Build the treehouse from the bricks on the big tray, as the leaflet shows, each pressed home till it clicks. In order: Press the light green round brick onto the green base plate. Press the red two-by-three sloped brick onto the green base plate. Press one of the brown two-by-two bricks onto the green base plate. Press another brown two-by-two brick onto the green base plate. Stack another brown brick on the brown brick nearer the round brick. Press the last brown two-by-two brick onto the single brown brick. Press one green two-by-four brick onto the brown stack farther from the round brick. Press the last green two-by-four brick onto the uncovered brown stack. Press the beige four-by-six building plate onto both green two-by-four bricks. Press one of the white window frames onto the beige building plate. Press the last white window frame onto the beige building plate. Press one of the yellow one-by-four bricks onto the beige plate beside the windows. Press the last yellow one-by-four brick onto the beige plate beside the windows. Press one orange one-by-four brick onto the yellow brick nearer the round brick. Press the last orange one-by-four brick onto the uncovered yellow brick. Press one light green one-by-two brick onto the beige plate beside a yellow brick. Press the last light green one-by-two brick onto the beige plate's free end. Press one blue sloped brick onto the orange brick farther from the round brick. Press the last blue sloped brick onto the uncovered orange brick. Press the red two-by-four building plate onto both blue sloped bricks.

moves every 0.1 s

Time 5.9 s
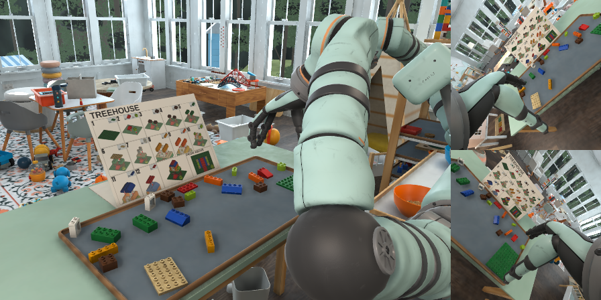C520 R575548479500600500426500567081t513490603i518589604m503590605e649527508 L525549391500600500574500433080t513510603i518411604m503410605e528546315

R501499500 L501498499
B503501498
B512504493
B525508486
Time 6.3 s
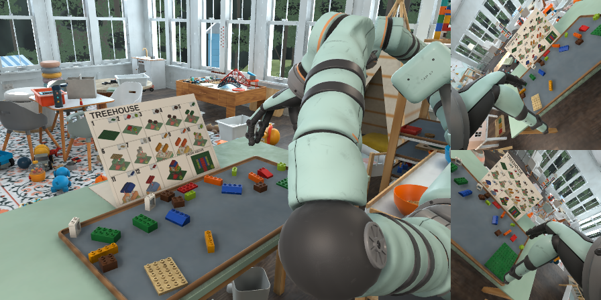C520 R575547481500600500427500568081t513490603i518589604m503590605e648527509 L523548393499600500573501432080t513510603i518411604m503410605e525546317

R497501502 B537511480
L496502503 B546513475
B552515472
B557516469
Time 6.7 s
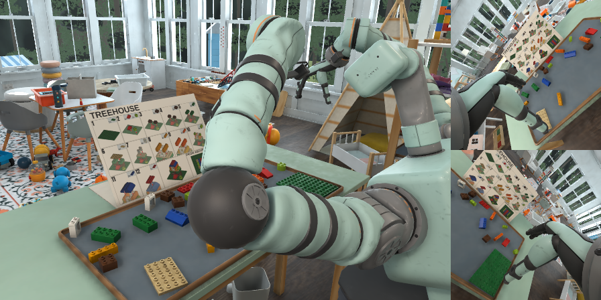C520 R563548495501600500432501573081t513490603i518589604m503590605e639527518 L506549411500600500568500427080t513510603i518411604m503410605e503546334

B559516467
B557516468
B553515471
B546514475
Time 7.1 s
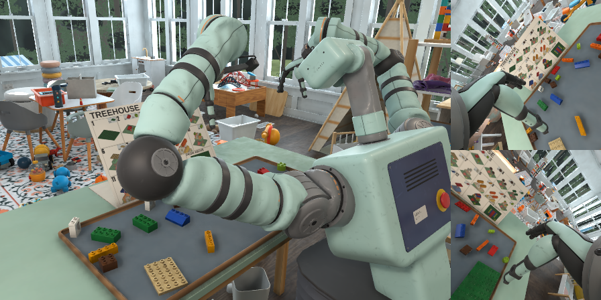C520 R551548517500600500440501580081t513490603i518589604m503590605e630527529 L485549439500600500560500420080t513510603i518411604m503410605e477546360

R504497498 B537511479
B526508485
B514504492
hold
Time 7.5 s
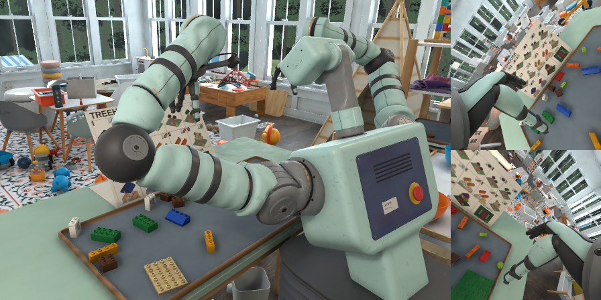C520 R547548524500600500443500582081t513490603i518589604m503590605e626527535 L478549449500600500557500418080t513510603i518411604m503410605e464546374

hold
hold
hold
hold
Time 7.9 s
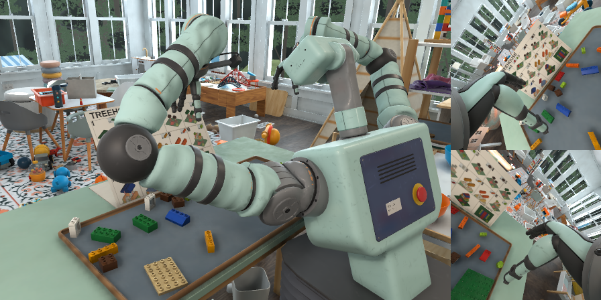C520 R548548524500600500443500582081t513490603i518589604m503590605e626527535 L479549449500600500557500418080t513510603i518411604m503410605e465546374

hold
hold
hold
R502496499 L502496498
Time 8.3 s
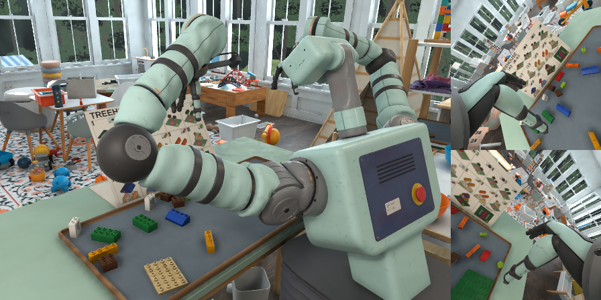C520 R548548524500600500443500582081t513490603i518589604m503590605e626527535 L479548449500600500557500418080t513510603i518411604m503410605e465546374

R502490498e504488494 L502490498e503490496
R502482497501500501500e508475489 L503483497501500501500e506480492
R504474496e509469488 L504476495e509471488
R504472497e507469488 L503472496e511465488
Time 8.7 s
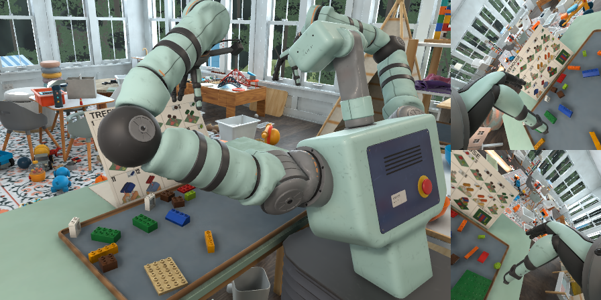C520 R548541523499600501443499582081t513490603i518589604m503590605e629517531 L480542448499600501557501418080t513510603i518411604m503410605e467538371

R502473499e505471490 L501472499e513464488
R500477501e503475492 L500477500e512467489
R500480501e503477493 L500480500e511469489
R500480500e503477494 L501480500e511469489
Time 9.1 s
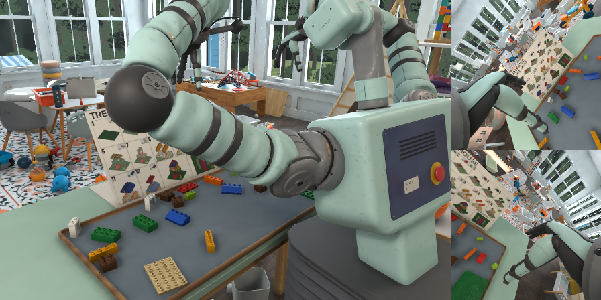C520 R548529523500600501443499582081t513490603i518589604m503590605e631505526 L480530448499600501557501418080t513510603i518411604m503410605e473523366

R501480499e503477494 L502479499e512467490
R502480500e502478494 L501480499e513466490
R501480500e502478494 L501480500e514465490
R500481501e501478494 L501480501e516463491
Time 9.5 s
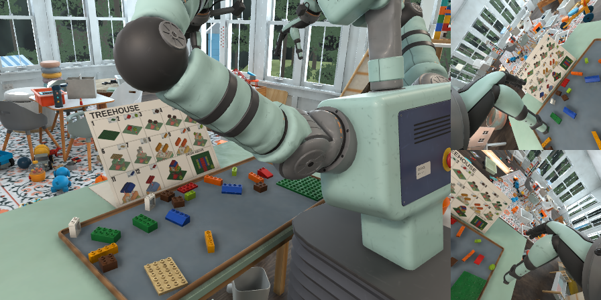C520 R548521523500600501443499582081t513490603i518589604m503590605e633494523 L480522448499600501557501418080t513510603i518411604m503410605e478508361

R500482501e501479495 L500481501e517463491
R501482501500500500500e501479495 L500481501e518462492
R501485501e501480496 L500484500500500500500e517463494
R500491502e500485498 L500491500e514469496
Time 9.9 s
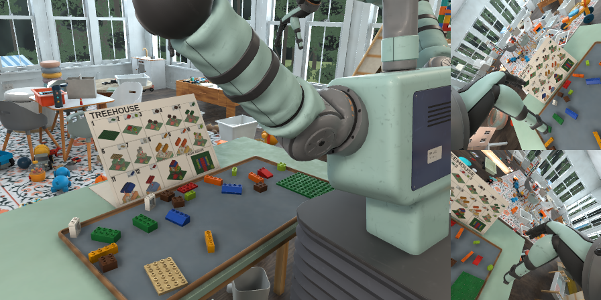C520 R548514524500600501443500582081t513490603i518589604m503590605e634485521 L479515448499600500557501418080t513510603i518411604m503410605e486491357

R500497502499500500500 L500497501500500499500e509483499
R500500501 Le504495501
L500499501500500500500
hold
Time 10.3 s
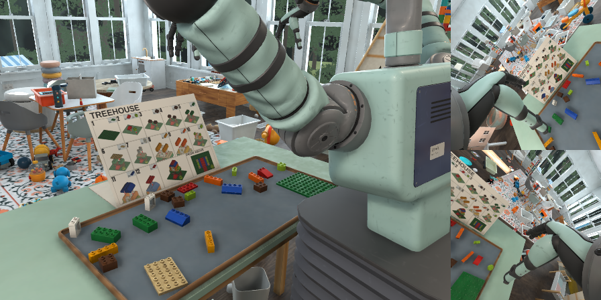C520 R547515524500600499443501582081t513490603i518589604m503590605e633483521 L478515449500600500557500418080t513510603i518411604m503410605e489487357

hold
hold
Li499500500m500508500
Li497500500m500529494
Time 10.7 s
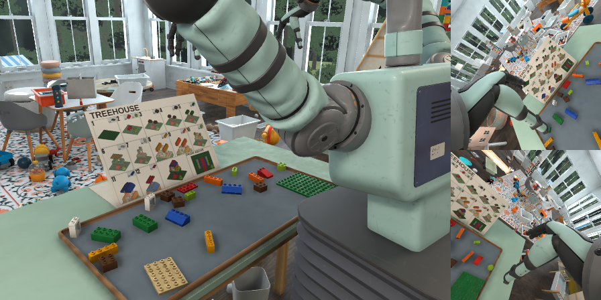C520 R548514524500600500443500582081t513490603i518589604m503590605e634483520 L479515449500600500557500418080t513510603i517411604m503416605e489487357

Li496500500m501546476
Li496500500m502541464
Lm503523468
Lm502507482
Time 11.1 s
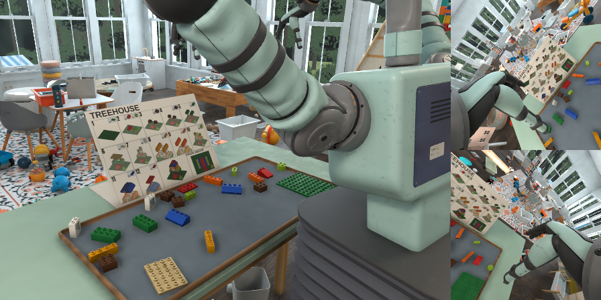C520 R548514524500600500443501582081t513490603i518589604m503590605e634483521 L479515449500600500557500418060t513510603i513412604m505463569e489487357

Lm500502493
Lm500500495
hold
Ri499500500m500492500 Lm500500498
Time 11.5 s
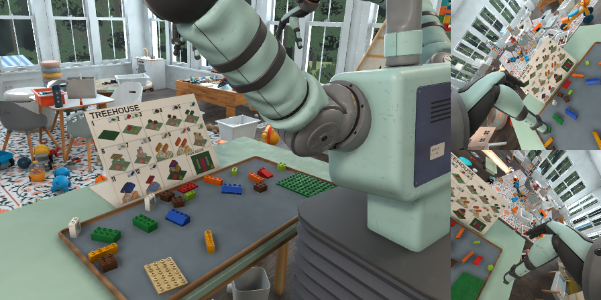C520 R548514524500600500443500582081t513490603i518589604m503590605e634483520 L479515449500600500557500418060t513511603i513412604m505463563e489487357

Ri497500500m500471494
Ri496500500m501454476
Ri496500500m502459464
Rm503477468
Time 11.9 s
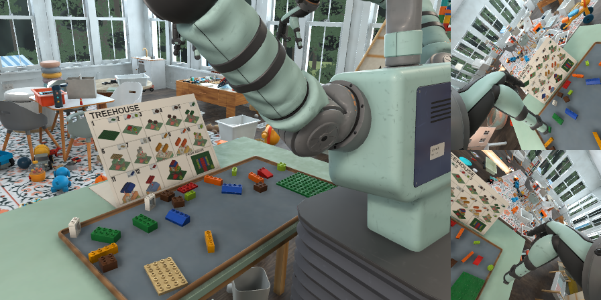C520 R548514524500600500443500582062t513490603i513588604m505540577e634483520 L479515449500600500557500418060t513511603i513412604m505463563e489487357

hold
Rm500498493
Rm500500495
L501498499
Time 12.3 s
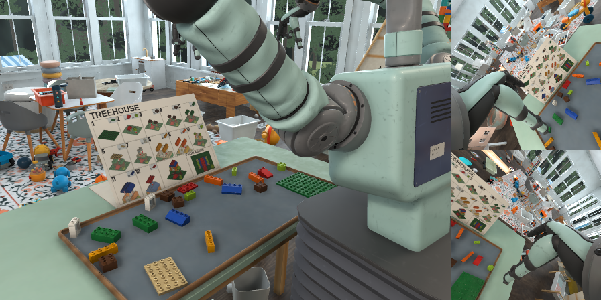C520 R548514524500600500443500582060t513489603i513588604m505537564e634483520 L479515449500600500557500418060t513511603i513412604m505463563e489487357

L496499499501501500500
L487501498502504499500
L474505499503507497500e482521499
L461512500503511496500e476530500
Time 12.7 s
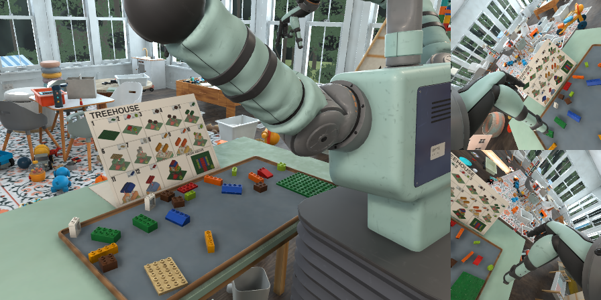C520 R548514524500600500443500582060t513489603i513588604m505537563e634483520 L470517449503600503550501414060t513511603i513412604m505463563e484492356

L454523503504514497500e469542504
L450539508504517497500e466551510
L453555516503521498500e466558519
L461571525502524499500e468564528
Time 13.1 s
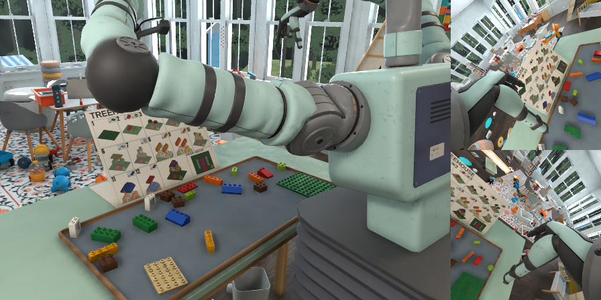C520 R547514524500600500443500582060t513489603i513588604m505537563e634483520 L449537454510599506524504403060t513511603i513412604m505463563e470514360

L475582535501527501500e473564539
L492588543500529503500e480563548
L509588547499530505500e488557552
L521581547500530506500e496548552
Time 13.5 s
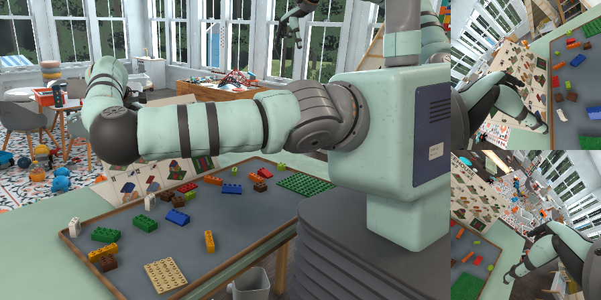C520 R547514524500600500443500582060t513489603i513588604m505537563e634483520 L447575473508600501480503402060t513511603i513412604m505463563e460540380

L529568542500528507500e501538548
L531554534500524506500e505529540
L526538524501518505500e505520531
L517521514501511504500
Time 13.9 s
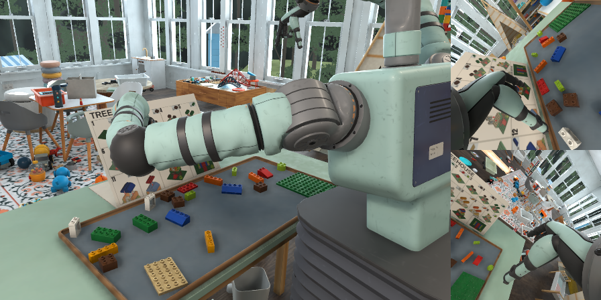C520 R548514524500600500443500582060t513489603i513588604m505537563e634483520 L458597487501600500449500414060t513511603i513412604m505463563e462553397

L509508505
L503500501500501500500
hold
hold
hold
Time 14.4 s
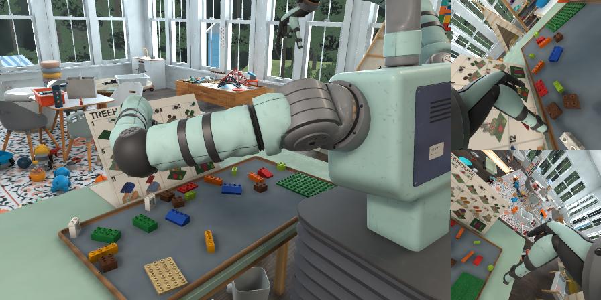C520 R548514524500600500443500582060t513489603i513588604m505537563e634483520 L459598488501600500447500415060t513511603i513412604m505463563e462555399

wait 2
L502497499
L502496499
L501497499
L501498499
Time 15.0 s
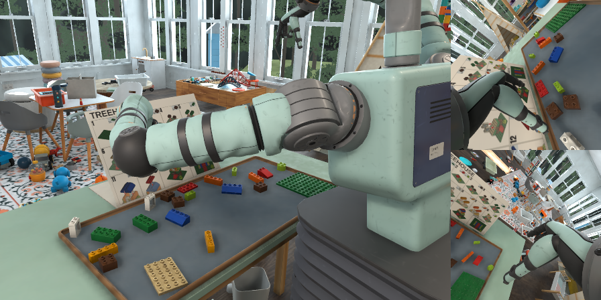C520 R548514524500600500443500582060t513489603i513588604m505537563e634483520 L459598488501600500447500415060t513511603i513412604m505463563e462554399

hold
R502500500t500503501i500497501 L501500499t500497501i500503501
R502504501500498500500t500509501i500491501 L501506499t500491501i500509501
R502510502500494500500t500511501i500488501 L501515500500500501500t500489501i500512501
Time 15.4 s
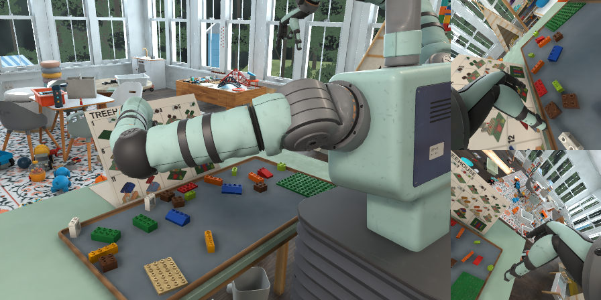C520 R548516524500600500441500580051t513495605i513581606m505537563e634484521 L459600487500600500447500415051t513505605i513419606m505463563e462555398

R503520505500490500500t500512500i500490500 L501527500t500488500i500510500
R504529507500486500500t500511500 L502533500t500489500
R505535509500484500500t500506500i500494499 L502527500t500494500i500506499
R505538509500482500500t500506500i500498499 L502517499t500494500i500502500
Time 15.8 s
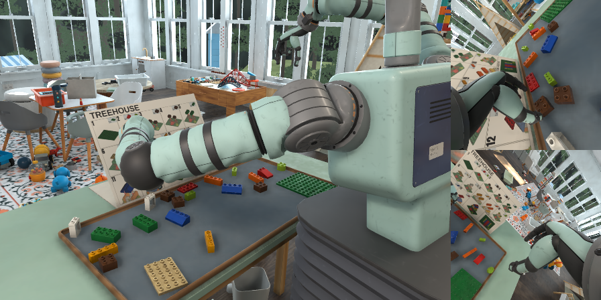C520 R549530528501600500425501566035t513507605i513571606m505537563e639493526 L459613488500600500447500415034t513493605i513429606m505463563e465562400

R505539509500481500500i500497500 L501507499i500503500
R505539509500482501500t500503500i500498500 Li500502500
R505539510500482501500t500507500i500492500m500500498 Lt500494500i500507500m500500498
R504539510500482500500t500501500i500499500m500499500 Lt499500500i500500499m499500500
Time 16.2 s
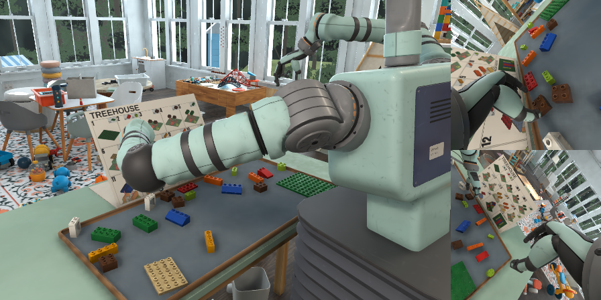C520 R550545532500600500411500545029t513511605i513567605m505537562e645507531 L459614488500600500447500415029t513489605i513432606m505463562e465563400

R504539509500481500500 Lt500495500i500504500m500500499
R504539509500481500500m500500501 Lt500502500i500498500m500500501
R504538510500482500500 L501498499
R504539509500482500500t500499500
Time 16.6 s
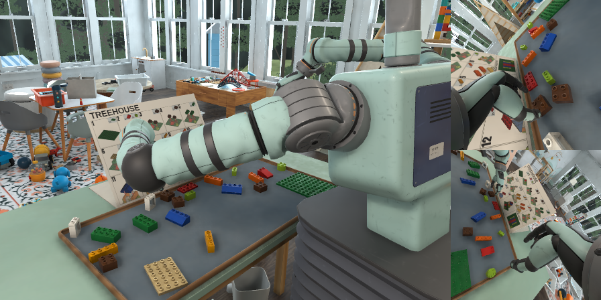C520 R552565537500600500401500515029t513511605i513568605m505536563e648519534 L459614488500600500447500415028t513489605i513432605m505463562e465563400

R505539509500482500500
R504539509500481500500
R504539509500481500500
R504539509501481500500e493526502
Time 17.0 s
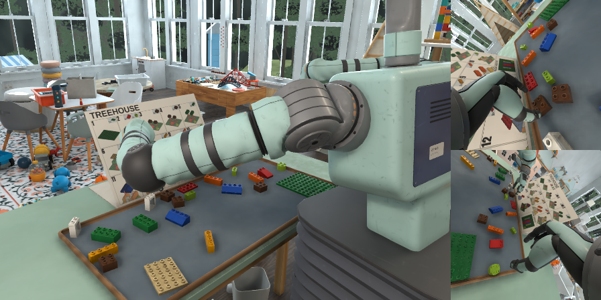C520 R553583541501600499401501487030t513510605i513568605m505537563e648531535 L459614488500600500447500415029t513490605i513432605m505463562e465563400

R504539509501481501500e490526502
R504539509500482501500
R504539509501482500500
R504538508501482500500
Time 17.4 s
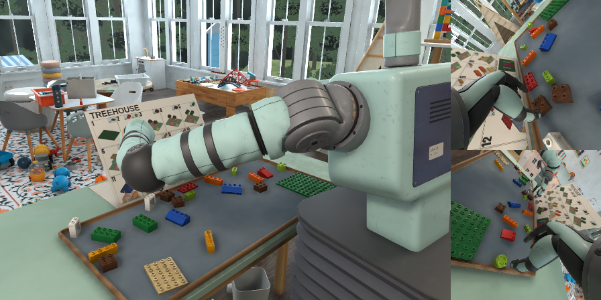C520 R555601545500600500408500460030t513510605i513568605m505537563e644543535 L459614488500600500447500415029t513490605i513432605m505463562e465563399

R503535507501483500500
R503529505501486500500
R502521503501491500500
R501512501501495500500
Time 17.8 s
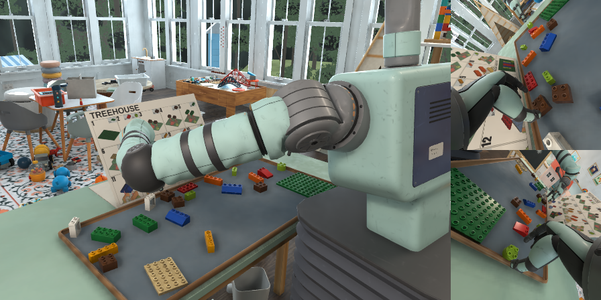C520 R555613548500600500417500445030t513510605i513568605m505537563e638552534 L459614488500600500447500415029t513490605i513432605m505463562e465563399

R501505500
hold
hold
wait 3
R501496499
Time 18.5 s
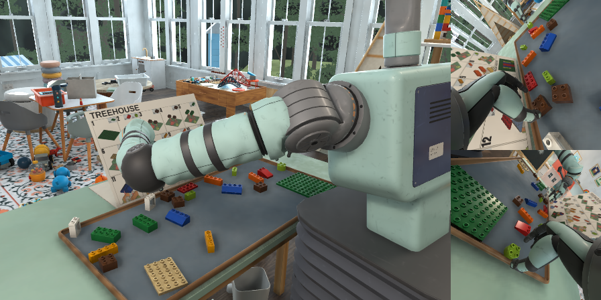C520 R555614548500600500418500443030t513510605i513568605m505537563e638553534 L459614488500600500447500415029t513490605i513432605m505463562e465563400

hold
hold
R501499498
R499504497
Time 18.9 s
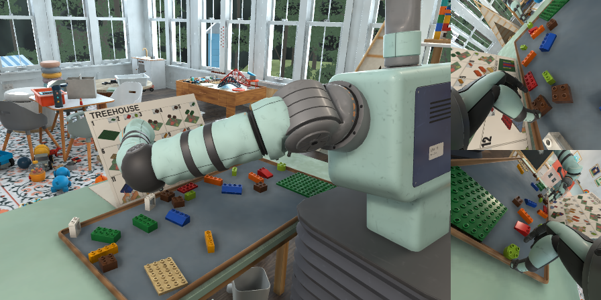C520 R555614548500600501417500443030t513510605i513568605m505537563e638553534 L459614488500600500447500415029t513490605i513432605m505463562e465563400

R498509496499500500500
R498512496
R499513498
R500511499
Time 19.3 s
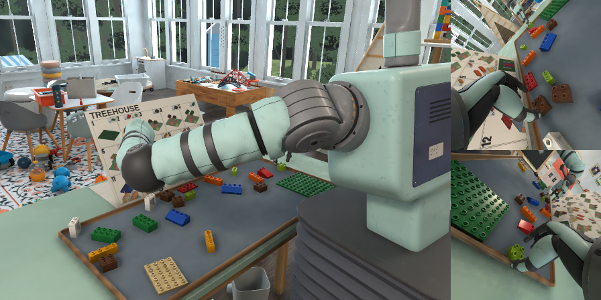C520 R554619547500600499418500443030t513510605i513568605m505537563e636557533 L459614488500600500447500415029t513490605i513432605m505463562e465563400

R501508499t500503500i500497500
R501504499t500505500i500495500
R501502499t500505500
Rt500505500i500495500
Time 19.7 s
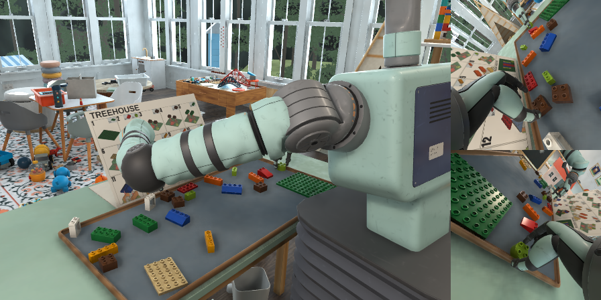C520 R554622547500600499417500444025t513513605i513565605m505537563e636558532 L459614488500600500447500415029t513490605i513432605m505463562e465563399

Ri500495500
Rt500505500i500495500
Ri500495500
Rt500505500i500499500
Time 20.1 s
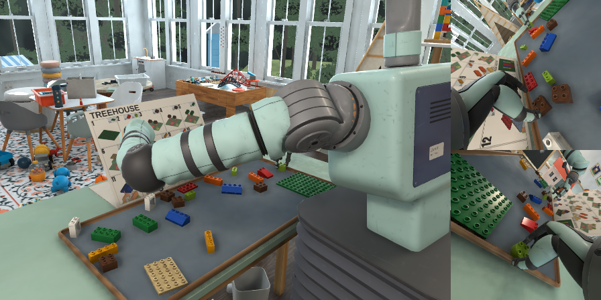C520 R555622547500600500417500444020t512515605i513560606m505537563e636558532 L459614488500600500447500415029t513490605i513432605m505463562e465563400

R501498499t500506500
R502493498
R504487496500501500500t501502500i500498500
R515482485500503500500t501505499i500493499m500500499e521485502
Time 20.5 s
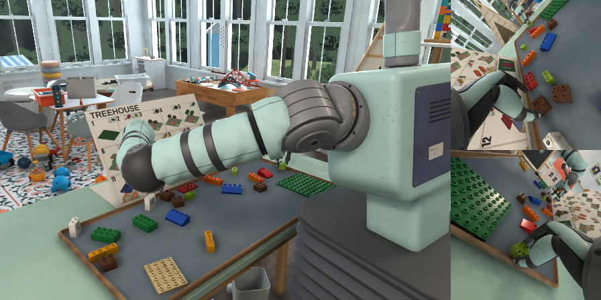C520 R555620546500600500417500444018t512519605i513560606m505537563e637557533 L459614488500600500447500415029t513490605i513432605m505463562e465563400

R525482474500504500500t501508498i501489498m500500497
R530488470500505500500t501511497i502487497
R529496472499505500500m500500497
R518503482499503500500t500513497i501487497m500500497
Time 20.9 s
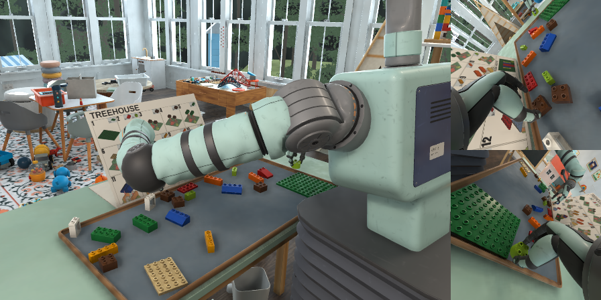C520 R565615536500600501414501449016t513519605i513558606m505537560e653550532 L459614487500600500447500415029t513490605i513432605m505463562e465563400

R507509492
R502508497m500500497
R501503499
hold
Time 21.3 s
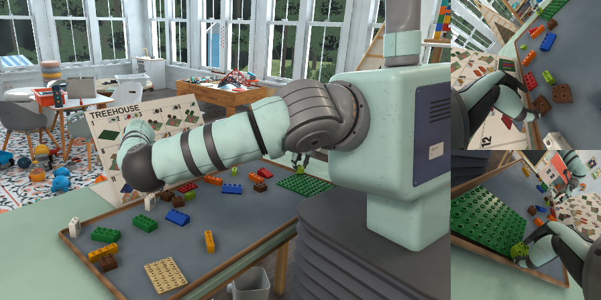C520 R568618533501600500413500451016t512519604i512558606m505537556e655551531 L459614488500600500447500415029t513490605i513432605m505463562e465563400

R501499499500501500500m500500498
hold
hold
Rm500501498
hold
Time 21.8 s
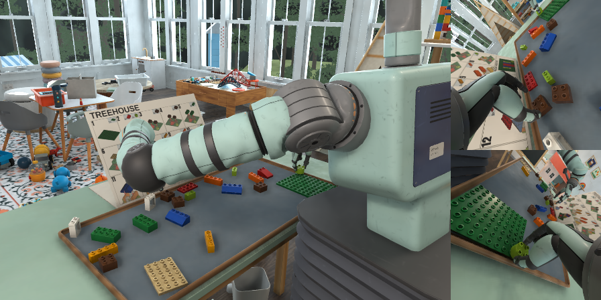C520 R568618533501600500413500451016t512519604i512558606m506537553e655551531 L459614488500600500447500415029t513490605i513432605m505463562e465563400

hold
R500499496500500501500
R499499494
R500501496
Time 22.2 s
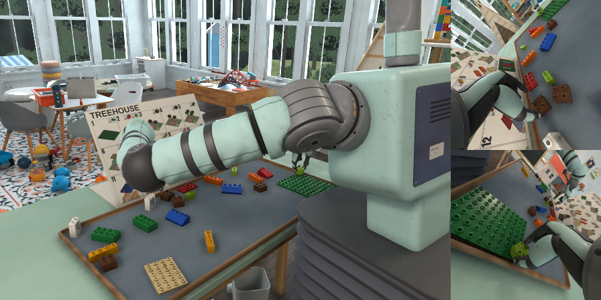C520 R568619531500600500413500451016t512519604i512558606m506538553e655552531 L459614488500600500447500415029t513490605i513432605m505463562e465563400

R500502499
R500502499
R501502499
hold
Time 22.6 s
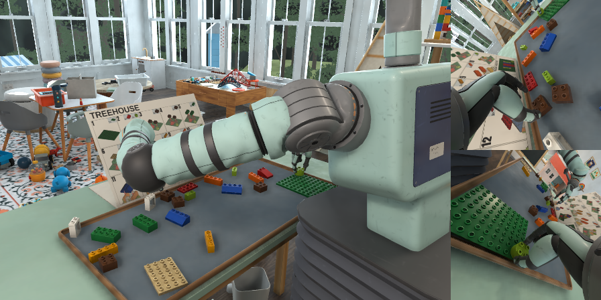C520 R568620531500600500413500451016t512519604i512558606m506538553e655552530 L459614488500600500447500415029t513490605i513432605m505463562e465563400

hold
hold
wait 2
R500502499t502520495i504480494m500500501
R500505499t503529490i505471488
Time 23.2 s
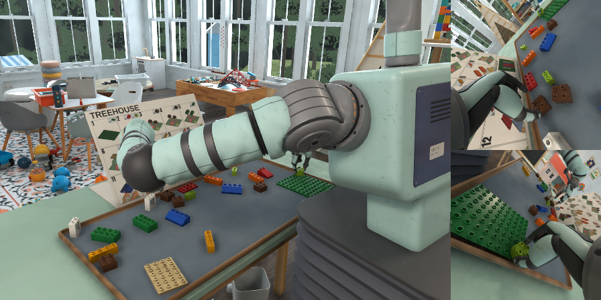C520 R568620531500600500413500451016t512519604i513557606m506538553e655553530 L459614487500600500447500415029t513490605i513432605m505463562e465563400

R501506499t503531488i505470486
R501506499499500500500
R501506499t503531488m500500499
Ri504471487
hold
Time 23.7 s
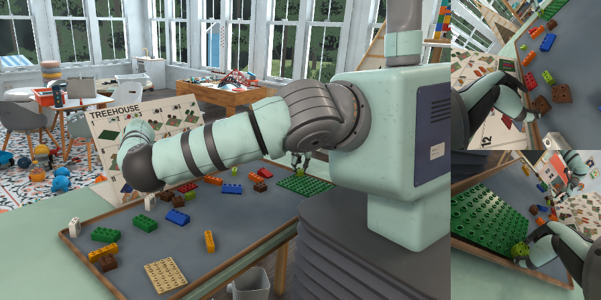C520 R568621531500600499412499452015t512519604i514556605m506538553e654553530 L459614487500600500447500415029t513490605i513432605m505463562e465563400

hold
R502501499t501517496i501485495
R502498499t499500500i499500500
R501498499t500499500i500501500
R501498499t500498500
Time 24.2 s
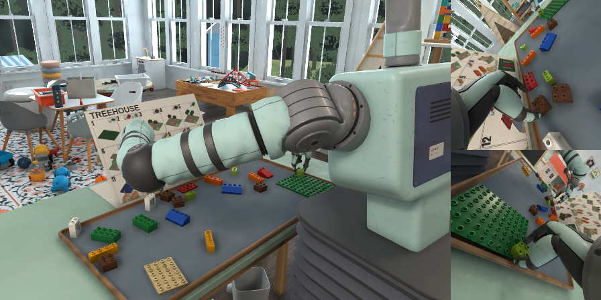C520 R568621531500600499412499452018t512518604i513559605m506538553e654553530 L459614488500600500447500415029t513490605i513432605m505463562e465563400

Rt500498500i501501500
R501497499t500499500i501500500
R500492499t500494500i500506500m500499503
R497485499500498500500t501493500i500509500m500499506
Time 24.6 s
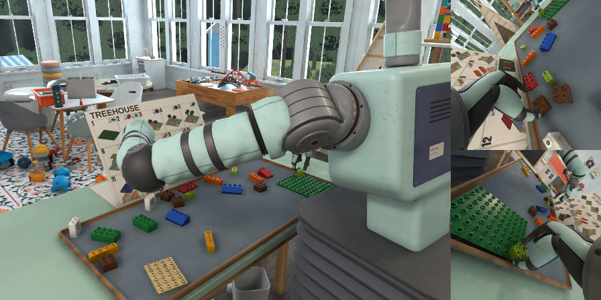C520 R568619531500600499413499451024t512514604i514563606m506537554e655552530 L459614488500600500447500415029t513490605i513432605m505463562e465563400

R485479501501494500500i499507500m500499506
R470477502501491500500m500500505
R456483503500489500500t500499500m500500504
R449490504500488500500
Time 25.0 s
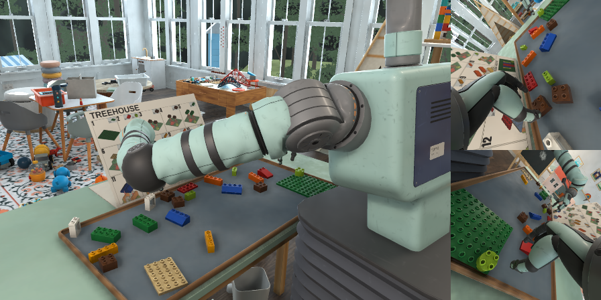C520 R553611533500600499421499439030t513510604i513568606m506536561e642552534 L459614488500600500447500415029t513490605i513432605m505463562e465563400

R451497503501488500500m500500502e442507501
R459502502501490501500e448505497
R476506501501494501500e466506496
R491509500501497500500
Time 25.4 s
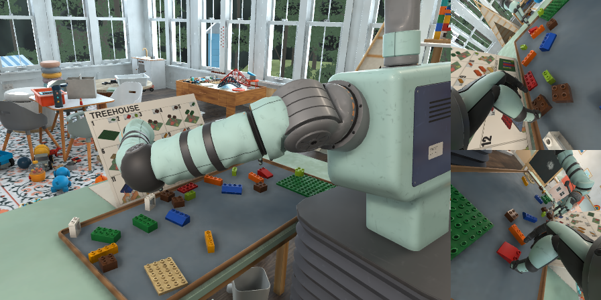C520 R538613534500600500429500429030t512510604i513568606m506536562e622554533 L459614487500600500447500415029t513490605i513432605m505463562e465563400

R499506500
R501501500
hold
hold
R500504498
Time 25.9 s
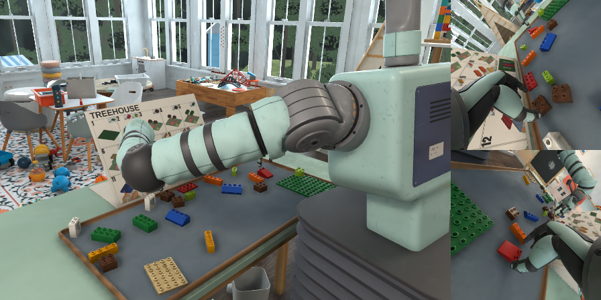C520 R538614534500600500429500429030t512510604i513568606m506536562e620555533 L459614487500600500447500415029t513490605i513432605m505463562e465563399

R500509496500500501500
R500512497
R501512498
R501510499
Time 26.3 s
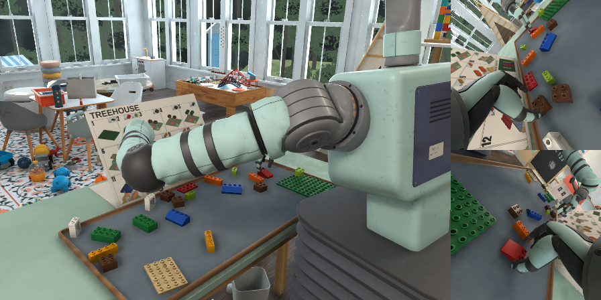C520 R537620533499600500429499429030t512510604i513568606m506536562e620559531 L459614488500600500447500415029t513490605i513432605m505463562e465563400

R501507499t500503500i500497500
R501504499t500505500i500495500
R501502499t500505500i500495500
Rt500505500i500494500
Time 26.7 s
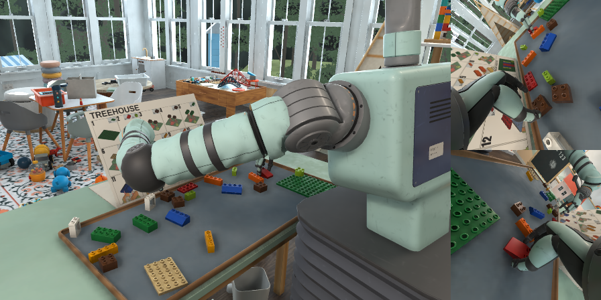C520 R537623533499600500430500429024t513513604i513564606m506536562e619560531 L459614488500600500447500415029t513490605i513432605m505463562e465563400

Rt500504500i500494500
Rt500504500i500494500
Rt500504500i500494500
Rt500501500i500498500
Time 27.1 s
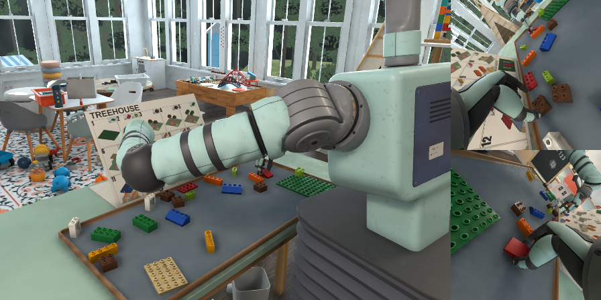C520 R537623533499600500429500429018t513517605i513558606m506536562e619560531 L459614487500600500447500415029t513490605i513432605m505463562e465563400

R501498500500499500500t501505499i501494498m500500499
R501494500500498500500t501509498i502490497m500500497
R502489499501497500500t501511498i502489497
R505486498501492500500m500500497
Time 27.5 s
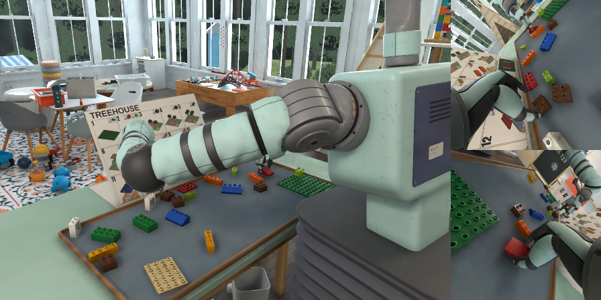C520 R538620533500600501433500426017t513517604i514557605m506536559e619559531 L459614488500600500447500415029t513490605i513432605m505463562e465563400

R508485497500487500500t501512498m500500497
R512486495500483500500
R516488494500482500500m500500497
R518490493500481500500
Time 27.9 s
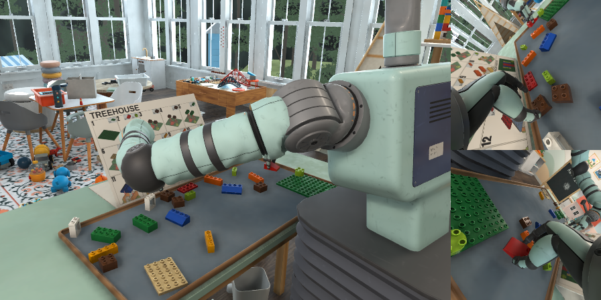C520 R543615531499600501453500412017t513518605i514557605m506537556e620557532 L459614488500600500447500415029t513490605i513432605m505463562e465563400

R519492493500481500500
R519494492499481499500m500500498
R519495492499481499500
R519495493500482500500
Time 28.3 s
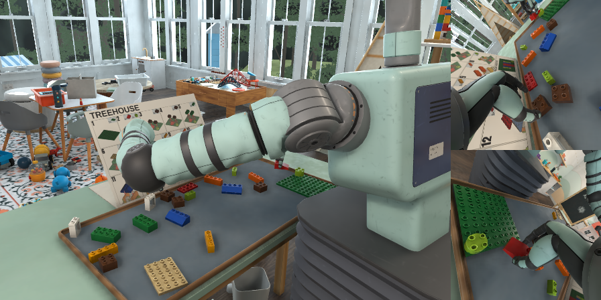C520 R550613528499600500477500403017t513518605i514557605m506537554e622555533 L459614488500600500447500415029t513490605i513432605m505463562e465563400

R520495493500482500500m500501499
R520496492500481499500e501494502
R519497492500481499500e500494502
R519498492500481499500e501496501
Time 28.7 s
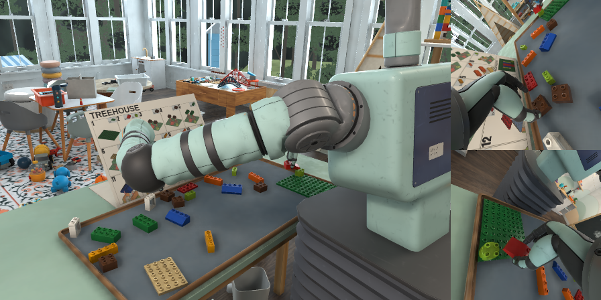C520 R559612525499600500509500400017t513518605i514557605m506538553e624553534 L459614488500600500447500415029t513490605i513432605m505463562e465563399

R520498492500481500500
R520498493500481500500
R520499493500482499500
R520500493500482499500
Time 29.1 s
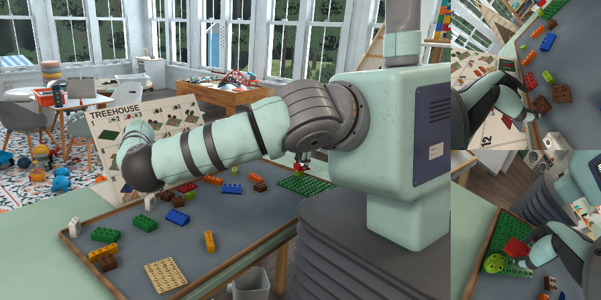C520 R568612522499600501537501407017t513518605i514557605m506538553e626552534 L459614488500600500447500415029t513490605i513432605m505463562e465563400

R519501493500482500500
R519503492500481500500
R518505493500481499500
R514508495500484499500
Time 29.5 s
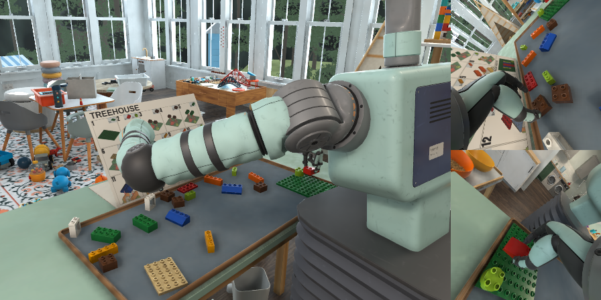C520 R575614519500600500561501421017t513518605i514557605m506538553e629552534 L459614487500600500447500415029t513490605i513432605m505463562e465563400

R509510496500487500500
R505509497500491500500
R502507499500495500500
R501505499
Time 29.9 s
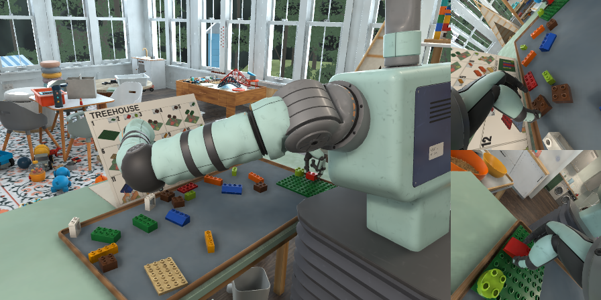C520 R577618518499600500570500429017t513518605i514557605m506538553e628554534 L459614488500600500447500415029t513490605i513432605m505463562e465563400

R501503499
hold
hold
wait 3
R502499499500501501500
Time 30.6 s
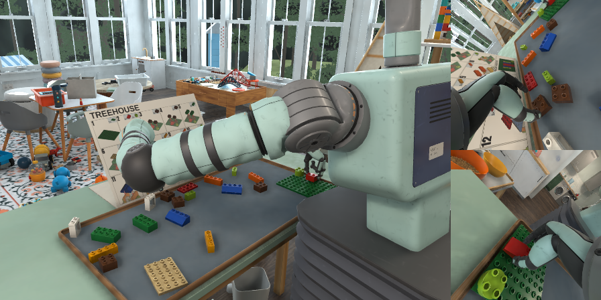C520 R577619518499600500570501429017t513518605i514557605m506538553e628555533 L459614488500600500447500415029t513490605i513432605m505463562e465563400

R502500498500502501500
R502502498500502501500
R502503498
R501502499
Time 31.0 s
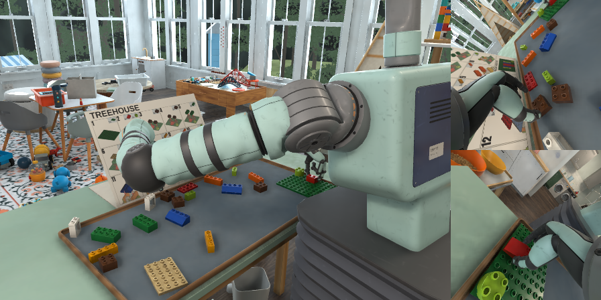C520 R577620518498600500568501427017t513518605i514557605m506538553e629556533 L459614488500600500447500415029t513490605i513432605m505463562e465563400

R501501499
R501501500t502511498i500489498
hold
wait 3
R501502499t503520494i503481493
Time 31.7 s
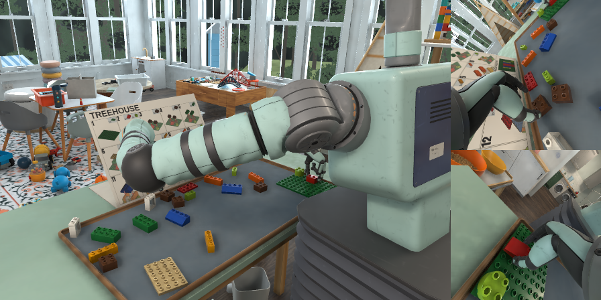C520 R577621518498600500569501427017t513518604i512557606m506538553e629557533 L459614487500600500447500415029t513490605i513432605m505463562e465563400

R501504499t504531488i505470486m500500501
R501506500t505535486i507467484
R501507501t505535485i506468484m500500499
R502508501m500500499
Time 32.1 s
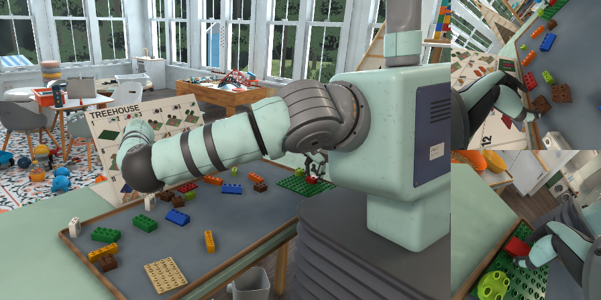C520 R577621518498600500568502427016t513519604i513556605m506538554e629557533 L459614487500600500447500415029t513490605i513432605m505463562e465563400

R503509501t505534486
Rt504534486
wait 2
R502509501
R502510501
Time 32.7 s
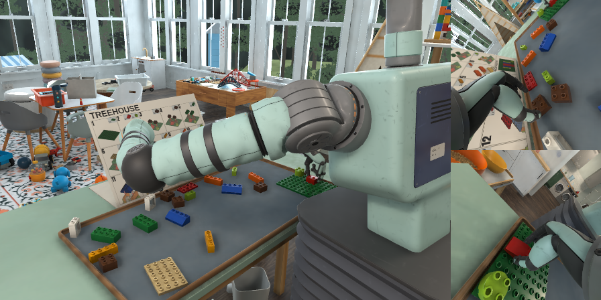C520 R577622518498600501568502427015t513519604i512556605m506538553e629558533 L459614487500600500447500415029t513490605i513432605m505463562e465563400

hold
hold
hold
R502503501t502518495i503482494
R502497501t500499500i500499500
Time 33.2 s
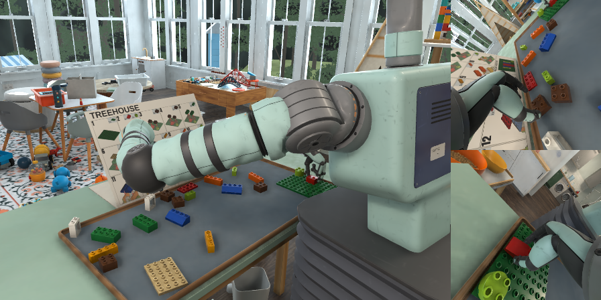C520 R578622518498600501568502427016t512519604i512556605m506538553e629558533 L459614487500600500447500415029t513490605i513432605m505463562e465563400

R502496501i500501500
Rt500499500i500501500
R502497499t500499500i500501500
R501495498t500498500i500502500
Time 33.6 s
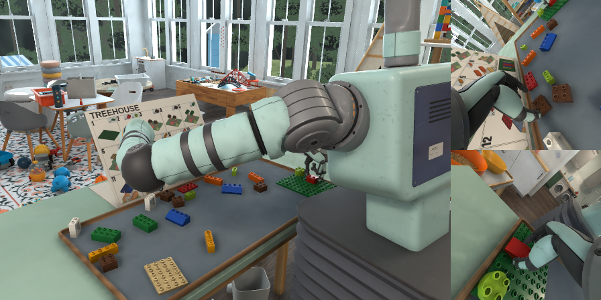C520 R578621518498600500568501427020t512516604i512559605m506538553e630557533 L459614488500600500447500415029t513490605i513432605m505463562e465563400

R501492499t500493500i500509500m500499503
R501489500t501494500m500499506
R501488500t501497500m500499506
R501489499m500500505
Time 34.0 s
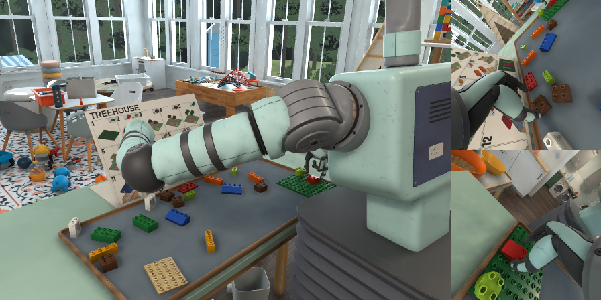C520 R578617518498600500568501427029t513510604i512567605m506536558e630554534 L459614488500600500447500415029t513490605i513432605m505463562e465563400

R501493499m500500504
Rt500501500
hold
Rt500503500i501497500
Rt500508500i501491500
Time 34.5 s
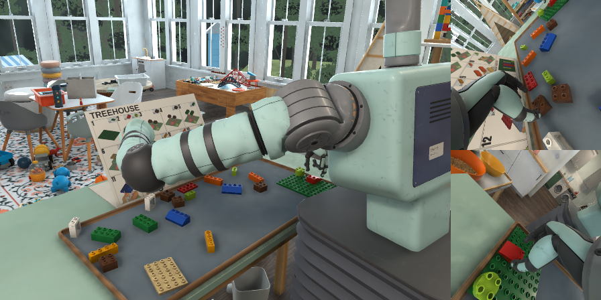C520 R578615518498600500568501427028t513512604i512567605m506536562e630553534 L459614488500600500447500415029t513490605i513432605m505463562e465563400

Rt500512500i501488500
Rt500511500i500488500
Rt500509500i500495500
Rt500502500i500496500
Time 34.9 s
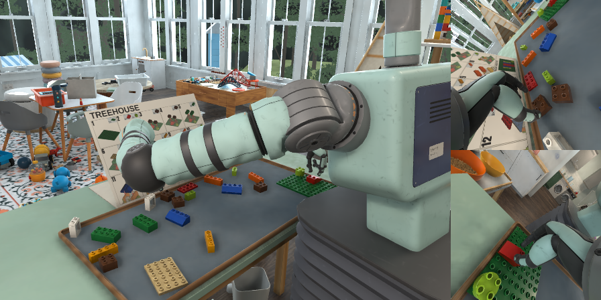C520 R578616518498600500568501427009t513524604i513554606m506536562e630553534 L459614488500600500447500415029t513490605i513432605m505463562e465563400

Rt500502500
Rt500499500
Rt499500500i500498499
Ri500499500
Rt500501500i500498500
R500499500i500499500m500500499
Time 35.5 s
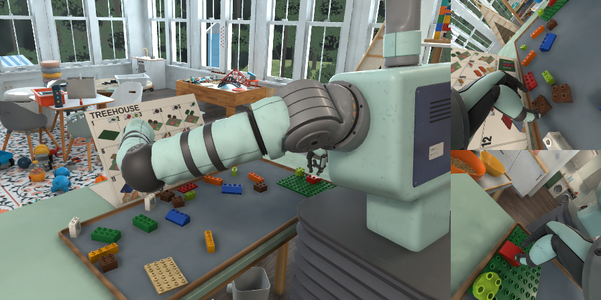C520 R578616518498600500568501427007t512525604i513551605m506536562e630553534 L459614488500600500447500415029t513490605i513432605m505463562e465563400

R500499500500499499500t500502500i500501500m500500501
R501500500500498499500i500501500
R501501501500498499500
R501502500
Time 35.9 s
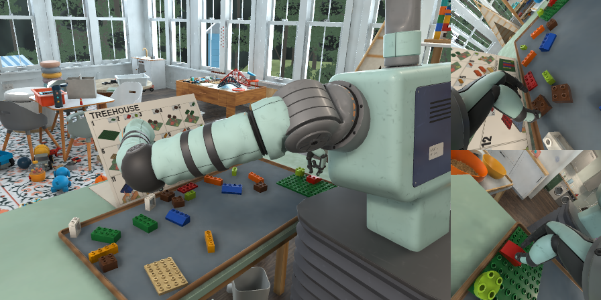C520 R578616518500600500570500428005t513526604i513552605m506536563e629553534 L459614488500600500447500415029t513490605i513432605m505463562e465563400

R500502500
R500503500
R501505499
R501506499
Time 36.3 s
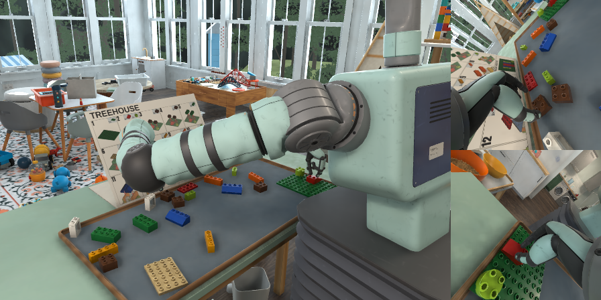C520 R578618519500600500570500429005t513526604i513552605m506536563e628554534 L459614487500600500447500415029t513490605i513432605m505463562e465563400

R502507499
R502510499
R501512499i499501500
R501514500i499500500
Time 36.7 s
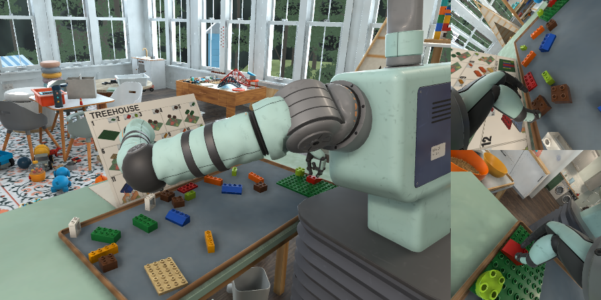C520 R578618519499600501570501429005t513526604i513551605m506536563e629555533 L459614487500600500447500415029t513490605i513432605m505463562e465563400

R501516500m500500499
R501516499499500499500
Rm500500498
R500500502500500500500 L500500502
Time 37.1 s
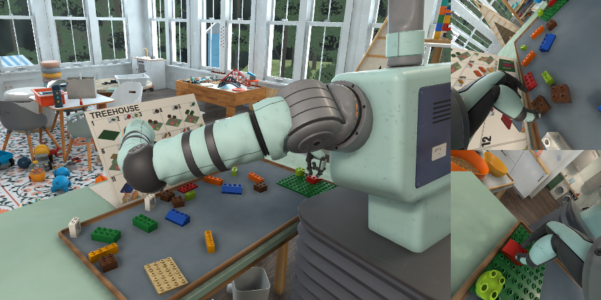C520 R578618519498600500570501429006t512526604i513551605m506536561e629555533 L459614487500600500447500415029t513490605i513432605m505463562e465563400

hold
L501497500
hold
hold
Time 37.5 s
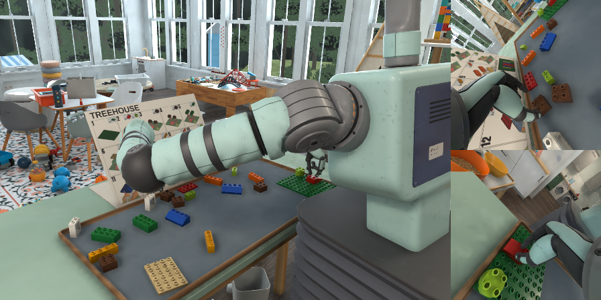C520 R578618519499600500570501429004t512526604i513550605m506536561e629554534 L459614487500600500447500415029t513490605i513432605m505463562e465563400

R501498499i500502500m499500502 L501498499
hold
Rm500500501
hold
Rt500498500i499502500
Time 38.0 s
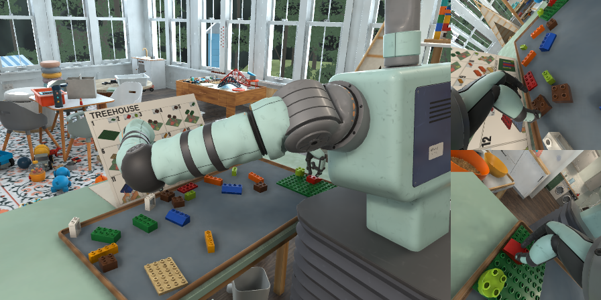C520 R578618519499600500570501429006t512526604i513552605m505536562e629554534 L459614488500600500447500415029t513490605i513432605m505463562e465563400

Rt500497500i499503500 L501501498
R501500499 L500506498
R501497499 L499510498500501500500
R501491500 L500512498
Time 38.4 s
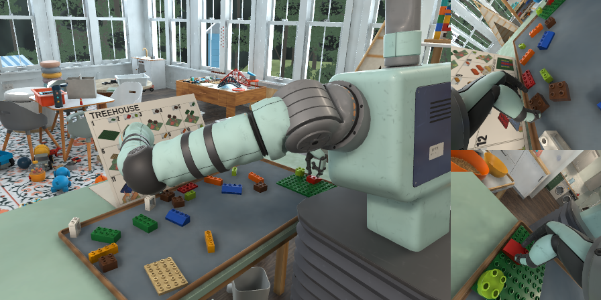C520 R578618519499600500570501429009t512524604i513554605m506536562e629554534 L458617487500600500447500415029t513490605i513432605m505463562e466564400

R505485508500501500500 L501510499
R510481519500502500500 L501508499t500499500
R514479530500503499500 L501505499t500495500i500505500
R518480538500504499500 L501502499
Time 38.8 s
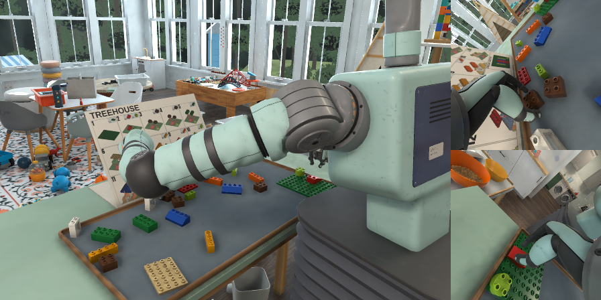C520 R581610527499600500568501427010t512523604i513555605m506536562e633547535 L458621487500600500446500416028t513489605i513433606m505463562e467567400

R519483539500504500500 L501500500t500495500i500505500
R517485536500504500500 Lt500496500i500505500
R513488527500503499500 Lt500496500i500506500
R509492517 Lt500496500i500506500
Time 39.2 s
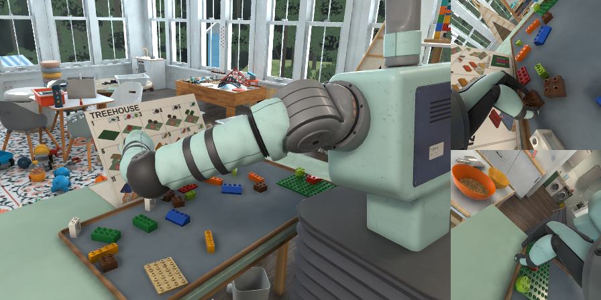C520 R588604542500600500564500423010t512523604i513555605m506536562e637541536 L458622487500600500446500416019t513483605i513439606m505463562e467567400

R505495509 Lt500496500i500506500
Lt500498499i500503499
L501495499500499500500t500494499i501507498m500500498
L502488499500498500500t500490498i501510497m500500497
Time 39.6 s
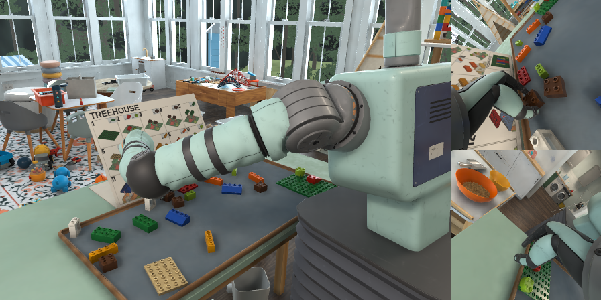C520 R589603545500600500564500423010t512523604i513555605m506536562e637541536 L458621487500600500447500415017t513482604i513442605m505463562e467566400

L508479501501495500500t501489498i501510498
L518471504500490500500t501488498i501510498m500500497
L531471508500486500500
L543477512500483500500i501511497m500500497
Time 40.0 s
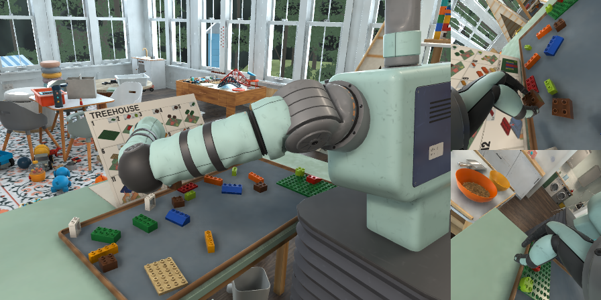C520 R589603545500600500564500423010t512523604i513555605m506536562e637541536 L466611489499600500459500409016t513481605i513442605m505463558e464561397

L550485514500483499500
L553490514500483499500
L554495514500482499500m500500498
L554498514500482499500
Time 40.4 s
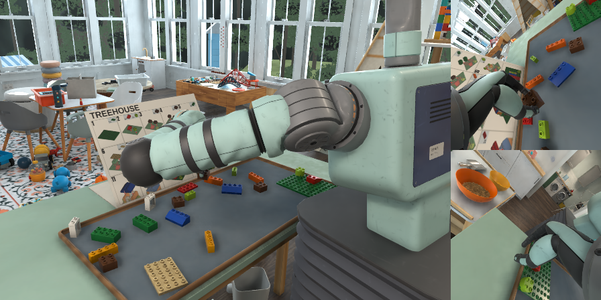C520 R589603545500600500564500423010t512523604i513555605m506536562e637541536 L488607496500600500485499401016t513482605i512442605m505463556e465561402

L553500515500482500500e516522532
L553501515501482500500m500500498e521525536
L553502514501482500500
L553503514500482499500
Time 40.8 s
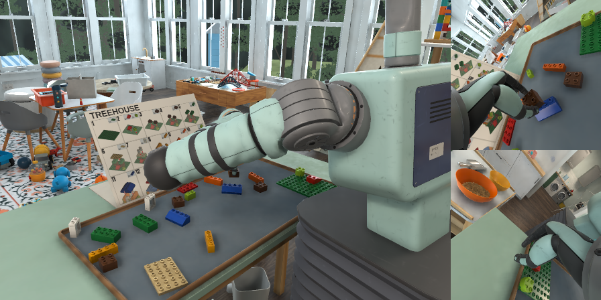C520 R589603545500600500564500423010t512523604i513555605m506536562e637541536 L511608502500600500511500401016t513482605i512442605m505463554e473571417

L553504514500482499500
L553504514500482500500
L553504514500482500500
L552505514500482500500
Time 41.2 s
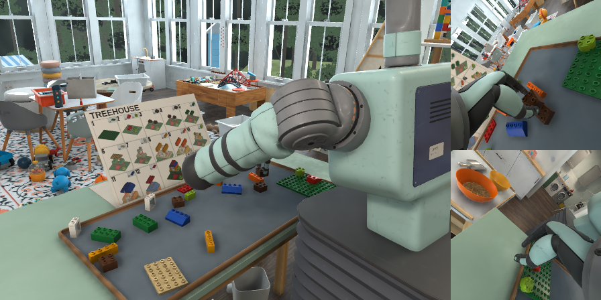C520 R589603545500600500564500423010t512523604i513555605m506536562e637541536 L535610509500600500538500407016t513482605i512442605m505463553e491580435

L552506513501482500500
R500498499 L552506513501482500500
L549506512500484501500e557503524
L543508510500486501500e546491523
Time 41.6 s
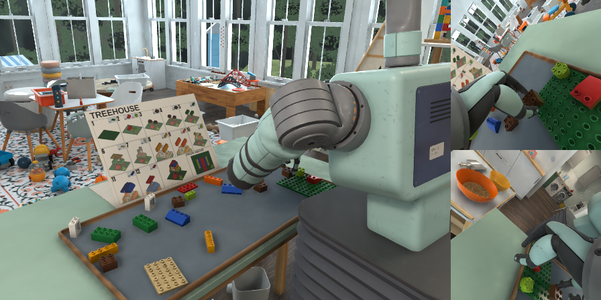C520 R589603545500600500564500423010t512523604i513555605m506536562e637541536 L557614516500600499561500421016t513482605i512442605m505463553e517584447

L529509507501489500500e528488517
L514508503501494499500e512490510
L504506500e501493506
L500503499e497493505
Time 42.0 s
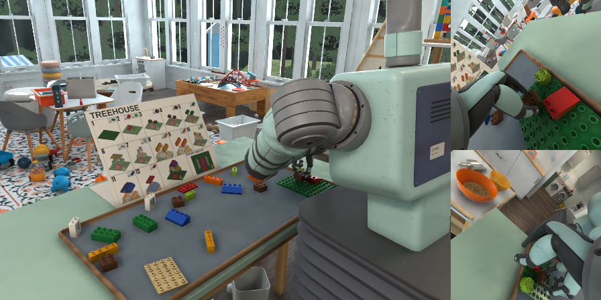C520 R589603545500600500564500423010t512523604i513555605m506536562e637541536 L566618518500600500569500427016t513482605i512442605m505463553e525580452

L500501499500500500500e497495504
L500499499
hold
hold
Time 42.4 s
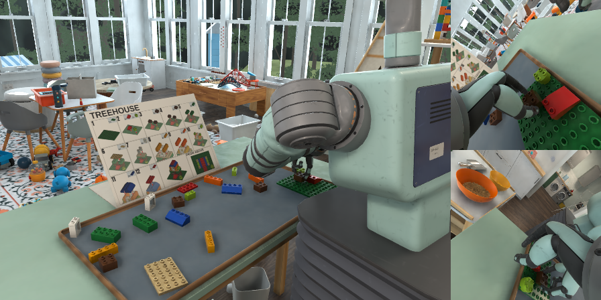C520 R589603545500600500564500423010t512523604i513555605m506536562e637541536 L566618518500600500569500427016t513482605i512442605m505463553e524579453

hold
hold
hold
R499499498 L499499498
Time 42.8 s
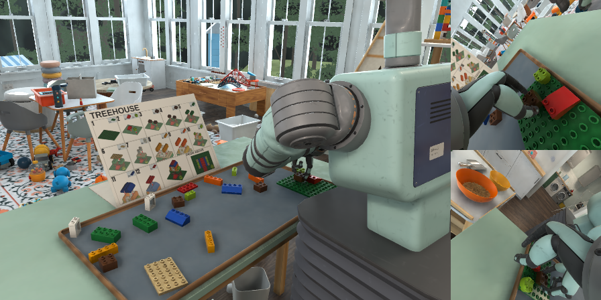C520 R589603545500600500564500423010t512523604i513555605m506536562e637541536 L566618518500600500569500427016t513482605i512442605m505463553e524579453

hold
hold
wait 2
Lt500489497m500499499
hold
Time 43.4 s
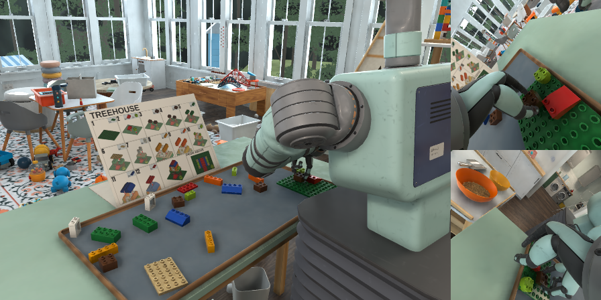C520 R589603545500600500564500423010t512523604i513555605m506536562e637541536 L565619518500600500569500427016t512482604i512442605m505463553e524579453

hold
L499498499501501499500
L499498500501501498500e492493503
L499500499500501498500e492490505
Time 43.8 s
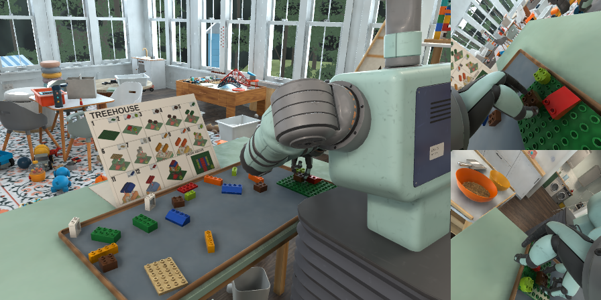C520 R589603545500600500564500423010t512523604i513555605m506536562e637541536 L565619519501600501568500427016t512482604i512443605m505462552e523578453

L499501499e495492504
L500502499e497494504
L500501499e497494504
Le498496502
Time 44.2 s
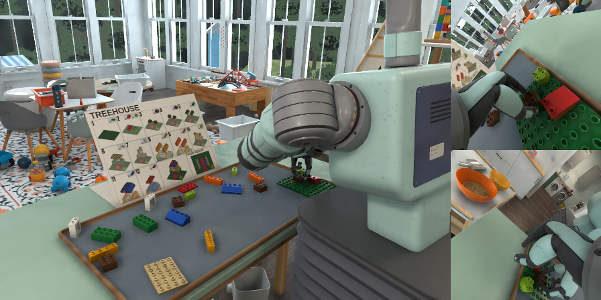C520 R589603545500600500564500423010t512523604i513555605m506536562e637541536 L565620519502600500568499426016t512482604i512442605m505462552e521575455

L499500498
hold
hold
hold
L500502499t501480495i503519494m500500501e499497502
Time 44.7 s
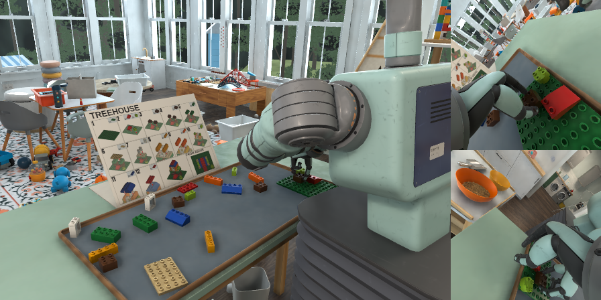C520 R589603545500600500564500423010t512523604i513555605m506536562e637541536 L565620519502600500568499426016t512481604i512442605m505462552e521575455

L500504499t502469489i505529488e499494503
L499505498t503465486i506533485e498494503
L499506498t504465485i506533484e498495503
L500506499e499495503
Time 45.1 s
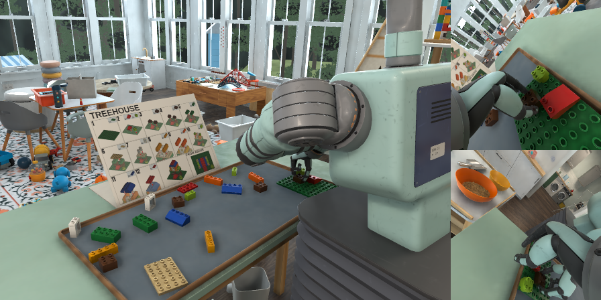C520 R589603545500600500564500423010t512523604i513555605m506536562e636541536 L565621518502600501568499427015t512480604i513443605m505462553e520573456

L499507499m500500499e499495503
L499507499
hold
hold
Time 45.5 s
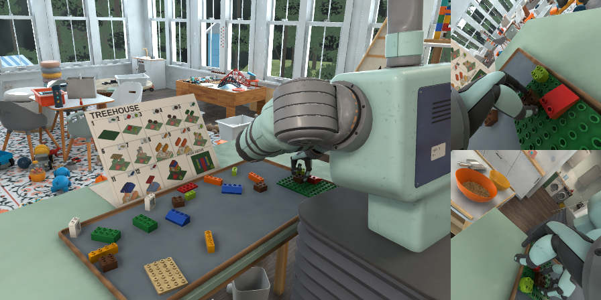C520 R589603545500600500564500423010t512523604i513555605m506536562e636541536 L565621518502600501568499426015t512480604i513443605m505462552e519571457

L499502499t502482495i503518494
L499497498t500499500i500500501
L499497499t500501500i500499500
Lt500501500i500499500
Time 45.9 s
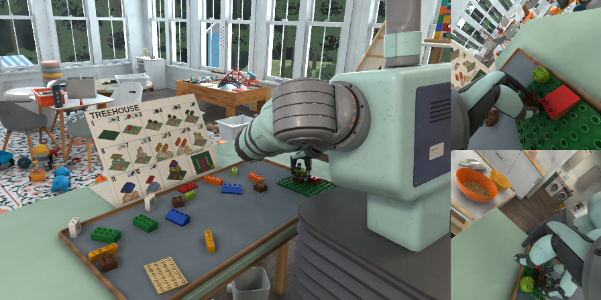C520 R589604545500600500564500423010t512523604i513555605m506536562e636541536 L565621519502600500568499427018t513483604i513442606m505462552e519571457

L500498498t500500499i500498499
L500497497i500499500
L499492498t500505500i500493500m500501503
L495486497500501500500t500508500i500491500m500500505
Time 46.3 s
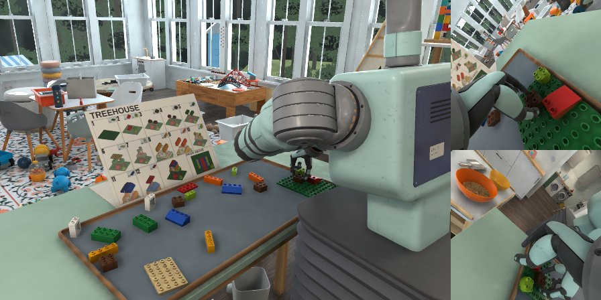C520 R589603545500600500564500423010t512523604i513555605m506536562e637541536 L565619518502600500568499426023t513486604i513437605m505463554e519571457

L483483492500502500500t500506501i500493500m500500506
R499498498t500496500i500504500 L470483486500503500500m500500505
R494499495t500491500i500510500 L458485481500504500500m500500504e454494485
R488500490t500487500i500513500 L451487479500505501500m500501503
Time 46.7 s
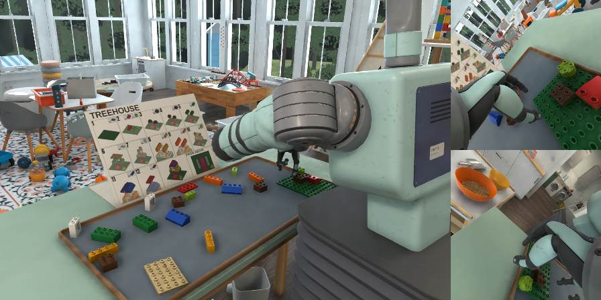C520 R588603544500600500564500423015t512520604i513559605m506536562e636541536 L553613513502600501564499423030t512490605i513432605m505463560e504569453

R477501483 L448490478500506501500m500501502
R468502476 L448492478499506500500m500500502
R461503471 L448493478499505500500m500500501
R457503469 L448494478500505501500
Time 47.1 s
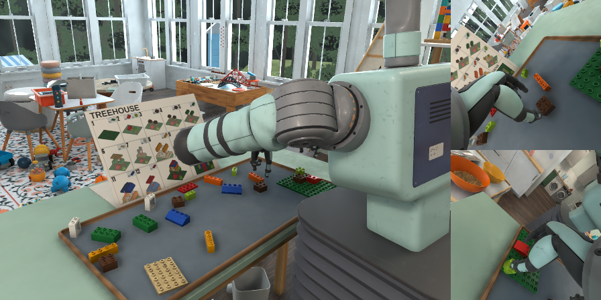C520 R575605535500600500564500423030t512510604i513568605m505536562e626543536 L530609504502600500557499418030t512490605i513432605m505463562e483566439

R456503468 L449495477500505501500e462485458
R456503468 L449495478500505500500
R457504468 L449495478500505500500
R457504468 L449496478499505501500
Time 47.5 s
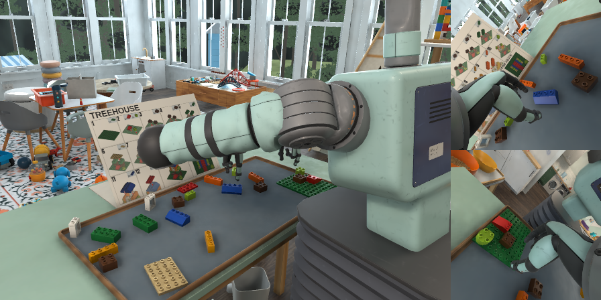C520 R556607521501600500564500423030t512510604i513568605m505536562e608547532 L508608495501600501551500414030t512490605i513432605m505463562e468559419

R457505469 L449497479499505501500
R458506470 L449498479500505500500
R462507473 L449500478500505500500
R469509477 L450501479500505500500e492478461
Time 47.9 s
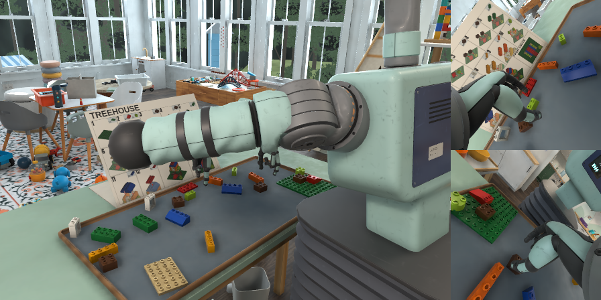C520 R535611507501600500564499423030t512510604i513568605m505536562e590550522 L482608484501600500543500410030t512490605i513432605m505463562e461551398

R481510486 L456504481500505501500e496482470
R493509494 L464508484500505501500e499490479
R500505498 L478510491
L492511496500501500500
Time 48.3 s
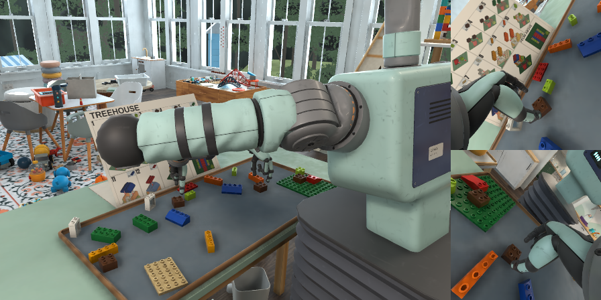C520 R531615504500600500564500423030t512510604i513568605m505536562e584553517 L468612478500600500537500407030t512490605i513432605m505463562e460545388

L499506499
hold
hold
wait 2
R502499501
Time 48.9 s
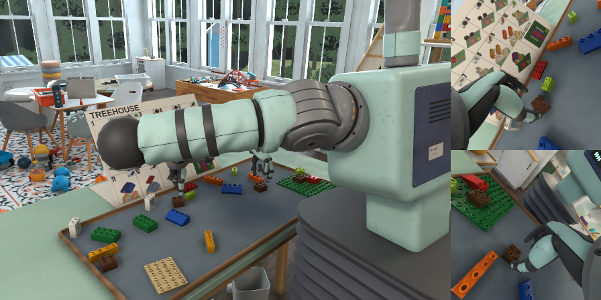C520 R531615504500600500564500423030t512510604i513568605m505536562e584553517 L468613478500600500537500407030t512490605i513432605m505463562e460546387

R503499501 L503498501
hold
R502498500
hold
hold
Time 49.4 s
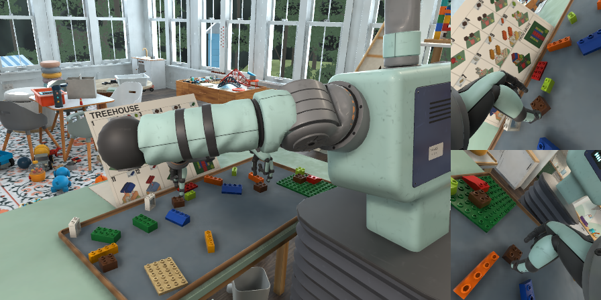C520 R532615505500600500564500423030t512510604i513568605m505536562e584553517 L468613479500600500537500407030t512490605i513432605m505463562e460546388

R500503498
R500509497
R500511498
R501511499
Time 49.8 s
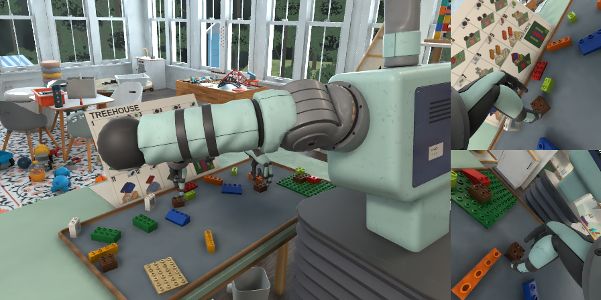C520 R531619504500600500564500423030t512510604i513568605m505536562e583556515 L468613479500600500537500407030t512490605i513432605m505463562e460546388

R501509499
R501507499t500504500i500497500
R501504500t500506500i500495500
R502501500i500495500
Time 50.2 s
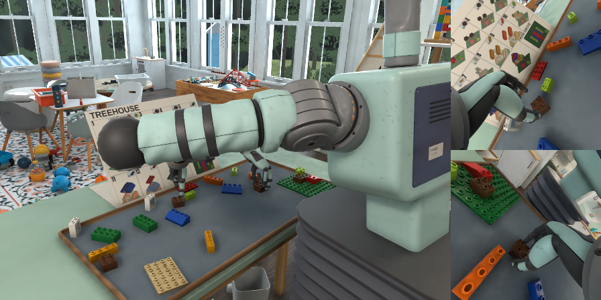C520 R531622504500600500564500423026t512513604i513566605m505536562e583558514 L468613479500600500537500407030t512490605i513432605m505463562e460546388

Rt500505500i500495500
hold
Rt500504500i500496500
Rt500504500i500497500
Ri500496500
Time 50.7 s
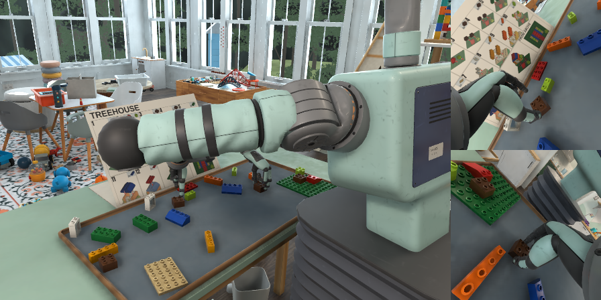C520 R531622504500600500564500423018t512518605i513560605m506536562e583558514 L468613479500600500537500407030t512490605i513432605m505463562e460546388

Rt500501500i500499500
R502493499t501505499i501495499m500500499
R504487499t501509498i501491498m500500497
R513483500t501510498i501490498
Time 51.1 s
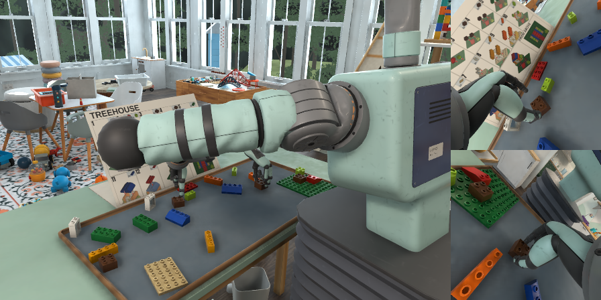C520 R532620504500600500564500423016t513519604i513559605m506536561e584557515 L468613479500600500537500407030t512490605i513432605m505463562e460546388

R524481501500499500500t501510498i501490498m500500497
R537484502t501510498m500500497
R546489502500498500500
R550494501m500500497
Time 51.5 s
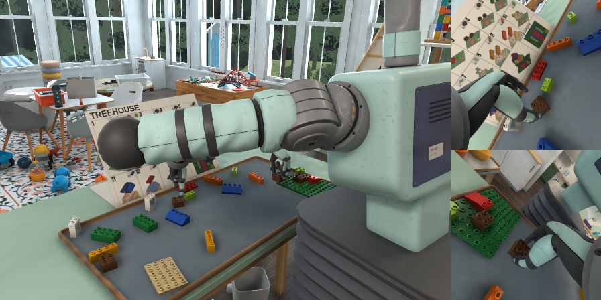C520 R548613505499600501565502424016t513519604i513559605m506536557e599554526 L468613479500600500537500407030t512490605i513432605m505463562e460546388

R552498501499498499500
R551500502499498499500
R549501502499498499500m500500498
R542504501
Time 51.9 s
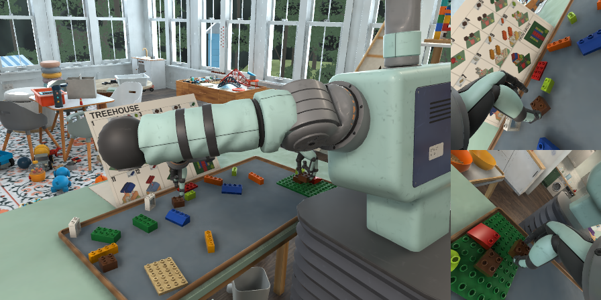C520 R569614506499600501567501426016t513519604i513559605m506536554e619553533 L468613479500600500537500407030t512490605i513432605m505463562e460546388

R533507501500499499500
R520509501500499499500m500501499
R509508500
R502506499
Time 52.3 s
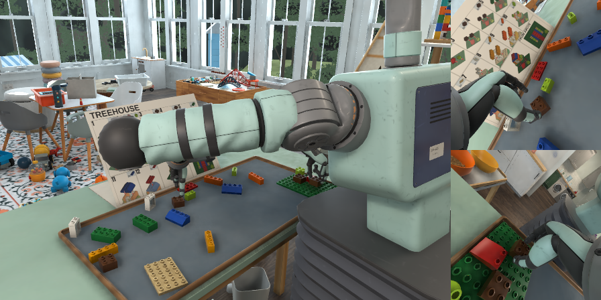C520 R576618506500600501568501427016t513519604i513559605m506537553e627555533 L468613479500600500537500407030t512490605i513432605m505463562e460547388

R501503499
hold
hold
R501499499
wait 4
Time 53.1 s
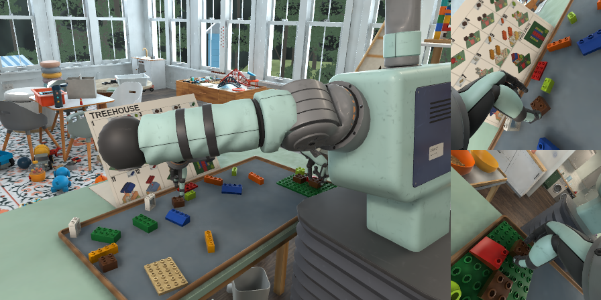C520 R576619506500600501568500427016t513519604i513559605m506537553e627556533 L468613479500600500537500407030t512490605i513432605m505463562e460547388

R501499501500499500500
R501500501499498500500
R501502500499498500500
R501503500
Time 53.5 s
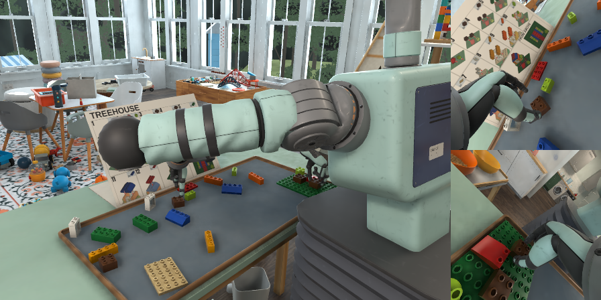C520 R576620506500600499570499428016t513519604i513559605m506537553e626556533 L468613479500600500537500407030t512490605i513432605m505463562e460546388

R501502500
R501501500
hold
hold
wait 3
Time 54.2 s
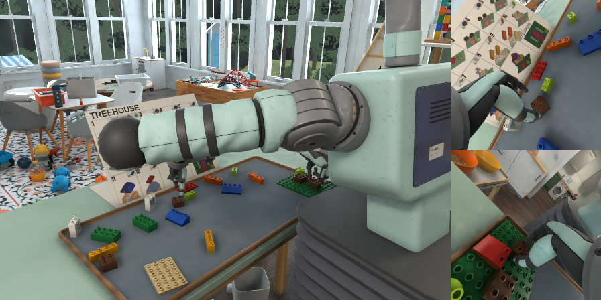C520 R577620507500600499570499428016t513520604i513559605m506537553e626557533 L468613479500600500537500407030t512490605i513432605m505463562e460547388

R501502500t501519495i503481495
R501504500t502530488i505471488m500500501
R501505499t503534486i505467485
R501506500m500501500
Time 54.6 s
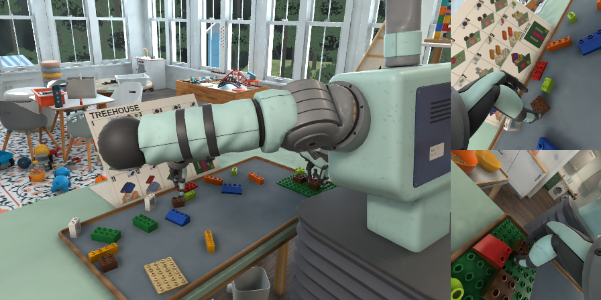C520 R576621507500600500570500428014t512521604i513558605m506537554e626558533 L468613479500600500537500407030t512490605i513432605m505463562e460547388

R501507500t504533486i506467485
R501507500m500500499
R501507500t504533485
hold
hold
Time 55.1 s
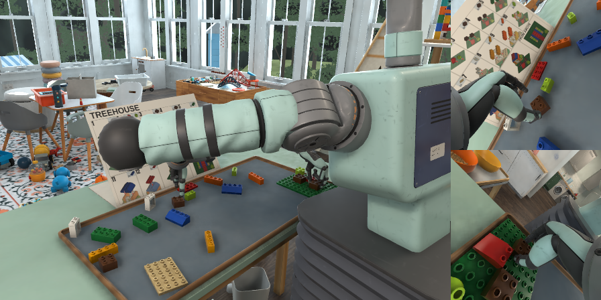C520 R576622507500600500570500428014t513521604i513559605m506538553e626558532 L468613478500600500537500407030t512490605i513432605m505463562e460547388

R501502499t501518495i502482495 L499504500
R502498499t500500501i500499500 L498510498
R501498500t500499500i500501500 L499512498
R501498499t500499500i500502500 L500511499
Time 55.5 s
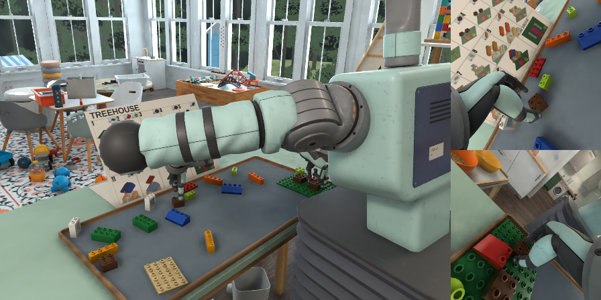C520 R576621507500600499570499428017t513519604i513560605m506538553e626558533 L468617478500600500537500407030t512490605i513432605m505463562e461549388

Rt500499499i500501500 L500510499
R501498499t500498500i500502500 L501508499t500497500i500503500
R501494500500501500500t500491500i500507500m500499504 L502504499t500495500i500505500
R501489500500503500500m500499506 L501501499t500495500
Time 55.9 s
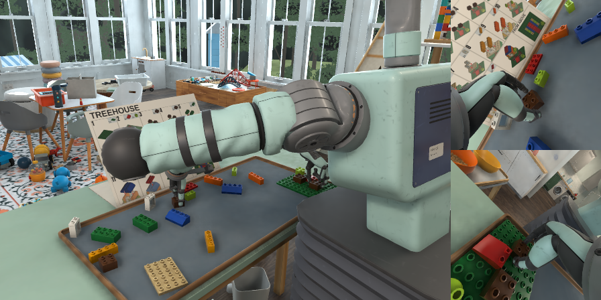C520 R577620507500600500569499428022t513516604i513564605m506537554e626557533 L468622478500600500537500407026t513488605i513434605m505463562e461551388

R499486502500509500500t500495500i500503500m500499506 Lt500495500i500505500
R498485505500514500500i500501500m500500505 Lt500496500i500505500
R496485509500517500500m500500504 Lt500496500
R494485512500518500500 Lt500495500i500504500
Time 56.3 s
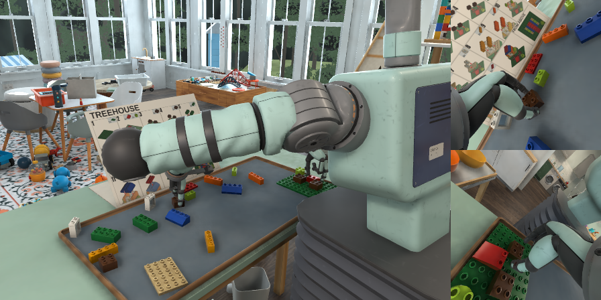C520 R575614509500600500555500416029t512511604i513567605m506536561e629553534 L467622478500600500537500407019t513483605i513440605m505464562e461552388

R493487514500519500500 Lt500495500i500504500
R492490515500519500500 Lt500498500i500502500
R491492515500519500500 L501493500t500494499i500506499m500500499
R492492516500519500500 L503487501t501490497i501510497m500500497
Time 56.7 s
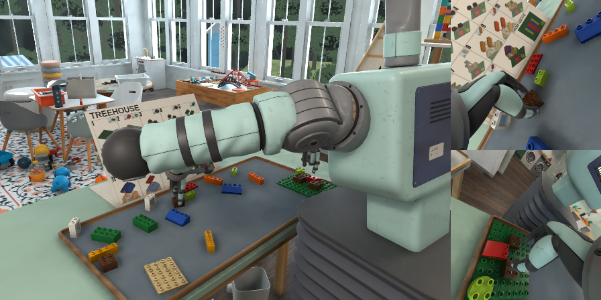C520 R572610515501600500532499405029t512511604i513567605m506536562e632550535 L468621478500600500537500407017t513482605i513441606m505464562e461551388

R492493516500519501500 L513480504500498501500t501489497i501511497
R491494516500518501500 L524477509500497500500t501488497i502512497m500500497
R491495517500518500500 L536479514500496500500m500500497
R491495517501519500500 L544484517500495500500
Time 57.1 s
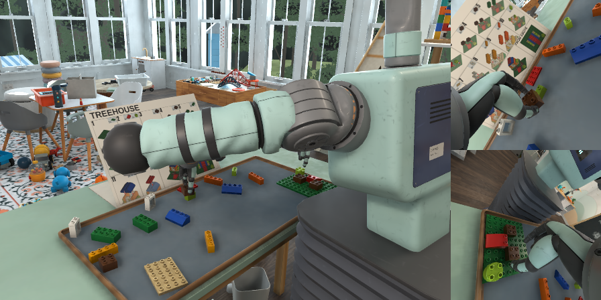C520 R568608522500600499504499400029t512511604i513567605m506536562e633549535 L475614481500600500540500408015t513481604i513442605m505463559e461551392

R491495517501519501500 L548488519500495500500m500500497e506514538
R491495517500519501500 L548491519500495500500e509514542
R491496517500519500500 L548494519500495500500e514517545
R491497517501519500500 L549495519500495500500m500500498e518518546
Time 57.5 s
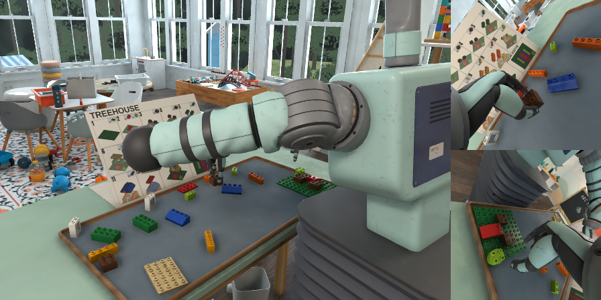C520 R563606531500600499471499404029t512511604i513567605m506536562e635549535 L498609491500600500548500412015t513481604i513442605m505463555e465557410

R491497516501519500500 L549497519500495500500e522517547
R491497516500519501500 L549498519500495500500e526515547
R491497517500519501500 L548498518500495500500m500499499
R491496517501518500500 L548498518500495500500
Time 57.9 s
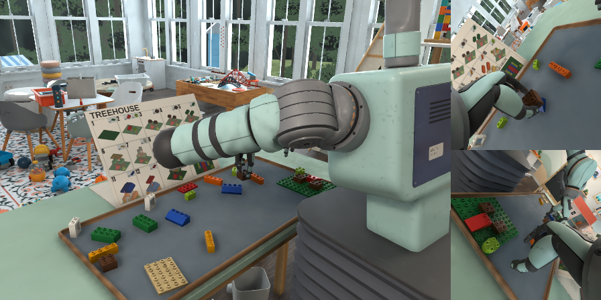C520 R558606539500600499445499416029t512511604i513567605m506536562e636549535 L519609500500600500555500417016t513481604i513442605m505463554e476564430

R490497516501518500500 L548498518500495500500
R490497516500519500500 L549499518501495500500
R490497516500519501500 L548499519501495500500
R490497516501519501500 L548499519500495500500
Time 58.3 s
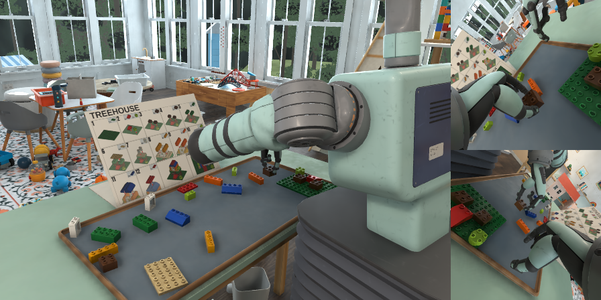C520 R554605546500600499424499435029t512511604i513567605m506536562e635548535 L540609508500600500562500421016t513481604i513442605m505462553e493568447

R490497516501519500500 L548500518500495500500e547499529
R490497516501519500500 L547502517501495500500e547498524
R490497516501519500500 L541503514501496500500e543498518
R490497516500519500500 L532504511501496499500
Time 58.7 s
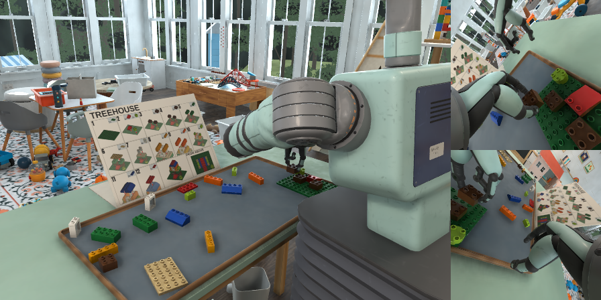C520 R549604554500600500408500460029t512511604i513567605m506536562e634547535 L561610516499600499567500426016t513481604i513442605m505462553e514567458

R490497516500519500500 L519505507
R489497515501519500500e493494501 L508506502e508496504
R489496515501519500500e492492501 L501505499501500500500e501492504
R490496516501519500500e491494501 L499502499e499493504
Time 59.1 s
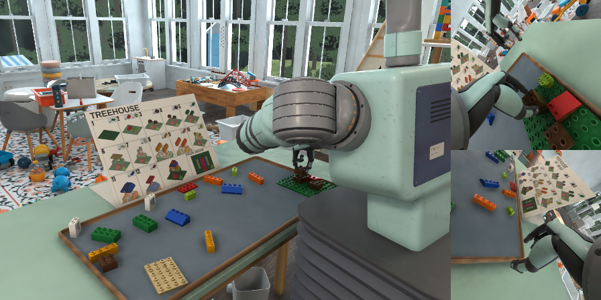C520 R545604562500600499401500488029t512511604i513567605m506536562e632544536 L566613519500600500569500428016t513481604i513442605m505462553e520566460

R490497516501518500500e490496501 Le499496502
R490497516501518501500e488495501
R491497515500518501500
R492497512500516500500 L500499498
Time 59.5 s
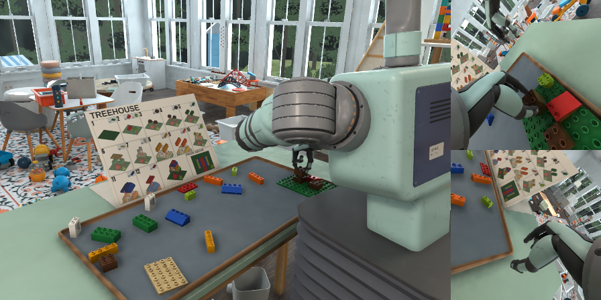C520 R541603570499600499401500516029t512511604i513567605m506536562e627542536 L566614519500600500569500428016t513481604i513442605m505462553e519565461

R494497508501511500500
R497497505501507500500
R498497502
hold
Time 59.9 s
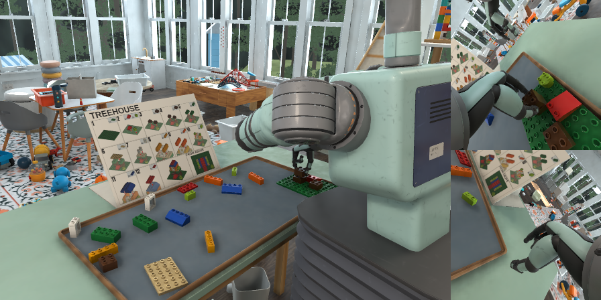C520 R539603573499600500404500527029t512511604i513567605m506536562e625540536 L566614519500600500569500428016t513481604i513442605m505462553e519565460

hold
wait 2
R500498497 L499498498
R499498496 L498498497
hold
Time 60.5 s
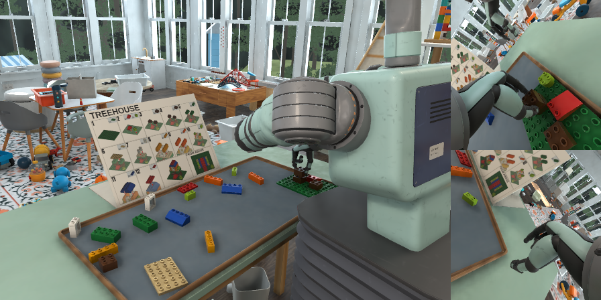C520 R538603572499600500404499527029t512511604i513567605m506536562e625540536 L565614518500600500569500428016t513481604i513442605m505462553e519565460

hold
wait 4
L499498498500499500500
hold
L500500499501499501500
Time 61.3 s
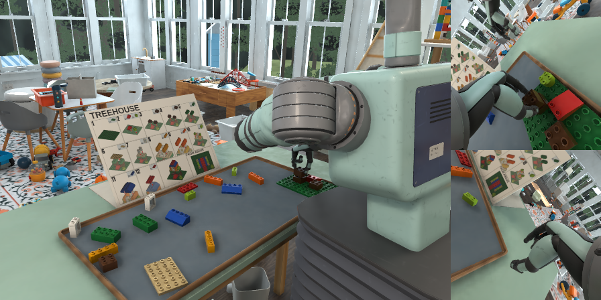C520 R538603572499600500404500527029t512511604i513567605m506536562e625540536 L565614518500600500569500428016t513481604i513442605m505462553e519565460

L500502499
L500502499500500500500
L500501499
hold
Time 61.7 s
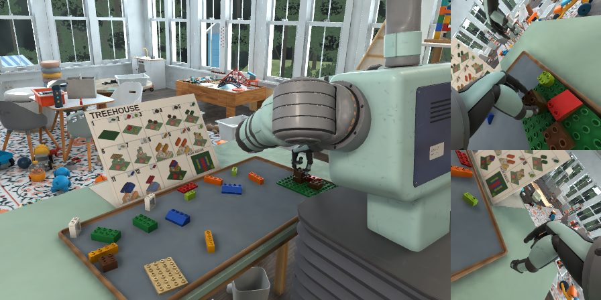C520 R538603572499600500404499527029t512511604i513567605m506536562e625540536 L565615519499600501570501428016t513481604i513442605m505462553e519566460

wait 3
L500500498
hold
hold
L500502499t503480495i502520494
L500504499t504469488i504530487m500500501
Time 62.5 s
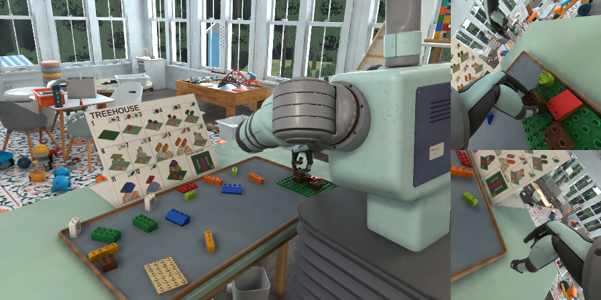C520 R538603572499600500404500527029t512511604i513567605m506536562e625540536 L565615518499600501570501428016t513481604i513442605m505462553e520566460

L500505498t505465485i505534484
L499506498m500500499
L499506498e500499500
L500507499e500496502
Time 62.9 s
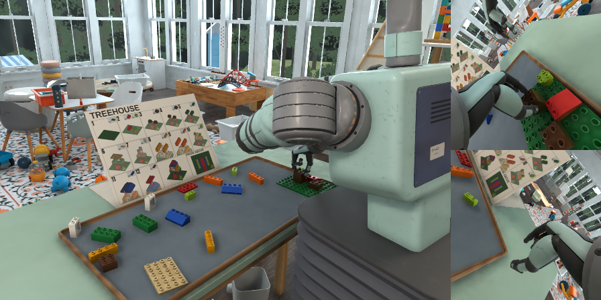C520 R538603572499600500404499527029t512511604i513567605m506536562e625540536 L565616518499600501570501428014t513480604i514442605m505462553e520566460

L500507499
L499507499
hold
hold
L499502499t503473491i504526490
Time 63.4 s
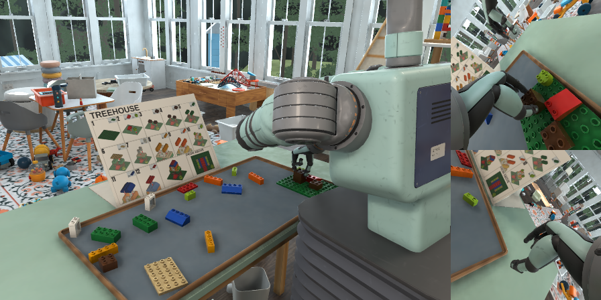C520 R538603572499600500404499527029t512511604i513567605m506536562e625540536 L565616518499600501570501428014t513479604i513442605m505462553e520564461

L499497499t501491498i501510498
L499497498t500501500i501500500
Li502499500
Lt501501500i501498500
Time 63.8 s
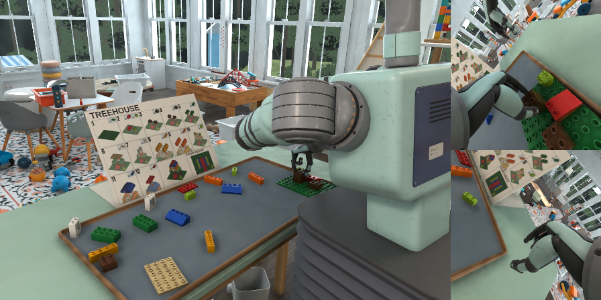C520 R538603573499600500404500527029t512511604i513567605m506536562e625540536 L565616519499600501570501428017t512482604i513441605m505462553e519564461

L500497498t500499500
L499492498500501500500t500503499i500496500
L497485496500503500500t500506500i500493500m500501504
L487481487500507500500t500505500i499494500m500500505
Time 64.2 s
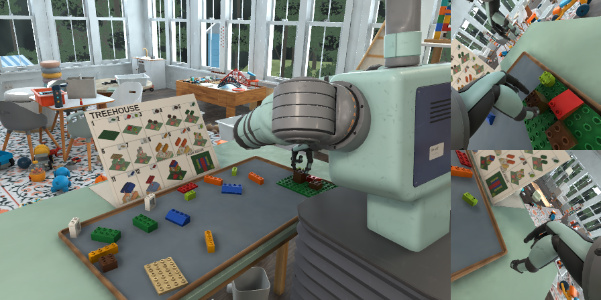C520 R538603572499600500404499527029t512511604i513567605m506536562e625540536 L565614518499600500569501427021t513484604i514438605m505462553e517563461

L475481478500510500500t500502500i499498500m500500506
L465484470500513499500m500500505
L460488464500516500500m500500504
L458492462499517500500m500500503
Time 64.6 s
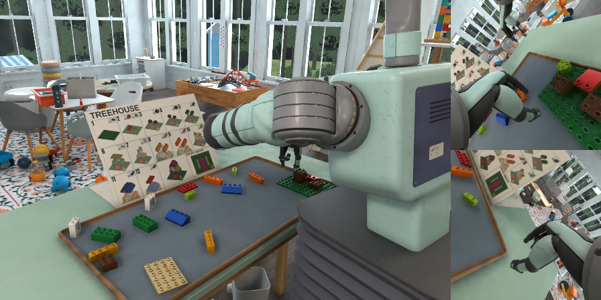C520 R538603572499600500404500527029t512511604i513567605m506536562e625540536 L551606506500600502553501415025t513487604i513434605m505463560e496561452

L457494462499516500500e445492458
L457496462499516500500e448489451
L457498461499516500500e452488443
L457498462500516500500e457485437
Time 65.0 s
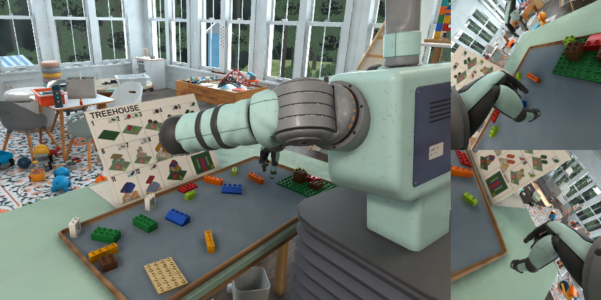C520 R538603572499600500404499527029t512511604i513567605m506536562e625540536 L532605490500600501531501405025t513487604i513434605m505463562e474557431

L457499462500517500500
L457499462499517500500
L457499462499516500500
L458500463499516500500
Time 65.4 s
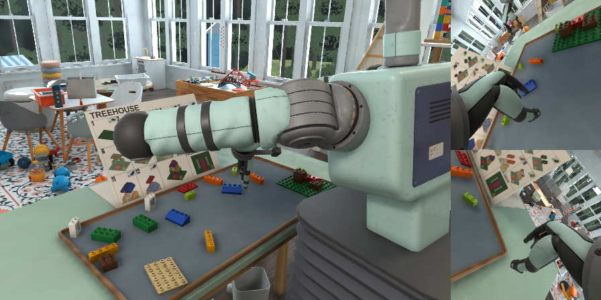C520 R538603572500600500404500527029t512511604i513567605m506536562e625540536 L513605474501600501506501400025t513487604i513434605m505463562e460547400

L458501463499517500500
L458501463500517500500
L459501463500516500500
L461501466500515500500
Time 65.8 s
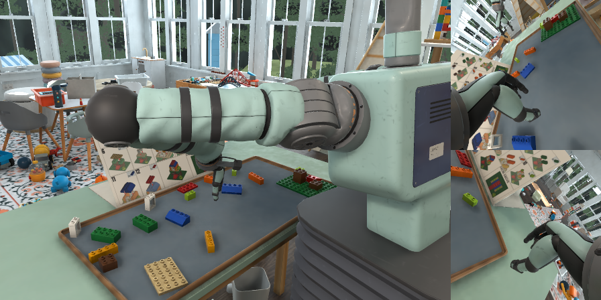C520 R538603572500600500404500527029t512511604i513567605m506536562e625540536 L495606457500600500481500402025t513487604i513434605m505463562e461530374

L464500469500514500500
L465500470500514500500
L465501470500514500500
L464501470500514500500
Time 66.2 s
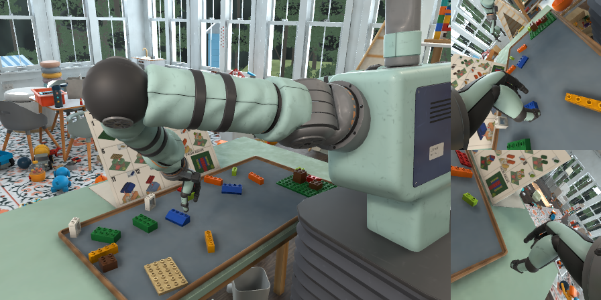C520 R538603572500600500404500527029t512511604i513567605m506536562e625540536 L479607444501600500461500408025t513487604i513434605m505463562e466520364

L462501467500516500500
L461501464500517500500
L460501464500517500500
L463501468500516500500
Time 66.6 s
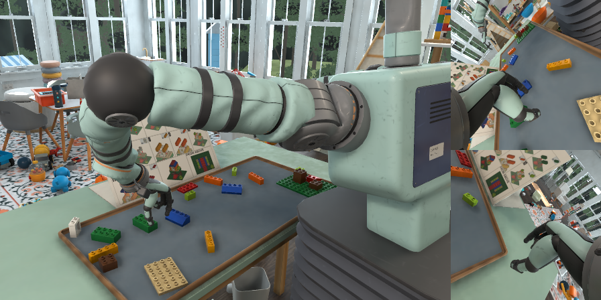C520 R538603572500600500404500527029t512511604i513567605m506536562e625540536 L463608430501600500443500418025t513487604i513434605m505463562e468518360

L474501477500511500500e498509500
L484501484500507501500e499515496
L487500487499506501500e500518493
L488500487499506500500e500518494
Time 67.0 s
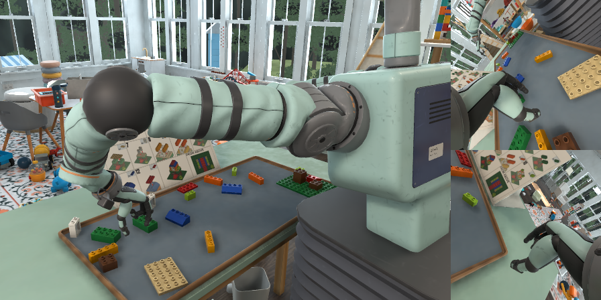C520 R538603572500600500404500527029t512511604i513567605m506536562e625540536 L452609421500600500431501428025t513487604i513434605m505463562e468523358

L487500487500505500500e499516497
L484501485500506501500e499516498
L477503479500510501500e498524499
L476505478500510500500e497528502
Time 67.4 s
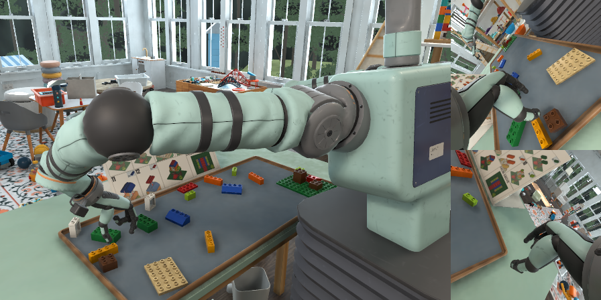C520 R538603572500600500404500527029t512511604i513567605m506536562e625540536 L443610413500600500423500437025t513487604i513434605m505463562e468531356

L485508485500507500500e498523503
L494507493e499516502
L499502498499501501500
hold
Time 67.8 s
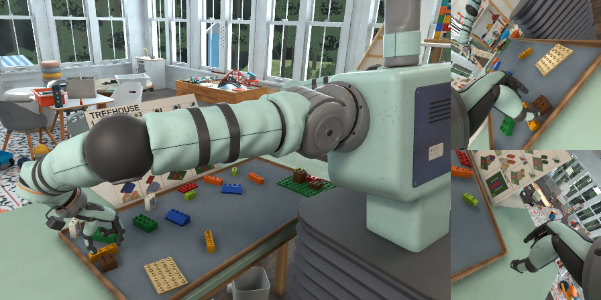C520 R538603572500600500404500527029t512511604i513567605m506536562e625540536 L438613409501600500419500442025t513487604i513434605m505463562e468537357

hold
hold
hold
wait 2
L503498500
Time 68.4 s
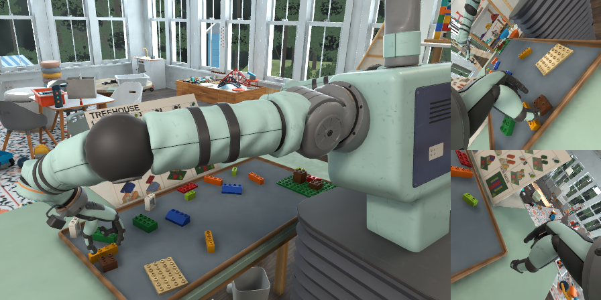C520 R538603572500600500404500527029t512511604i513567605m506536562e625540536 L438613409500600500419500442025t513487604i513434605m505463562e468537357

hold
L502498500
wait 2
L500504499501501500500
L500509499
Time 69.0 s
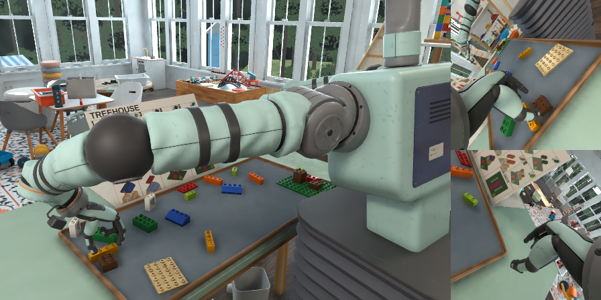C520 R538603572500600500404500527029t512511604i513567605m506536562e625540536 L438613409500600500419500442025t513487604i513434605m505463562e468538357

L500512498e501518501
L500512498e502522500
L501510499e501519501
L502508500t500497500i500503500e501514502
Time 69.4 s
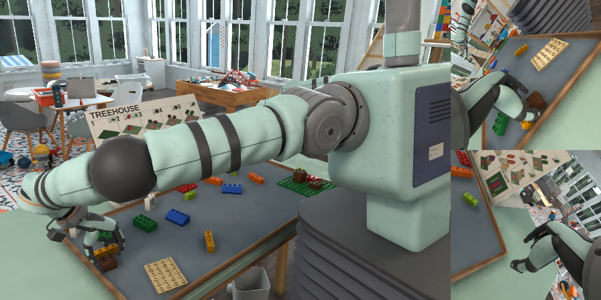C520 R538603572500600500404500527029t512511604i513567605m506536562e625540536 L438620408501600500418501443025t513487604i513434605m505463562e468545357

L501504500t500495500i500505500
L501501499i500505500
L502500499t500496500i500505500
Li500505500
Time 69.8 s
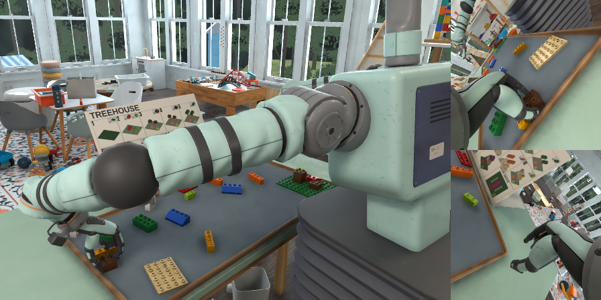C520 R538603572500600500404500527029t512511604i513567605m506536562e625540536 L438621408500600500418500443019t512483604i513440605m505463562e469547357

Lt500497500i500505500
Lt500499500i500502500
L501498500t501495500i501505499m500500499
L501497500t501491499i502509498m500500497
L503494501t501490498i502510497
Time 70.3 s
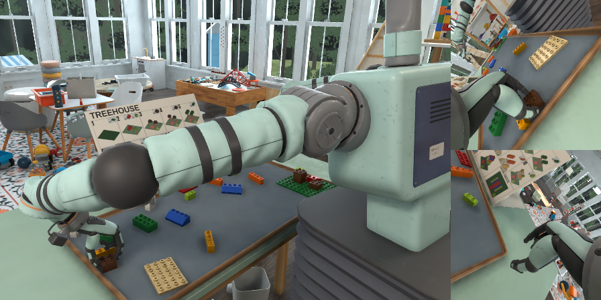C520 R538603572500600500404500527029t512511604i513567605m506536562e625540536 L438621409500600500418500443017t513482604i513442605m506463561e469547357

L506490503t500488497i501512497m500500497
L516489509m500500497
L527490517
L536490524500499500500t501489498m500500497
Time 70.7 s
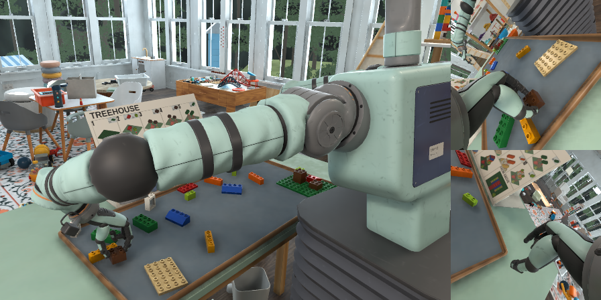C520 R538603572500600500404500527029t512511604i513567605m506536562e625540536 L442618412500600500418500443016t512481604i513442605m506463557e469543355

L542492528
L545493530501499500500
L545494531501498500500m500500498
L545494531
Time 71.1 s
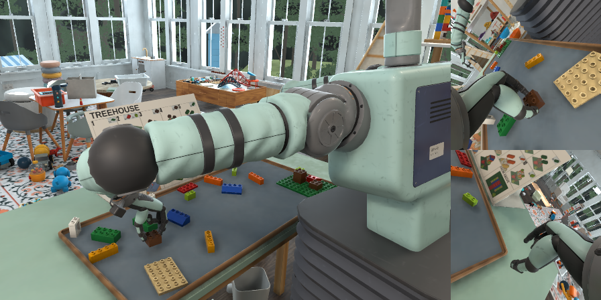C520 R538603572500600500404500527029t512511604i513567605m506536562e625540536 L460616424499600500419499441016t512482604i513442605m506463555e469540355

L545494531500499499500
L545494530500498499500
L545495530
L545495531501499499500
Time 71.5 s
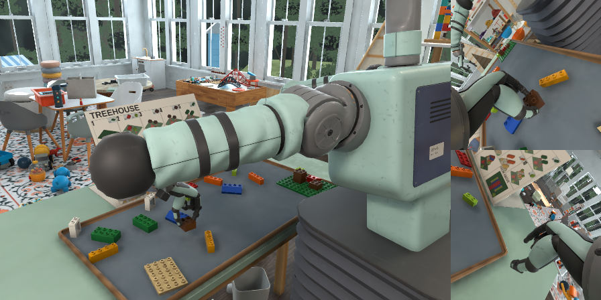C520 R538603572500600500404500527029t512511604i513567605m506536562e625540536 L479614438499600499421499439016t512482604i513442605m506463553e467545359

L545495531501499499500
L545496531501499500500
L545496530501499500500
L545495530500498500500
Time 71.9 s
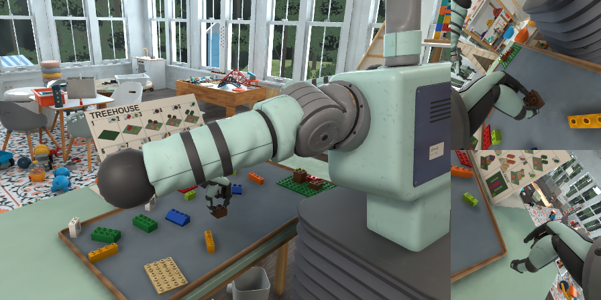C520 R538603572500600500404500527029t512511604i513567605m506536562e625540536 L501613453500600500422500438016t512482604i513442605m506463553e465555371

L545495530
L544496530
L544496530501498499500
L544496530
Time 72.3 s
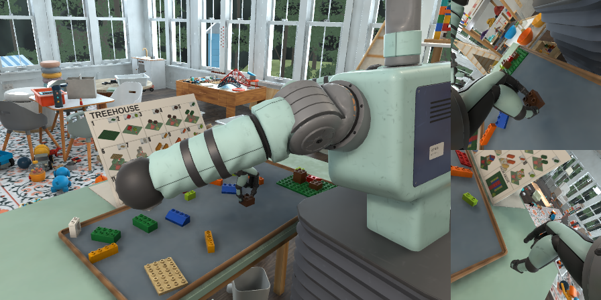C520 R538603572500600500404500527029t512511604i513567605m506536562e625540536 L520612467500600500423500436016t512482604i513442605m506463553e466566390

L544496530
L544496530500499500500
L544496530500498500500
L544497529501498500500
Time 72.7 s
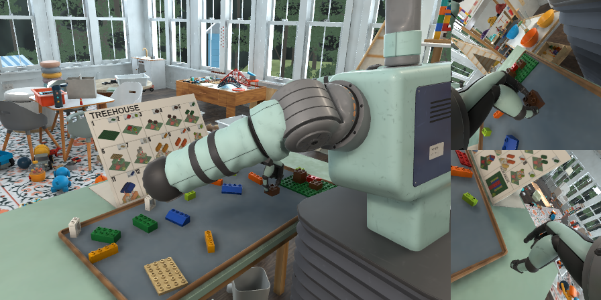C520 R538603572500600500404500527029t512511604i513567605m506536562e625540536 L539611481500600500424500435016t512482604i513442605m506463553e473574412

L544497529e528514545
L544497530501499500500e532512544
L544498530500498500500
L543498529
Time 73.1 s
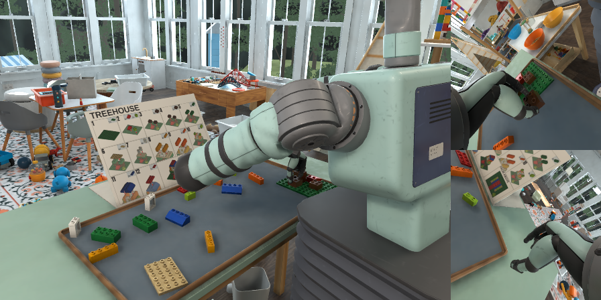C520 R538603572500600500404500527029t512511604i513567605m506536562e625540536 L558610494500600500426499433016t512482604i513442605m506463553e487578432

L542499528501498499500
L537501525
L529503520
L516504512
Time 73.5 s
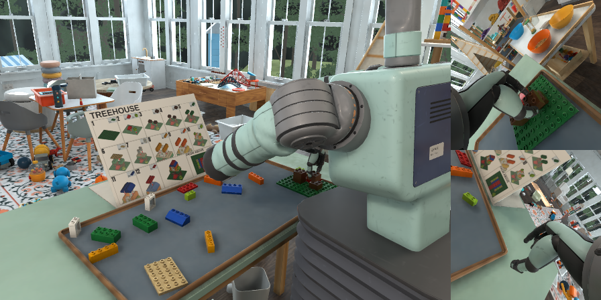C520 R538603572499600500404499527029t512511604i513567605m506536562e625540536 L575611506500600500427500432016t512482604i513442605m506463553e501578445

L506506504
L501505500
L499503499
hold
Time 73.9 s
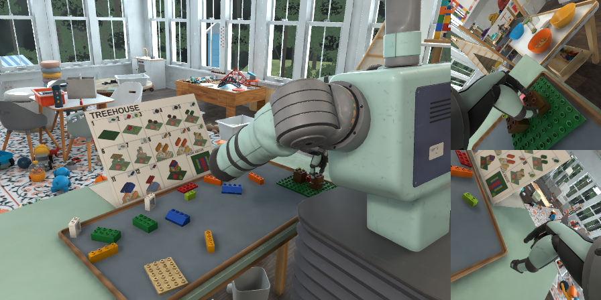C520 R538603572500600500404500527029t512511604i513567605m506536562e625540536 L577614507500600500427500432016t512482604i513442605m506463553e503579445

hold
hold
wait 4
L499499498
L498499497
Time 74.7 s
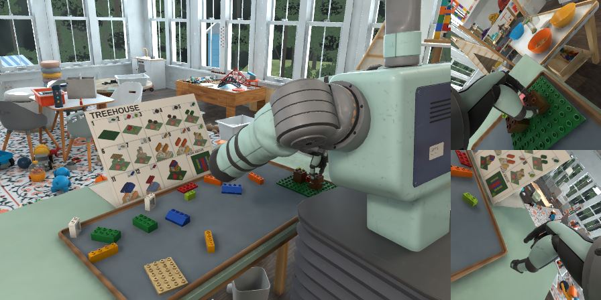C520 R538603572499600500404500527029t512511604i513567605m506536562e625540536 L577614507500600500427501432016t512482604i513442605m506463553e503579445

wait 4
L500498499
hold
hold
L501498500500498501500
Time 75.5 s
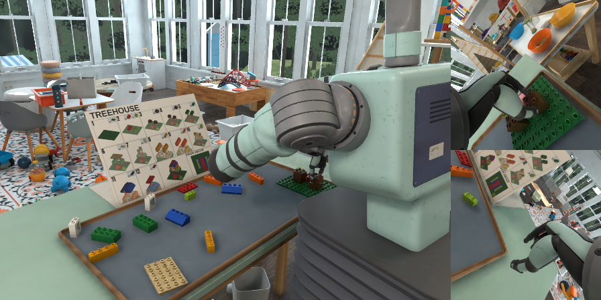C520 R538603572499600500404500527029t512511604i513567605m506536562e625540536 L576614507500600500427500432016t512482604i513442605m506463553e503579445

L502498501500497501500
hold
L500500499
L500501499
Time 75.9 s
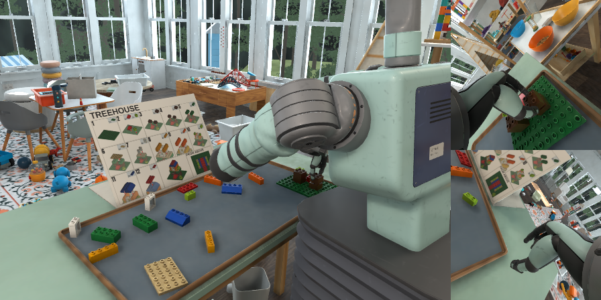C520 R538603572499600500404500527029t512511604i513567605m506536562e625540536 L577614508499600500429500430016t512482604i513442605m506463553e504579445

L500502498
hold
hold
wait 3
L500501499t503479494i503519494
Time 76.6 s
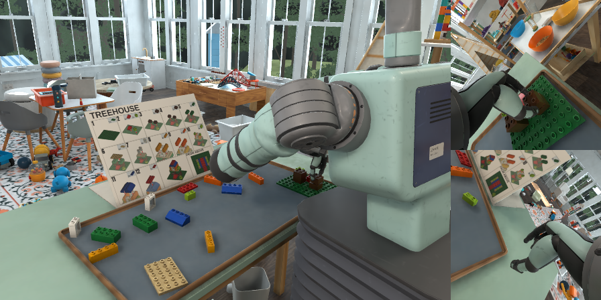C520 R538603572499600500404500527029t512511604i513567605m506536562e625540536 L577614507500600500429500430016t512482604i513443605m506463553e504580445

L500503499t504468488i505529488
L499505499t505465485i506532484
L500506499t504465485i506533484m500499500
L500506499
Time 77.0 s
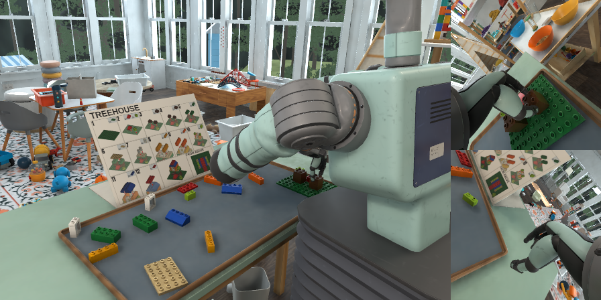C520 R538603572500600500404500527029t512511604i513567605m506536562e625540536 L577616507500600500429500430015t513481604i513443605m506463553e504580445

L500507499m500499499
hold
hold
L500507499
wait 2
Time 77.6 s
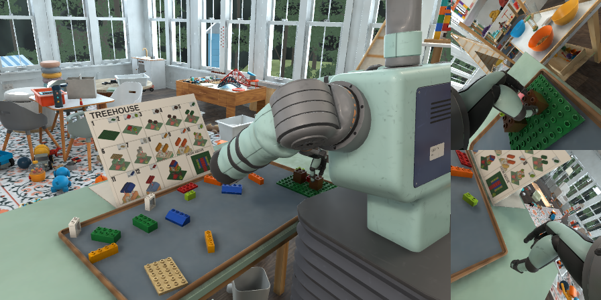C520 R538603572500600500404500527029t512511604i513567605m506536562e625540536 L577616507500600501429500430015t512480604i513443605m506462552e504580445

L500502499t502482495i503518494
L500497499t500501500i500501500
Li500499500
L500498499t500501500i500499500
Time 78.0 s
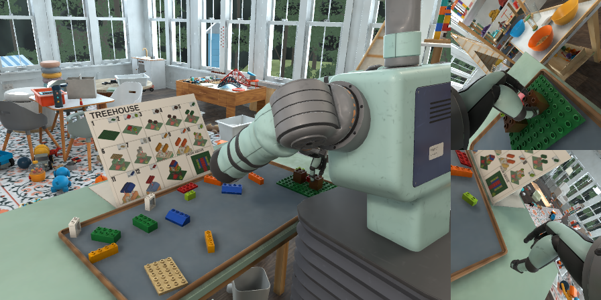C520 R538603572499600500404500527029t512511604i513567605m506536562e625540536 L577615508499600500429500430019t512483604i512441605m506462552e504580445

Lt500501500i500498500
L499497498500500500500
L499492498500499500500t500506500i500493500m500501503
L497486498500497500500t500511500i500488500m500501505
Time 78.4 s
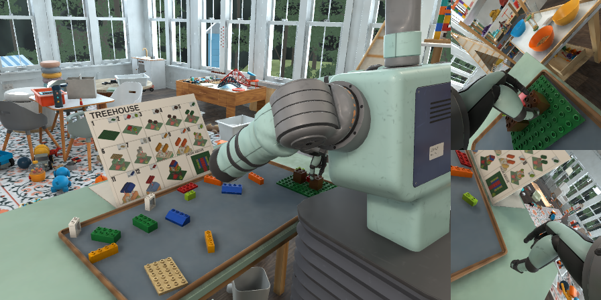C520 R538603572499600500404499527029t512511604i513567605m506536562e625540536 L576614507499600500429500430022t512485604i512438605m506462553e503579445

L485481492500492500500t500514500i500483500
L472480486500488500500t500516500i500482500m500500505e478499486
L461483481500484500500t500512500m500500505
L453488477500482500500
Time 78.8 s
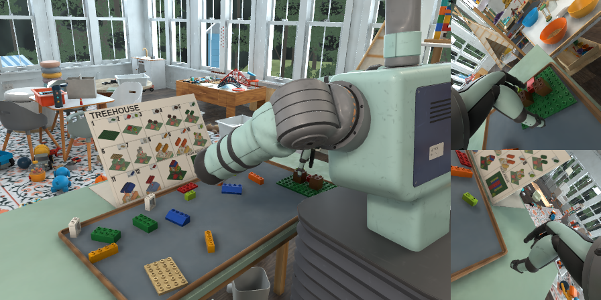C520 R538603572499600500404499527029t512511604i513567605m506536562e625540536 L566607502500600500442500418050t512502604i512417605m506463560e495578440

L450492476500481500500
L450495476499481500500
L450497476499481501500m500501501
L449498476500481501500
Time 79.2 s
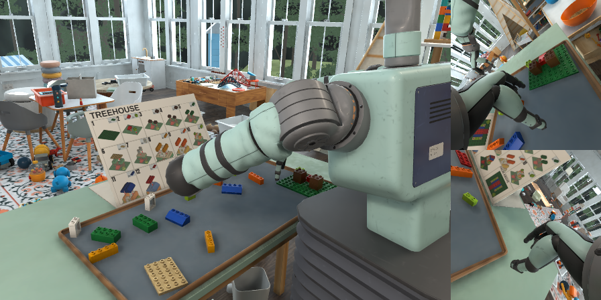C520 R538603572499600500404500527029t512511604i513567605m506536562e625540536 L544604492500600500467500405053t512505604i512416605m506463562e481578424

L449500476500481501500
L449500476499481500500e481496456
L449500476499481500500e484494455
L450501476500481501500e486489456
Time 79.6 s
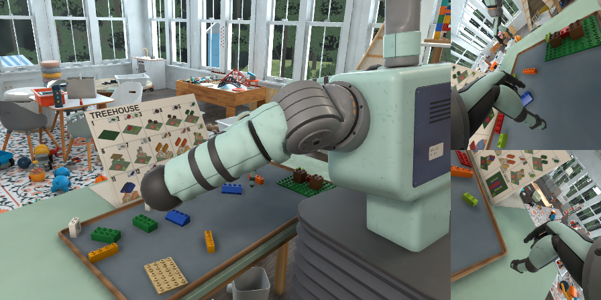C520 R538603572500600500404500527029t512511604i513567605m506536562e625540536 L519605481500600500499500400052t512505604i512416605m506464562e472575404

L450502476500481501500
L450502476500481501500
L450502477500480501500
L450502477499481500500
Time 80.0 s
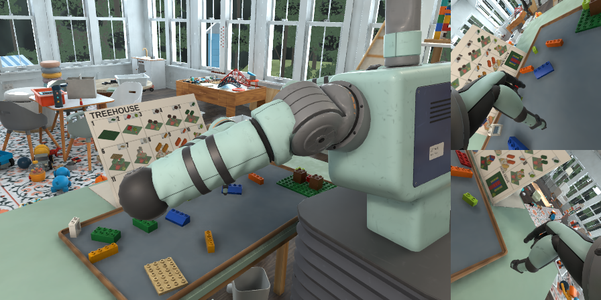C520 R538603572500600500404500527029t512511604i513567605m506536562e625540536 L497606471500600500528500404052t512505604i512416605m506464562e467569385

L450502477499481500500
L451503476500481501500
L452503476500481501500
L451502477500481501500
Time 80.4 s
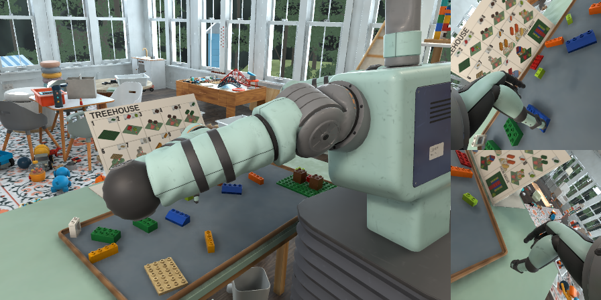C520 R538603572500600500404500527029t512511604i513567605m506536562e625540536 L475608461500600500554500416052t512505604i512416605m506464562e467559370

L451503477500481501500
L452504477500481501500
L456505479500483501500
L464506483500486501500
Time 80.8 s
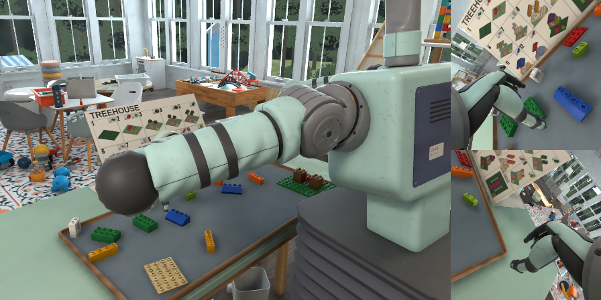C520 R538603572500600500404500527029t512511604i513567605m506536562e625540536 L456610452500600500572500431052t512505604i512416605m506464562e468552362

L477507489500490501500
L490508494500495501500
hold
L501500499
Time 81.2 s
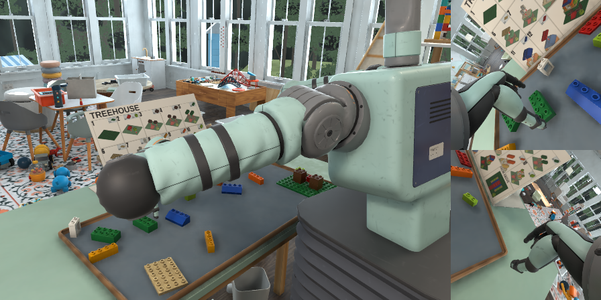C520 R538603572500600500404500527029t512511604i513567605m506536562e625540536 L450613449499600500579501438052t512505604i512416605m506464562e468553361

L501498500500500500500
hold
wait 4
L502498500
hold
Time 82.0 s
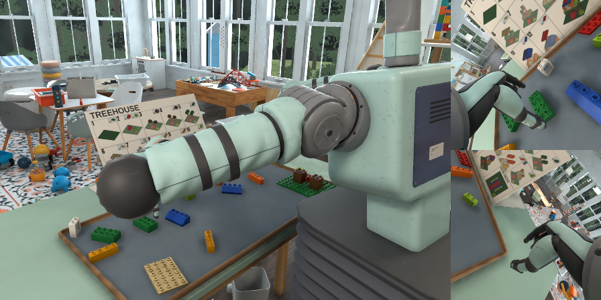C520 R538603572500600500404500527029t512511604i513567605m506536562e625540536 L450613449500600500579500438052t512505604i512416605m506464562e468553361

hold
L501498500
hold
L501499499
L500504498
L500509497499500500500
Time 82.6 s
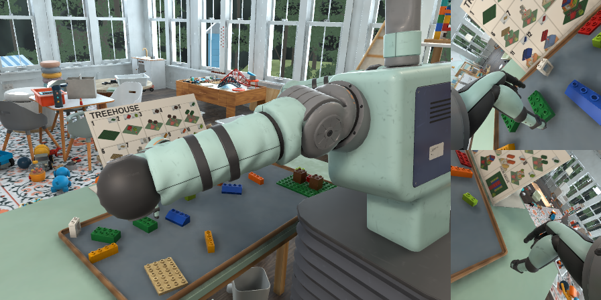C520 R538603572500600500404500527029t512511604i513567605m506536562e625540536 L450614449500600500579500438052t512505604i512416605m506464562e468554361

L500512497
L500513498
L501511499
L501508500t500497500i500502500
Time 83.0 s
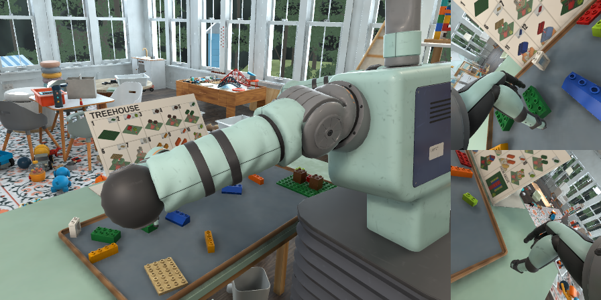C520 R538603572500600500404500527029t512511604i513567605m506536562e625540536 L450620448500600499579500438052t512505604i512416605m506464562e469558361

L501504500t500494500i500505500
L501501499
Lt500495500i500504500
Lt500495500i500504500
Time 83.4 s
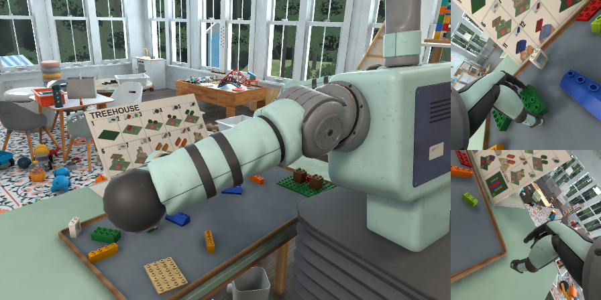C520 R538603572500600500404500527029t512511604i513567605m506536562e625540536 L449622448500600499579500438044t512499604i512421605m506464562e470559361

Lt500495500i500504500
Lt500498500i500504500
Lt500497500
L501497500t501492501i501507501m500500498
L502492500500501500500t501488500i501510500m500500497
L506487502500503500500
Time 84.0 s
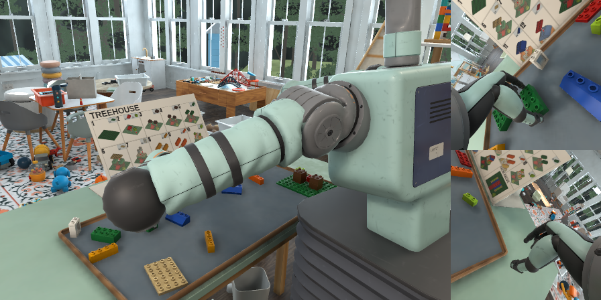C520 R538603572500600500404500527029t512511604i513567605m506536562e625540536 L450621449500600499578500438039t513496605i513424606m506464561e470558361

L518484507500508500500t500489500i500511500m500500497
L531482514500513500500m500500497
L542483519500516500500
L548486521500518499500t501489500m500500497
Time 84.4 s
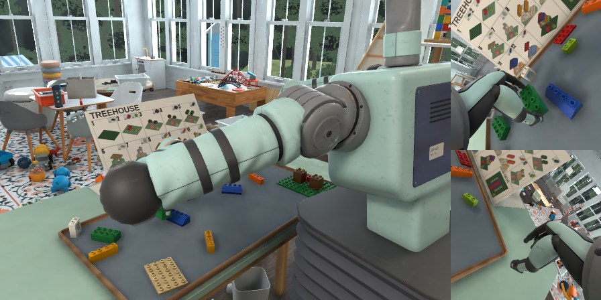C520 R538603572500600500404500527029t512511604i513567605m506536562e625540536 L459615453499600499569500427039t512496605i512424605m506464558e468557363

L550488522501519499500
L551490523501520500500
L551491523500520500500m500500498
L551491522500519499500
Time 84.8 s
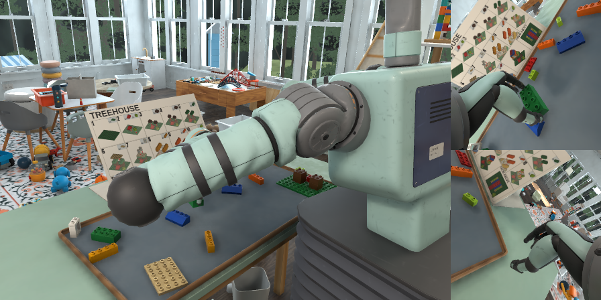C520 R538603572500600500404500527029t512511604i513567605m506536562e625540536 L481610463499600500545500411039t513496605i512424605m506464555e467564373

L551491522500519499500
L551492523500519499500t500489500m500499499
L551493523500519499500
L551493522500519499500
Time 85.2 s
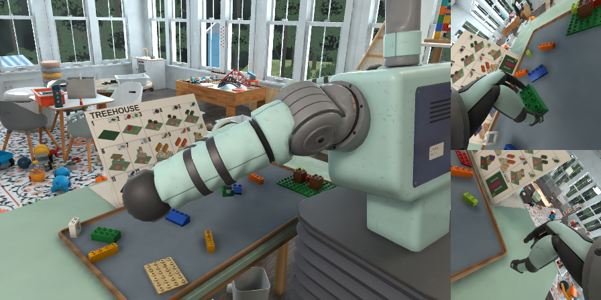C520 R538603572500600500404500527029t512511604i513567605m506536562e625540536 L506607475500600499514499401039t513496605i512424605m506463553e469571389

L550493522500519500500
L550493522501519500500
L550494522501519499500
L551494522500519499500
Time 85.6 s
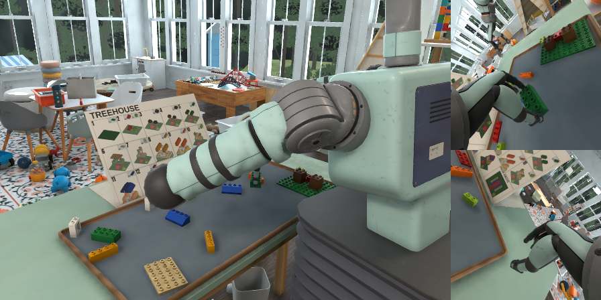C520 R538603572500600500404500527029t512511604i513567605m506536562e625540536 L528605485499600500485500401039t512496605i512424605m506463553e474576409

L551494523500519499500
L550495522500519499500
L550496522500519499500
L550496522501519499500
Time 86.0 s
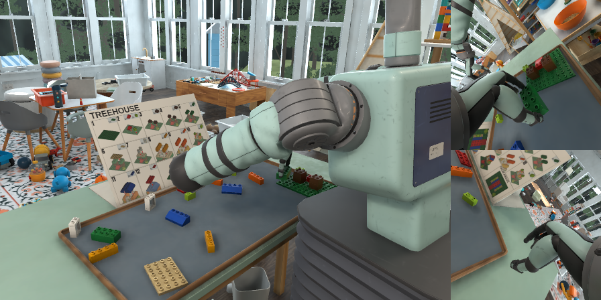C520 R538603572500600500404500527029t512511604i513567605m506536562e625540536 L547604494499600499460499408039t512496605i512424605m506463553e484577429

L551498522501519499500
L549500522501518499500
L543503520500516499500
L535506516500514499500
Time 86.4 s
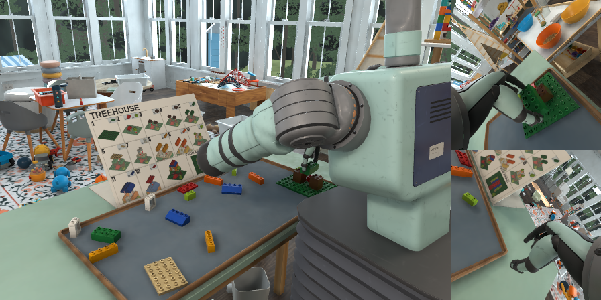C520 R538603572499600500404500527029t512511604i513567605m506536562e625540536 L571604505499600499434499425039t512496605i512424605m506463553e498575445

L521508509501509499500
L508509503501504499500
L501507500
L499503499
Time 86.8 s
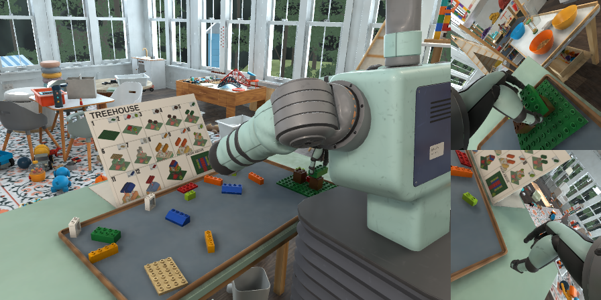C520 R538603572500600500404500527029t512511604i513567605m506536562e625540536 L577608508500600499427499431039t512496605i512424605m506463553e503576447

hold
hold
hold
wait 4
L499499498
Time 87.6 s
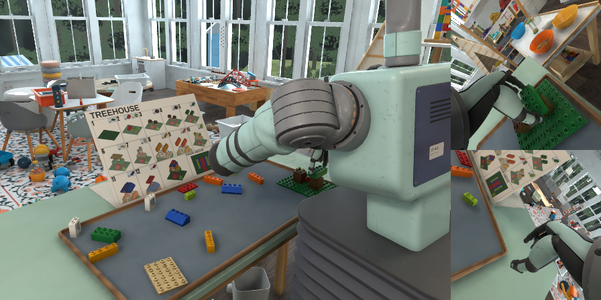C520 R538603572499600500404500527029t512511604i513567605m506536562e625540536 L577609508500600500428500431039t512496605i512424605m506463553e503576447

hold
L499498498
hold
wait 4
L500499498
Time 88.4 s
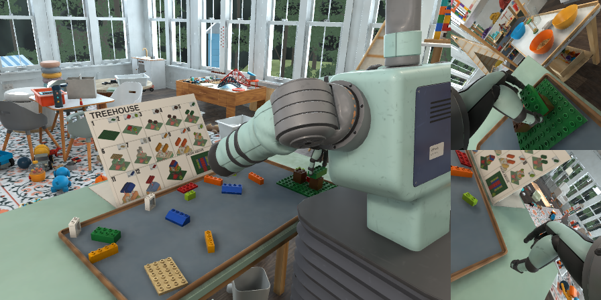C520 R538603572499600500404500527029t512511604i513567605m506536562e625540536 L576609507500600500428500431039t512496605i512424605m506463553e503576447

L499499497501500501500
L499500497
L500501498
L500502499
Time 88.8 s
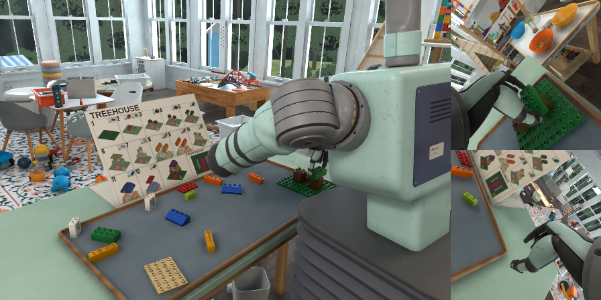C520 R538603572499600500404500527029t512511604i513567605m506536562e625540536 L576610507499600500428499431039t512496605i512424605m506463553e502577446

L500501499
L500500499
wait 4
L500502499t500480498i502520499
L500504499t501467494i503533495m500500501
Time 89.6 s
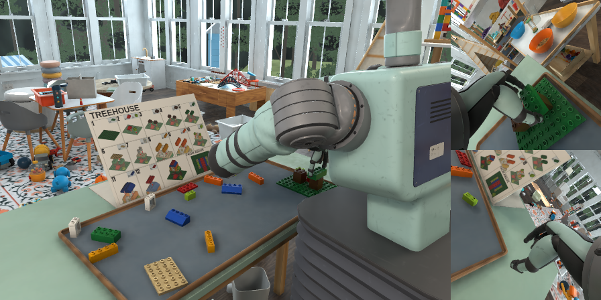C520 R538603572499600500404500527029t512511604i513567605m506536562e625540536 L576610507499600500428500431039t512496605i512425605m506463553e503577446

L500505499t502462492i504537493
L500506499t502461491i504538492m500499500
L500506499
L500507499m500500499
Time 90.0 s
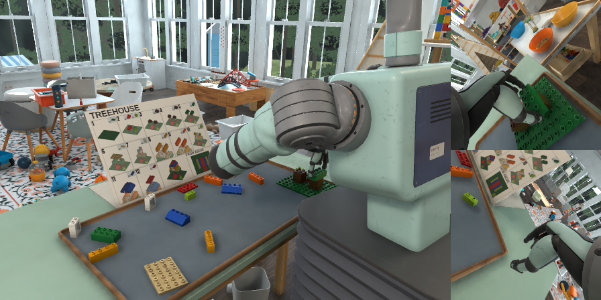C520 R538603572500600500404500527029t512511604i513567605m506536562e625540536 L576611507499600501428500431038t512495605i513425605m506462553e503577446

L500507499
L500507499t504461491
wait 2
L500502499t501480498i501520499
L500498499t499500500i500500501e501502500
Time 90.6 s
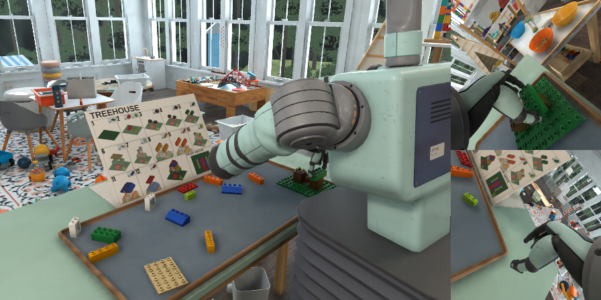C520 R538603572500600500404500527029t512511604i513567605m506536562e625540536 L576611507499600501428500431038t512494605i513425605m506462553e503577446

L500498499t500501500i500499500
Lt500501500i500499500
L500498498t500501500i500499500
L500497498500500500500i500498500
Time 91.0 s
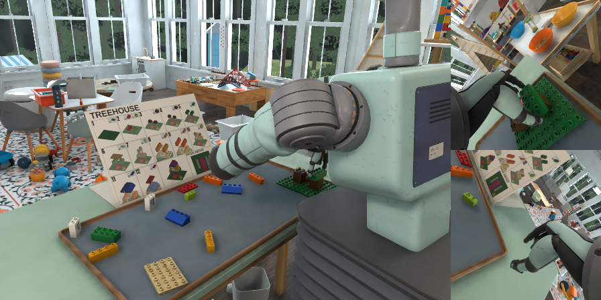C520 R538603572499600500404500527029t512511604i513567605m506536562e625540536 L576611507499600500428499431042t513498604i513423605m506462553e503578446

L499492498500499500500t500508500i500493500m500501503
L497486498500497500500t500508500i500493500m500500505
L486483493500493500500i500497500m500500505
L474482486500488500500m500500505
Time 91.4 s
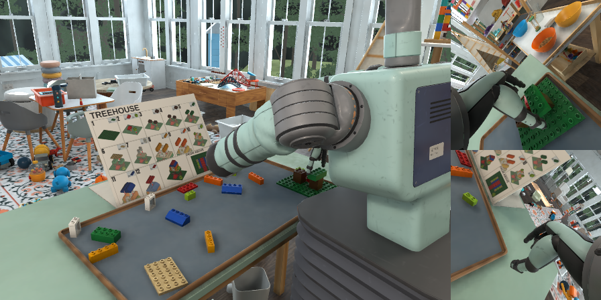C520 R538603572499600500404499527029t512511604i513567605m506536562e625540536 L575607507499600500430499428053t512505604i513415605m506463556e500576446

L464485480500484500500m500500504
L457489478500482500500m500500504
L454493477499481500500e470502468
L453496476499481500500
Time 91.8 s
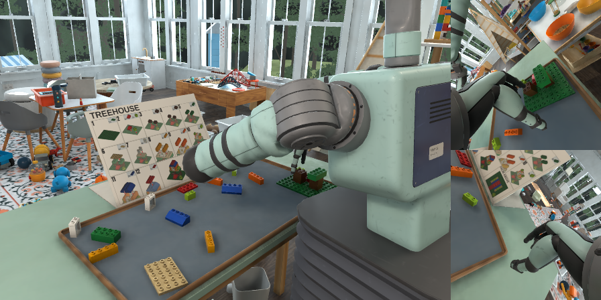C520 R538603572499600500404500527029t512511604i513567605m506536562e625540536 L556601497500600500453500412053t512506604i513416606m506463562e487576434

L454498476500481500500
L454499477500481500500
L453500477499481501500
L453500476499481501500
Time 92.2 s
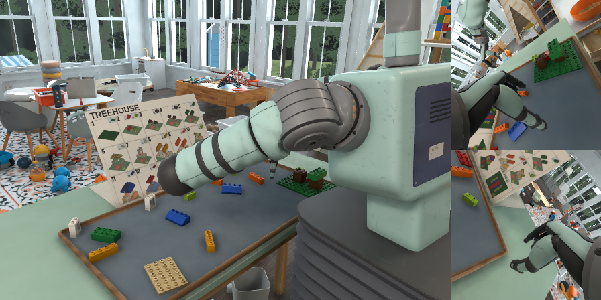C520 R538603572499600500404500527029t512511604i513567605m506536562e625540536 L536601487500600500480500402053t512506604i513416606m506463562e476575418

L454501476499482500500
L454501476500481500500
L453502476500481501500
L454502477499481501500
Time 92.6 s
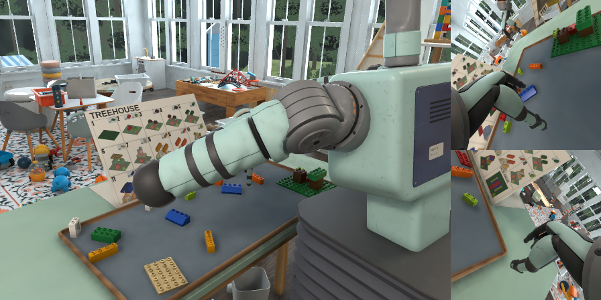C520 R538603572500600500404500527029t512511604i513567605m506536562e625540536 L518602478500600500504500400053t512506604i513416606m506463562e469571398

L454502477499481500500
L454503477500481500500
L454503477500481501500
L455502477500482501500
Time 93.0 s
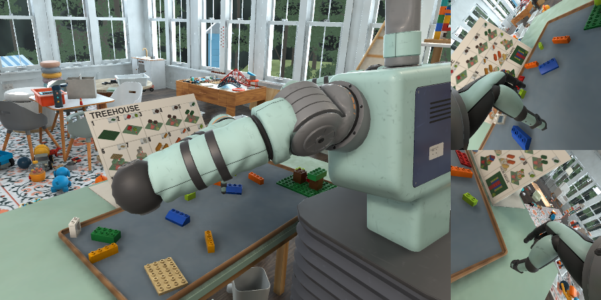C520 R538603572500600500404500527029t512511604i513567605m506536562e625540536 L497603468501600500533500405053t512506604i513416606m506463562e466563380

L455502477500482501500
L455503477500481501500
L454503477500481501500
L455503477499481500500
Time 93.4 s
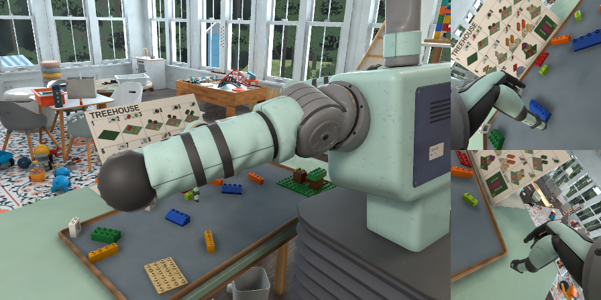C520 R538603572500600500404500527029t512511604i513567605m506536562e625540536 L475605457500600500560500420053t512506604i513416606m506463562e466553367

L455502478499481500500
L455502478500481501500
L455503477500481501500
L455504477500482501500
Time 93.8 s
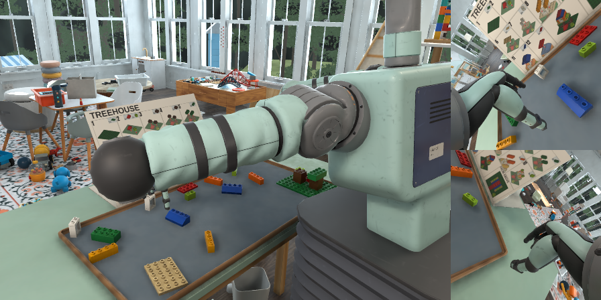C520 R538603572500600500404500527029t512511604i513567605m506536562e625540536 L454607447501600500581499441053t512506604i513416606m506463562e467546360

L455504477500482501500
L456505477500481501500
L460505480500483501500
L467506483499486501500
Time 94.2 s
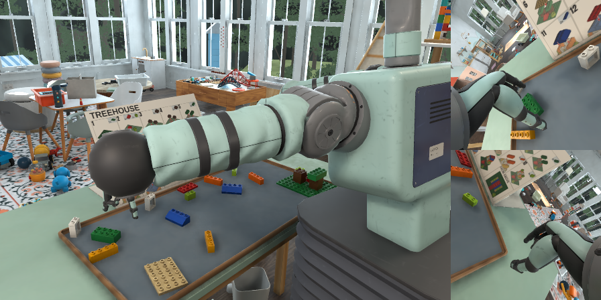C520 R538603572500600500404500527029t512511604i513567605m506536562e625540536 L435610438501600501594500465053t512506604i513416606m506463562e468543358

L479508489499490501500
L491508495500495500500
L498504498
hold
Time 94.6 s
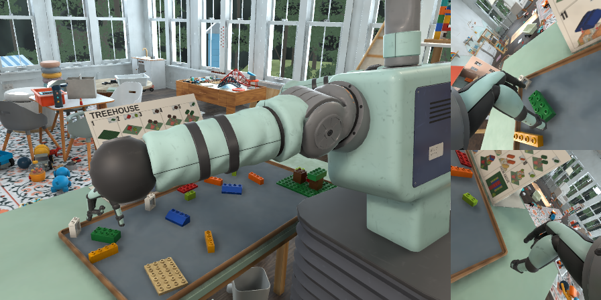C520 R538603572500600500404500527029t512511604i513567605m506536562e625540536 L428613435501600500596499474053t512506604i513416606m506463562e468546358

L502498500500500501500
hold
hold
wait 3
L502498500
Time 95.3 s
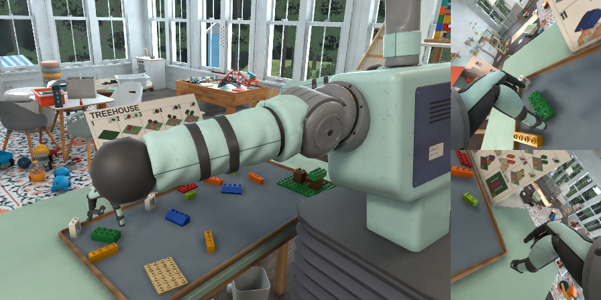C520 R538603572500600500404500527029t512511604i513567605m506536562e625540536 L428613435500600500596500474053t512506604i513416606m506463562e468546358

hold
L502498500
hold
hold
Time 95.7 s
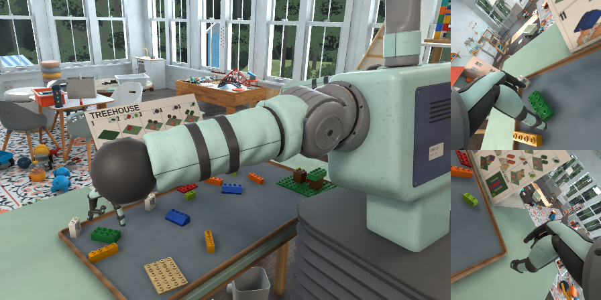C520 R538603572500600500404500527029t512511604i513567605m506536562e625540536 L429613435500600500596500474053t512506604i513416606m506463562e468546359

L500503498
L500509497
L500512497
L501512498
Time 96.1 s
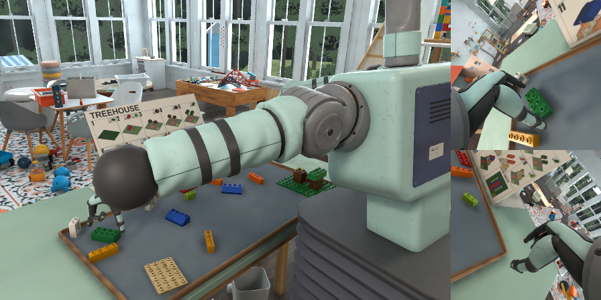C520 R538603572500600500404500527029t512511604i513567605m506536562e625540536 L428617434500600500596500474053t512506604i513416606m506463562e468548358

L501510499
L501507499t501497500i500501500
L501504500t501495500i500503500
L501502500t500495500i500503500
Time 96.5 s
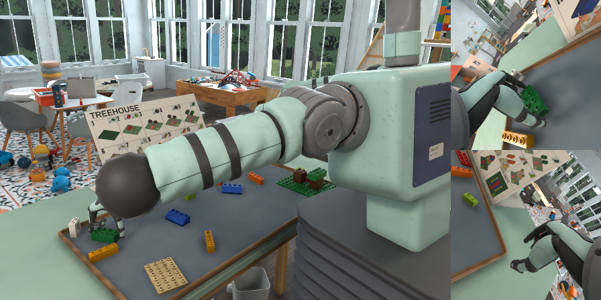C520 R538603572500600500404500527029t512511604i513567605m506536562e625540536 L428621434500600500596500474050t513503605i513418606m506463562e469552359

Lt500495500i500503500
Lt500495500i500504500
Lt500495500
Lt500495500i500503500
Lt499500500i500499500
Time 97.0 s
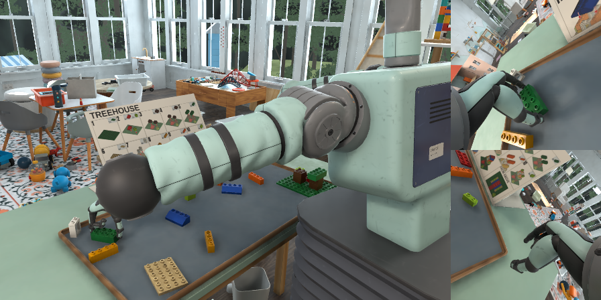C520 R538603572500600500404500527029t512511604i513567605m506536562e625540536 L428622434500600500596500474041t513496604i513423606m506463562e469552359

L502497500t500496500i500504500m500500499
L503493500500501500500t500492500i500509500m500500497
L506489502500503500500t501489500i500511500
L517488509500507500500m500500497
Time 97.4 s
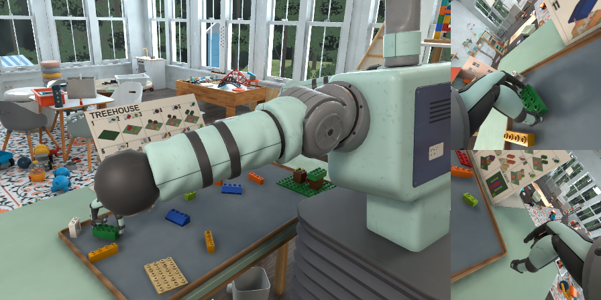C520 R538603572500600500404500527029t512511604i513567605m506536562e625540536 L430619435500600500596500470039t513496604i513424605m506463560e469550359

L528489516500512500500t501488500i501511500m500500497
L536490521500516500500
L541491525500518500500m500500497
L544492526500519500500
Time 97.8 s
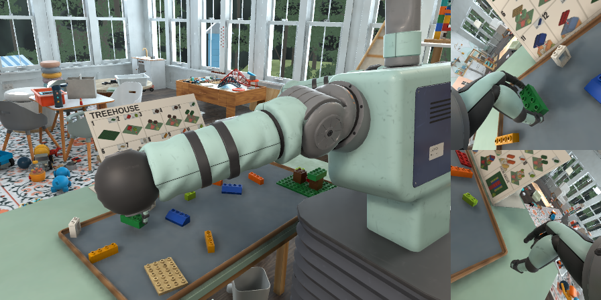C520 R538603572500600500404500527029t512511604i513567605m506536562e625540536 L444616444500600500587500451039t513496605i513425605m506463557e468551360

L544492526500519499500
L544493526500519499500m500500498
L544493526501519499500
L543493526501519499500
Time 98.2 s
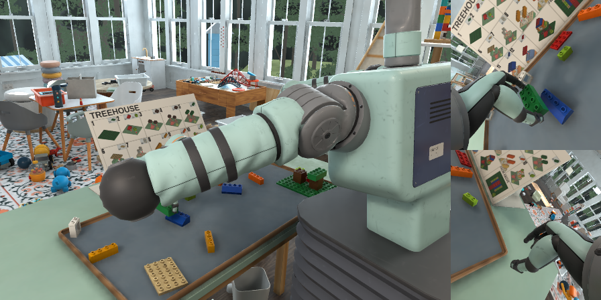C520 R538603572500600500404500527029t512511604i513567605m506536562e625540536 L465613457500600500567500426039t513496605i513425605m506463554e467557365

L543494525500519500500m500499498
L544494525500519500500
L543494526501519499500
L543494526501519499500
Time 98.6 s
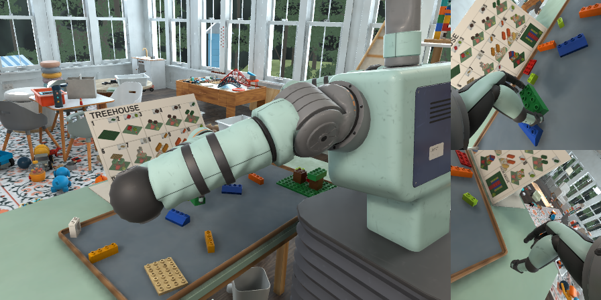C520 R538603572500600500404500527029t512511604i513567605m506536562e625540536 L484611468500600500543500410040t513496605i513425605m506462552e467564376

L544494526500519500500
L544494525500519500500
L543494525500519499500
L543495525500518499500
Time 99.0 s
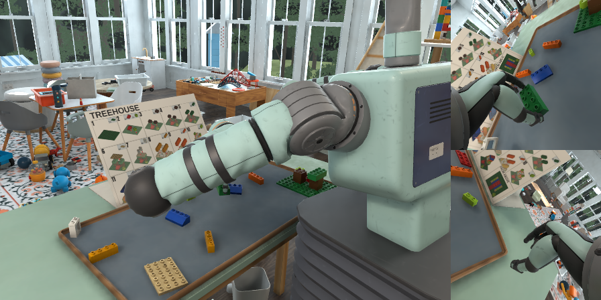C520 R538603572500600500404500527029t512511604i513567605m506536562e625540536 L500609479500600500519500402040t513496605i513425605m506462552e468571391

L543495526501519499500
L543495526501519500500
L543494525500519500500
L543494525500519499500
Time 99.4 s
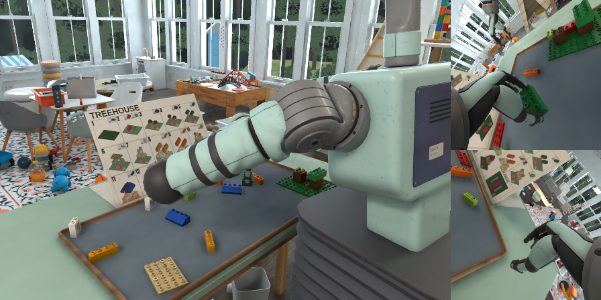C520 R538603572500600500404500527029t512511604i513567605m506536562e625540536 L519608490499600500490500400040t513496605i513425605m506462552e472574409

L543495525500518499500
L543495525501518499500
L543495525501519500500
L543496525501519500500
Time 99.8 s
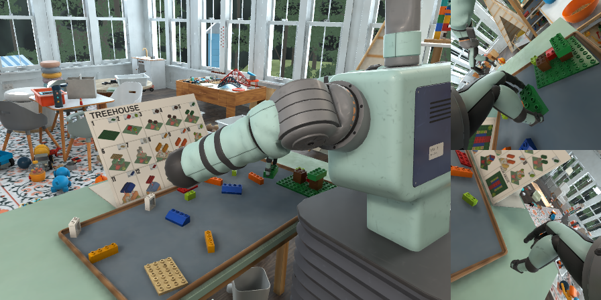C520 R538603572500600500404500527029t512511604i513567605m506536562e625540536 L540606503499600500459500409040t513496605i513425605m506462552e480574427

L543496526500519499500
L542496525500519499500
L541497525501518499500
L537499522501516499500
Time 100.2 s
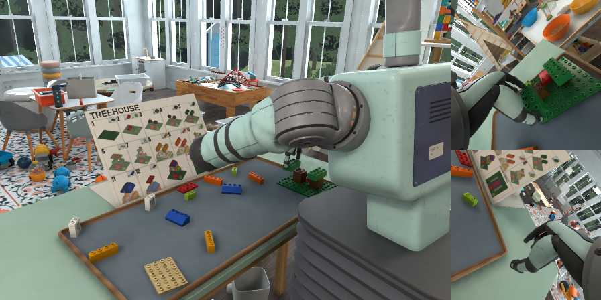C520 R538603572500600500404500527029t512511604i513567605m506536562e625540536 L559606515500600499435499424040t513496605i513425605m506462552e492571443

L530500517501513499500
L517503510501508500500
L507506503501503500500
L502505500
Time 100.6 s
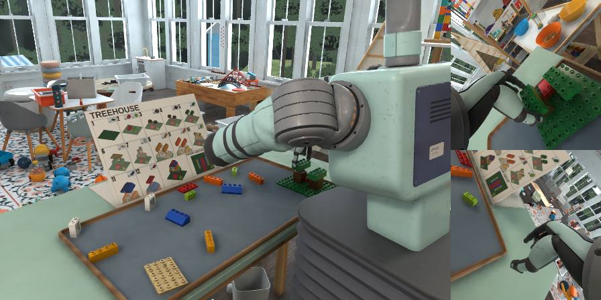C520 R538603572499600500404499527029t512511604i513567605m506536562e625540536 L566608519500600500428500431040t513496605i513425605m506462552e500571449

L499502499
hold
hold
hold
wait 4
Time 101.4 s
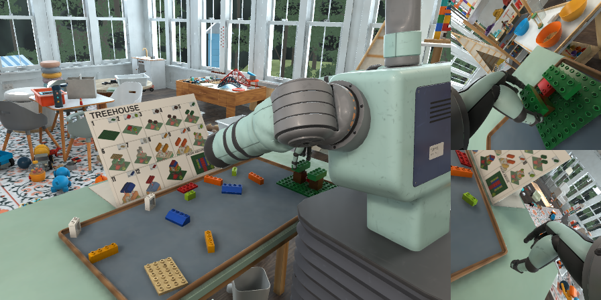C520 R538603572499600500404500527029t512511604i513567605m506536562e625540536 L566609519500600500428500431040t513496605i513425605m506462552e500571449

L499499498
hold
hold
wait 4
L499498497
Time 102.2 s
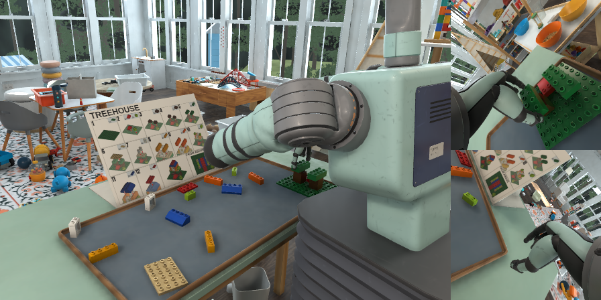C520 R538603572499600500404500527029t512511604i513567605m506536562e625540536 L565609519500600500428500431040t513496605i513425605m506462552e500571449

L499499496500500501500
L500500497
L500501498
L500502498
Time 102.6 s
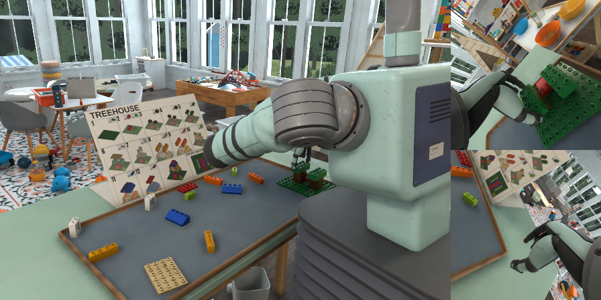C520 R538603572499600500404500527029t512511604i513567605m506536562e625540536 L565610518499600500428499431040t513496605i513425605m506462552e500572449

L500502498
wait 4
Lt502488500i499511501
hold
hold
hold
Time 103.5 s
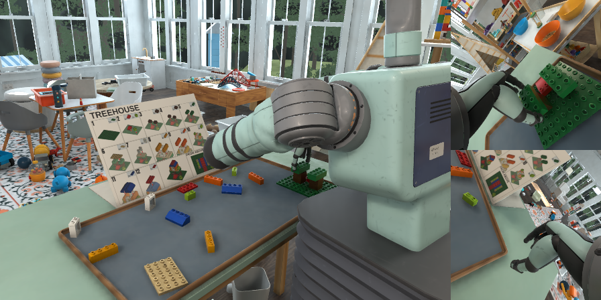C520 R538603572499600500404500527029t512511604i513567605m506536562e625540536 L565610518499600500428499431040t513495605i512424606m506462552e500572448

L499502499t502485499i501515499m500501501
L499504499t503473496i502527497
L500505499t504462492i504537493
L500506499i504537493
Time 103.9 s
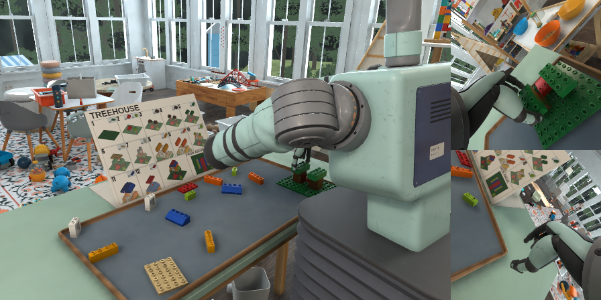C520 R538603572499600500404499527029t512511604i513567605m506536562e625540536 L565611518499600500428500431038t513495604i512425605m506463553e500572448

L499507499t504462491i504538492
L500507499
L500507499500500501500m500499499
Lt503462491
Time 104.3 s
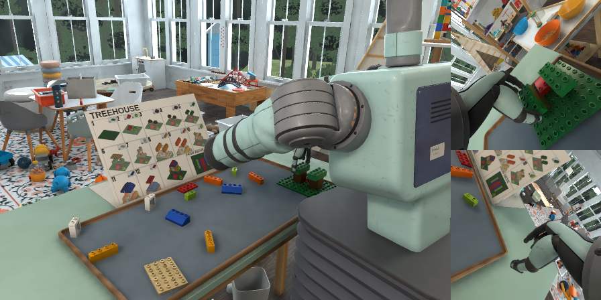C520 R538603572500600500404499527029t512511604i513567605m506536562e625540536 L565611518499600501428500431038t513494604i513425605m506463553e500573448

hold
hold
L500502499t501480498i501520499
L500497499t501500500i500500501
L500497499t500501500i500499500
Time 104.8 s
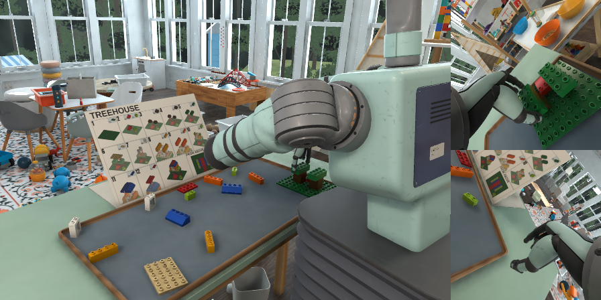C520 R538603572500600500404500527029t512511604i513567605m506536562e625540536 L565611518498600500428499431040t513495604i512424606m506462552e500572448

Lt500501500i500499500
Lt500501500i500499500
L500497498t500502500i500498500
L499492498t499510500i500492500m500501504
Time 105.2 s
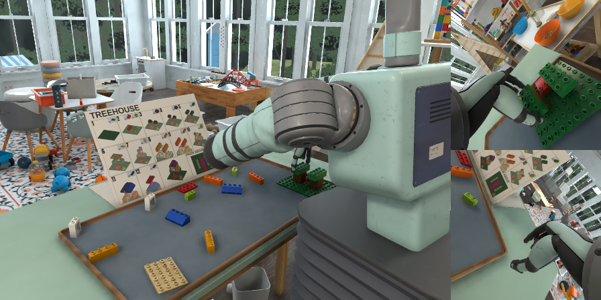C520 R538603572499600500404499527029t512511604i513567605m506536562e625540536 L565611518498600500428499431043t513498604i512422606m506462552e500572448

L497486496t499507500m500501505
L489482486500501500500t500504500i500497500m500500505
L481481475500502500500i500501500m500500505
L473485465500503499500m500500504
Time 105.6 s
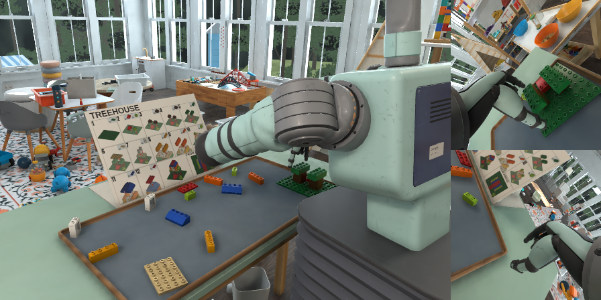C520 R538603572499600500404499527029t512511604i513567605m506536562e625540536 L562605515498600501427499431053t513505605i512415605m506463558e493569445

L468490459500503499500t500499500m500501504e466501467
L465494457499502500500e466502462
L465497456499503500500
L466499456499503500500
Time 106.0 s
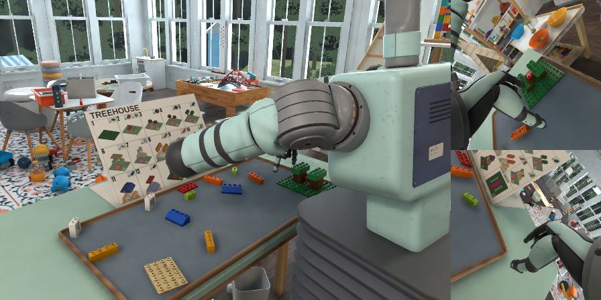C520 R538603572499600500404500527029t512511604i513567605m506536562e625540536 L546601495499600501424500435051t513504605i512417605m506464562e478570429

L466500456499503500500
L465501456499503500500
L465502456499503500500
L466502456499503500500e485488444
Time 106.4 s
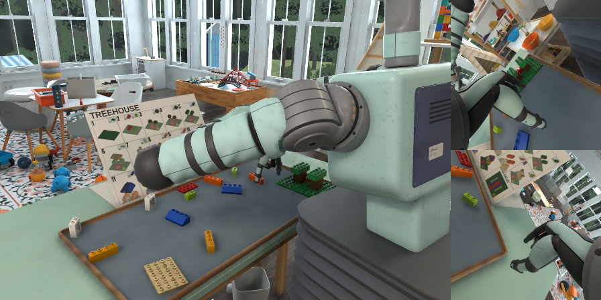C520 R538603572499600500404500527029t512511604i513567605m506536562e625540536 L531602476499600501422500438051t513504605i512417605m506464562e467566406

L466503456e489485443
L466504456499502500500e492480443
L465504457499503500500e495475444
L465504457499503500500e500471446
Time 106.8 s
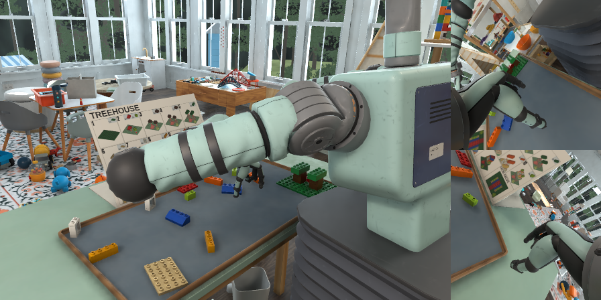C520 R538603572500600500404500527029t512511604i513567605m506536562e625540536 L516604458500600501420500440051t513504605i512417605m506464562e464557380

L466504457499503500500
L466504456499503500500
L465504457500502500500
L465504457500502500500
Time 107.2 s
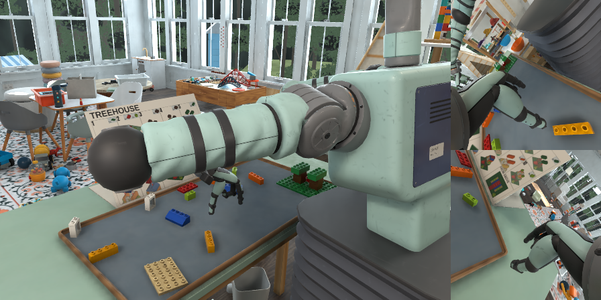C520 R538603572500600500404500527029t512511604i513567605m506536562e625540536 L503606441500600501418500443051t513504605i512417605m506464562e467540359

L466505457499503500500
L466505457499503500500
L466505457499503501500
L467505457500503501500
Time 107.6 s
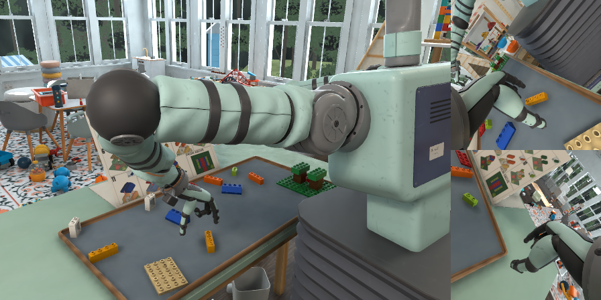C520 R538603572500600500404500527029t512511604i513567605m506536562e625540536 L486609420500600500415500447051t513504605i512417605m506464562e472520354

L468505459500503500500
L475504468
L483503477
L487502481499501501500
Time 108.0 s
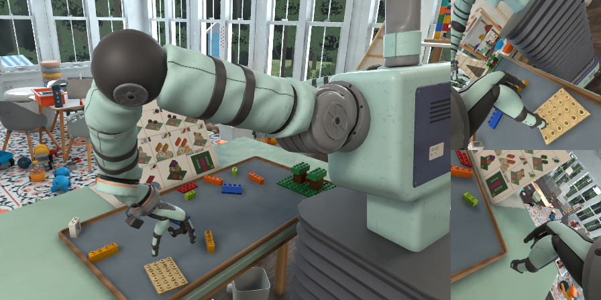C520 R538603572500600500404500527029t512511604i513567605m506536562e625540536 L474612406500600500414500449051t513504605i512417605m506464562e473511356

L491503484500501500500
L494506489500501500500
L498507494
L500503497
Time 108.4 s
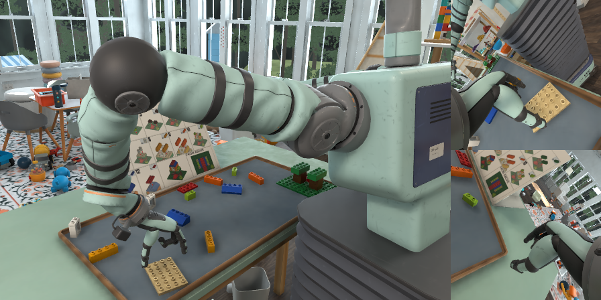C520 R538603572500600500404500527029t512511604i513567605m506536562e625540536 L471615402500600500413500450051t513504605i512417605m506464562e473513355

hold
hold
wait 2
L502499500
hold
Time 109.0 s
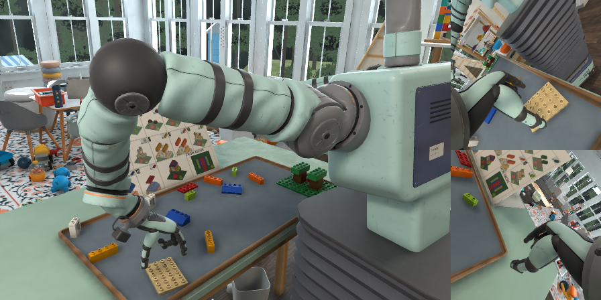C520 R538603572500600500404500527029t512511604i513567605m506536562e625540536 L471615401500600500413500450051t513504605i512417605m506464562e473514355

L502498500
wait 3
Lt500501500
Lt500502500i500498500
Lt500504499i500496499
Lt500505499i500495499
hold
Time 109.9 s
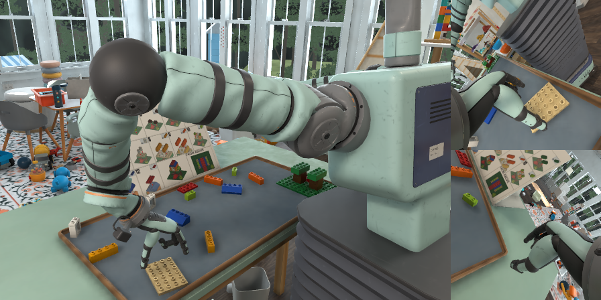C520 R538603572500600500404500527029t512511604i513567605m506536562e625540536 L471615402500600500413500450057t513508604i512413604m506464562e473514355

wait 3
Lt500499500i500501500
Lt500496501i500504501
Lt500493501i500507501
Lt500494502i500507502
Lt500498500i500503500
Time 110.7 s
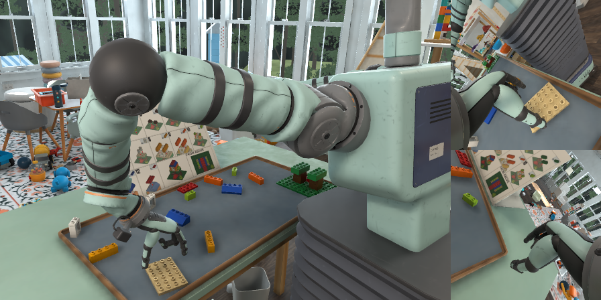C520 R538603572500600500404500527029t512511604i513567605m506536562e625540536 L471615402500600500413500450050t513504605i512418605m506464562e473514355

Lt500498500i500503500
Lt500494501i500506501m500500499
Lt500490501i500510501m500500497
Lt500501499i500498499m499500500
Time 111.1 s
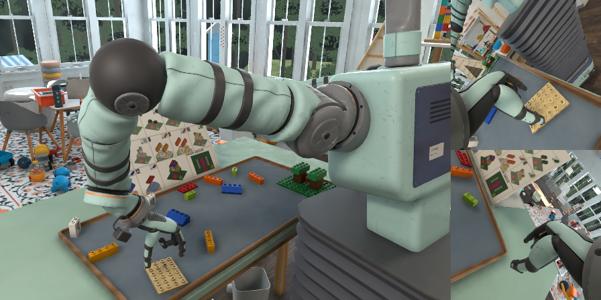C520 R538603572500600500404500527029t512511604i513567605m506536562e625540536 L471615402500600500413500450042t513499606i512424606m506464561e473514355

Lt500502500i500499500
Lt500505499i500493499m500500502
hold
Lt500501499
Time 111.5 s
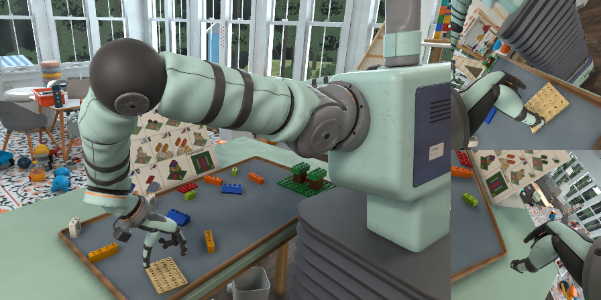C520 R538603572500600500404500527029t512511604i513567605m506536562e625540536 L471615402500600500413500450048t513502605i512419605m505464562e473514355

Lt500501499
hold
hold
L500505499
L500512498
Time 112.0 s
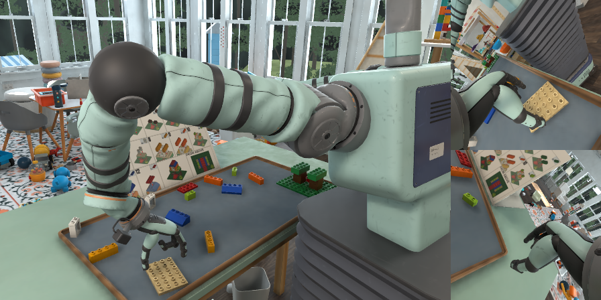C520 R538603572500600500404500527029t512511604i513567605m506536562e625540536 L471617401500600500413500450048t513502604i512419605m505464562e472515355

L500516498
L500516499
L501513499500500501500
L501509499
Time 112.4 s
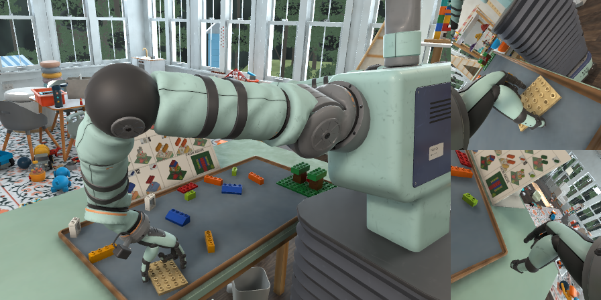C520 R538603572500600500404500527029t512511604i513567605m506536562e625540536 L470624401500600500413500450048t513503604i512419605m505464562e471521355

L501505500
L501502500
hold
hold
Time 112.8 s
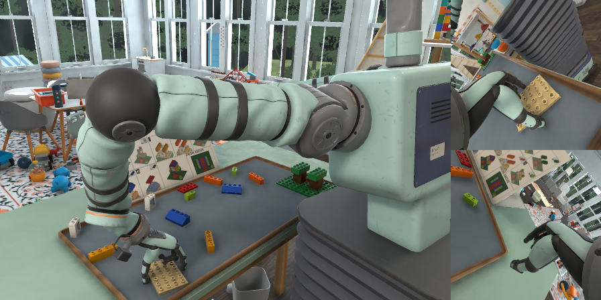C520 R538603572500600500404500527029t512511604i513567605m506536562e625540536 L470624401500600500413500450049t513503604i512419605m505464562e470522355

L501503500t500498499i500502497
Lt500495494i500505494
L501503499t500494494i500505494
Lt500493494i500505494
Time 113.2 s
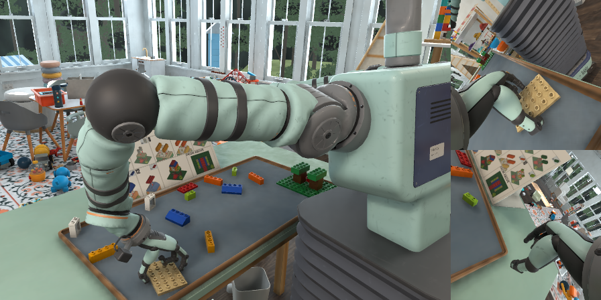C520 R538603572500600500404500527029t512511604i513567605m506536562e625540536 L470625401499600500413499450043t513500599i513424599m505464562e470522355

Lt500492493i500505494
L501499500t500494495i500503497
Lt500495501i501504502m500500499
Lt500496503i501505503m500500498
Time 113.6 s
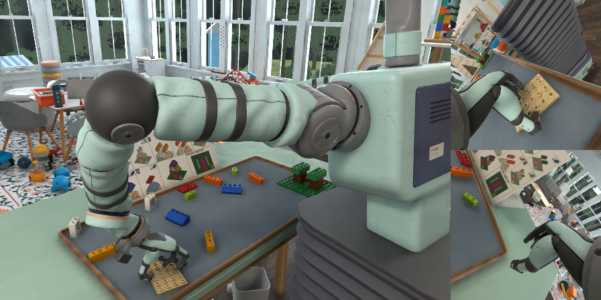C520 R538603572500600500404500527029t512511604i513567605m506536562e625540536 L470626401500600500413500450037t513495594i513426596m505464562e470523355

Lt500495502i501506500m500500497
Lt500494499i500506498m500500497
Lt500494498
Lt500493498i500505499m500500498
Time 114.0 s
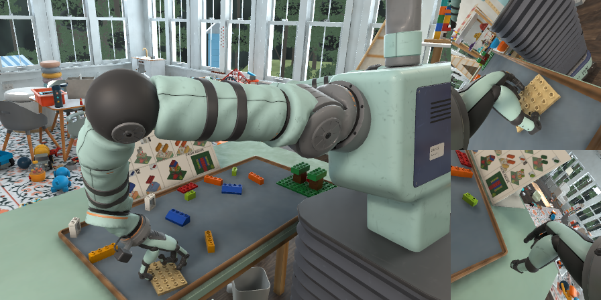C520 R538603572500600500404500527029t512511604i513567605m506536562e625540536 L470625401500600500413500450036t513494595i513428596m505464559e470523355

Li500506499m500500498
hold
L502497500t500492499i500508499m500500498
L502494500
L502489501t500490499i501510499m500500498
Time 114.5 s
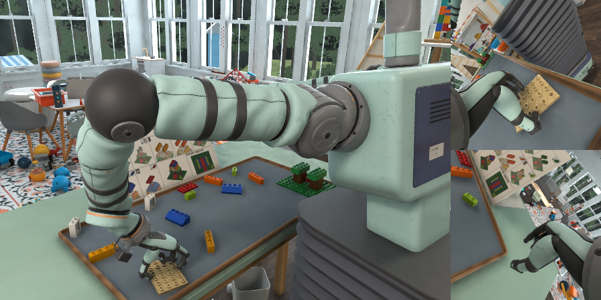C520 R538603572500600500404500527029t512511604i513567605m506536562e625540536 L471625401500600500413500450036t513494595i512428595m505463556e470522355

L504486503
L513484513500499500500m500500498
L523483524500498500500
L531484533500498500500
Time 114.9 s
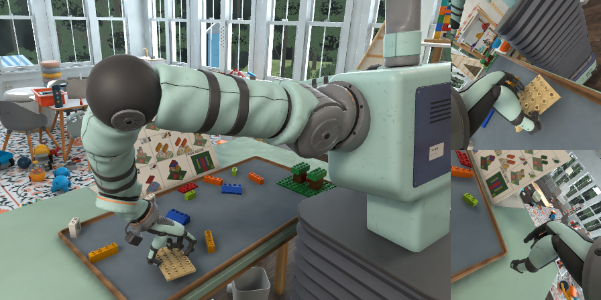C520 R538603572500600500404500527029t512511604i513567605m506536562e625540536 L476618407499600500414499449036t513494595i513428596m505463554e471518355

L535486538500498500500m500499499
L536488540501498499500
L537489540501497499500
L537490540500497500500e488523516
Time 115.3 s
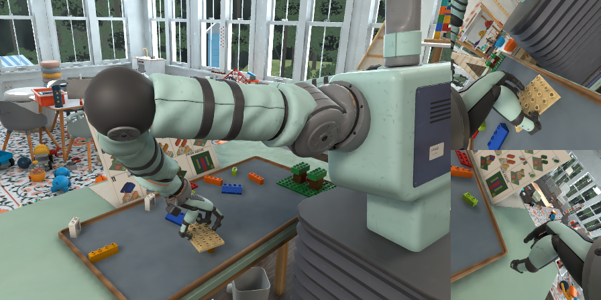C520 R538603572500600500404500527029t512511604i513567605m506536562e625540536 L489614422500600500415500447036t513494595i513428596m505463553e468523358

L537491540500497500500
L537492540
L537492540501497500500
L537493540501497500500
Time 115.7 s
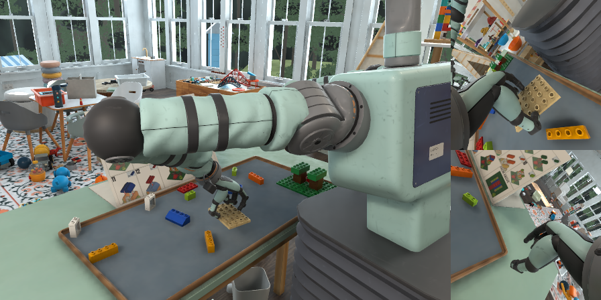C520 R538603572500600500404500527029t512511604i513567605m506536562e625540536 L507611442499600500418499443036t513494595i513428596m505462553e463536369

L537493540500497500500
L538493540500497500500
L538493540500497499500
L537493540501497499500
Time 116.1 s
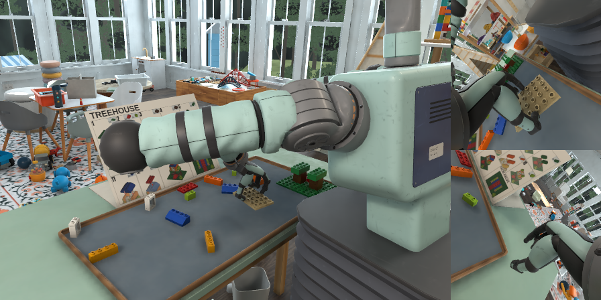C520 R538603572500600500404500527029t512511604i513567605m506536562e625540536 L521608458499600500420499441036t513494595i513428596m505462553e461550391

L536494539501497500500
L537495539500497500500
L537494540500497500500
L537494540501497500500
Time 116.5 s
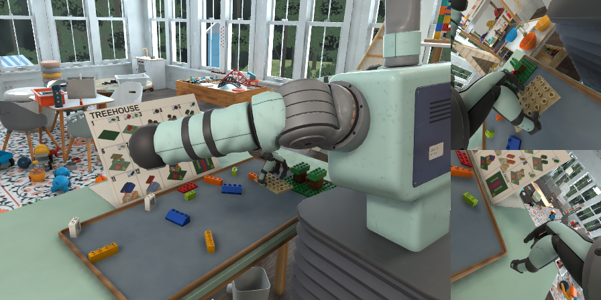C520 R538603572500600500404500527029t512511604i513567605m506536562e625540536 L537606476500600500422499438036t513494595i513428596m505462553e466558416

L536495540501497500500
L536495539500497499500
L536496539500497500500
L536497540500497500500
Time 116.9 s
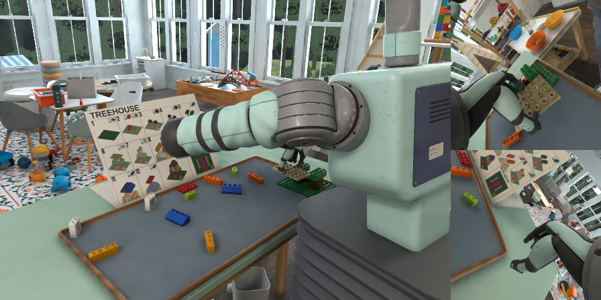C520 R538603572500600500404500527029t512511604i513567605m506536562e625540536 L555604496499600499425499434036t513494595i513428596m505462553e479560437

L535497539501497500500
L530499534501497499500
L524501527
L514504516501498500500
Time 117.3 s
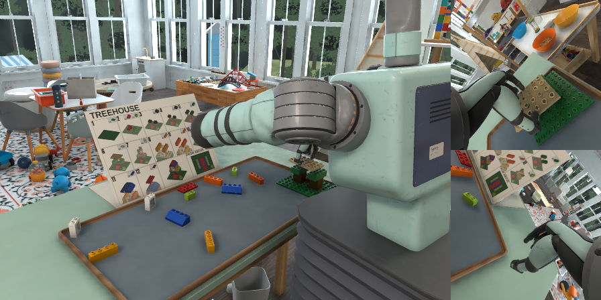C520 R538603572499600500404500527029t512511604i513567605m506536562e625540536 L569604512500600500427499432036t513494595i513428596m505462553e494559451

L505507506
L500506501
L499503499500500499500
hold
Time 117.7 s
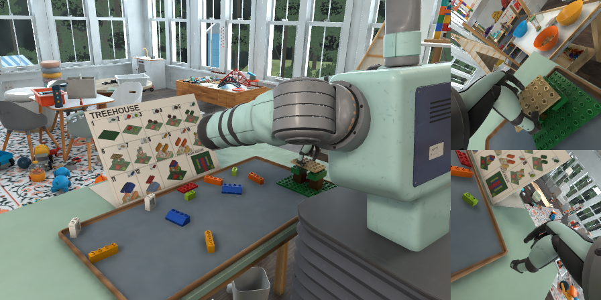C520 R538603572500600500404500527029t512511604i513567605m506536562e625540536 L570606514499600500428500431036t513494595i513428596m505462553e496561452

hold
hold
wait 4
L499499498
L498499498
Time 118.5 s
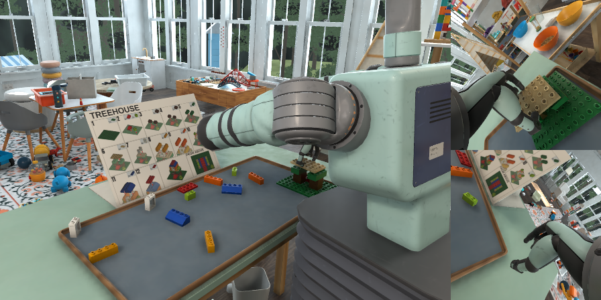C520 R538603572499600500404500527029t512511604i513567605m506536562e625540536 L570607514500600500428500431036t513494595i513428596m505462553e496561452

hold
hold
hold
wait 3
L503498497501500500500
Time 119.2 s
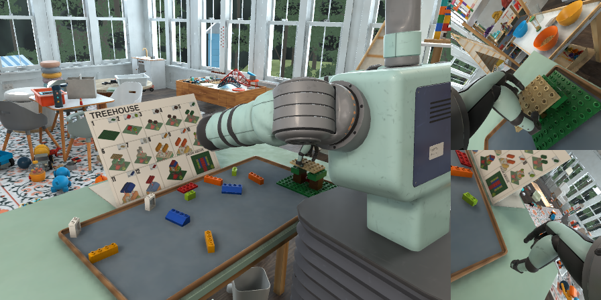C520 R538603572499600500404500527029t512511604i513567605m506536562e625540536 L570607514500600500428500431036t513494595i513428596m505462553e495561452

L505498495501499500500
L504499496
L502501498
L500502499
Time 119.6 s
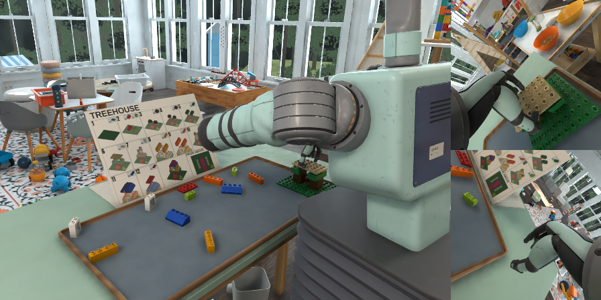C520 R538603572499600500404499527029t512511604i513567605m506536562e625540536 L571607513500600501428500430036t513494595i513428596m505462553e496562452

L499501499
L500501498
L500501498
L500501498
hold
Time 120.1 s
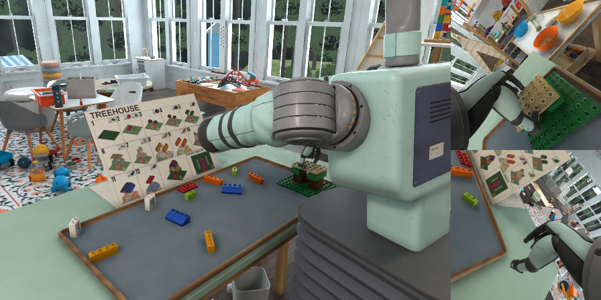C520 R538603572499600500404500527029t512511604i513567605m506536562e625540536 L571608513500600501428500430036t512494594i512428596m505462553e496563452

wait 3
L500499499t500495500i501505499
L500498499t499500500i500501500
L500497499t500501501i500499501
Lt500501502i500498503
L500497498t500503504i500497504
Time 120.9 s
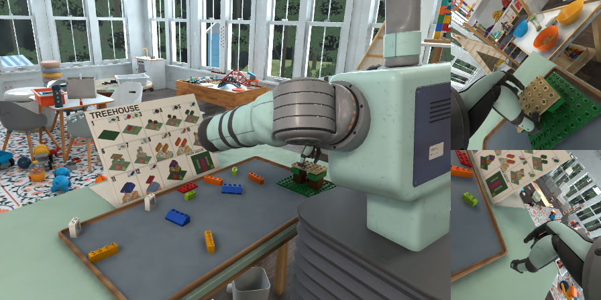C520 R538603572499600500404500527029t512511604i513567605m506536562e625540536 L571608513500600501428500430038t512495595i512427597m505462553e496562452

L500496498t499504505i500496505m500500501
L500493499t500508508i500492507m500501504
L500490499t501505506m500501506
L500490498m500501506
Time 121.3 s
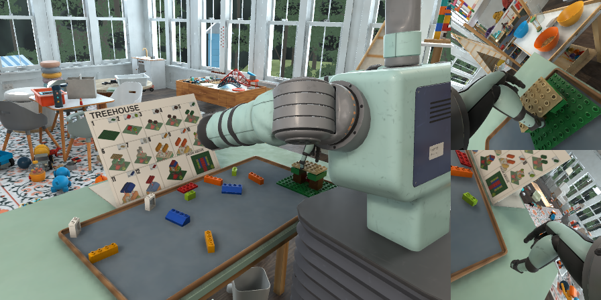C520 R538603572499600500404499527029t512511604i513567605m506536562e625540536 L571605513500600501428500430050t513503604i512417605m505464558e496561452

L500491498t500501501m500500505
hold
hold
Lt500501500m500500501
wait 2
Li500499500
Lt500502499i500497499
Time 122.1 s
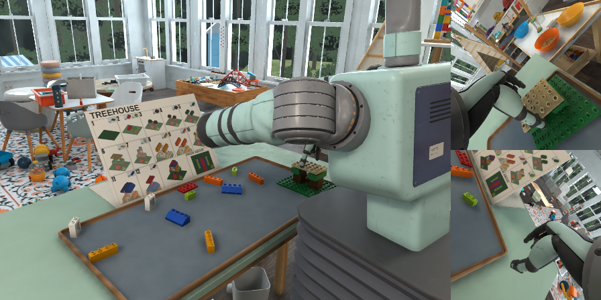C520 R538603572499600500404500527029t512511604i513567605m506536562e625540536 L571604513500600501428500430052t512505605i512416605m505464562e496560453

Lt500505499i500495499
Lt501506499i501495499
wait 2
Lt500501500
hold
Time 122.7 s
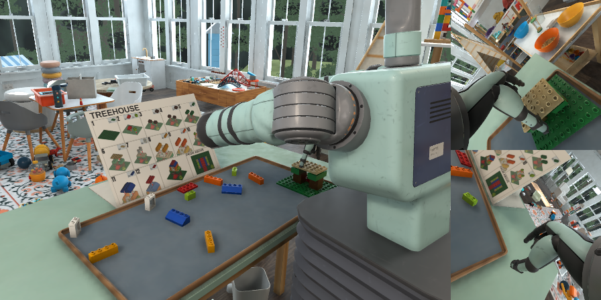C520 R538603572499600500404500527029t512511604i513567605m506536562e625540536 L571604513500600501428500430060t513511603i513411604m505464562e496560453

L499498499t500493501i500502501
Lt500488501i500508501
Lt500487501i500511501
Li500511500
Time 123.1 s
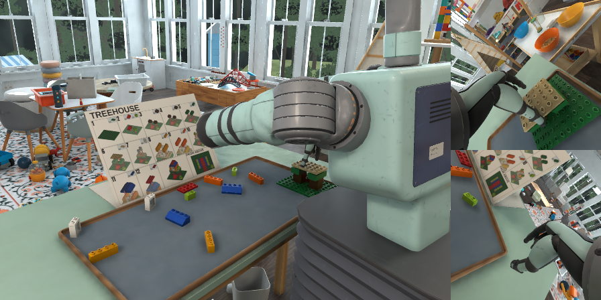C520 R538603572499600500404500527029t512511604i513567605m506536562e625540536 L571604513500600501428500430043t513498606i513421605m505464562e495560453

Lt500494499i500512500
Lt499496498i499513500
Lt499492499i499513500
Lt500489500i500512500
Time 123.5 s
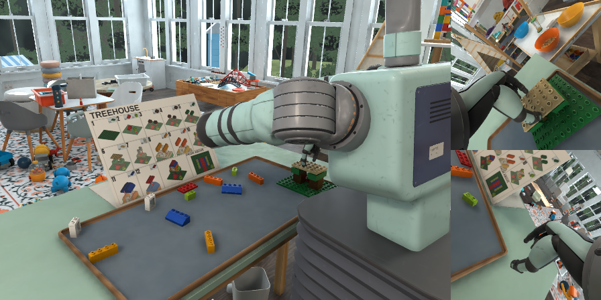C520 R538603572499600500404500527029t512511604i513567605m506536562e625540536 L571604513500600501428500430028t512491604i512436605m505464562e495560453

Lt500489500i500505500
Lt500490500i500505500
Lt500502500i500502500
Lt500502500i500504500m500500499
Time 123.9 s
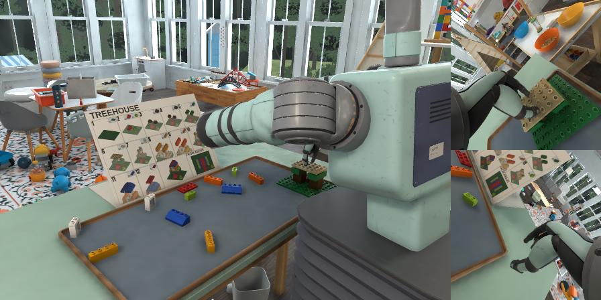C520 R538603572499600500404500527029t512511604i513567605m506536562e625540536 L571604513500600501428500430018t512484605i513442605m505464562e495560453

Lt500497500i500502500m500500501
Lt500497500i500501500m499500500
Lt500497500i500501500
Lt500496500i500499500
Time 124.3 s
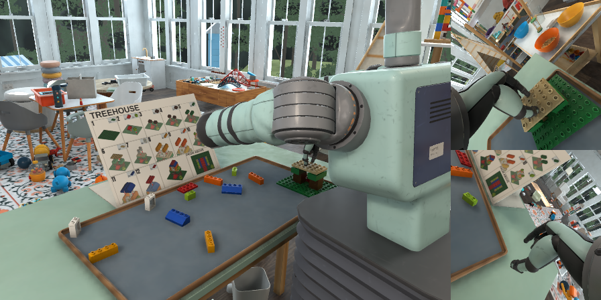C520 R538603572499600500404500527029t512511604i513567605m506536562e625540536 L571604513500600501428500430015t513482605i513443605m505464562e495560453

Lt500498500i500501500
L499499500t500498500i500499500m501500500
L497499501t500499500
L497498502
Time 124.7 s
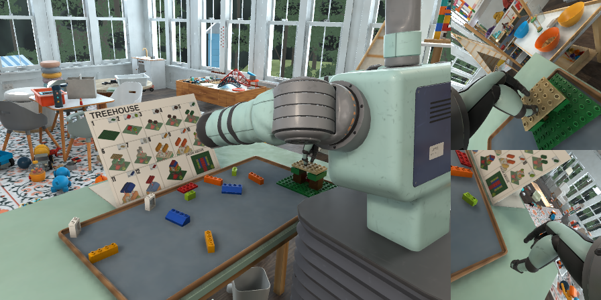C520 R538603572499600500404500527029t512511604i513567605m506536562e625540536 L571604513500600501428500430013t513479605i513443605m505464562e495560452

L497498502
L497499501i500501500
L496499501
L496499502
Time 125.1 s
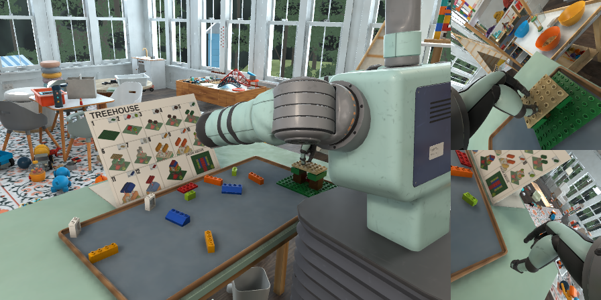C520 R538603572499600500404500527029t512511604i513567605m506536562e625540536 L569604515500600501428500430012t513479605i513443605m506464562e495560452

L497500502500501500500
hold
L499500499
L500502498
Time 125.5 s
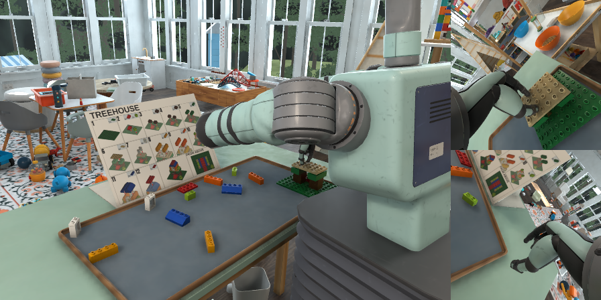C520 R538603572499600500404500527029t512511604i513567605m506536562e625540536 L568604516500600500428500431012t513479605i513443605m506464562e495560452

L500504498
L500506499
L499507499
L499510498
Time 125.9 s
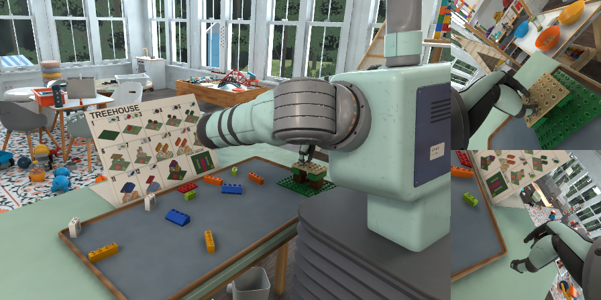C520 R538603572499600500404499527029t512511604i513567605m506536562e625540536 L568605516500600501428501431011t512478604i513444605m506464562e495560452

L499512499i500499500
L499514499
L499515499
hold
hold
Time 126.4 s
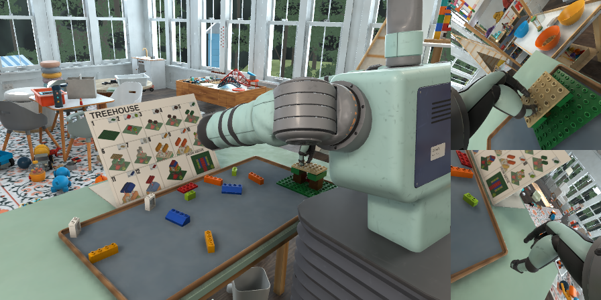C520 R538603572500600500404500527029t512511604i513567605m506536562e625540536 L568606516500600501428501431011t512478604i513444605m506464562e496561452

L499509499t501500500
L499504498m500500499
L499500498
L499496498
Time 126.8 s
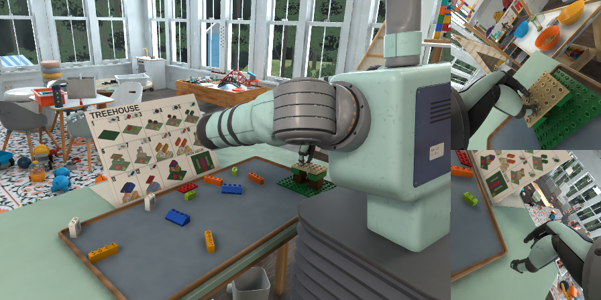C520 R538603572500600500404500527029t512511604i513567605m506536562e625540536 L568606516500600500428500431011t512478604i513444605m506464562e495561452

L500493498
L501492497
L506492492m499500501
L509494489
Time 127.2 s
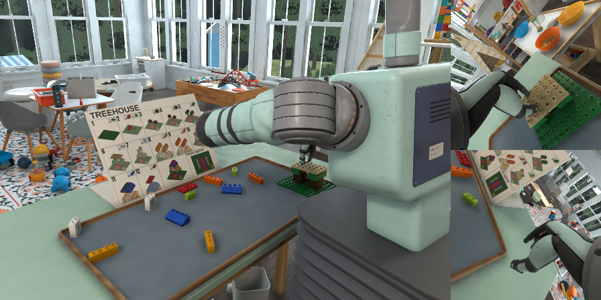C520 R538603572499600500404499527029t512511604i513567605m506536562e625540536 L569603514500600500428500431012t513478604i513443605m505464561e495559453

L506497493m500500501
hold
hold
L501498497
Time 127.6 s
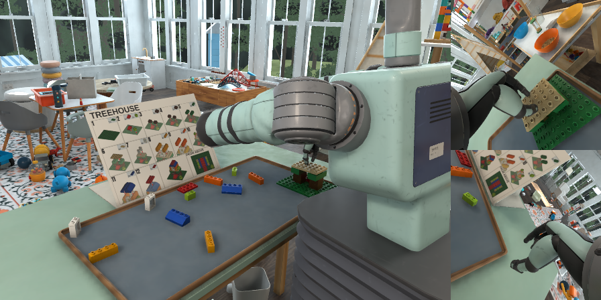C520 R538603572499600500404499527029t512511604i513567605m506536562e625540536 L571603513500600500428500431012t513478604i513443605m505464562e495559453

R500498498 L502498495
L505501492
L508503490
L505505493
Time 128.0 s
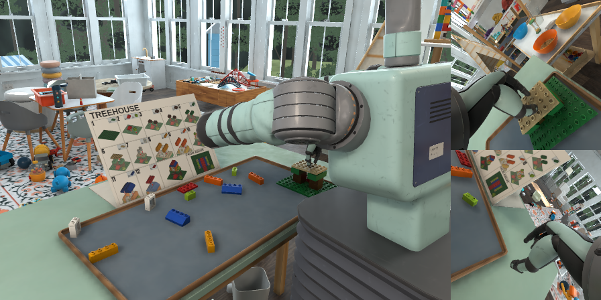C520 R538603572499600500404499527029t512511604i513567605m506536562e625540536 L573604511500600501428500431012t513478604i513443605m506464562e496560453

L502506497
L500507498
L499507499
L499509498
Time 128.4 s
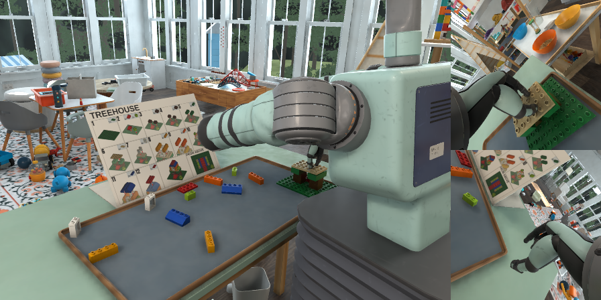C520 R538603572499600500404499527029t512511604i513567605m506536562e625540536 L574606510500600501428501431011t513478604i513443605m506464562e496562452

L499512499
L499513499t500501501
L498513499i500500501
L498514499
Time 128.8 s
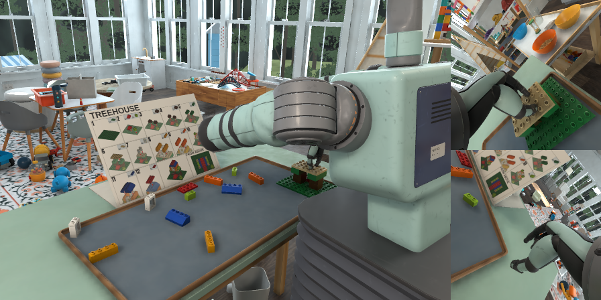C520 R538603572500600500404499527029t512511604i513567605m506536562e625540536 L574606510500600501428501431011t513477604i513443605m506464562e496562452

hold
L498509499
L498504499t500502502
L499500499t500503501
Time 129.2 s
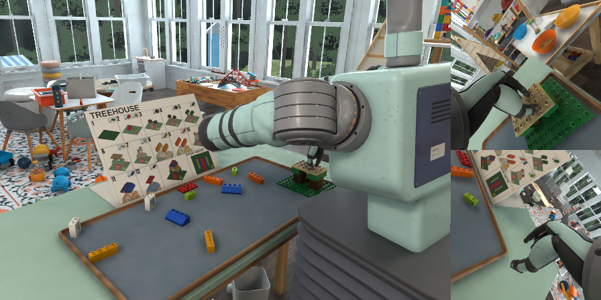C520 R538603572500600500404500527029t512511604i513567605m506536562e625540536 L574606510500600501428501431010t513477604i513443605m506464562e496562452

L499496499
L499494499
L498492499
L493492504t499502500
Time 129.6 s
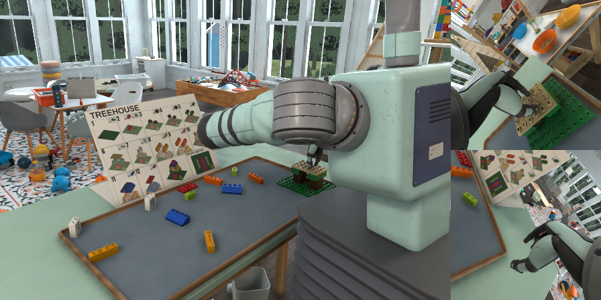C520 R538603572499600500404499527029t512511604i513567605m506536562e625540536 L573604510500600500428500431013t513479605i513443606m506464562e496560452

L488493511t499500500
L488497513t500499500
L490502510
L494505505
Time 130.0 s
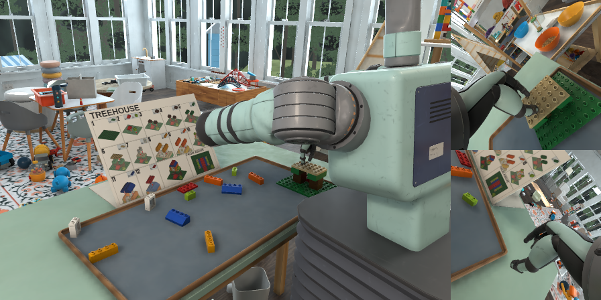C520 R538603572499600500404499527029t512511604i513567605m506536562e625540536 L569603515500600500428500431013t512479605i513443606m506464562e495559453

L498506500
L500506498
L500509498
L500511499t501500500
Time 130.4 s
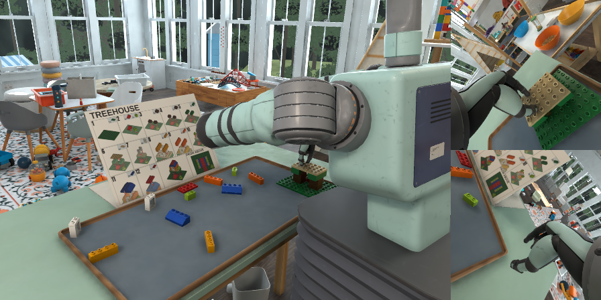C520 R538602572499600500404499527029t512511604i513567605m506536562e625540536 L568606515500600501428500431010t513477605i513443606m506464562e495560452

L499510500t500501500
L499512499i500499500
L498514499
hold
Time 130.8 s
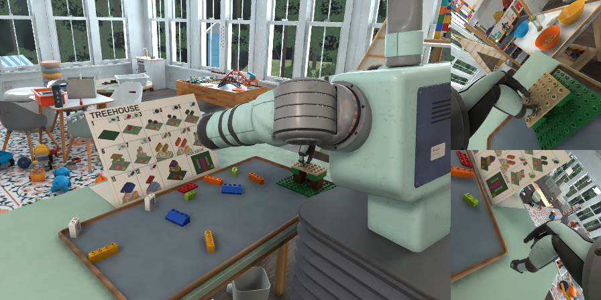C520 R538602572499600500404499527029t512511604i513567605m506536562e625540536 L568606516500600501428501431011t513478604i513444605m506464562e496561452

L499514499t500501500i500498500
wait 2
Li500499501
hold
L498512499t500504501i500495501
L498505499t500505501i500493501
L498496498t500507501i500491501
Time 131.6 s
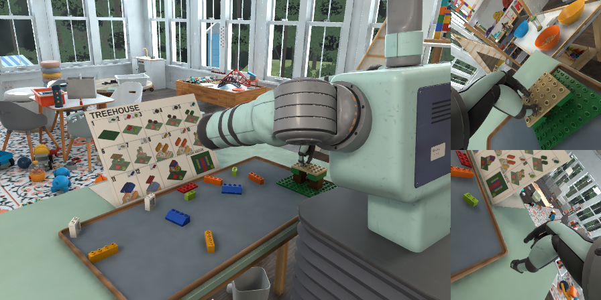C520 R538603572500600500404499527029t512511604i513567605m506536562e625540536 L568606516500600501428501431011t513478604i513444605m506464562e496561452

L497491498t500515501i500485501
L494487497501499500500t499518501i499484500
L484488491501498500500t500512500i500490499
L471492487500497500500t500502500i500500499
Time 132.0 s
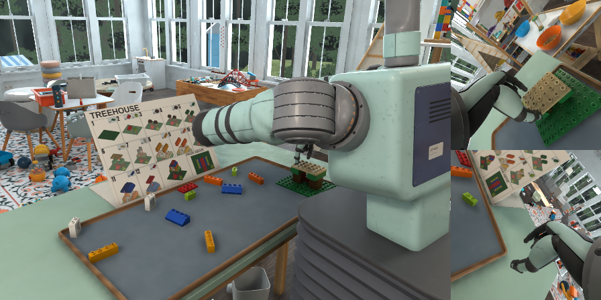C520 R538603572499600500404499527029t512511604i513567605m506536562e625540536 L564602515500600501429501430035t513493605i513427605m506464562e492558450

L459495484500496500500t500497500i500504500
L451497482500495500500
L448499481499495500500
L448500481499495500500t500499500i500501500
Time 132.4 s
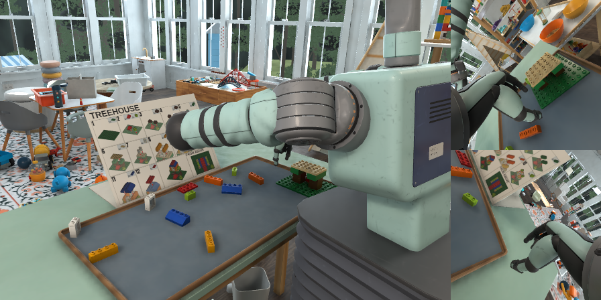C520 R538603572499600500404500527029t512511604i513567605m506536562e625540536 L544601507500600501434501425031t513491605i513431605m506464562e478557437

L449500481499494500500i500501500
L449500481499494500500
L449500481500495500500
L449500481500495500500
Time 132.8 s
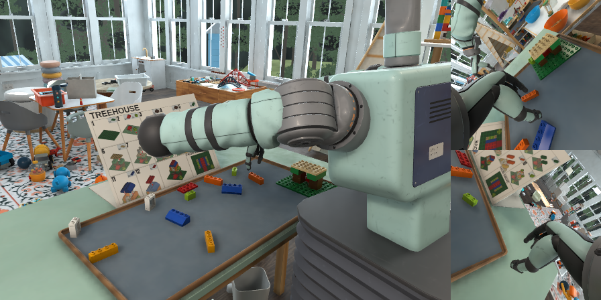C520 R538603572499600500404499527029t512511604i513567605m506536562e625540536 L525602500500600501440501420030t513490605i513431605m506464562e467554420

L449501481499495501500
L449501481499495501500
L450501481500494500500
L450501482500494500500
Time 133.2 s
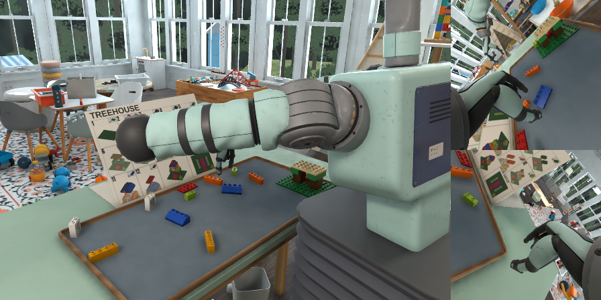C520 R538603572500600500404500527029t512511604i513567605m506536562e625540536 L499602491500600501447501415030t513490605i513432605m506464562e461550403

L450502482500495500500
L450502482500495500500
L449502482499495500500
L449502481499495501500
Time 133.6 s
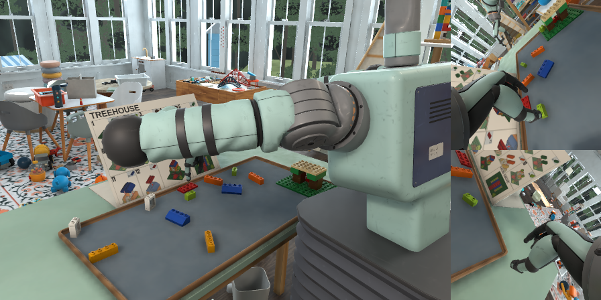C520 R538603572500600500404500527029t512511604i513567605m506536562e625540536 L477604483501600500454501411030t513490605i513432605m506464562e460547392

L450503481500494501500
L452504482500494500500
L456505484500495500500
L463505487500496501500
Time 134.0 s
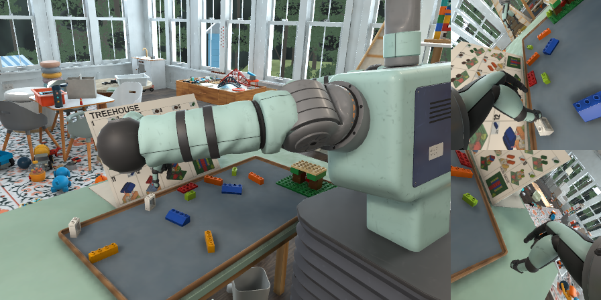C520 R538603572500600500404500527029t512511604i513567605m506536562e625540536 L455606476501600501461501408030t513490605i513432605m506464562e460547385

L477507491
L490507496500499501500
L498504498
L501501499
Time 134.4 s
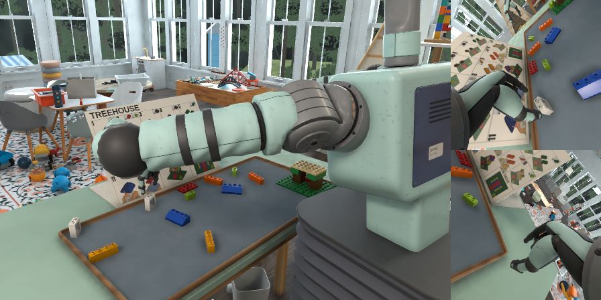C520 R538603572500600500404500527029t512511604i513567605m506536562e625540536 L448609473500600501463501407030t513490605i513432605m506464562e461549385

hold
hold
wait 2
L502498500
L503497501
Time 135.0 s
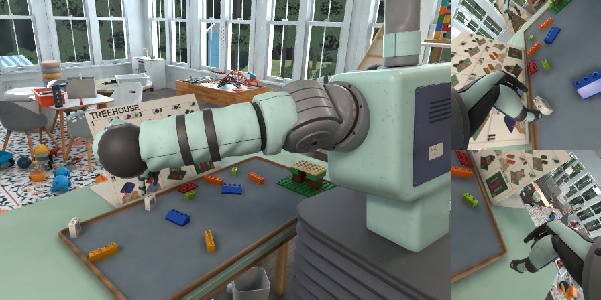C520 R538603572500600500404500527029t512511604i513567605m506536562e625540536 L448609473500600500463500407030t513490605i513432605m506464562e461549385

hold
hold
hold
L501504499
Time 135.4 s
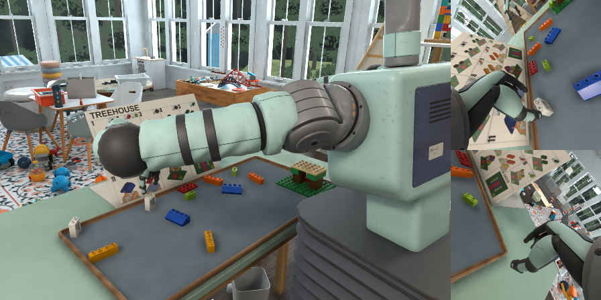C520 R538603572500600500404500527029t512511604i513567605m506536562e625540536 L449609474500600501463500407030t513490605i513432605m506464562e461549385

L500509498499500500500
L500511498
L500512498
L501510499
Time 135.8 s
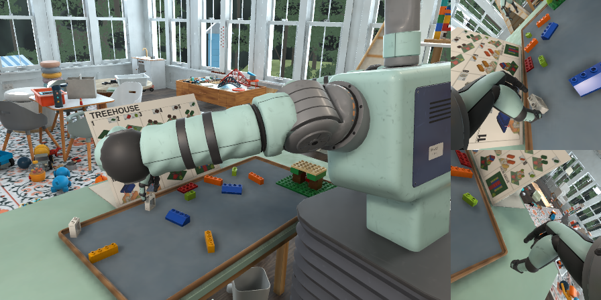C520 R538603572500600500404500527029t512511604i513567605m506536562e625540536 L448614473500600500463500407030t513490605i513432605m506464562e461551386

L501507499t500498500i500503500
L501504499t500496500i500505500
Lt500496500i500505500
L501499500t500496500i500505500
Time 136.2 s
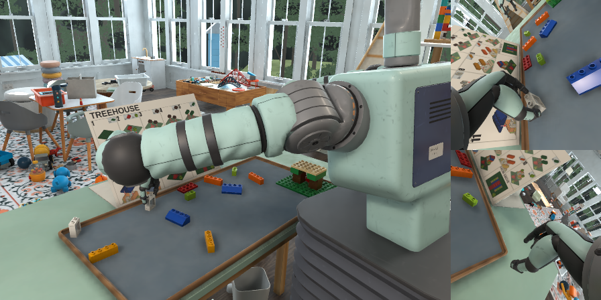C520 R538603572500600500404500527029t512511604i513567605m506536562e625540536 L448617473500600500463500407024t513487605i513436605m506464562e462553386

L501499500t500496500i500505500
Lt500495500i500505500
Lt500495500i500505500
Lt500495500i500505500
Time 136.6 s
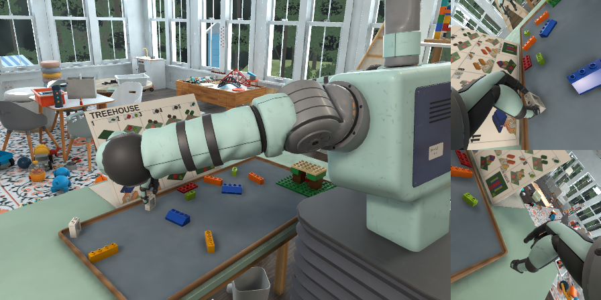C520 R538603572500600500404500527029t512511604i513567605m506536562e625540536 L448617473500600500463500407018t513483605i513441605m506464562e462553386

L502497499t500497499i500502499
L503493500t500493498i501506498m500500499
L506489501500498500500t500489497i501510497m500500497
L518487505500495500500i501511498
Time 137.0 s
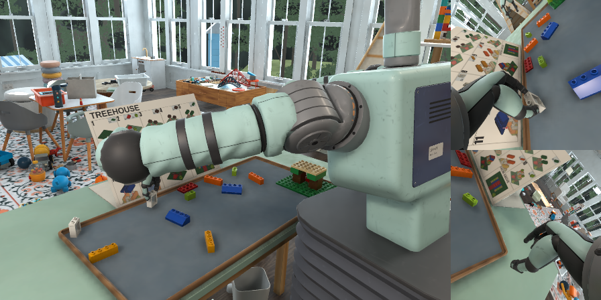C520 R538603572500600500404500527029t512511604i513567605m506536562e625540536 L450615474500600499465500406016t513481604i513442605m506464560e461552386

L530487509500492500500m500500497
L541486513500490500500t501490498m500500497
L548487516500488500500
L551488517500487500500m500500497
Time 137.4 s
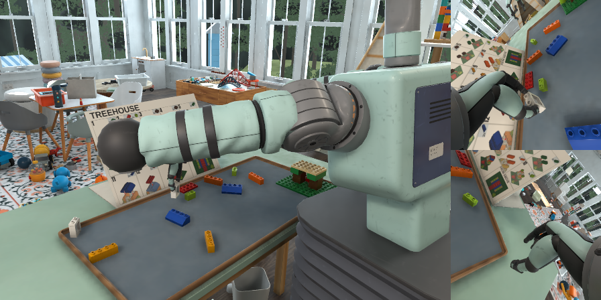C520 R538603572500600500404500527029t512511604i513567605m506536562e625540536 L466610479500600499478499402016t513481604i512442605m506464557e460547386

L551489517500487499500
L551489517500487499500
L551489516500487500500m500500498
L551489517501487500500
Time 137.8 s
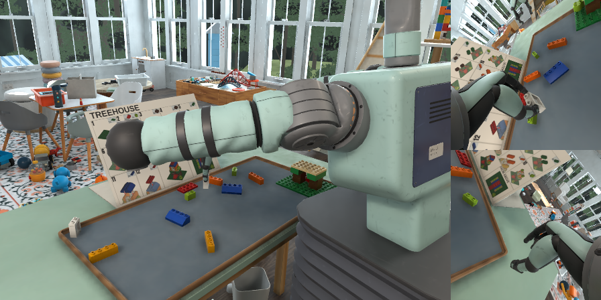C520 R538603572500600500404500527029t512511604i513567605m506536562e625540536 L491606487500600499500499400016t513481604i512442605m506464554e461550395

L551490517501486499500
L550490517500486499500m500499499
L550490517500487500500
L551491516500487500500
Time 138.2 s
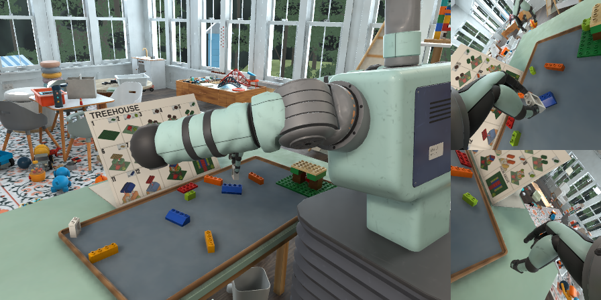C520 R538603572500600500404500527029t512511604i513567605m506536562e625540536 L513602496500600500520500402016t513481604i512442605m506463553e466557414

L551491516500487500500
L551491516500487500500
L550491516500487500500
L550491516500487500500
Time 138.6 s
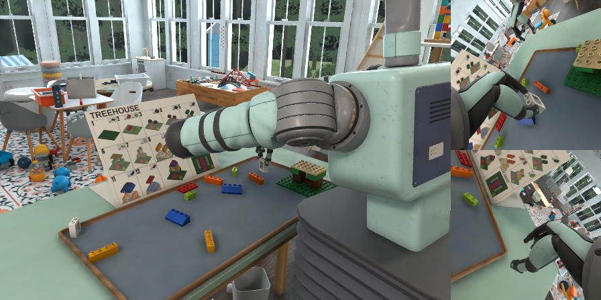C520 R538603572500600500404500527029t512511604i513567605m506536562e625540536 L535599503501600500539499408016t513481604i512442605m506463553e479561437

L550491516500487500500
L551492516500487500500
L551492516501487500500
L550492516501487500500
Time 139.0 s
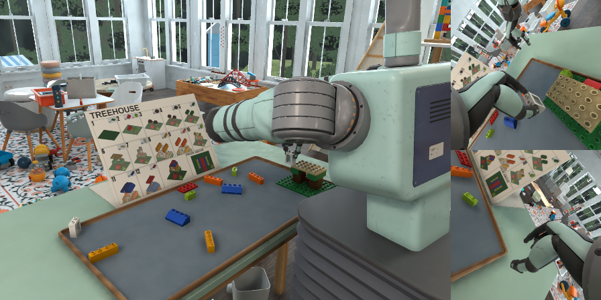C520 R538603572500600500404500527029t512511604i513567605m506536562e625540536 L557596511500600499556499417016t513481604i512442605m506463553e500558456

L549493515501487500500
L542496512501489500500
L534498510500491500500e540486514
L520502505500495499500e524487508
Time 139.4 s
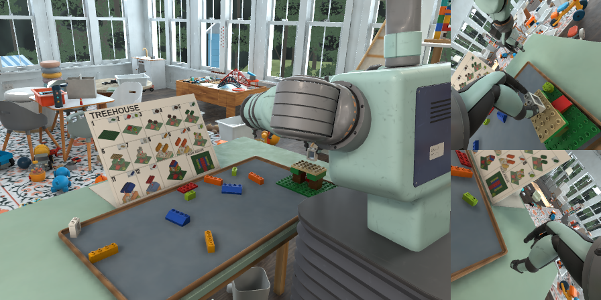C520 R538603572499600500404499527029t512511604i513567605m506536562e625540536 L573595517499600499567500426016t513481604i512442605m506463553e522551466

L508505501501498499500e510494503
L502503500e503496501
L500502499e500497501
Le499498501
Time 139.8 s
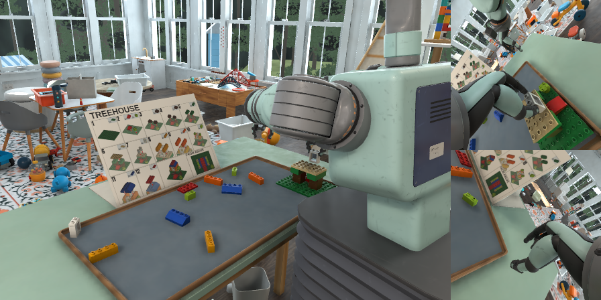C520 R538603572500600500404500527029t512511604i513567605m506536562e625540536 L576597517500600500569500427016t513481604i512442605m506463553e525549467

hold
hold
hold
hold
L499499498500499500500
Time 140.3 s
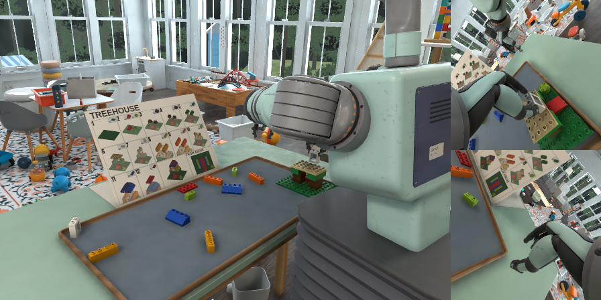C520 R538603572499600500404499527029t512511604i513567605m506536562e625540536 L576597517500600500569500428016t513481604i512442605m506463553e525548467

hold
L499499498502500501500
L498500497503500502500e500495501
L498502497e500492501
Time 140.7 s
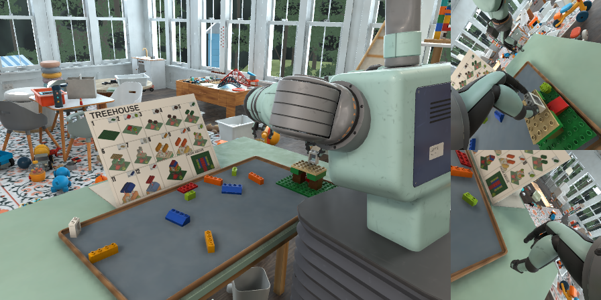C520 R538603572499600500404500527029t512511604i513567605m506536562e625540536 L575598517499600502569502428016t513481604i512442605m506463553e525547467

L500502498501500501500e501493501
L500502498e501495501
L500502498e501496501
Le499498500
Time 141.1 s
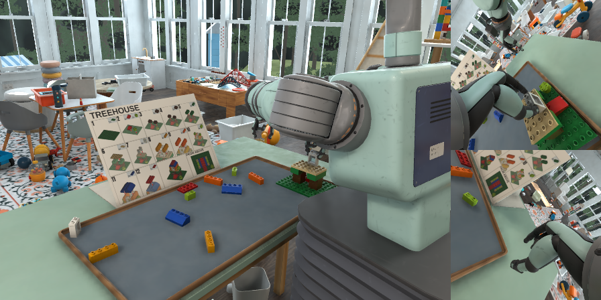C520 R538603572499600500404500527029t512511604i513567605m506536562e625540536 L575599517498600503569504428016t513481604i512442605m506463553e525544468

hold
hold
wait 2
L500501499t500484497i503517495e501499500
L500503499t501479494i504522492e500497500
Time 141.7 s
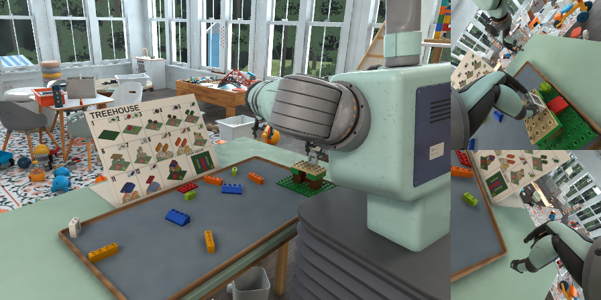C520 R538603572499600500404500527029t512511604i513567605m506536562e625540536 L575600517498600503569504428016t513481604i513442605m506463553e525543468

L500504498t501478494e501497501
L500503498t502477493i503523491e501497501
L500503499t501477493e501499500
L500503499
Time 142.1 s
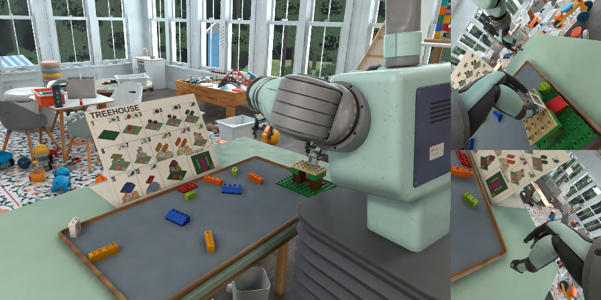C520 R538603572499600500404500527029t512511604i513567605m506536562e625540536 L575600517498600503569504428015t513481604i514443605m506463553e526541469

hold
hold
hold
R500491499 L500500498t501488498i501512497
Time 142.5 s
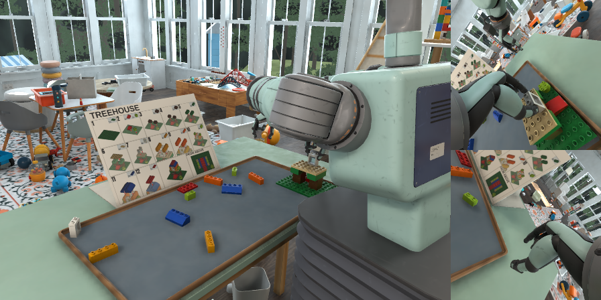C520 R538603572499600500404500527029t512511604i513567605m506536562e625540536 L575600517498600503569504428015t513480604i514443605m506463553e526541469

R500481499 L500498498t500499500i500500501e500494501
R500469499 L500498498t500501500i500499500e501494501
R500461498 Lt500501500i500499500
R500466497 Lt500502500i500499500
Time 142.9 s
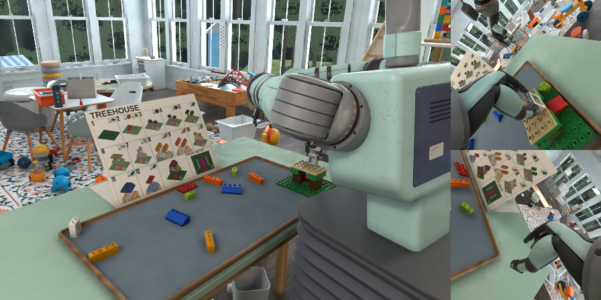C520 R538590572499600500404499527029t512511604i513567605m506536562e627534537 L575600517498600503569504428018t513483604i513440606m506463553e526539469

R500477497 L499497498t500503500i500498500
R500487499 L500492499t500506500i500493500m500501503e499492500
R500495499 L500485499m500500505e500486501
L500475499m500500505
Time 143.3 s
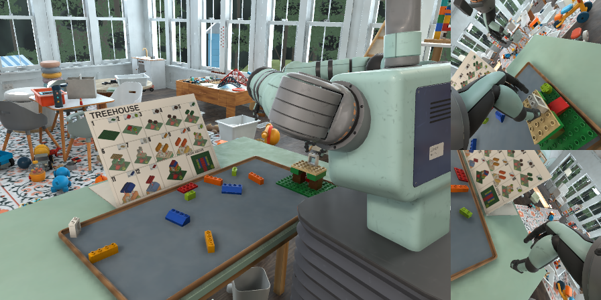C520 R538586572500600500404500527029t512511604i513567605m506536562e627531537 L575596517498600503569504428026t513488604i513434606m506463557e526535469

L499468499m500500505
L500472498m500500504
L500481498m500500503
L500490499
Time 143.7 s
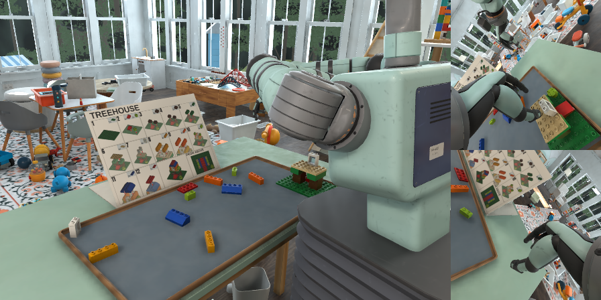C520 R538585572499600500404499527029t512511604i513567605m506536562e627531537 L575586517498600503569504428028t513489604i513433606m506463561e525527469

Li499500500
hold
Lm500500501
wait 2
L499499497
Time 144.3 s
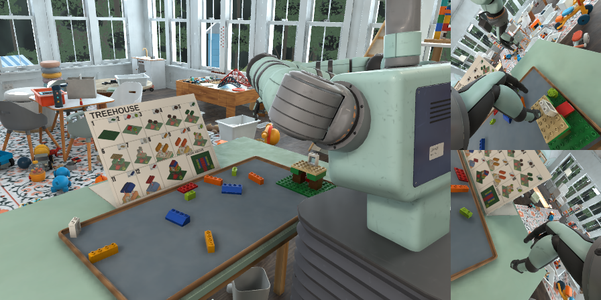C520 R538586572499600500404500527029t512511604i513567605m506536562e627531537 L575586517498600503569504428028t513489604i512433606m506463563e525527469

L498499497
hold
hold
hold
R500496498e498508499 L500496498
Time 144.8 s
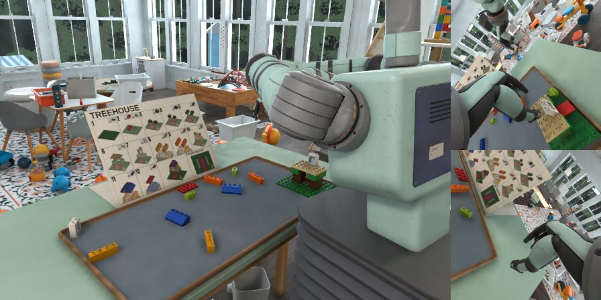C520 R538586572499600500404500527029t512511604i513567605m506536562e627531537 L574586517498600503569504428028t513489604i512433606m506463563e525527469

R500491498e499520497 L500492498
R500488498e497527495 L500489498e500494497
Re495528494 L500493498e500497498
R500499499e494522495
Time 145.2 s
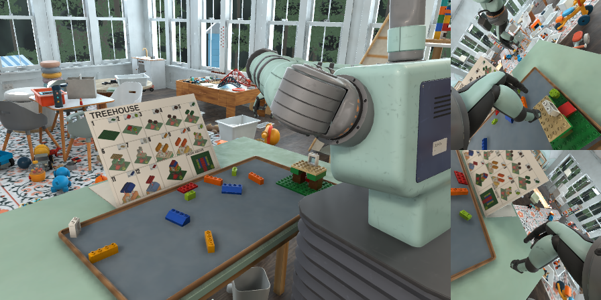C520 R538582572499600500404499527029t512511604i513567605m506536562e627540535 L575583516498600503569504428028t513489604i512433606m506463563e525524468

hold
hold
R500498498
hold
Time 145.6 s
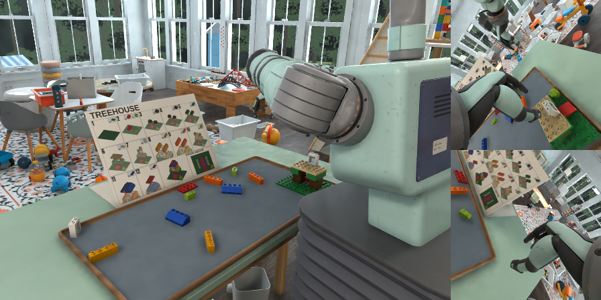C520 R538583572500600500404500527029t512511604i513567605m506536562e627543535 L574583517498600503569503428028t513489604i512433606m506463563e525524468

L497498497t500501500i500499500
L491500494500501500500
L479501489500503500500
L466503484500504500500
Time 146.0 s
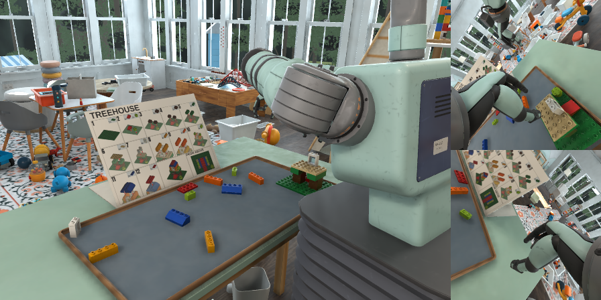C520 R539583572499600500404499527029t512511604i513567605m506536562e627543535 L572584515498600503568504427029t513489604i512432606m506463563e520524467

L457504479500505499500e452506486
L452504476499506499500e447509480
L450505475499506500500e445510474
L449505475499506500500e447511468
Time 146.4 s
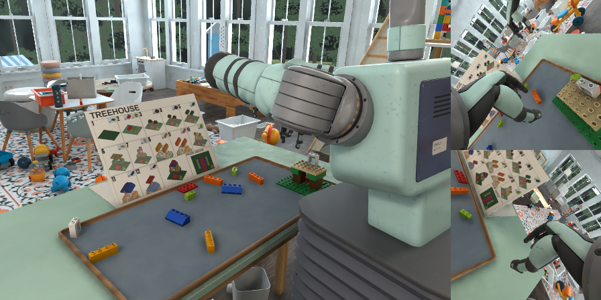C520 R538583572500600500404500527029t512511604i513567605m506536562e627543535 L550586505499600503561503421029t513489604i512432606m506463563e497526458

L449505476499506500500
L450505475499506501500
L450506475500507501500
L450505476500507500500
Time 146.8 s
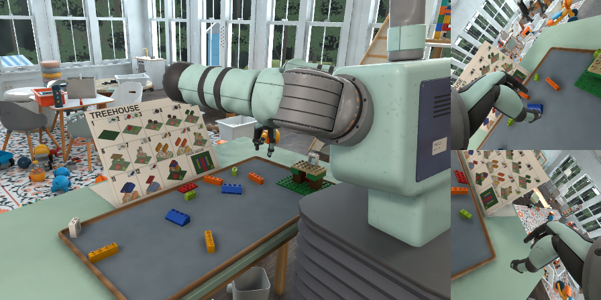C520 R538583572499600500404499527029t512511604i513567605m506536562e627543535 L528589495499600503553503415029t513489604i512432606m506463563e476530439

L449505476499506500500
L449506475499506500500
L450505476500506500500
L450505476500506500500
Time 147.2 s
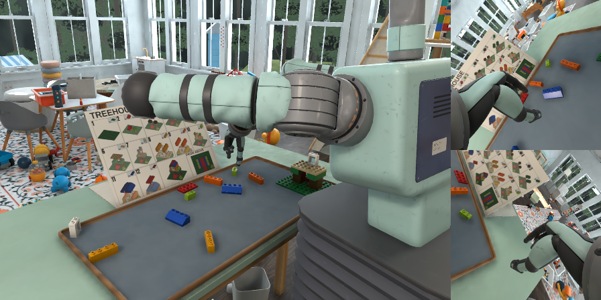C520 R538583572500600500404500527029t512511604i513567605m506536562e627543535 L505592485500600502544502410029t513489604i512432606m506463563e462531412

L451505476499506500500
L450505476499506500500e496485449
L450505477500507500500
L451505477500507500500
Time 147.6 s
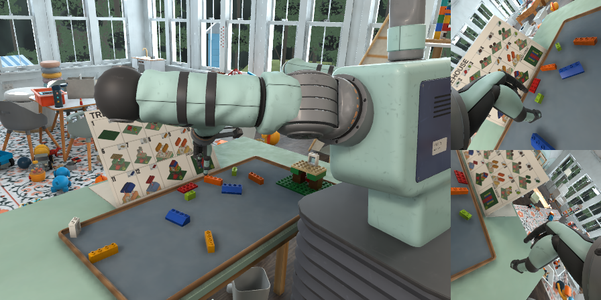C520 R538583572500600500404500527029t512511604i513567605m506536562e627543535 L483595474500600502535501406029t513489604i512432606m506463563e460526388

L451505476500506500500
L450505476500506500500
L451506477500507500500
L452506477500507500500
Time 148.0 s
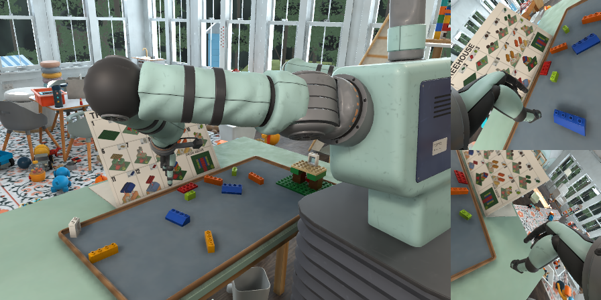C520 R538583572500600500404500527029t512511604i513567605m506536562e627543535 L461598464501600501526501403029t513489604i512432606m506463563e462521375

L451505477499507501500
L450505477499507501500
L450506477500506501500
L451506477500506501500
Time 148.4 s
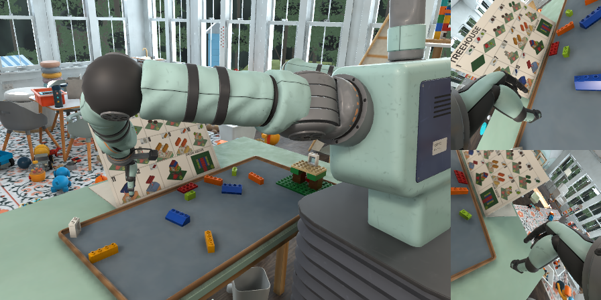C520 R538583572500600500404500527029t512511604i513567605m506536562e627543535 L441601455501600500518500402029t513489604i512432606m506463563e463520371

L452506477500507501500
L452507477500507500500
L454507478500507500500
L459507481500506501500e496533514
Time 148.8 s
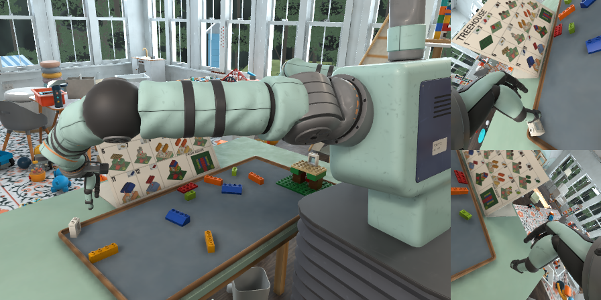C520 R538583572500600500404500527029t512511604i513567605m506536562e627543535 L417605443501600500507500400029t513489604i512432606m506463563e462530373

L470508486500504501500e498532514
L484509491500502501500e499523511
L494506496
L500502499
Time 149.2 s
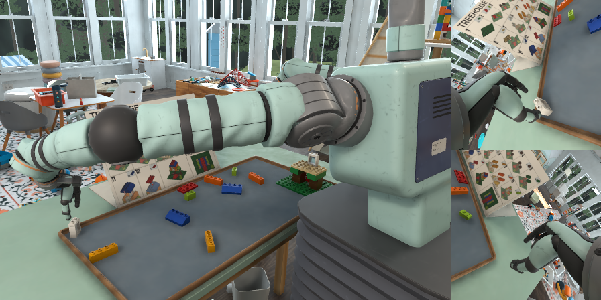C520 R538583572500600500404500527029t512511604i513567605m506536562e627543535 L408609439501600501502500400029t513489604i512432606m506463563e462539377

hold
hold
hold
hold
hold
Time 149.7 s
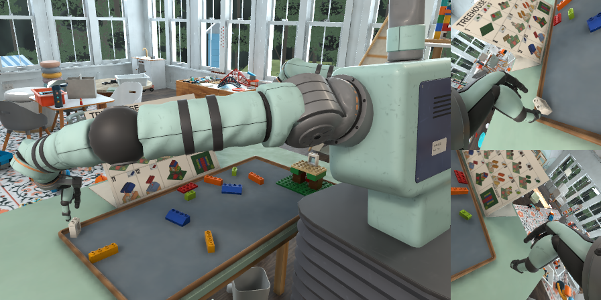C520 R538583572500600500404500527029t512511604i513567605m506536562e627543535 L408610439500600500503500400029t513489604i512432606m506463563e462540377

L502497501
L503497501
hold
hold
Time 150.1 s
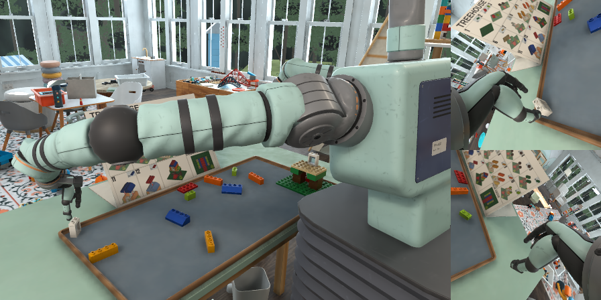C520 R538583572500600500404500527029t512511604i513567605m506536562e627543535 L408609440500600500503500400029t513489604i512432606m506463563e462539377

L501503499500501500500
L501508498500502500500
L501510498
L501510498e502515504
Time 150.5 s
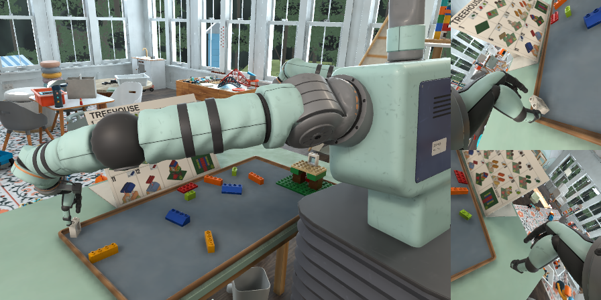C520 R538583572500600500404500527029t512511604i513567605m506536562e627543535 L408613439500600500501500400029t513489604i512432606m506463563e462542378

L501509499e502515504
L501507499t500497500i500503500e501511505
L502503500t500495500i500505500e501508504
L502500500t500495500i500505500e501506503
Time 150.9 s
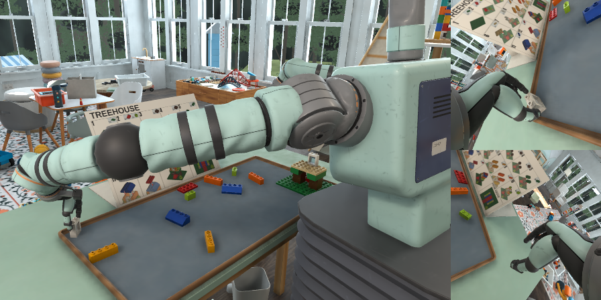C520 R538583572500600500404500527029t512511604i513567605m506536562e627543535 L408617439501600500501500400024t513486605i512435606m506463563e462547378

Lt500495500i500506500
Lt500496500i500506500
Lt500496500i500507500
Lt500496500i500507500
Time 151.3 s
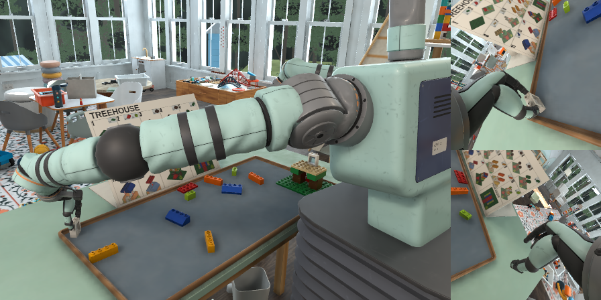C520 R538583572500600500404500527029t512511604i513567605m506536562e627543535 L408617439500600500501500400018t513483605i512441606m506463563e463547378

Lt500499499i501504499
Lt500494499i501507498m500500499
L503493500500501500500t501489498i502510497m500500497
L507488502500503500500t501488497i501510497
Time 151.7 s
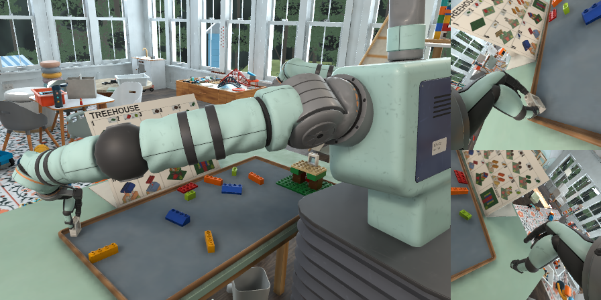C520 R538583572500600500404500527029t512511604i513567605m506536562e627543535 L408616439500600500500500400017t513483604i513443605m506463561e462547378

L518487507500507500500t501487497i501511497m500500497
L529488512500512500500t501488498m500500497
L538489515500516500500
L542489518500518500500m500500497
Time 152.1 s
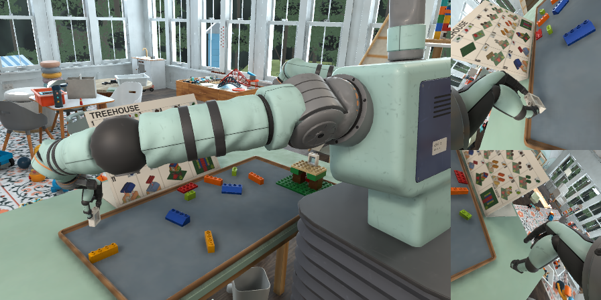C520 R538583572500600500404500527029t512511604i513567605m506536562e627543535 L419612444500600500484500401016t513482604i512443605m506463558e463543374

L544489519500519500500
L545490519501519500500
L545491519501519499500m500500498
L545491519500519499500
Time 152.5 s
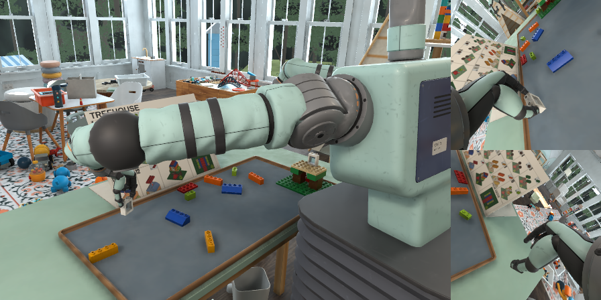C520 R538583572500600500404500527029t512511604i513567605m506536562e627543535 L440608453500600500454500411016t513482604i512443605m506463555e462541374

L545491519500520499500
L545492519500519499500m500499498
L545492519500519500500
L545492519500519500500
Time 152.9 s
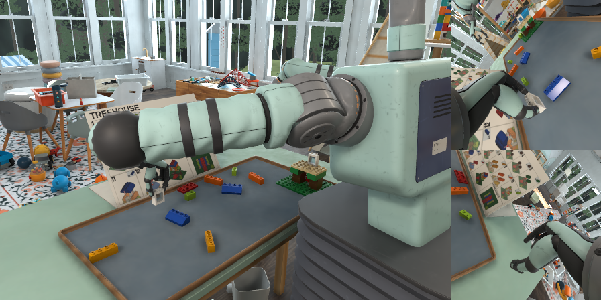C520 R538583572500600500404500527029t512511604i513567605m506536562e627543535 L457606461499600500433499426017t513482604i512443605m506462553e462542379

L544492519500519499500e498505522
L544492519500519499500e498505526
L545492518500519499500e499507527
L544492518500518500500e501508529
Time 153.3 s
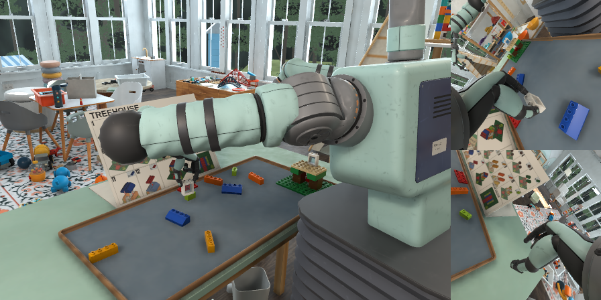C520 R538583572500600500404500527029t512511604i513567605m506536562e627543535 L476603469500600500414500448017t513482604i512443605m506462553e461544388

L544492519500518500500e502508533
L544493518500519499500e504508536
L544493518500519499500
L544492519501518500500
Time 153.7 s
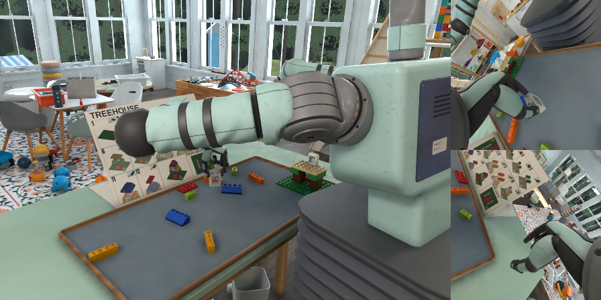C520 R538583572500600500404500527029t512511604i513567605m506536562e627543535 L498600479500600500402500478017t513482604i512443605m506462553e462547403

L544493518501518500500
L544493518500519499500
L544493518500519499500
L544493519501518500500
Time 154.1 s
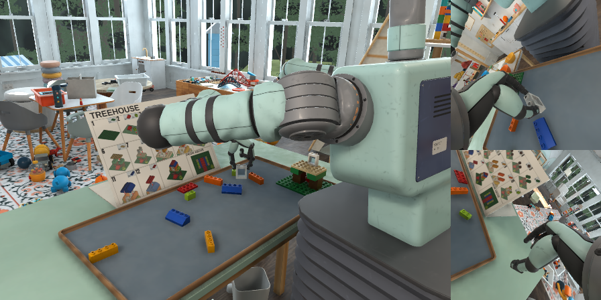C520 R538583572500600500404500527029t512511604i513567605m506536562e627543535 L517598487500600500400500507017t513482604i512443605m506462553e468549421

L544493518501518500500
L544494518500518500500
L544494518500519500500
L543494518501519500500
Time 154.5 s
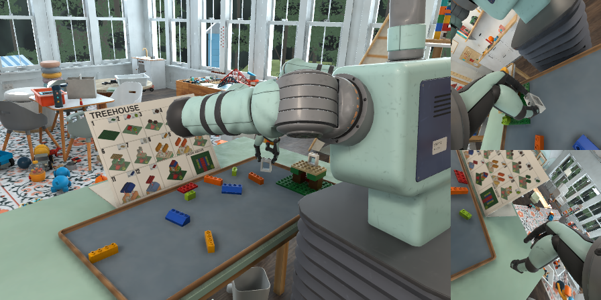C520 R538583572500600500404500527029t512511604i513567605m506536562e627543535 L536596496500600499406500535017t513482604i512443605m506462553e480549440

L543494518501518500500
L544494517501518500500
L544495517501518500500
L542496517501518500500
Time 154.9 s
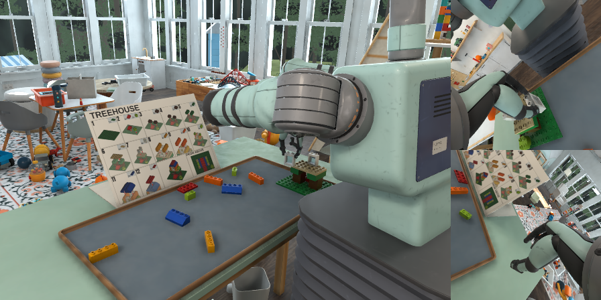C520 R538583572500600500404500527029t512511604i513567605m506536562e627543535 L553594503500600500418500557017t513482604i512443605m506462553e499547457

L537497515501516500500
L530499512501512500500
L518502506501508499500
L507505501
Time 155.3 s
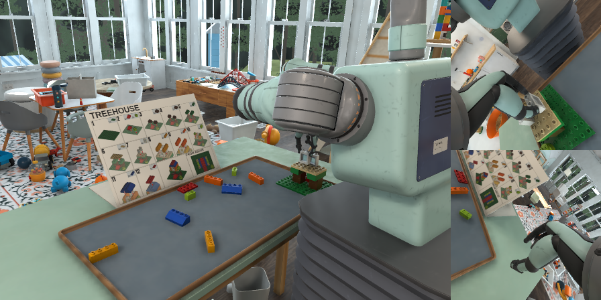C520 R539583572499600500404499527029t512511604i513567605m506536562e627543535 L567595509500600500431500572017t513482604i512443605m506462553e517545465

L501504499500501500500
L499502499
hold
L500499499501500500500
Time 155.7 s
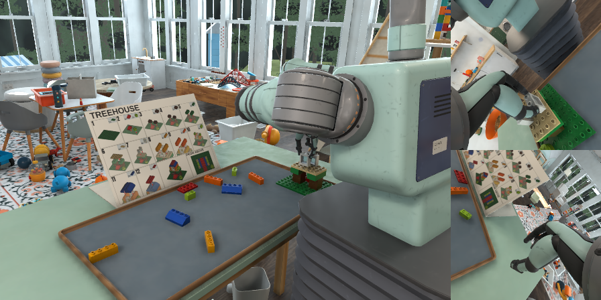C520 R538583572499600500404500527029t512511604i513567605m506536562e627543535 L567596509500600500431500572017t513482604i512443605m506462553e519546465

hold
hold
hold
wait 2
L499499496
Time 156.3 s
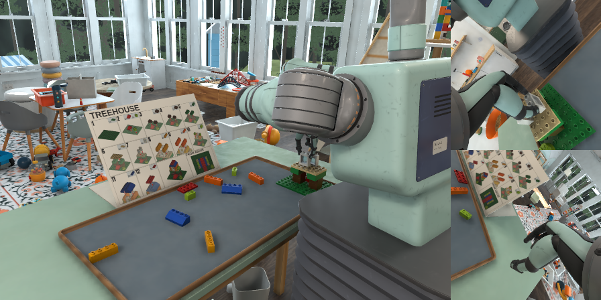C520 R538583572499600500404500527029t512511604i513567605m506536562e627543535 L566596509500600500431500572017t513482604i512443605m506462553e519546465

L498499496
hold
hold
L500498498
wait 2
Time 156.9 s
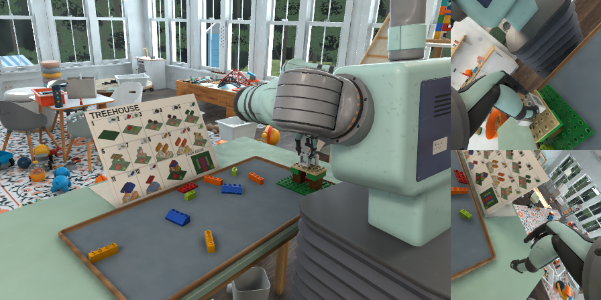C520 R538583572499600500404499527029t512511604i513567605m506536562e627543535 L566597509500600500431500572017t513482604i512443605m506462553e518546464

L501500497500500501500
L502502496501500502500
L501503496
L500503497
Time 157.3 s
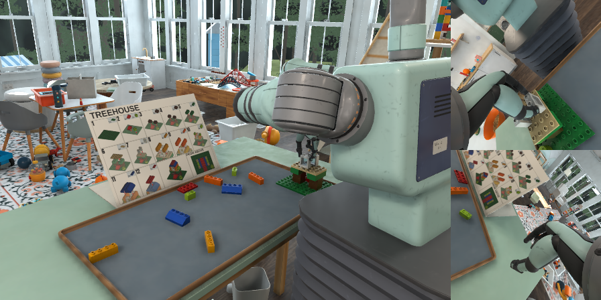C520 R538583572499600500404499527029t512511604i513567605m506536562e627543535 L567598508498600501431498572017t513482604i512443605m506462553e518547464

L500503498
L500502499
hold
hold
hold
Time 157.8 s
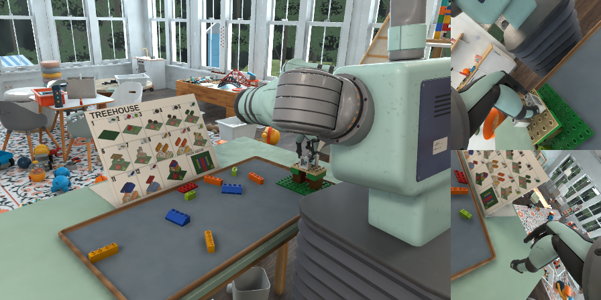C520 R538583572499600500404500527029t512511604i513567605m506536562e627543535 L567599508498600501431498572017t513482605i512443605m506462553e518548464

Lt500488498
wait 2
L500501498t501482495i503516495
L500503498t501477493i504522493
L499504498t502476493
L499504498i503522492
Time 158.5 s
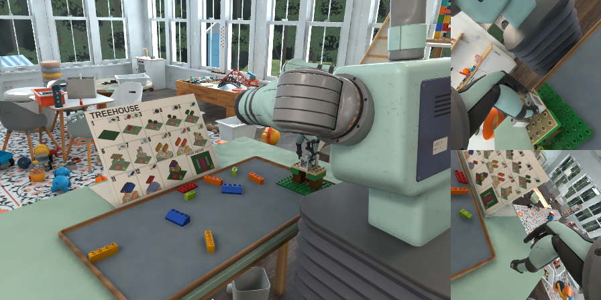C520 R538583572499600500404499527029t512511604i513567605m506536562e627543535 L567600508498600501431498572016t513481604i514443605m506462553e518548464

hold
hold
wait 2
L500500498t501488497i502511497
L500498498t499500500i500501500
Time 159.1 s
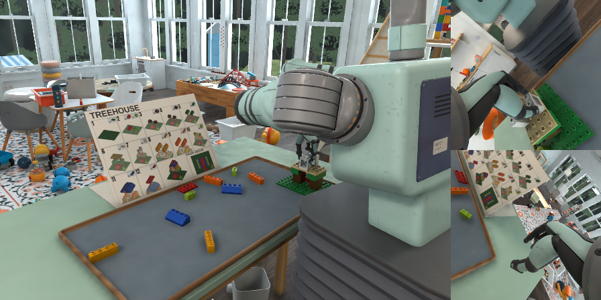C520 R538583572499600500404500527029t512511604i513567605m506536562e627543535 L567600508498600501431498572017t512482604i513443605m506462553e518548464

Lt500501500i500499500
Lt500501500i500499500
Lt500501500i500498500
L500497498t500499500i500500499
L499493498t500505500i500494500m500500501
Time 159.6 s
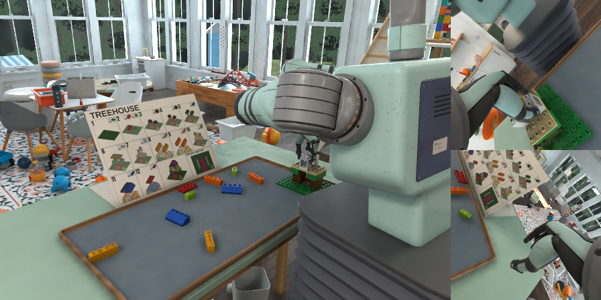C520 R538583572499600500404500527029t512511604i513567605m506536562e627543535 L567600508498600501431498572020t512484605i512441605m506462553e518548464

L497488496500501500500t501511499i500488500m500501505e495492501
L490487487500503500500t500516499i500484500e483492497
L481490478500505500500t500517500i500482500m499500505e471497492
L472494469500506499500i500486500m499500505e462501485
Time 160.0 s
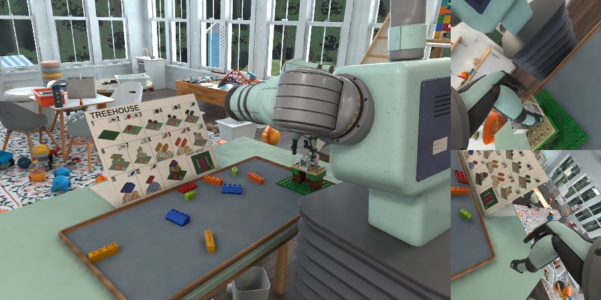C520 R538583572499600500404499527029t512511604i513567605m506536562e627543535 L562595504498600501434498575043t512499604i512424605m506463558e510545462

L466499463499507499500
L464502461499508500500m500501503
L464504460499509500500
L464505461499509500500
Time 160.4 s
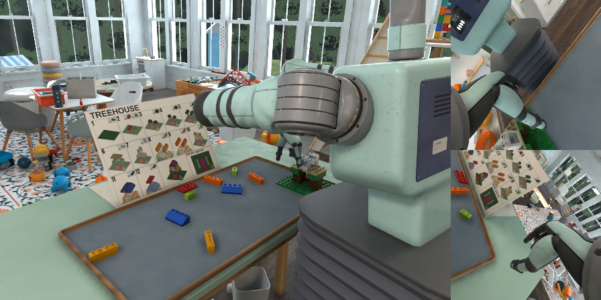C520 R538583572499600500404500527029t512511604i513567605m506536562e627543535 L549596490499600502442498581053t512505604i512416605m505463562e492547452

L464506461499508500500
L464507461499508500500
L464508461499508500500
L464508461499508500500
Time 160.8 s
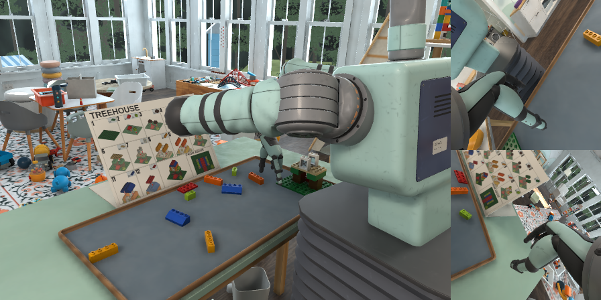C520 R538583572499600500404499527029t512511604i513567605m506536562e627543535 L534599473500600502452498588053t512505604i512416605m505464562e477548438

L464508461499508500500
L465508461498508500500
L465508461499508500500
L465509462499508500500
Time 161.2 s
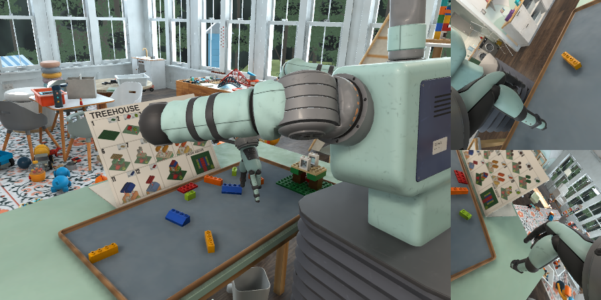C520 R538583572499600500404500527029t512511604i513567605m506536562e627543535 L516604455500600501464499593053t512505604i512416605m505464562e467548421

L465510462499509501500
L465510462499509501500e489502459
L466510463499508500500e491501458
L469511466499507500500
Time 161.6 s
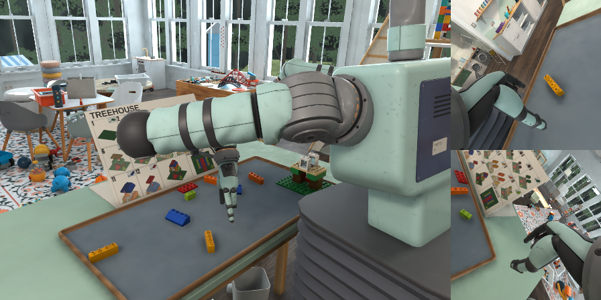C520 R538583572500600500404500527029t512511604i513567605m506536562e627543535 L501608438500600501476500597053t512505604i512416605m505464562e462548402

L474511472499506501500
L484511482500504501500
L494509492500502501500
L499505497
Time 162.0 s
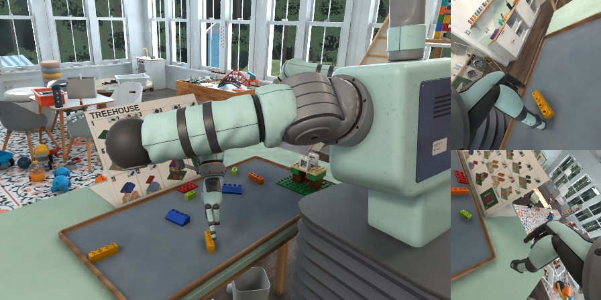C520 R538583572500600500404500527029t512511604i513567605m506536562e627543535 L493613430500600500482500598053t512505604i512416605m505464562e462548392

hold
L501499500500500500500
hold
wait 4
L501499501
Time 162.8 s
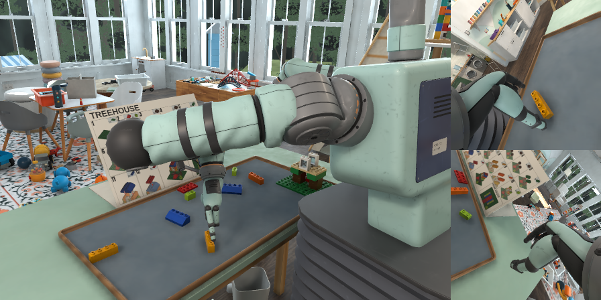C520 R538583572500600500404500527029t512511604i513567605m506536562e627543535 L493614430500600500482500598053t512505604i512416605m505464562e462549393

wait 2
L501498499
hold
L501501498
L500506498
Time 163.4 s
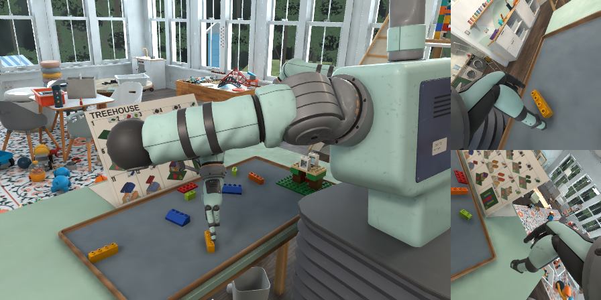C520 R538583572500600500404500527029t512511604i513567605m506536562e627543535 L494614430500600500482500598053t512505604i512416605m505464562e462549393

L500510498500501500500
L500511498
L500510499
L501508499
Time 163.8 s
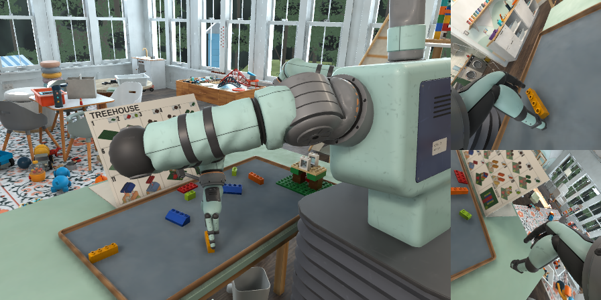C520 R538583572500600500404500527029t512511604i513567605m506536562e627543535 L493620430500600500483500599053t512505604i512416605m505464562e463553392

L501505499t500495500i500505500
L500503499
Li500505500
L501499500t500496500i500504500
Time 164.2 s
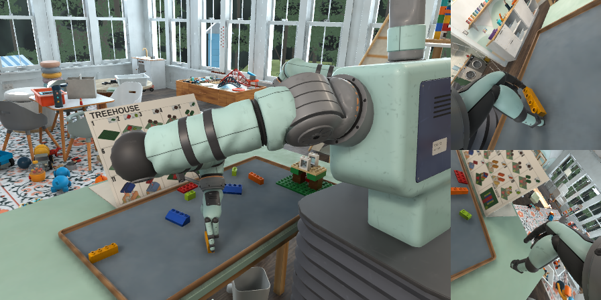C520 R538583572500600500404500527029t512511604i513567605m506536562e627543535 L493622430500600500483500599046t512501605i512421605m505464562e463554392

Lt500496500i500505500
Lt500496500i500505500
Lt500501500i501500500
Lt501496500i501504500
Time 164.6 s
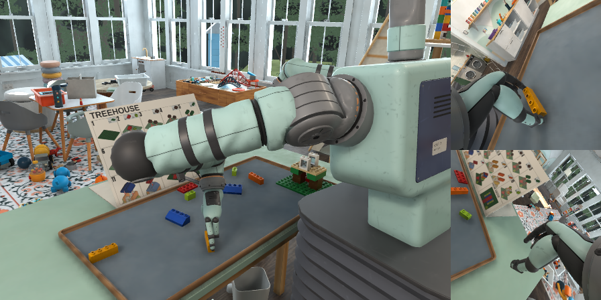C520 R538583572500600500404500527029t512511604i513567605m506536562e627543535 L493622430500600500483500599042t512499604i512425605m505464562e463554392

L501495499t501491501i501508501m500500498
L501489499500498500500t500488500i500511500m500500497
L501479500500495500500
L501466501500490500500t500489500i500511500m500500497
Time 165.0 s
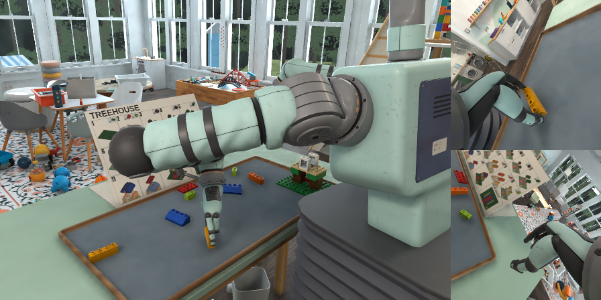C520 R538583572500600500404500527029t512511604i513567605m506536562e627543535 L493619430500600500481500598040t513497605i513426606m505464560e462551392

L504456504500485500500
L508451508500482500500m500500497
L513452514500481500500t501489500
L519459522500482499500
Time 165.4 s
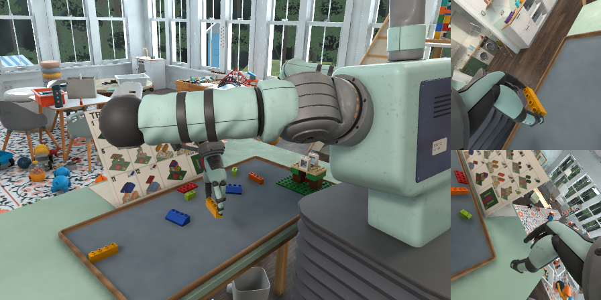C520 R538583572500600500404500527029t512511604i513567605m506536562e627543535 L497597434499600501456499590039t512497605i512426605m505464556e460537392

L525467530499482499500m500500498
L529475535499481500500
L532479538500481500500
L533480539501481499500m500499498
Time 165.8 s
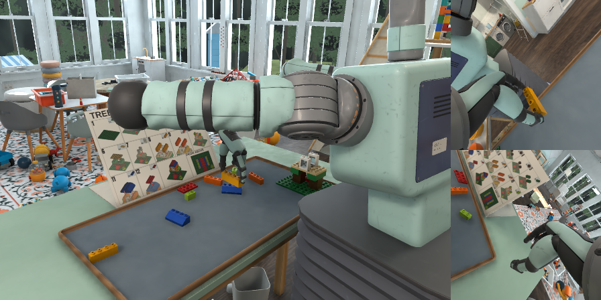C520 R538583572500600500404500527029t512511604i513567605m506536562e627543535 L508586449499600500433500574039t513497605i512426605m505464555e461534405

L533480538501481499500
L532480538500482500500
L532480538500482500500
L533481538501481500500
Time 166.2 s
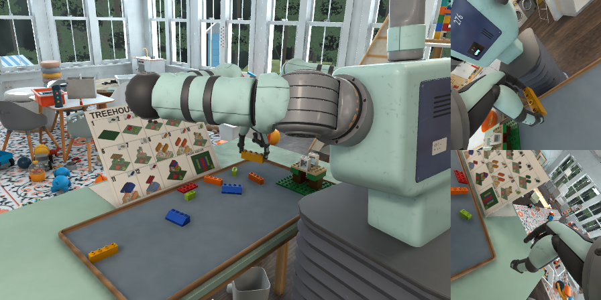C520 R538583572500600500404500527029t512511604i513567605m506536562e627543535 L522577465499600499415500553040t513497605i512426605m505463553e465532420

L533481538501481500500
L532480538501481499500
L532480538501481499500
L532480539502481500500
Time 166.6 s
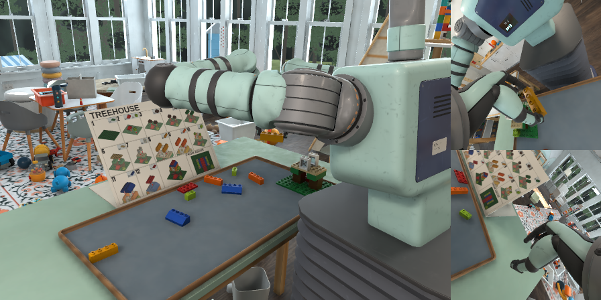C520 R538583572500600500404500527029t512511604i513567605m506536562e627543535 L536569482500600499404500527040t513497605i512426605m505463553e472529434

L533480539502481500500
L532481538501481500500
L532481538501481500500
L532480538502481500500
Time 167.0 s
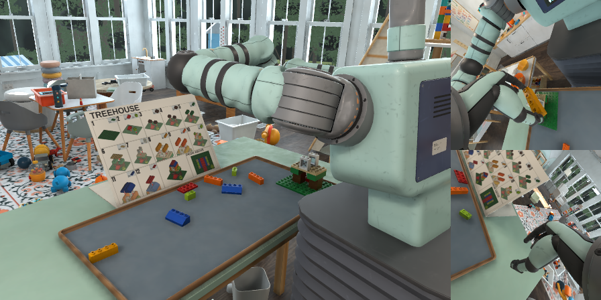C520 R538583572500600500404500527029t512511604i513567605m506536562e627543535 L548562498499600499400499503040t513497605i512426605m505463553e482524446

L529484534502482500500
L525492529501485499500
L520507523501486499500
L515525518502485500500
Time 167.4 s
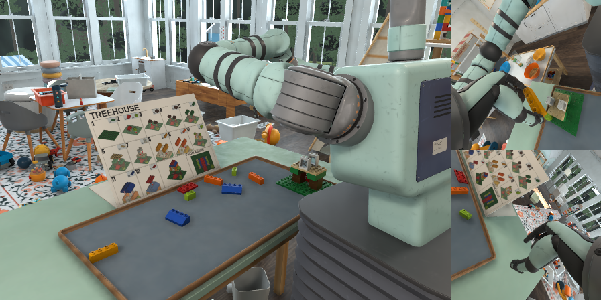C520 R538583572499600500404499527029t512511604i513567605m506536562e627543535 L562559513500600499403500476040t513497605i512426605m505463553e492520454

L510540513501483500500
L507548508501482500500
L505552504501481500500
L503552502501481500500e502516501
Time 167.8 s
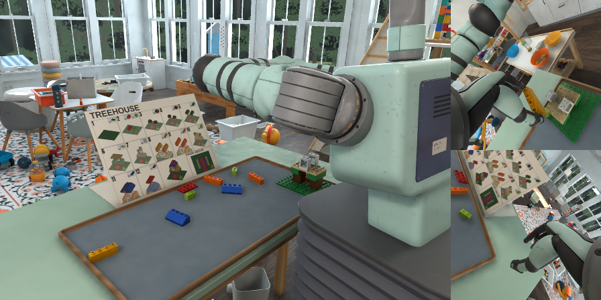C520 R538583572500600500404500527029t512511604i513567605m506536562e627543535 L565579518500600499413500451040t513497605i512426605m505463553e493528456

L501549501501483500500
L501544499501485501500
L501534498501488501500t499490500i501511500
L500521499501493500500
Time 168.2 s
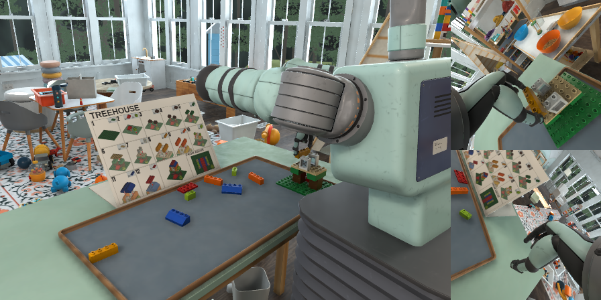C520 R538583572499600500404499527029t512511604i513567605m506536562e627543535 L566598519500600500426500433040t513497605i512426605m505463553e495533457

L499512498
L499505498
L500501498
hold
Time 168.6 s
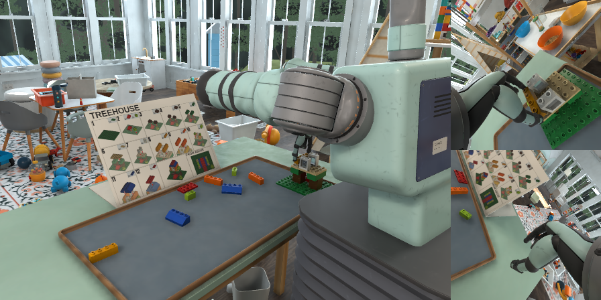C520 R538583572499600500404500527029t512511604i513567605m506536562e627543535 L566601519500600500428500431040t512497605i513426605m505463553e495536457

L500499499
hold
hold
Lt501489500
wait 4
L499498497
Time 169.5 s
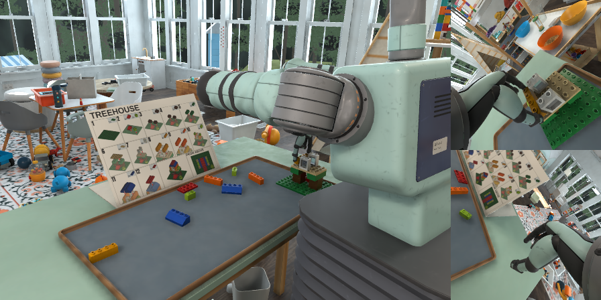C520 R538583572499600500404500527029t512511604i513567605m506536562e627543535 L566602519500600500428500431040t512497605i513426605m505463553e495536457

hold
hold
hold
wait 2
Lt502489500
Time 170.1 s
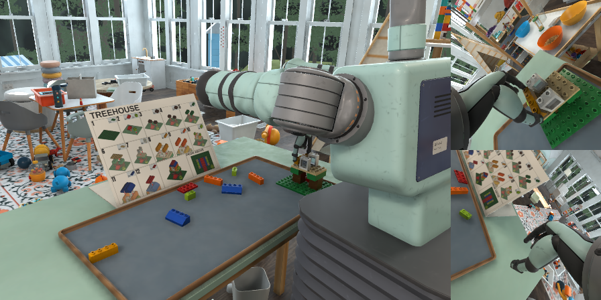C520 R538583572499600500404500527029t512511604i513567605m506536562e627543535 L565602518500600500428500431040t512497605i513426605m505463553e495536457

hold
hold
L501499497500499499500
L502501496500498498500
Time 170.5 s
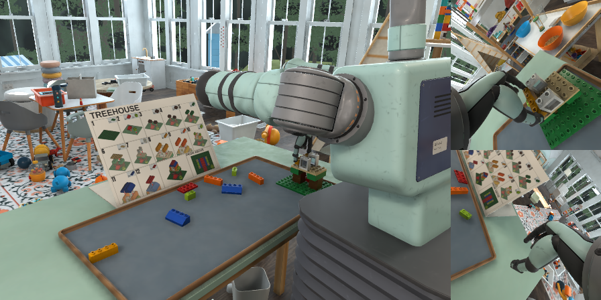C520 R538583572499600500404500527029t512511604i513567605m506536562e627543535 L566602518501600500428501431040t513497605i513426605m505463553e495536457

L502502496
L501502497
L500502498
L500502498
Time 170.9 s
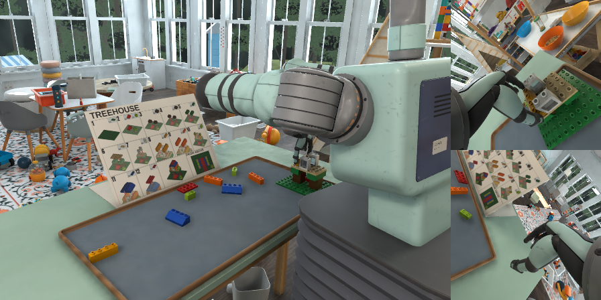C520 R538583572499600500404500527029t512511604i513567605m506536562e627543535 L566603518502600500429501430040t512497604i513425605m505463553e495537456

hold
hold
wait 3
L500498498
L500496498
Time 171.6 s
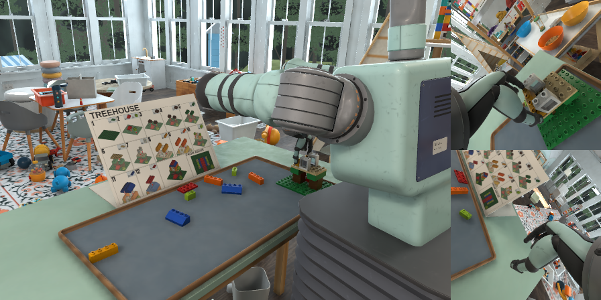C520 R538583572499600500404500527029t512511604i513567605m506536562e627543535 L566603518502600500429501430040t512497604i513425605m505463553e495537456

L501497498503500502500
L501497498506500504500
L501498497504500503500
L501500498
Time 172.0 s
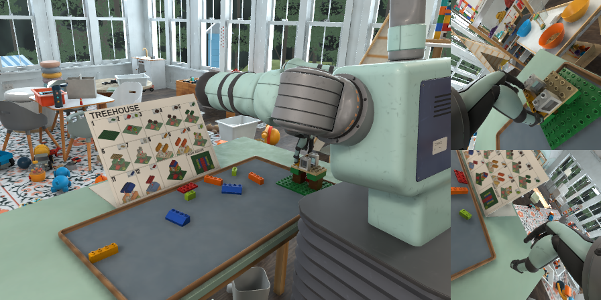C520 R538583572499600500404500527029t512511604i513567605m506536562e627543535 L566602517498600505429502430040t513497604i513425605m505463553e495536456

L501502498
L500502498
hold
hold
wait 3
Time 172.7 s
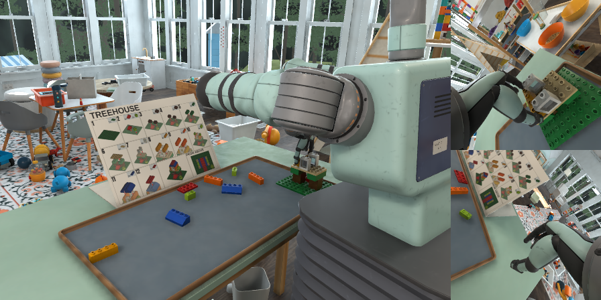C520 R538583572499600500404500527029t512511604i513567605m506536562e627543535 L567603517498600505429502430040t512497604i513425605m505463553e495537457

L500498498
L500497498
L499497498
L498497498
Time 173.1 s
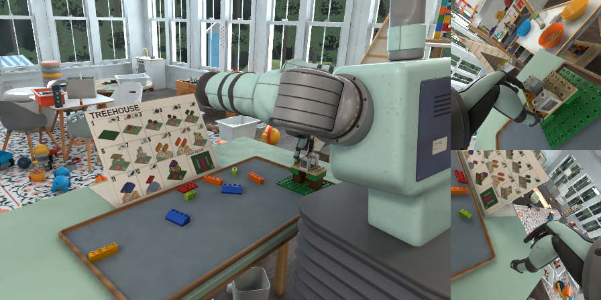C520 R538583572499600500404500527029t512511604i513567605m506536562e627543535 L566603517498600505429502430040t513497604i513425605m505463553e495537456

L499498498
L500500498
L500501499500501500500
L500502499
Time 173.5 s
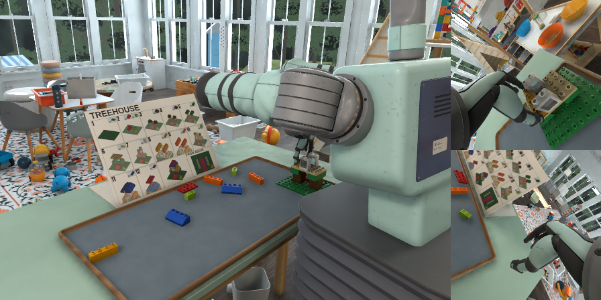C520 R538583572499600500404499527029t512511604i513567605m506536562e627543535 L566603517498600505428502431040t513497604i513425605m505463553e495537456

hold
hold
hold
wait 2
L500502499t501480499i501520498m500500501
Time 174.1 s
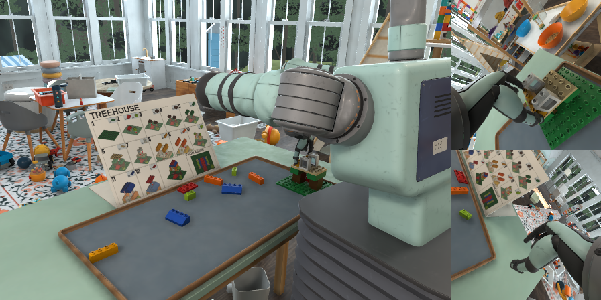C520 R538583572499600500404500527029t512511604i513567605m506536562e627543535 L566603517498600505428502431040t513497604i513426605m505463553e495537456

L500504499t502467495i503533494
L500505498t503462493i504536492
L500506498t503460492i504537491m500500499
L500506498
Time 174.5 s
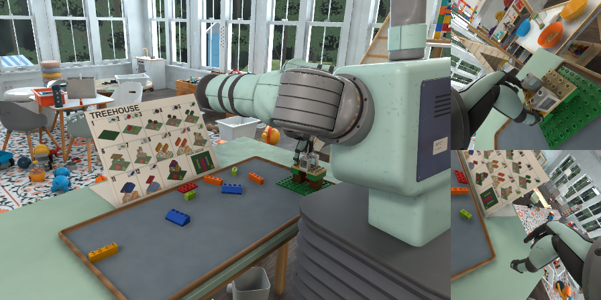C520 R538583572499600500404500527029t512511604i513567605m506536562e627543535 L566604517498600505428502431038t513496605i514427605m505463554e495538456

L500507498
Li503538491
L500507499
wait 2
L500502499t501480498i501520498
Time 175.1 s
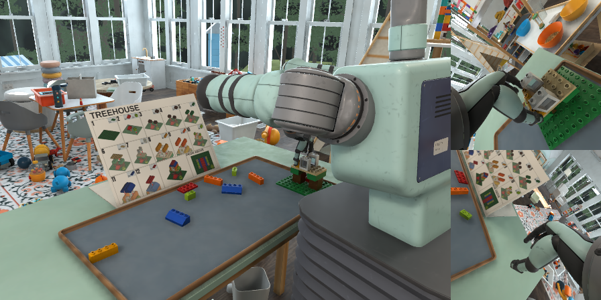C520 R538583572500600500404500527029t512511604i513567605m506536562e627543534 L566605517498600505428502430038t513496605i513427605m505463553e495538457

L500497498t500501500i500501500
Li500499500
L500498499501500500500t500501500i500499500
Lt500501500i500498500
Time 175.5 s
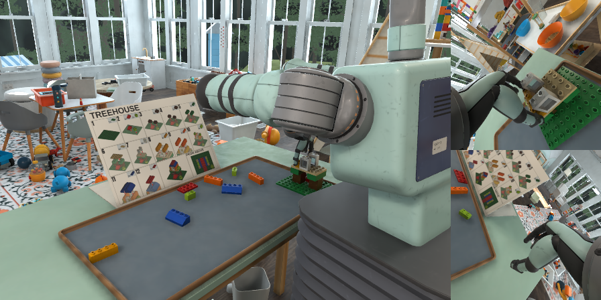C520 R538583572499600500404500527029t512511604i513567605m506536562e627543535 L566604518498600505428502430042t513499604i513425605m505463553e495538456

L500497498t500501500i500498500
L499492498500501500500t500507500i500493500m500501504
L498484498500502500500t500497500i500504500m500501510
L493475494500505500500t500489500i500512500
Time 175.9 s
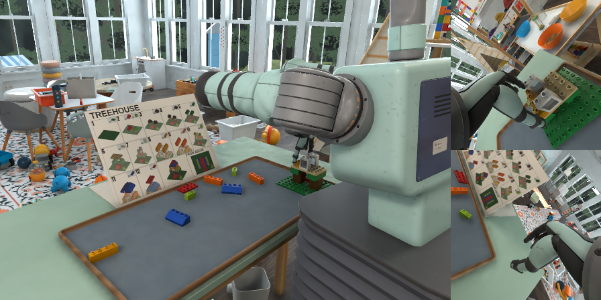C520 R538583572499600500404499527029t512511604i513567605m506536562e627543535 L566602517498600505427502431048t513503605i513420605m505464555e494535456

L486469487500509500500t500489500i500512500
L475470479499512500500t500490500i500511500
L466476473499514500500t500491500i500505500
L460484469499514499500t500491500i500505500
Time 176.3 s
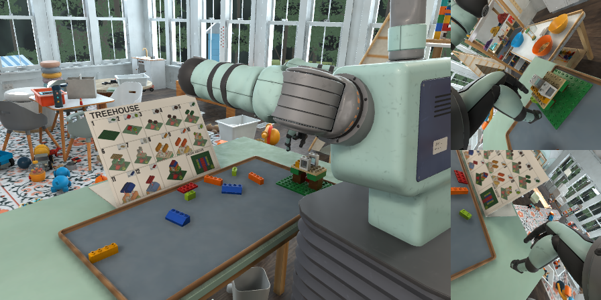C520 R538583572499600500404499527029t512511604i513567605m506536562e627543535 L556589510498600505417502444026t513489605i513436605m505464563e484528448

L457490466499515499500t500501500i500503500
L456495466499515500500t500497499i500509499m500500498
L456499466499515500500t500497500i500502500m500499500e474506462
L456502466499515500500i500502500
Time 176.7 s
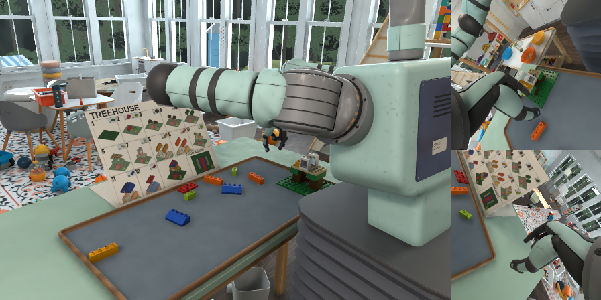C520 R538583572500600500404500527029t512511604i513567605m506536562e627543535 L537587495500600505407502464019t513484604i513442605m505464562e470530431

L456504466498514500500t500492499i500505499m500500499
L456505466498514500500t500499500i500499500m500500501
L457506466499515500500
L457507466499515501500m500500501
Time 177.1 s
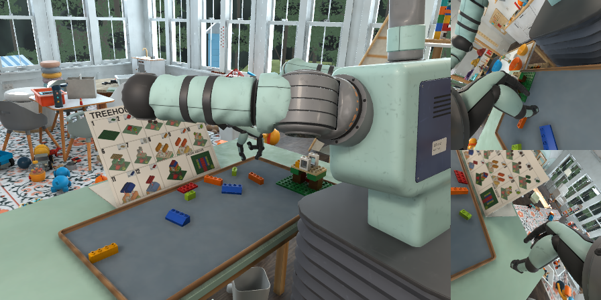C520 R538583572500600500404500527029t512511604i513567605m506536562e627543535 L520589483501600504402502482014t513480604i513442605m505463562e463533414

L457508466499515501500
L457509466498515500500e495498474
L456509467498514501500
L457509467499514501500
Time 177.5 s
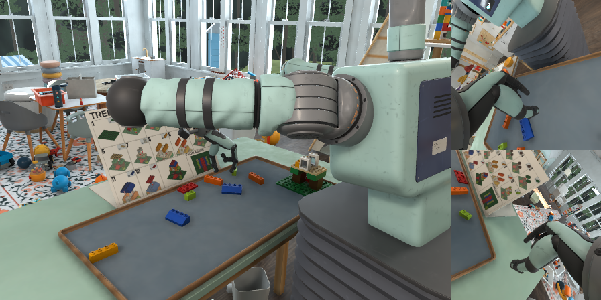C520 R538583572500600500404500527029t512511604i513567605m506536562e627543535 L499593467501600503400501506017t513482605i513440605m505463563e460532401

L458510467499515501500
L457510467499515501500
L457510467499515501500
L457510466499514501500
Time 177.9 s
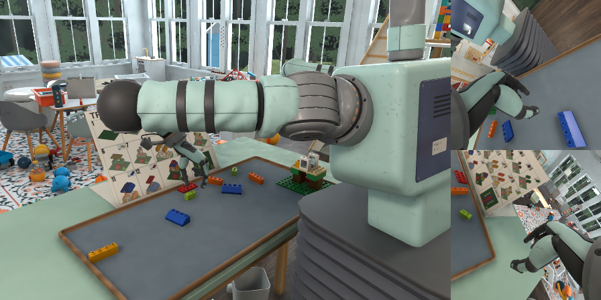C520 R538583572500600500404500527029t512511604i513567605m506536562e627543535 L480598453502600503404501528017t513482605i513440605m505463563e460532392

L457511466499514501500
L457511467499515501500e500499495
L458511467499515501500
L458510467499515502500
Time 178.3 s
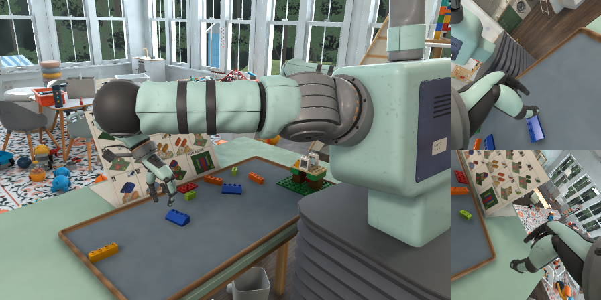C520 R538583572500600500404500527029t512511604i513567605m506536562e627543535 L461603439502600502412501548017t513482605i513440605m505463563e460531387

L458511467499515502500
L457512467499515502500
L459512467499514501500
L463512470499513501500
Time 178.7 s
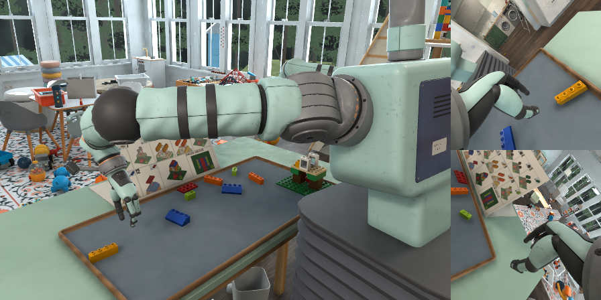C520 R538583572500600500404500527029t512511604i513567605m506536562e627543535 L443608425501600501425500566017t513482605i513440605m505463563e460534385

L468512475499512502500
L480511483499508502500
L491509491499504501500
L498505496
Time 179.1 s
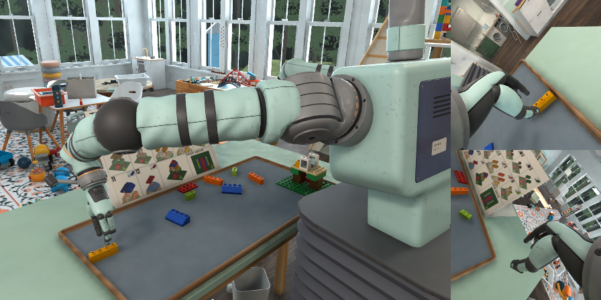C520 R538583572500600500404500527029t512511604i513567605m506536562e627543535 L433613418501600500433500574017t513482605i513440605m505463563e460539386

hold
L501498499500500501500
hold
hold
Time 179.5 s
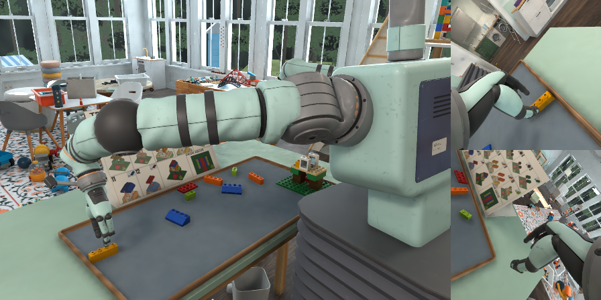C520 R538583572500600500404500527029t512511604i513567605m506536562e627543535 L433614417500600500433500575017t513482605i513440605m505463563e460539386

hold
hold
hold
L502498501
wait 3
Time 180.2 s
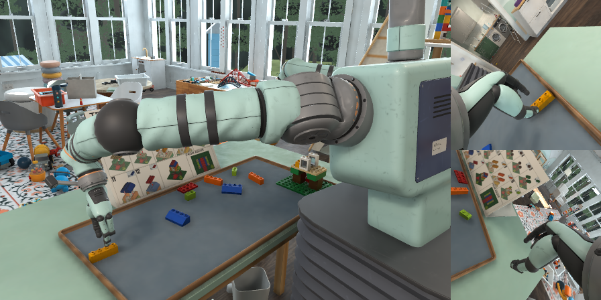C520 R538583572500600500404500527029t512511604i513567605m506536562e627543535 L433614417500600500433500575017t513482605i513440605m505463563e460539386

L501503500
L501508499500501500500
L501511499
L502511500
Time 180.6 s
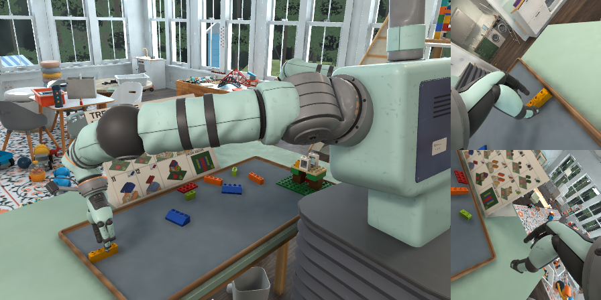C520 R538583572500600500404500527029t512511604i513567605m506536562e627543535 L433619417500600500434500575017t513482605i513440605m505463563e460541387

L501509500
L501506499t500496500i499502500
L502504499t500494500i499504500
Lt500494500i500505500
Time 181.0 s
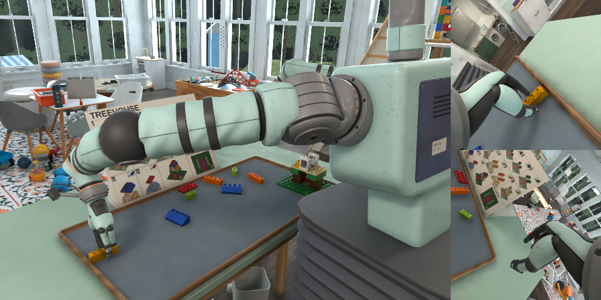C520 R538583572500600500404500527029t512511604i513567605m506536562e627543535 L433622417500600500434500575012t513478605i512442605m505463563e461544388

L501499500t500495500i500505500
Lt500496500i500505500
Lt500495500i500505500
Lt500495500i501505500
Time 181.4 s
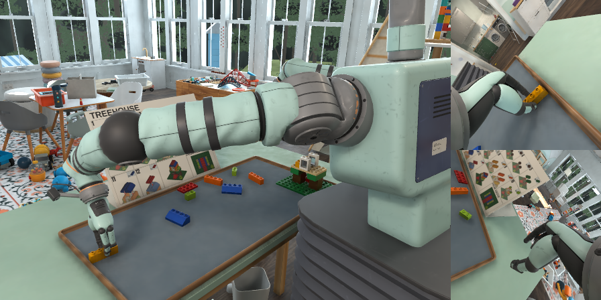C520 R538583572500600500404500527029t512511604i513567605m506536562e627543535 L433622417500600500434500575005t513473605i513447606m505463563e461544388

Lt500499500i500501500
L501497499t500496498i501505498m500500499
L501492500t501492497i502509497m500500497
L504485501t501489496i502511496
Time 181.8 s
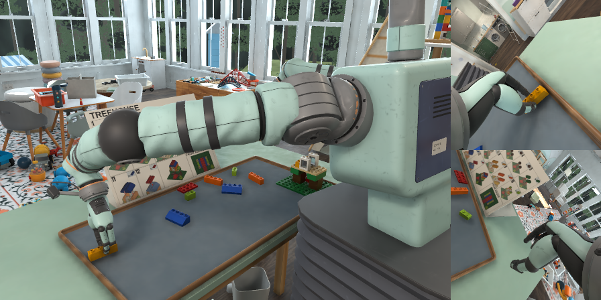C520 R538583572500600500404500527029t512511604i513567605m506536562e627543535 L433620418500600500434500575004t513472604i514449605m505463561e461543388

L513477507m500500497
L524473513m500500497
L535478520
L543484526500499500500m500500497
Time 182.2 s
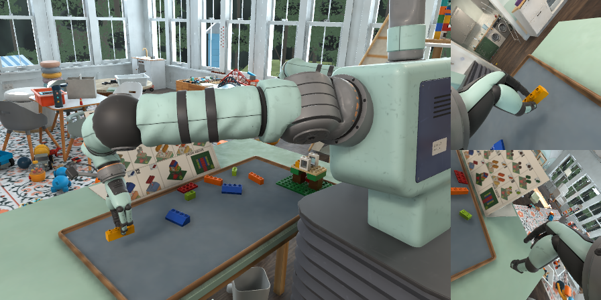C520 R538583572500600500404500527029t512511604i513567605m506536562e627543535 L444611425499600500434499575003t513472604i514449605m505463557e460537385

L546487529e499492511
L546488529
L547489528m500500498
L548489528500499499500
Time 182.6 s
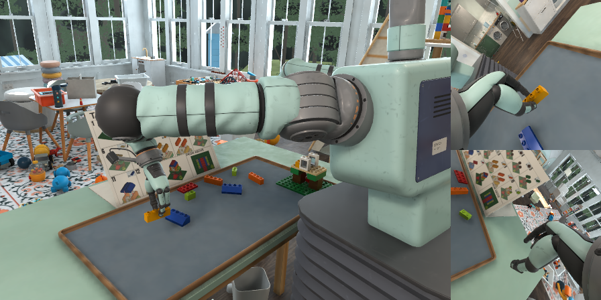C520 R538583572500600500404500527029t512511604i513567605m506536562e627543535 L462607436499600500434499575003t513472604i514449605m505463555e460534390

L547489529
L547489529m500499498
L547489529
L547488529
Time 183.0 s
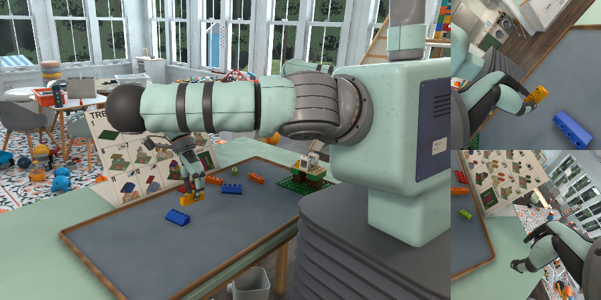C520 R538583572500600500404500527029t512511604i513567605m506536562e627543535 L484602450499600500433499574004t513472604i514449605m505462553e460535400

L547488528500499499500
L546489528
L546489528
L546489528
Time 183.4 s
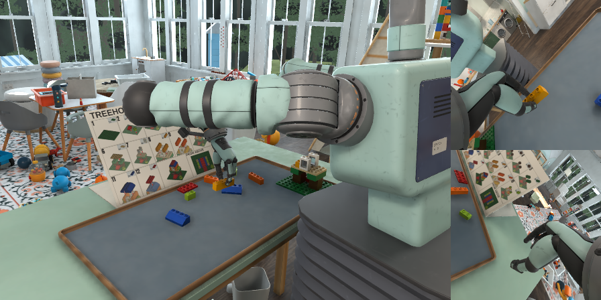C520 R538583572500600500404500527029t512511604i513567605m506536562e627543535 L502598461499600499433500574004t513472604i514449605m505462553e463536416

L546489528501499500500e516500540
L546489528e519499540
L546489528e522500539
L546489528e525500539
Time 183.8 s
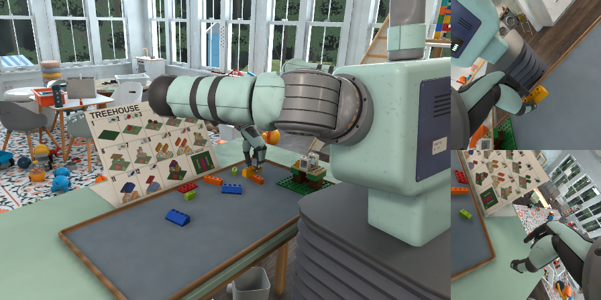C520 R538583572500600500404500527029t512511604i513567605m506536562e627543535 L524593476499600500432500573004t513472604i514449605m505462553e472536433

L545489528501499499500t502490497i501510497
L545489528
L545489528
L545489527
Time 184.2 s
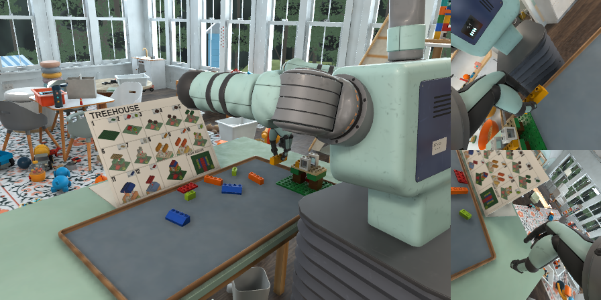C520 R538583572500600500404500527029t512511604i513567605m506536562e627543535 L542590487500600500432500573004t514472604i513449605m505462553e485535449

L545489528501499500500
L545489528
L545489528e547503525
L543492527501499499500
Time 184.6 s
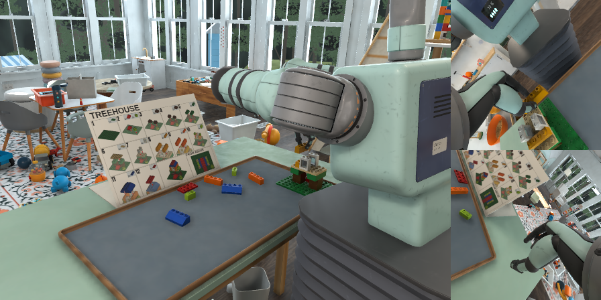C520 R538583572500600500404500527029t512511604i513567605m506536562e627543535 L564585501499600499431500573004t514472604i513449605m505462553e504534462

L537505522
L529518517
L518529511
L509534505e522518501
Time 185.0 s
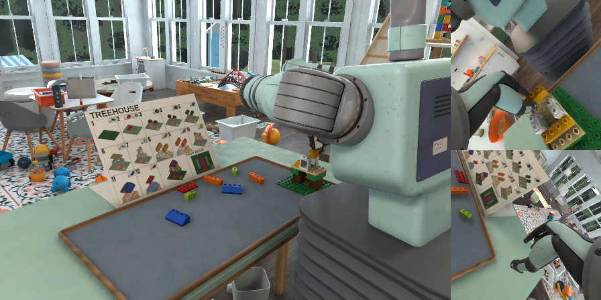C520 R538583572499600500404500527029t512511604i513567605m506536562e627543535 L575594508500600499431501572004t514472604i513449605m505462553e522540467

L503526502501499500500
L500516500
L499508498
L499503498
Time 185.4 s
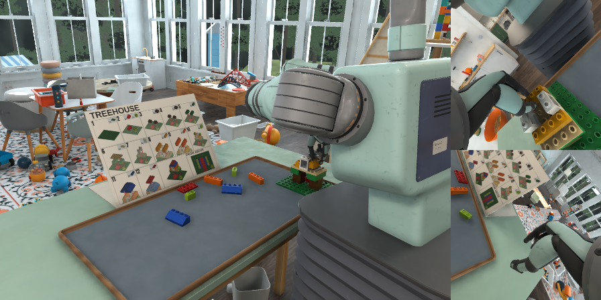C520 R538583572499600500404500527029t512511604i513567605m506536562e627543535 L576601508500600500430500572004t514472604i513449605m505462553e525544466

hold
hold
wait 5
L499499497
L498499497
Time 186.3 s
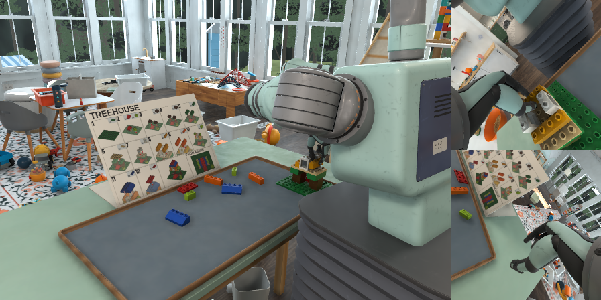C520 R538583572499600500404499527029t512511604i513567605m506536562e627543535 L575602508500600500430500572004t514472604i513449605m505462553e525544466

hold
hold
L500498498
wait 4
L500500500500501499500
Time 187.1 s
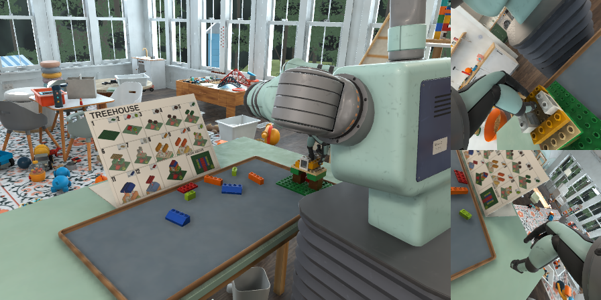C520 R538583572499600500404500527029t512511604i513567605m506536562e627543535 L575602508500600500430500572004t514472604i513449605m505462553e524544466

L500502501500503498500
L500502500
L499502499
L499502498
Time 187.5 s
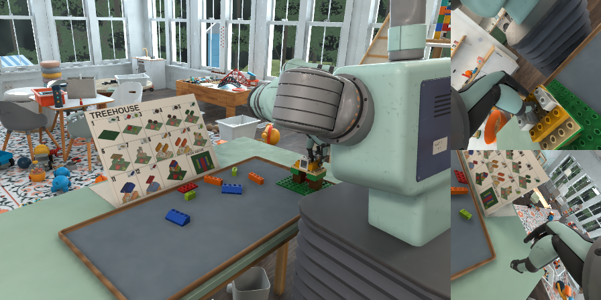C520 R538583572499600500404500527029t512511604i513567605m506536562e627543535 L575603509501600499432501573004t514472604i513449605m505462553e526545466

L500502498t500490497
hold
hold
hold
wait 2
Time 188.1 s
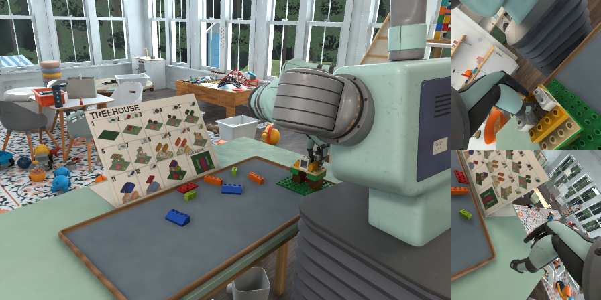C520 R538583572499600500404500527029t512511604i513567605m506536562e627543535 L575604509501600500432501573003t513472604i513449605m505462553e527546466

L499502499t501483494i504519492m500500501
L499504499t503472487i506529485
L499505498t503469484i504533481
L498505498
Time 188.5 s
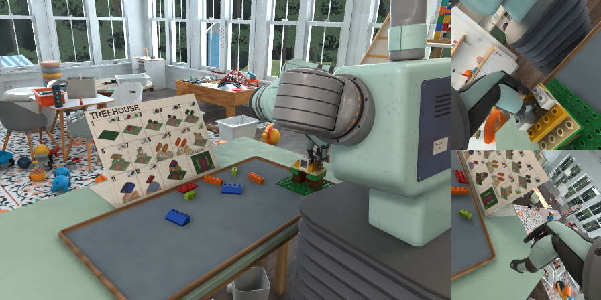C520 R539583572499600500404499527029t512511604i513567605m506536562e627543535 L575605509501600500432501573002t514471604i515449605m505462553e527546466

L499505498i505532481m500500499
L500506499t504469484
L500506499
hold
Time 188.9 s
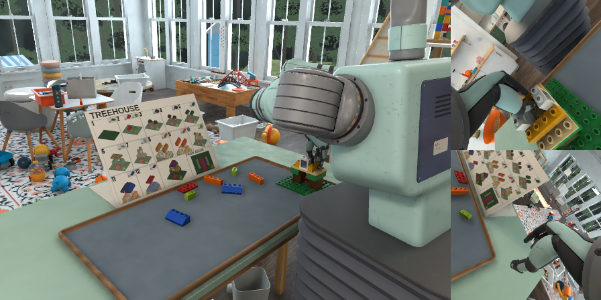C520 R538583572499600500404499527029t512511604i513567605m506536562e627543535 L575605509502600500432501573002t513471604i514449605m505462553e528547466

hold
L500501499t502483493i503517493
L500497499t500501500i500501500
L500497499i499499500
L499498498t499501500i499499500
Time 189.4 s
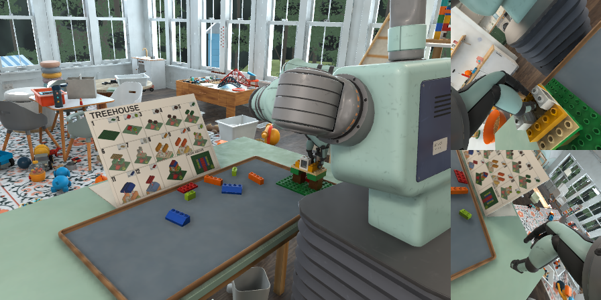C520 R538583572499600500404500527029t512511604i513567605m506536562e627543535 L575605509501600499432501573005t513472604i514447606m505462553e527546466

Lt500501500i500499500
L500497497t500502500i500499500
L500492498500499500500t500509500i500493499m500501504
L499485498500497500500t500509500m500500505
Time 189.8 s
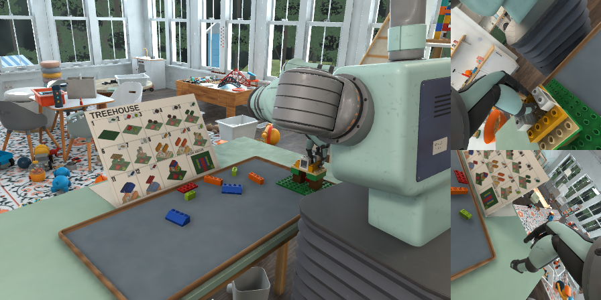C520 R538583572499600500404499527029t512511604i513567605m506536562e627543535 L575604509501600500432501573009t513476604i513444605m505463553e526546466

L497475497499492501500t500506500i499496500m500500505
L493466496498488502500m500500505
L483466495498485501500m500501504
L473472492498484501500m500500502
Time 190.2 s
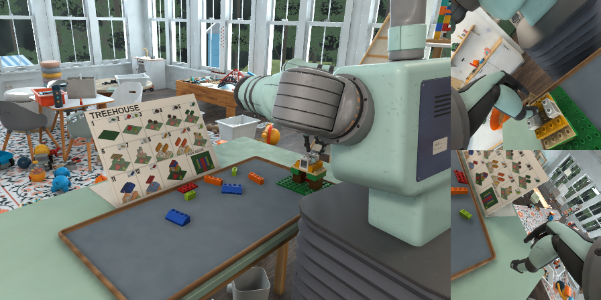C520 R538583572499600500404499527029t512511604i513567605m506536562e627543535 L573593508499600498422501563017t513481604i513440605m505463559e515539465

L463485490497483501500m500500502e457502484
L457498488497482501500e456513479
L454505488497482502500e458512476
R500499498t500498500i500503500 L454506488496482502500
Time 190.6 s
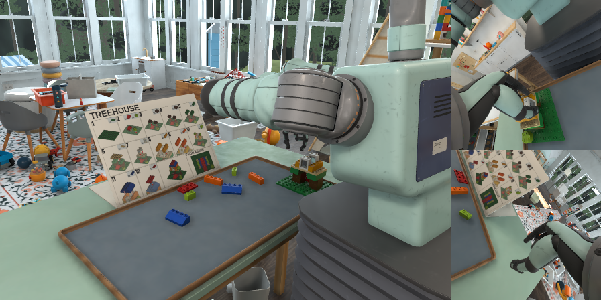C520 R538583572500600500404500527029t512511604i513567605m506536562e627543535 L554589504498600494407501537017t513482604i513440605m505463562e495541456

R499501493500502500500t500492500i500509500 L454506488496483501500
R498505486500505500500t500487500i500514500 L455506488497483501500
R496511474500509500500t500487500i500513500 L454506487497482501500
R494516464500513500500 L454506487497482500500
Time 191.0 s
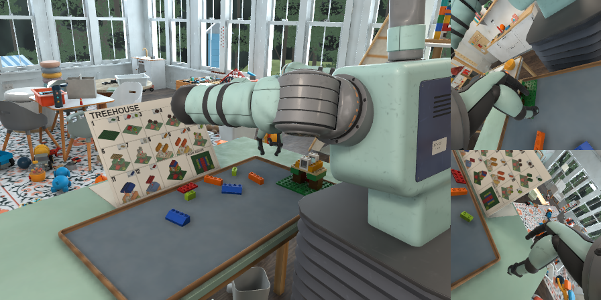C520 R537586566500600500406500535047t512499604i512581605m506536562e629544535 L533592499499599489401501510017t513482604i513440605m505463562e480543443

R493520457500515500500 L454506488497482500500
R492522452500517500500 L454506488496482500500
R492524451500518500500t500499500 L454507488496482500500e483498473
R492524452500518500500 L454507488497482500500
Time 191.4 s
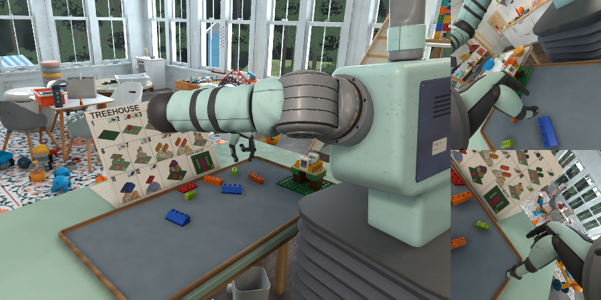C520 R534596547500600501418499557053t512495604i512584605m506536562e628549533 L513595494504599484402501482017t513482604i513440605m505463562e470543429

R492525453499518500500 L455506489497483500500
R492525454499518500500 L455506488497483499500
R493524458500516500500 L454506488497482499500
R494523465500514500500 L454506489497482499500
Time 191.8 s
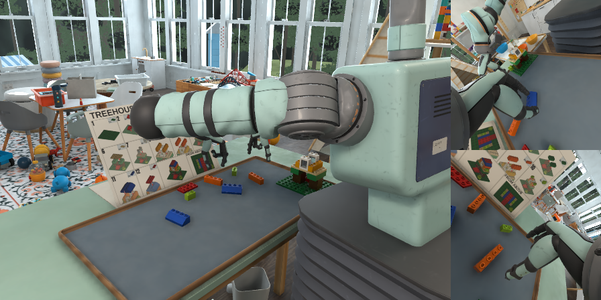C520 R531606529500600500433500574053t512494604i512584605m506536562e618559529 L495598489509598482408501460017t513482604i513440605m505463562e465543417

R497519479500510500500 L455506489497482499500
R500513491500505500500 L456506488497482499500
R501506497 L459505489498483499500e496499489
L464504491498486500500e498502492
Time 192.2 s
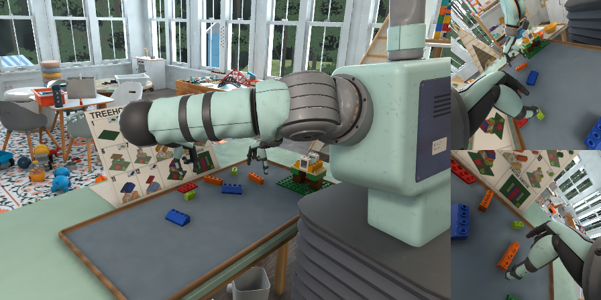C520 R529614521500600501443499582053t512494604i512584605m506536562e614565525 L475602484517597481423501436017t513482604i513440605m505463562e463544409

L474502494499490500500e500507496
L485501495499493500500e501507498
L494500497
hold
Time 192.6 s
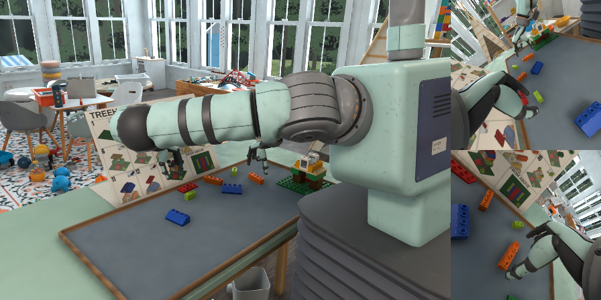C520 R529614522500600501442499582053t512494604i512584605m506536562e614564525 L465603482521596482433500426017t513482604i513440605m505463562e463545407

hold
hold
hold
hold
R502499501 L503498501
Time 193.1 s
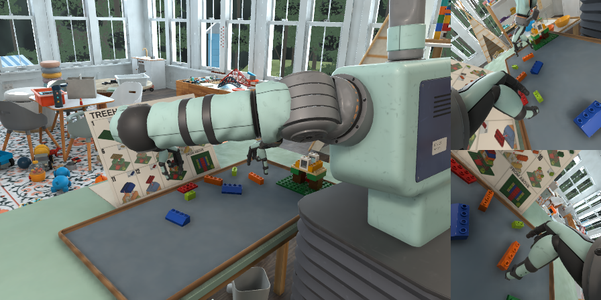C520 R529614522500600501442499582053t512494604i512584605m506536562e614565525 L465603482520596482433500426017t513482604i513440605m505463562e463546407

hold
hold
L502498500
hold
hold
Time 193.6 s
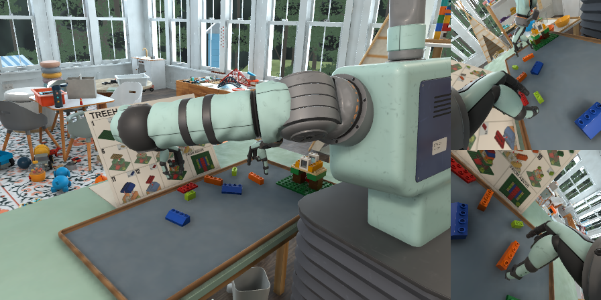C520 R529614522500600501442499582053t512494604i512584605m506536562e615565525 L465603482520596482433500426017t513482604i513440605m505463562e463546408

R501502499
R501507498499500500500
R501510498
R500511498
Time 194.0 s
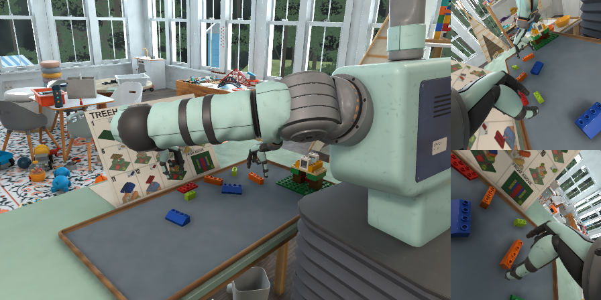C520 R529617521500600500442500582053t512494604i512584605m506536562e615566525 L465603482520596482433500426017t513482604i513440605m505463562e463546408

R501510499
R501508500t500502500i500498500
R501505499t500506500i500495500
R501503499i500495500
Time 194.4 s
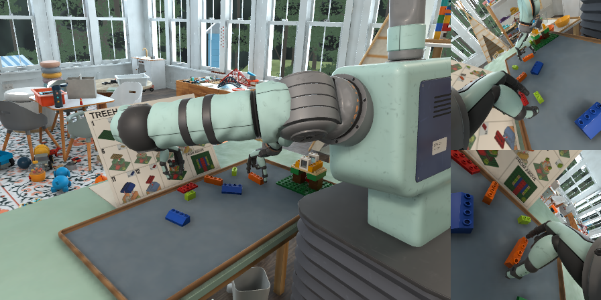C520 R529622521500600500442500582049t512497604i513581605m506536562e615568523 L465603482520596482433500426017t513482604i513440605m505463562e463546408

Rt500506500i500495500
Rt500506500i500495500
Rt500506500i500495500
Rt500501500i500499500
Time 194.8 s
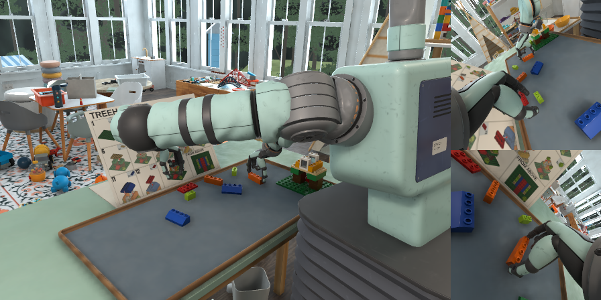C520 R529622521500600500442500582041t512502604i513576605m506536562e615568523 L465603482520596482433500426017t513482604i513440605m505463562e463546408

Rt500505501i500495501
Rt501509501i501491501m500500498
R501495500500499501500t501512500i501488500m500500497
R502490499500498501500
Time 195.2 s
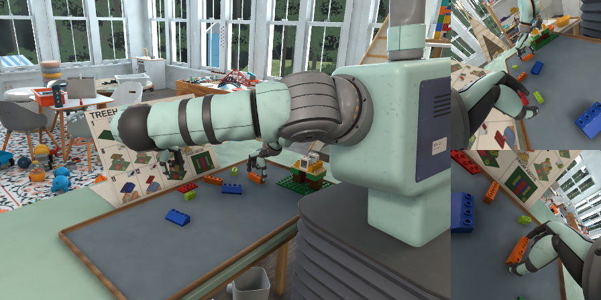C520 R529621521500600500442500581040t513504605i513575606m506536560e615568523 L465603482520596482433500426017t513482604i513440605m505463562e463546408

R502487499500493500500m500500497
R503484499500488500500
R505483500500484500500m500500497
R508482500500482500500
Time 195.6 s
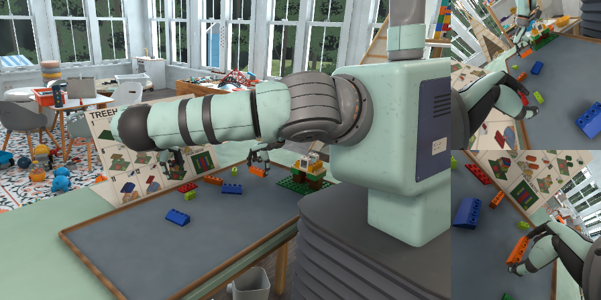C520 R530616521500600500429500571040t513504604i513575605m506536557e619564527 L465603482520596482433500426017t513482604i513440605m505463562e463546408

R510482499500481500500
R512483498499481500500m500500498
R513485499499481500500
R514486499500481500500
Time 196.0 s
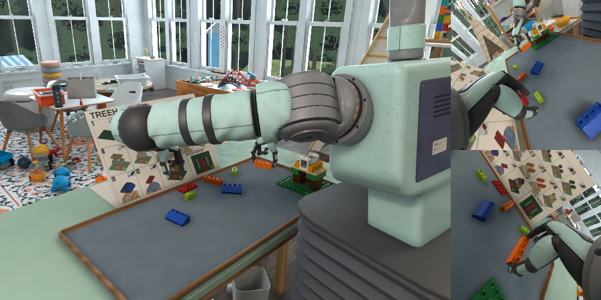C520 R535608521500600500410500544040t513504604i513575605m506536555e627557531 L465603482520596482433500426017t513482604i513440605m505463562e463546408

R515486498500481500500m500501498
R516487498500481500500
R516489498499481500500
R517490498499481500500
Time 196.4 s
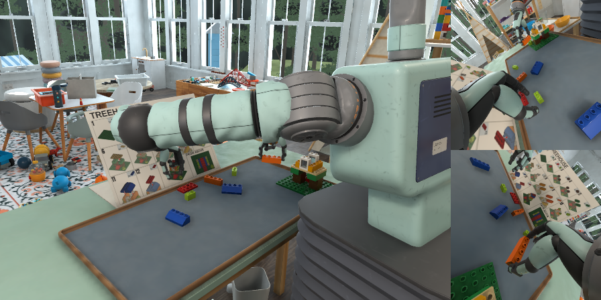C520 R542604520500600500401500517040t513504604i513575605m506537553e636550533 L465603482520596482433500426017t513482604i513440605m505463562e463546408

R517490498500481500500
R517490498500481500500
R517490498500481500500
R518491498500481500500
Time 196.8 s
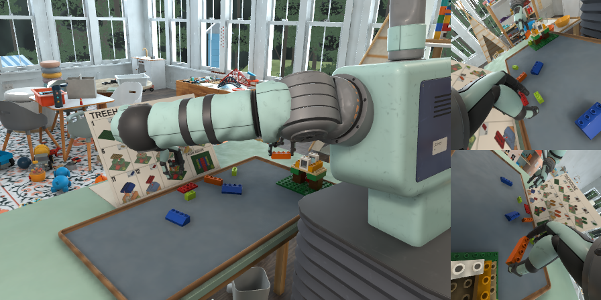C520 R549600519499600500401499488040t513504604i513575605m506537553e643543534 L465603482520596482433500426017t513482604i513440605m505463562e463546408

R518492498500481500500
R518492497500481500500
R518492498500481499500
R518492498500480499500
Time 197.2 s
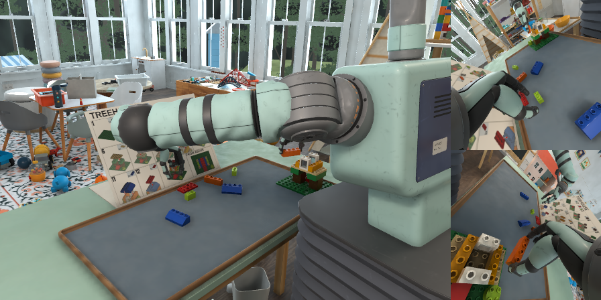C520 R557597519500600500408500460040t513504604i513575605m506537553e649539533 L465603482520596482433500426017t513482604i513440605m505463562e463546408

R518493497500480500500
R518494498500481500500
R517496498500482500500
R515499498500484500500
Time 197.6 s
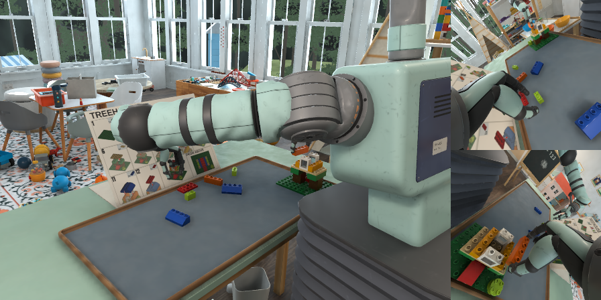C520 R564595518499600500421499439040t513504604i513575605m506537553e652539532 L465603482520596482433500426017t513482604i513440605m505463562e463546408

R510502498500489499500
R505505499500494499500
R502505499
R501503499
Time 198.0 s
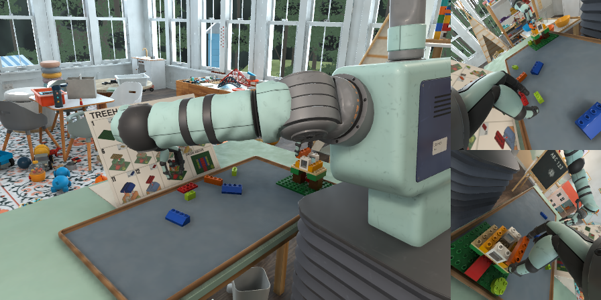C520 R566597518500600500428500430040t513504604i513575605m506537553e653540532 L465603482520596482433500426017t513482604i513440605m505463562e463546408

R500501499500500500500
hold
hold
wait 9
R501500497500499500500
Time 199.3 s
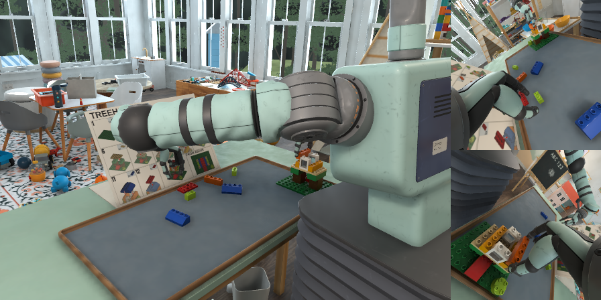C520 R566598518500600500428500430040t513504604i513575605m506537553e652540532 L465603482520596482433500426017t513482604i513440605m505463562e463546408

R501501496
R501501497501499500500
R500502499
R500502499
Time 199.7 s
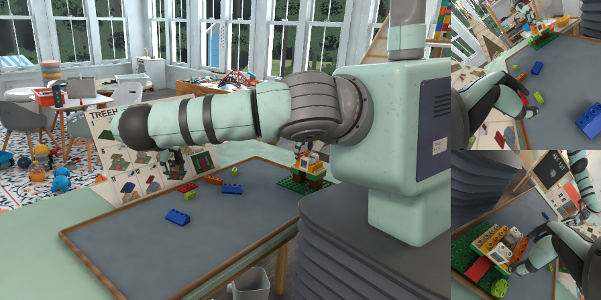C520 R566599517500600500429500429040t513504604i513575605m506537553e652541532 L465603482520596482433500426017t513482604i513440605m505463562e463546408

R501502499
hold
hold
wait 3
R501502499t501521499i501480499m500500501
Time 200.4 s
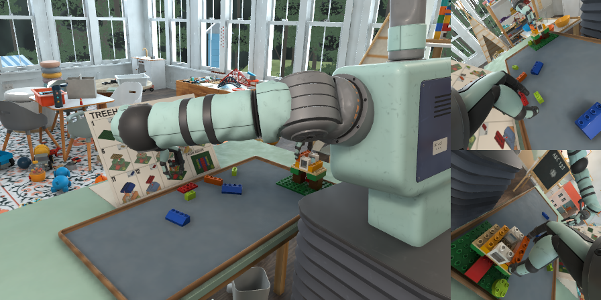C520 R566599517500600500429500429040t513503604i513575605m506537553e652541532 L465603482520596482433500426017t513482604i513440605m505463562e463546408

R501504499t502534495i503468495
R501505499t502538492i503464492
R501507500t503540491i503463491m500500499
R501507500
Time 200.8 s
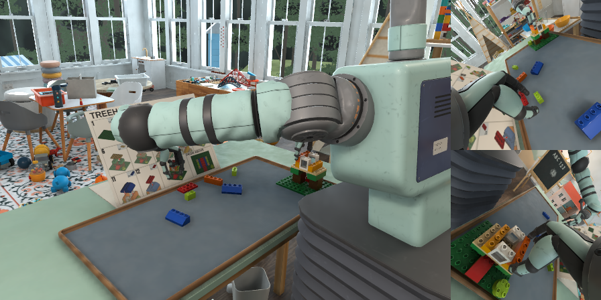C520 R566600517500600501429500429039t512504604i511573605m506537554e652542532 L465603482520596482433500426017t513482604i513440605m505463562e463546408

R501507500
hold
R500507501
hold
hold
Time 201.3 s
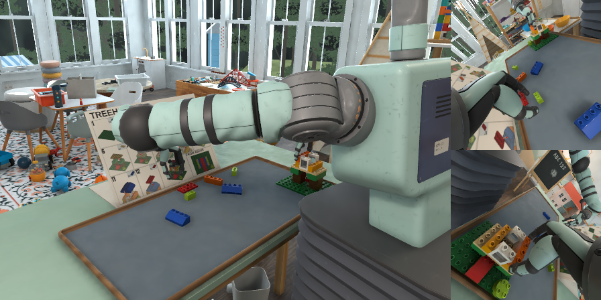C520 R566601517500600501430501429039t512504604i510573605m506537553e652542532 L466603482520596482433500426017t513482604i513440605m505463562e463546408

R501502501t502521499i503481499
R501498501t500501500i500500501
R500498501t500499500i500501500
R501498500t499498500i499501500
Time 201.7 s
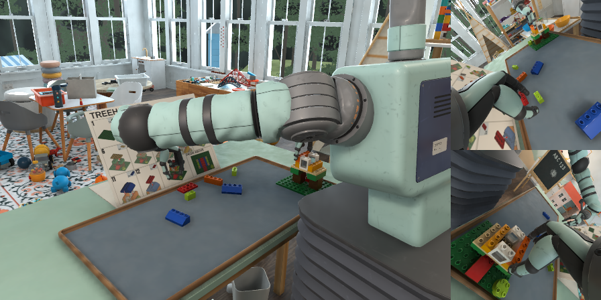C520 R566600517500600500429500429042t512502604i511576605m506537553e652542532 L465603482520596482433500426017t513482604i513440605m505463562e463546408

Rt499498500i499501500
R501497499t500498500e498496501
R500493499500501500500t501494500i501507500m500499503
R498488499500503500500t501494500i502508500m500500505
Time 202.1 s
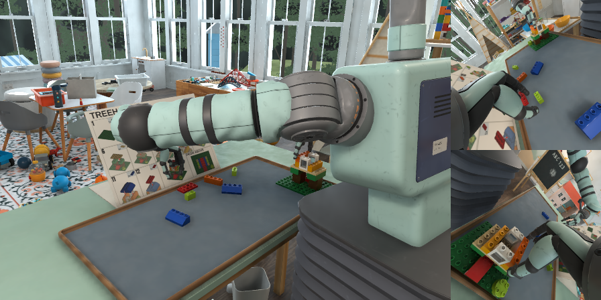C520 R566599517500600500428500430049t512497604i510581605m506537554e652540532 L465603482520596482433500426017t513482604i513440605m505463562e463546408

R490483499500508500500i502505500m500500506
R480482499500513500500m500500505
R470487499500516500500i501499500m500500504
R463495499500518500500m500500503
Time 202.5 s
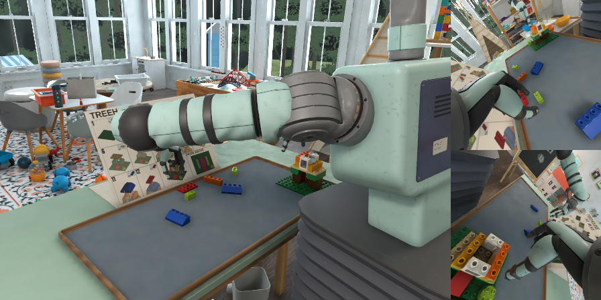C520 R556593517501600500416501446053t512494604i512583605m506537561e647537534 L465603482520596482433500426017t513482604i513440605m505463562e463546408

R459501499500519501500
R459505498500519501500
R461508499500519501500
R461509499500519501500
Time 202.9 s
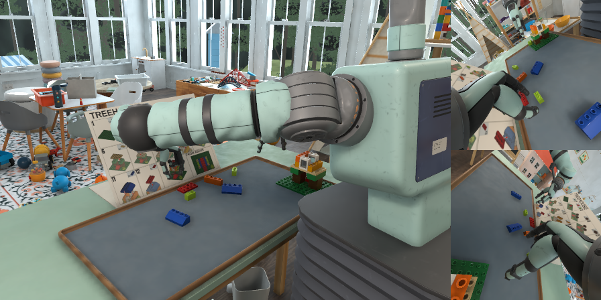C520 R540595517501600499405501468053t512494604i512583605m506537562e633539535 L465603482520596482433500426017t513482604i513440605m505463562e463546408

R461509499501519501500
R461510499501519501500
R461511499501519501500
R462512499501519501500
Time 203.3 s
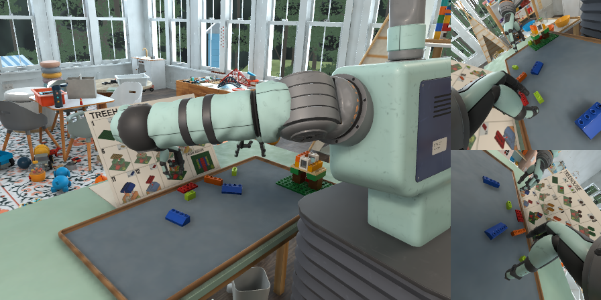C520 R520601516500600500400500500053t512494604i512583605m506537562e616543533 L465603482520596482433500426017t513482604i513440605m505463562e463545408

R462512499501518501500t500501500
R462512499501518501500
R462513499501519500500
R464514500501519500500
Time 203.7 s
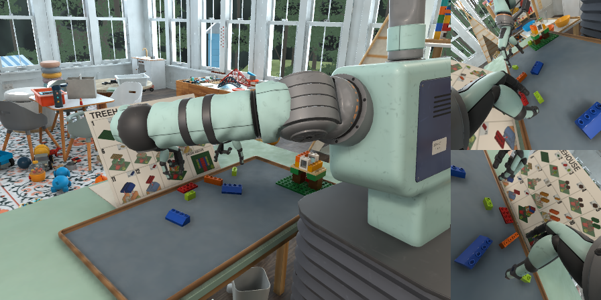C520 R503607516501600500404501527052t513495604i512583605m506537562e599548526 L465603482520596482433500426017t513482604i513440605m505463562e463545408

R468514500501517501500
R473514499501515501500
R484512499500510501500
R494510500500505501500
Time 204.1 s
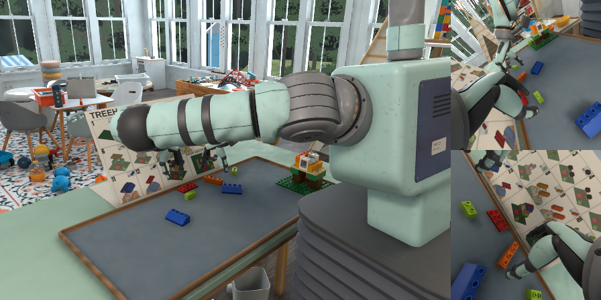C520 R493613516500600499410500544052t513495604i512583605m506537562e587553516 L465603482520596482433500426017t513482604i513440605m505463562e463545408

hold
R501501499501501500500
hold
hold
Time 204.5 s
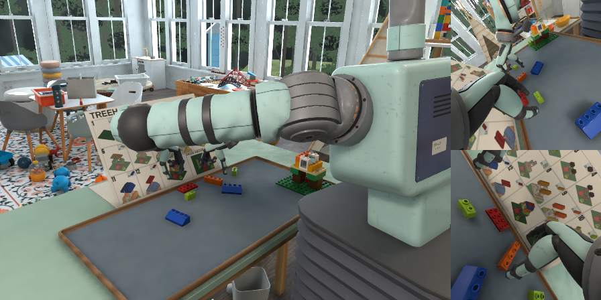C520 R492614516500600500411500546052t513495604i512583605m506537562e586554515 L465603482520596482433500426017t513482604i513440605m505463562e463545408

hold
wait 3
R502498500
R503498501
hold
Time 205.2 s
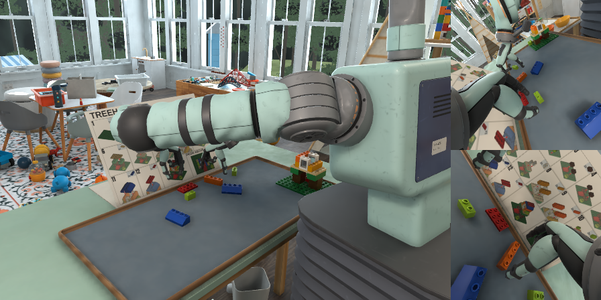C520 R492614516500600500411500546052t513495604i512583605m506537562e586554515 L465603482520596482433500426017t513482604i513440605m505463562e463545408

hold
hold
R501503497
R501509496
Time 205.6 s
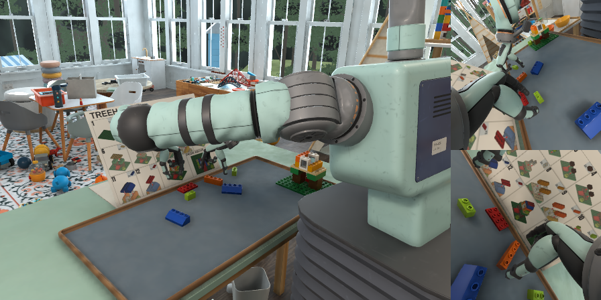C520 R493615516500600500411500546052t513495604i512583605m506537562e586554515 L465603482520596482433500426017t513482604i513440605m505463562e463545408

R502512497
R502512498e497505496
R501510499e497503496
R501506499t500504500i500497500
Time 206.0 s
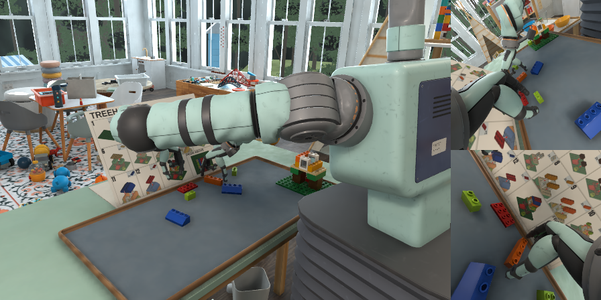C520 R493620515500600500411500546052t513495604i512583605m506537562e585557514 L465603482520596482433500426017t513482604i513440605m505463562e463546408

R502503499t500506500i500494500
R502501500t500506500
R502500500t500505500i500495500
Rt500506500i500495500
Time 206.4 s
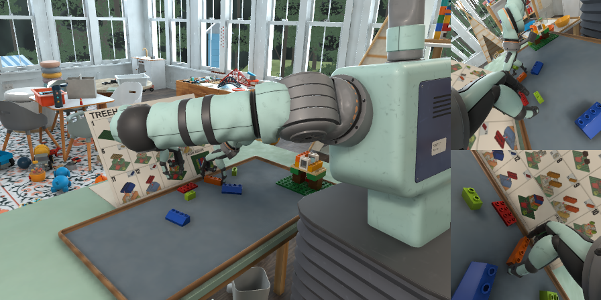C520 R493622515500600500411500546043t513502604i513577605m506537562e585557513 L465603482520596482433500426017t513482604i513440605m505463562e463546408

Ri500495500
Rt500503500i500497500
Rt500507501i500493501m500500499
R502497499t501511500i501489500m500500497
R502492499499499501500t501512500i501488500
R505485500499497501500m500500497
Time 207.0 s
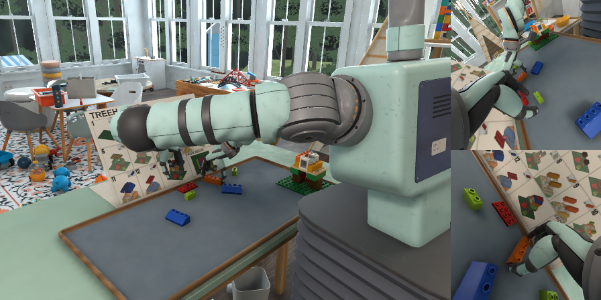C520 R493621515500600500411500545040t513504604i513575605m506537559e585557514 L465603482520596482433500426017t513482604i513440605m505463562e463546408

R516478498500492500500m500500497
R527473497500487500500
R537471496500483500500m500500497
R544472495500481500500
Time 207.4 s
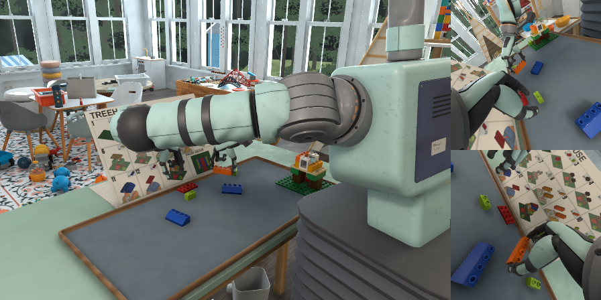C520 R500613515499600500405499532040t513504604i513575605m506537557e597552524 L465603482520596482433500426017t513482604i513440605m505463562e463546408

R547474495499481499500
R547476495499481499500m500500498
R547477494500480499500e541477516
R548478494499480500500
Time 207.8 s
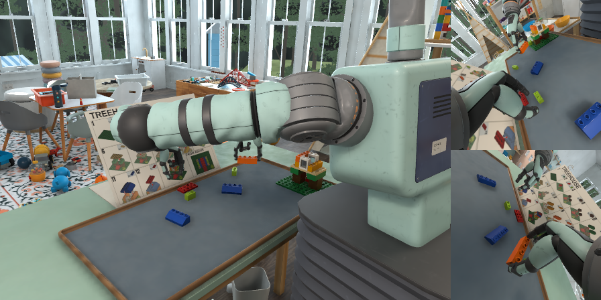C520 R520602513499600500400499504040t513504604i513575605m506537554e616543533 L465603482520596482433500426017t513482604i513440605m505463562e463546407

R548478494499481500500
R548479495499481499500
R549480495499480499500
R549482494499481499500
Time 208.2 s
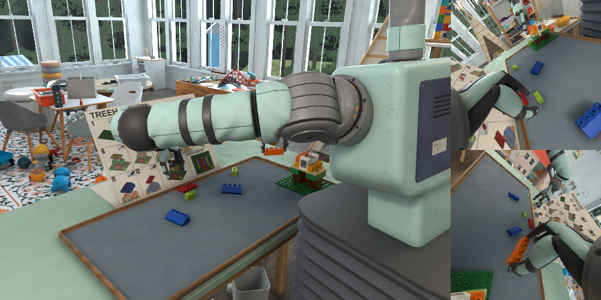C520 R543593511499600500404499472040t513504604i513575605m506537553e635534536 L465603482520596482433500426017t513482604i513440605m505463562e463546408

R550484494500481499500
R550488494500480499500
R550494494499481499500
R547502495499482500500
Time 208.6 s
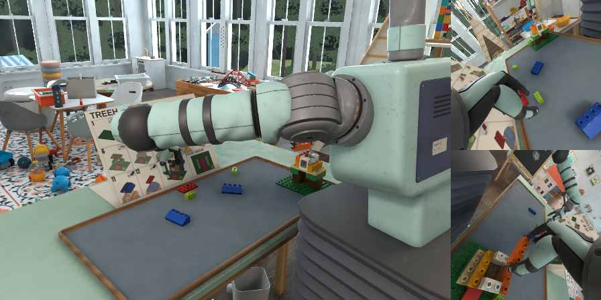C520 R562588509499600501414500449040t513504604i513575605m506537553e654529532 L465603482520596482433500426017t513482604i513440605m505463562e463546408

R536513496499483500500
R523521497499486499500
R512519499500491499500
R504513499500496499500
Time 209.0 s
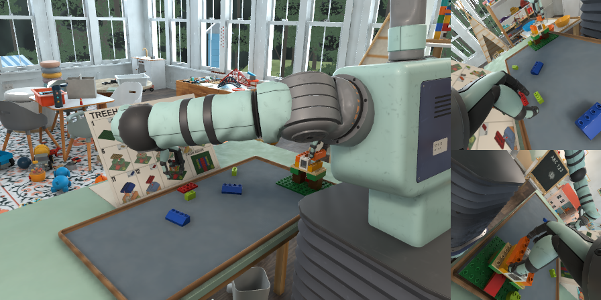C520 R576595507499600500428499430040t513504604i513575605m506537553e661532530 L465603482520596482433500426017t513482604i513440605m505463562e463546408

R501507499
R500503499
hold
R501499499
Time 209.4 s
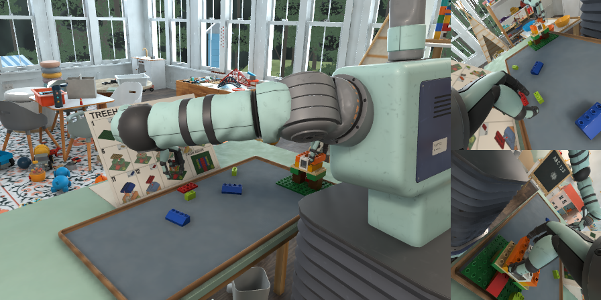C520 R576598507500600500429500430040t513504604i513575605m506537553e660534530 L465603482520596482433500426017t513482604i513440605m505463562e463546408

R501499499
hold
hold
hold
hold
hold
R500499499
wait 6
R499499500501499501500
R498499502
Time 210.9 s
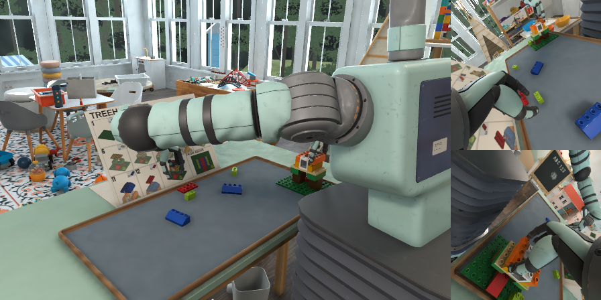C520 R576598507500600500429500429040t513504604i513575605m506537553e660534530 L465603482520596482433500426017t513482604i513440605m505463562e463546408

R498499503
R498499502501500500500t499511500m500501499
R499500501
R500502500
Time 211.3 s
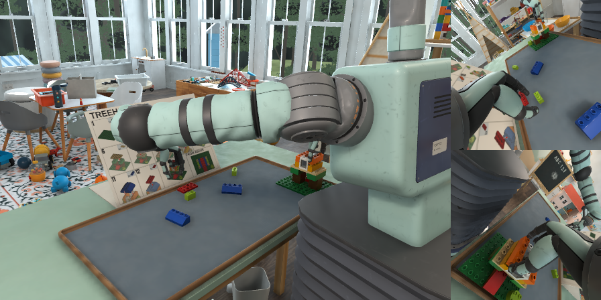C520 R575598508499600501430500429040t513504604i513575605m506538553e659535531 L465603482520596482433500426017t513482604i513440605m505463562e463546408

R500502499
R500502499
hold
hold
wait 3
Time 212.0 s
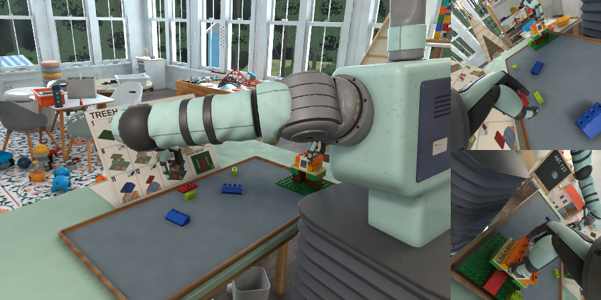C520 R574599509499600501429500429040t513503604i513575605m506538552e659535531 L465603482520596482433500426017t513482604i513440605m505463562e463546408

R501502499t501522498i502480499m500500501
R501504499t502534494i503468495
R501505499t502538492i503463492
R501506499t502539491i503462491
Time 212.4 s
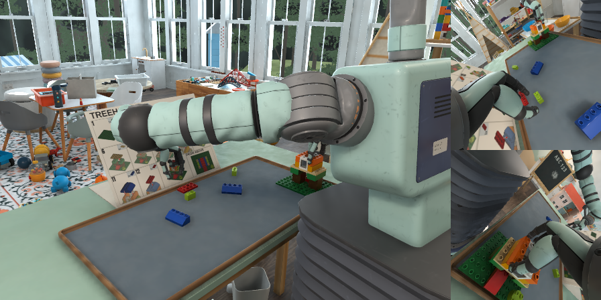C520 R575600509499600501429500429039t513505604i512574605m506538553e659536531 L465603482520596482433500426017t513482604i513440605m505463562e463546408

R500506499
R500507500m500500499
R500507500t503539491
hold
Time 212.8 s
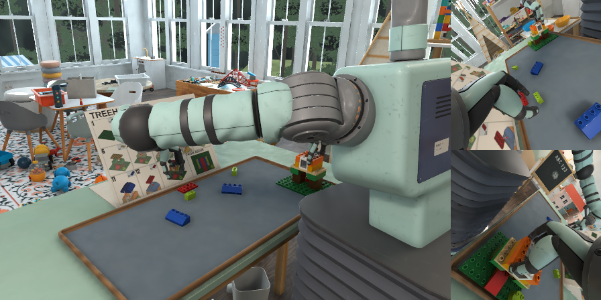C520 R575601508499600501430501429039t512504604i510573605m506538553e659536531 L466603482520596482433500426017t513482604i513440605m505463562e463546408

hold
hold
R500502500t502531496i504472496 L506502504t500503501i500497500
R500498500t501511500i502490500 L513507509t500508501i500491500
R500498500t500499500i500501500 L521514514i500492500
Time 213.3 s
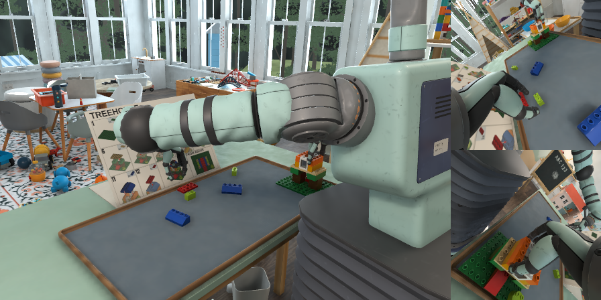C520 R574600508500600501430501429040t512503604i511574605m506538552e659536531 L468605484520596482433500426022t512485605i513437605m505463562e463547409

R501498500i499501500 L526519517t500505500
Rt499499500i499501500 L519518512
R501498499t499498500i499501500 L509514504
R500493499500501500500t500495500i500504500m500500502 L503508500
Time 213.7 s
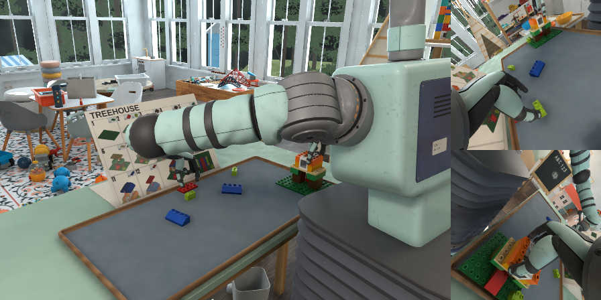C520 R575600509499600501430500429043t512501604i511576605m506538552e659536531 L475612489520596482433500426029t512489605i513432605m505463562e466552414

R500488500500502500500t500493500i501509500m500499505
R498483505500506500500t501495500i502506500
R495480512500511500500t501498500m500500505
R491484522500515500500m500500505
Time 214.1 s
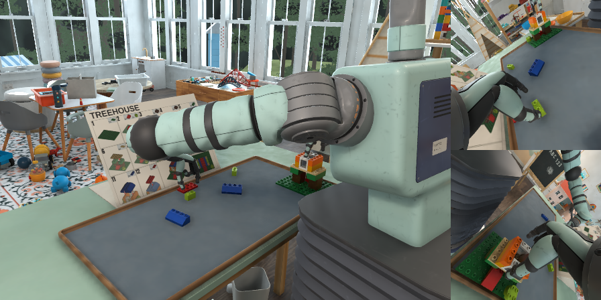C520 R574595510500600501425500434053t512495604i512584605m506537557e660532530 L476614489520596482433500426029t512489605i513432605m505463562e466553414

R488492530500517500500t500501500i500499500
R486499534500517500500m500499503e493499503
R485503534500517501500e489500504
R485506534500517501500e489504504
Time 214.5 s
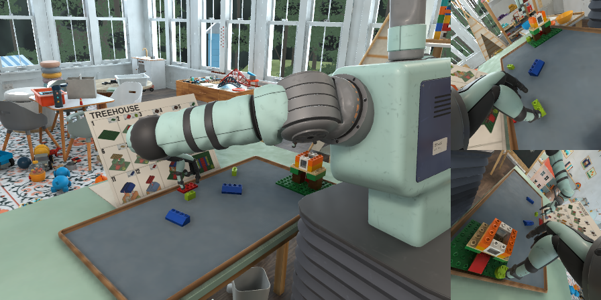C520 R568593524500600500411500455051t513496604i512583605m506536562e658531531 L476614489520596482433500426029t512489605i513432605m505463562e466553414

R487509534500517500500
R487510533501518500500
R486510533501518500500
R486510534501517500500
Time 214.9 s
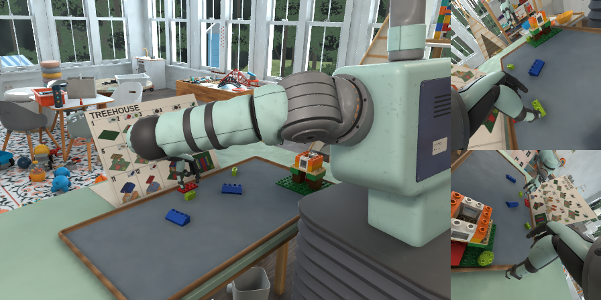C520 R561597541500600500401500483051t513496604i512583605m506536562e652533533 L476614489520596482433500426029t512489605i513432605m505463562e466553414

R486510533501517501500
R488509530501516501500
R490507526501514500500
R492504518501510500500
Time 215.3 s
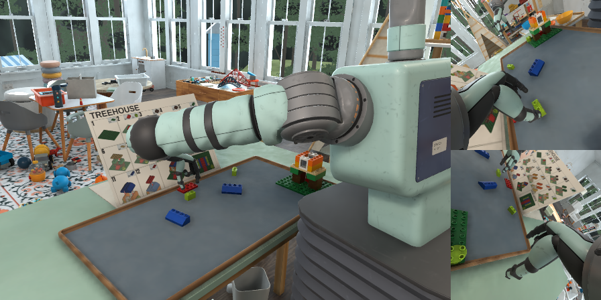C520 R555602555500600500400500506051t513496604i512583605m506536562e646536534 L476614489520596482433500426029t512489605i513432605m505463562e466553414

R495503510501506500500
hold
R500499500
hold
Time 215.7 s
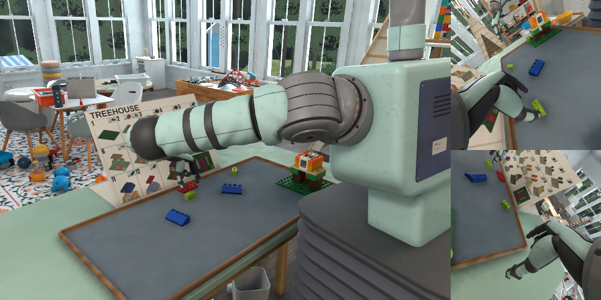C520 R554603558500600501401500511051t513496604i512583605m506536562e644537535 L476614489520596482433500426029t512489605i513432605m505463562e466553414

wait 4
L500499499
hold
hold
hold
L500503497
L499508496
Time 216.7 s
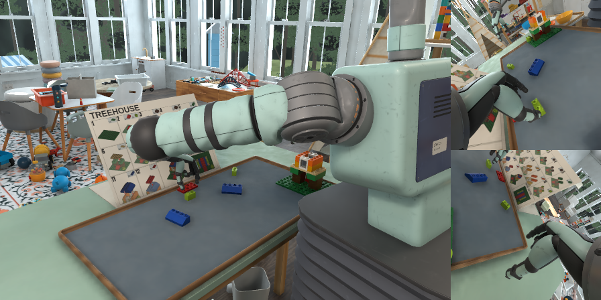C520 R554603558500600501401500511051t513496604i512583605m506536562e644537535 L475615489520596482433500426029t512489605i513432605m505463562e466553414

L499511497
L500511498
L500509499500501500500
L500507499t500496500i500503500
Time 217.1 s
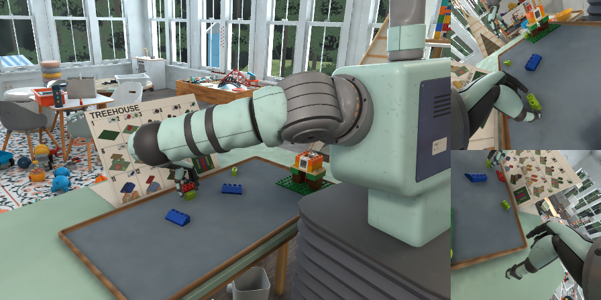C520 R554603558500600501401500511051t513496604i512583605m506536562e644537535 L475620488520596482432500426029t512489605i513432605m505463562e468556414

L501504499500500500500t500493500i500505500
L501501499i500505500
Lt500495500i500505500
Lt500495500i500506500
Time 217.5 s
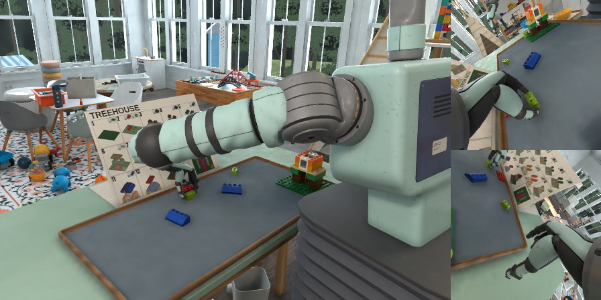C520 R554603558500600501401500511051t513496604i512583605m506536562e644537535 L475622488521596482432500426020t512483605i513437605m505463562e468557415

Lt500495500i500506500
Lt500495500i500506500
Lt501496499i501504499
L501498499t501492498i501508498m500500498
L502494499t501489497i502511497m500500497
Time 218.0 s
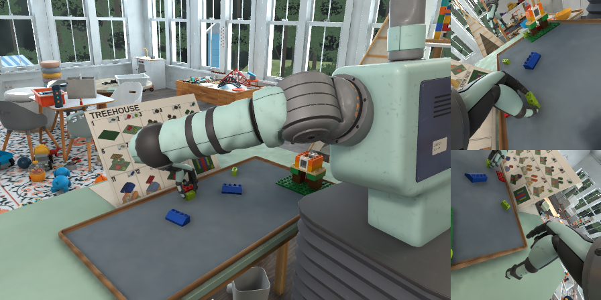C520 R554603558500600501401500511051t513496604i512583605m506536562e644537535 L475622488520596482432500426016t513481605i513440606m505463562e468557415

L505488500
L515485505t500488497i501512497m500500497e498491503
L527485509
L537485513500501500500t501488497m500500497
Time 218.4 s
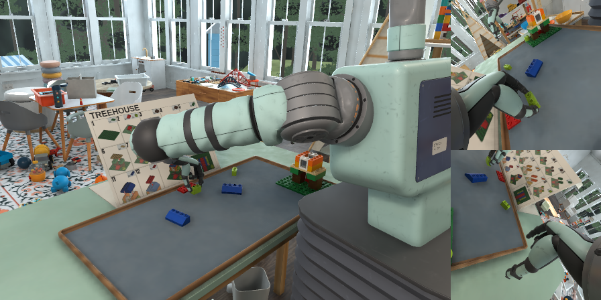C520 R554603558500600501401500511051t513496604i512583605m506536562e644537535 L479617490520596482432500427015t513480605i513441605m505463558e467554415

L544484515
L547485516
L548486516500501499500m500500498
L548486516e508495523
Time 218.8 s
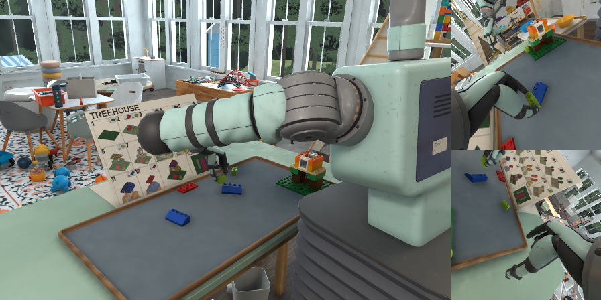C520 R554603558500600501401500511051t513496604i512583605m506536562e644537535 L501611498520596481431500427015t513480604i512441605m506463555e468552420

L548487516e509493525
L547487517m500499498
L547487517500501500500
L547487516
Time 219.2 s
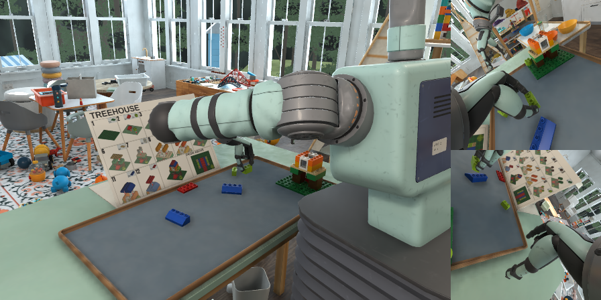C520 R554603558500600501401500511051t513496604i512583605m506536562e644537535 L519606505520596481431500428015t513480604i512441605m506462553e473549431

L547488516
L547489516501501500500
L547489516
L547490516
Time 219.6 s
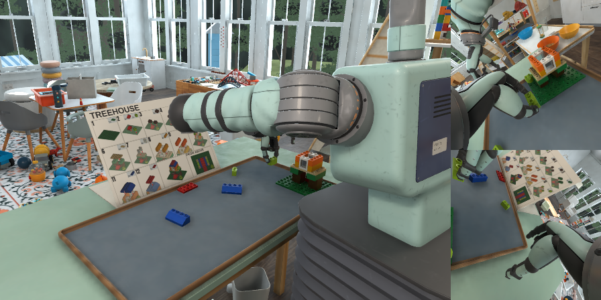C520 R554603558500600501401500511051t513496604i512583605m506536562e644537535 L542601514519596480429500429016t513480604i512441605m506462553e482547444

L546491516e529494528
L540493513
L531497510501501499500
L518502505
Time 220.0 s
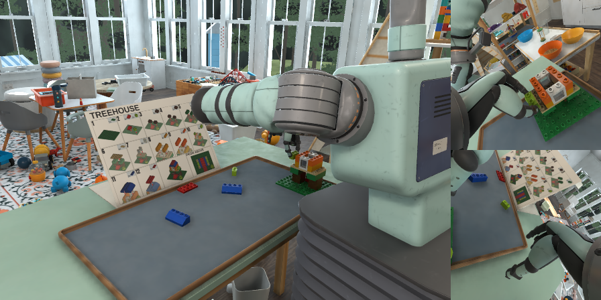C520 R554603558500600500401500511051t513496604i512583605m506536562e644537535 L559599520519596480429500429016t513480604i512441605m506462553e493545454

L508505501
L502504499
L500502499
hold
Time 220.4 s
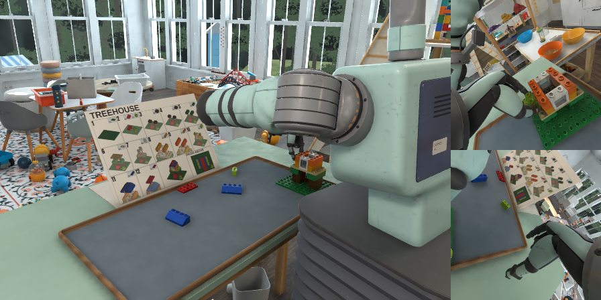C520 R554603558500600501401500511051t513496604i512583605m506536562e644537535 L562602521520596480429501430016t513480604i512441605m506462553e495547455

hold
hold
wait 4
L499498498
hold
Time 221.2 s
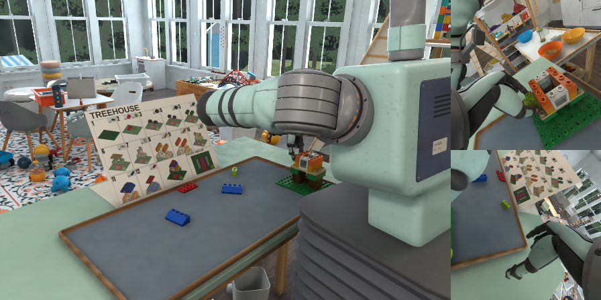C520 R554603558500600500401500511051t513496604i512583605m506536562e644537535 L562602521520596481429501430016t513480604i512441605m506462553e495547455

hold
hold
L500499498
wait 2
Lt500488497
hold
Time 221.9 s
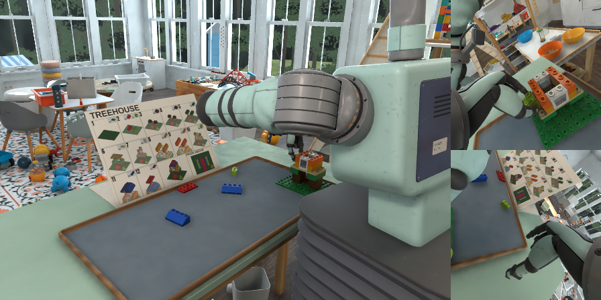C520 R554603558500600500401500511051t513496604i512583605m506536562e644537535 L562602521520596481429501430016t512480604i512441605m506462553e495547455

hold
L502499498501501500500
L503500497
L502502497501501500500
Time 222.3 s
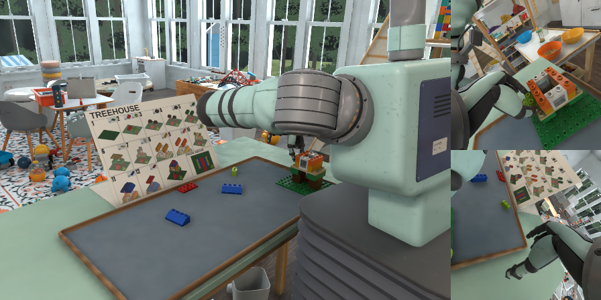C520 R554603558500600500401500511051t513496604i512583605m506536562e644537535 L563602521520596481428501431016t512480604i512441605m506462553e495548455

L501502498
L500502499
L500502499
hold
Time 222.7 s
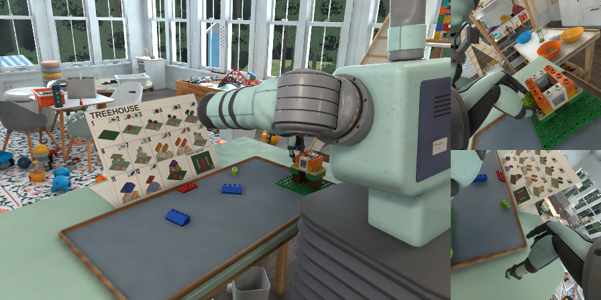C520 R554603558500600501401500511051t513496604i512583605m506536562e644537535 L563604521520596482428502431016t512480604i512441605m506462553e496549455

hold
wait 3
L500497498
L500495498500500501500
L500495498502500503500
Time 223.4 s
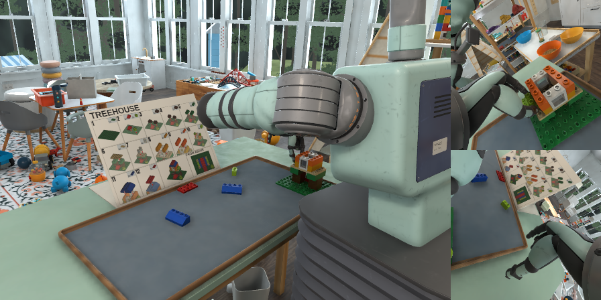C520 R554603558500600500401500511051t513496604i512583605m506536562e644537535 L563603521519596481428501431016t512480604i512441605m506462553e496548455

L501496498504500504500
L500499498504500502500
L500500498
L500501499
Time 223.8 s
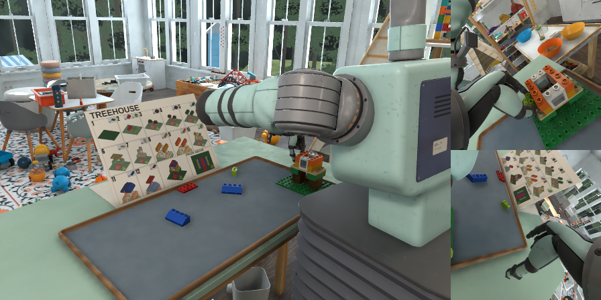C520 R554603558500600501401500511051t513496604i512583605m506536562e644537535 L563603521516598486428502431016t512480604i512441605m506462553e495547454

L500501499
hold
hold
hold
hold
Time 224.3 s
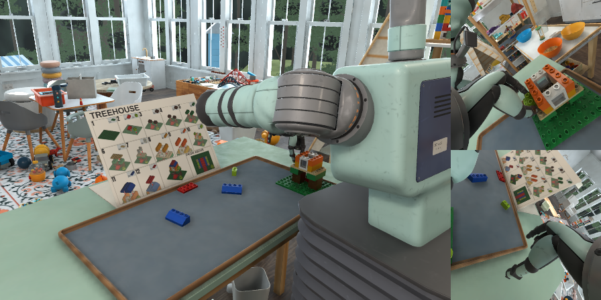C520 R554603558500600500401500511051t513496604i512583605m506536562e644537535 L563603521516598486428502431016t512480604i512441605m506462553e495547455

hold
L500498498
L500496498
L500496498502499501500
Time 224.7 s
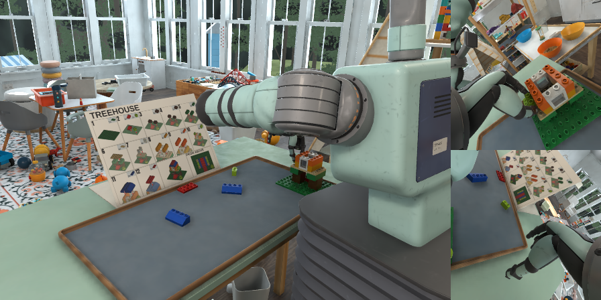C520 R554603558500600500401500511051t513496604i512583605m506536562e644537535 L563603521516598486428502431016t512480604i512441605m506462553e495547455

L501497498503497502500
L501499497
L500500498
L500501498
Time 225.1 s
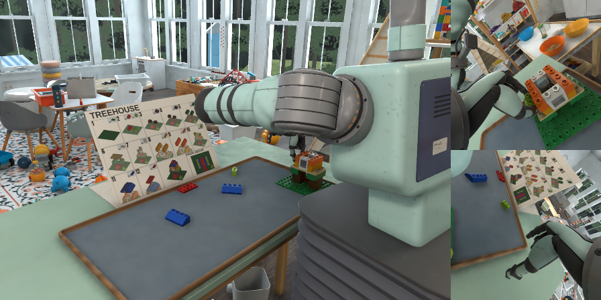C520 R554603558500600501401500511051t513496604i512583605m506536562e644537535 L563603521515598489430502429016t512480604i512441605m506462553e494546454

L500502498
hold
hold
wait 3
L500501498t503482495i503517495
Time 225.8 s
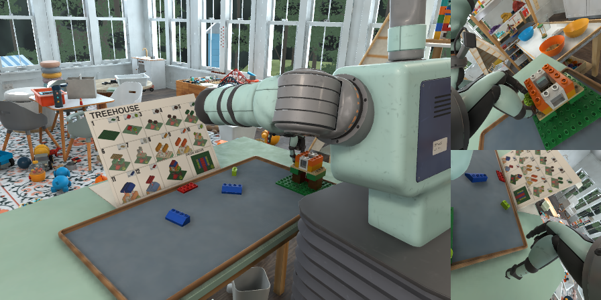C520 R554603558500600500401500511051t513496604i512583605m506536562e644537535 L563604521515598488430502429016t512480604i512441605m506462553e494546454

L500503498t504477493i504522493
L500504498t503477493i503523492
L500504498i503523492
hold
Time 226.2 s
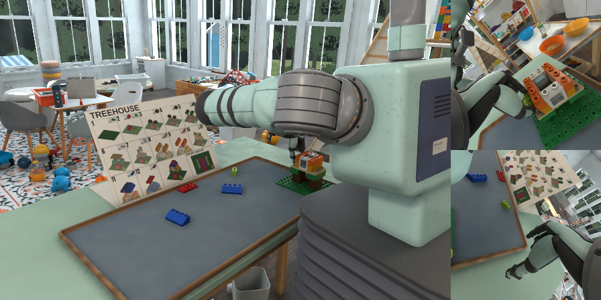C520 R554603558500600501401500511051t513496604i512583605m506536562e644537535 L563605521515598489430502429015t512479604i512441605m506462553e494547454

L500503498
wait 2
L501500498t501488497i501512497
L501497498t499500500i499500500
Lt500501500i500499500
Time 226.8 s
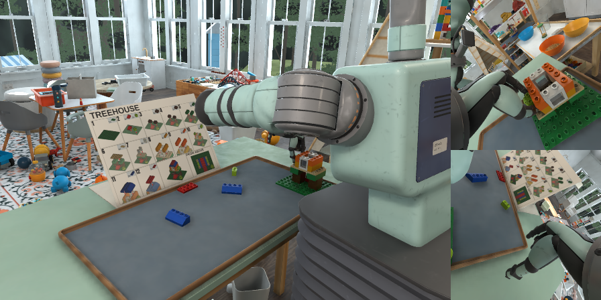C520 R554603558500600500401500511051t513496604i512583605m506536562e644537535 L563604521515598488430502429016t512480604i512441605m506462553e494547454

Lt500501500i500499500
L500498498t501501500i501498500
L500497498t501502500i501498500e501497501
L499492499501499501500t501508500i501493500m500501503
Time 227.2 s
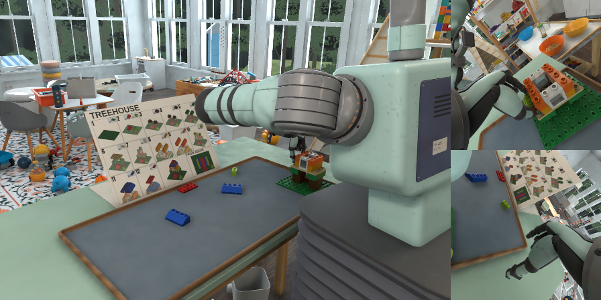C520 R554603558500600501401500511051t513496604i512583605m506536562e644537535 L563604521514598489430502429020t512483604i513438605m506462553e494546454

L497487499501498501500t500503500i500497500m500500505
L488487501503495503500t500506500i499495500m500500505
L476488505504491505500t500503500m500500505
L466494507505487507500m500501504
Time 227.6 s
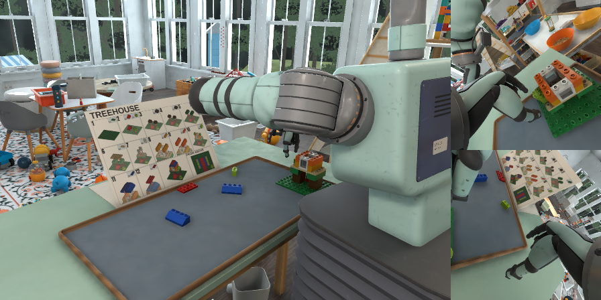C520 R554603558500600500401500511051t513496604i512583605m506536562e644537535 L557600522511599493435502424028t512489604i513433605m506463558e491540453

L461501509506486508500i500499500m500501504
L459505510505486509500
L459508510505485510500
L459509510505485510500
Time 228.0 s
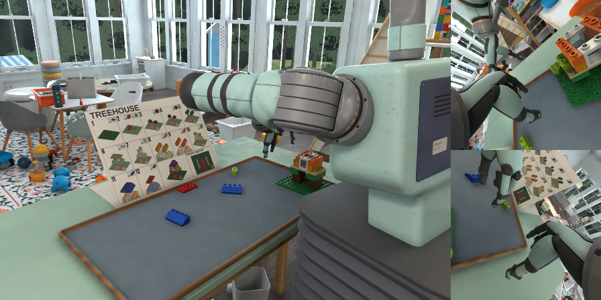C520 R554603558500600500401500511051t513496604i512583605m506536562e644537535 L537603528496600503456501410029t512489604i513432605m506464562e486536450

L459510510504485510500
L459511510503485511500
L461513510503485511500
L465514509502486510500
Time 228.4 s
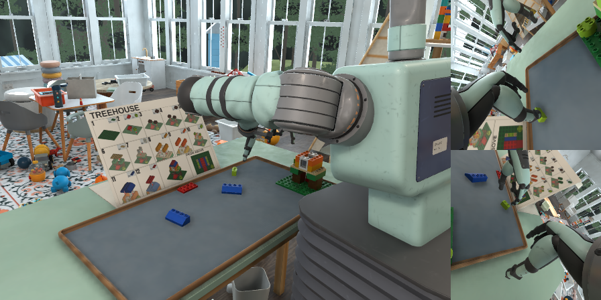C520 R554603558500600501401500511051t513496604i512583605m506536562e644537535 L519608533480598505477500403029t512489604i513432605m506464562e485538449

L471514507502489509500
L483512504501493506500
L493510501500496503500
L498506499
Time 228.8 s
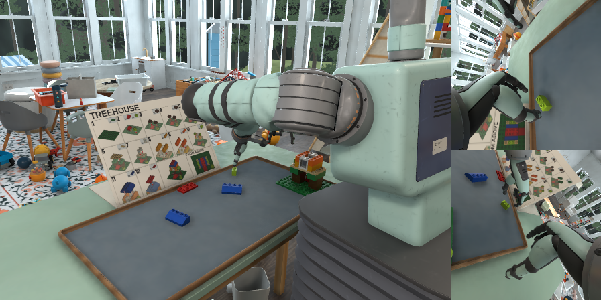C520 R554603558500600501401500511051t513496604i512583605m506536562e644537535 L512614535473596503487499401029t512489604i513432605m506464562e487542450

hold
hold
hold
L499503498501500500500
L499509497
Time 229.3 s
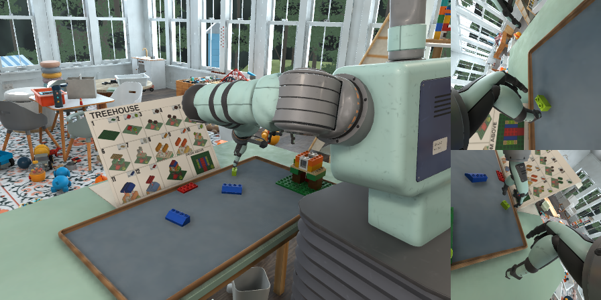C520 R554603558500600500401500511051t513496604i512583605m506536562e644537535 L512615535472596504487500401029t512489604i513432605m506464562e487544450

L499512497
L499512498
L499509499
L500507498t500497500i500503500
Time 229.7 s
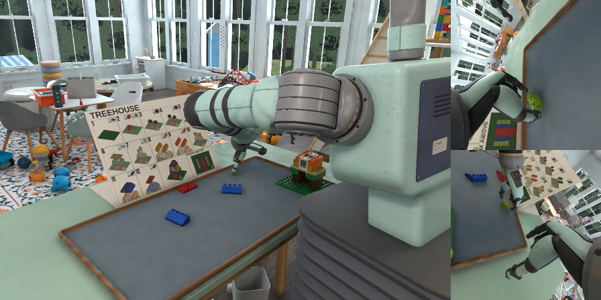C520 R554603558500600500401500511051t513496604i512583605m506536562e644537535 L511620535473596504487500401029t512489604i513432605m506464562e488547450

L501504498t500495500i500505500
L500501499t500495500i500505500
L500500499t500495500i500505500
Lt500496500i500505500
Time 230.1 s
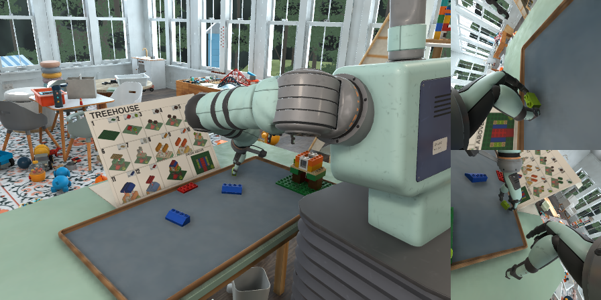C520 R554603558500600501401500511051t513496604i512583605m506536562e644537535 L511622535472596504487500401021t513484604i513437605m506464562e489549450

Lt500496500i500505500
Lt500496500i500505500
Lt500501500i500501500
L500497498t500496499i500505499e501497502
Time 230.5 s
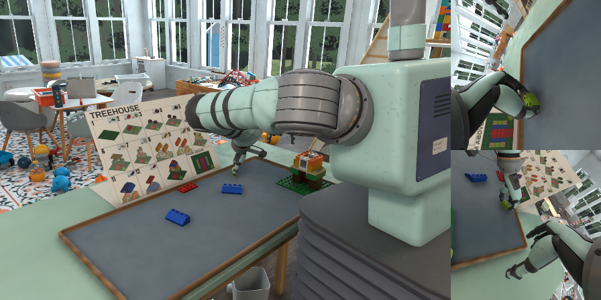C520 R554603558500600500401500511051t513496604i512583605m506536562e644537535 L512622535472596504487500401017t513482605i513440606m506464562e489549450

L500492498501501500500t501492498i501508498m500500498e499493502
L502485497501502500500t501489498i502511498m500500497e496491500
L513478492500504500500i502510498
L525472487500506500500t500489498i501511497m500500497
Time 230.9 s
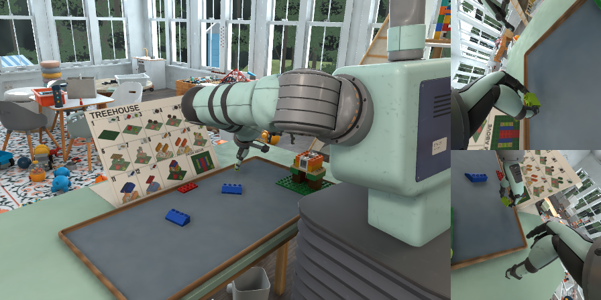C520 R554603558500600500401500511051t513496604i512583605m506536562e644537535 L514617533472596505484501401016t513481604i513442605m506464560e487544449

L535471483500508500500t501489498m500500497
L540472481499510500500
L543472479499510500500m500500497
L544472479500510500500e505482506
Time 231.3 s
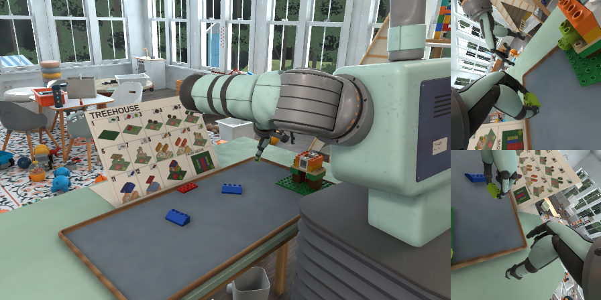C520 R554603558500600500401500511051t513496604i512583605m506536562e644537535 L531605526473596509470501405016t513481604i512442605m506463557e486537450

L543472479500510500500e507481508
L543472479499510499500m500500498
L543472479499510499500
L543472479500510500500
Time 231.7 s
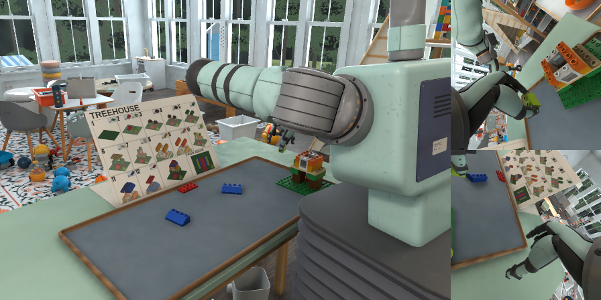C520 R554603558500600500401500511051t513496604i512583605m506536562e644537535 L552591517475596513455501411016t513481604i512442605m506463554e490529453

L543472479500509500500i502510498m500499499
L542472480499509500500
L540474481499509500500
L535478483500509499500
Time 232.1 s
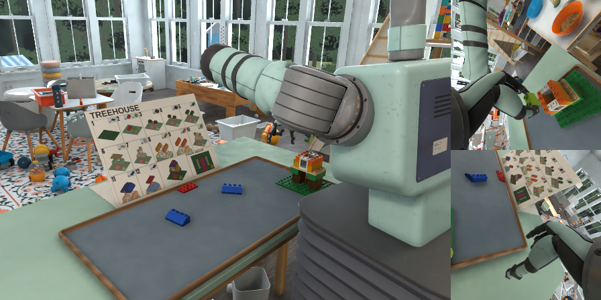C520 R554603558500600500401500511051t513496604i512583605m506536562e644537535 L570580509477596516443500418016t513481604i513442605m506463553e498521458

L527489486500507499500
L519503490500505500500
L511522493500506500500
L507537495500508499500
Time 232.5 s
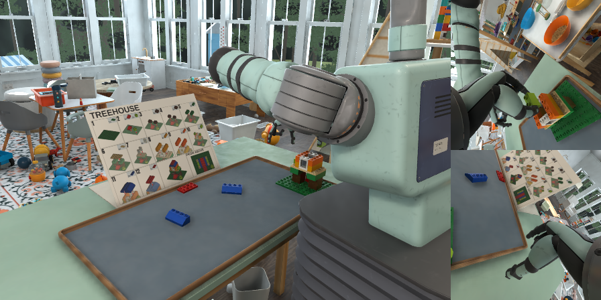C520 R554603558500600500401500511051t513496604i512583605m506536562e644537535 L578586505479596518435500424016t513481604i513442605m506462553e502523461

L504541497500508499500e500532500
L501537497500507500500
L500526497
L500515498500502500500
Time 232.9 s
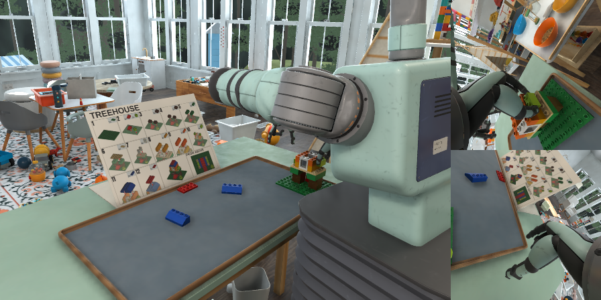C520 R554603558500600500401500511051t513496604i512583605m506536562e644537535 L579600505480596520429500430016t513481604i513442605m506462553e502535461

L500507499
L500503499
hold
hold
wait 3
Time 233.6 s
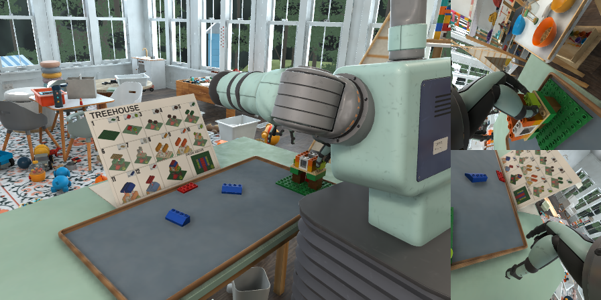C520 R554603558500600500401500511051t513496604i512583605m506536562e644537535 L579602505481596520428500430016t513481604i513442605m506462553e502537461

L498500500502500500500
L497502501503499500500
L498503500
L499503499
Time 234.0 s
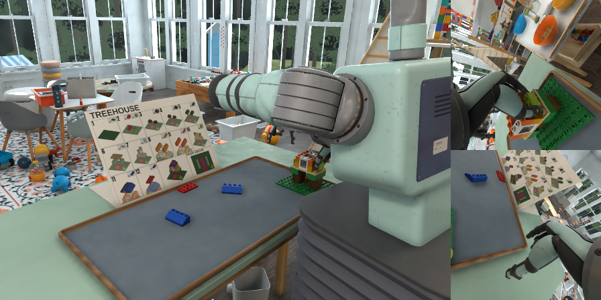C520 R554603558500600500401500511051t513496604i512583605m506536562e644537535 L578603505480596522429502430016t513481604i513442605m506462553e502539460

L500502499
L500501499
L500501499
hold
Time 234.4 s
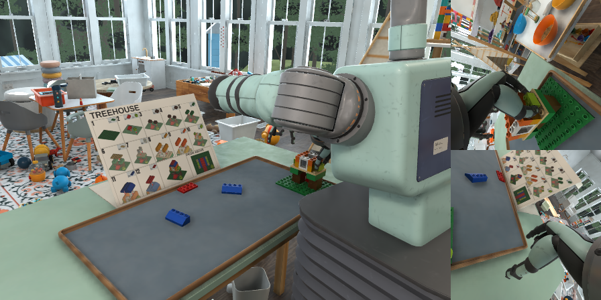C520 R554603558500600501401500511051t513496604i512583605m506536562e644537534 L578604505480596522429502430016t513481604i513442605m506462553e502539460

hold
hold
hold
L500501499t502483496i502516495
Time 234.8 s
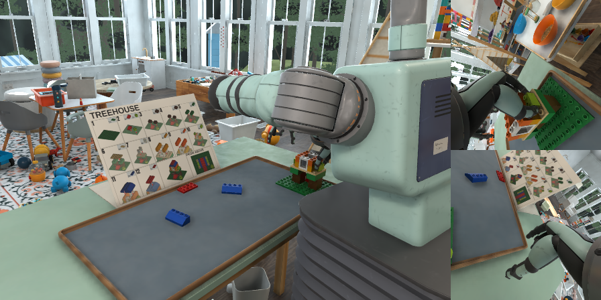C520 R554603558500600500401500511051t513496604i512583605m506536562e644537534 L578604505480596522429502430016t513481604i513442605m506462553e502539460

L500503499t503478493i503522492
L500504499t503477493
L499504499
hold
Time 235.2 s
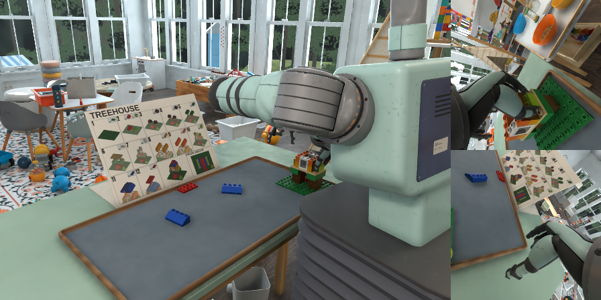C520 R554603558500600501401500511051t513496604i512583605m506536562e644537534 L578605505480596522429502429015t512480604i513442605m506462553e502540460

L500504499
hold
hold
L499500499t503483495i502517495
L499498499t501494499i501506499
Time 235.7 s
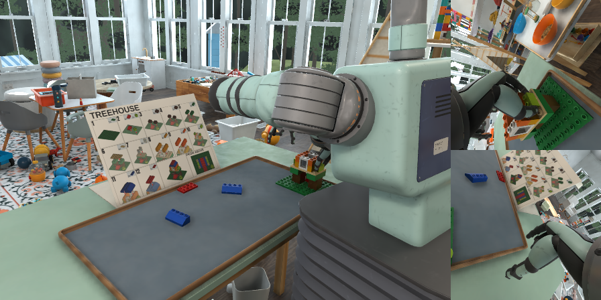C520 R554603558500600500401500511051t513496604i512583605m506536562e644537535 L578605505480596522429501429015t512480604i513442605m506462553e502540460

L500498499t500501500i500499500
L500498499t499501500
Lt500501500i500498500
L500497499t500499500i500501500
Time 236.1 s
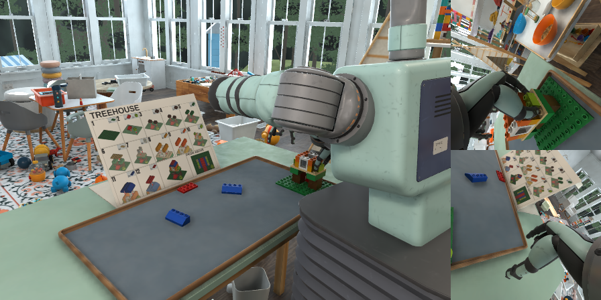C520 R554603558500600501401500511051t513496604i512583605m506536562e644537535 L578605505480596522429502429019t512483604i513440605m506462553e502540460

L500492499500499500500t500503500i500497500
L500483499500498500500t500509500i500491500m500501504
L500469499499494500500t500517499i500485500m500501506
L499457499499490499500t500517500i499482500m500501506
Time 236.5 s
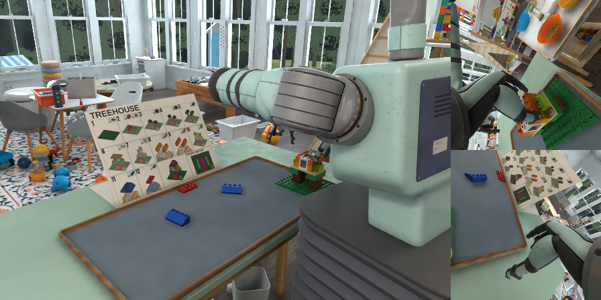C520 R554603558500600500401500511051t513496604i512583605m506536562e644537535 L578597506479596520432501426031t512491604i513431605m506464556e502535461

L498449498499488498500t500514500i499485500m500500505e502461502
L498444498498487498500i500491500
L497443498498487498500m500500502
L496444497499487498500
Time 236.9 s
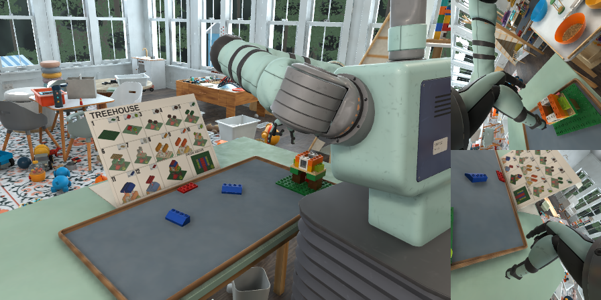C520 R554603558500600500401500511051t513496604i512583605m506536562e644537535 L577571505479597514450501414052t512505604i513416605m506464561e503516461

L493449496499488499500
R499498497t500499500i500501500 L490457495499489499500m500500501
R496499493 L483473492499490499500
R490500487 L475489488499491499500
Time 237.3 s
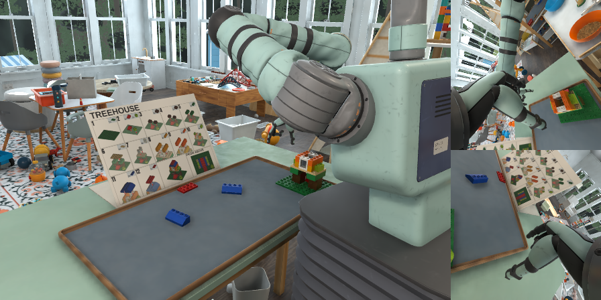C520 R553603556500600500401500511052t512495604i512584605m506536562e643537535 L571556502479597509465501407052t512505604i513416606m506464562e502501456

R481501477 L463498483499490498500
R473502467e480500502 L453502478500488498500
R468503460e474502502 L449504476499487498500
R466503456 L449504476499487498500
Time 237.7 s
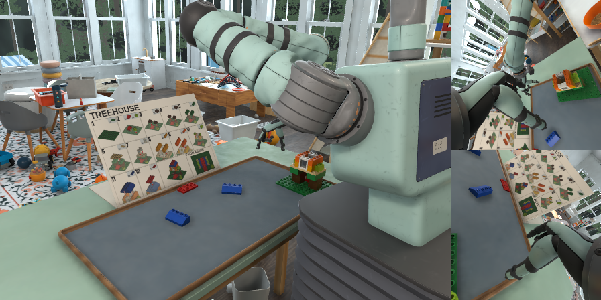C520 R541605542500600501401500511053t512495604i512584605m506536562e635537535 L551558493482598505482501402052t512505604i513416606m506464562e488499445

R465504455 L449504476499486498500
R465504456 L449504476499486499500
R465504456 L449504476499486499500
R465504457 L449504477499486498500
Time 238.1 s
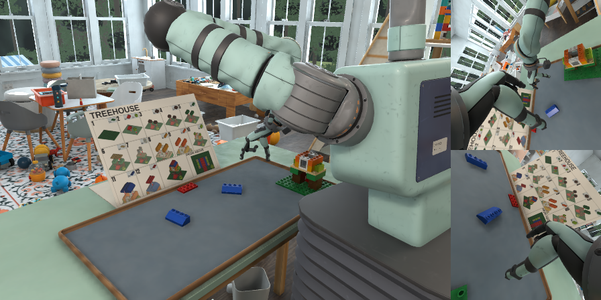C520 R527607525500600501401500511053t512495604i512584605m506536562e620542534 L532560484484599501500501400052t512505604i513416606m506464562e473500426

R466505457 L449505476500486498500
R467506457 L449505476500487498500
R470508461 L449504476500487498500
R475509467500500501500 L450503477500486498500
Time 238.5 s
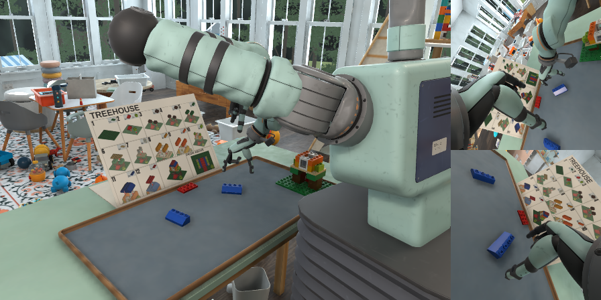C520 R511611505500600501401500511053t512495604i512584605m506536562e604549528 L506562473489599499523501403052t512505604i513416606m506464562e464504402

R485510479 L451503477500486499500
R494509491 L451503478500486499500
R499505497 L451503478500486499500
L453504478500487499500
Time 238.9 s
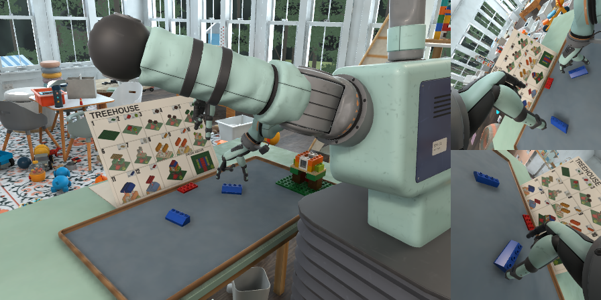C520 R508615501500600500401500511053t512495604i512584605m506536562e598553524 L484564463493600497543501410052t512505604i513416606m506464562e464507379

R502499500 L461505482501489499500
L471509486501491499500
L481522491500491499500
L489537495500489499500
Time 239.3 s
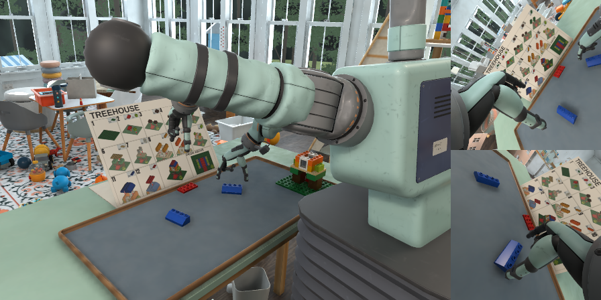C520 R508615501500600501401500511053t512495604i512584605m506536562e599553524 L472573457496600497556500417052t512505604i513416606m506464562e467509369

L494547497501488499500
L497552497502487499500
L499553498502486499500e489525525
L500553499501487499500e490527527
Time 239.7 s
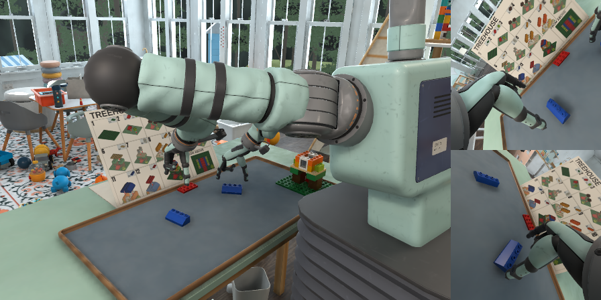C520 R508615501500600501401500511053t512495604i512584605m506536562e599553524 L470596457498600499571500430052t512505604i513416606m506464562e462518377

L501549499501488499500e492529524
Re498497500 L501543499502489499500e495529520
L501530500502492499500
L501517499501496500500
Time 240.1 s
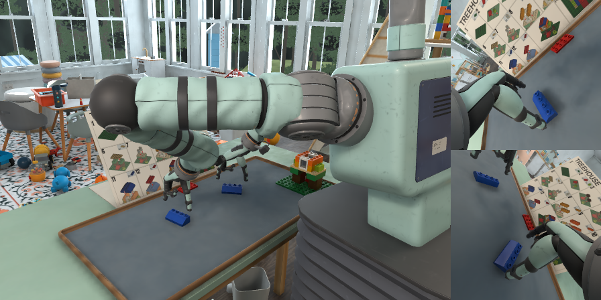C520 R508615501500600500401500511053t512495604i512584605m506536562e598552524 L470613457500600501580500440052t512505604i513416606m506464562e460529385

L502507499
hold
hold
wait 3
L502498501
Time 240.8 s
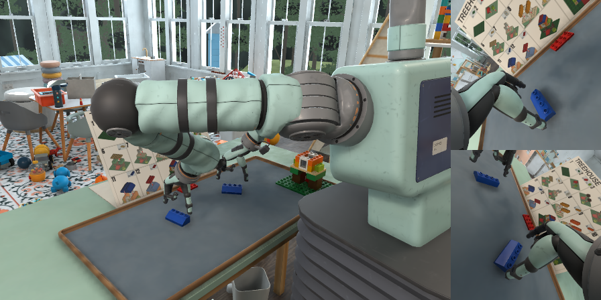C520 R508615501500600500401500511053t512495604i512584605m506536562e598552524 L470614457500600501580500441052t512505604i513416606m506464562e460531386

hold
L502498500
hold
hold
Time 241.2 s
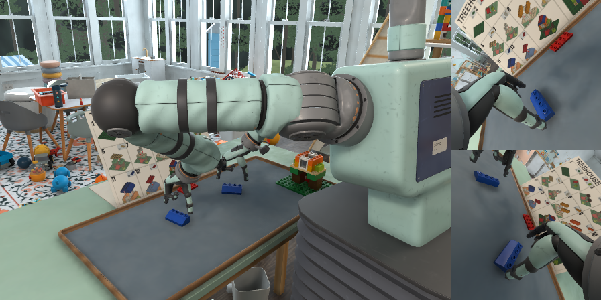C520 R508615501500600500401500511053t512495604i512584605m506536562e598552524 L470614457500600501580500441052t512505604i513416606m506464562e460531386

R501503498
R501508496500501500500
R502512496
R502512498
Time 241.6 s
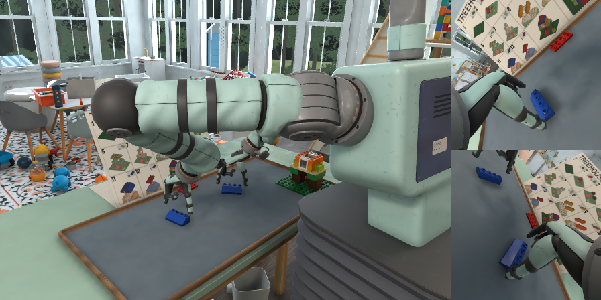C520 R508618500500600500401500512053t512495604i512584605m506536562e598554523 L470614457500600501580500441052t512505604i513416606m506464562e460531386

R501509499
R501507500t500504500i500496500
R501504500t500506500i500493500
R501501500t500506500
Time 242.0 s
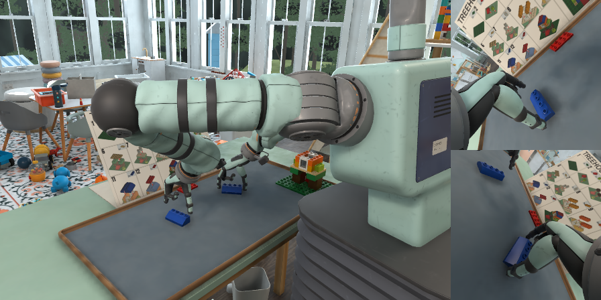C520 R508622500500600500401500512045t513499604i512578605m506536562e598557522 L470614457500600501580500441052t512505604i513416606m506464562e460531386

Rt500506500i500494500
Rt500506500i500493500
Rt500503500i500498500
Rt500505501i501495501
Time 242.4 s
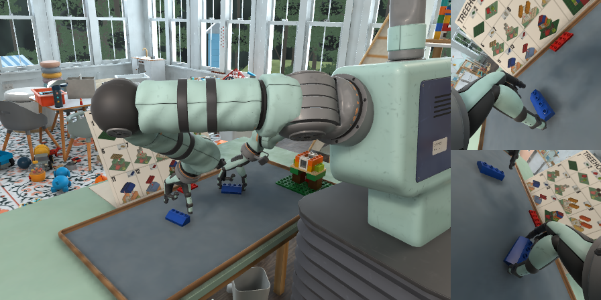C520 R508623500500600500401500512041t513502604i512575605m506536562e598557522 L470614457500600501580500441052t512505604i513416606m506464562e460531386

Rt500509501i501491501m500500498
R502498499t500513500i501487500m500500497
R503493499499499500500
R506486500499497500500t501512500m500500497
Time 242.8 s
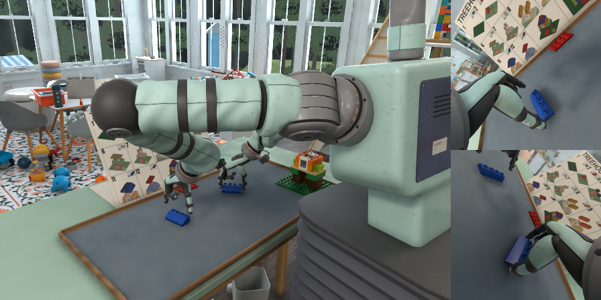C520 R508622500500600500401500512040t512503605i513574605m506536560e598556522 L470614457500600501580500441052t512505604i513416606m506464562e460531386

R518479502500493500500m500500497
R531474504500488500500
R540471505500485500500m500500497
R545470506500483500500
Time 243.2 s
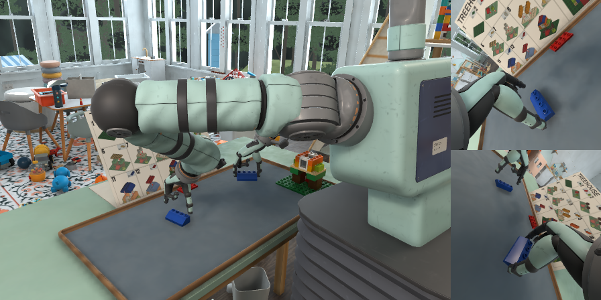C520 R519611502500600500400500496040t513503605i513574605m506536556e609548530 L470614457500600501580500441052t512505604i513416606m506464562e460531386

R548470506500482499500
R548471505499482499500m500501498
R549472505499482499500
R549473506499482499500
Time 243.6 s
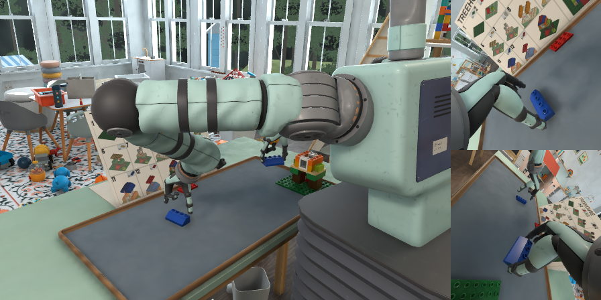C520 R540599504500600501405500470040t513503605i513574605m506537554e628534536 L470614457500600501580500441052t512505604i513416606m506464562e460531386

R549474506499482499500
R550475506500482500500
R551479506500482499500
R549484506499483499500
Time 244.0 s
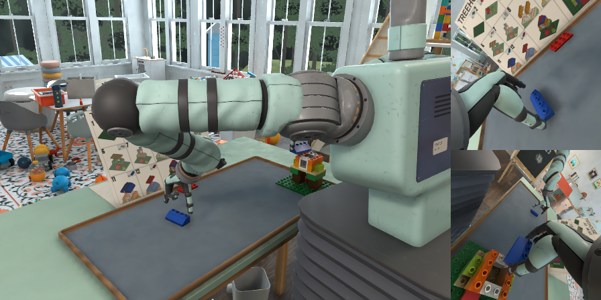C520 R564588508500600501418500443040t513503605i513574605m506537554e649525534 L470614457500600501580500441052t512505604i513416606m506464562e460531386

R541495505499485499500
R530506503500488499500
R517512502500493499500
R506511501499496500500
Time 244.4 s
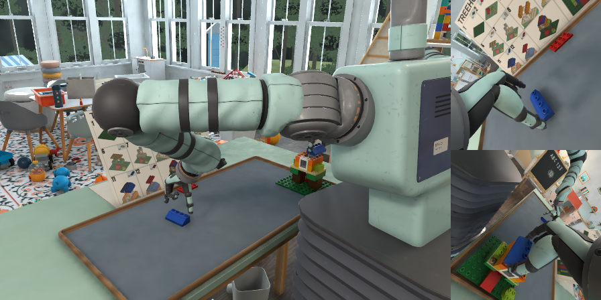C520 R575592509500600500427500432040t513503605i513574605m506537554e659526531 L470614457500600501580500441052t512505604i513416606m506464562e460531386

R501507499
R500503499
R501501499
hold
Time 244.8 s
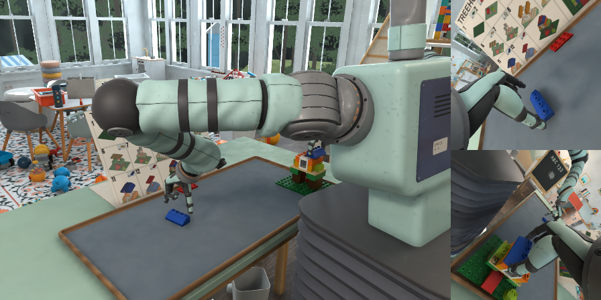C520 R574593509500600499428499431040t513503605i513574605m506537554e659527531 L470614457500600501580500441052t512505604i513416606m506464562e460531386

hold
hold
hold
R497499501501500500500
R495499501502499500500
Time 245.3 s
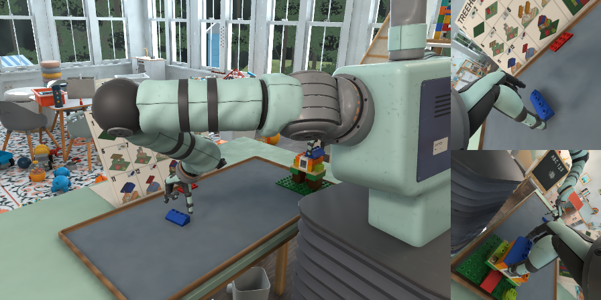C520 R574593509500600500428500431040t513503605i513574605m506537554e658527531 L470614457500600501580500441052t512505604i513416606m506464562e460531386

R497501500
R499502500
R500502500
R501502499
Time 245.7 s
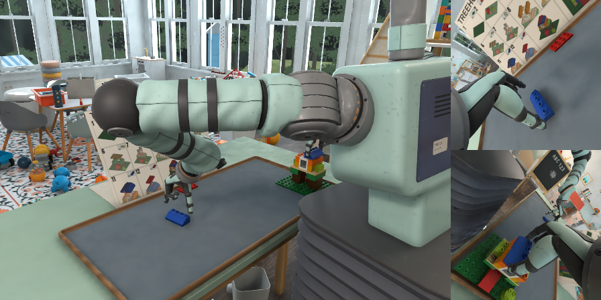C520 R573595510500600501428501430040t513503605i513574605m506537554e657528531 L470614457500600501580500441052t512505604i513416606m506464562e460531386

hold
hold
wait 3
R501502499t501522498i502480498
R501504499t502535494i503467494
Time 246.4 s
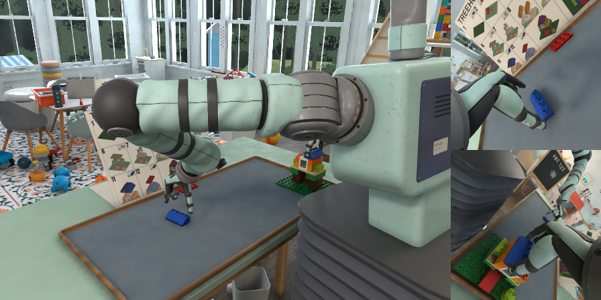C520 R573595510500600501428501430040t513503604i513573605m506537554e657528531 L470614457500600501580500441052t512505604i513416606m506464562e460531386

R501506499t503539492i504463492
R501507499t503540491i504463491
R501508499
R501508499m500501499e497503501
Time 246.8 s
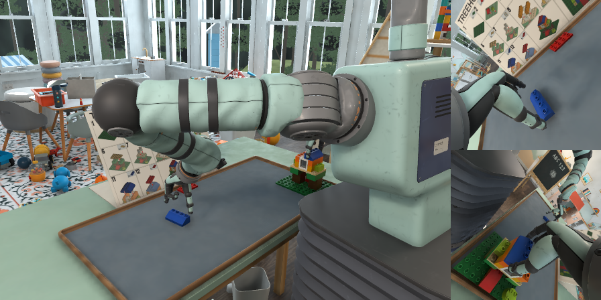C520 R573596510499600501428501430039t513504604i513573605m506537553e657529532 L471614457500600501580501441052t512505604i513416606m506464562e460531386

R501508499i503462491e497503501
Re497505501
hold
hold
hold
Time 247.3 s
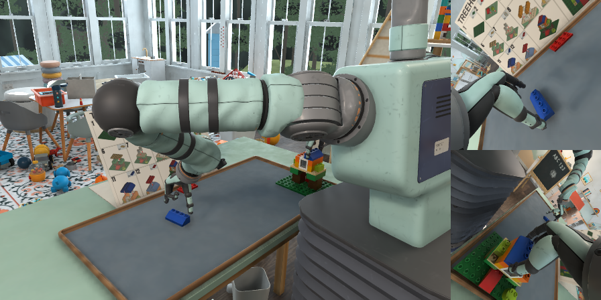C520 R573596510500600501428501430040t513503604i513573605m506538553e656529532 L471614457500600501580501441052t512505604i513416606m506464562e460531386

hold
R501502500t501521499i501480498 L499504500499500500500
R501497500t501500500i500499500 L498509499
R501497499t500499500i500501500 L498511499
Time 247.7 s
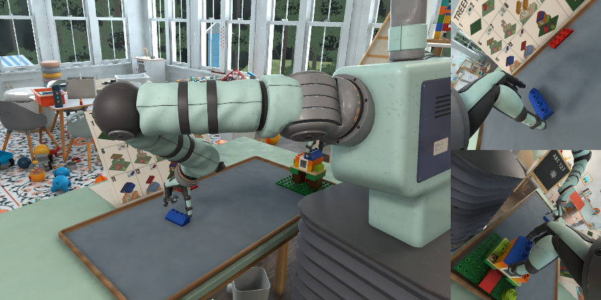C520 R573596510500600501428501430042t513502604i513574605m506538553e657529532 L470617457500600500580500441052t512505604i513416606m506464562e460532387

R501498499t500499500i500501500 L500511499
Rt500499500i500501500 L501509499
R502497499t500498500i500502500 L501507498t501497500i500501500
R502492499t499493500i500508500m500499504 L501504499t501495500i500503500
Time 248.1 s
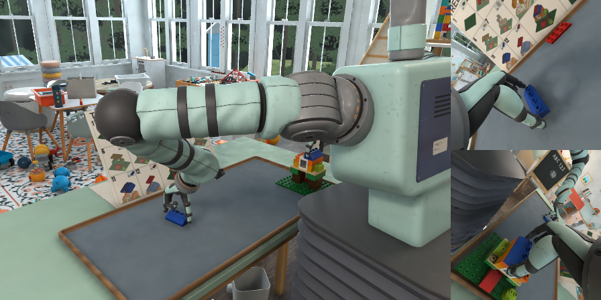C520 R573595510500600501428501430046t513499604i512577605m506538553e657528532 L470622456500600500580500441050t513503604i513417606m506464562e460535388

R504486499t499494500i500509500m500498506 Lt501495500i500503500
R515484499t500497500i500505500m500498506 L501500499t500495500i500503500
R529485498m500500505 Lt500495500i500503500
R543492496t500501500i500499500m500500504 Lt500495500i500503500
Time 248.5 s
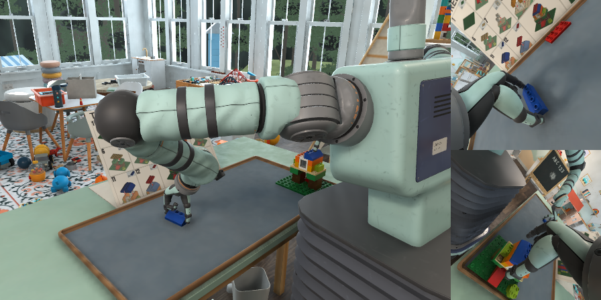C520 R579589510500600501428501430053t513495604i512584605m506536559e664523528 L470622457500600500580500441043t513498604i513421606m506464562e460536388

R552501496i500499500 Lt500495500i500503499
R551508496 Lt499500500i500499500
R545511496 L500498500t500496500i500503500m500500499
R530511498 L501494501500501500500t500492500i500508501m500500498
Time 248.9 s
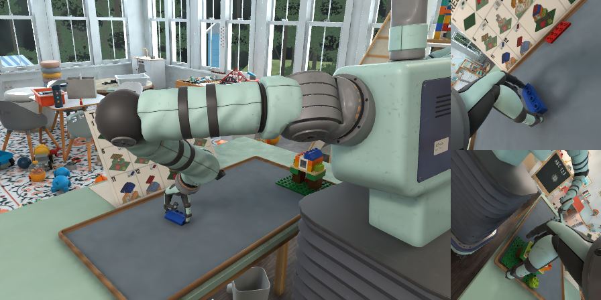C520 R602593508499600501428500430052t512495604i512583605m506536562e681517516 L470622457500600500580500440040t513496604i513422605m506464562e460536388

R516510499 L505488503500503500500t500489500i500511501m500500497
R507506499 L515485509500508500500m500500497
L525483515500514500500t501488500i501511501m500500497e499493512
L532483519500517500500i501511500m500500497
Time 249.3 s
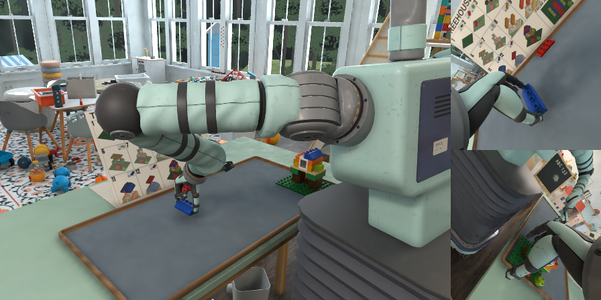C520 R605595508500600501428501430052t512495604i512583605m506536562e683516515 L478616462500600500570500429038t513495605i513423606m506464558e460533390

L536483521500518500500
L537483522500519499500m500500497
L537484522500519499500
L537485523500519500500e502497527
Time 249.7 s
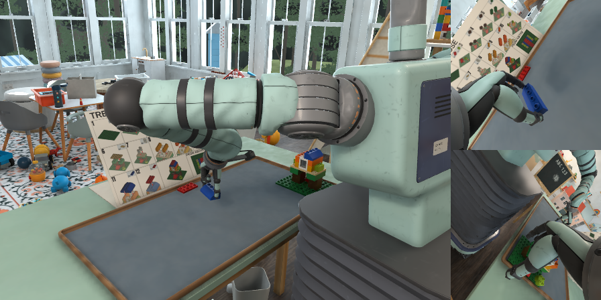C520 R605595508500600501428501430052t512495604i512583605m506536562e683516515 L492610470500600499550500414038t513495605i513423605m506464555e460533399

L538485523500519500500m500499498e503496529
L538485522501519499500e505495529
L538485522501519499500
L537486522500519499500
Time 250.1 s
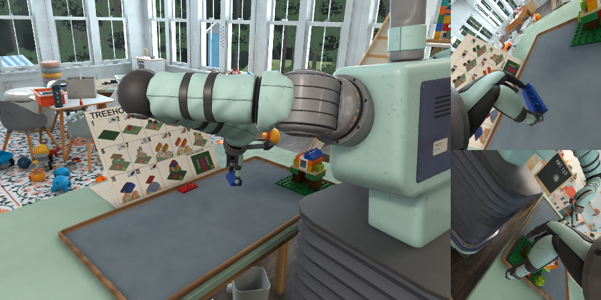C520 R605595508500600501428501430052t512495604i512583605m506536562e683516515 L508604481500600500524500403039t513495605i513423605m506463553e462531412

L537486522500519500500
L537486523501519500500
L537486523501519499500
L538486522500519499500e515488531
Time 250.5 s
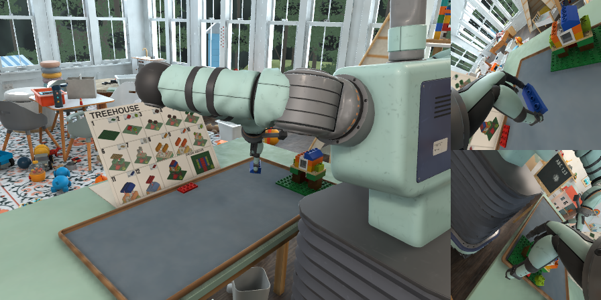C520 R605595508500600501428501430052t512495604i512583605m506536562e683516515 L527597493500600500491500400039t513495605i513423605m506463553e467528426

L538486522500519499500
L537487522500519499500
L537487522501519500500
L537488522501519500500
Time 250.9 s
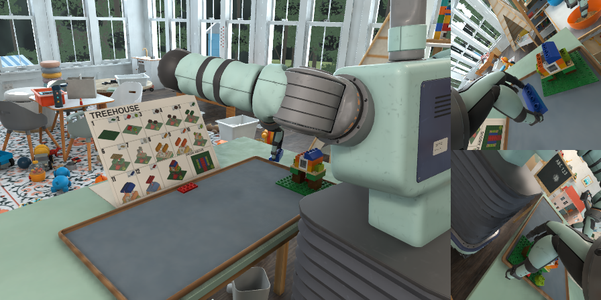C520 R605595508500600501428501430052t512495604i512583605m506536562e683516515 L543592503499600500463499407039t513495605i513423605m506463553e476523440

L538489522500519499500
L538490523500519499500
L537491522501519499500
L534495520501517499500
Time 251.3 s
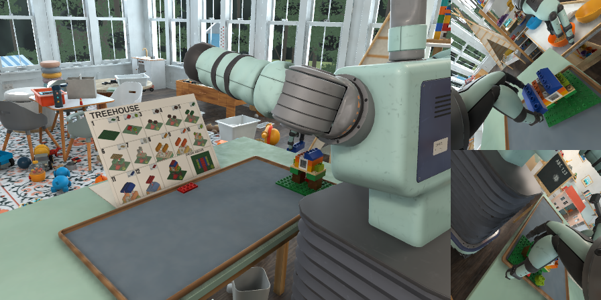C520 R605595508500600501428501430052t512495604i512583605m506536562e683516515 L560589513500600499438499422039t513495605i513423605m506463553e488521452

L528500516501514500500
L517505509501510500500
L506508503
L501506500501501499500
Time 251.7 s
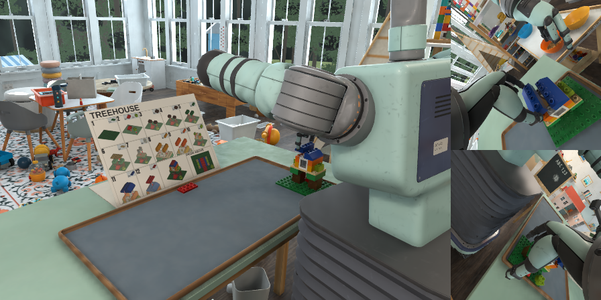C520 R605595508500600501428501430052t512495604i512583605m506536562e683516515 L567592518500600499429500430039t513495605i513423605m506463553e495525457

L500503498
hold
hold
hold
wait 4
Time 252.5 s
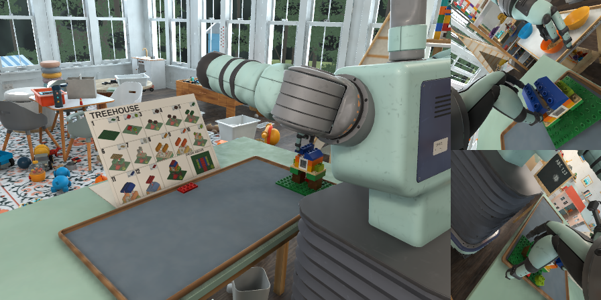C520 R605595508500600501428501430052t512495604i512583605m506536562e683516515 L567593518501600500429500430039t513495605i513423605m506463553e495526457

R499498498 L498499498
L498499497
hold
hold
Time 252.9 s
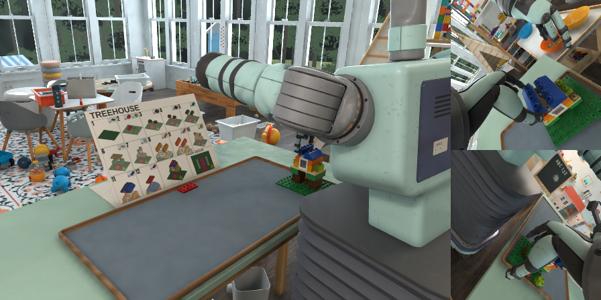C520 R605595508500600501428500430052t512495604i512583605m506536562e683516515 L566593517500600500429500430039t513495605i513423605m506463553e495526457

hold
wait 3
L502500496498500499500
L503501494497500498500
L502501496
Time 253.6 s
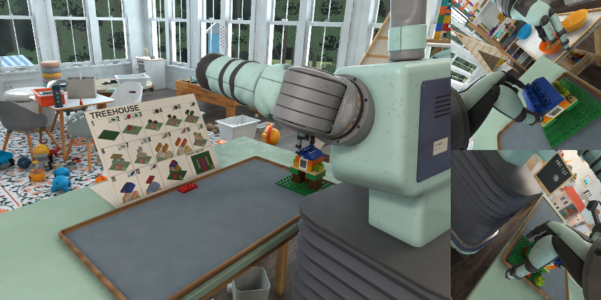C520 R605595508500600501428501430052t512495604i512583605m506536562e683516515 L567593516502600497429500430039t513495605i513423605m506463553e495526457

L501502498499500499500
L500503498
L500502498
hold
hold
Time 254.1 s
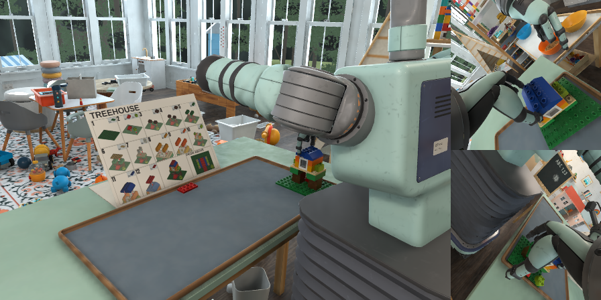C520 R605595508500600501428501430052t512495604i512583605m506536562e683516515 L567595516503600496429500430039t513495605i513423605m506463553e495528457

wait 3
L500502499t501479498i501520500
L500504499t502467494i502533496
L499506499t503462491i503537493
L499507499t503462491i503537493
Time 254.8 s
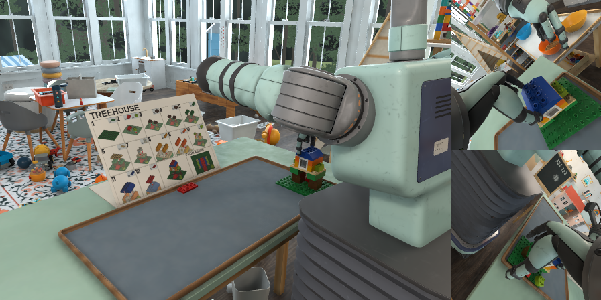C520 R605595508500600501428501430052t512495604i512583605m506536562e682516515 L567595516503600497429500430037t513494605i513424606m506463553e495528457

L499509499
L500509499e503503502
R499499500 L500508499
hold
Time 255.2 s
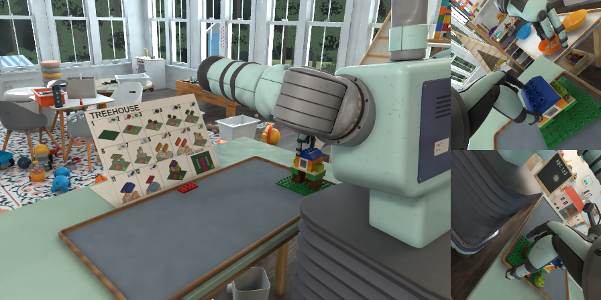C520 R605595508500600501428501430052t512495604i512583605m506536562e682517515 L567596516503600497429500430037t512494604i512425605m506463553e496528458

L499508499
R500499500
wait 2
L499502499t501480498i501519499
L499497499t501500500i500501500
L500497499t500501500i500499500
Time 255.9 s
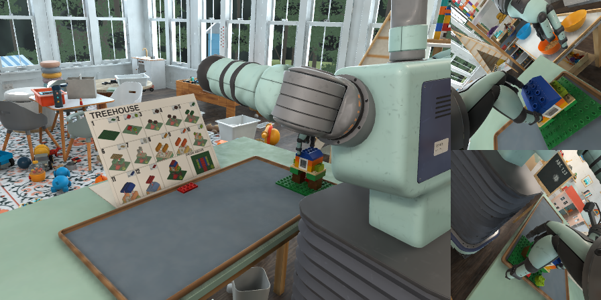C520 R605595508500600501428500430052t512495604i512583605m506536562e682517515 L567596516503600496429499430039t512495604i512423605m506463553e495528457

Lt500501500i500499500
Lt500501500i500498500
L499497498t500502500i500498500
L499492499t500510500i500492500m500501503
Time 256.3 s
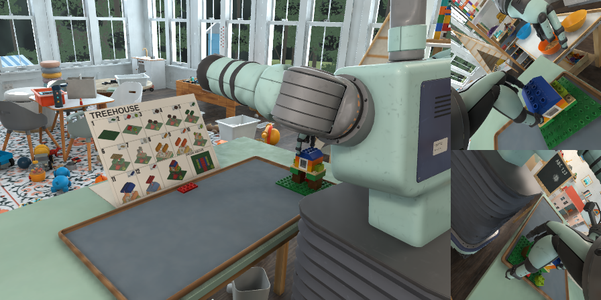C520 R605595508500600501428501430052t512495604i512583605m506536562e682517515 L567595516503600496429499430042t513497604i512421605m506463553e495527457

L497487499t500508500m500501506
L487484497t500504500i500496500m500501506
L474484495500500501500i500501501m500500505
L460491493501499501500i500503501m500500503
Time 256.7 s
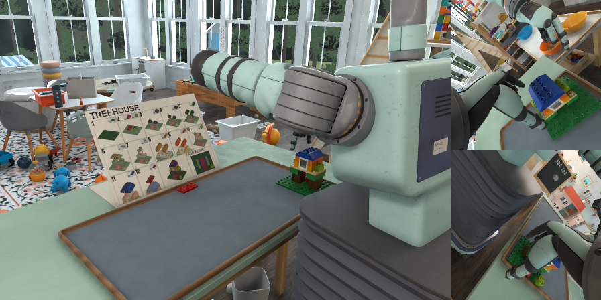C520 R605595508500600501428500430052t512495604i512583605m506536562e682517515 L561589515502600497429499430053t513505605i512415605m506464560e491524454

L452499492m500499502
L448505493500499500500
L448508493
L449511493500499501500
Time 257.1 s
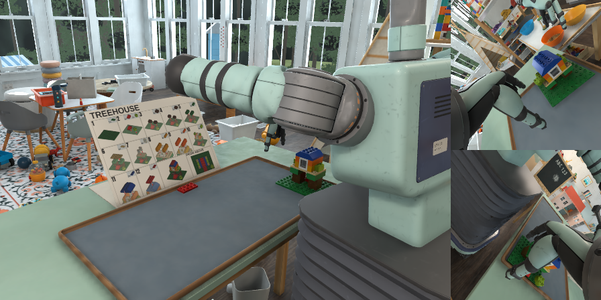C520 R605595508500600501428501430052t512495604i512583605m506536562e682517515 L539591513502600497430500429052t512504605i512417606m506463562e478527442

L449512493501498501500
L449513493e483512475
L449514493500499501500
L450514493500499501500
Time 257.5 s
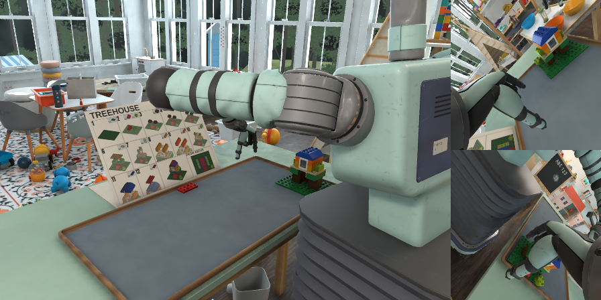C520 R605595508500600501428500430052t512495604i512583605m506536562e683516515 L517597510501600498431500427052t512504605i512417606m506463562e470533431

L450515493
L450515493501499501500
L450515493501498501500
L450516493
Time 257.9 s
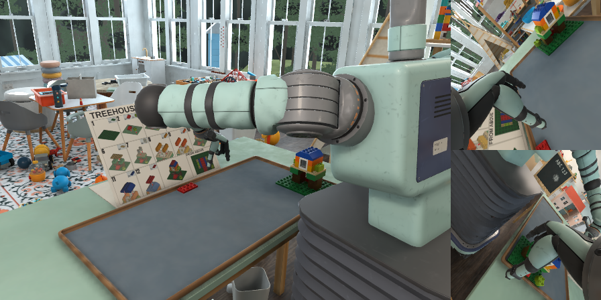C520 R605595508500600501428501430052t512495604i512583605m506536562e683516515 L494605507501600499433500426052t512504605i512417606m506463562e467540423

L452517493501499501500
L457517494501499501500e501513497
L464516495
L477514496500499501500
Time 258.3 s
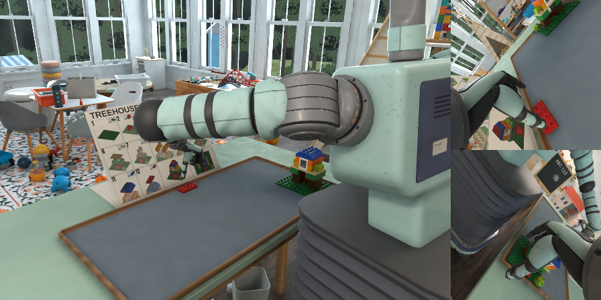C520 R605595508500600501428501430052t512495604i512583605m506536562e683517515 L475612505501600500434500425052t512504605i512417606m506463562e467546421

L490510498
L498504499
hold
L501499499
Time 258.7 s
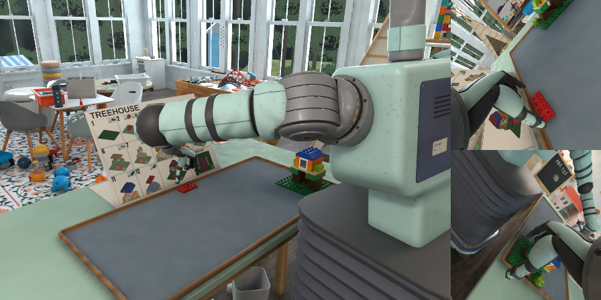C520 R605595508500600501428501430052t512495604i512583605m506536562e683517515 L472616505500600500434500425052t512504605i512417606m506463562e467548421

hold
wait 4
L501498499
L501498500
hold
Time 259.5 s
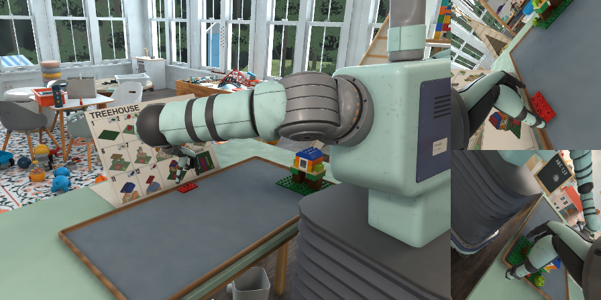C520 R605595508500600501428501430052t512495604i512583605m506536562e683517515 L473616505500600500434500425052t512504605i512417606m506463562e467548421

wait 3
Lt500501499i500498499
Lt500504499i500496499
Lt500505499i500494498
Lt500505499
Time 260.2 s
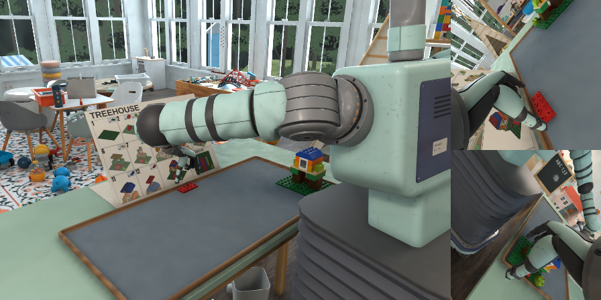C520 R605595508500600501428501430052t512495604i512583605m506536562e683517515 L473616505500600500434500425056t512508604i512415605m506463562e467548421

Li501496499
hold
hold
hold
Lt500492501i499505502
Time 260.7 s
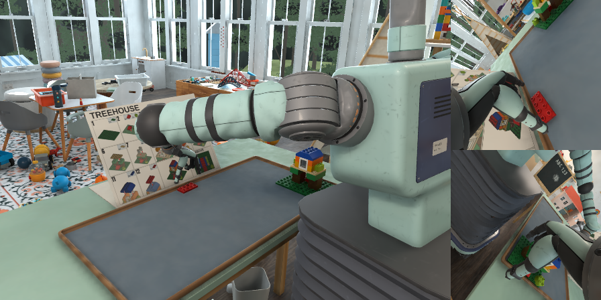C520 R605595508500600501428501430052t512495604i512583605m506536562e683517515 L473616505500600500434500425060t512510603i513411604m506463562e467548421

hold
Li500504501
Li500504500
Lt500495501i500505501
Lt500500499i500502500
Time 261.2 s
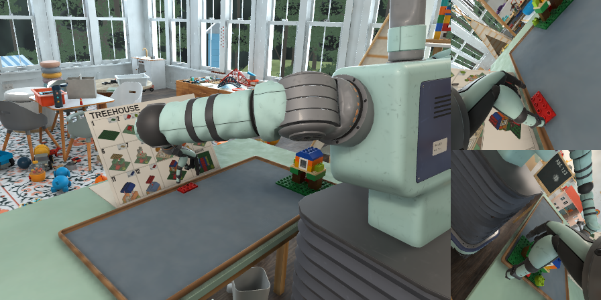C520 R605595508500600501428501430052t512495604i512583605m506536562e683517515 L473616505500600500434500425049t513502604i513418605m506463562e467548421

Lt500501499i500500499
hold
Lt500501500
hold
hold
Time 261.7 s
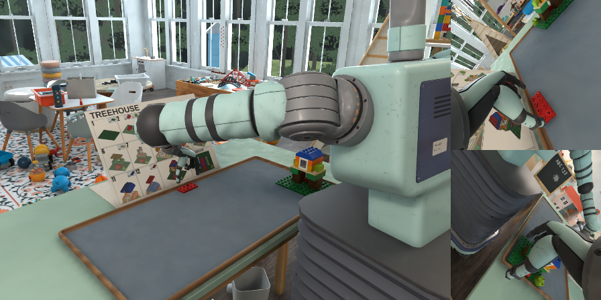C520 R605595508500600501428501430052t512495604i512583605m506536562e683517515 L473616505500600500434500425048t513502604i513419605m506463562e467548421

hold
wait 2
L499505497
L498511496
L498514497
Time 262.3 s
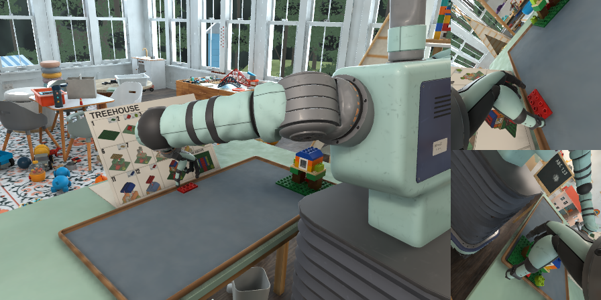C520 R605595508500600501428501430052t512495604i512583605m506536562e683517515 L472619504500600500434500425049t513502604i513419605m506463562e468550421

L499515498
L500513498
L500508499
L501505499
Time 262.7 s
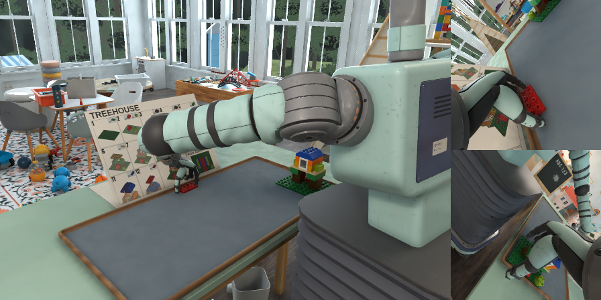C520 R605595508500600501428501430052t512495604i512583605m506536562e683517515 L472624504500600500434500425048t513502604i513419605m506463562e470554422

L501503499
L501503499500500500500
hold
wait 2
Lt501498499i500502498
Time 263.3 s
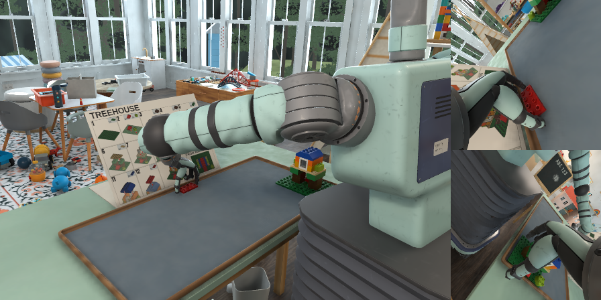C520 R605595508500600501428501430052t512495604i512583605m506536562e682517515 L472624504500600500434500425049t512503604i512420605m506463562e470555422

Lt500494494i500505494
L500504498i500505494
Lt500493494i500505494
Lt501492494i500504494
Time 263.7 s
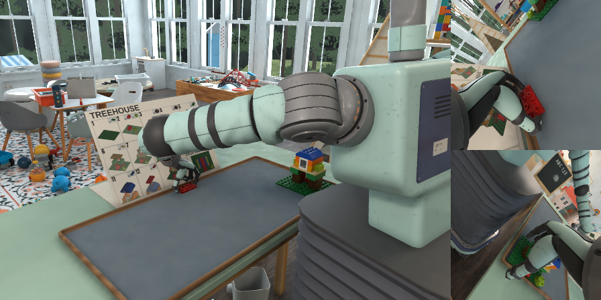C520 R605595508500600501428501430052t512495604i512583605m506536562e682517515 L472625504499600500434499425042t512499598i512425598m506463562e470555422

Lt501494496i500502498
Lt501495501i501505502
Lt500496503i501506503m500500498
Lt499495500i501508499m500500497
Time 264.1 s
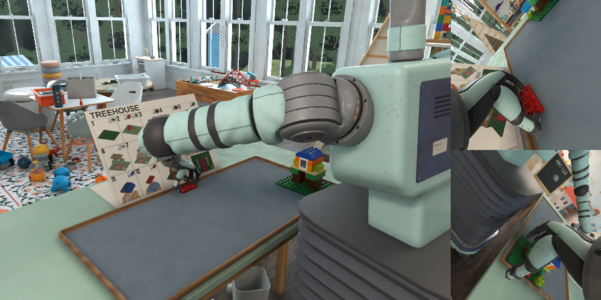C520 R605595508500600501428501430052t512495604i512583605m506536562e683517515 L472625504500600500434500425039t513496596i513426597m506463561e470555422

hold
L500500499t500494498m500500498
Li500504499m500500498
hold
Lt500494500i500506500
Li500507500m500500498
Lt501492500
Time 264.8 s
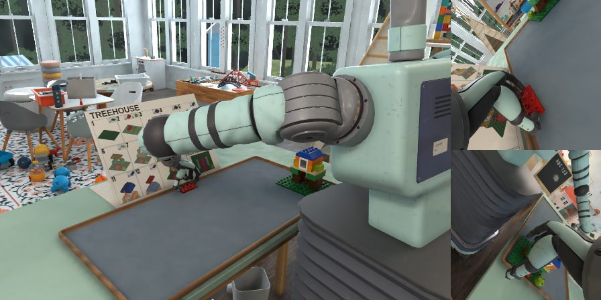C520 R605595508500600501428501430052t512495604i512583605m506536562e682517515 L472625504500600500434500425036t512495595i513428596m506463556e470555422

Lt501491499i501508499m500500498
hold
Lt501489499i501509498m500500498
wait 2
L500497499
L501494499
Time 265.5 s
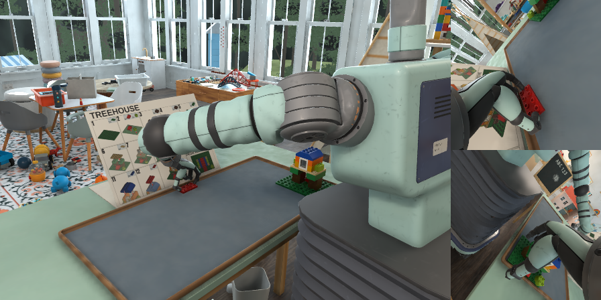C520 R605595508500600501428501430052t512495604i512583605m506536562e682517515 L472625504500600500434500425036t513494595i513428595m506463554e470555422

L503490499m500499499
L507486499
L519481500
L533478502500501500500e496482500
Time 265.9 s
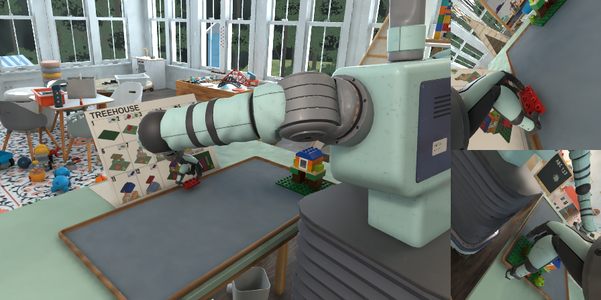C520 R605595508500600501428501430052t512495604i512583605m506536562e683517515 L476620504500600500434500425036t513494595i513428595m506462553e468551421

L543476503e497480504
L549476503500501500500e499481507
L551477503500502499500e501482511
L551477504500502499500
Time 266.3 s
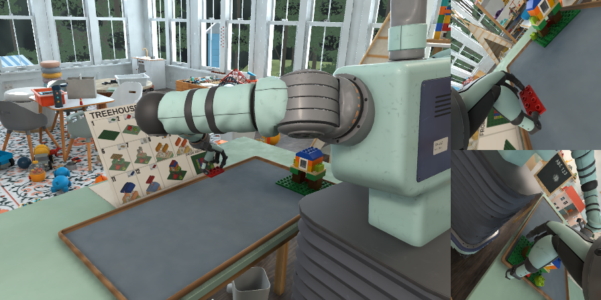C520 R605595508500600501428501430052t512495604i512583605m506536562e682516515 L494611506499600500433500426036t513494595i513428595m506462553e467542423

L551478504
L552478504500501500500
L553478503500502499500
L552479503
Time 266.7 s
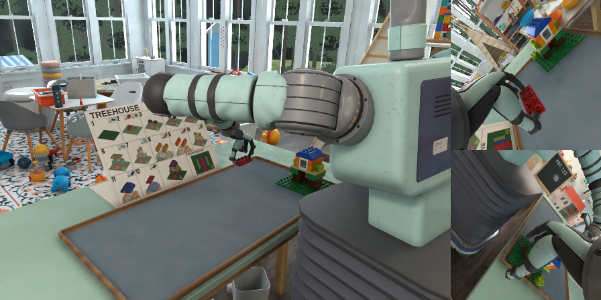C520 R605595508500600501428501430052t512495604i512583605m506536562e682516515 L519601509500600500431500428036t513494595i513428595m506462553e470533431

L551479503500501500500e517481527
L552479503500501500500e520481528
L552480503500501499500e523485528
L552481504500502499500e525487527
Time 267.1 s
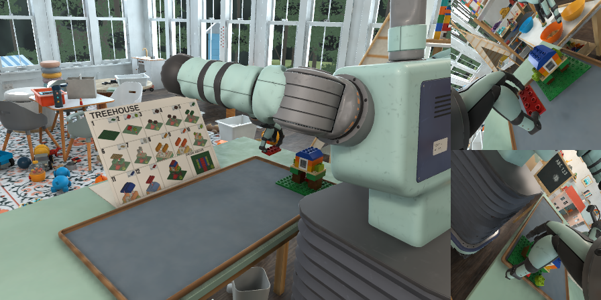C520 R605595508500600501428501430052t512495604i512583605m506536562e682517515 L542592511500600500430500429036t513494595i513428595m506462553e479525443

L553483503
L552485503500501500500
L546490503
L537496502501501499500
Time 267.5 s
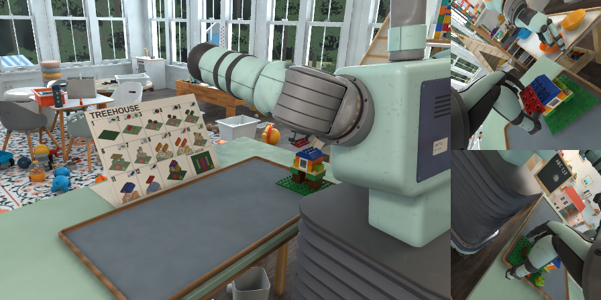C520 R605595508500600501428501430052t512495604i512583605m506536562e682517515 L564587513499600500429499430036t513494595i513428595m506462553e492520455

L522503500501501499500
L508508499
L501506499
L500503499
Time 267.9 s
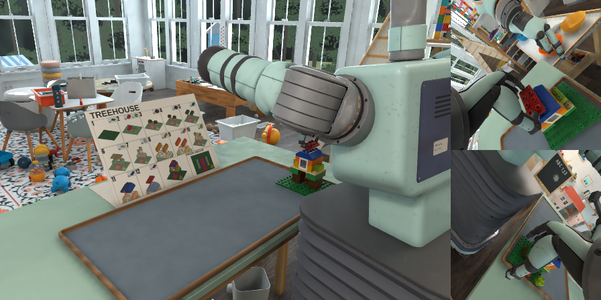C520 R605595508500600501428501430052t512495604i512583605m506536562e682517515 L570590514500600500428500431036t513494595i513428595m506462553e496522457

hold
L500499498
hold
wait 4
L499499498
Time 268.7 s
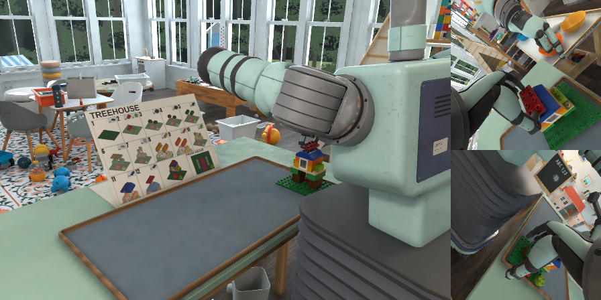C520 R605595508500600501428501430052t512495604i512583605m506536562e682517515 L570590513500600500428500431036t513494595i513428595m506462553e496523457

hold
hold
hold
Lt499490499
hold
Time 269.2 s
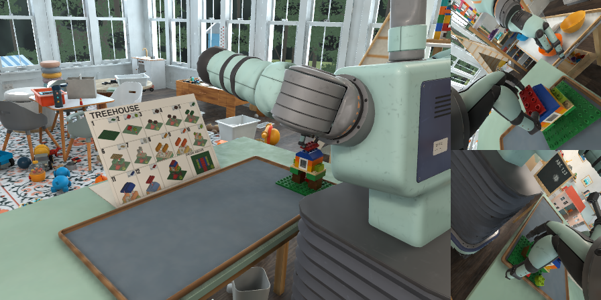C520 R605595508500600501428501430052t512495604i512583605m506536562e682517515 L570590513500600500428500431036t512494595i513428595m506462553e496523457

hold
L501500498499501501500
L502502498499501502500
L501503499
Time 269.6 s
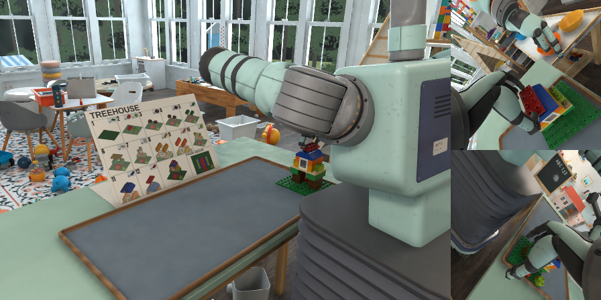C520 R605595508500600501428501430052t512495604i512583605m506536562e682517515 L570591513499600499427498431036t512494595i513428595m506462553e497523458

L500502499
L500502498
L500502498
hold
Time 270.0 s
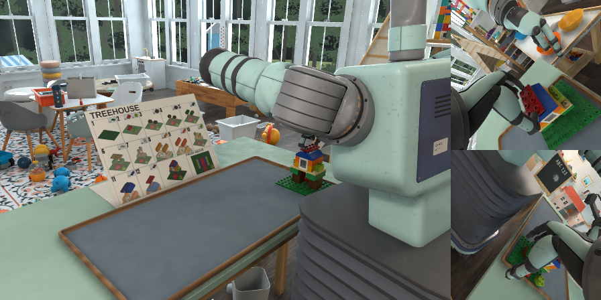C520 R605595508500600501428501430052t512495604i512583605m506536562e682517515 L570592513498600499427498431036t511494595i513428595m506462553e497524458

hold
hold
Lt502490500
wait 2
L500499498
L500497498
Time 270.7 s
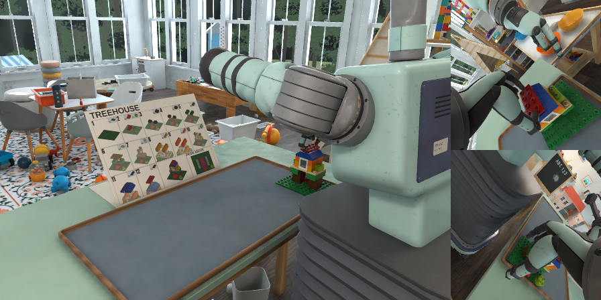C520 R605595508500600501428501430052t512495604i512583605m506536562e682517515 L570592513498600499427498431036t512494595i513428595m506462553e497524458

L500497498500499500500
L500497498500498500500
L500498498
L500500498
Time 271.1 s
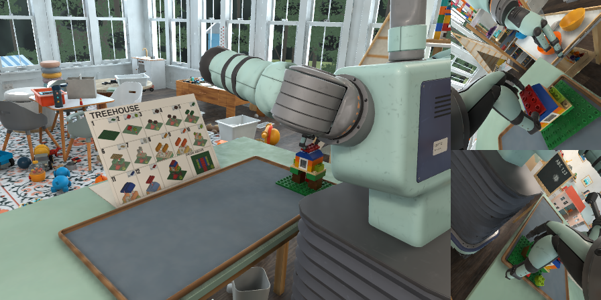C520 R605595508500600501428501430052t512495604i512583605m506536562e682517515 L571592513498600499429498430036t512494596i513428595m506462553e497523458

L500502499
L500502499
hold
hold
hold
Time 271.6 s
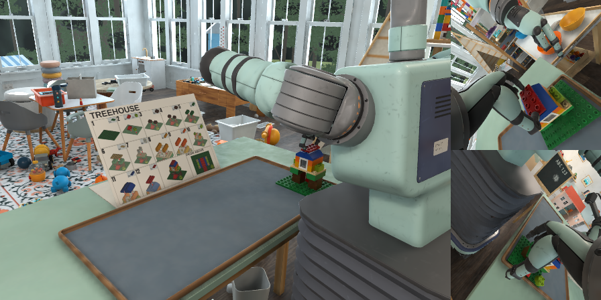C520 R605595508500600501428501430052t512495604i512583605m506536562e682517515 L571592513498600499429498430036t512494595i513428595m506462553e497523458

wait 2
L500500499
L500498499
L500497499501501500500
L499497499501502500500
L499499499
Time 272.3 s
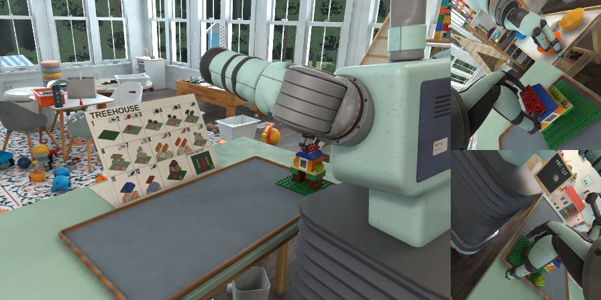C520 R605595508500600501428500430052t512495604i512583605m506536562e682517515 L570592513498600499428498431036t513494596i513428595m506462553e497523458

L500500499
L500501498
L500502498
hold
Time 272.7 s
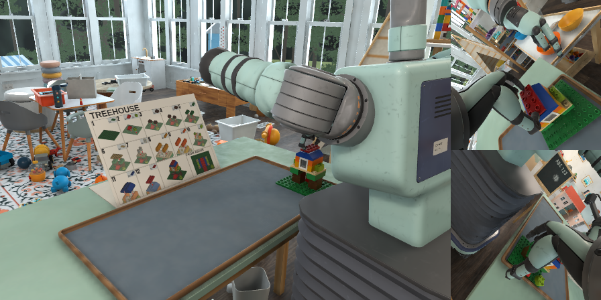C520 R605595508500600501428501430052t512495604i512583605m506536562e682517515 L570592513498600500427498431036t512494595i513428595m506462553e497524458

L500501499
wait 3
L500499499t500495500i500505500
L500498499t500499500i500500501
Lt500501501i500499501
Lt500501502i500498502
L500497498t499503504i500497504
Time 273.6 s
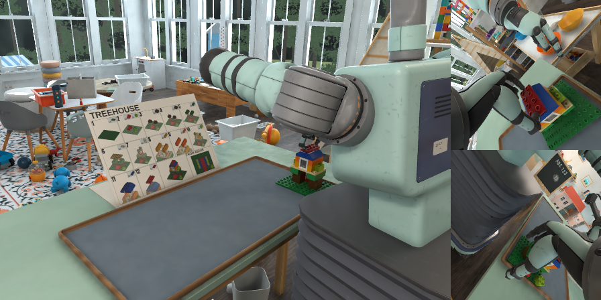C520 R605595508500600501428500430052t512495604i512583605m506536562e682517515 L571592514498600500427498431038t512495596i513427596m506462553e497524458

L500496498i500497504
L499493499t500507507i500492508m500501503
L499491499t502506505m500500505
L500491498t502504503m500500505
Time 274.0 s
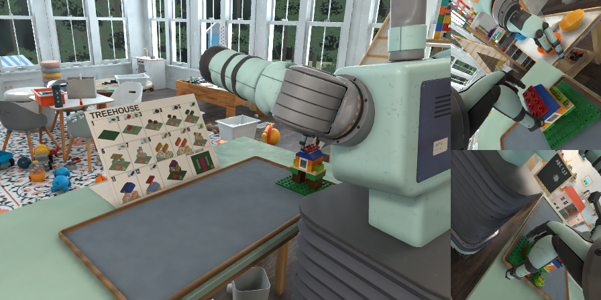C520 R605595508500600501428501430052t512495604i512583605m506536562e682517515 L570590514498600500428498431049t512502604i513418605m506463556e497522458

L500492498t500501501i500500501m500500505
L500494498t500501500m500501504
Lm499501504
Lt500501500
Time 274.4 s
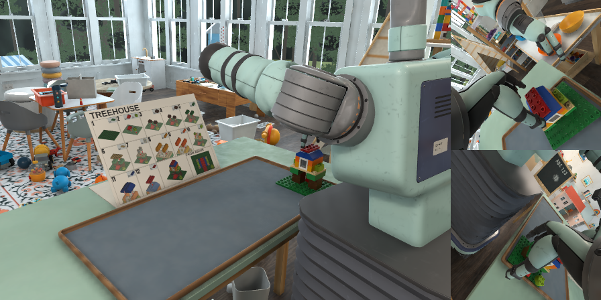C520 R605595508500600501428501430052t512495604i512583605m506536562e682517515 L570588513498600499428498431050t513504604i513417606m505463562e497521458

Lm500500501
hold
Lt500501500i500499499
Lt500503500i500497499
Lt500505499i500494498
Lt500505499i500494499
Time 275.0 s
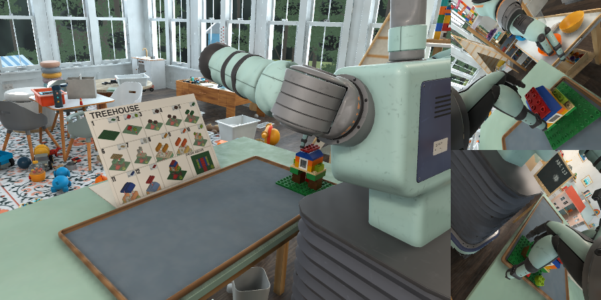C520 R605595508500600501428501430052t512495604i512583605m506536562e682517515 L570588513498600499427498431056t513507604i513415605m505463562e497521458

hold
hold
hold
hold
hold
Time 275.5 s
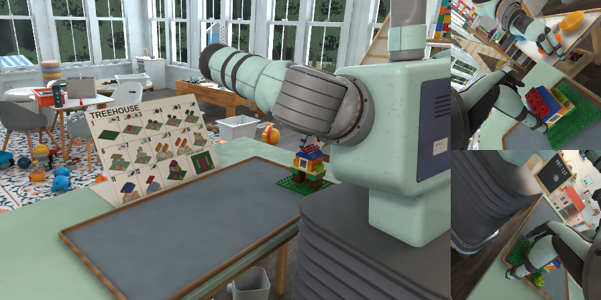C520 R605595508500600501428501430052t512495604i512583605m506536562e682517515 L570588513498600499427498431060t513510603i513413604m505463562e497521458

Lt500491501i500505501
Lt500485501i500511501
Lt500485501i500512501
Lt500488500i500508499
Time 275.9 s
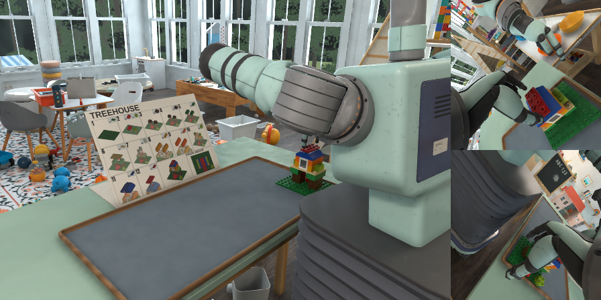C520 R605595508500600501428501430052t512495604i512583605m506536562e682517515 L570588513498600499427498431039t513496605i513425606m505463562e497521458

Lt500488500i500507499
Lt500487500i500509500
Lt500489500i500512500
Lt500491500i500512500
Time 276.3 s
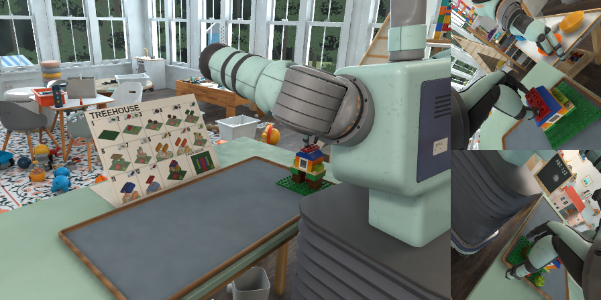C520 R605595508500600501428501430052t512495604i512583605m506536562e682517515 L570588513498600499427498431019t513482605i513437606m505463562e497521458

Lt500501500i500502500
Lt500499500i500502500m500500499
Lt500498500i500503500m499500500
Lt500499499i500503499
Lt500498500i500503500m500500501
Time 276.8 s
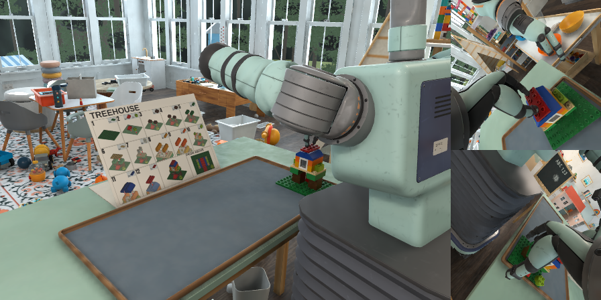C520 R605595508500600501428501430052t512495604i512583605m506536562e682517515 L570588513498600499427498431014t513480604i513442605m505464562e497521458

Lt500498500i500502500m501500500
Lm500500499
Lt500499500m500500501
Lm500500501
L500499498500500499500
hold
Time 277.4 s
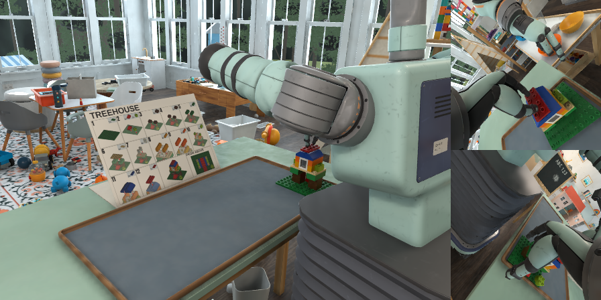C520 R605595508500600501428500430052t512495604i512583605m506536562e682517515 L571588513499600499427499431012t513478605i513443605m505464563e496521458

L499499498
L499500498501500500500
hold
L500500498
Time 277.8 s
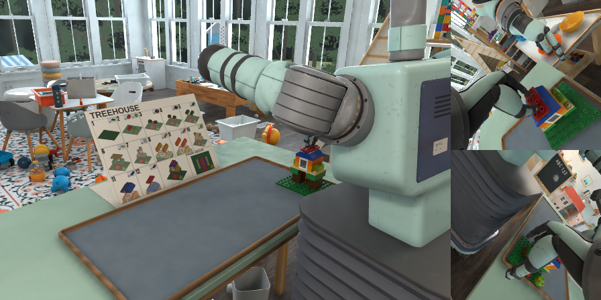C520 R605595508500600501428501430052t512495604i512583605m506536562e682517515 L570588513499600500427499431012t513478605i513443605m505464563e496521457

hold
L500501498
L500503498
L500505499
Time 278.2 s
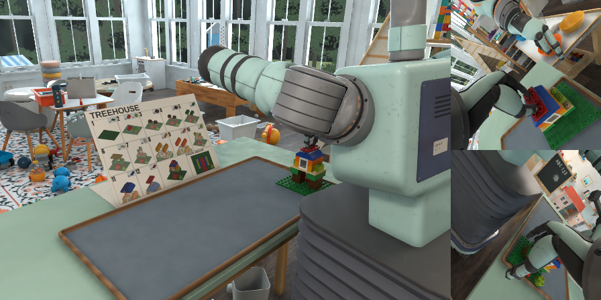C520 R605595508500600501428501430052t512495604i512583605m506536562e682517515 L570589513499600500427499431011t513478604i513443605m505464563e496522458

L499506499
L499509498
L499511498500500500500i500499500
L498512499
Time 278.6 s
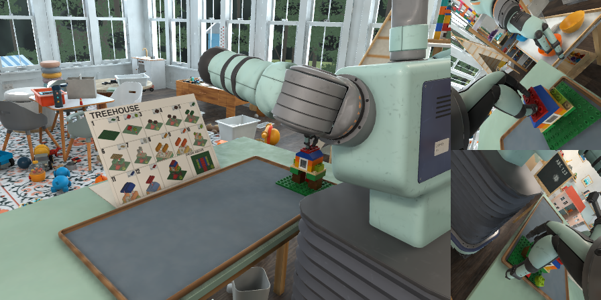C520 R605595508500600501428501430052t512495604i512583605m506536562e682517515 L571590513500600501428500431011t513477604i513444605m505464563e496523458

L499513499
L499513499t499501501i499499501
L499514499i500499500m500500499
Lt500500501
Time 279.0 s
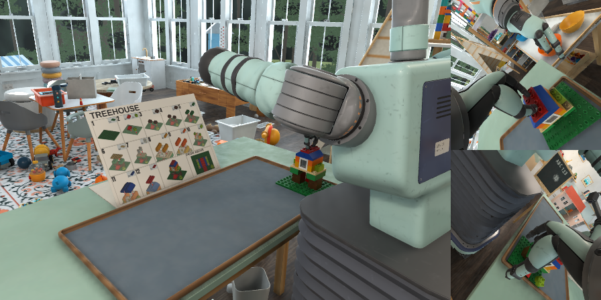C520 R605595507500600501428501430052t512495604i512583605m506536562e682517515 L571590513499600501428500431011t512478604i513444605m505464562e496524458

Lt500499500
Li500500501m500500499
hold
hold
Rt500496500i500504500 L498505498t500499500
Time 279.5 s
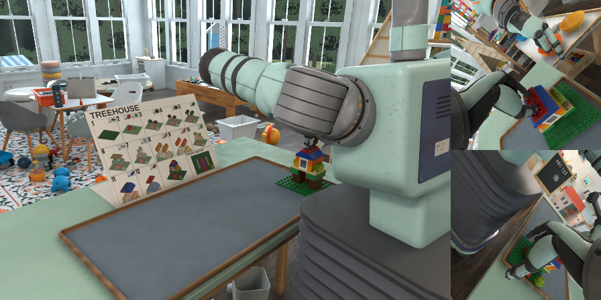C520 R605595508500600501428501430052t512495604i512583605m506536562e682517515 L571590513500600501428500431011t513478604i513445605m506464561e496524458

Rt500494499i500506499 L498496498t500501500i500498500e500492499
L498489498t500503500i500497500m500500501e499489498
L497484494t500504500i500497500
L491481483t500508500i500492500
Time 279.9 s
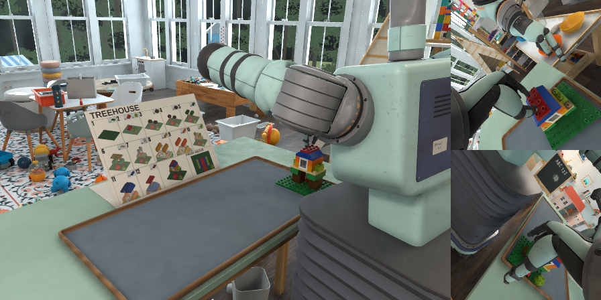C520 R605595508500600501428500430060t512490603i512589604m506536562e682517515 L570588513499600500427500431013t512479604i513442605m506464562e495520457

L483479472t500513500i500487500
L477481463t500516500i500484500
L473484457t500518500i500482500
L474486458t500518499i500483499
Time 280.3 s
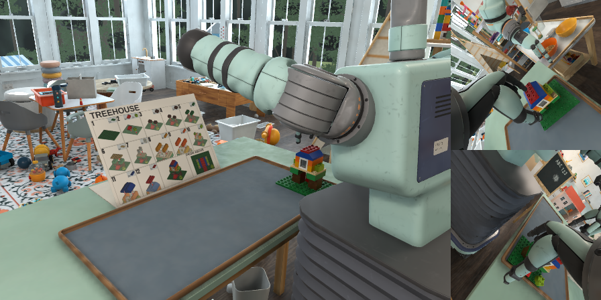C520 R605595508500600501428500430060t512490603i512589604m506536562e682517515 L561579498499600501428500431040t512496604i513424605m506464562e484513446

L477487463499500500500t500514499i500487498
L483491472
L490494482
L496497491
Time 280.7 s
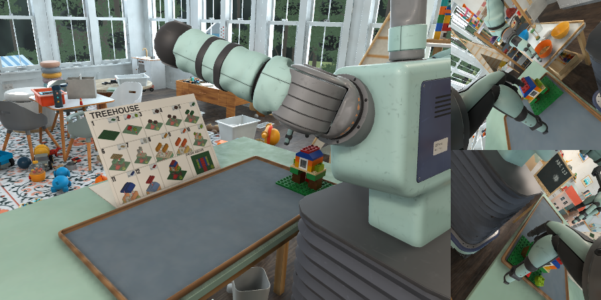C520 R605595508500600501428501430060t512490603i512589604m506536562e682517515 L553576486499600501428500431060t512510603i512411604m506464562e476509435

hold
hold
hold
hold
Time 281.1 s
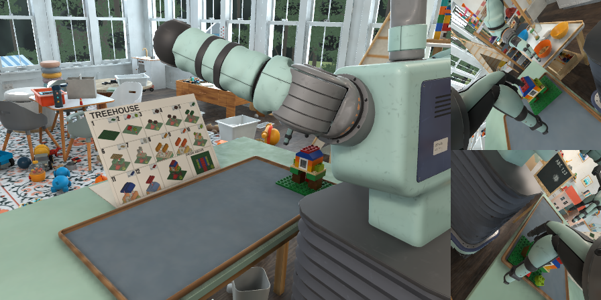C520 R605595508500600501428500430060t512490603i512589604m506536562e682517515 L553575486499600500428500431060t512510603i512411604m506464562e475509435

hold
hold
hold
hold
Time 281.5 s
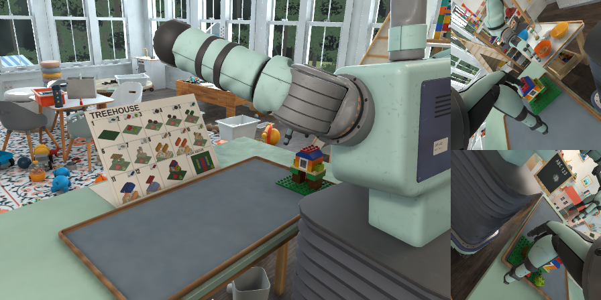C520 R605595508500600501428501430060t512490603i512589604m506536562e682517515 L553575486499600500428500431060t512510603i512411604m506464562e475509435

hold
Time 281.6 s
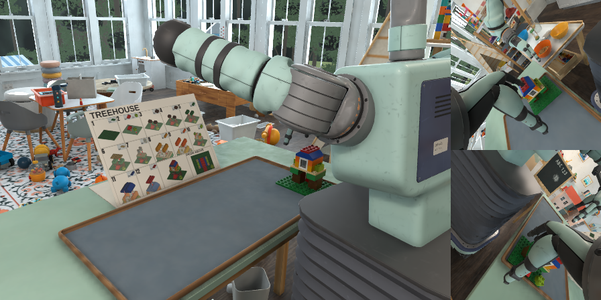C520 R605595508500600501428501430060t512490603i512589604m506536562e682517515 L553575486499600500428500431060t512510603i512411604m506464562e475509435

hold
hold
hold
hold
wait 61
done
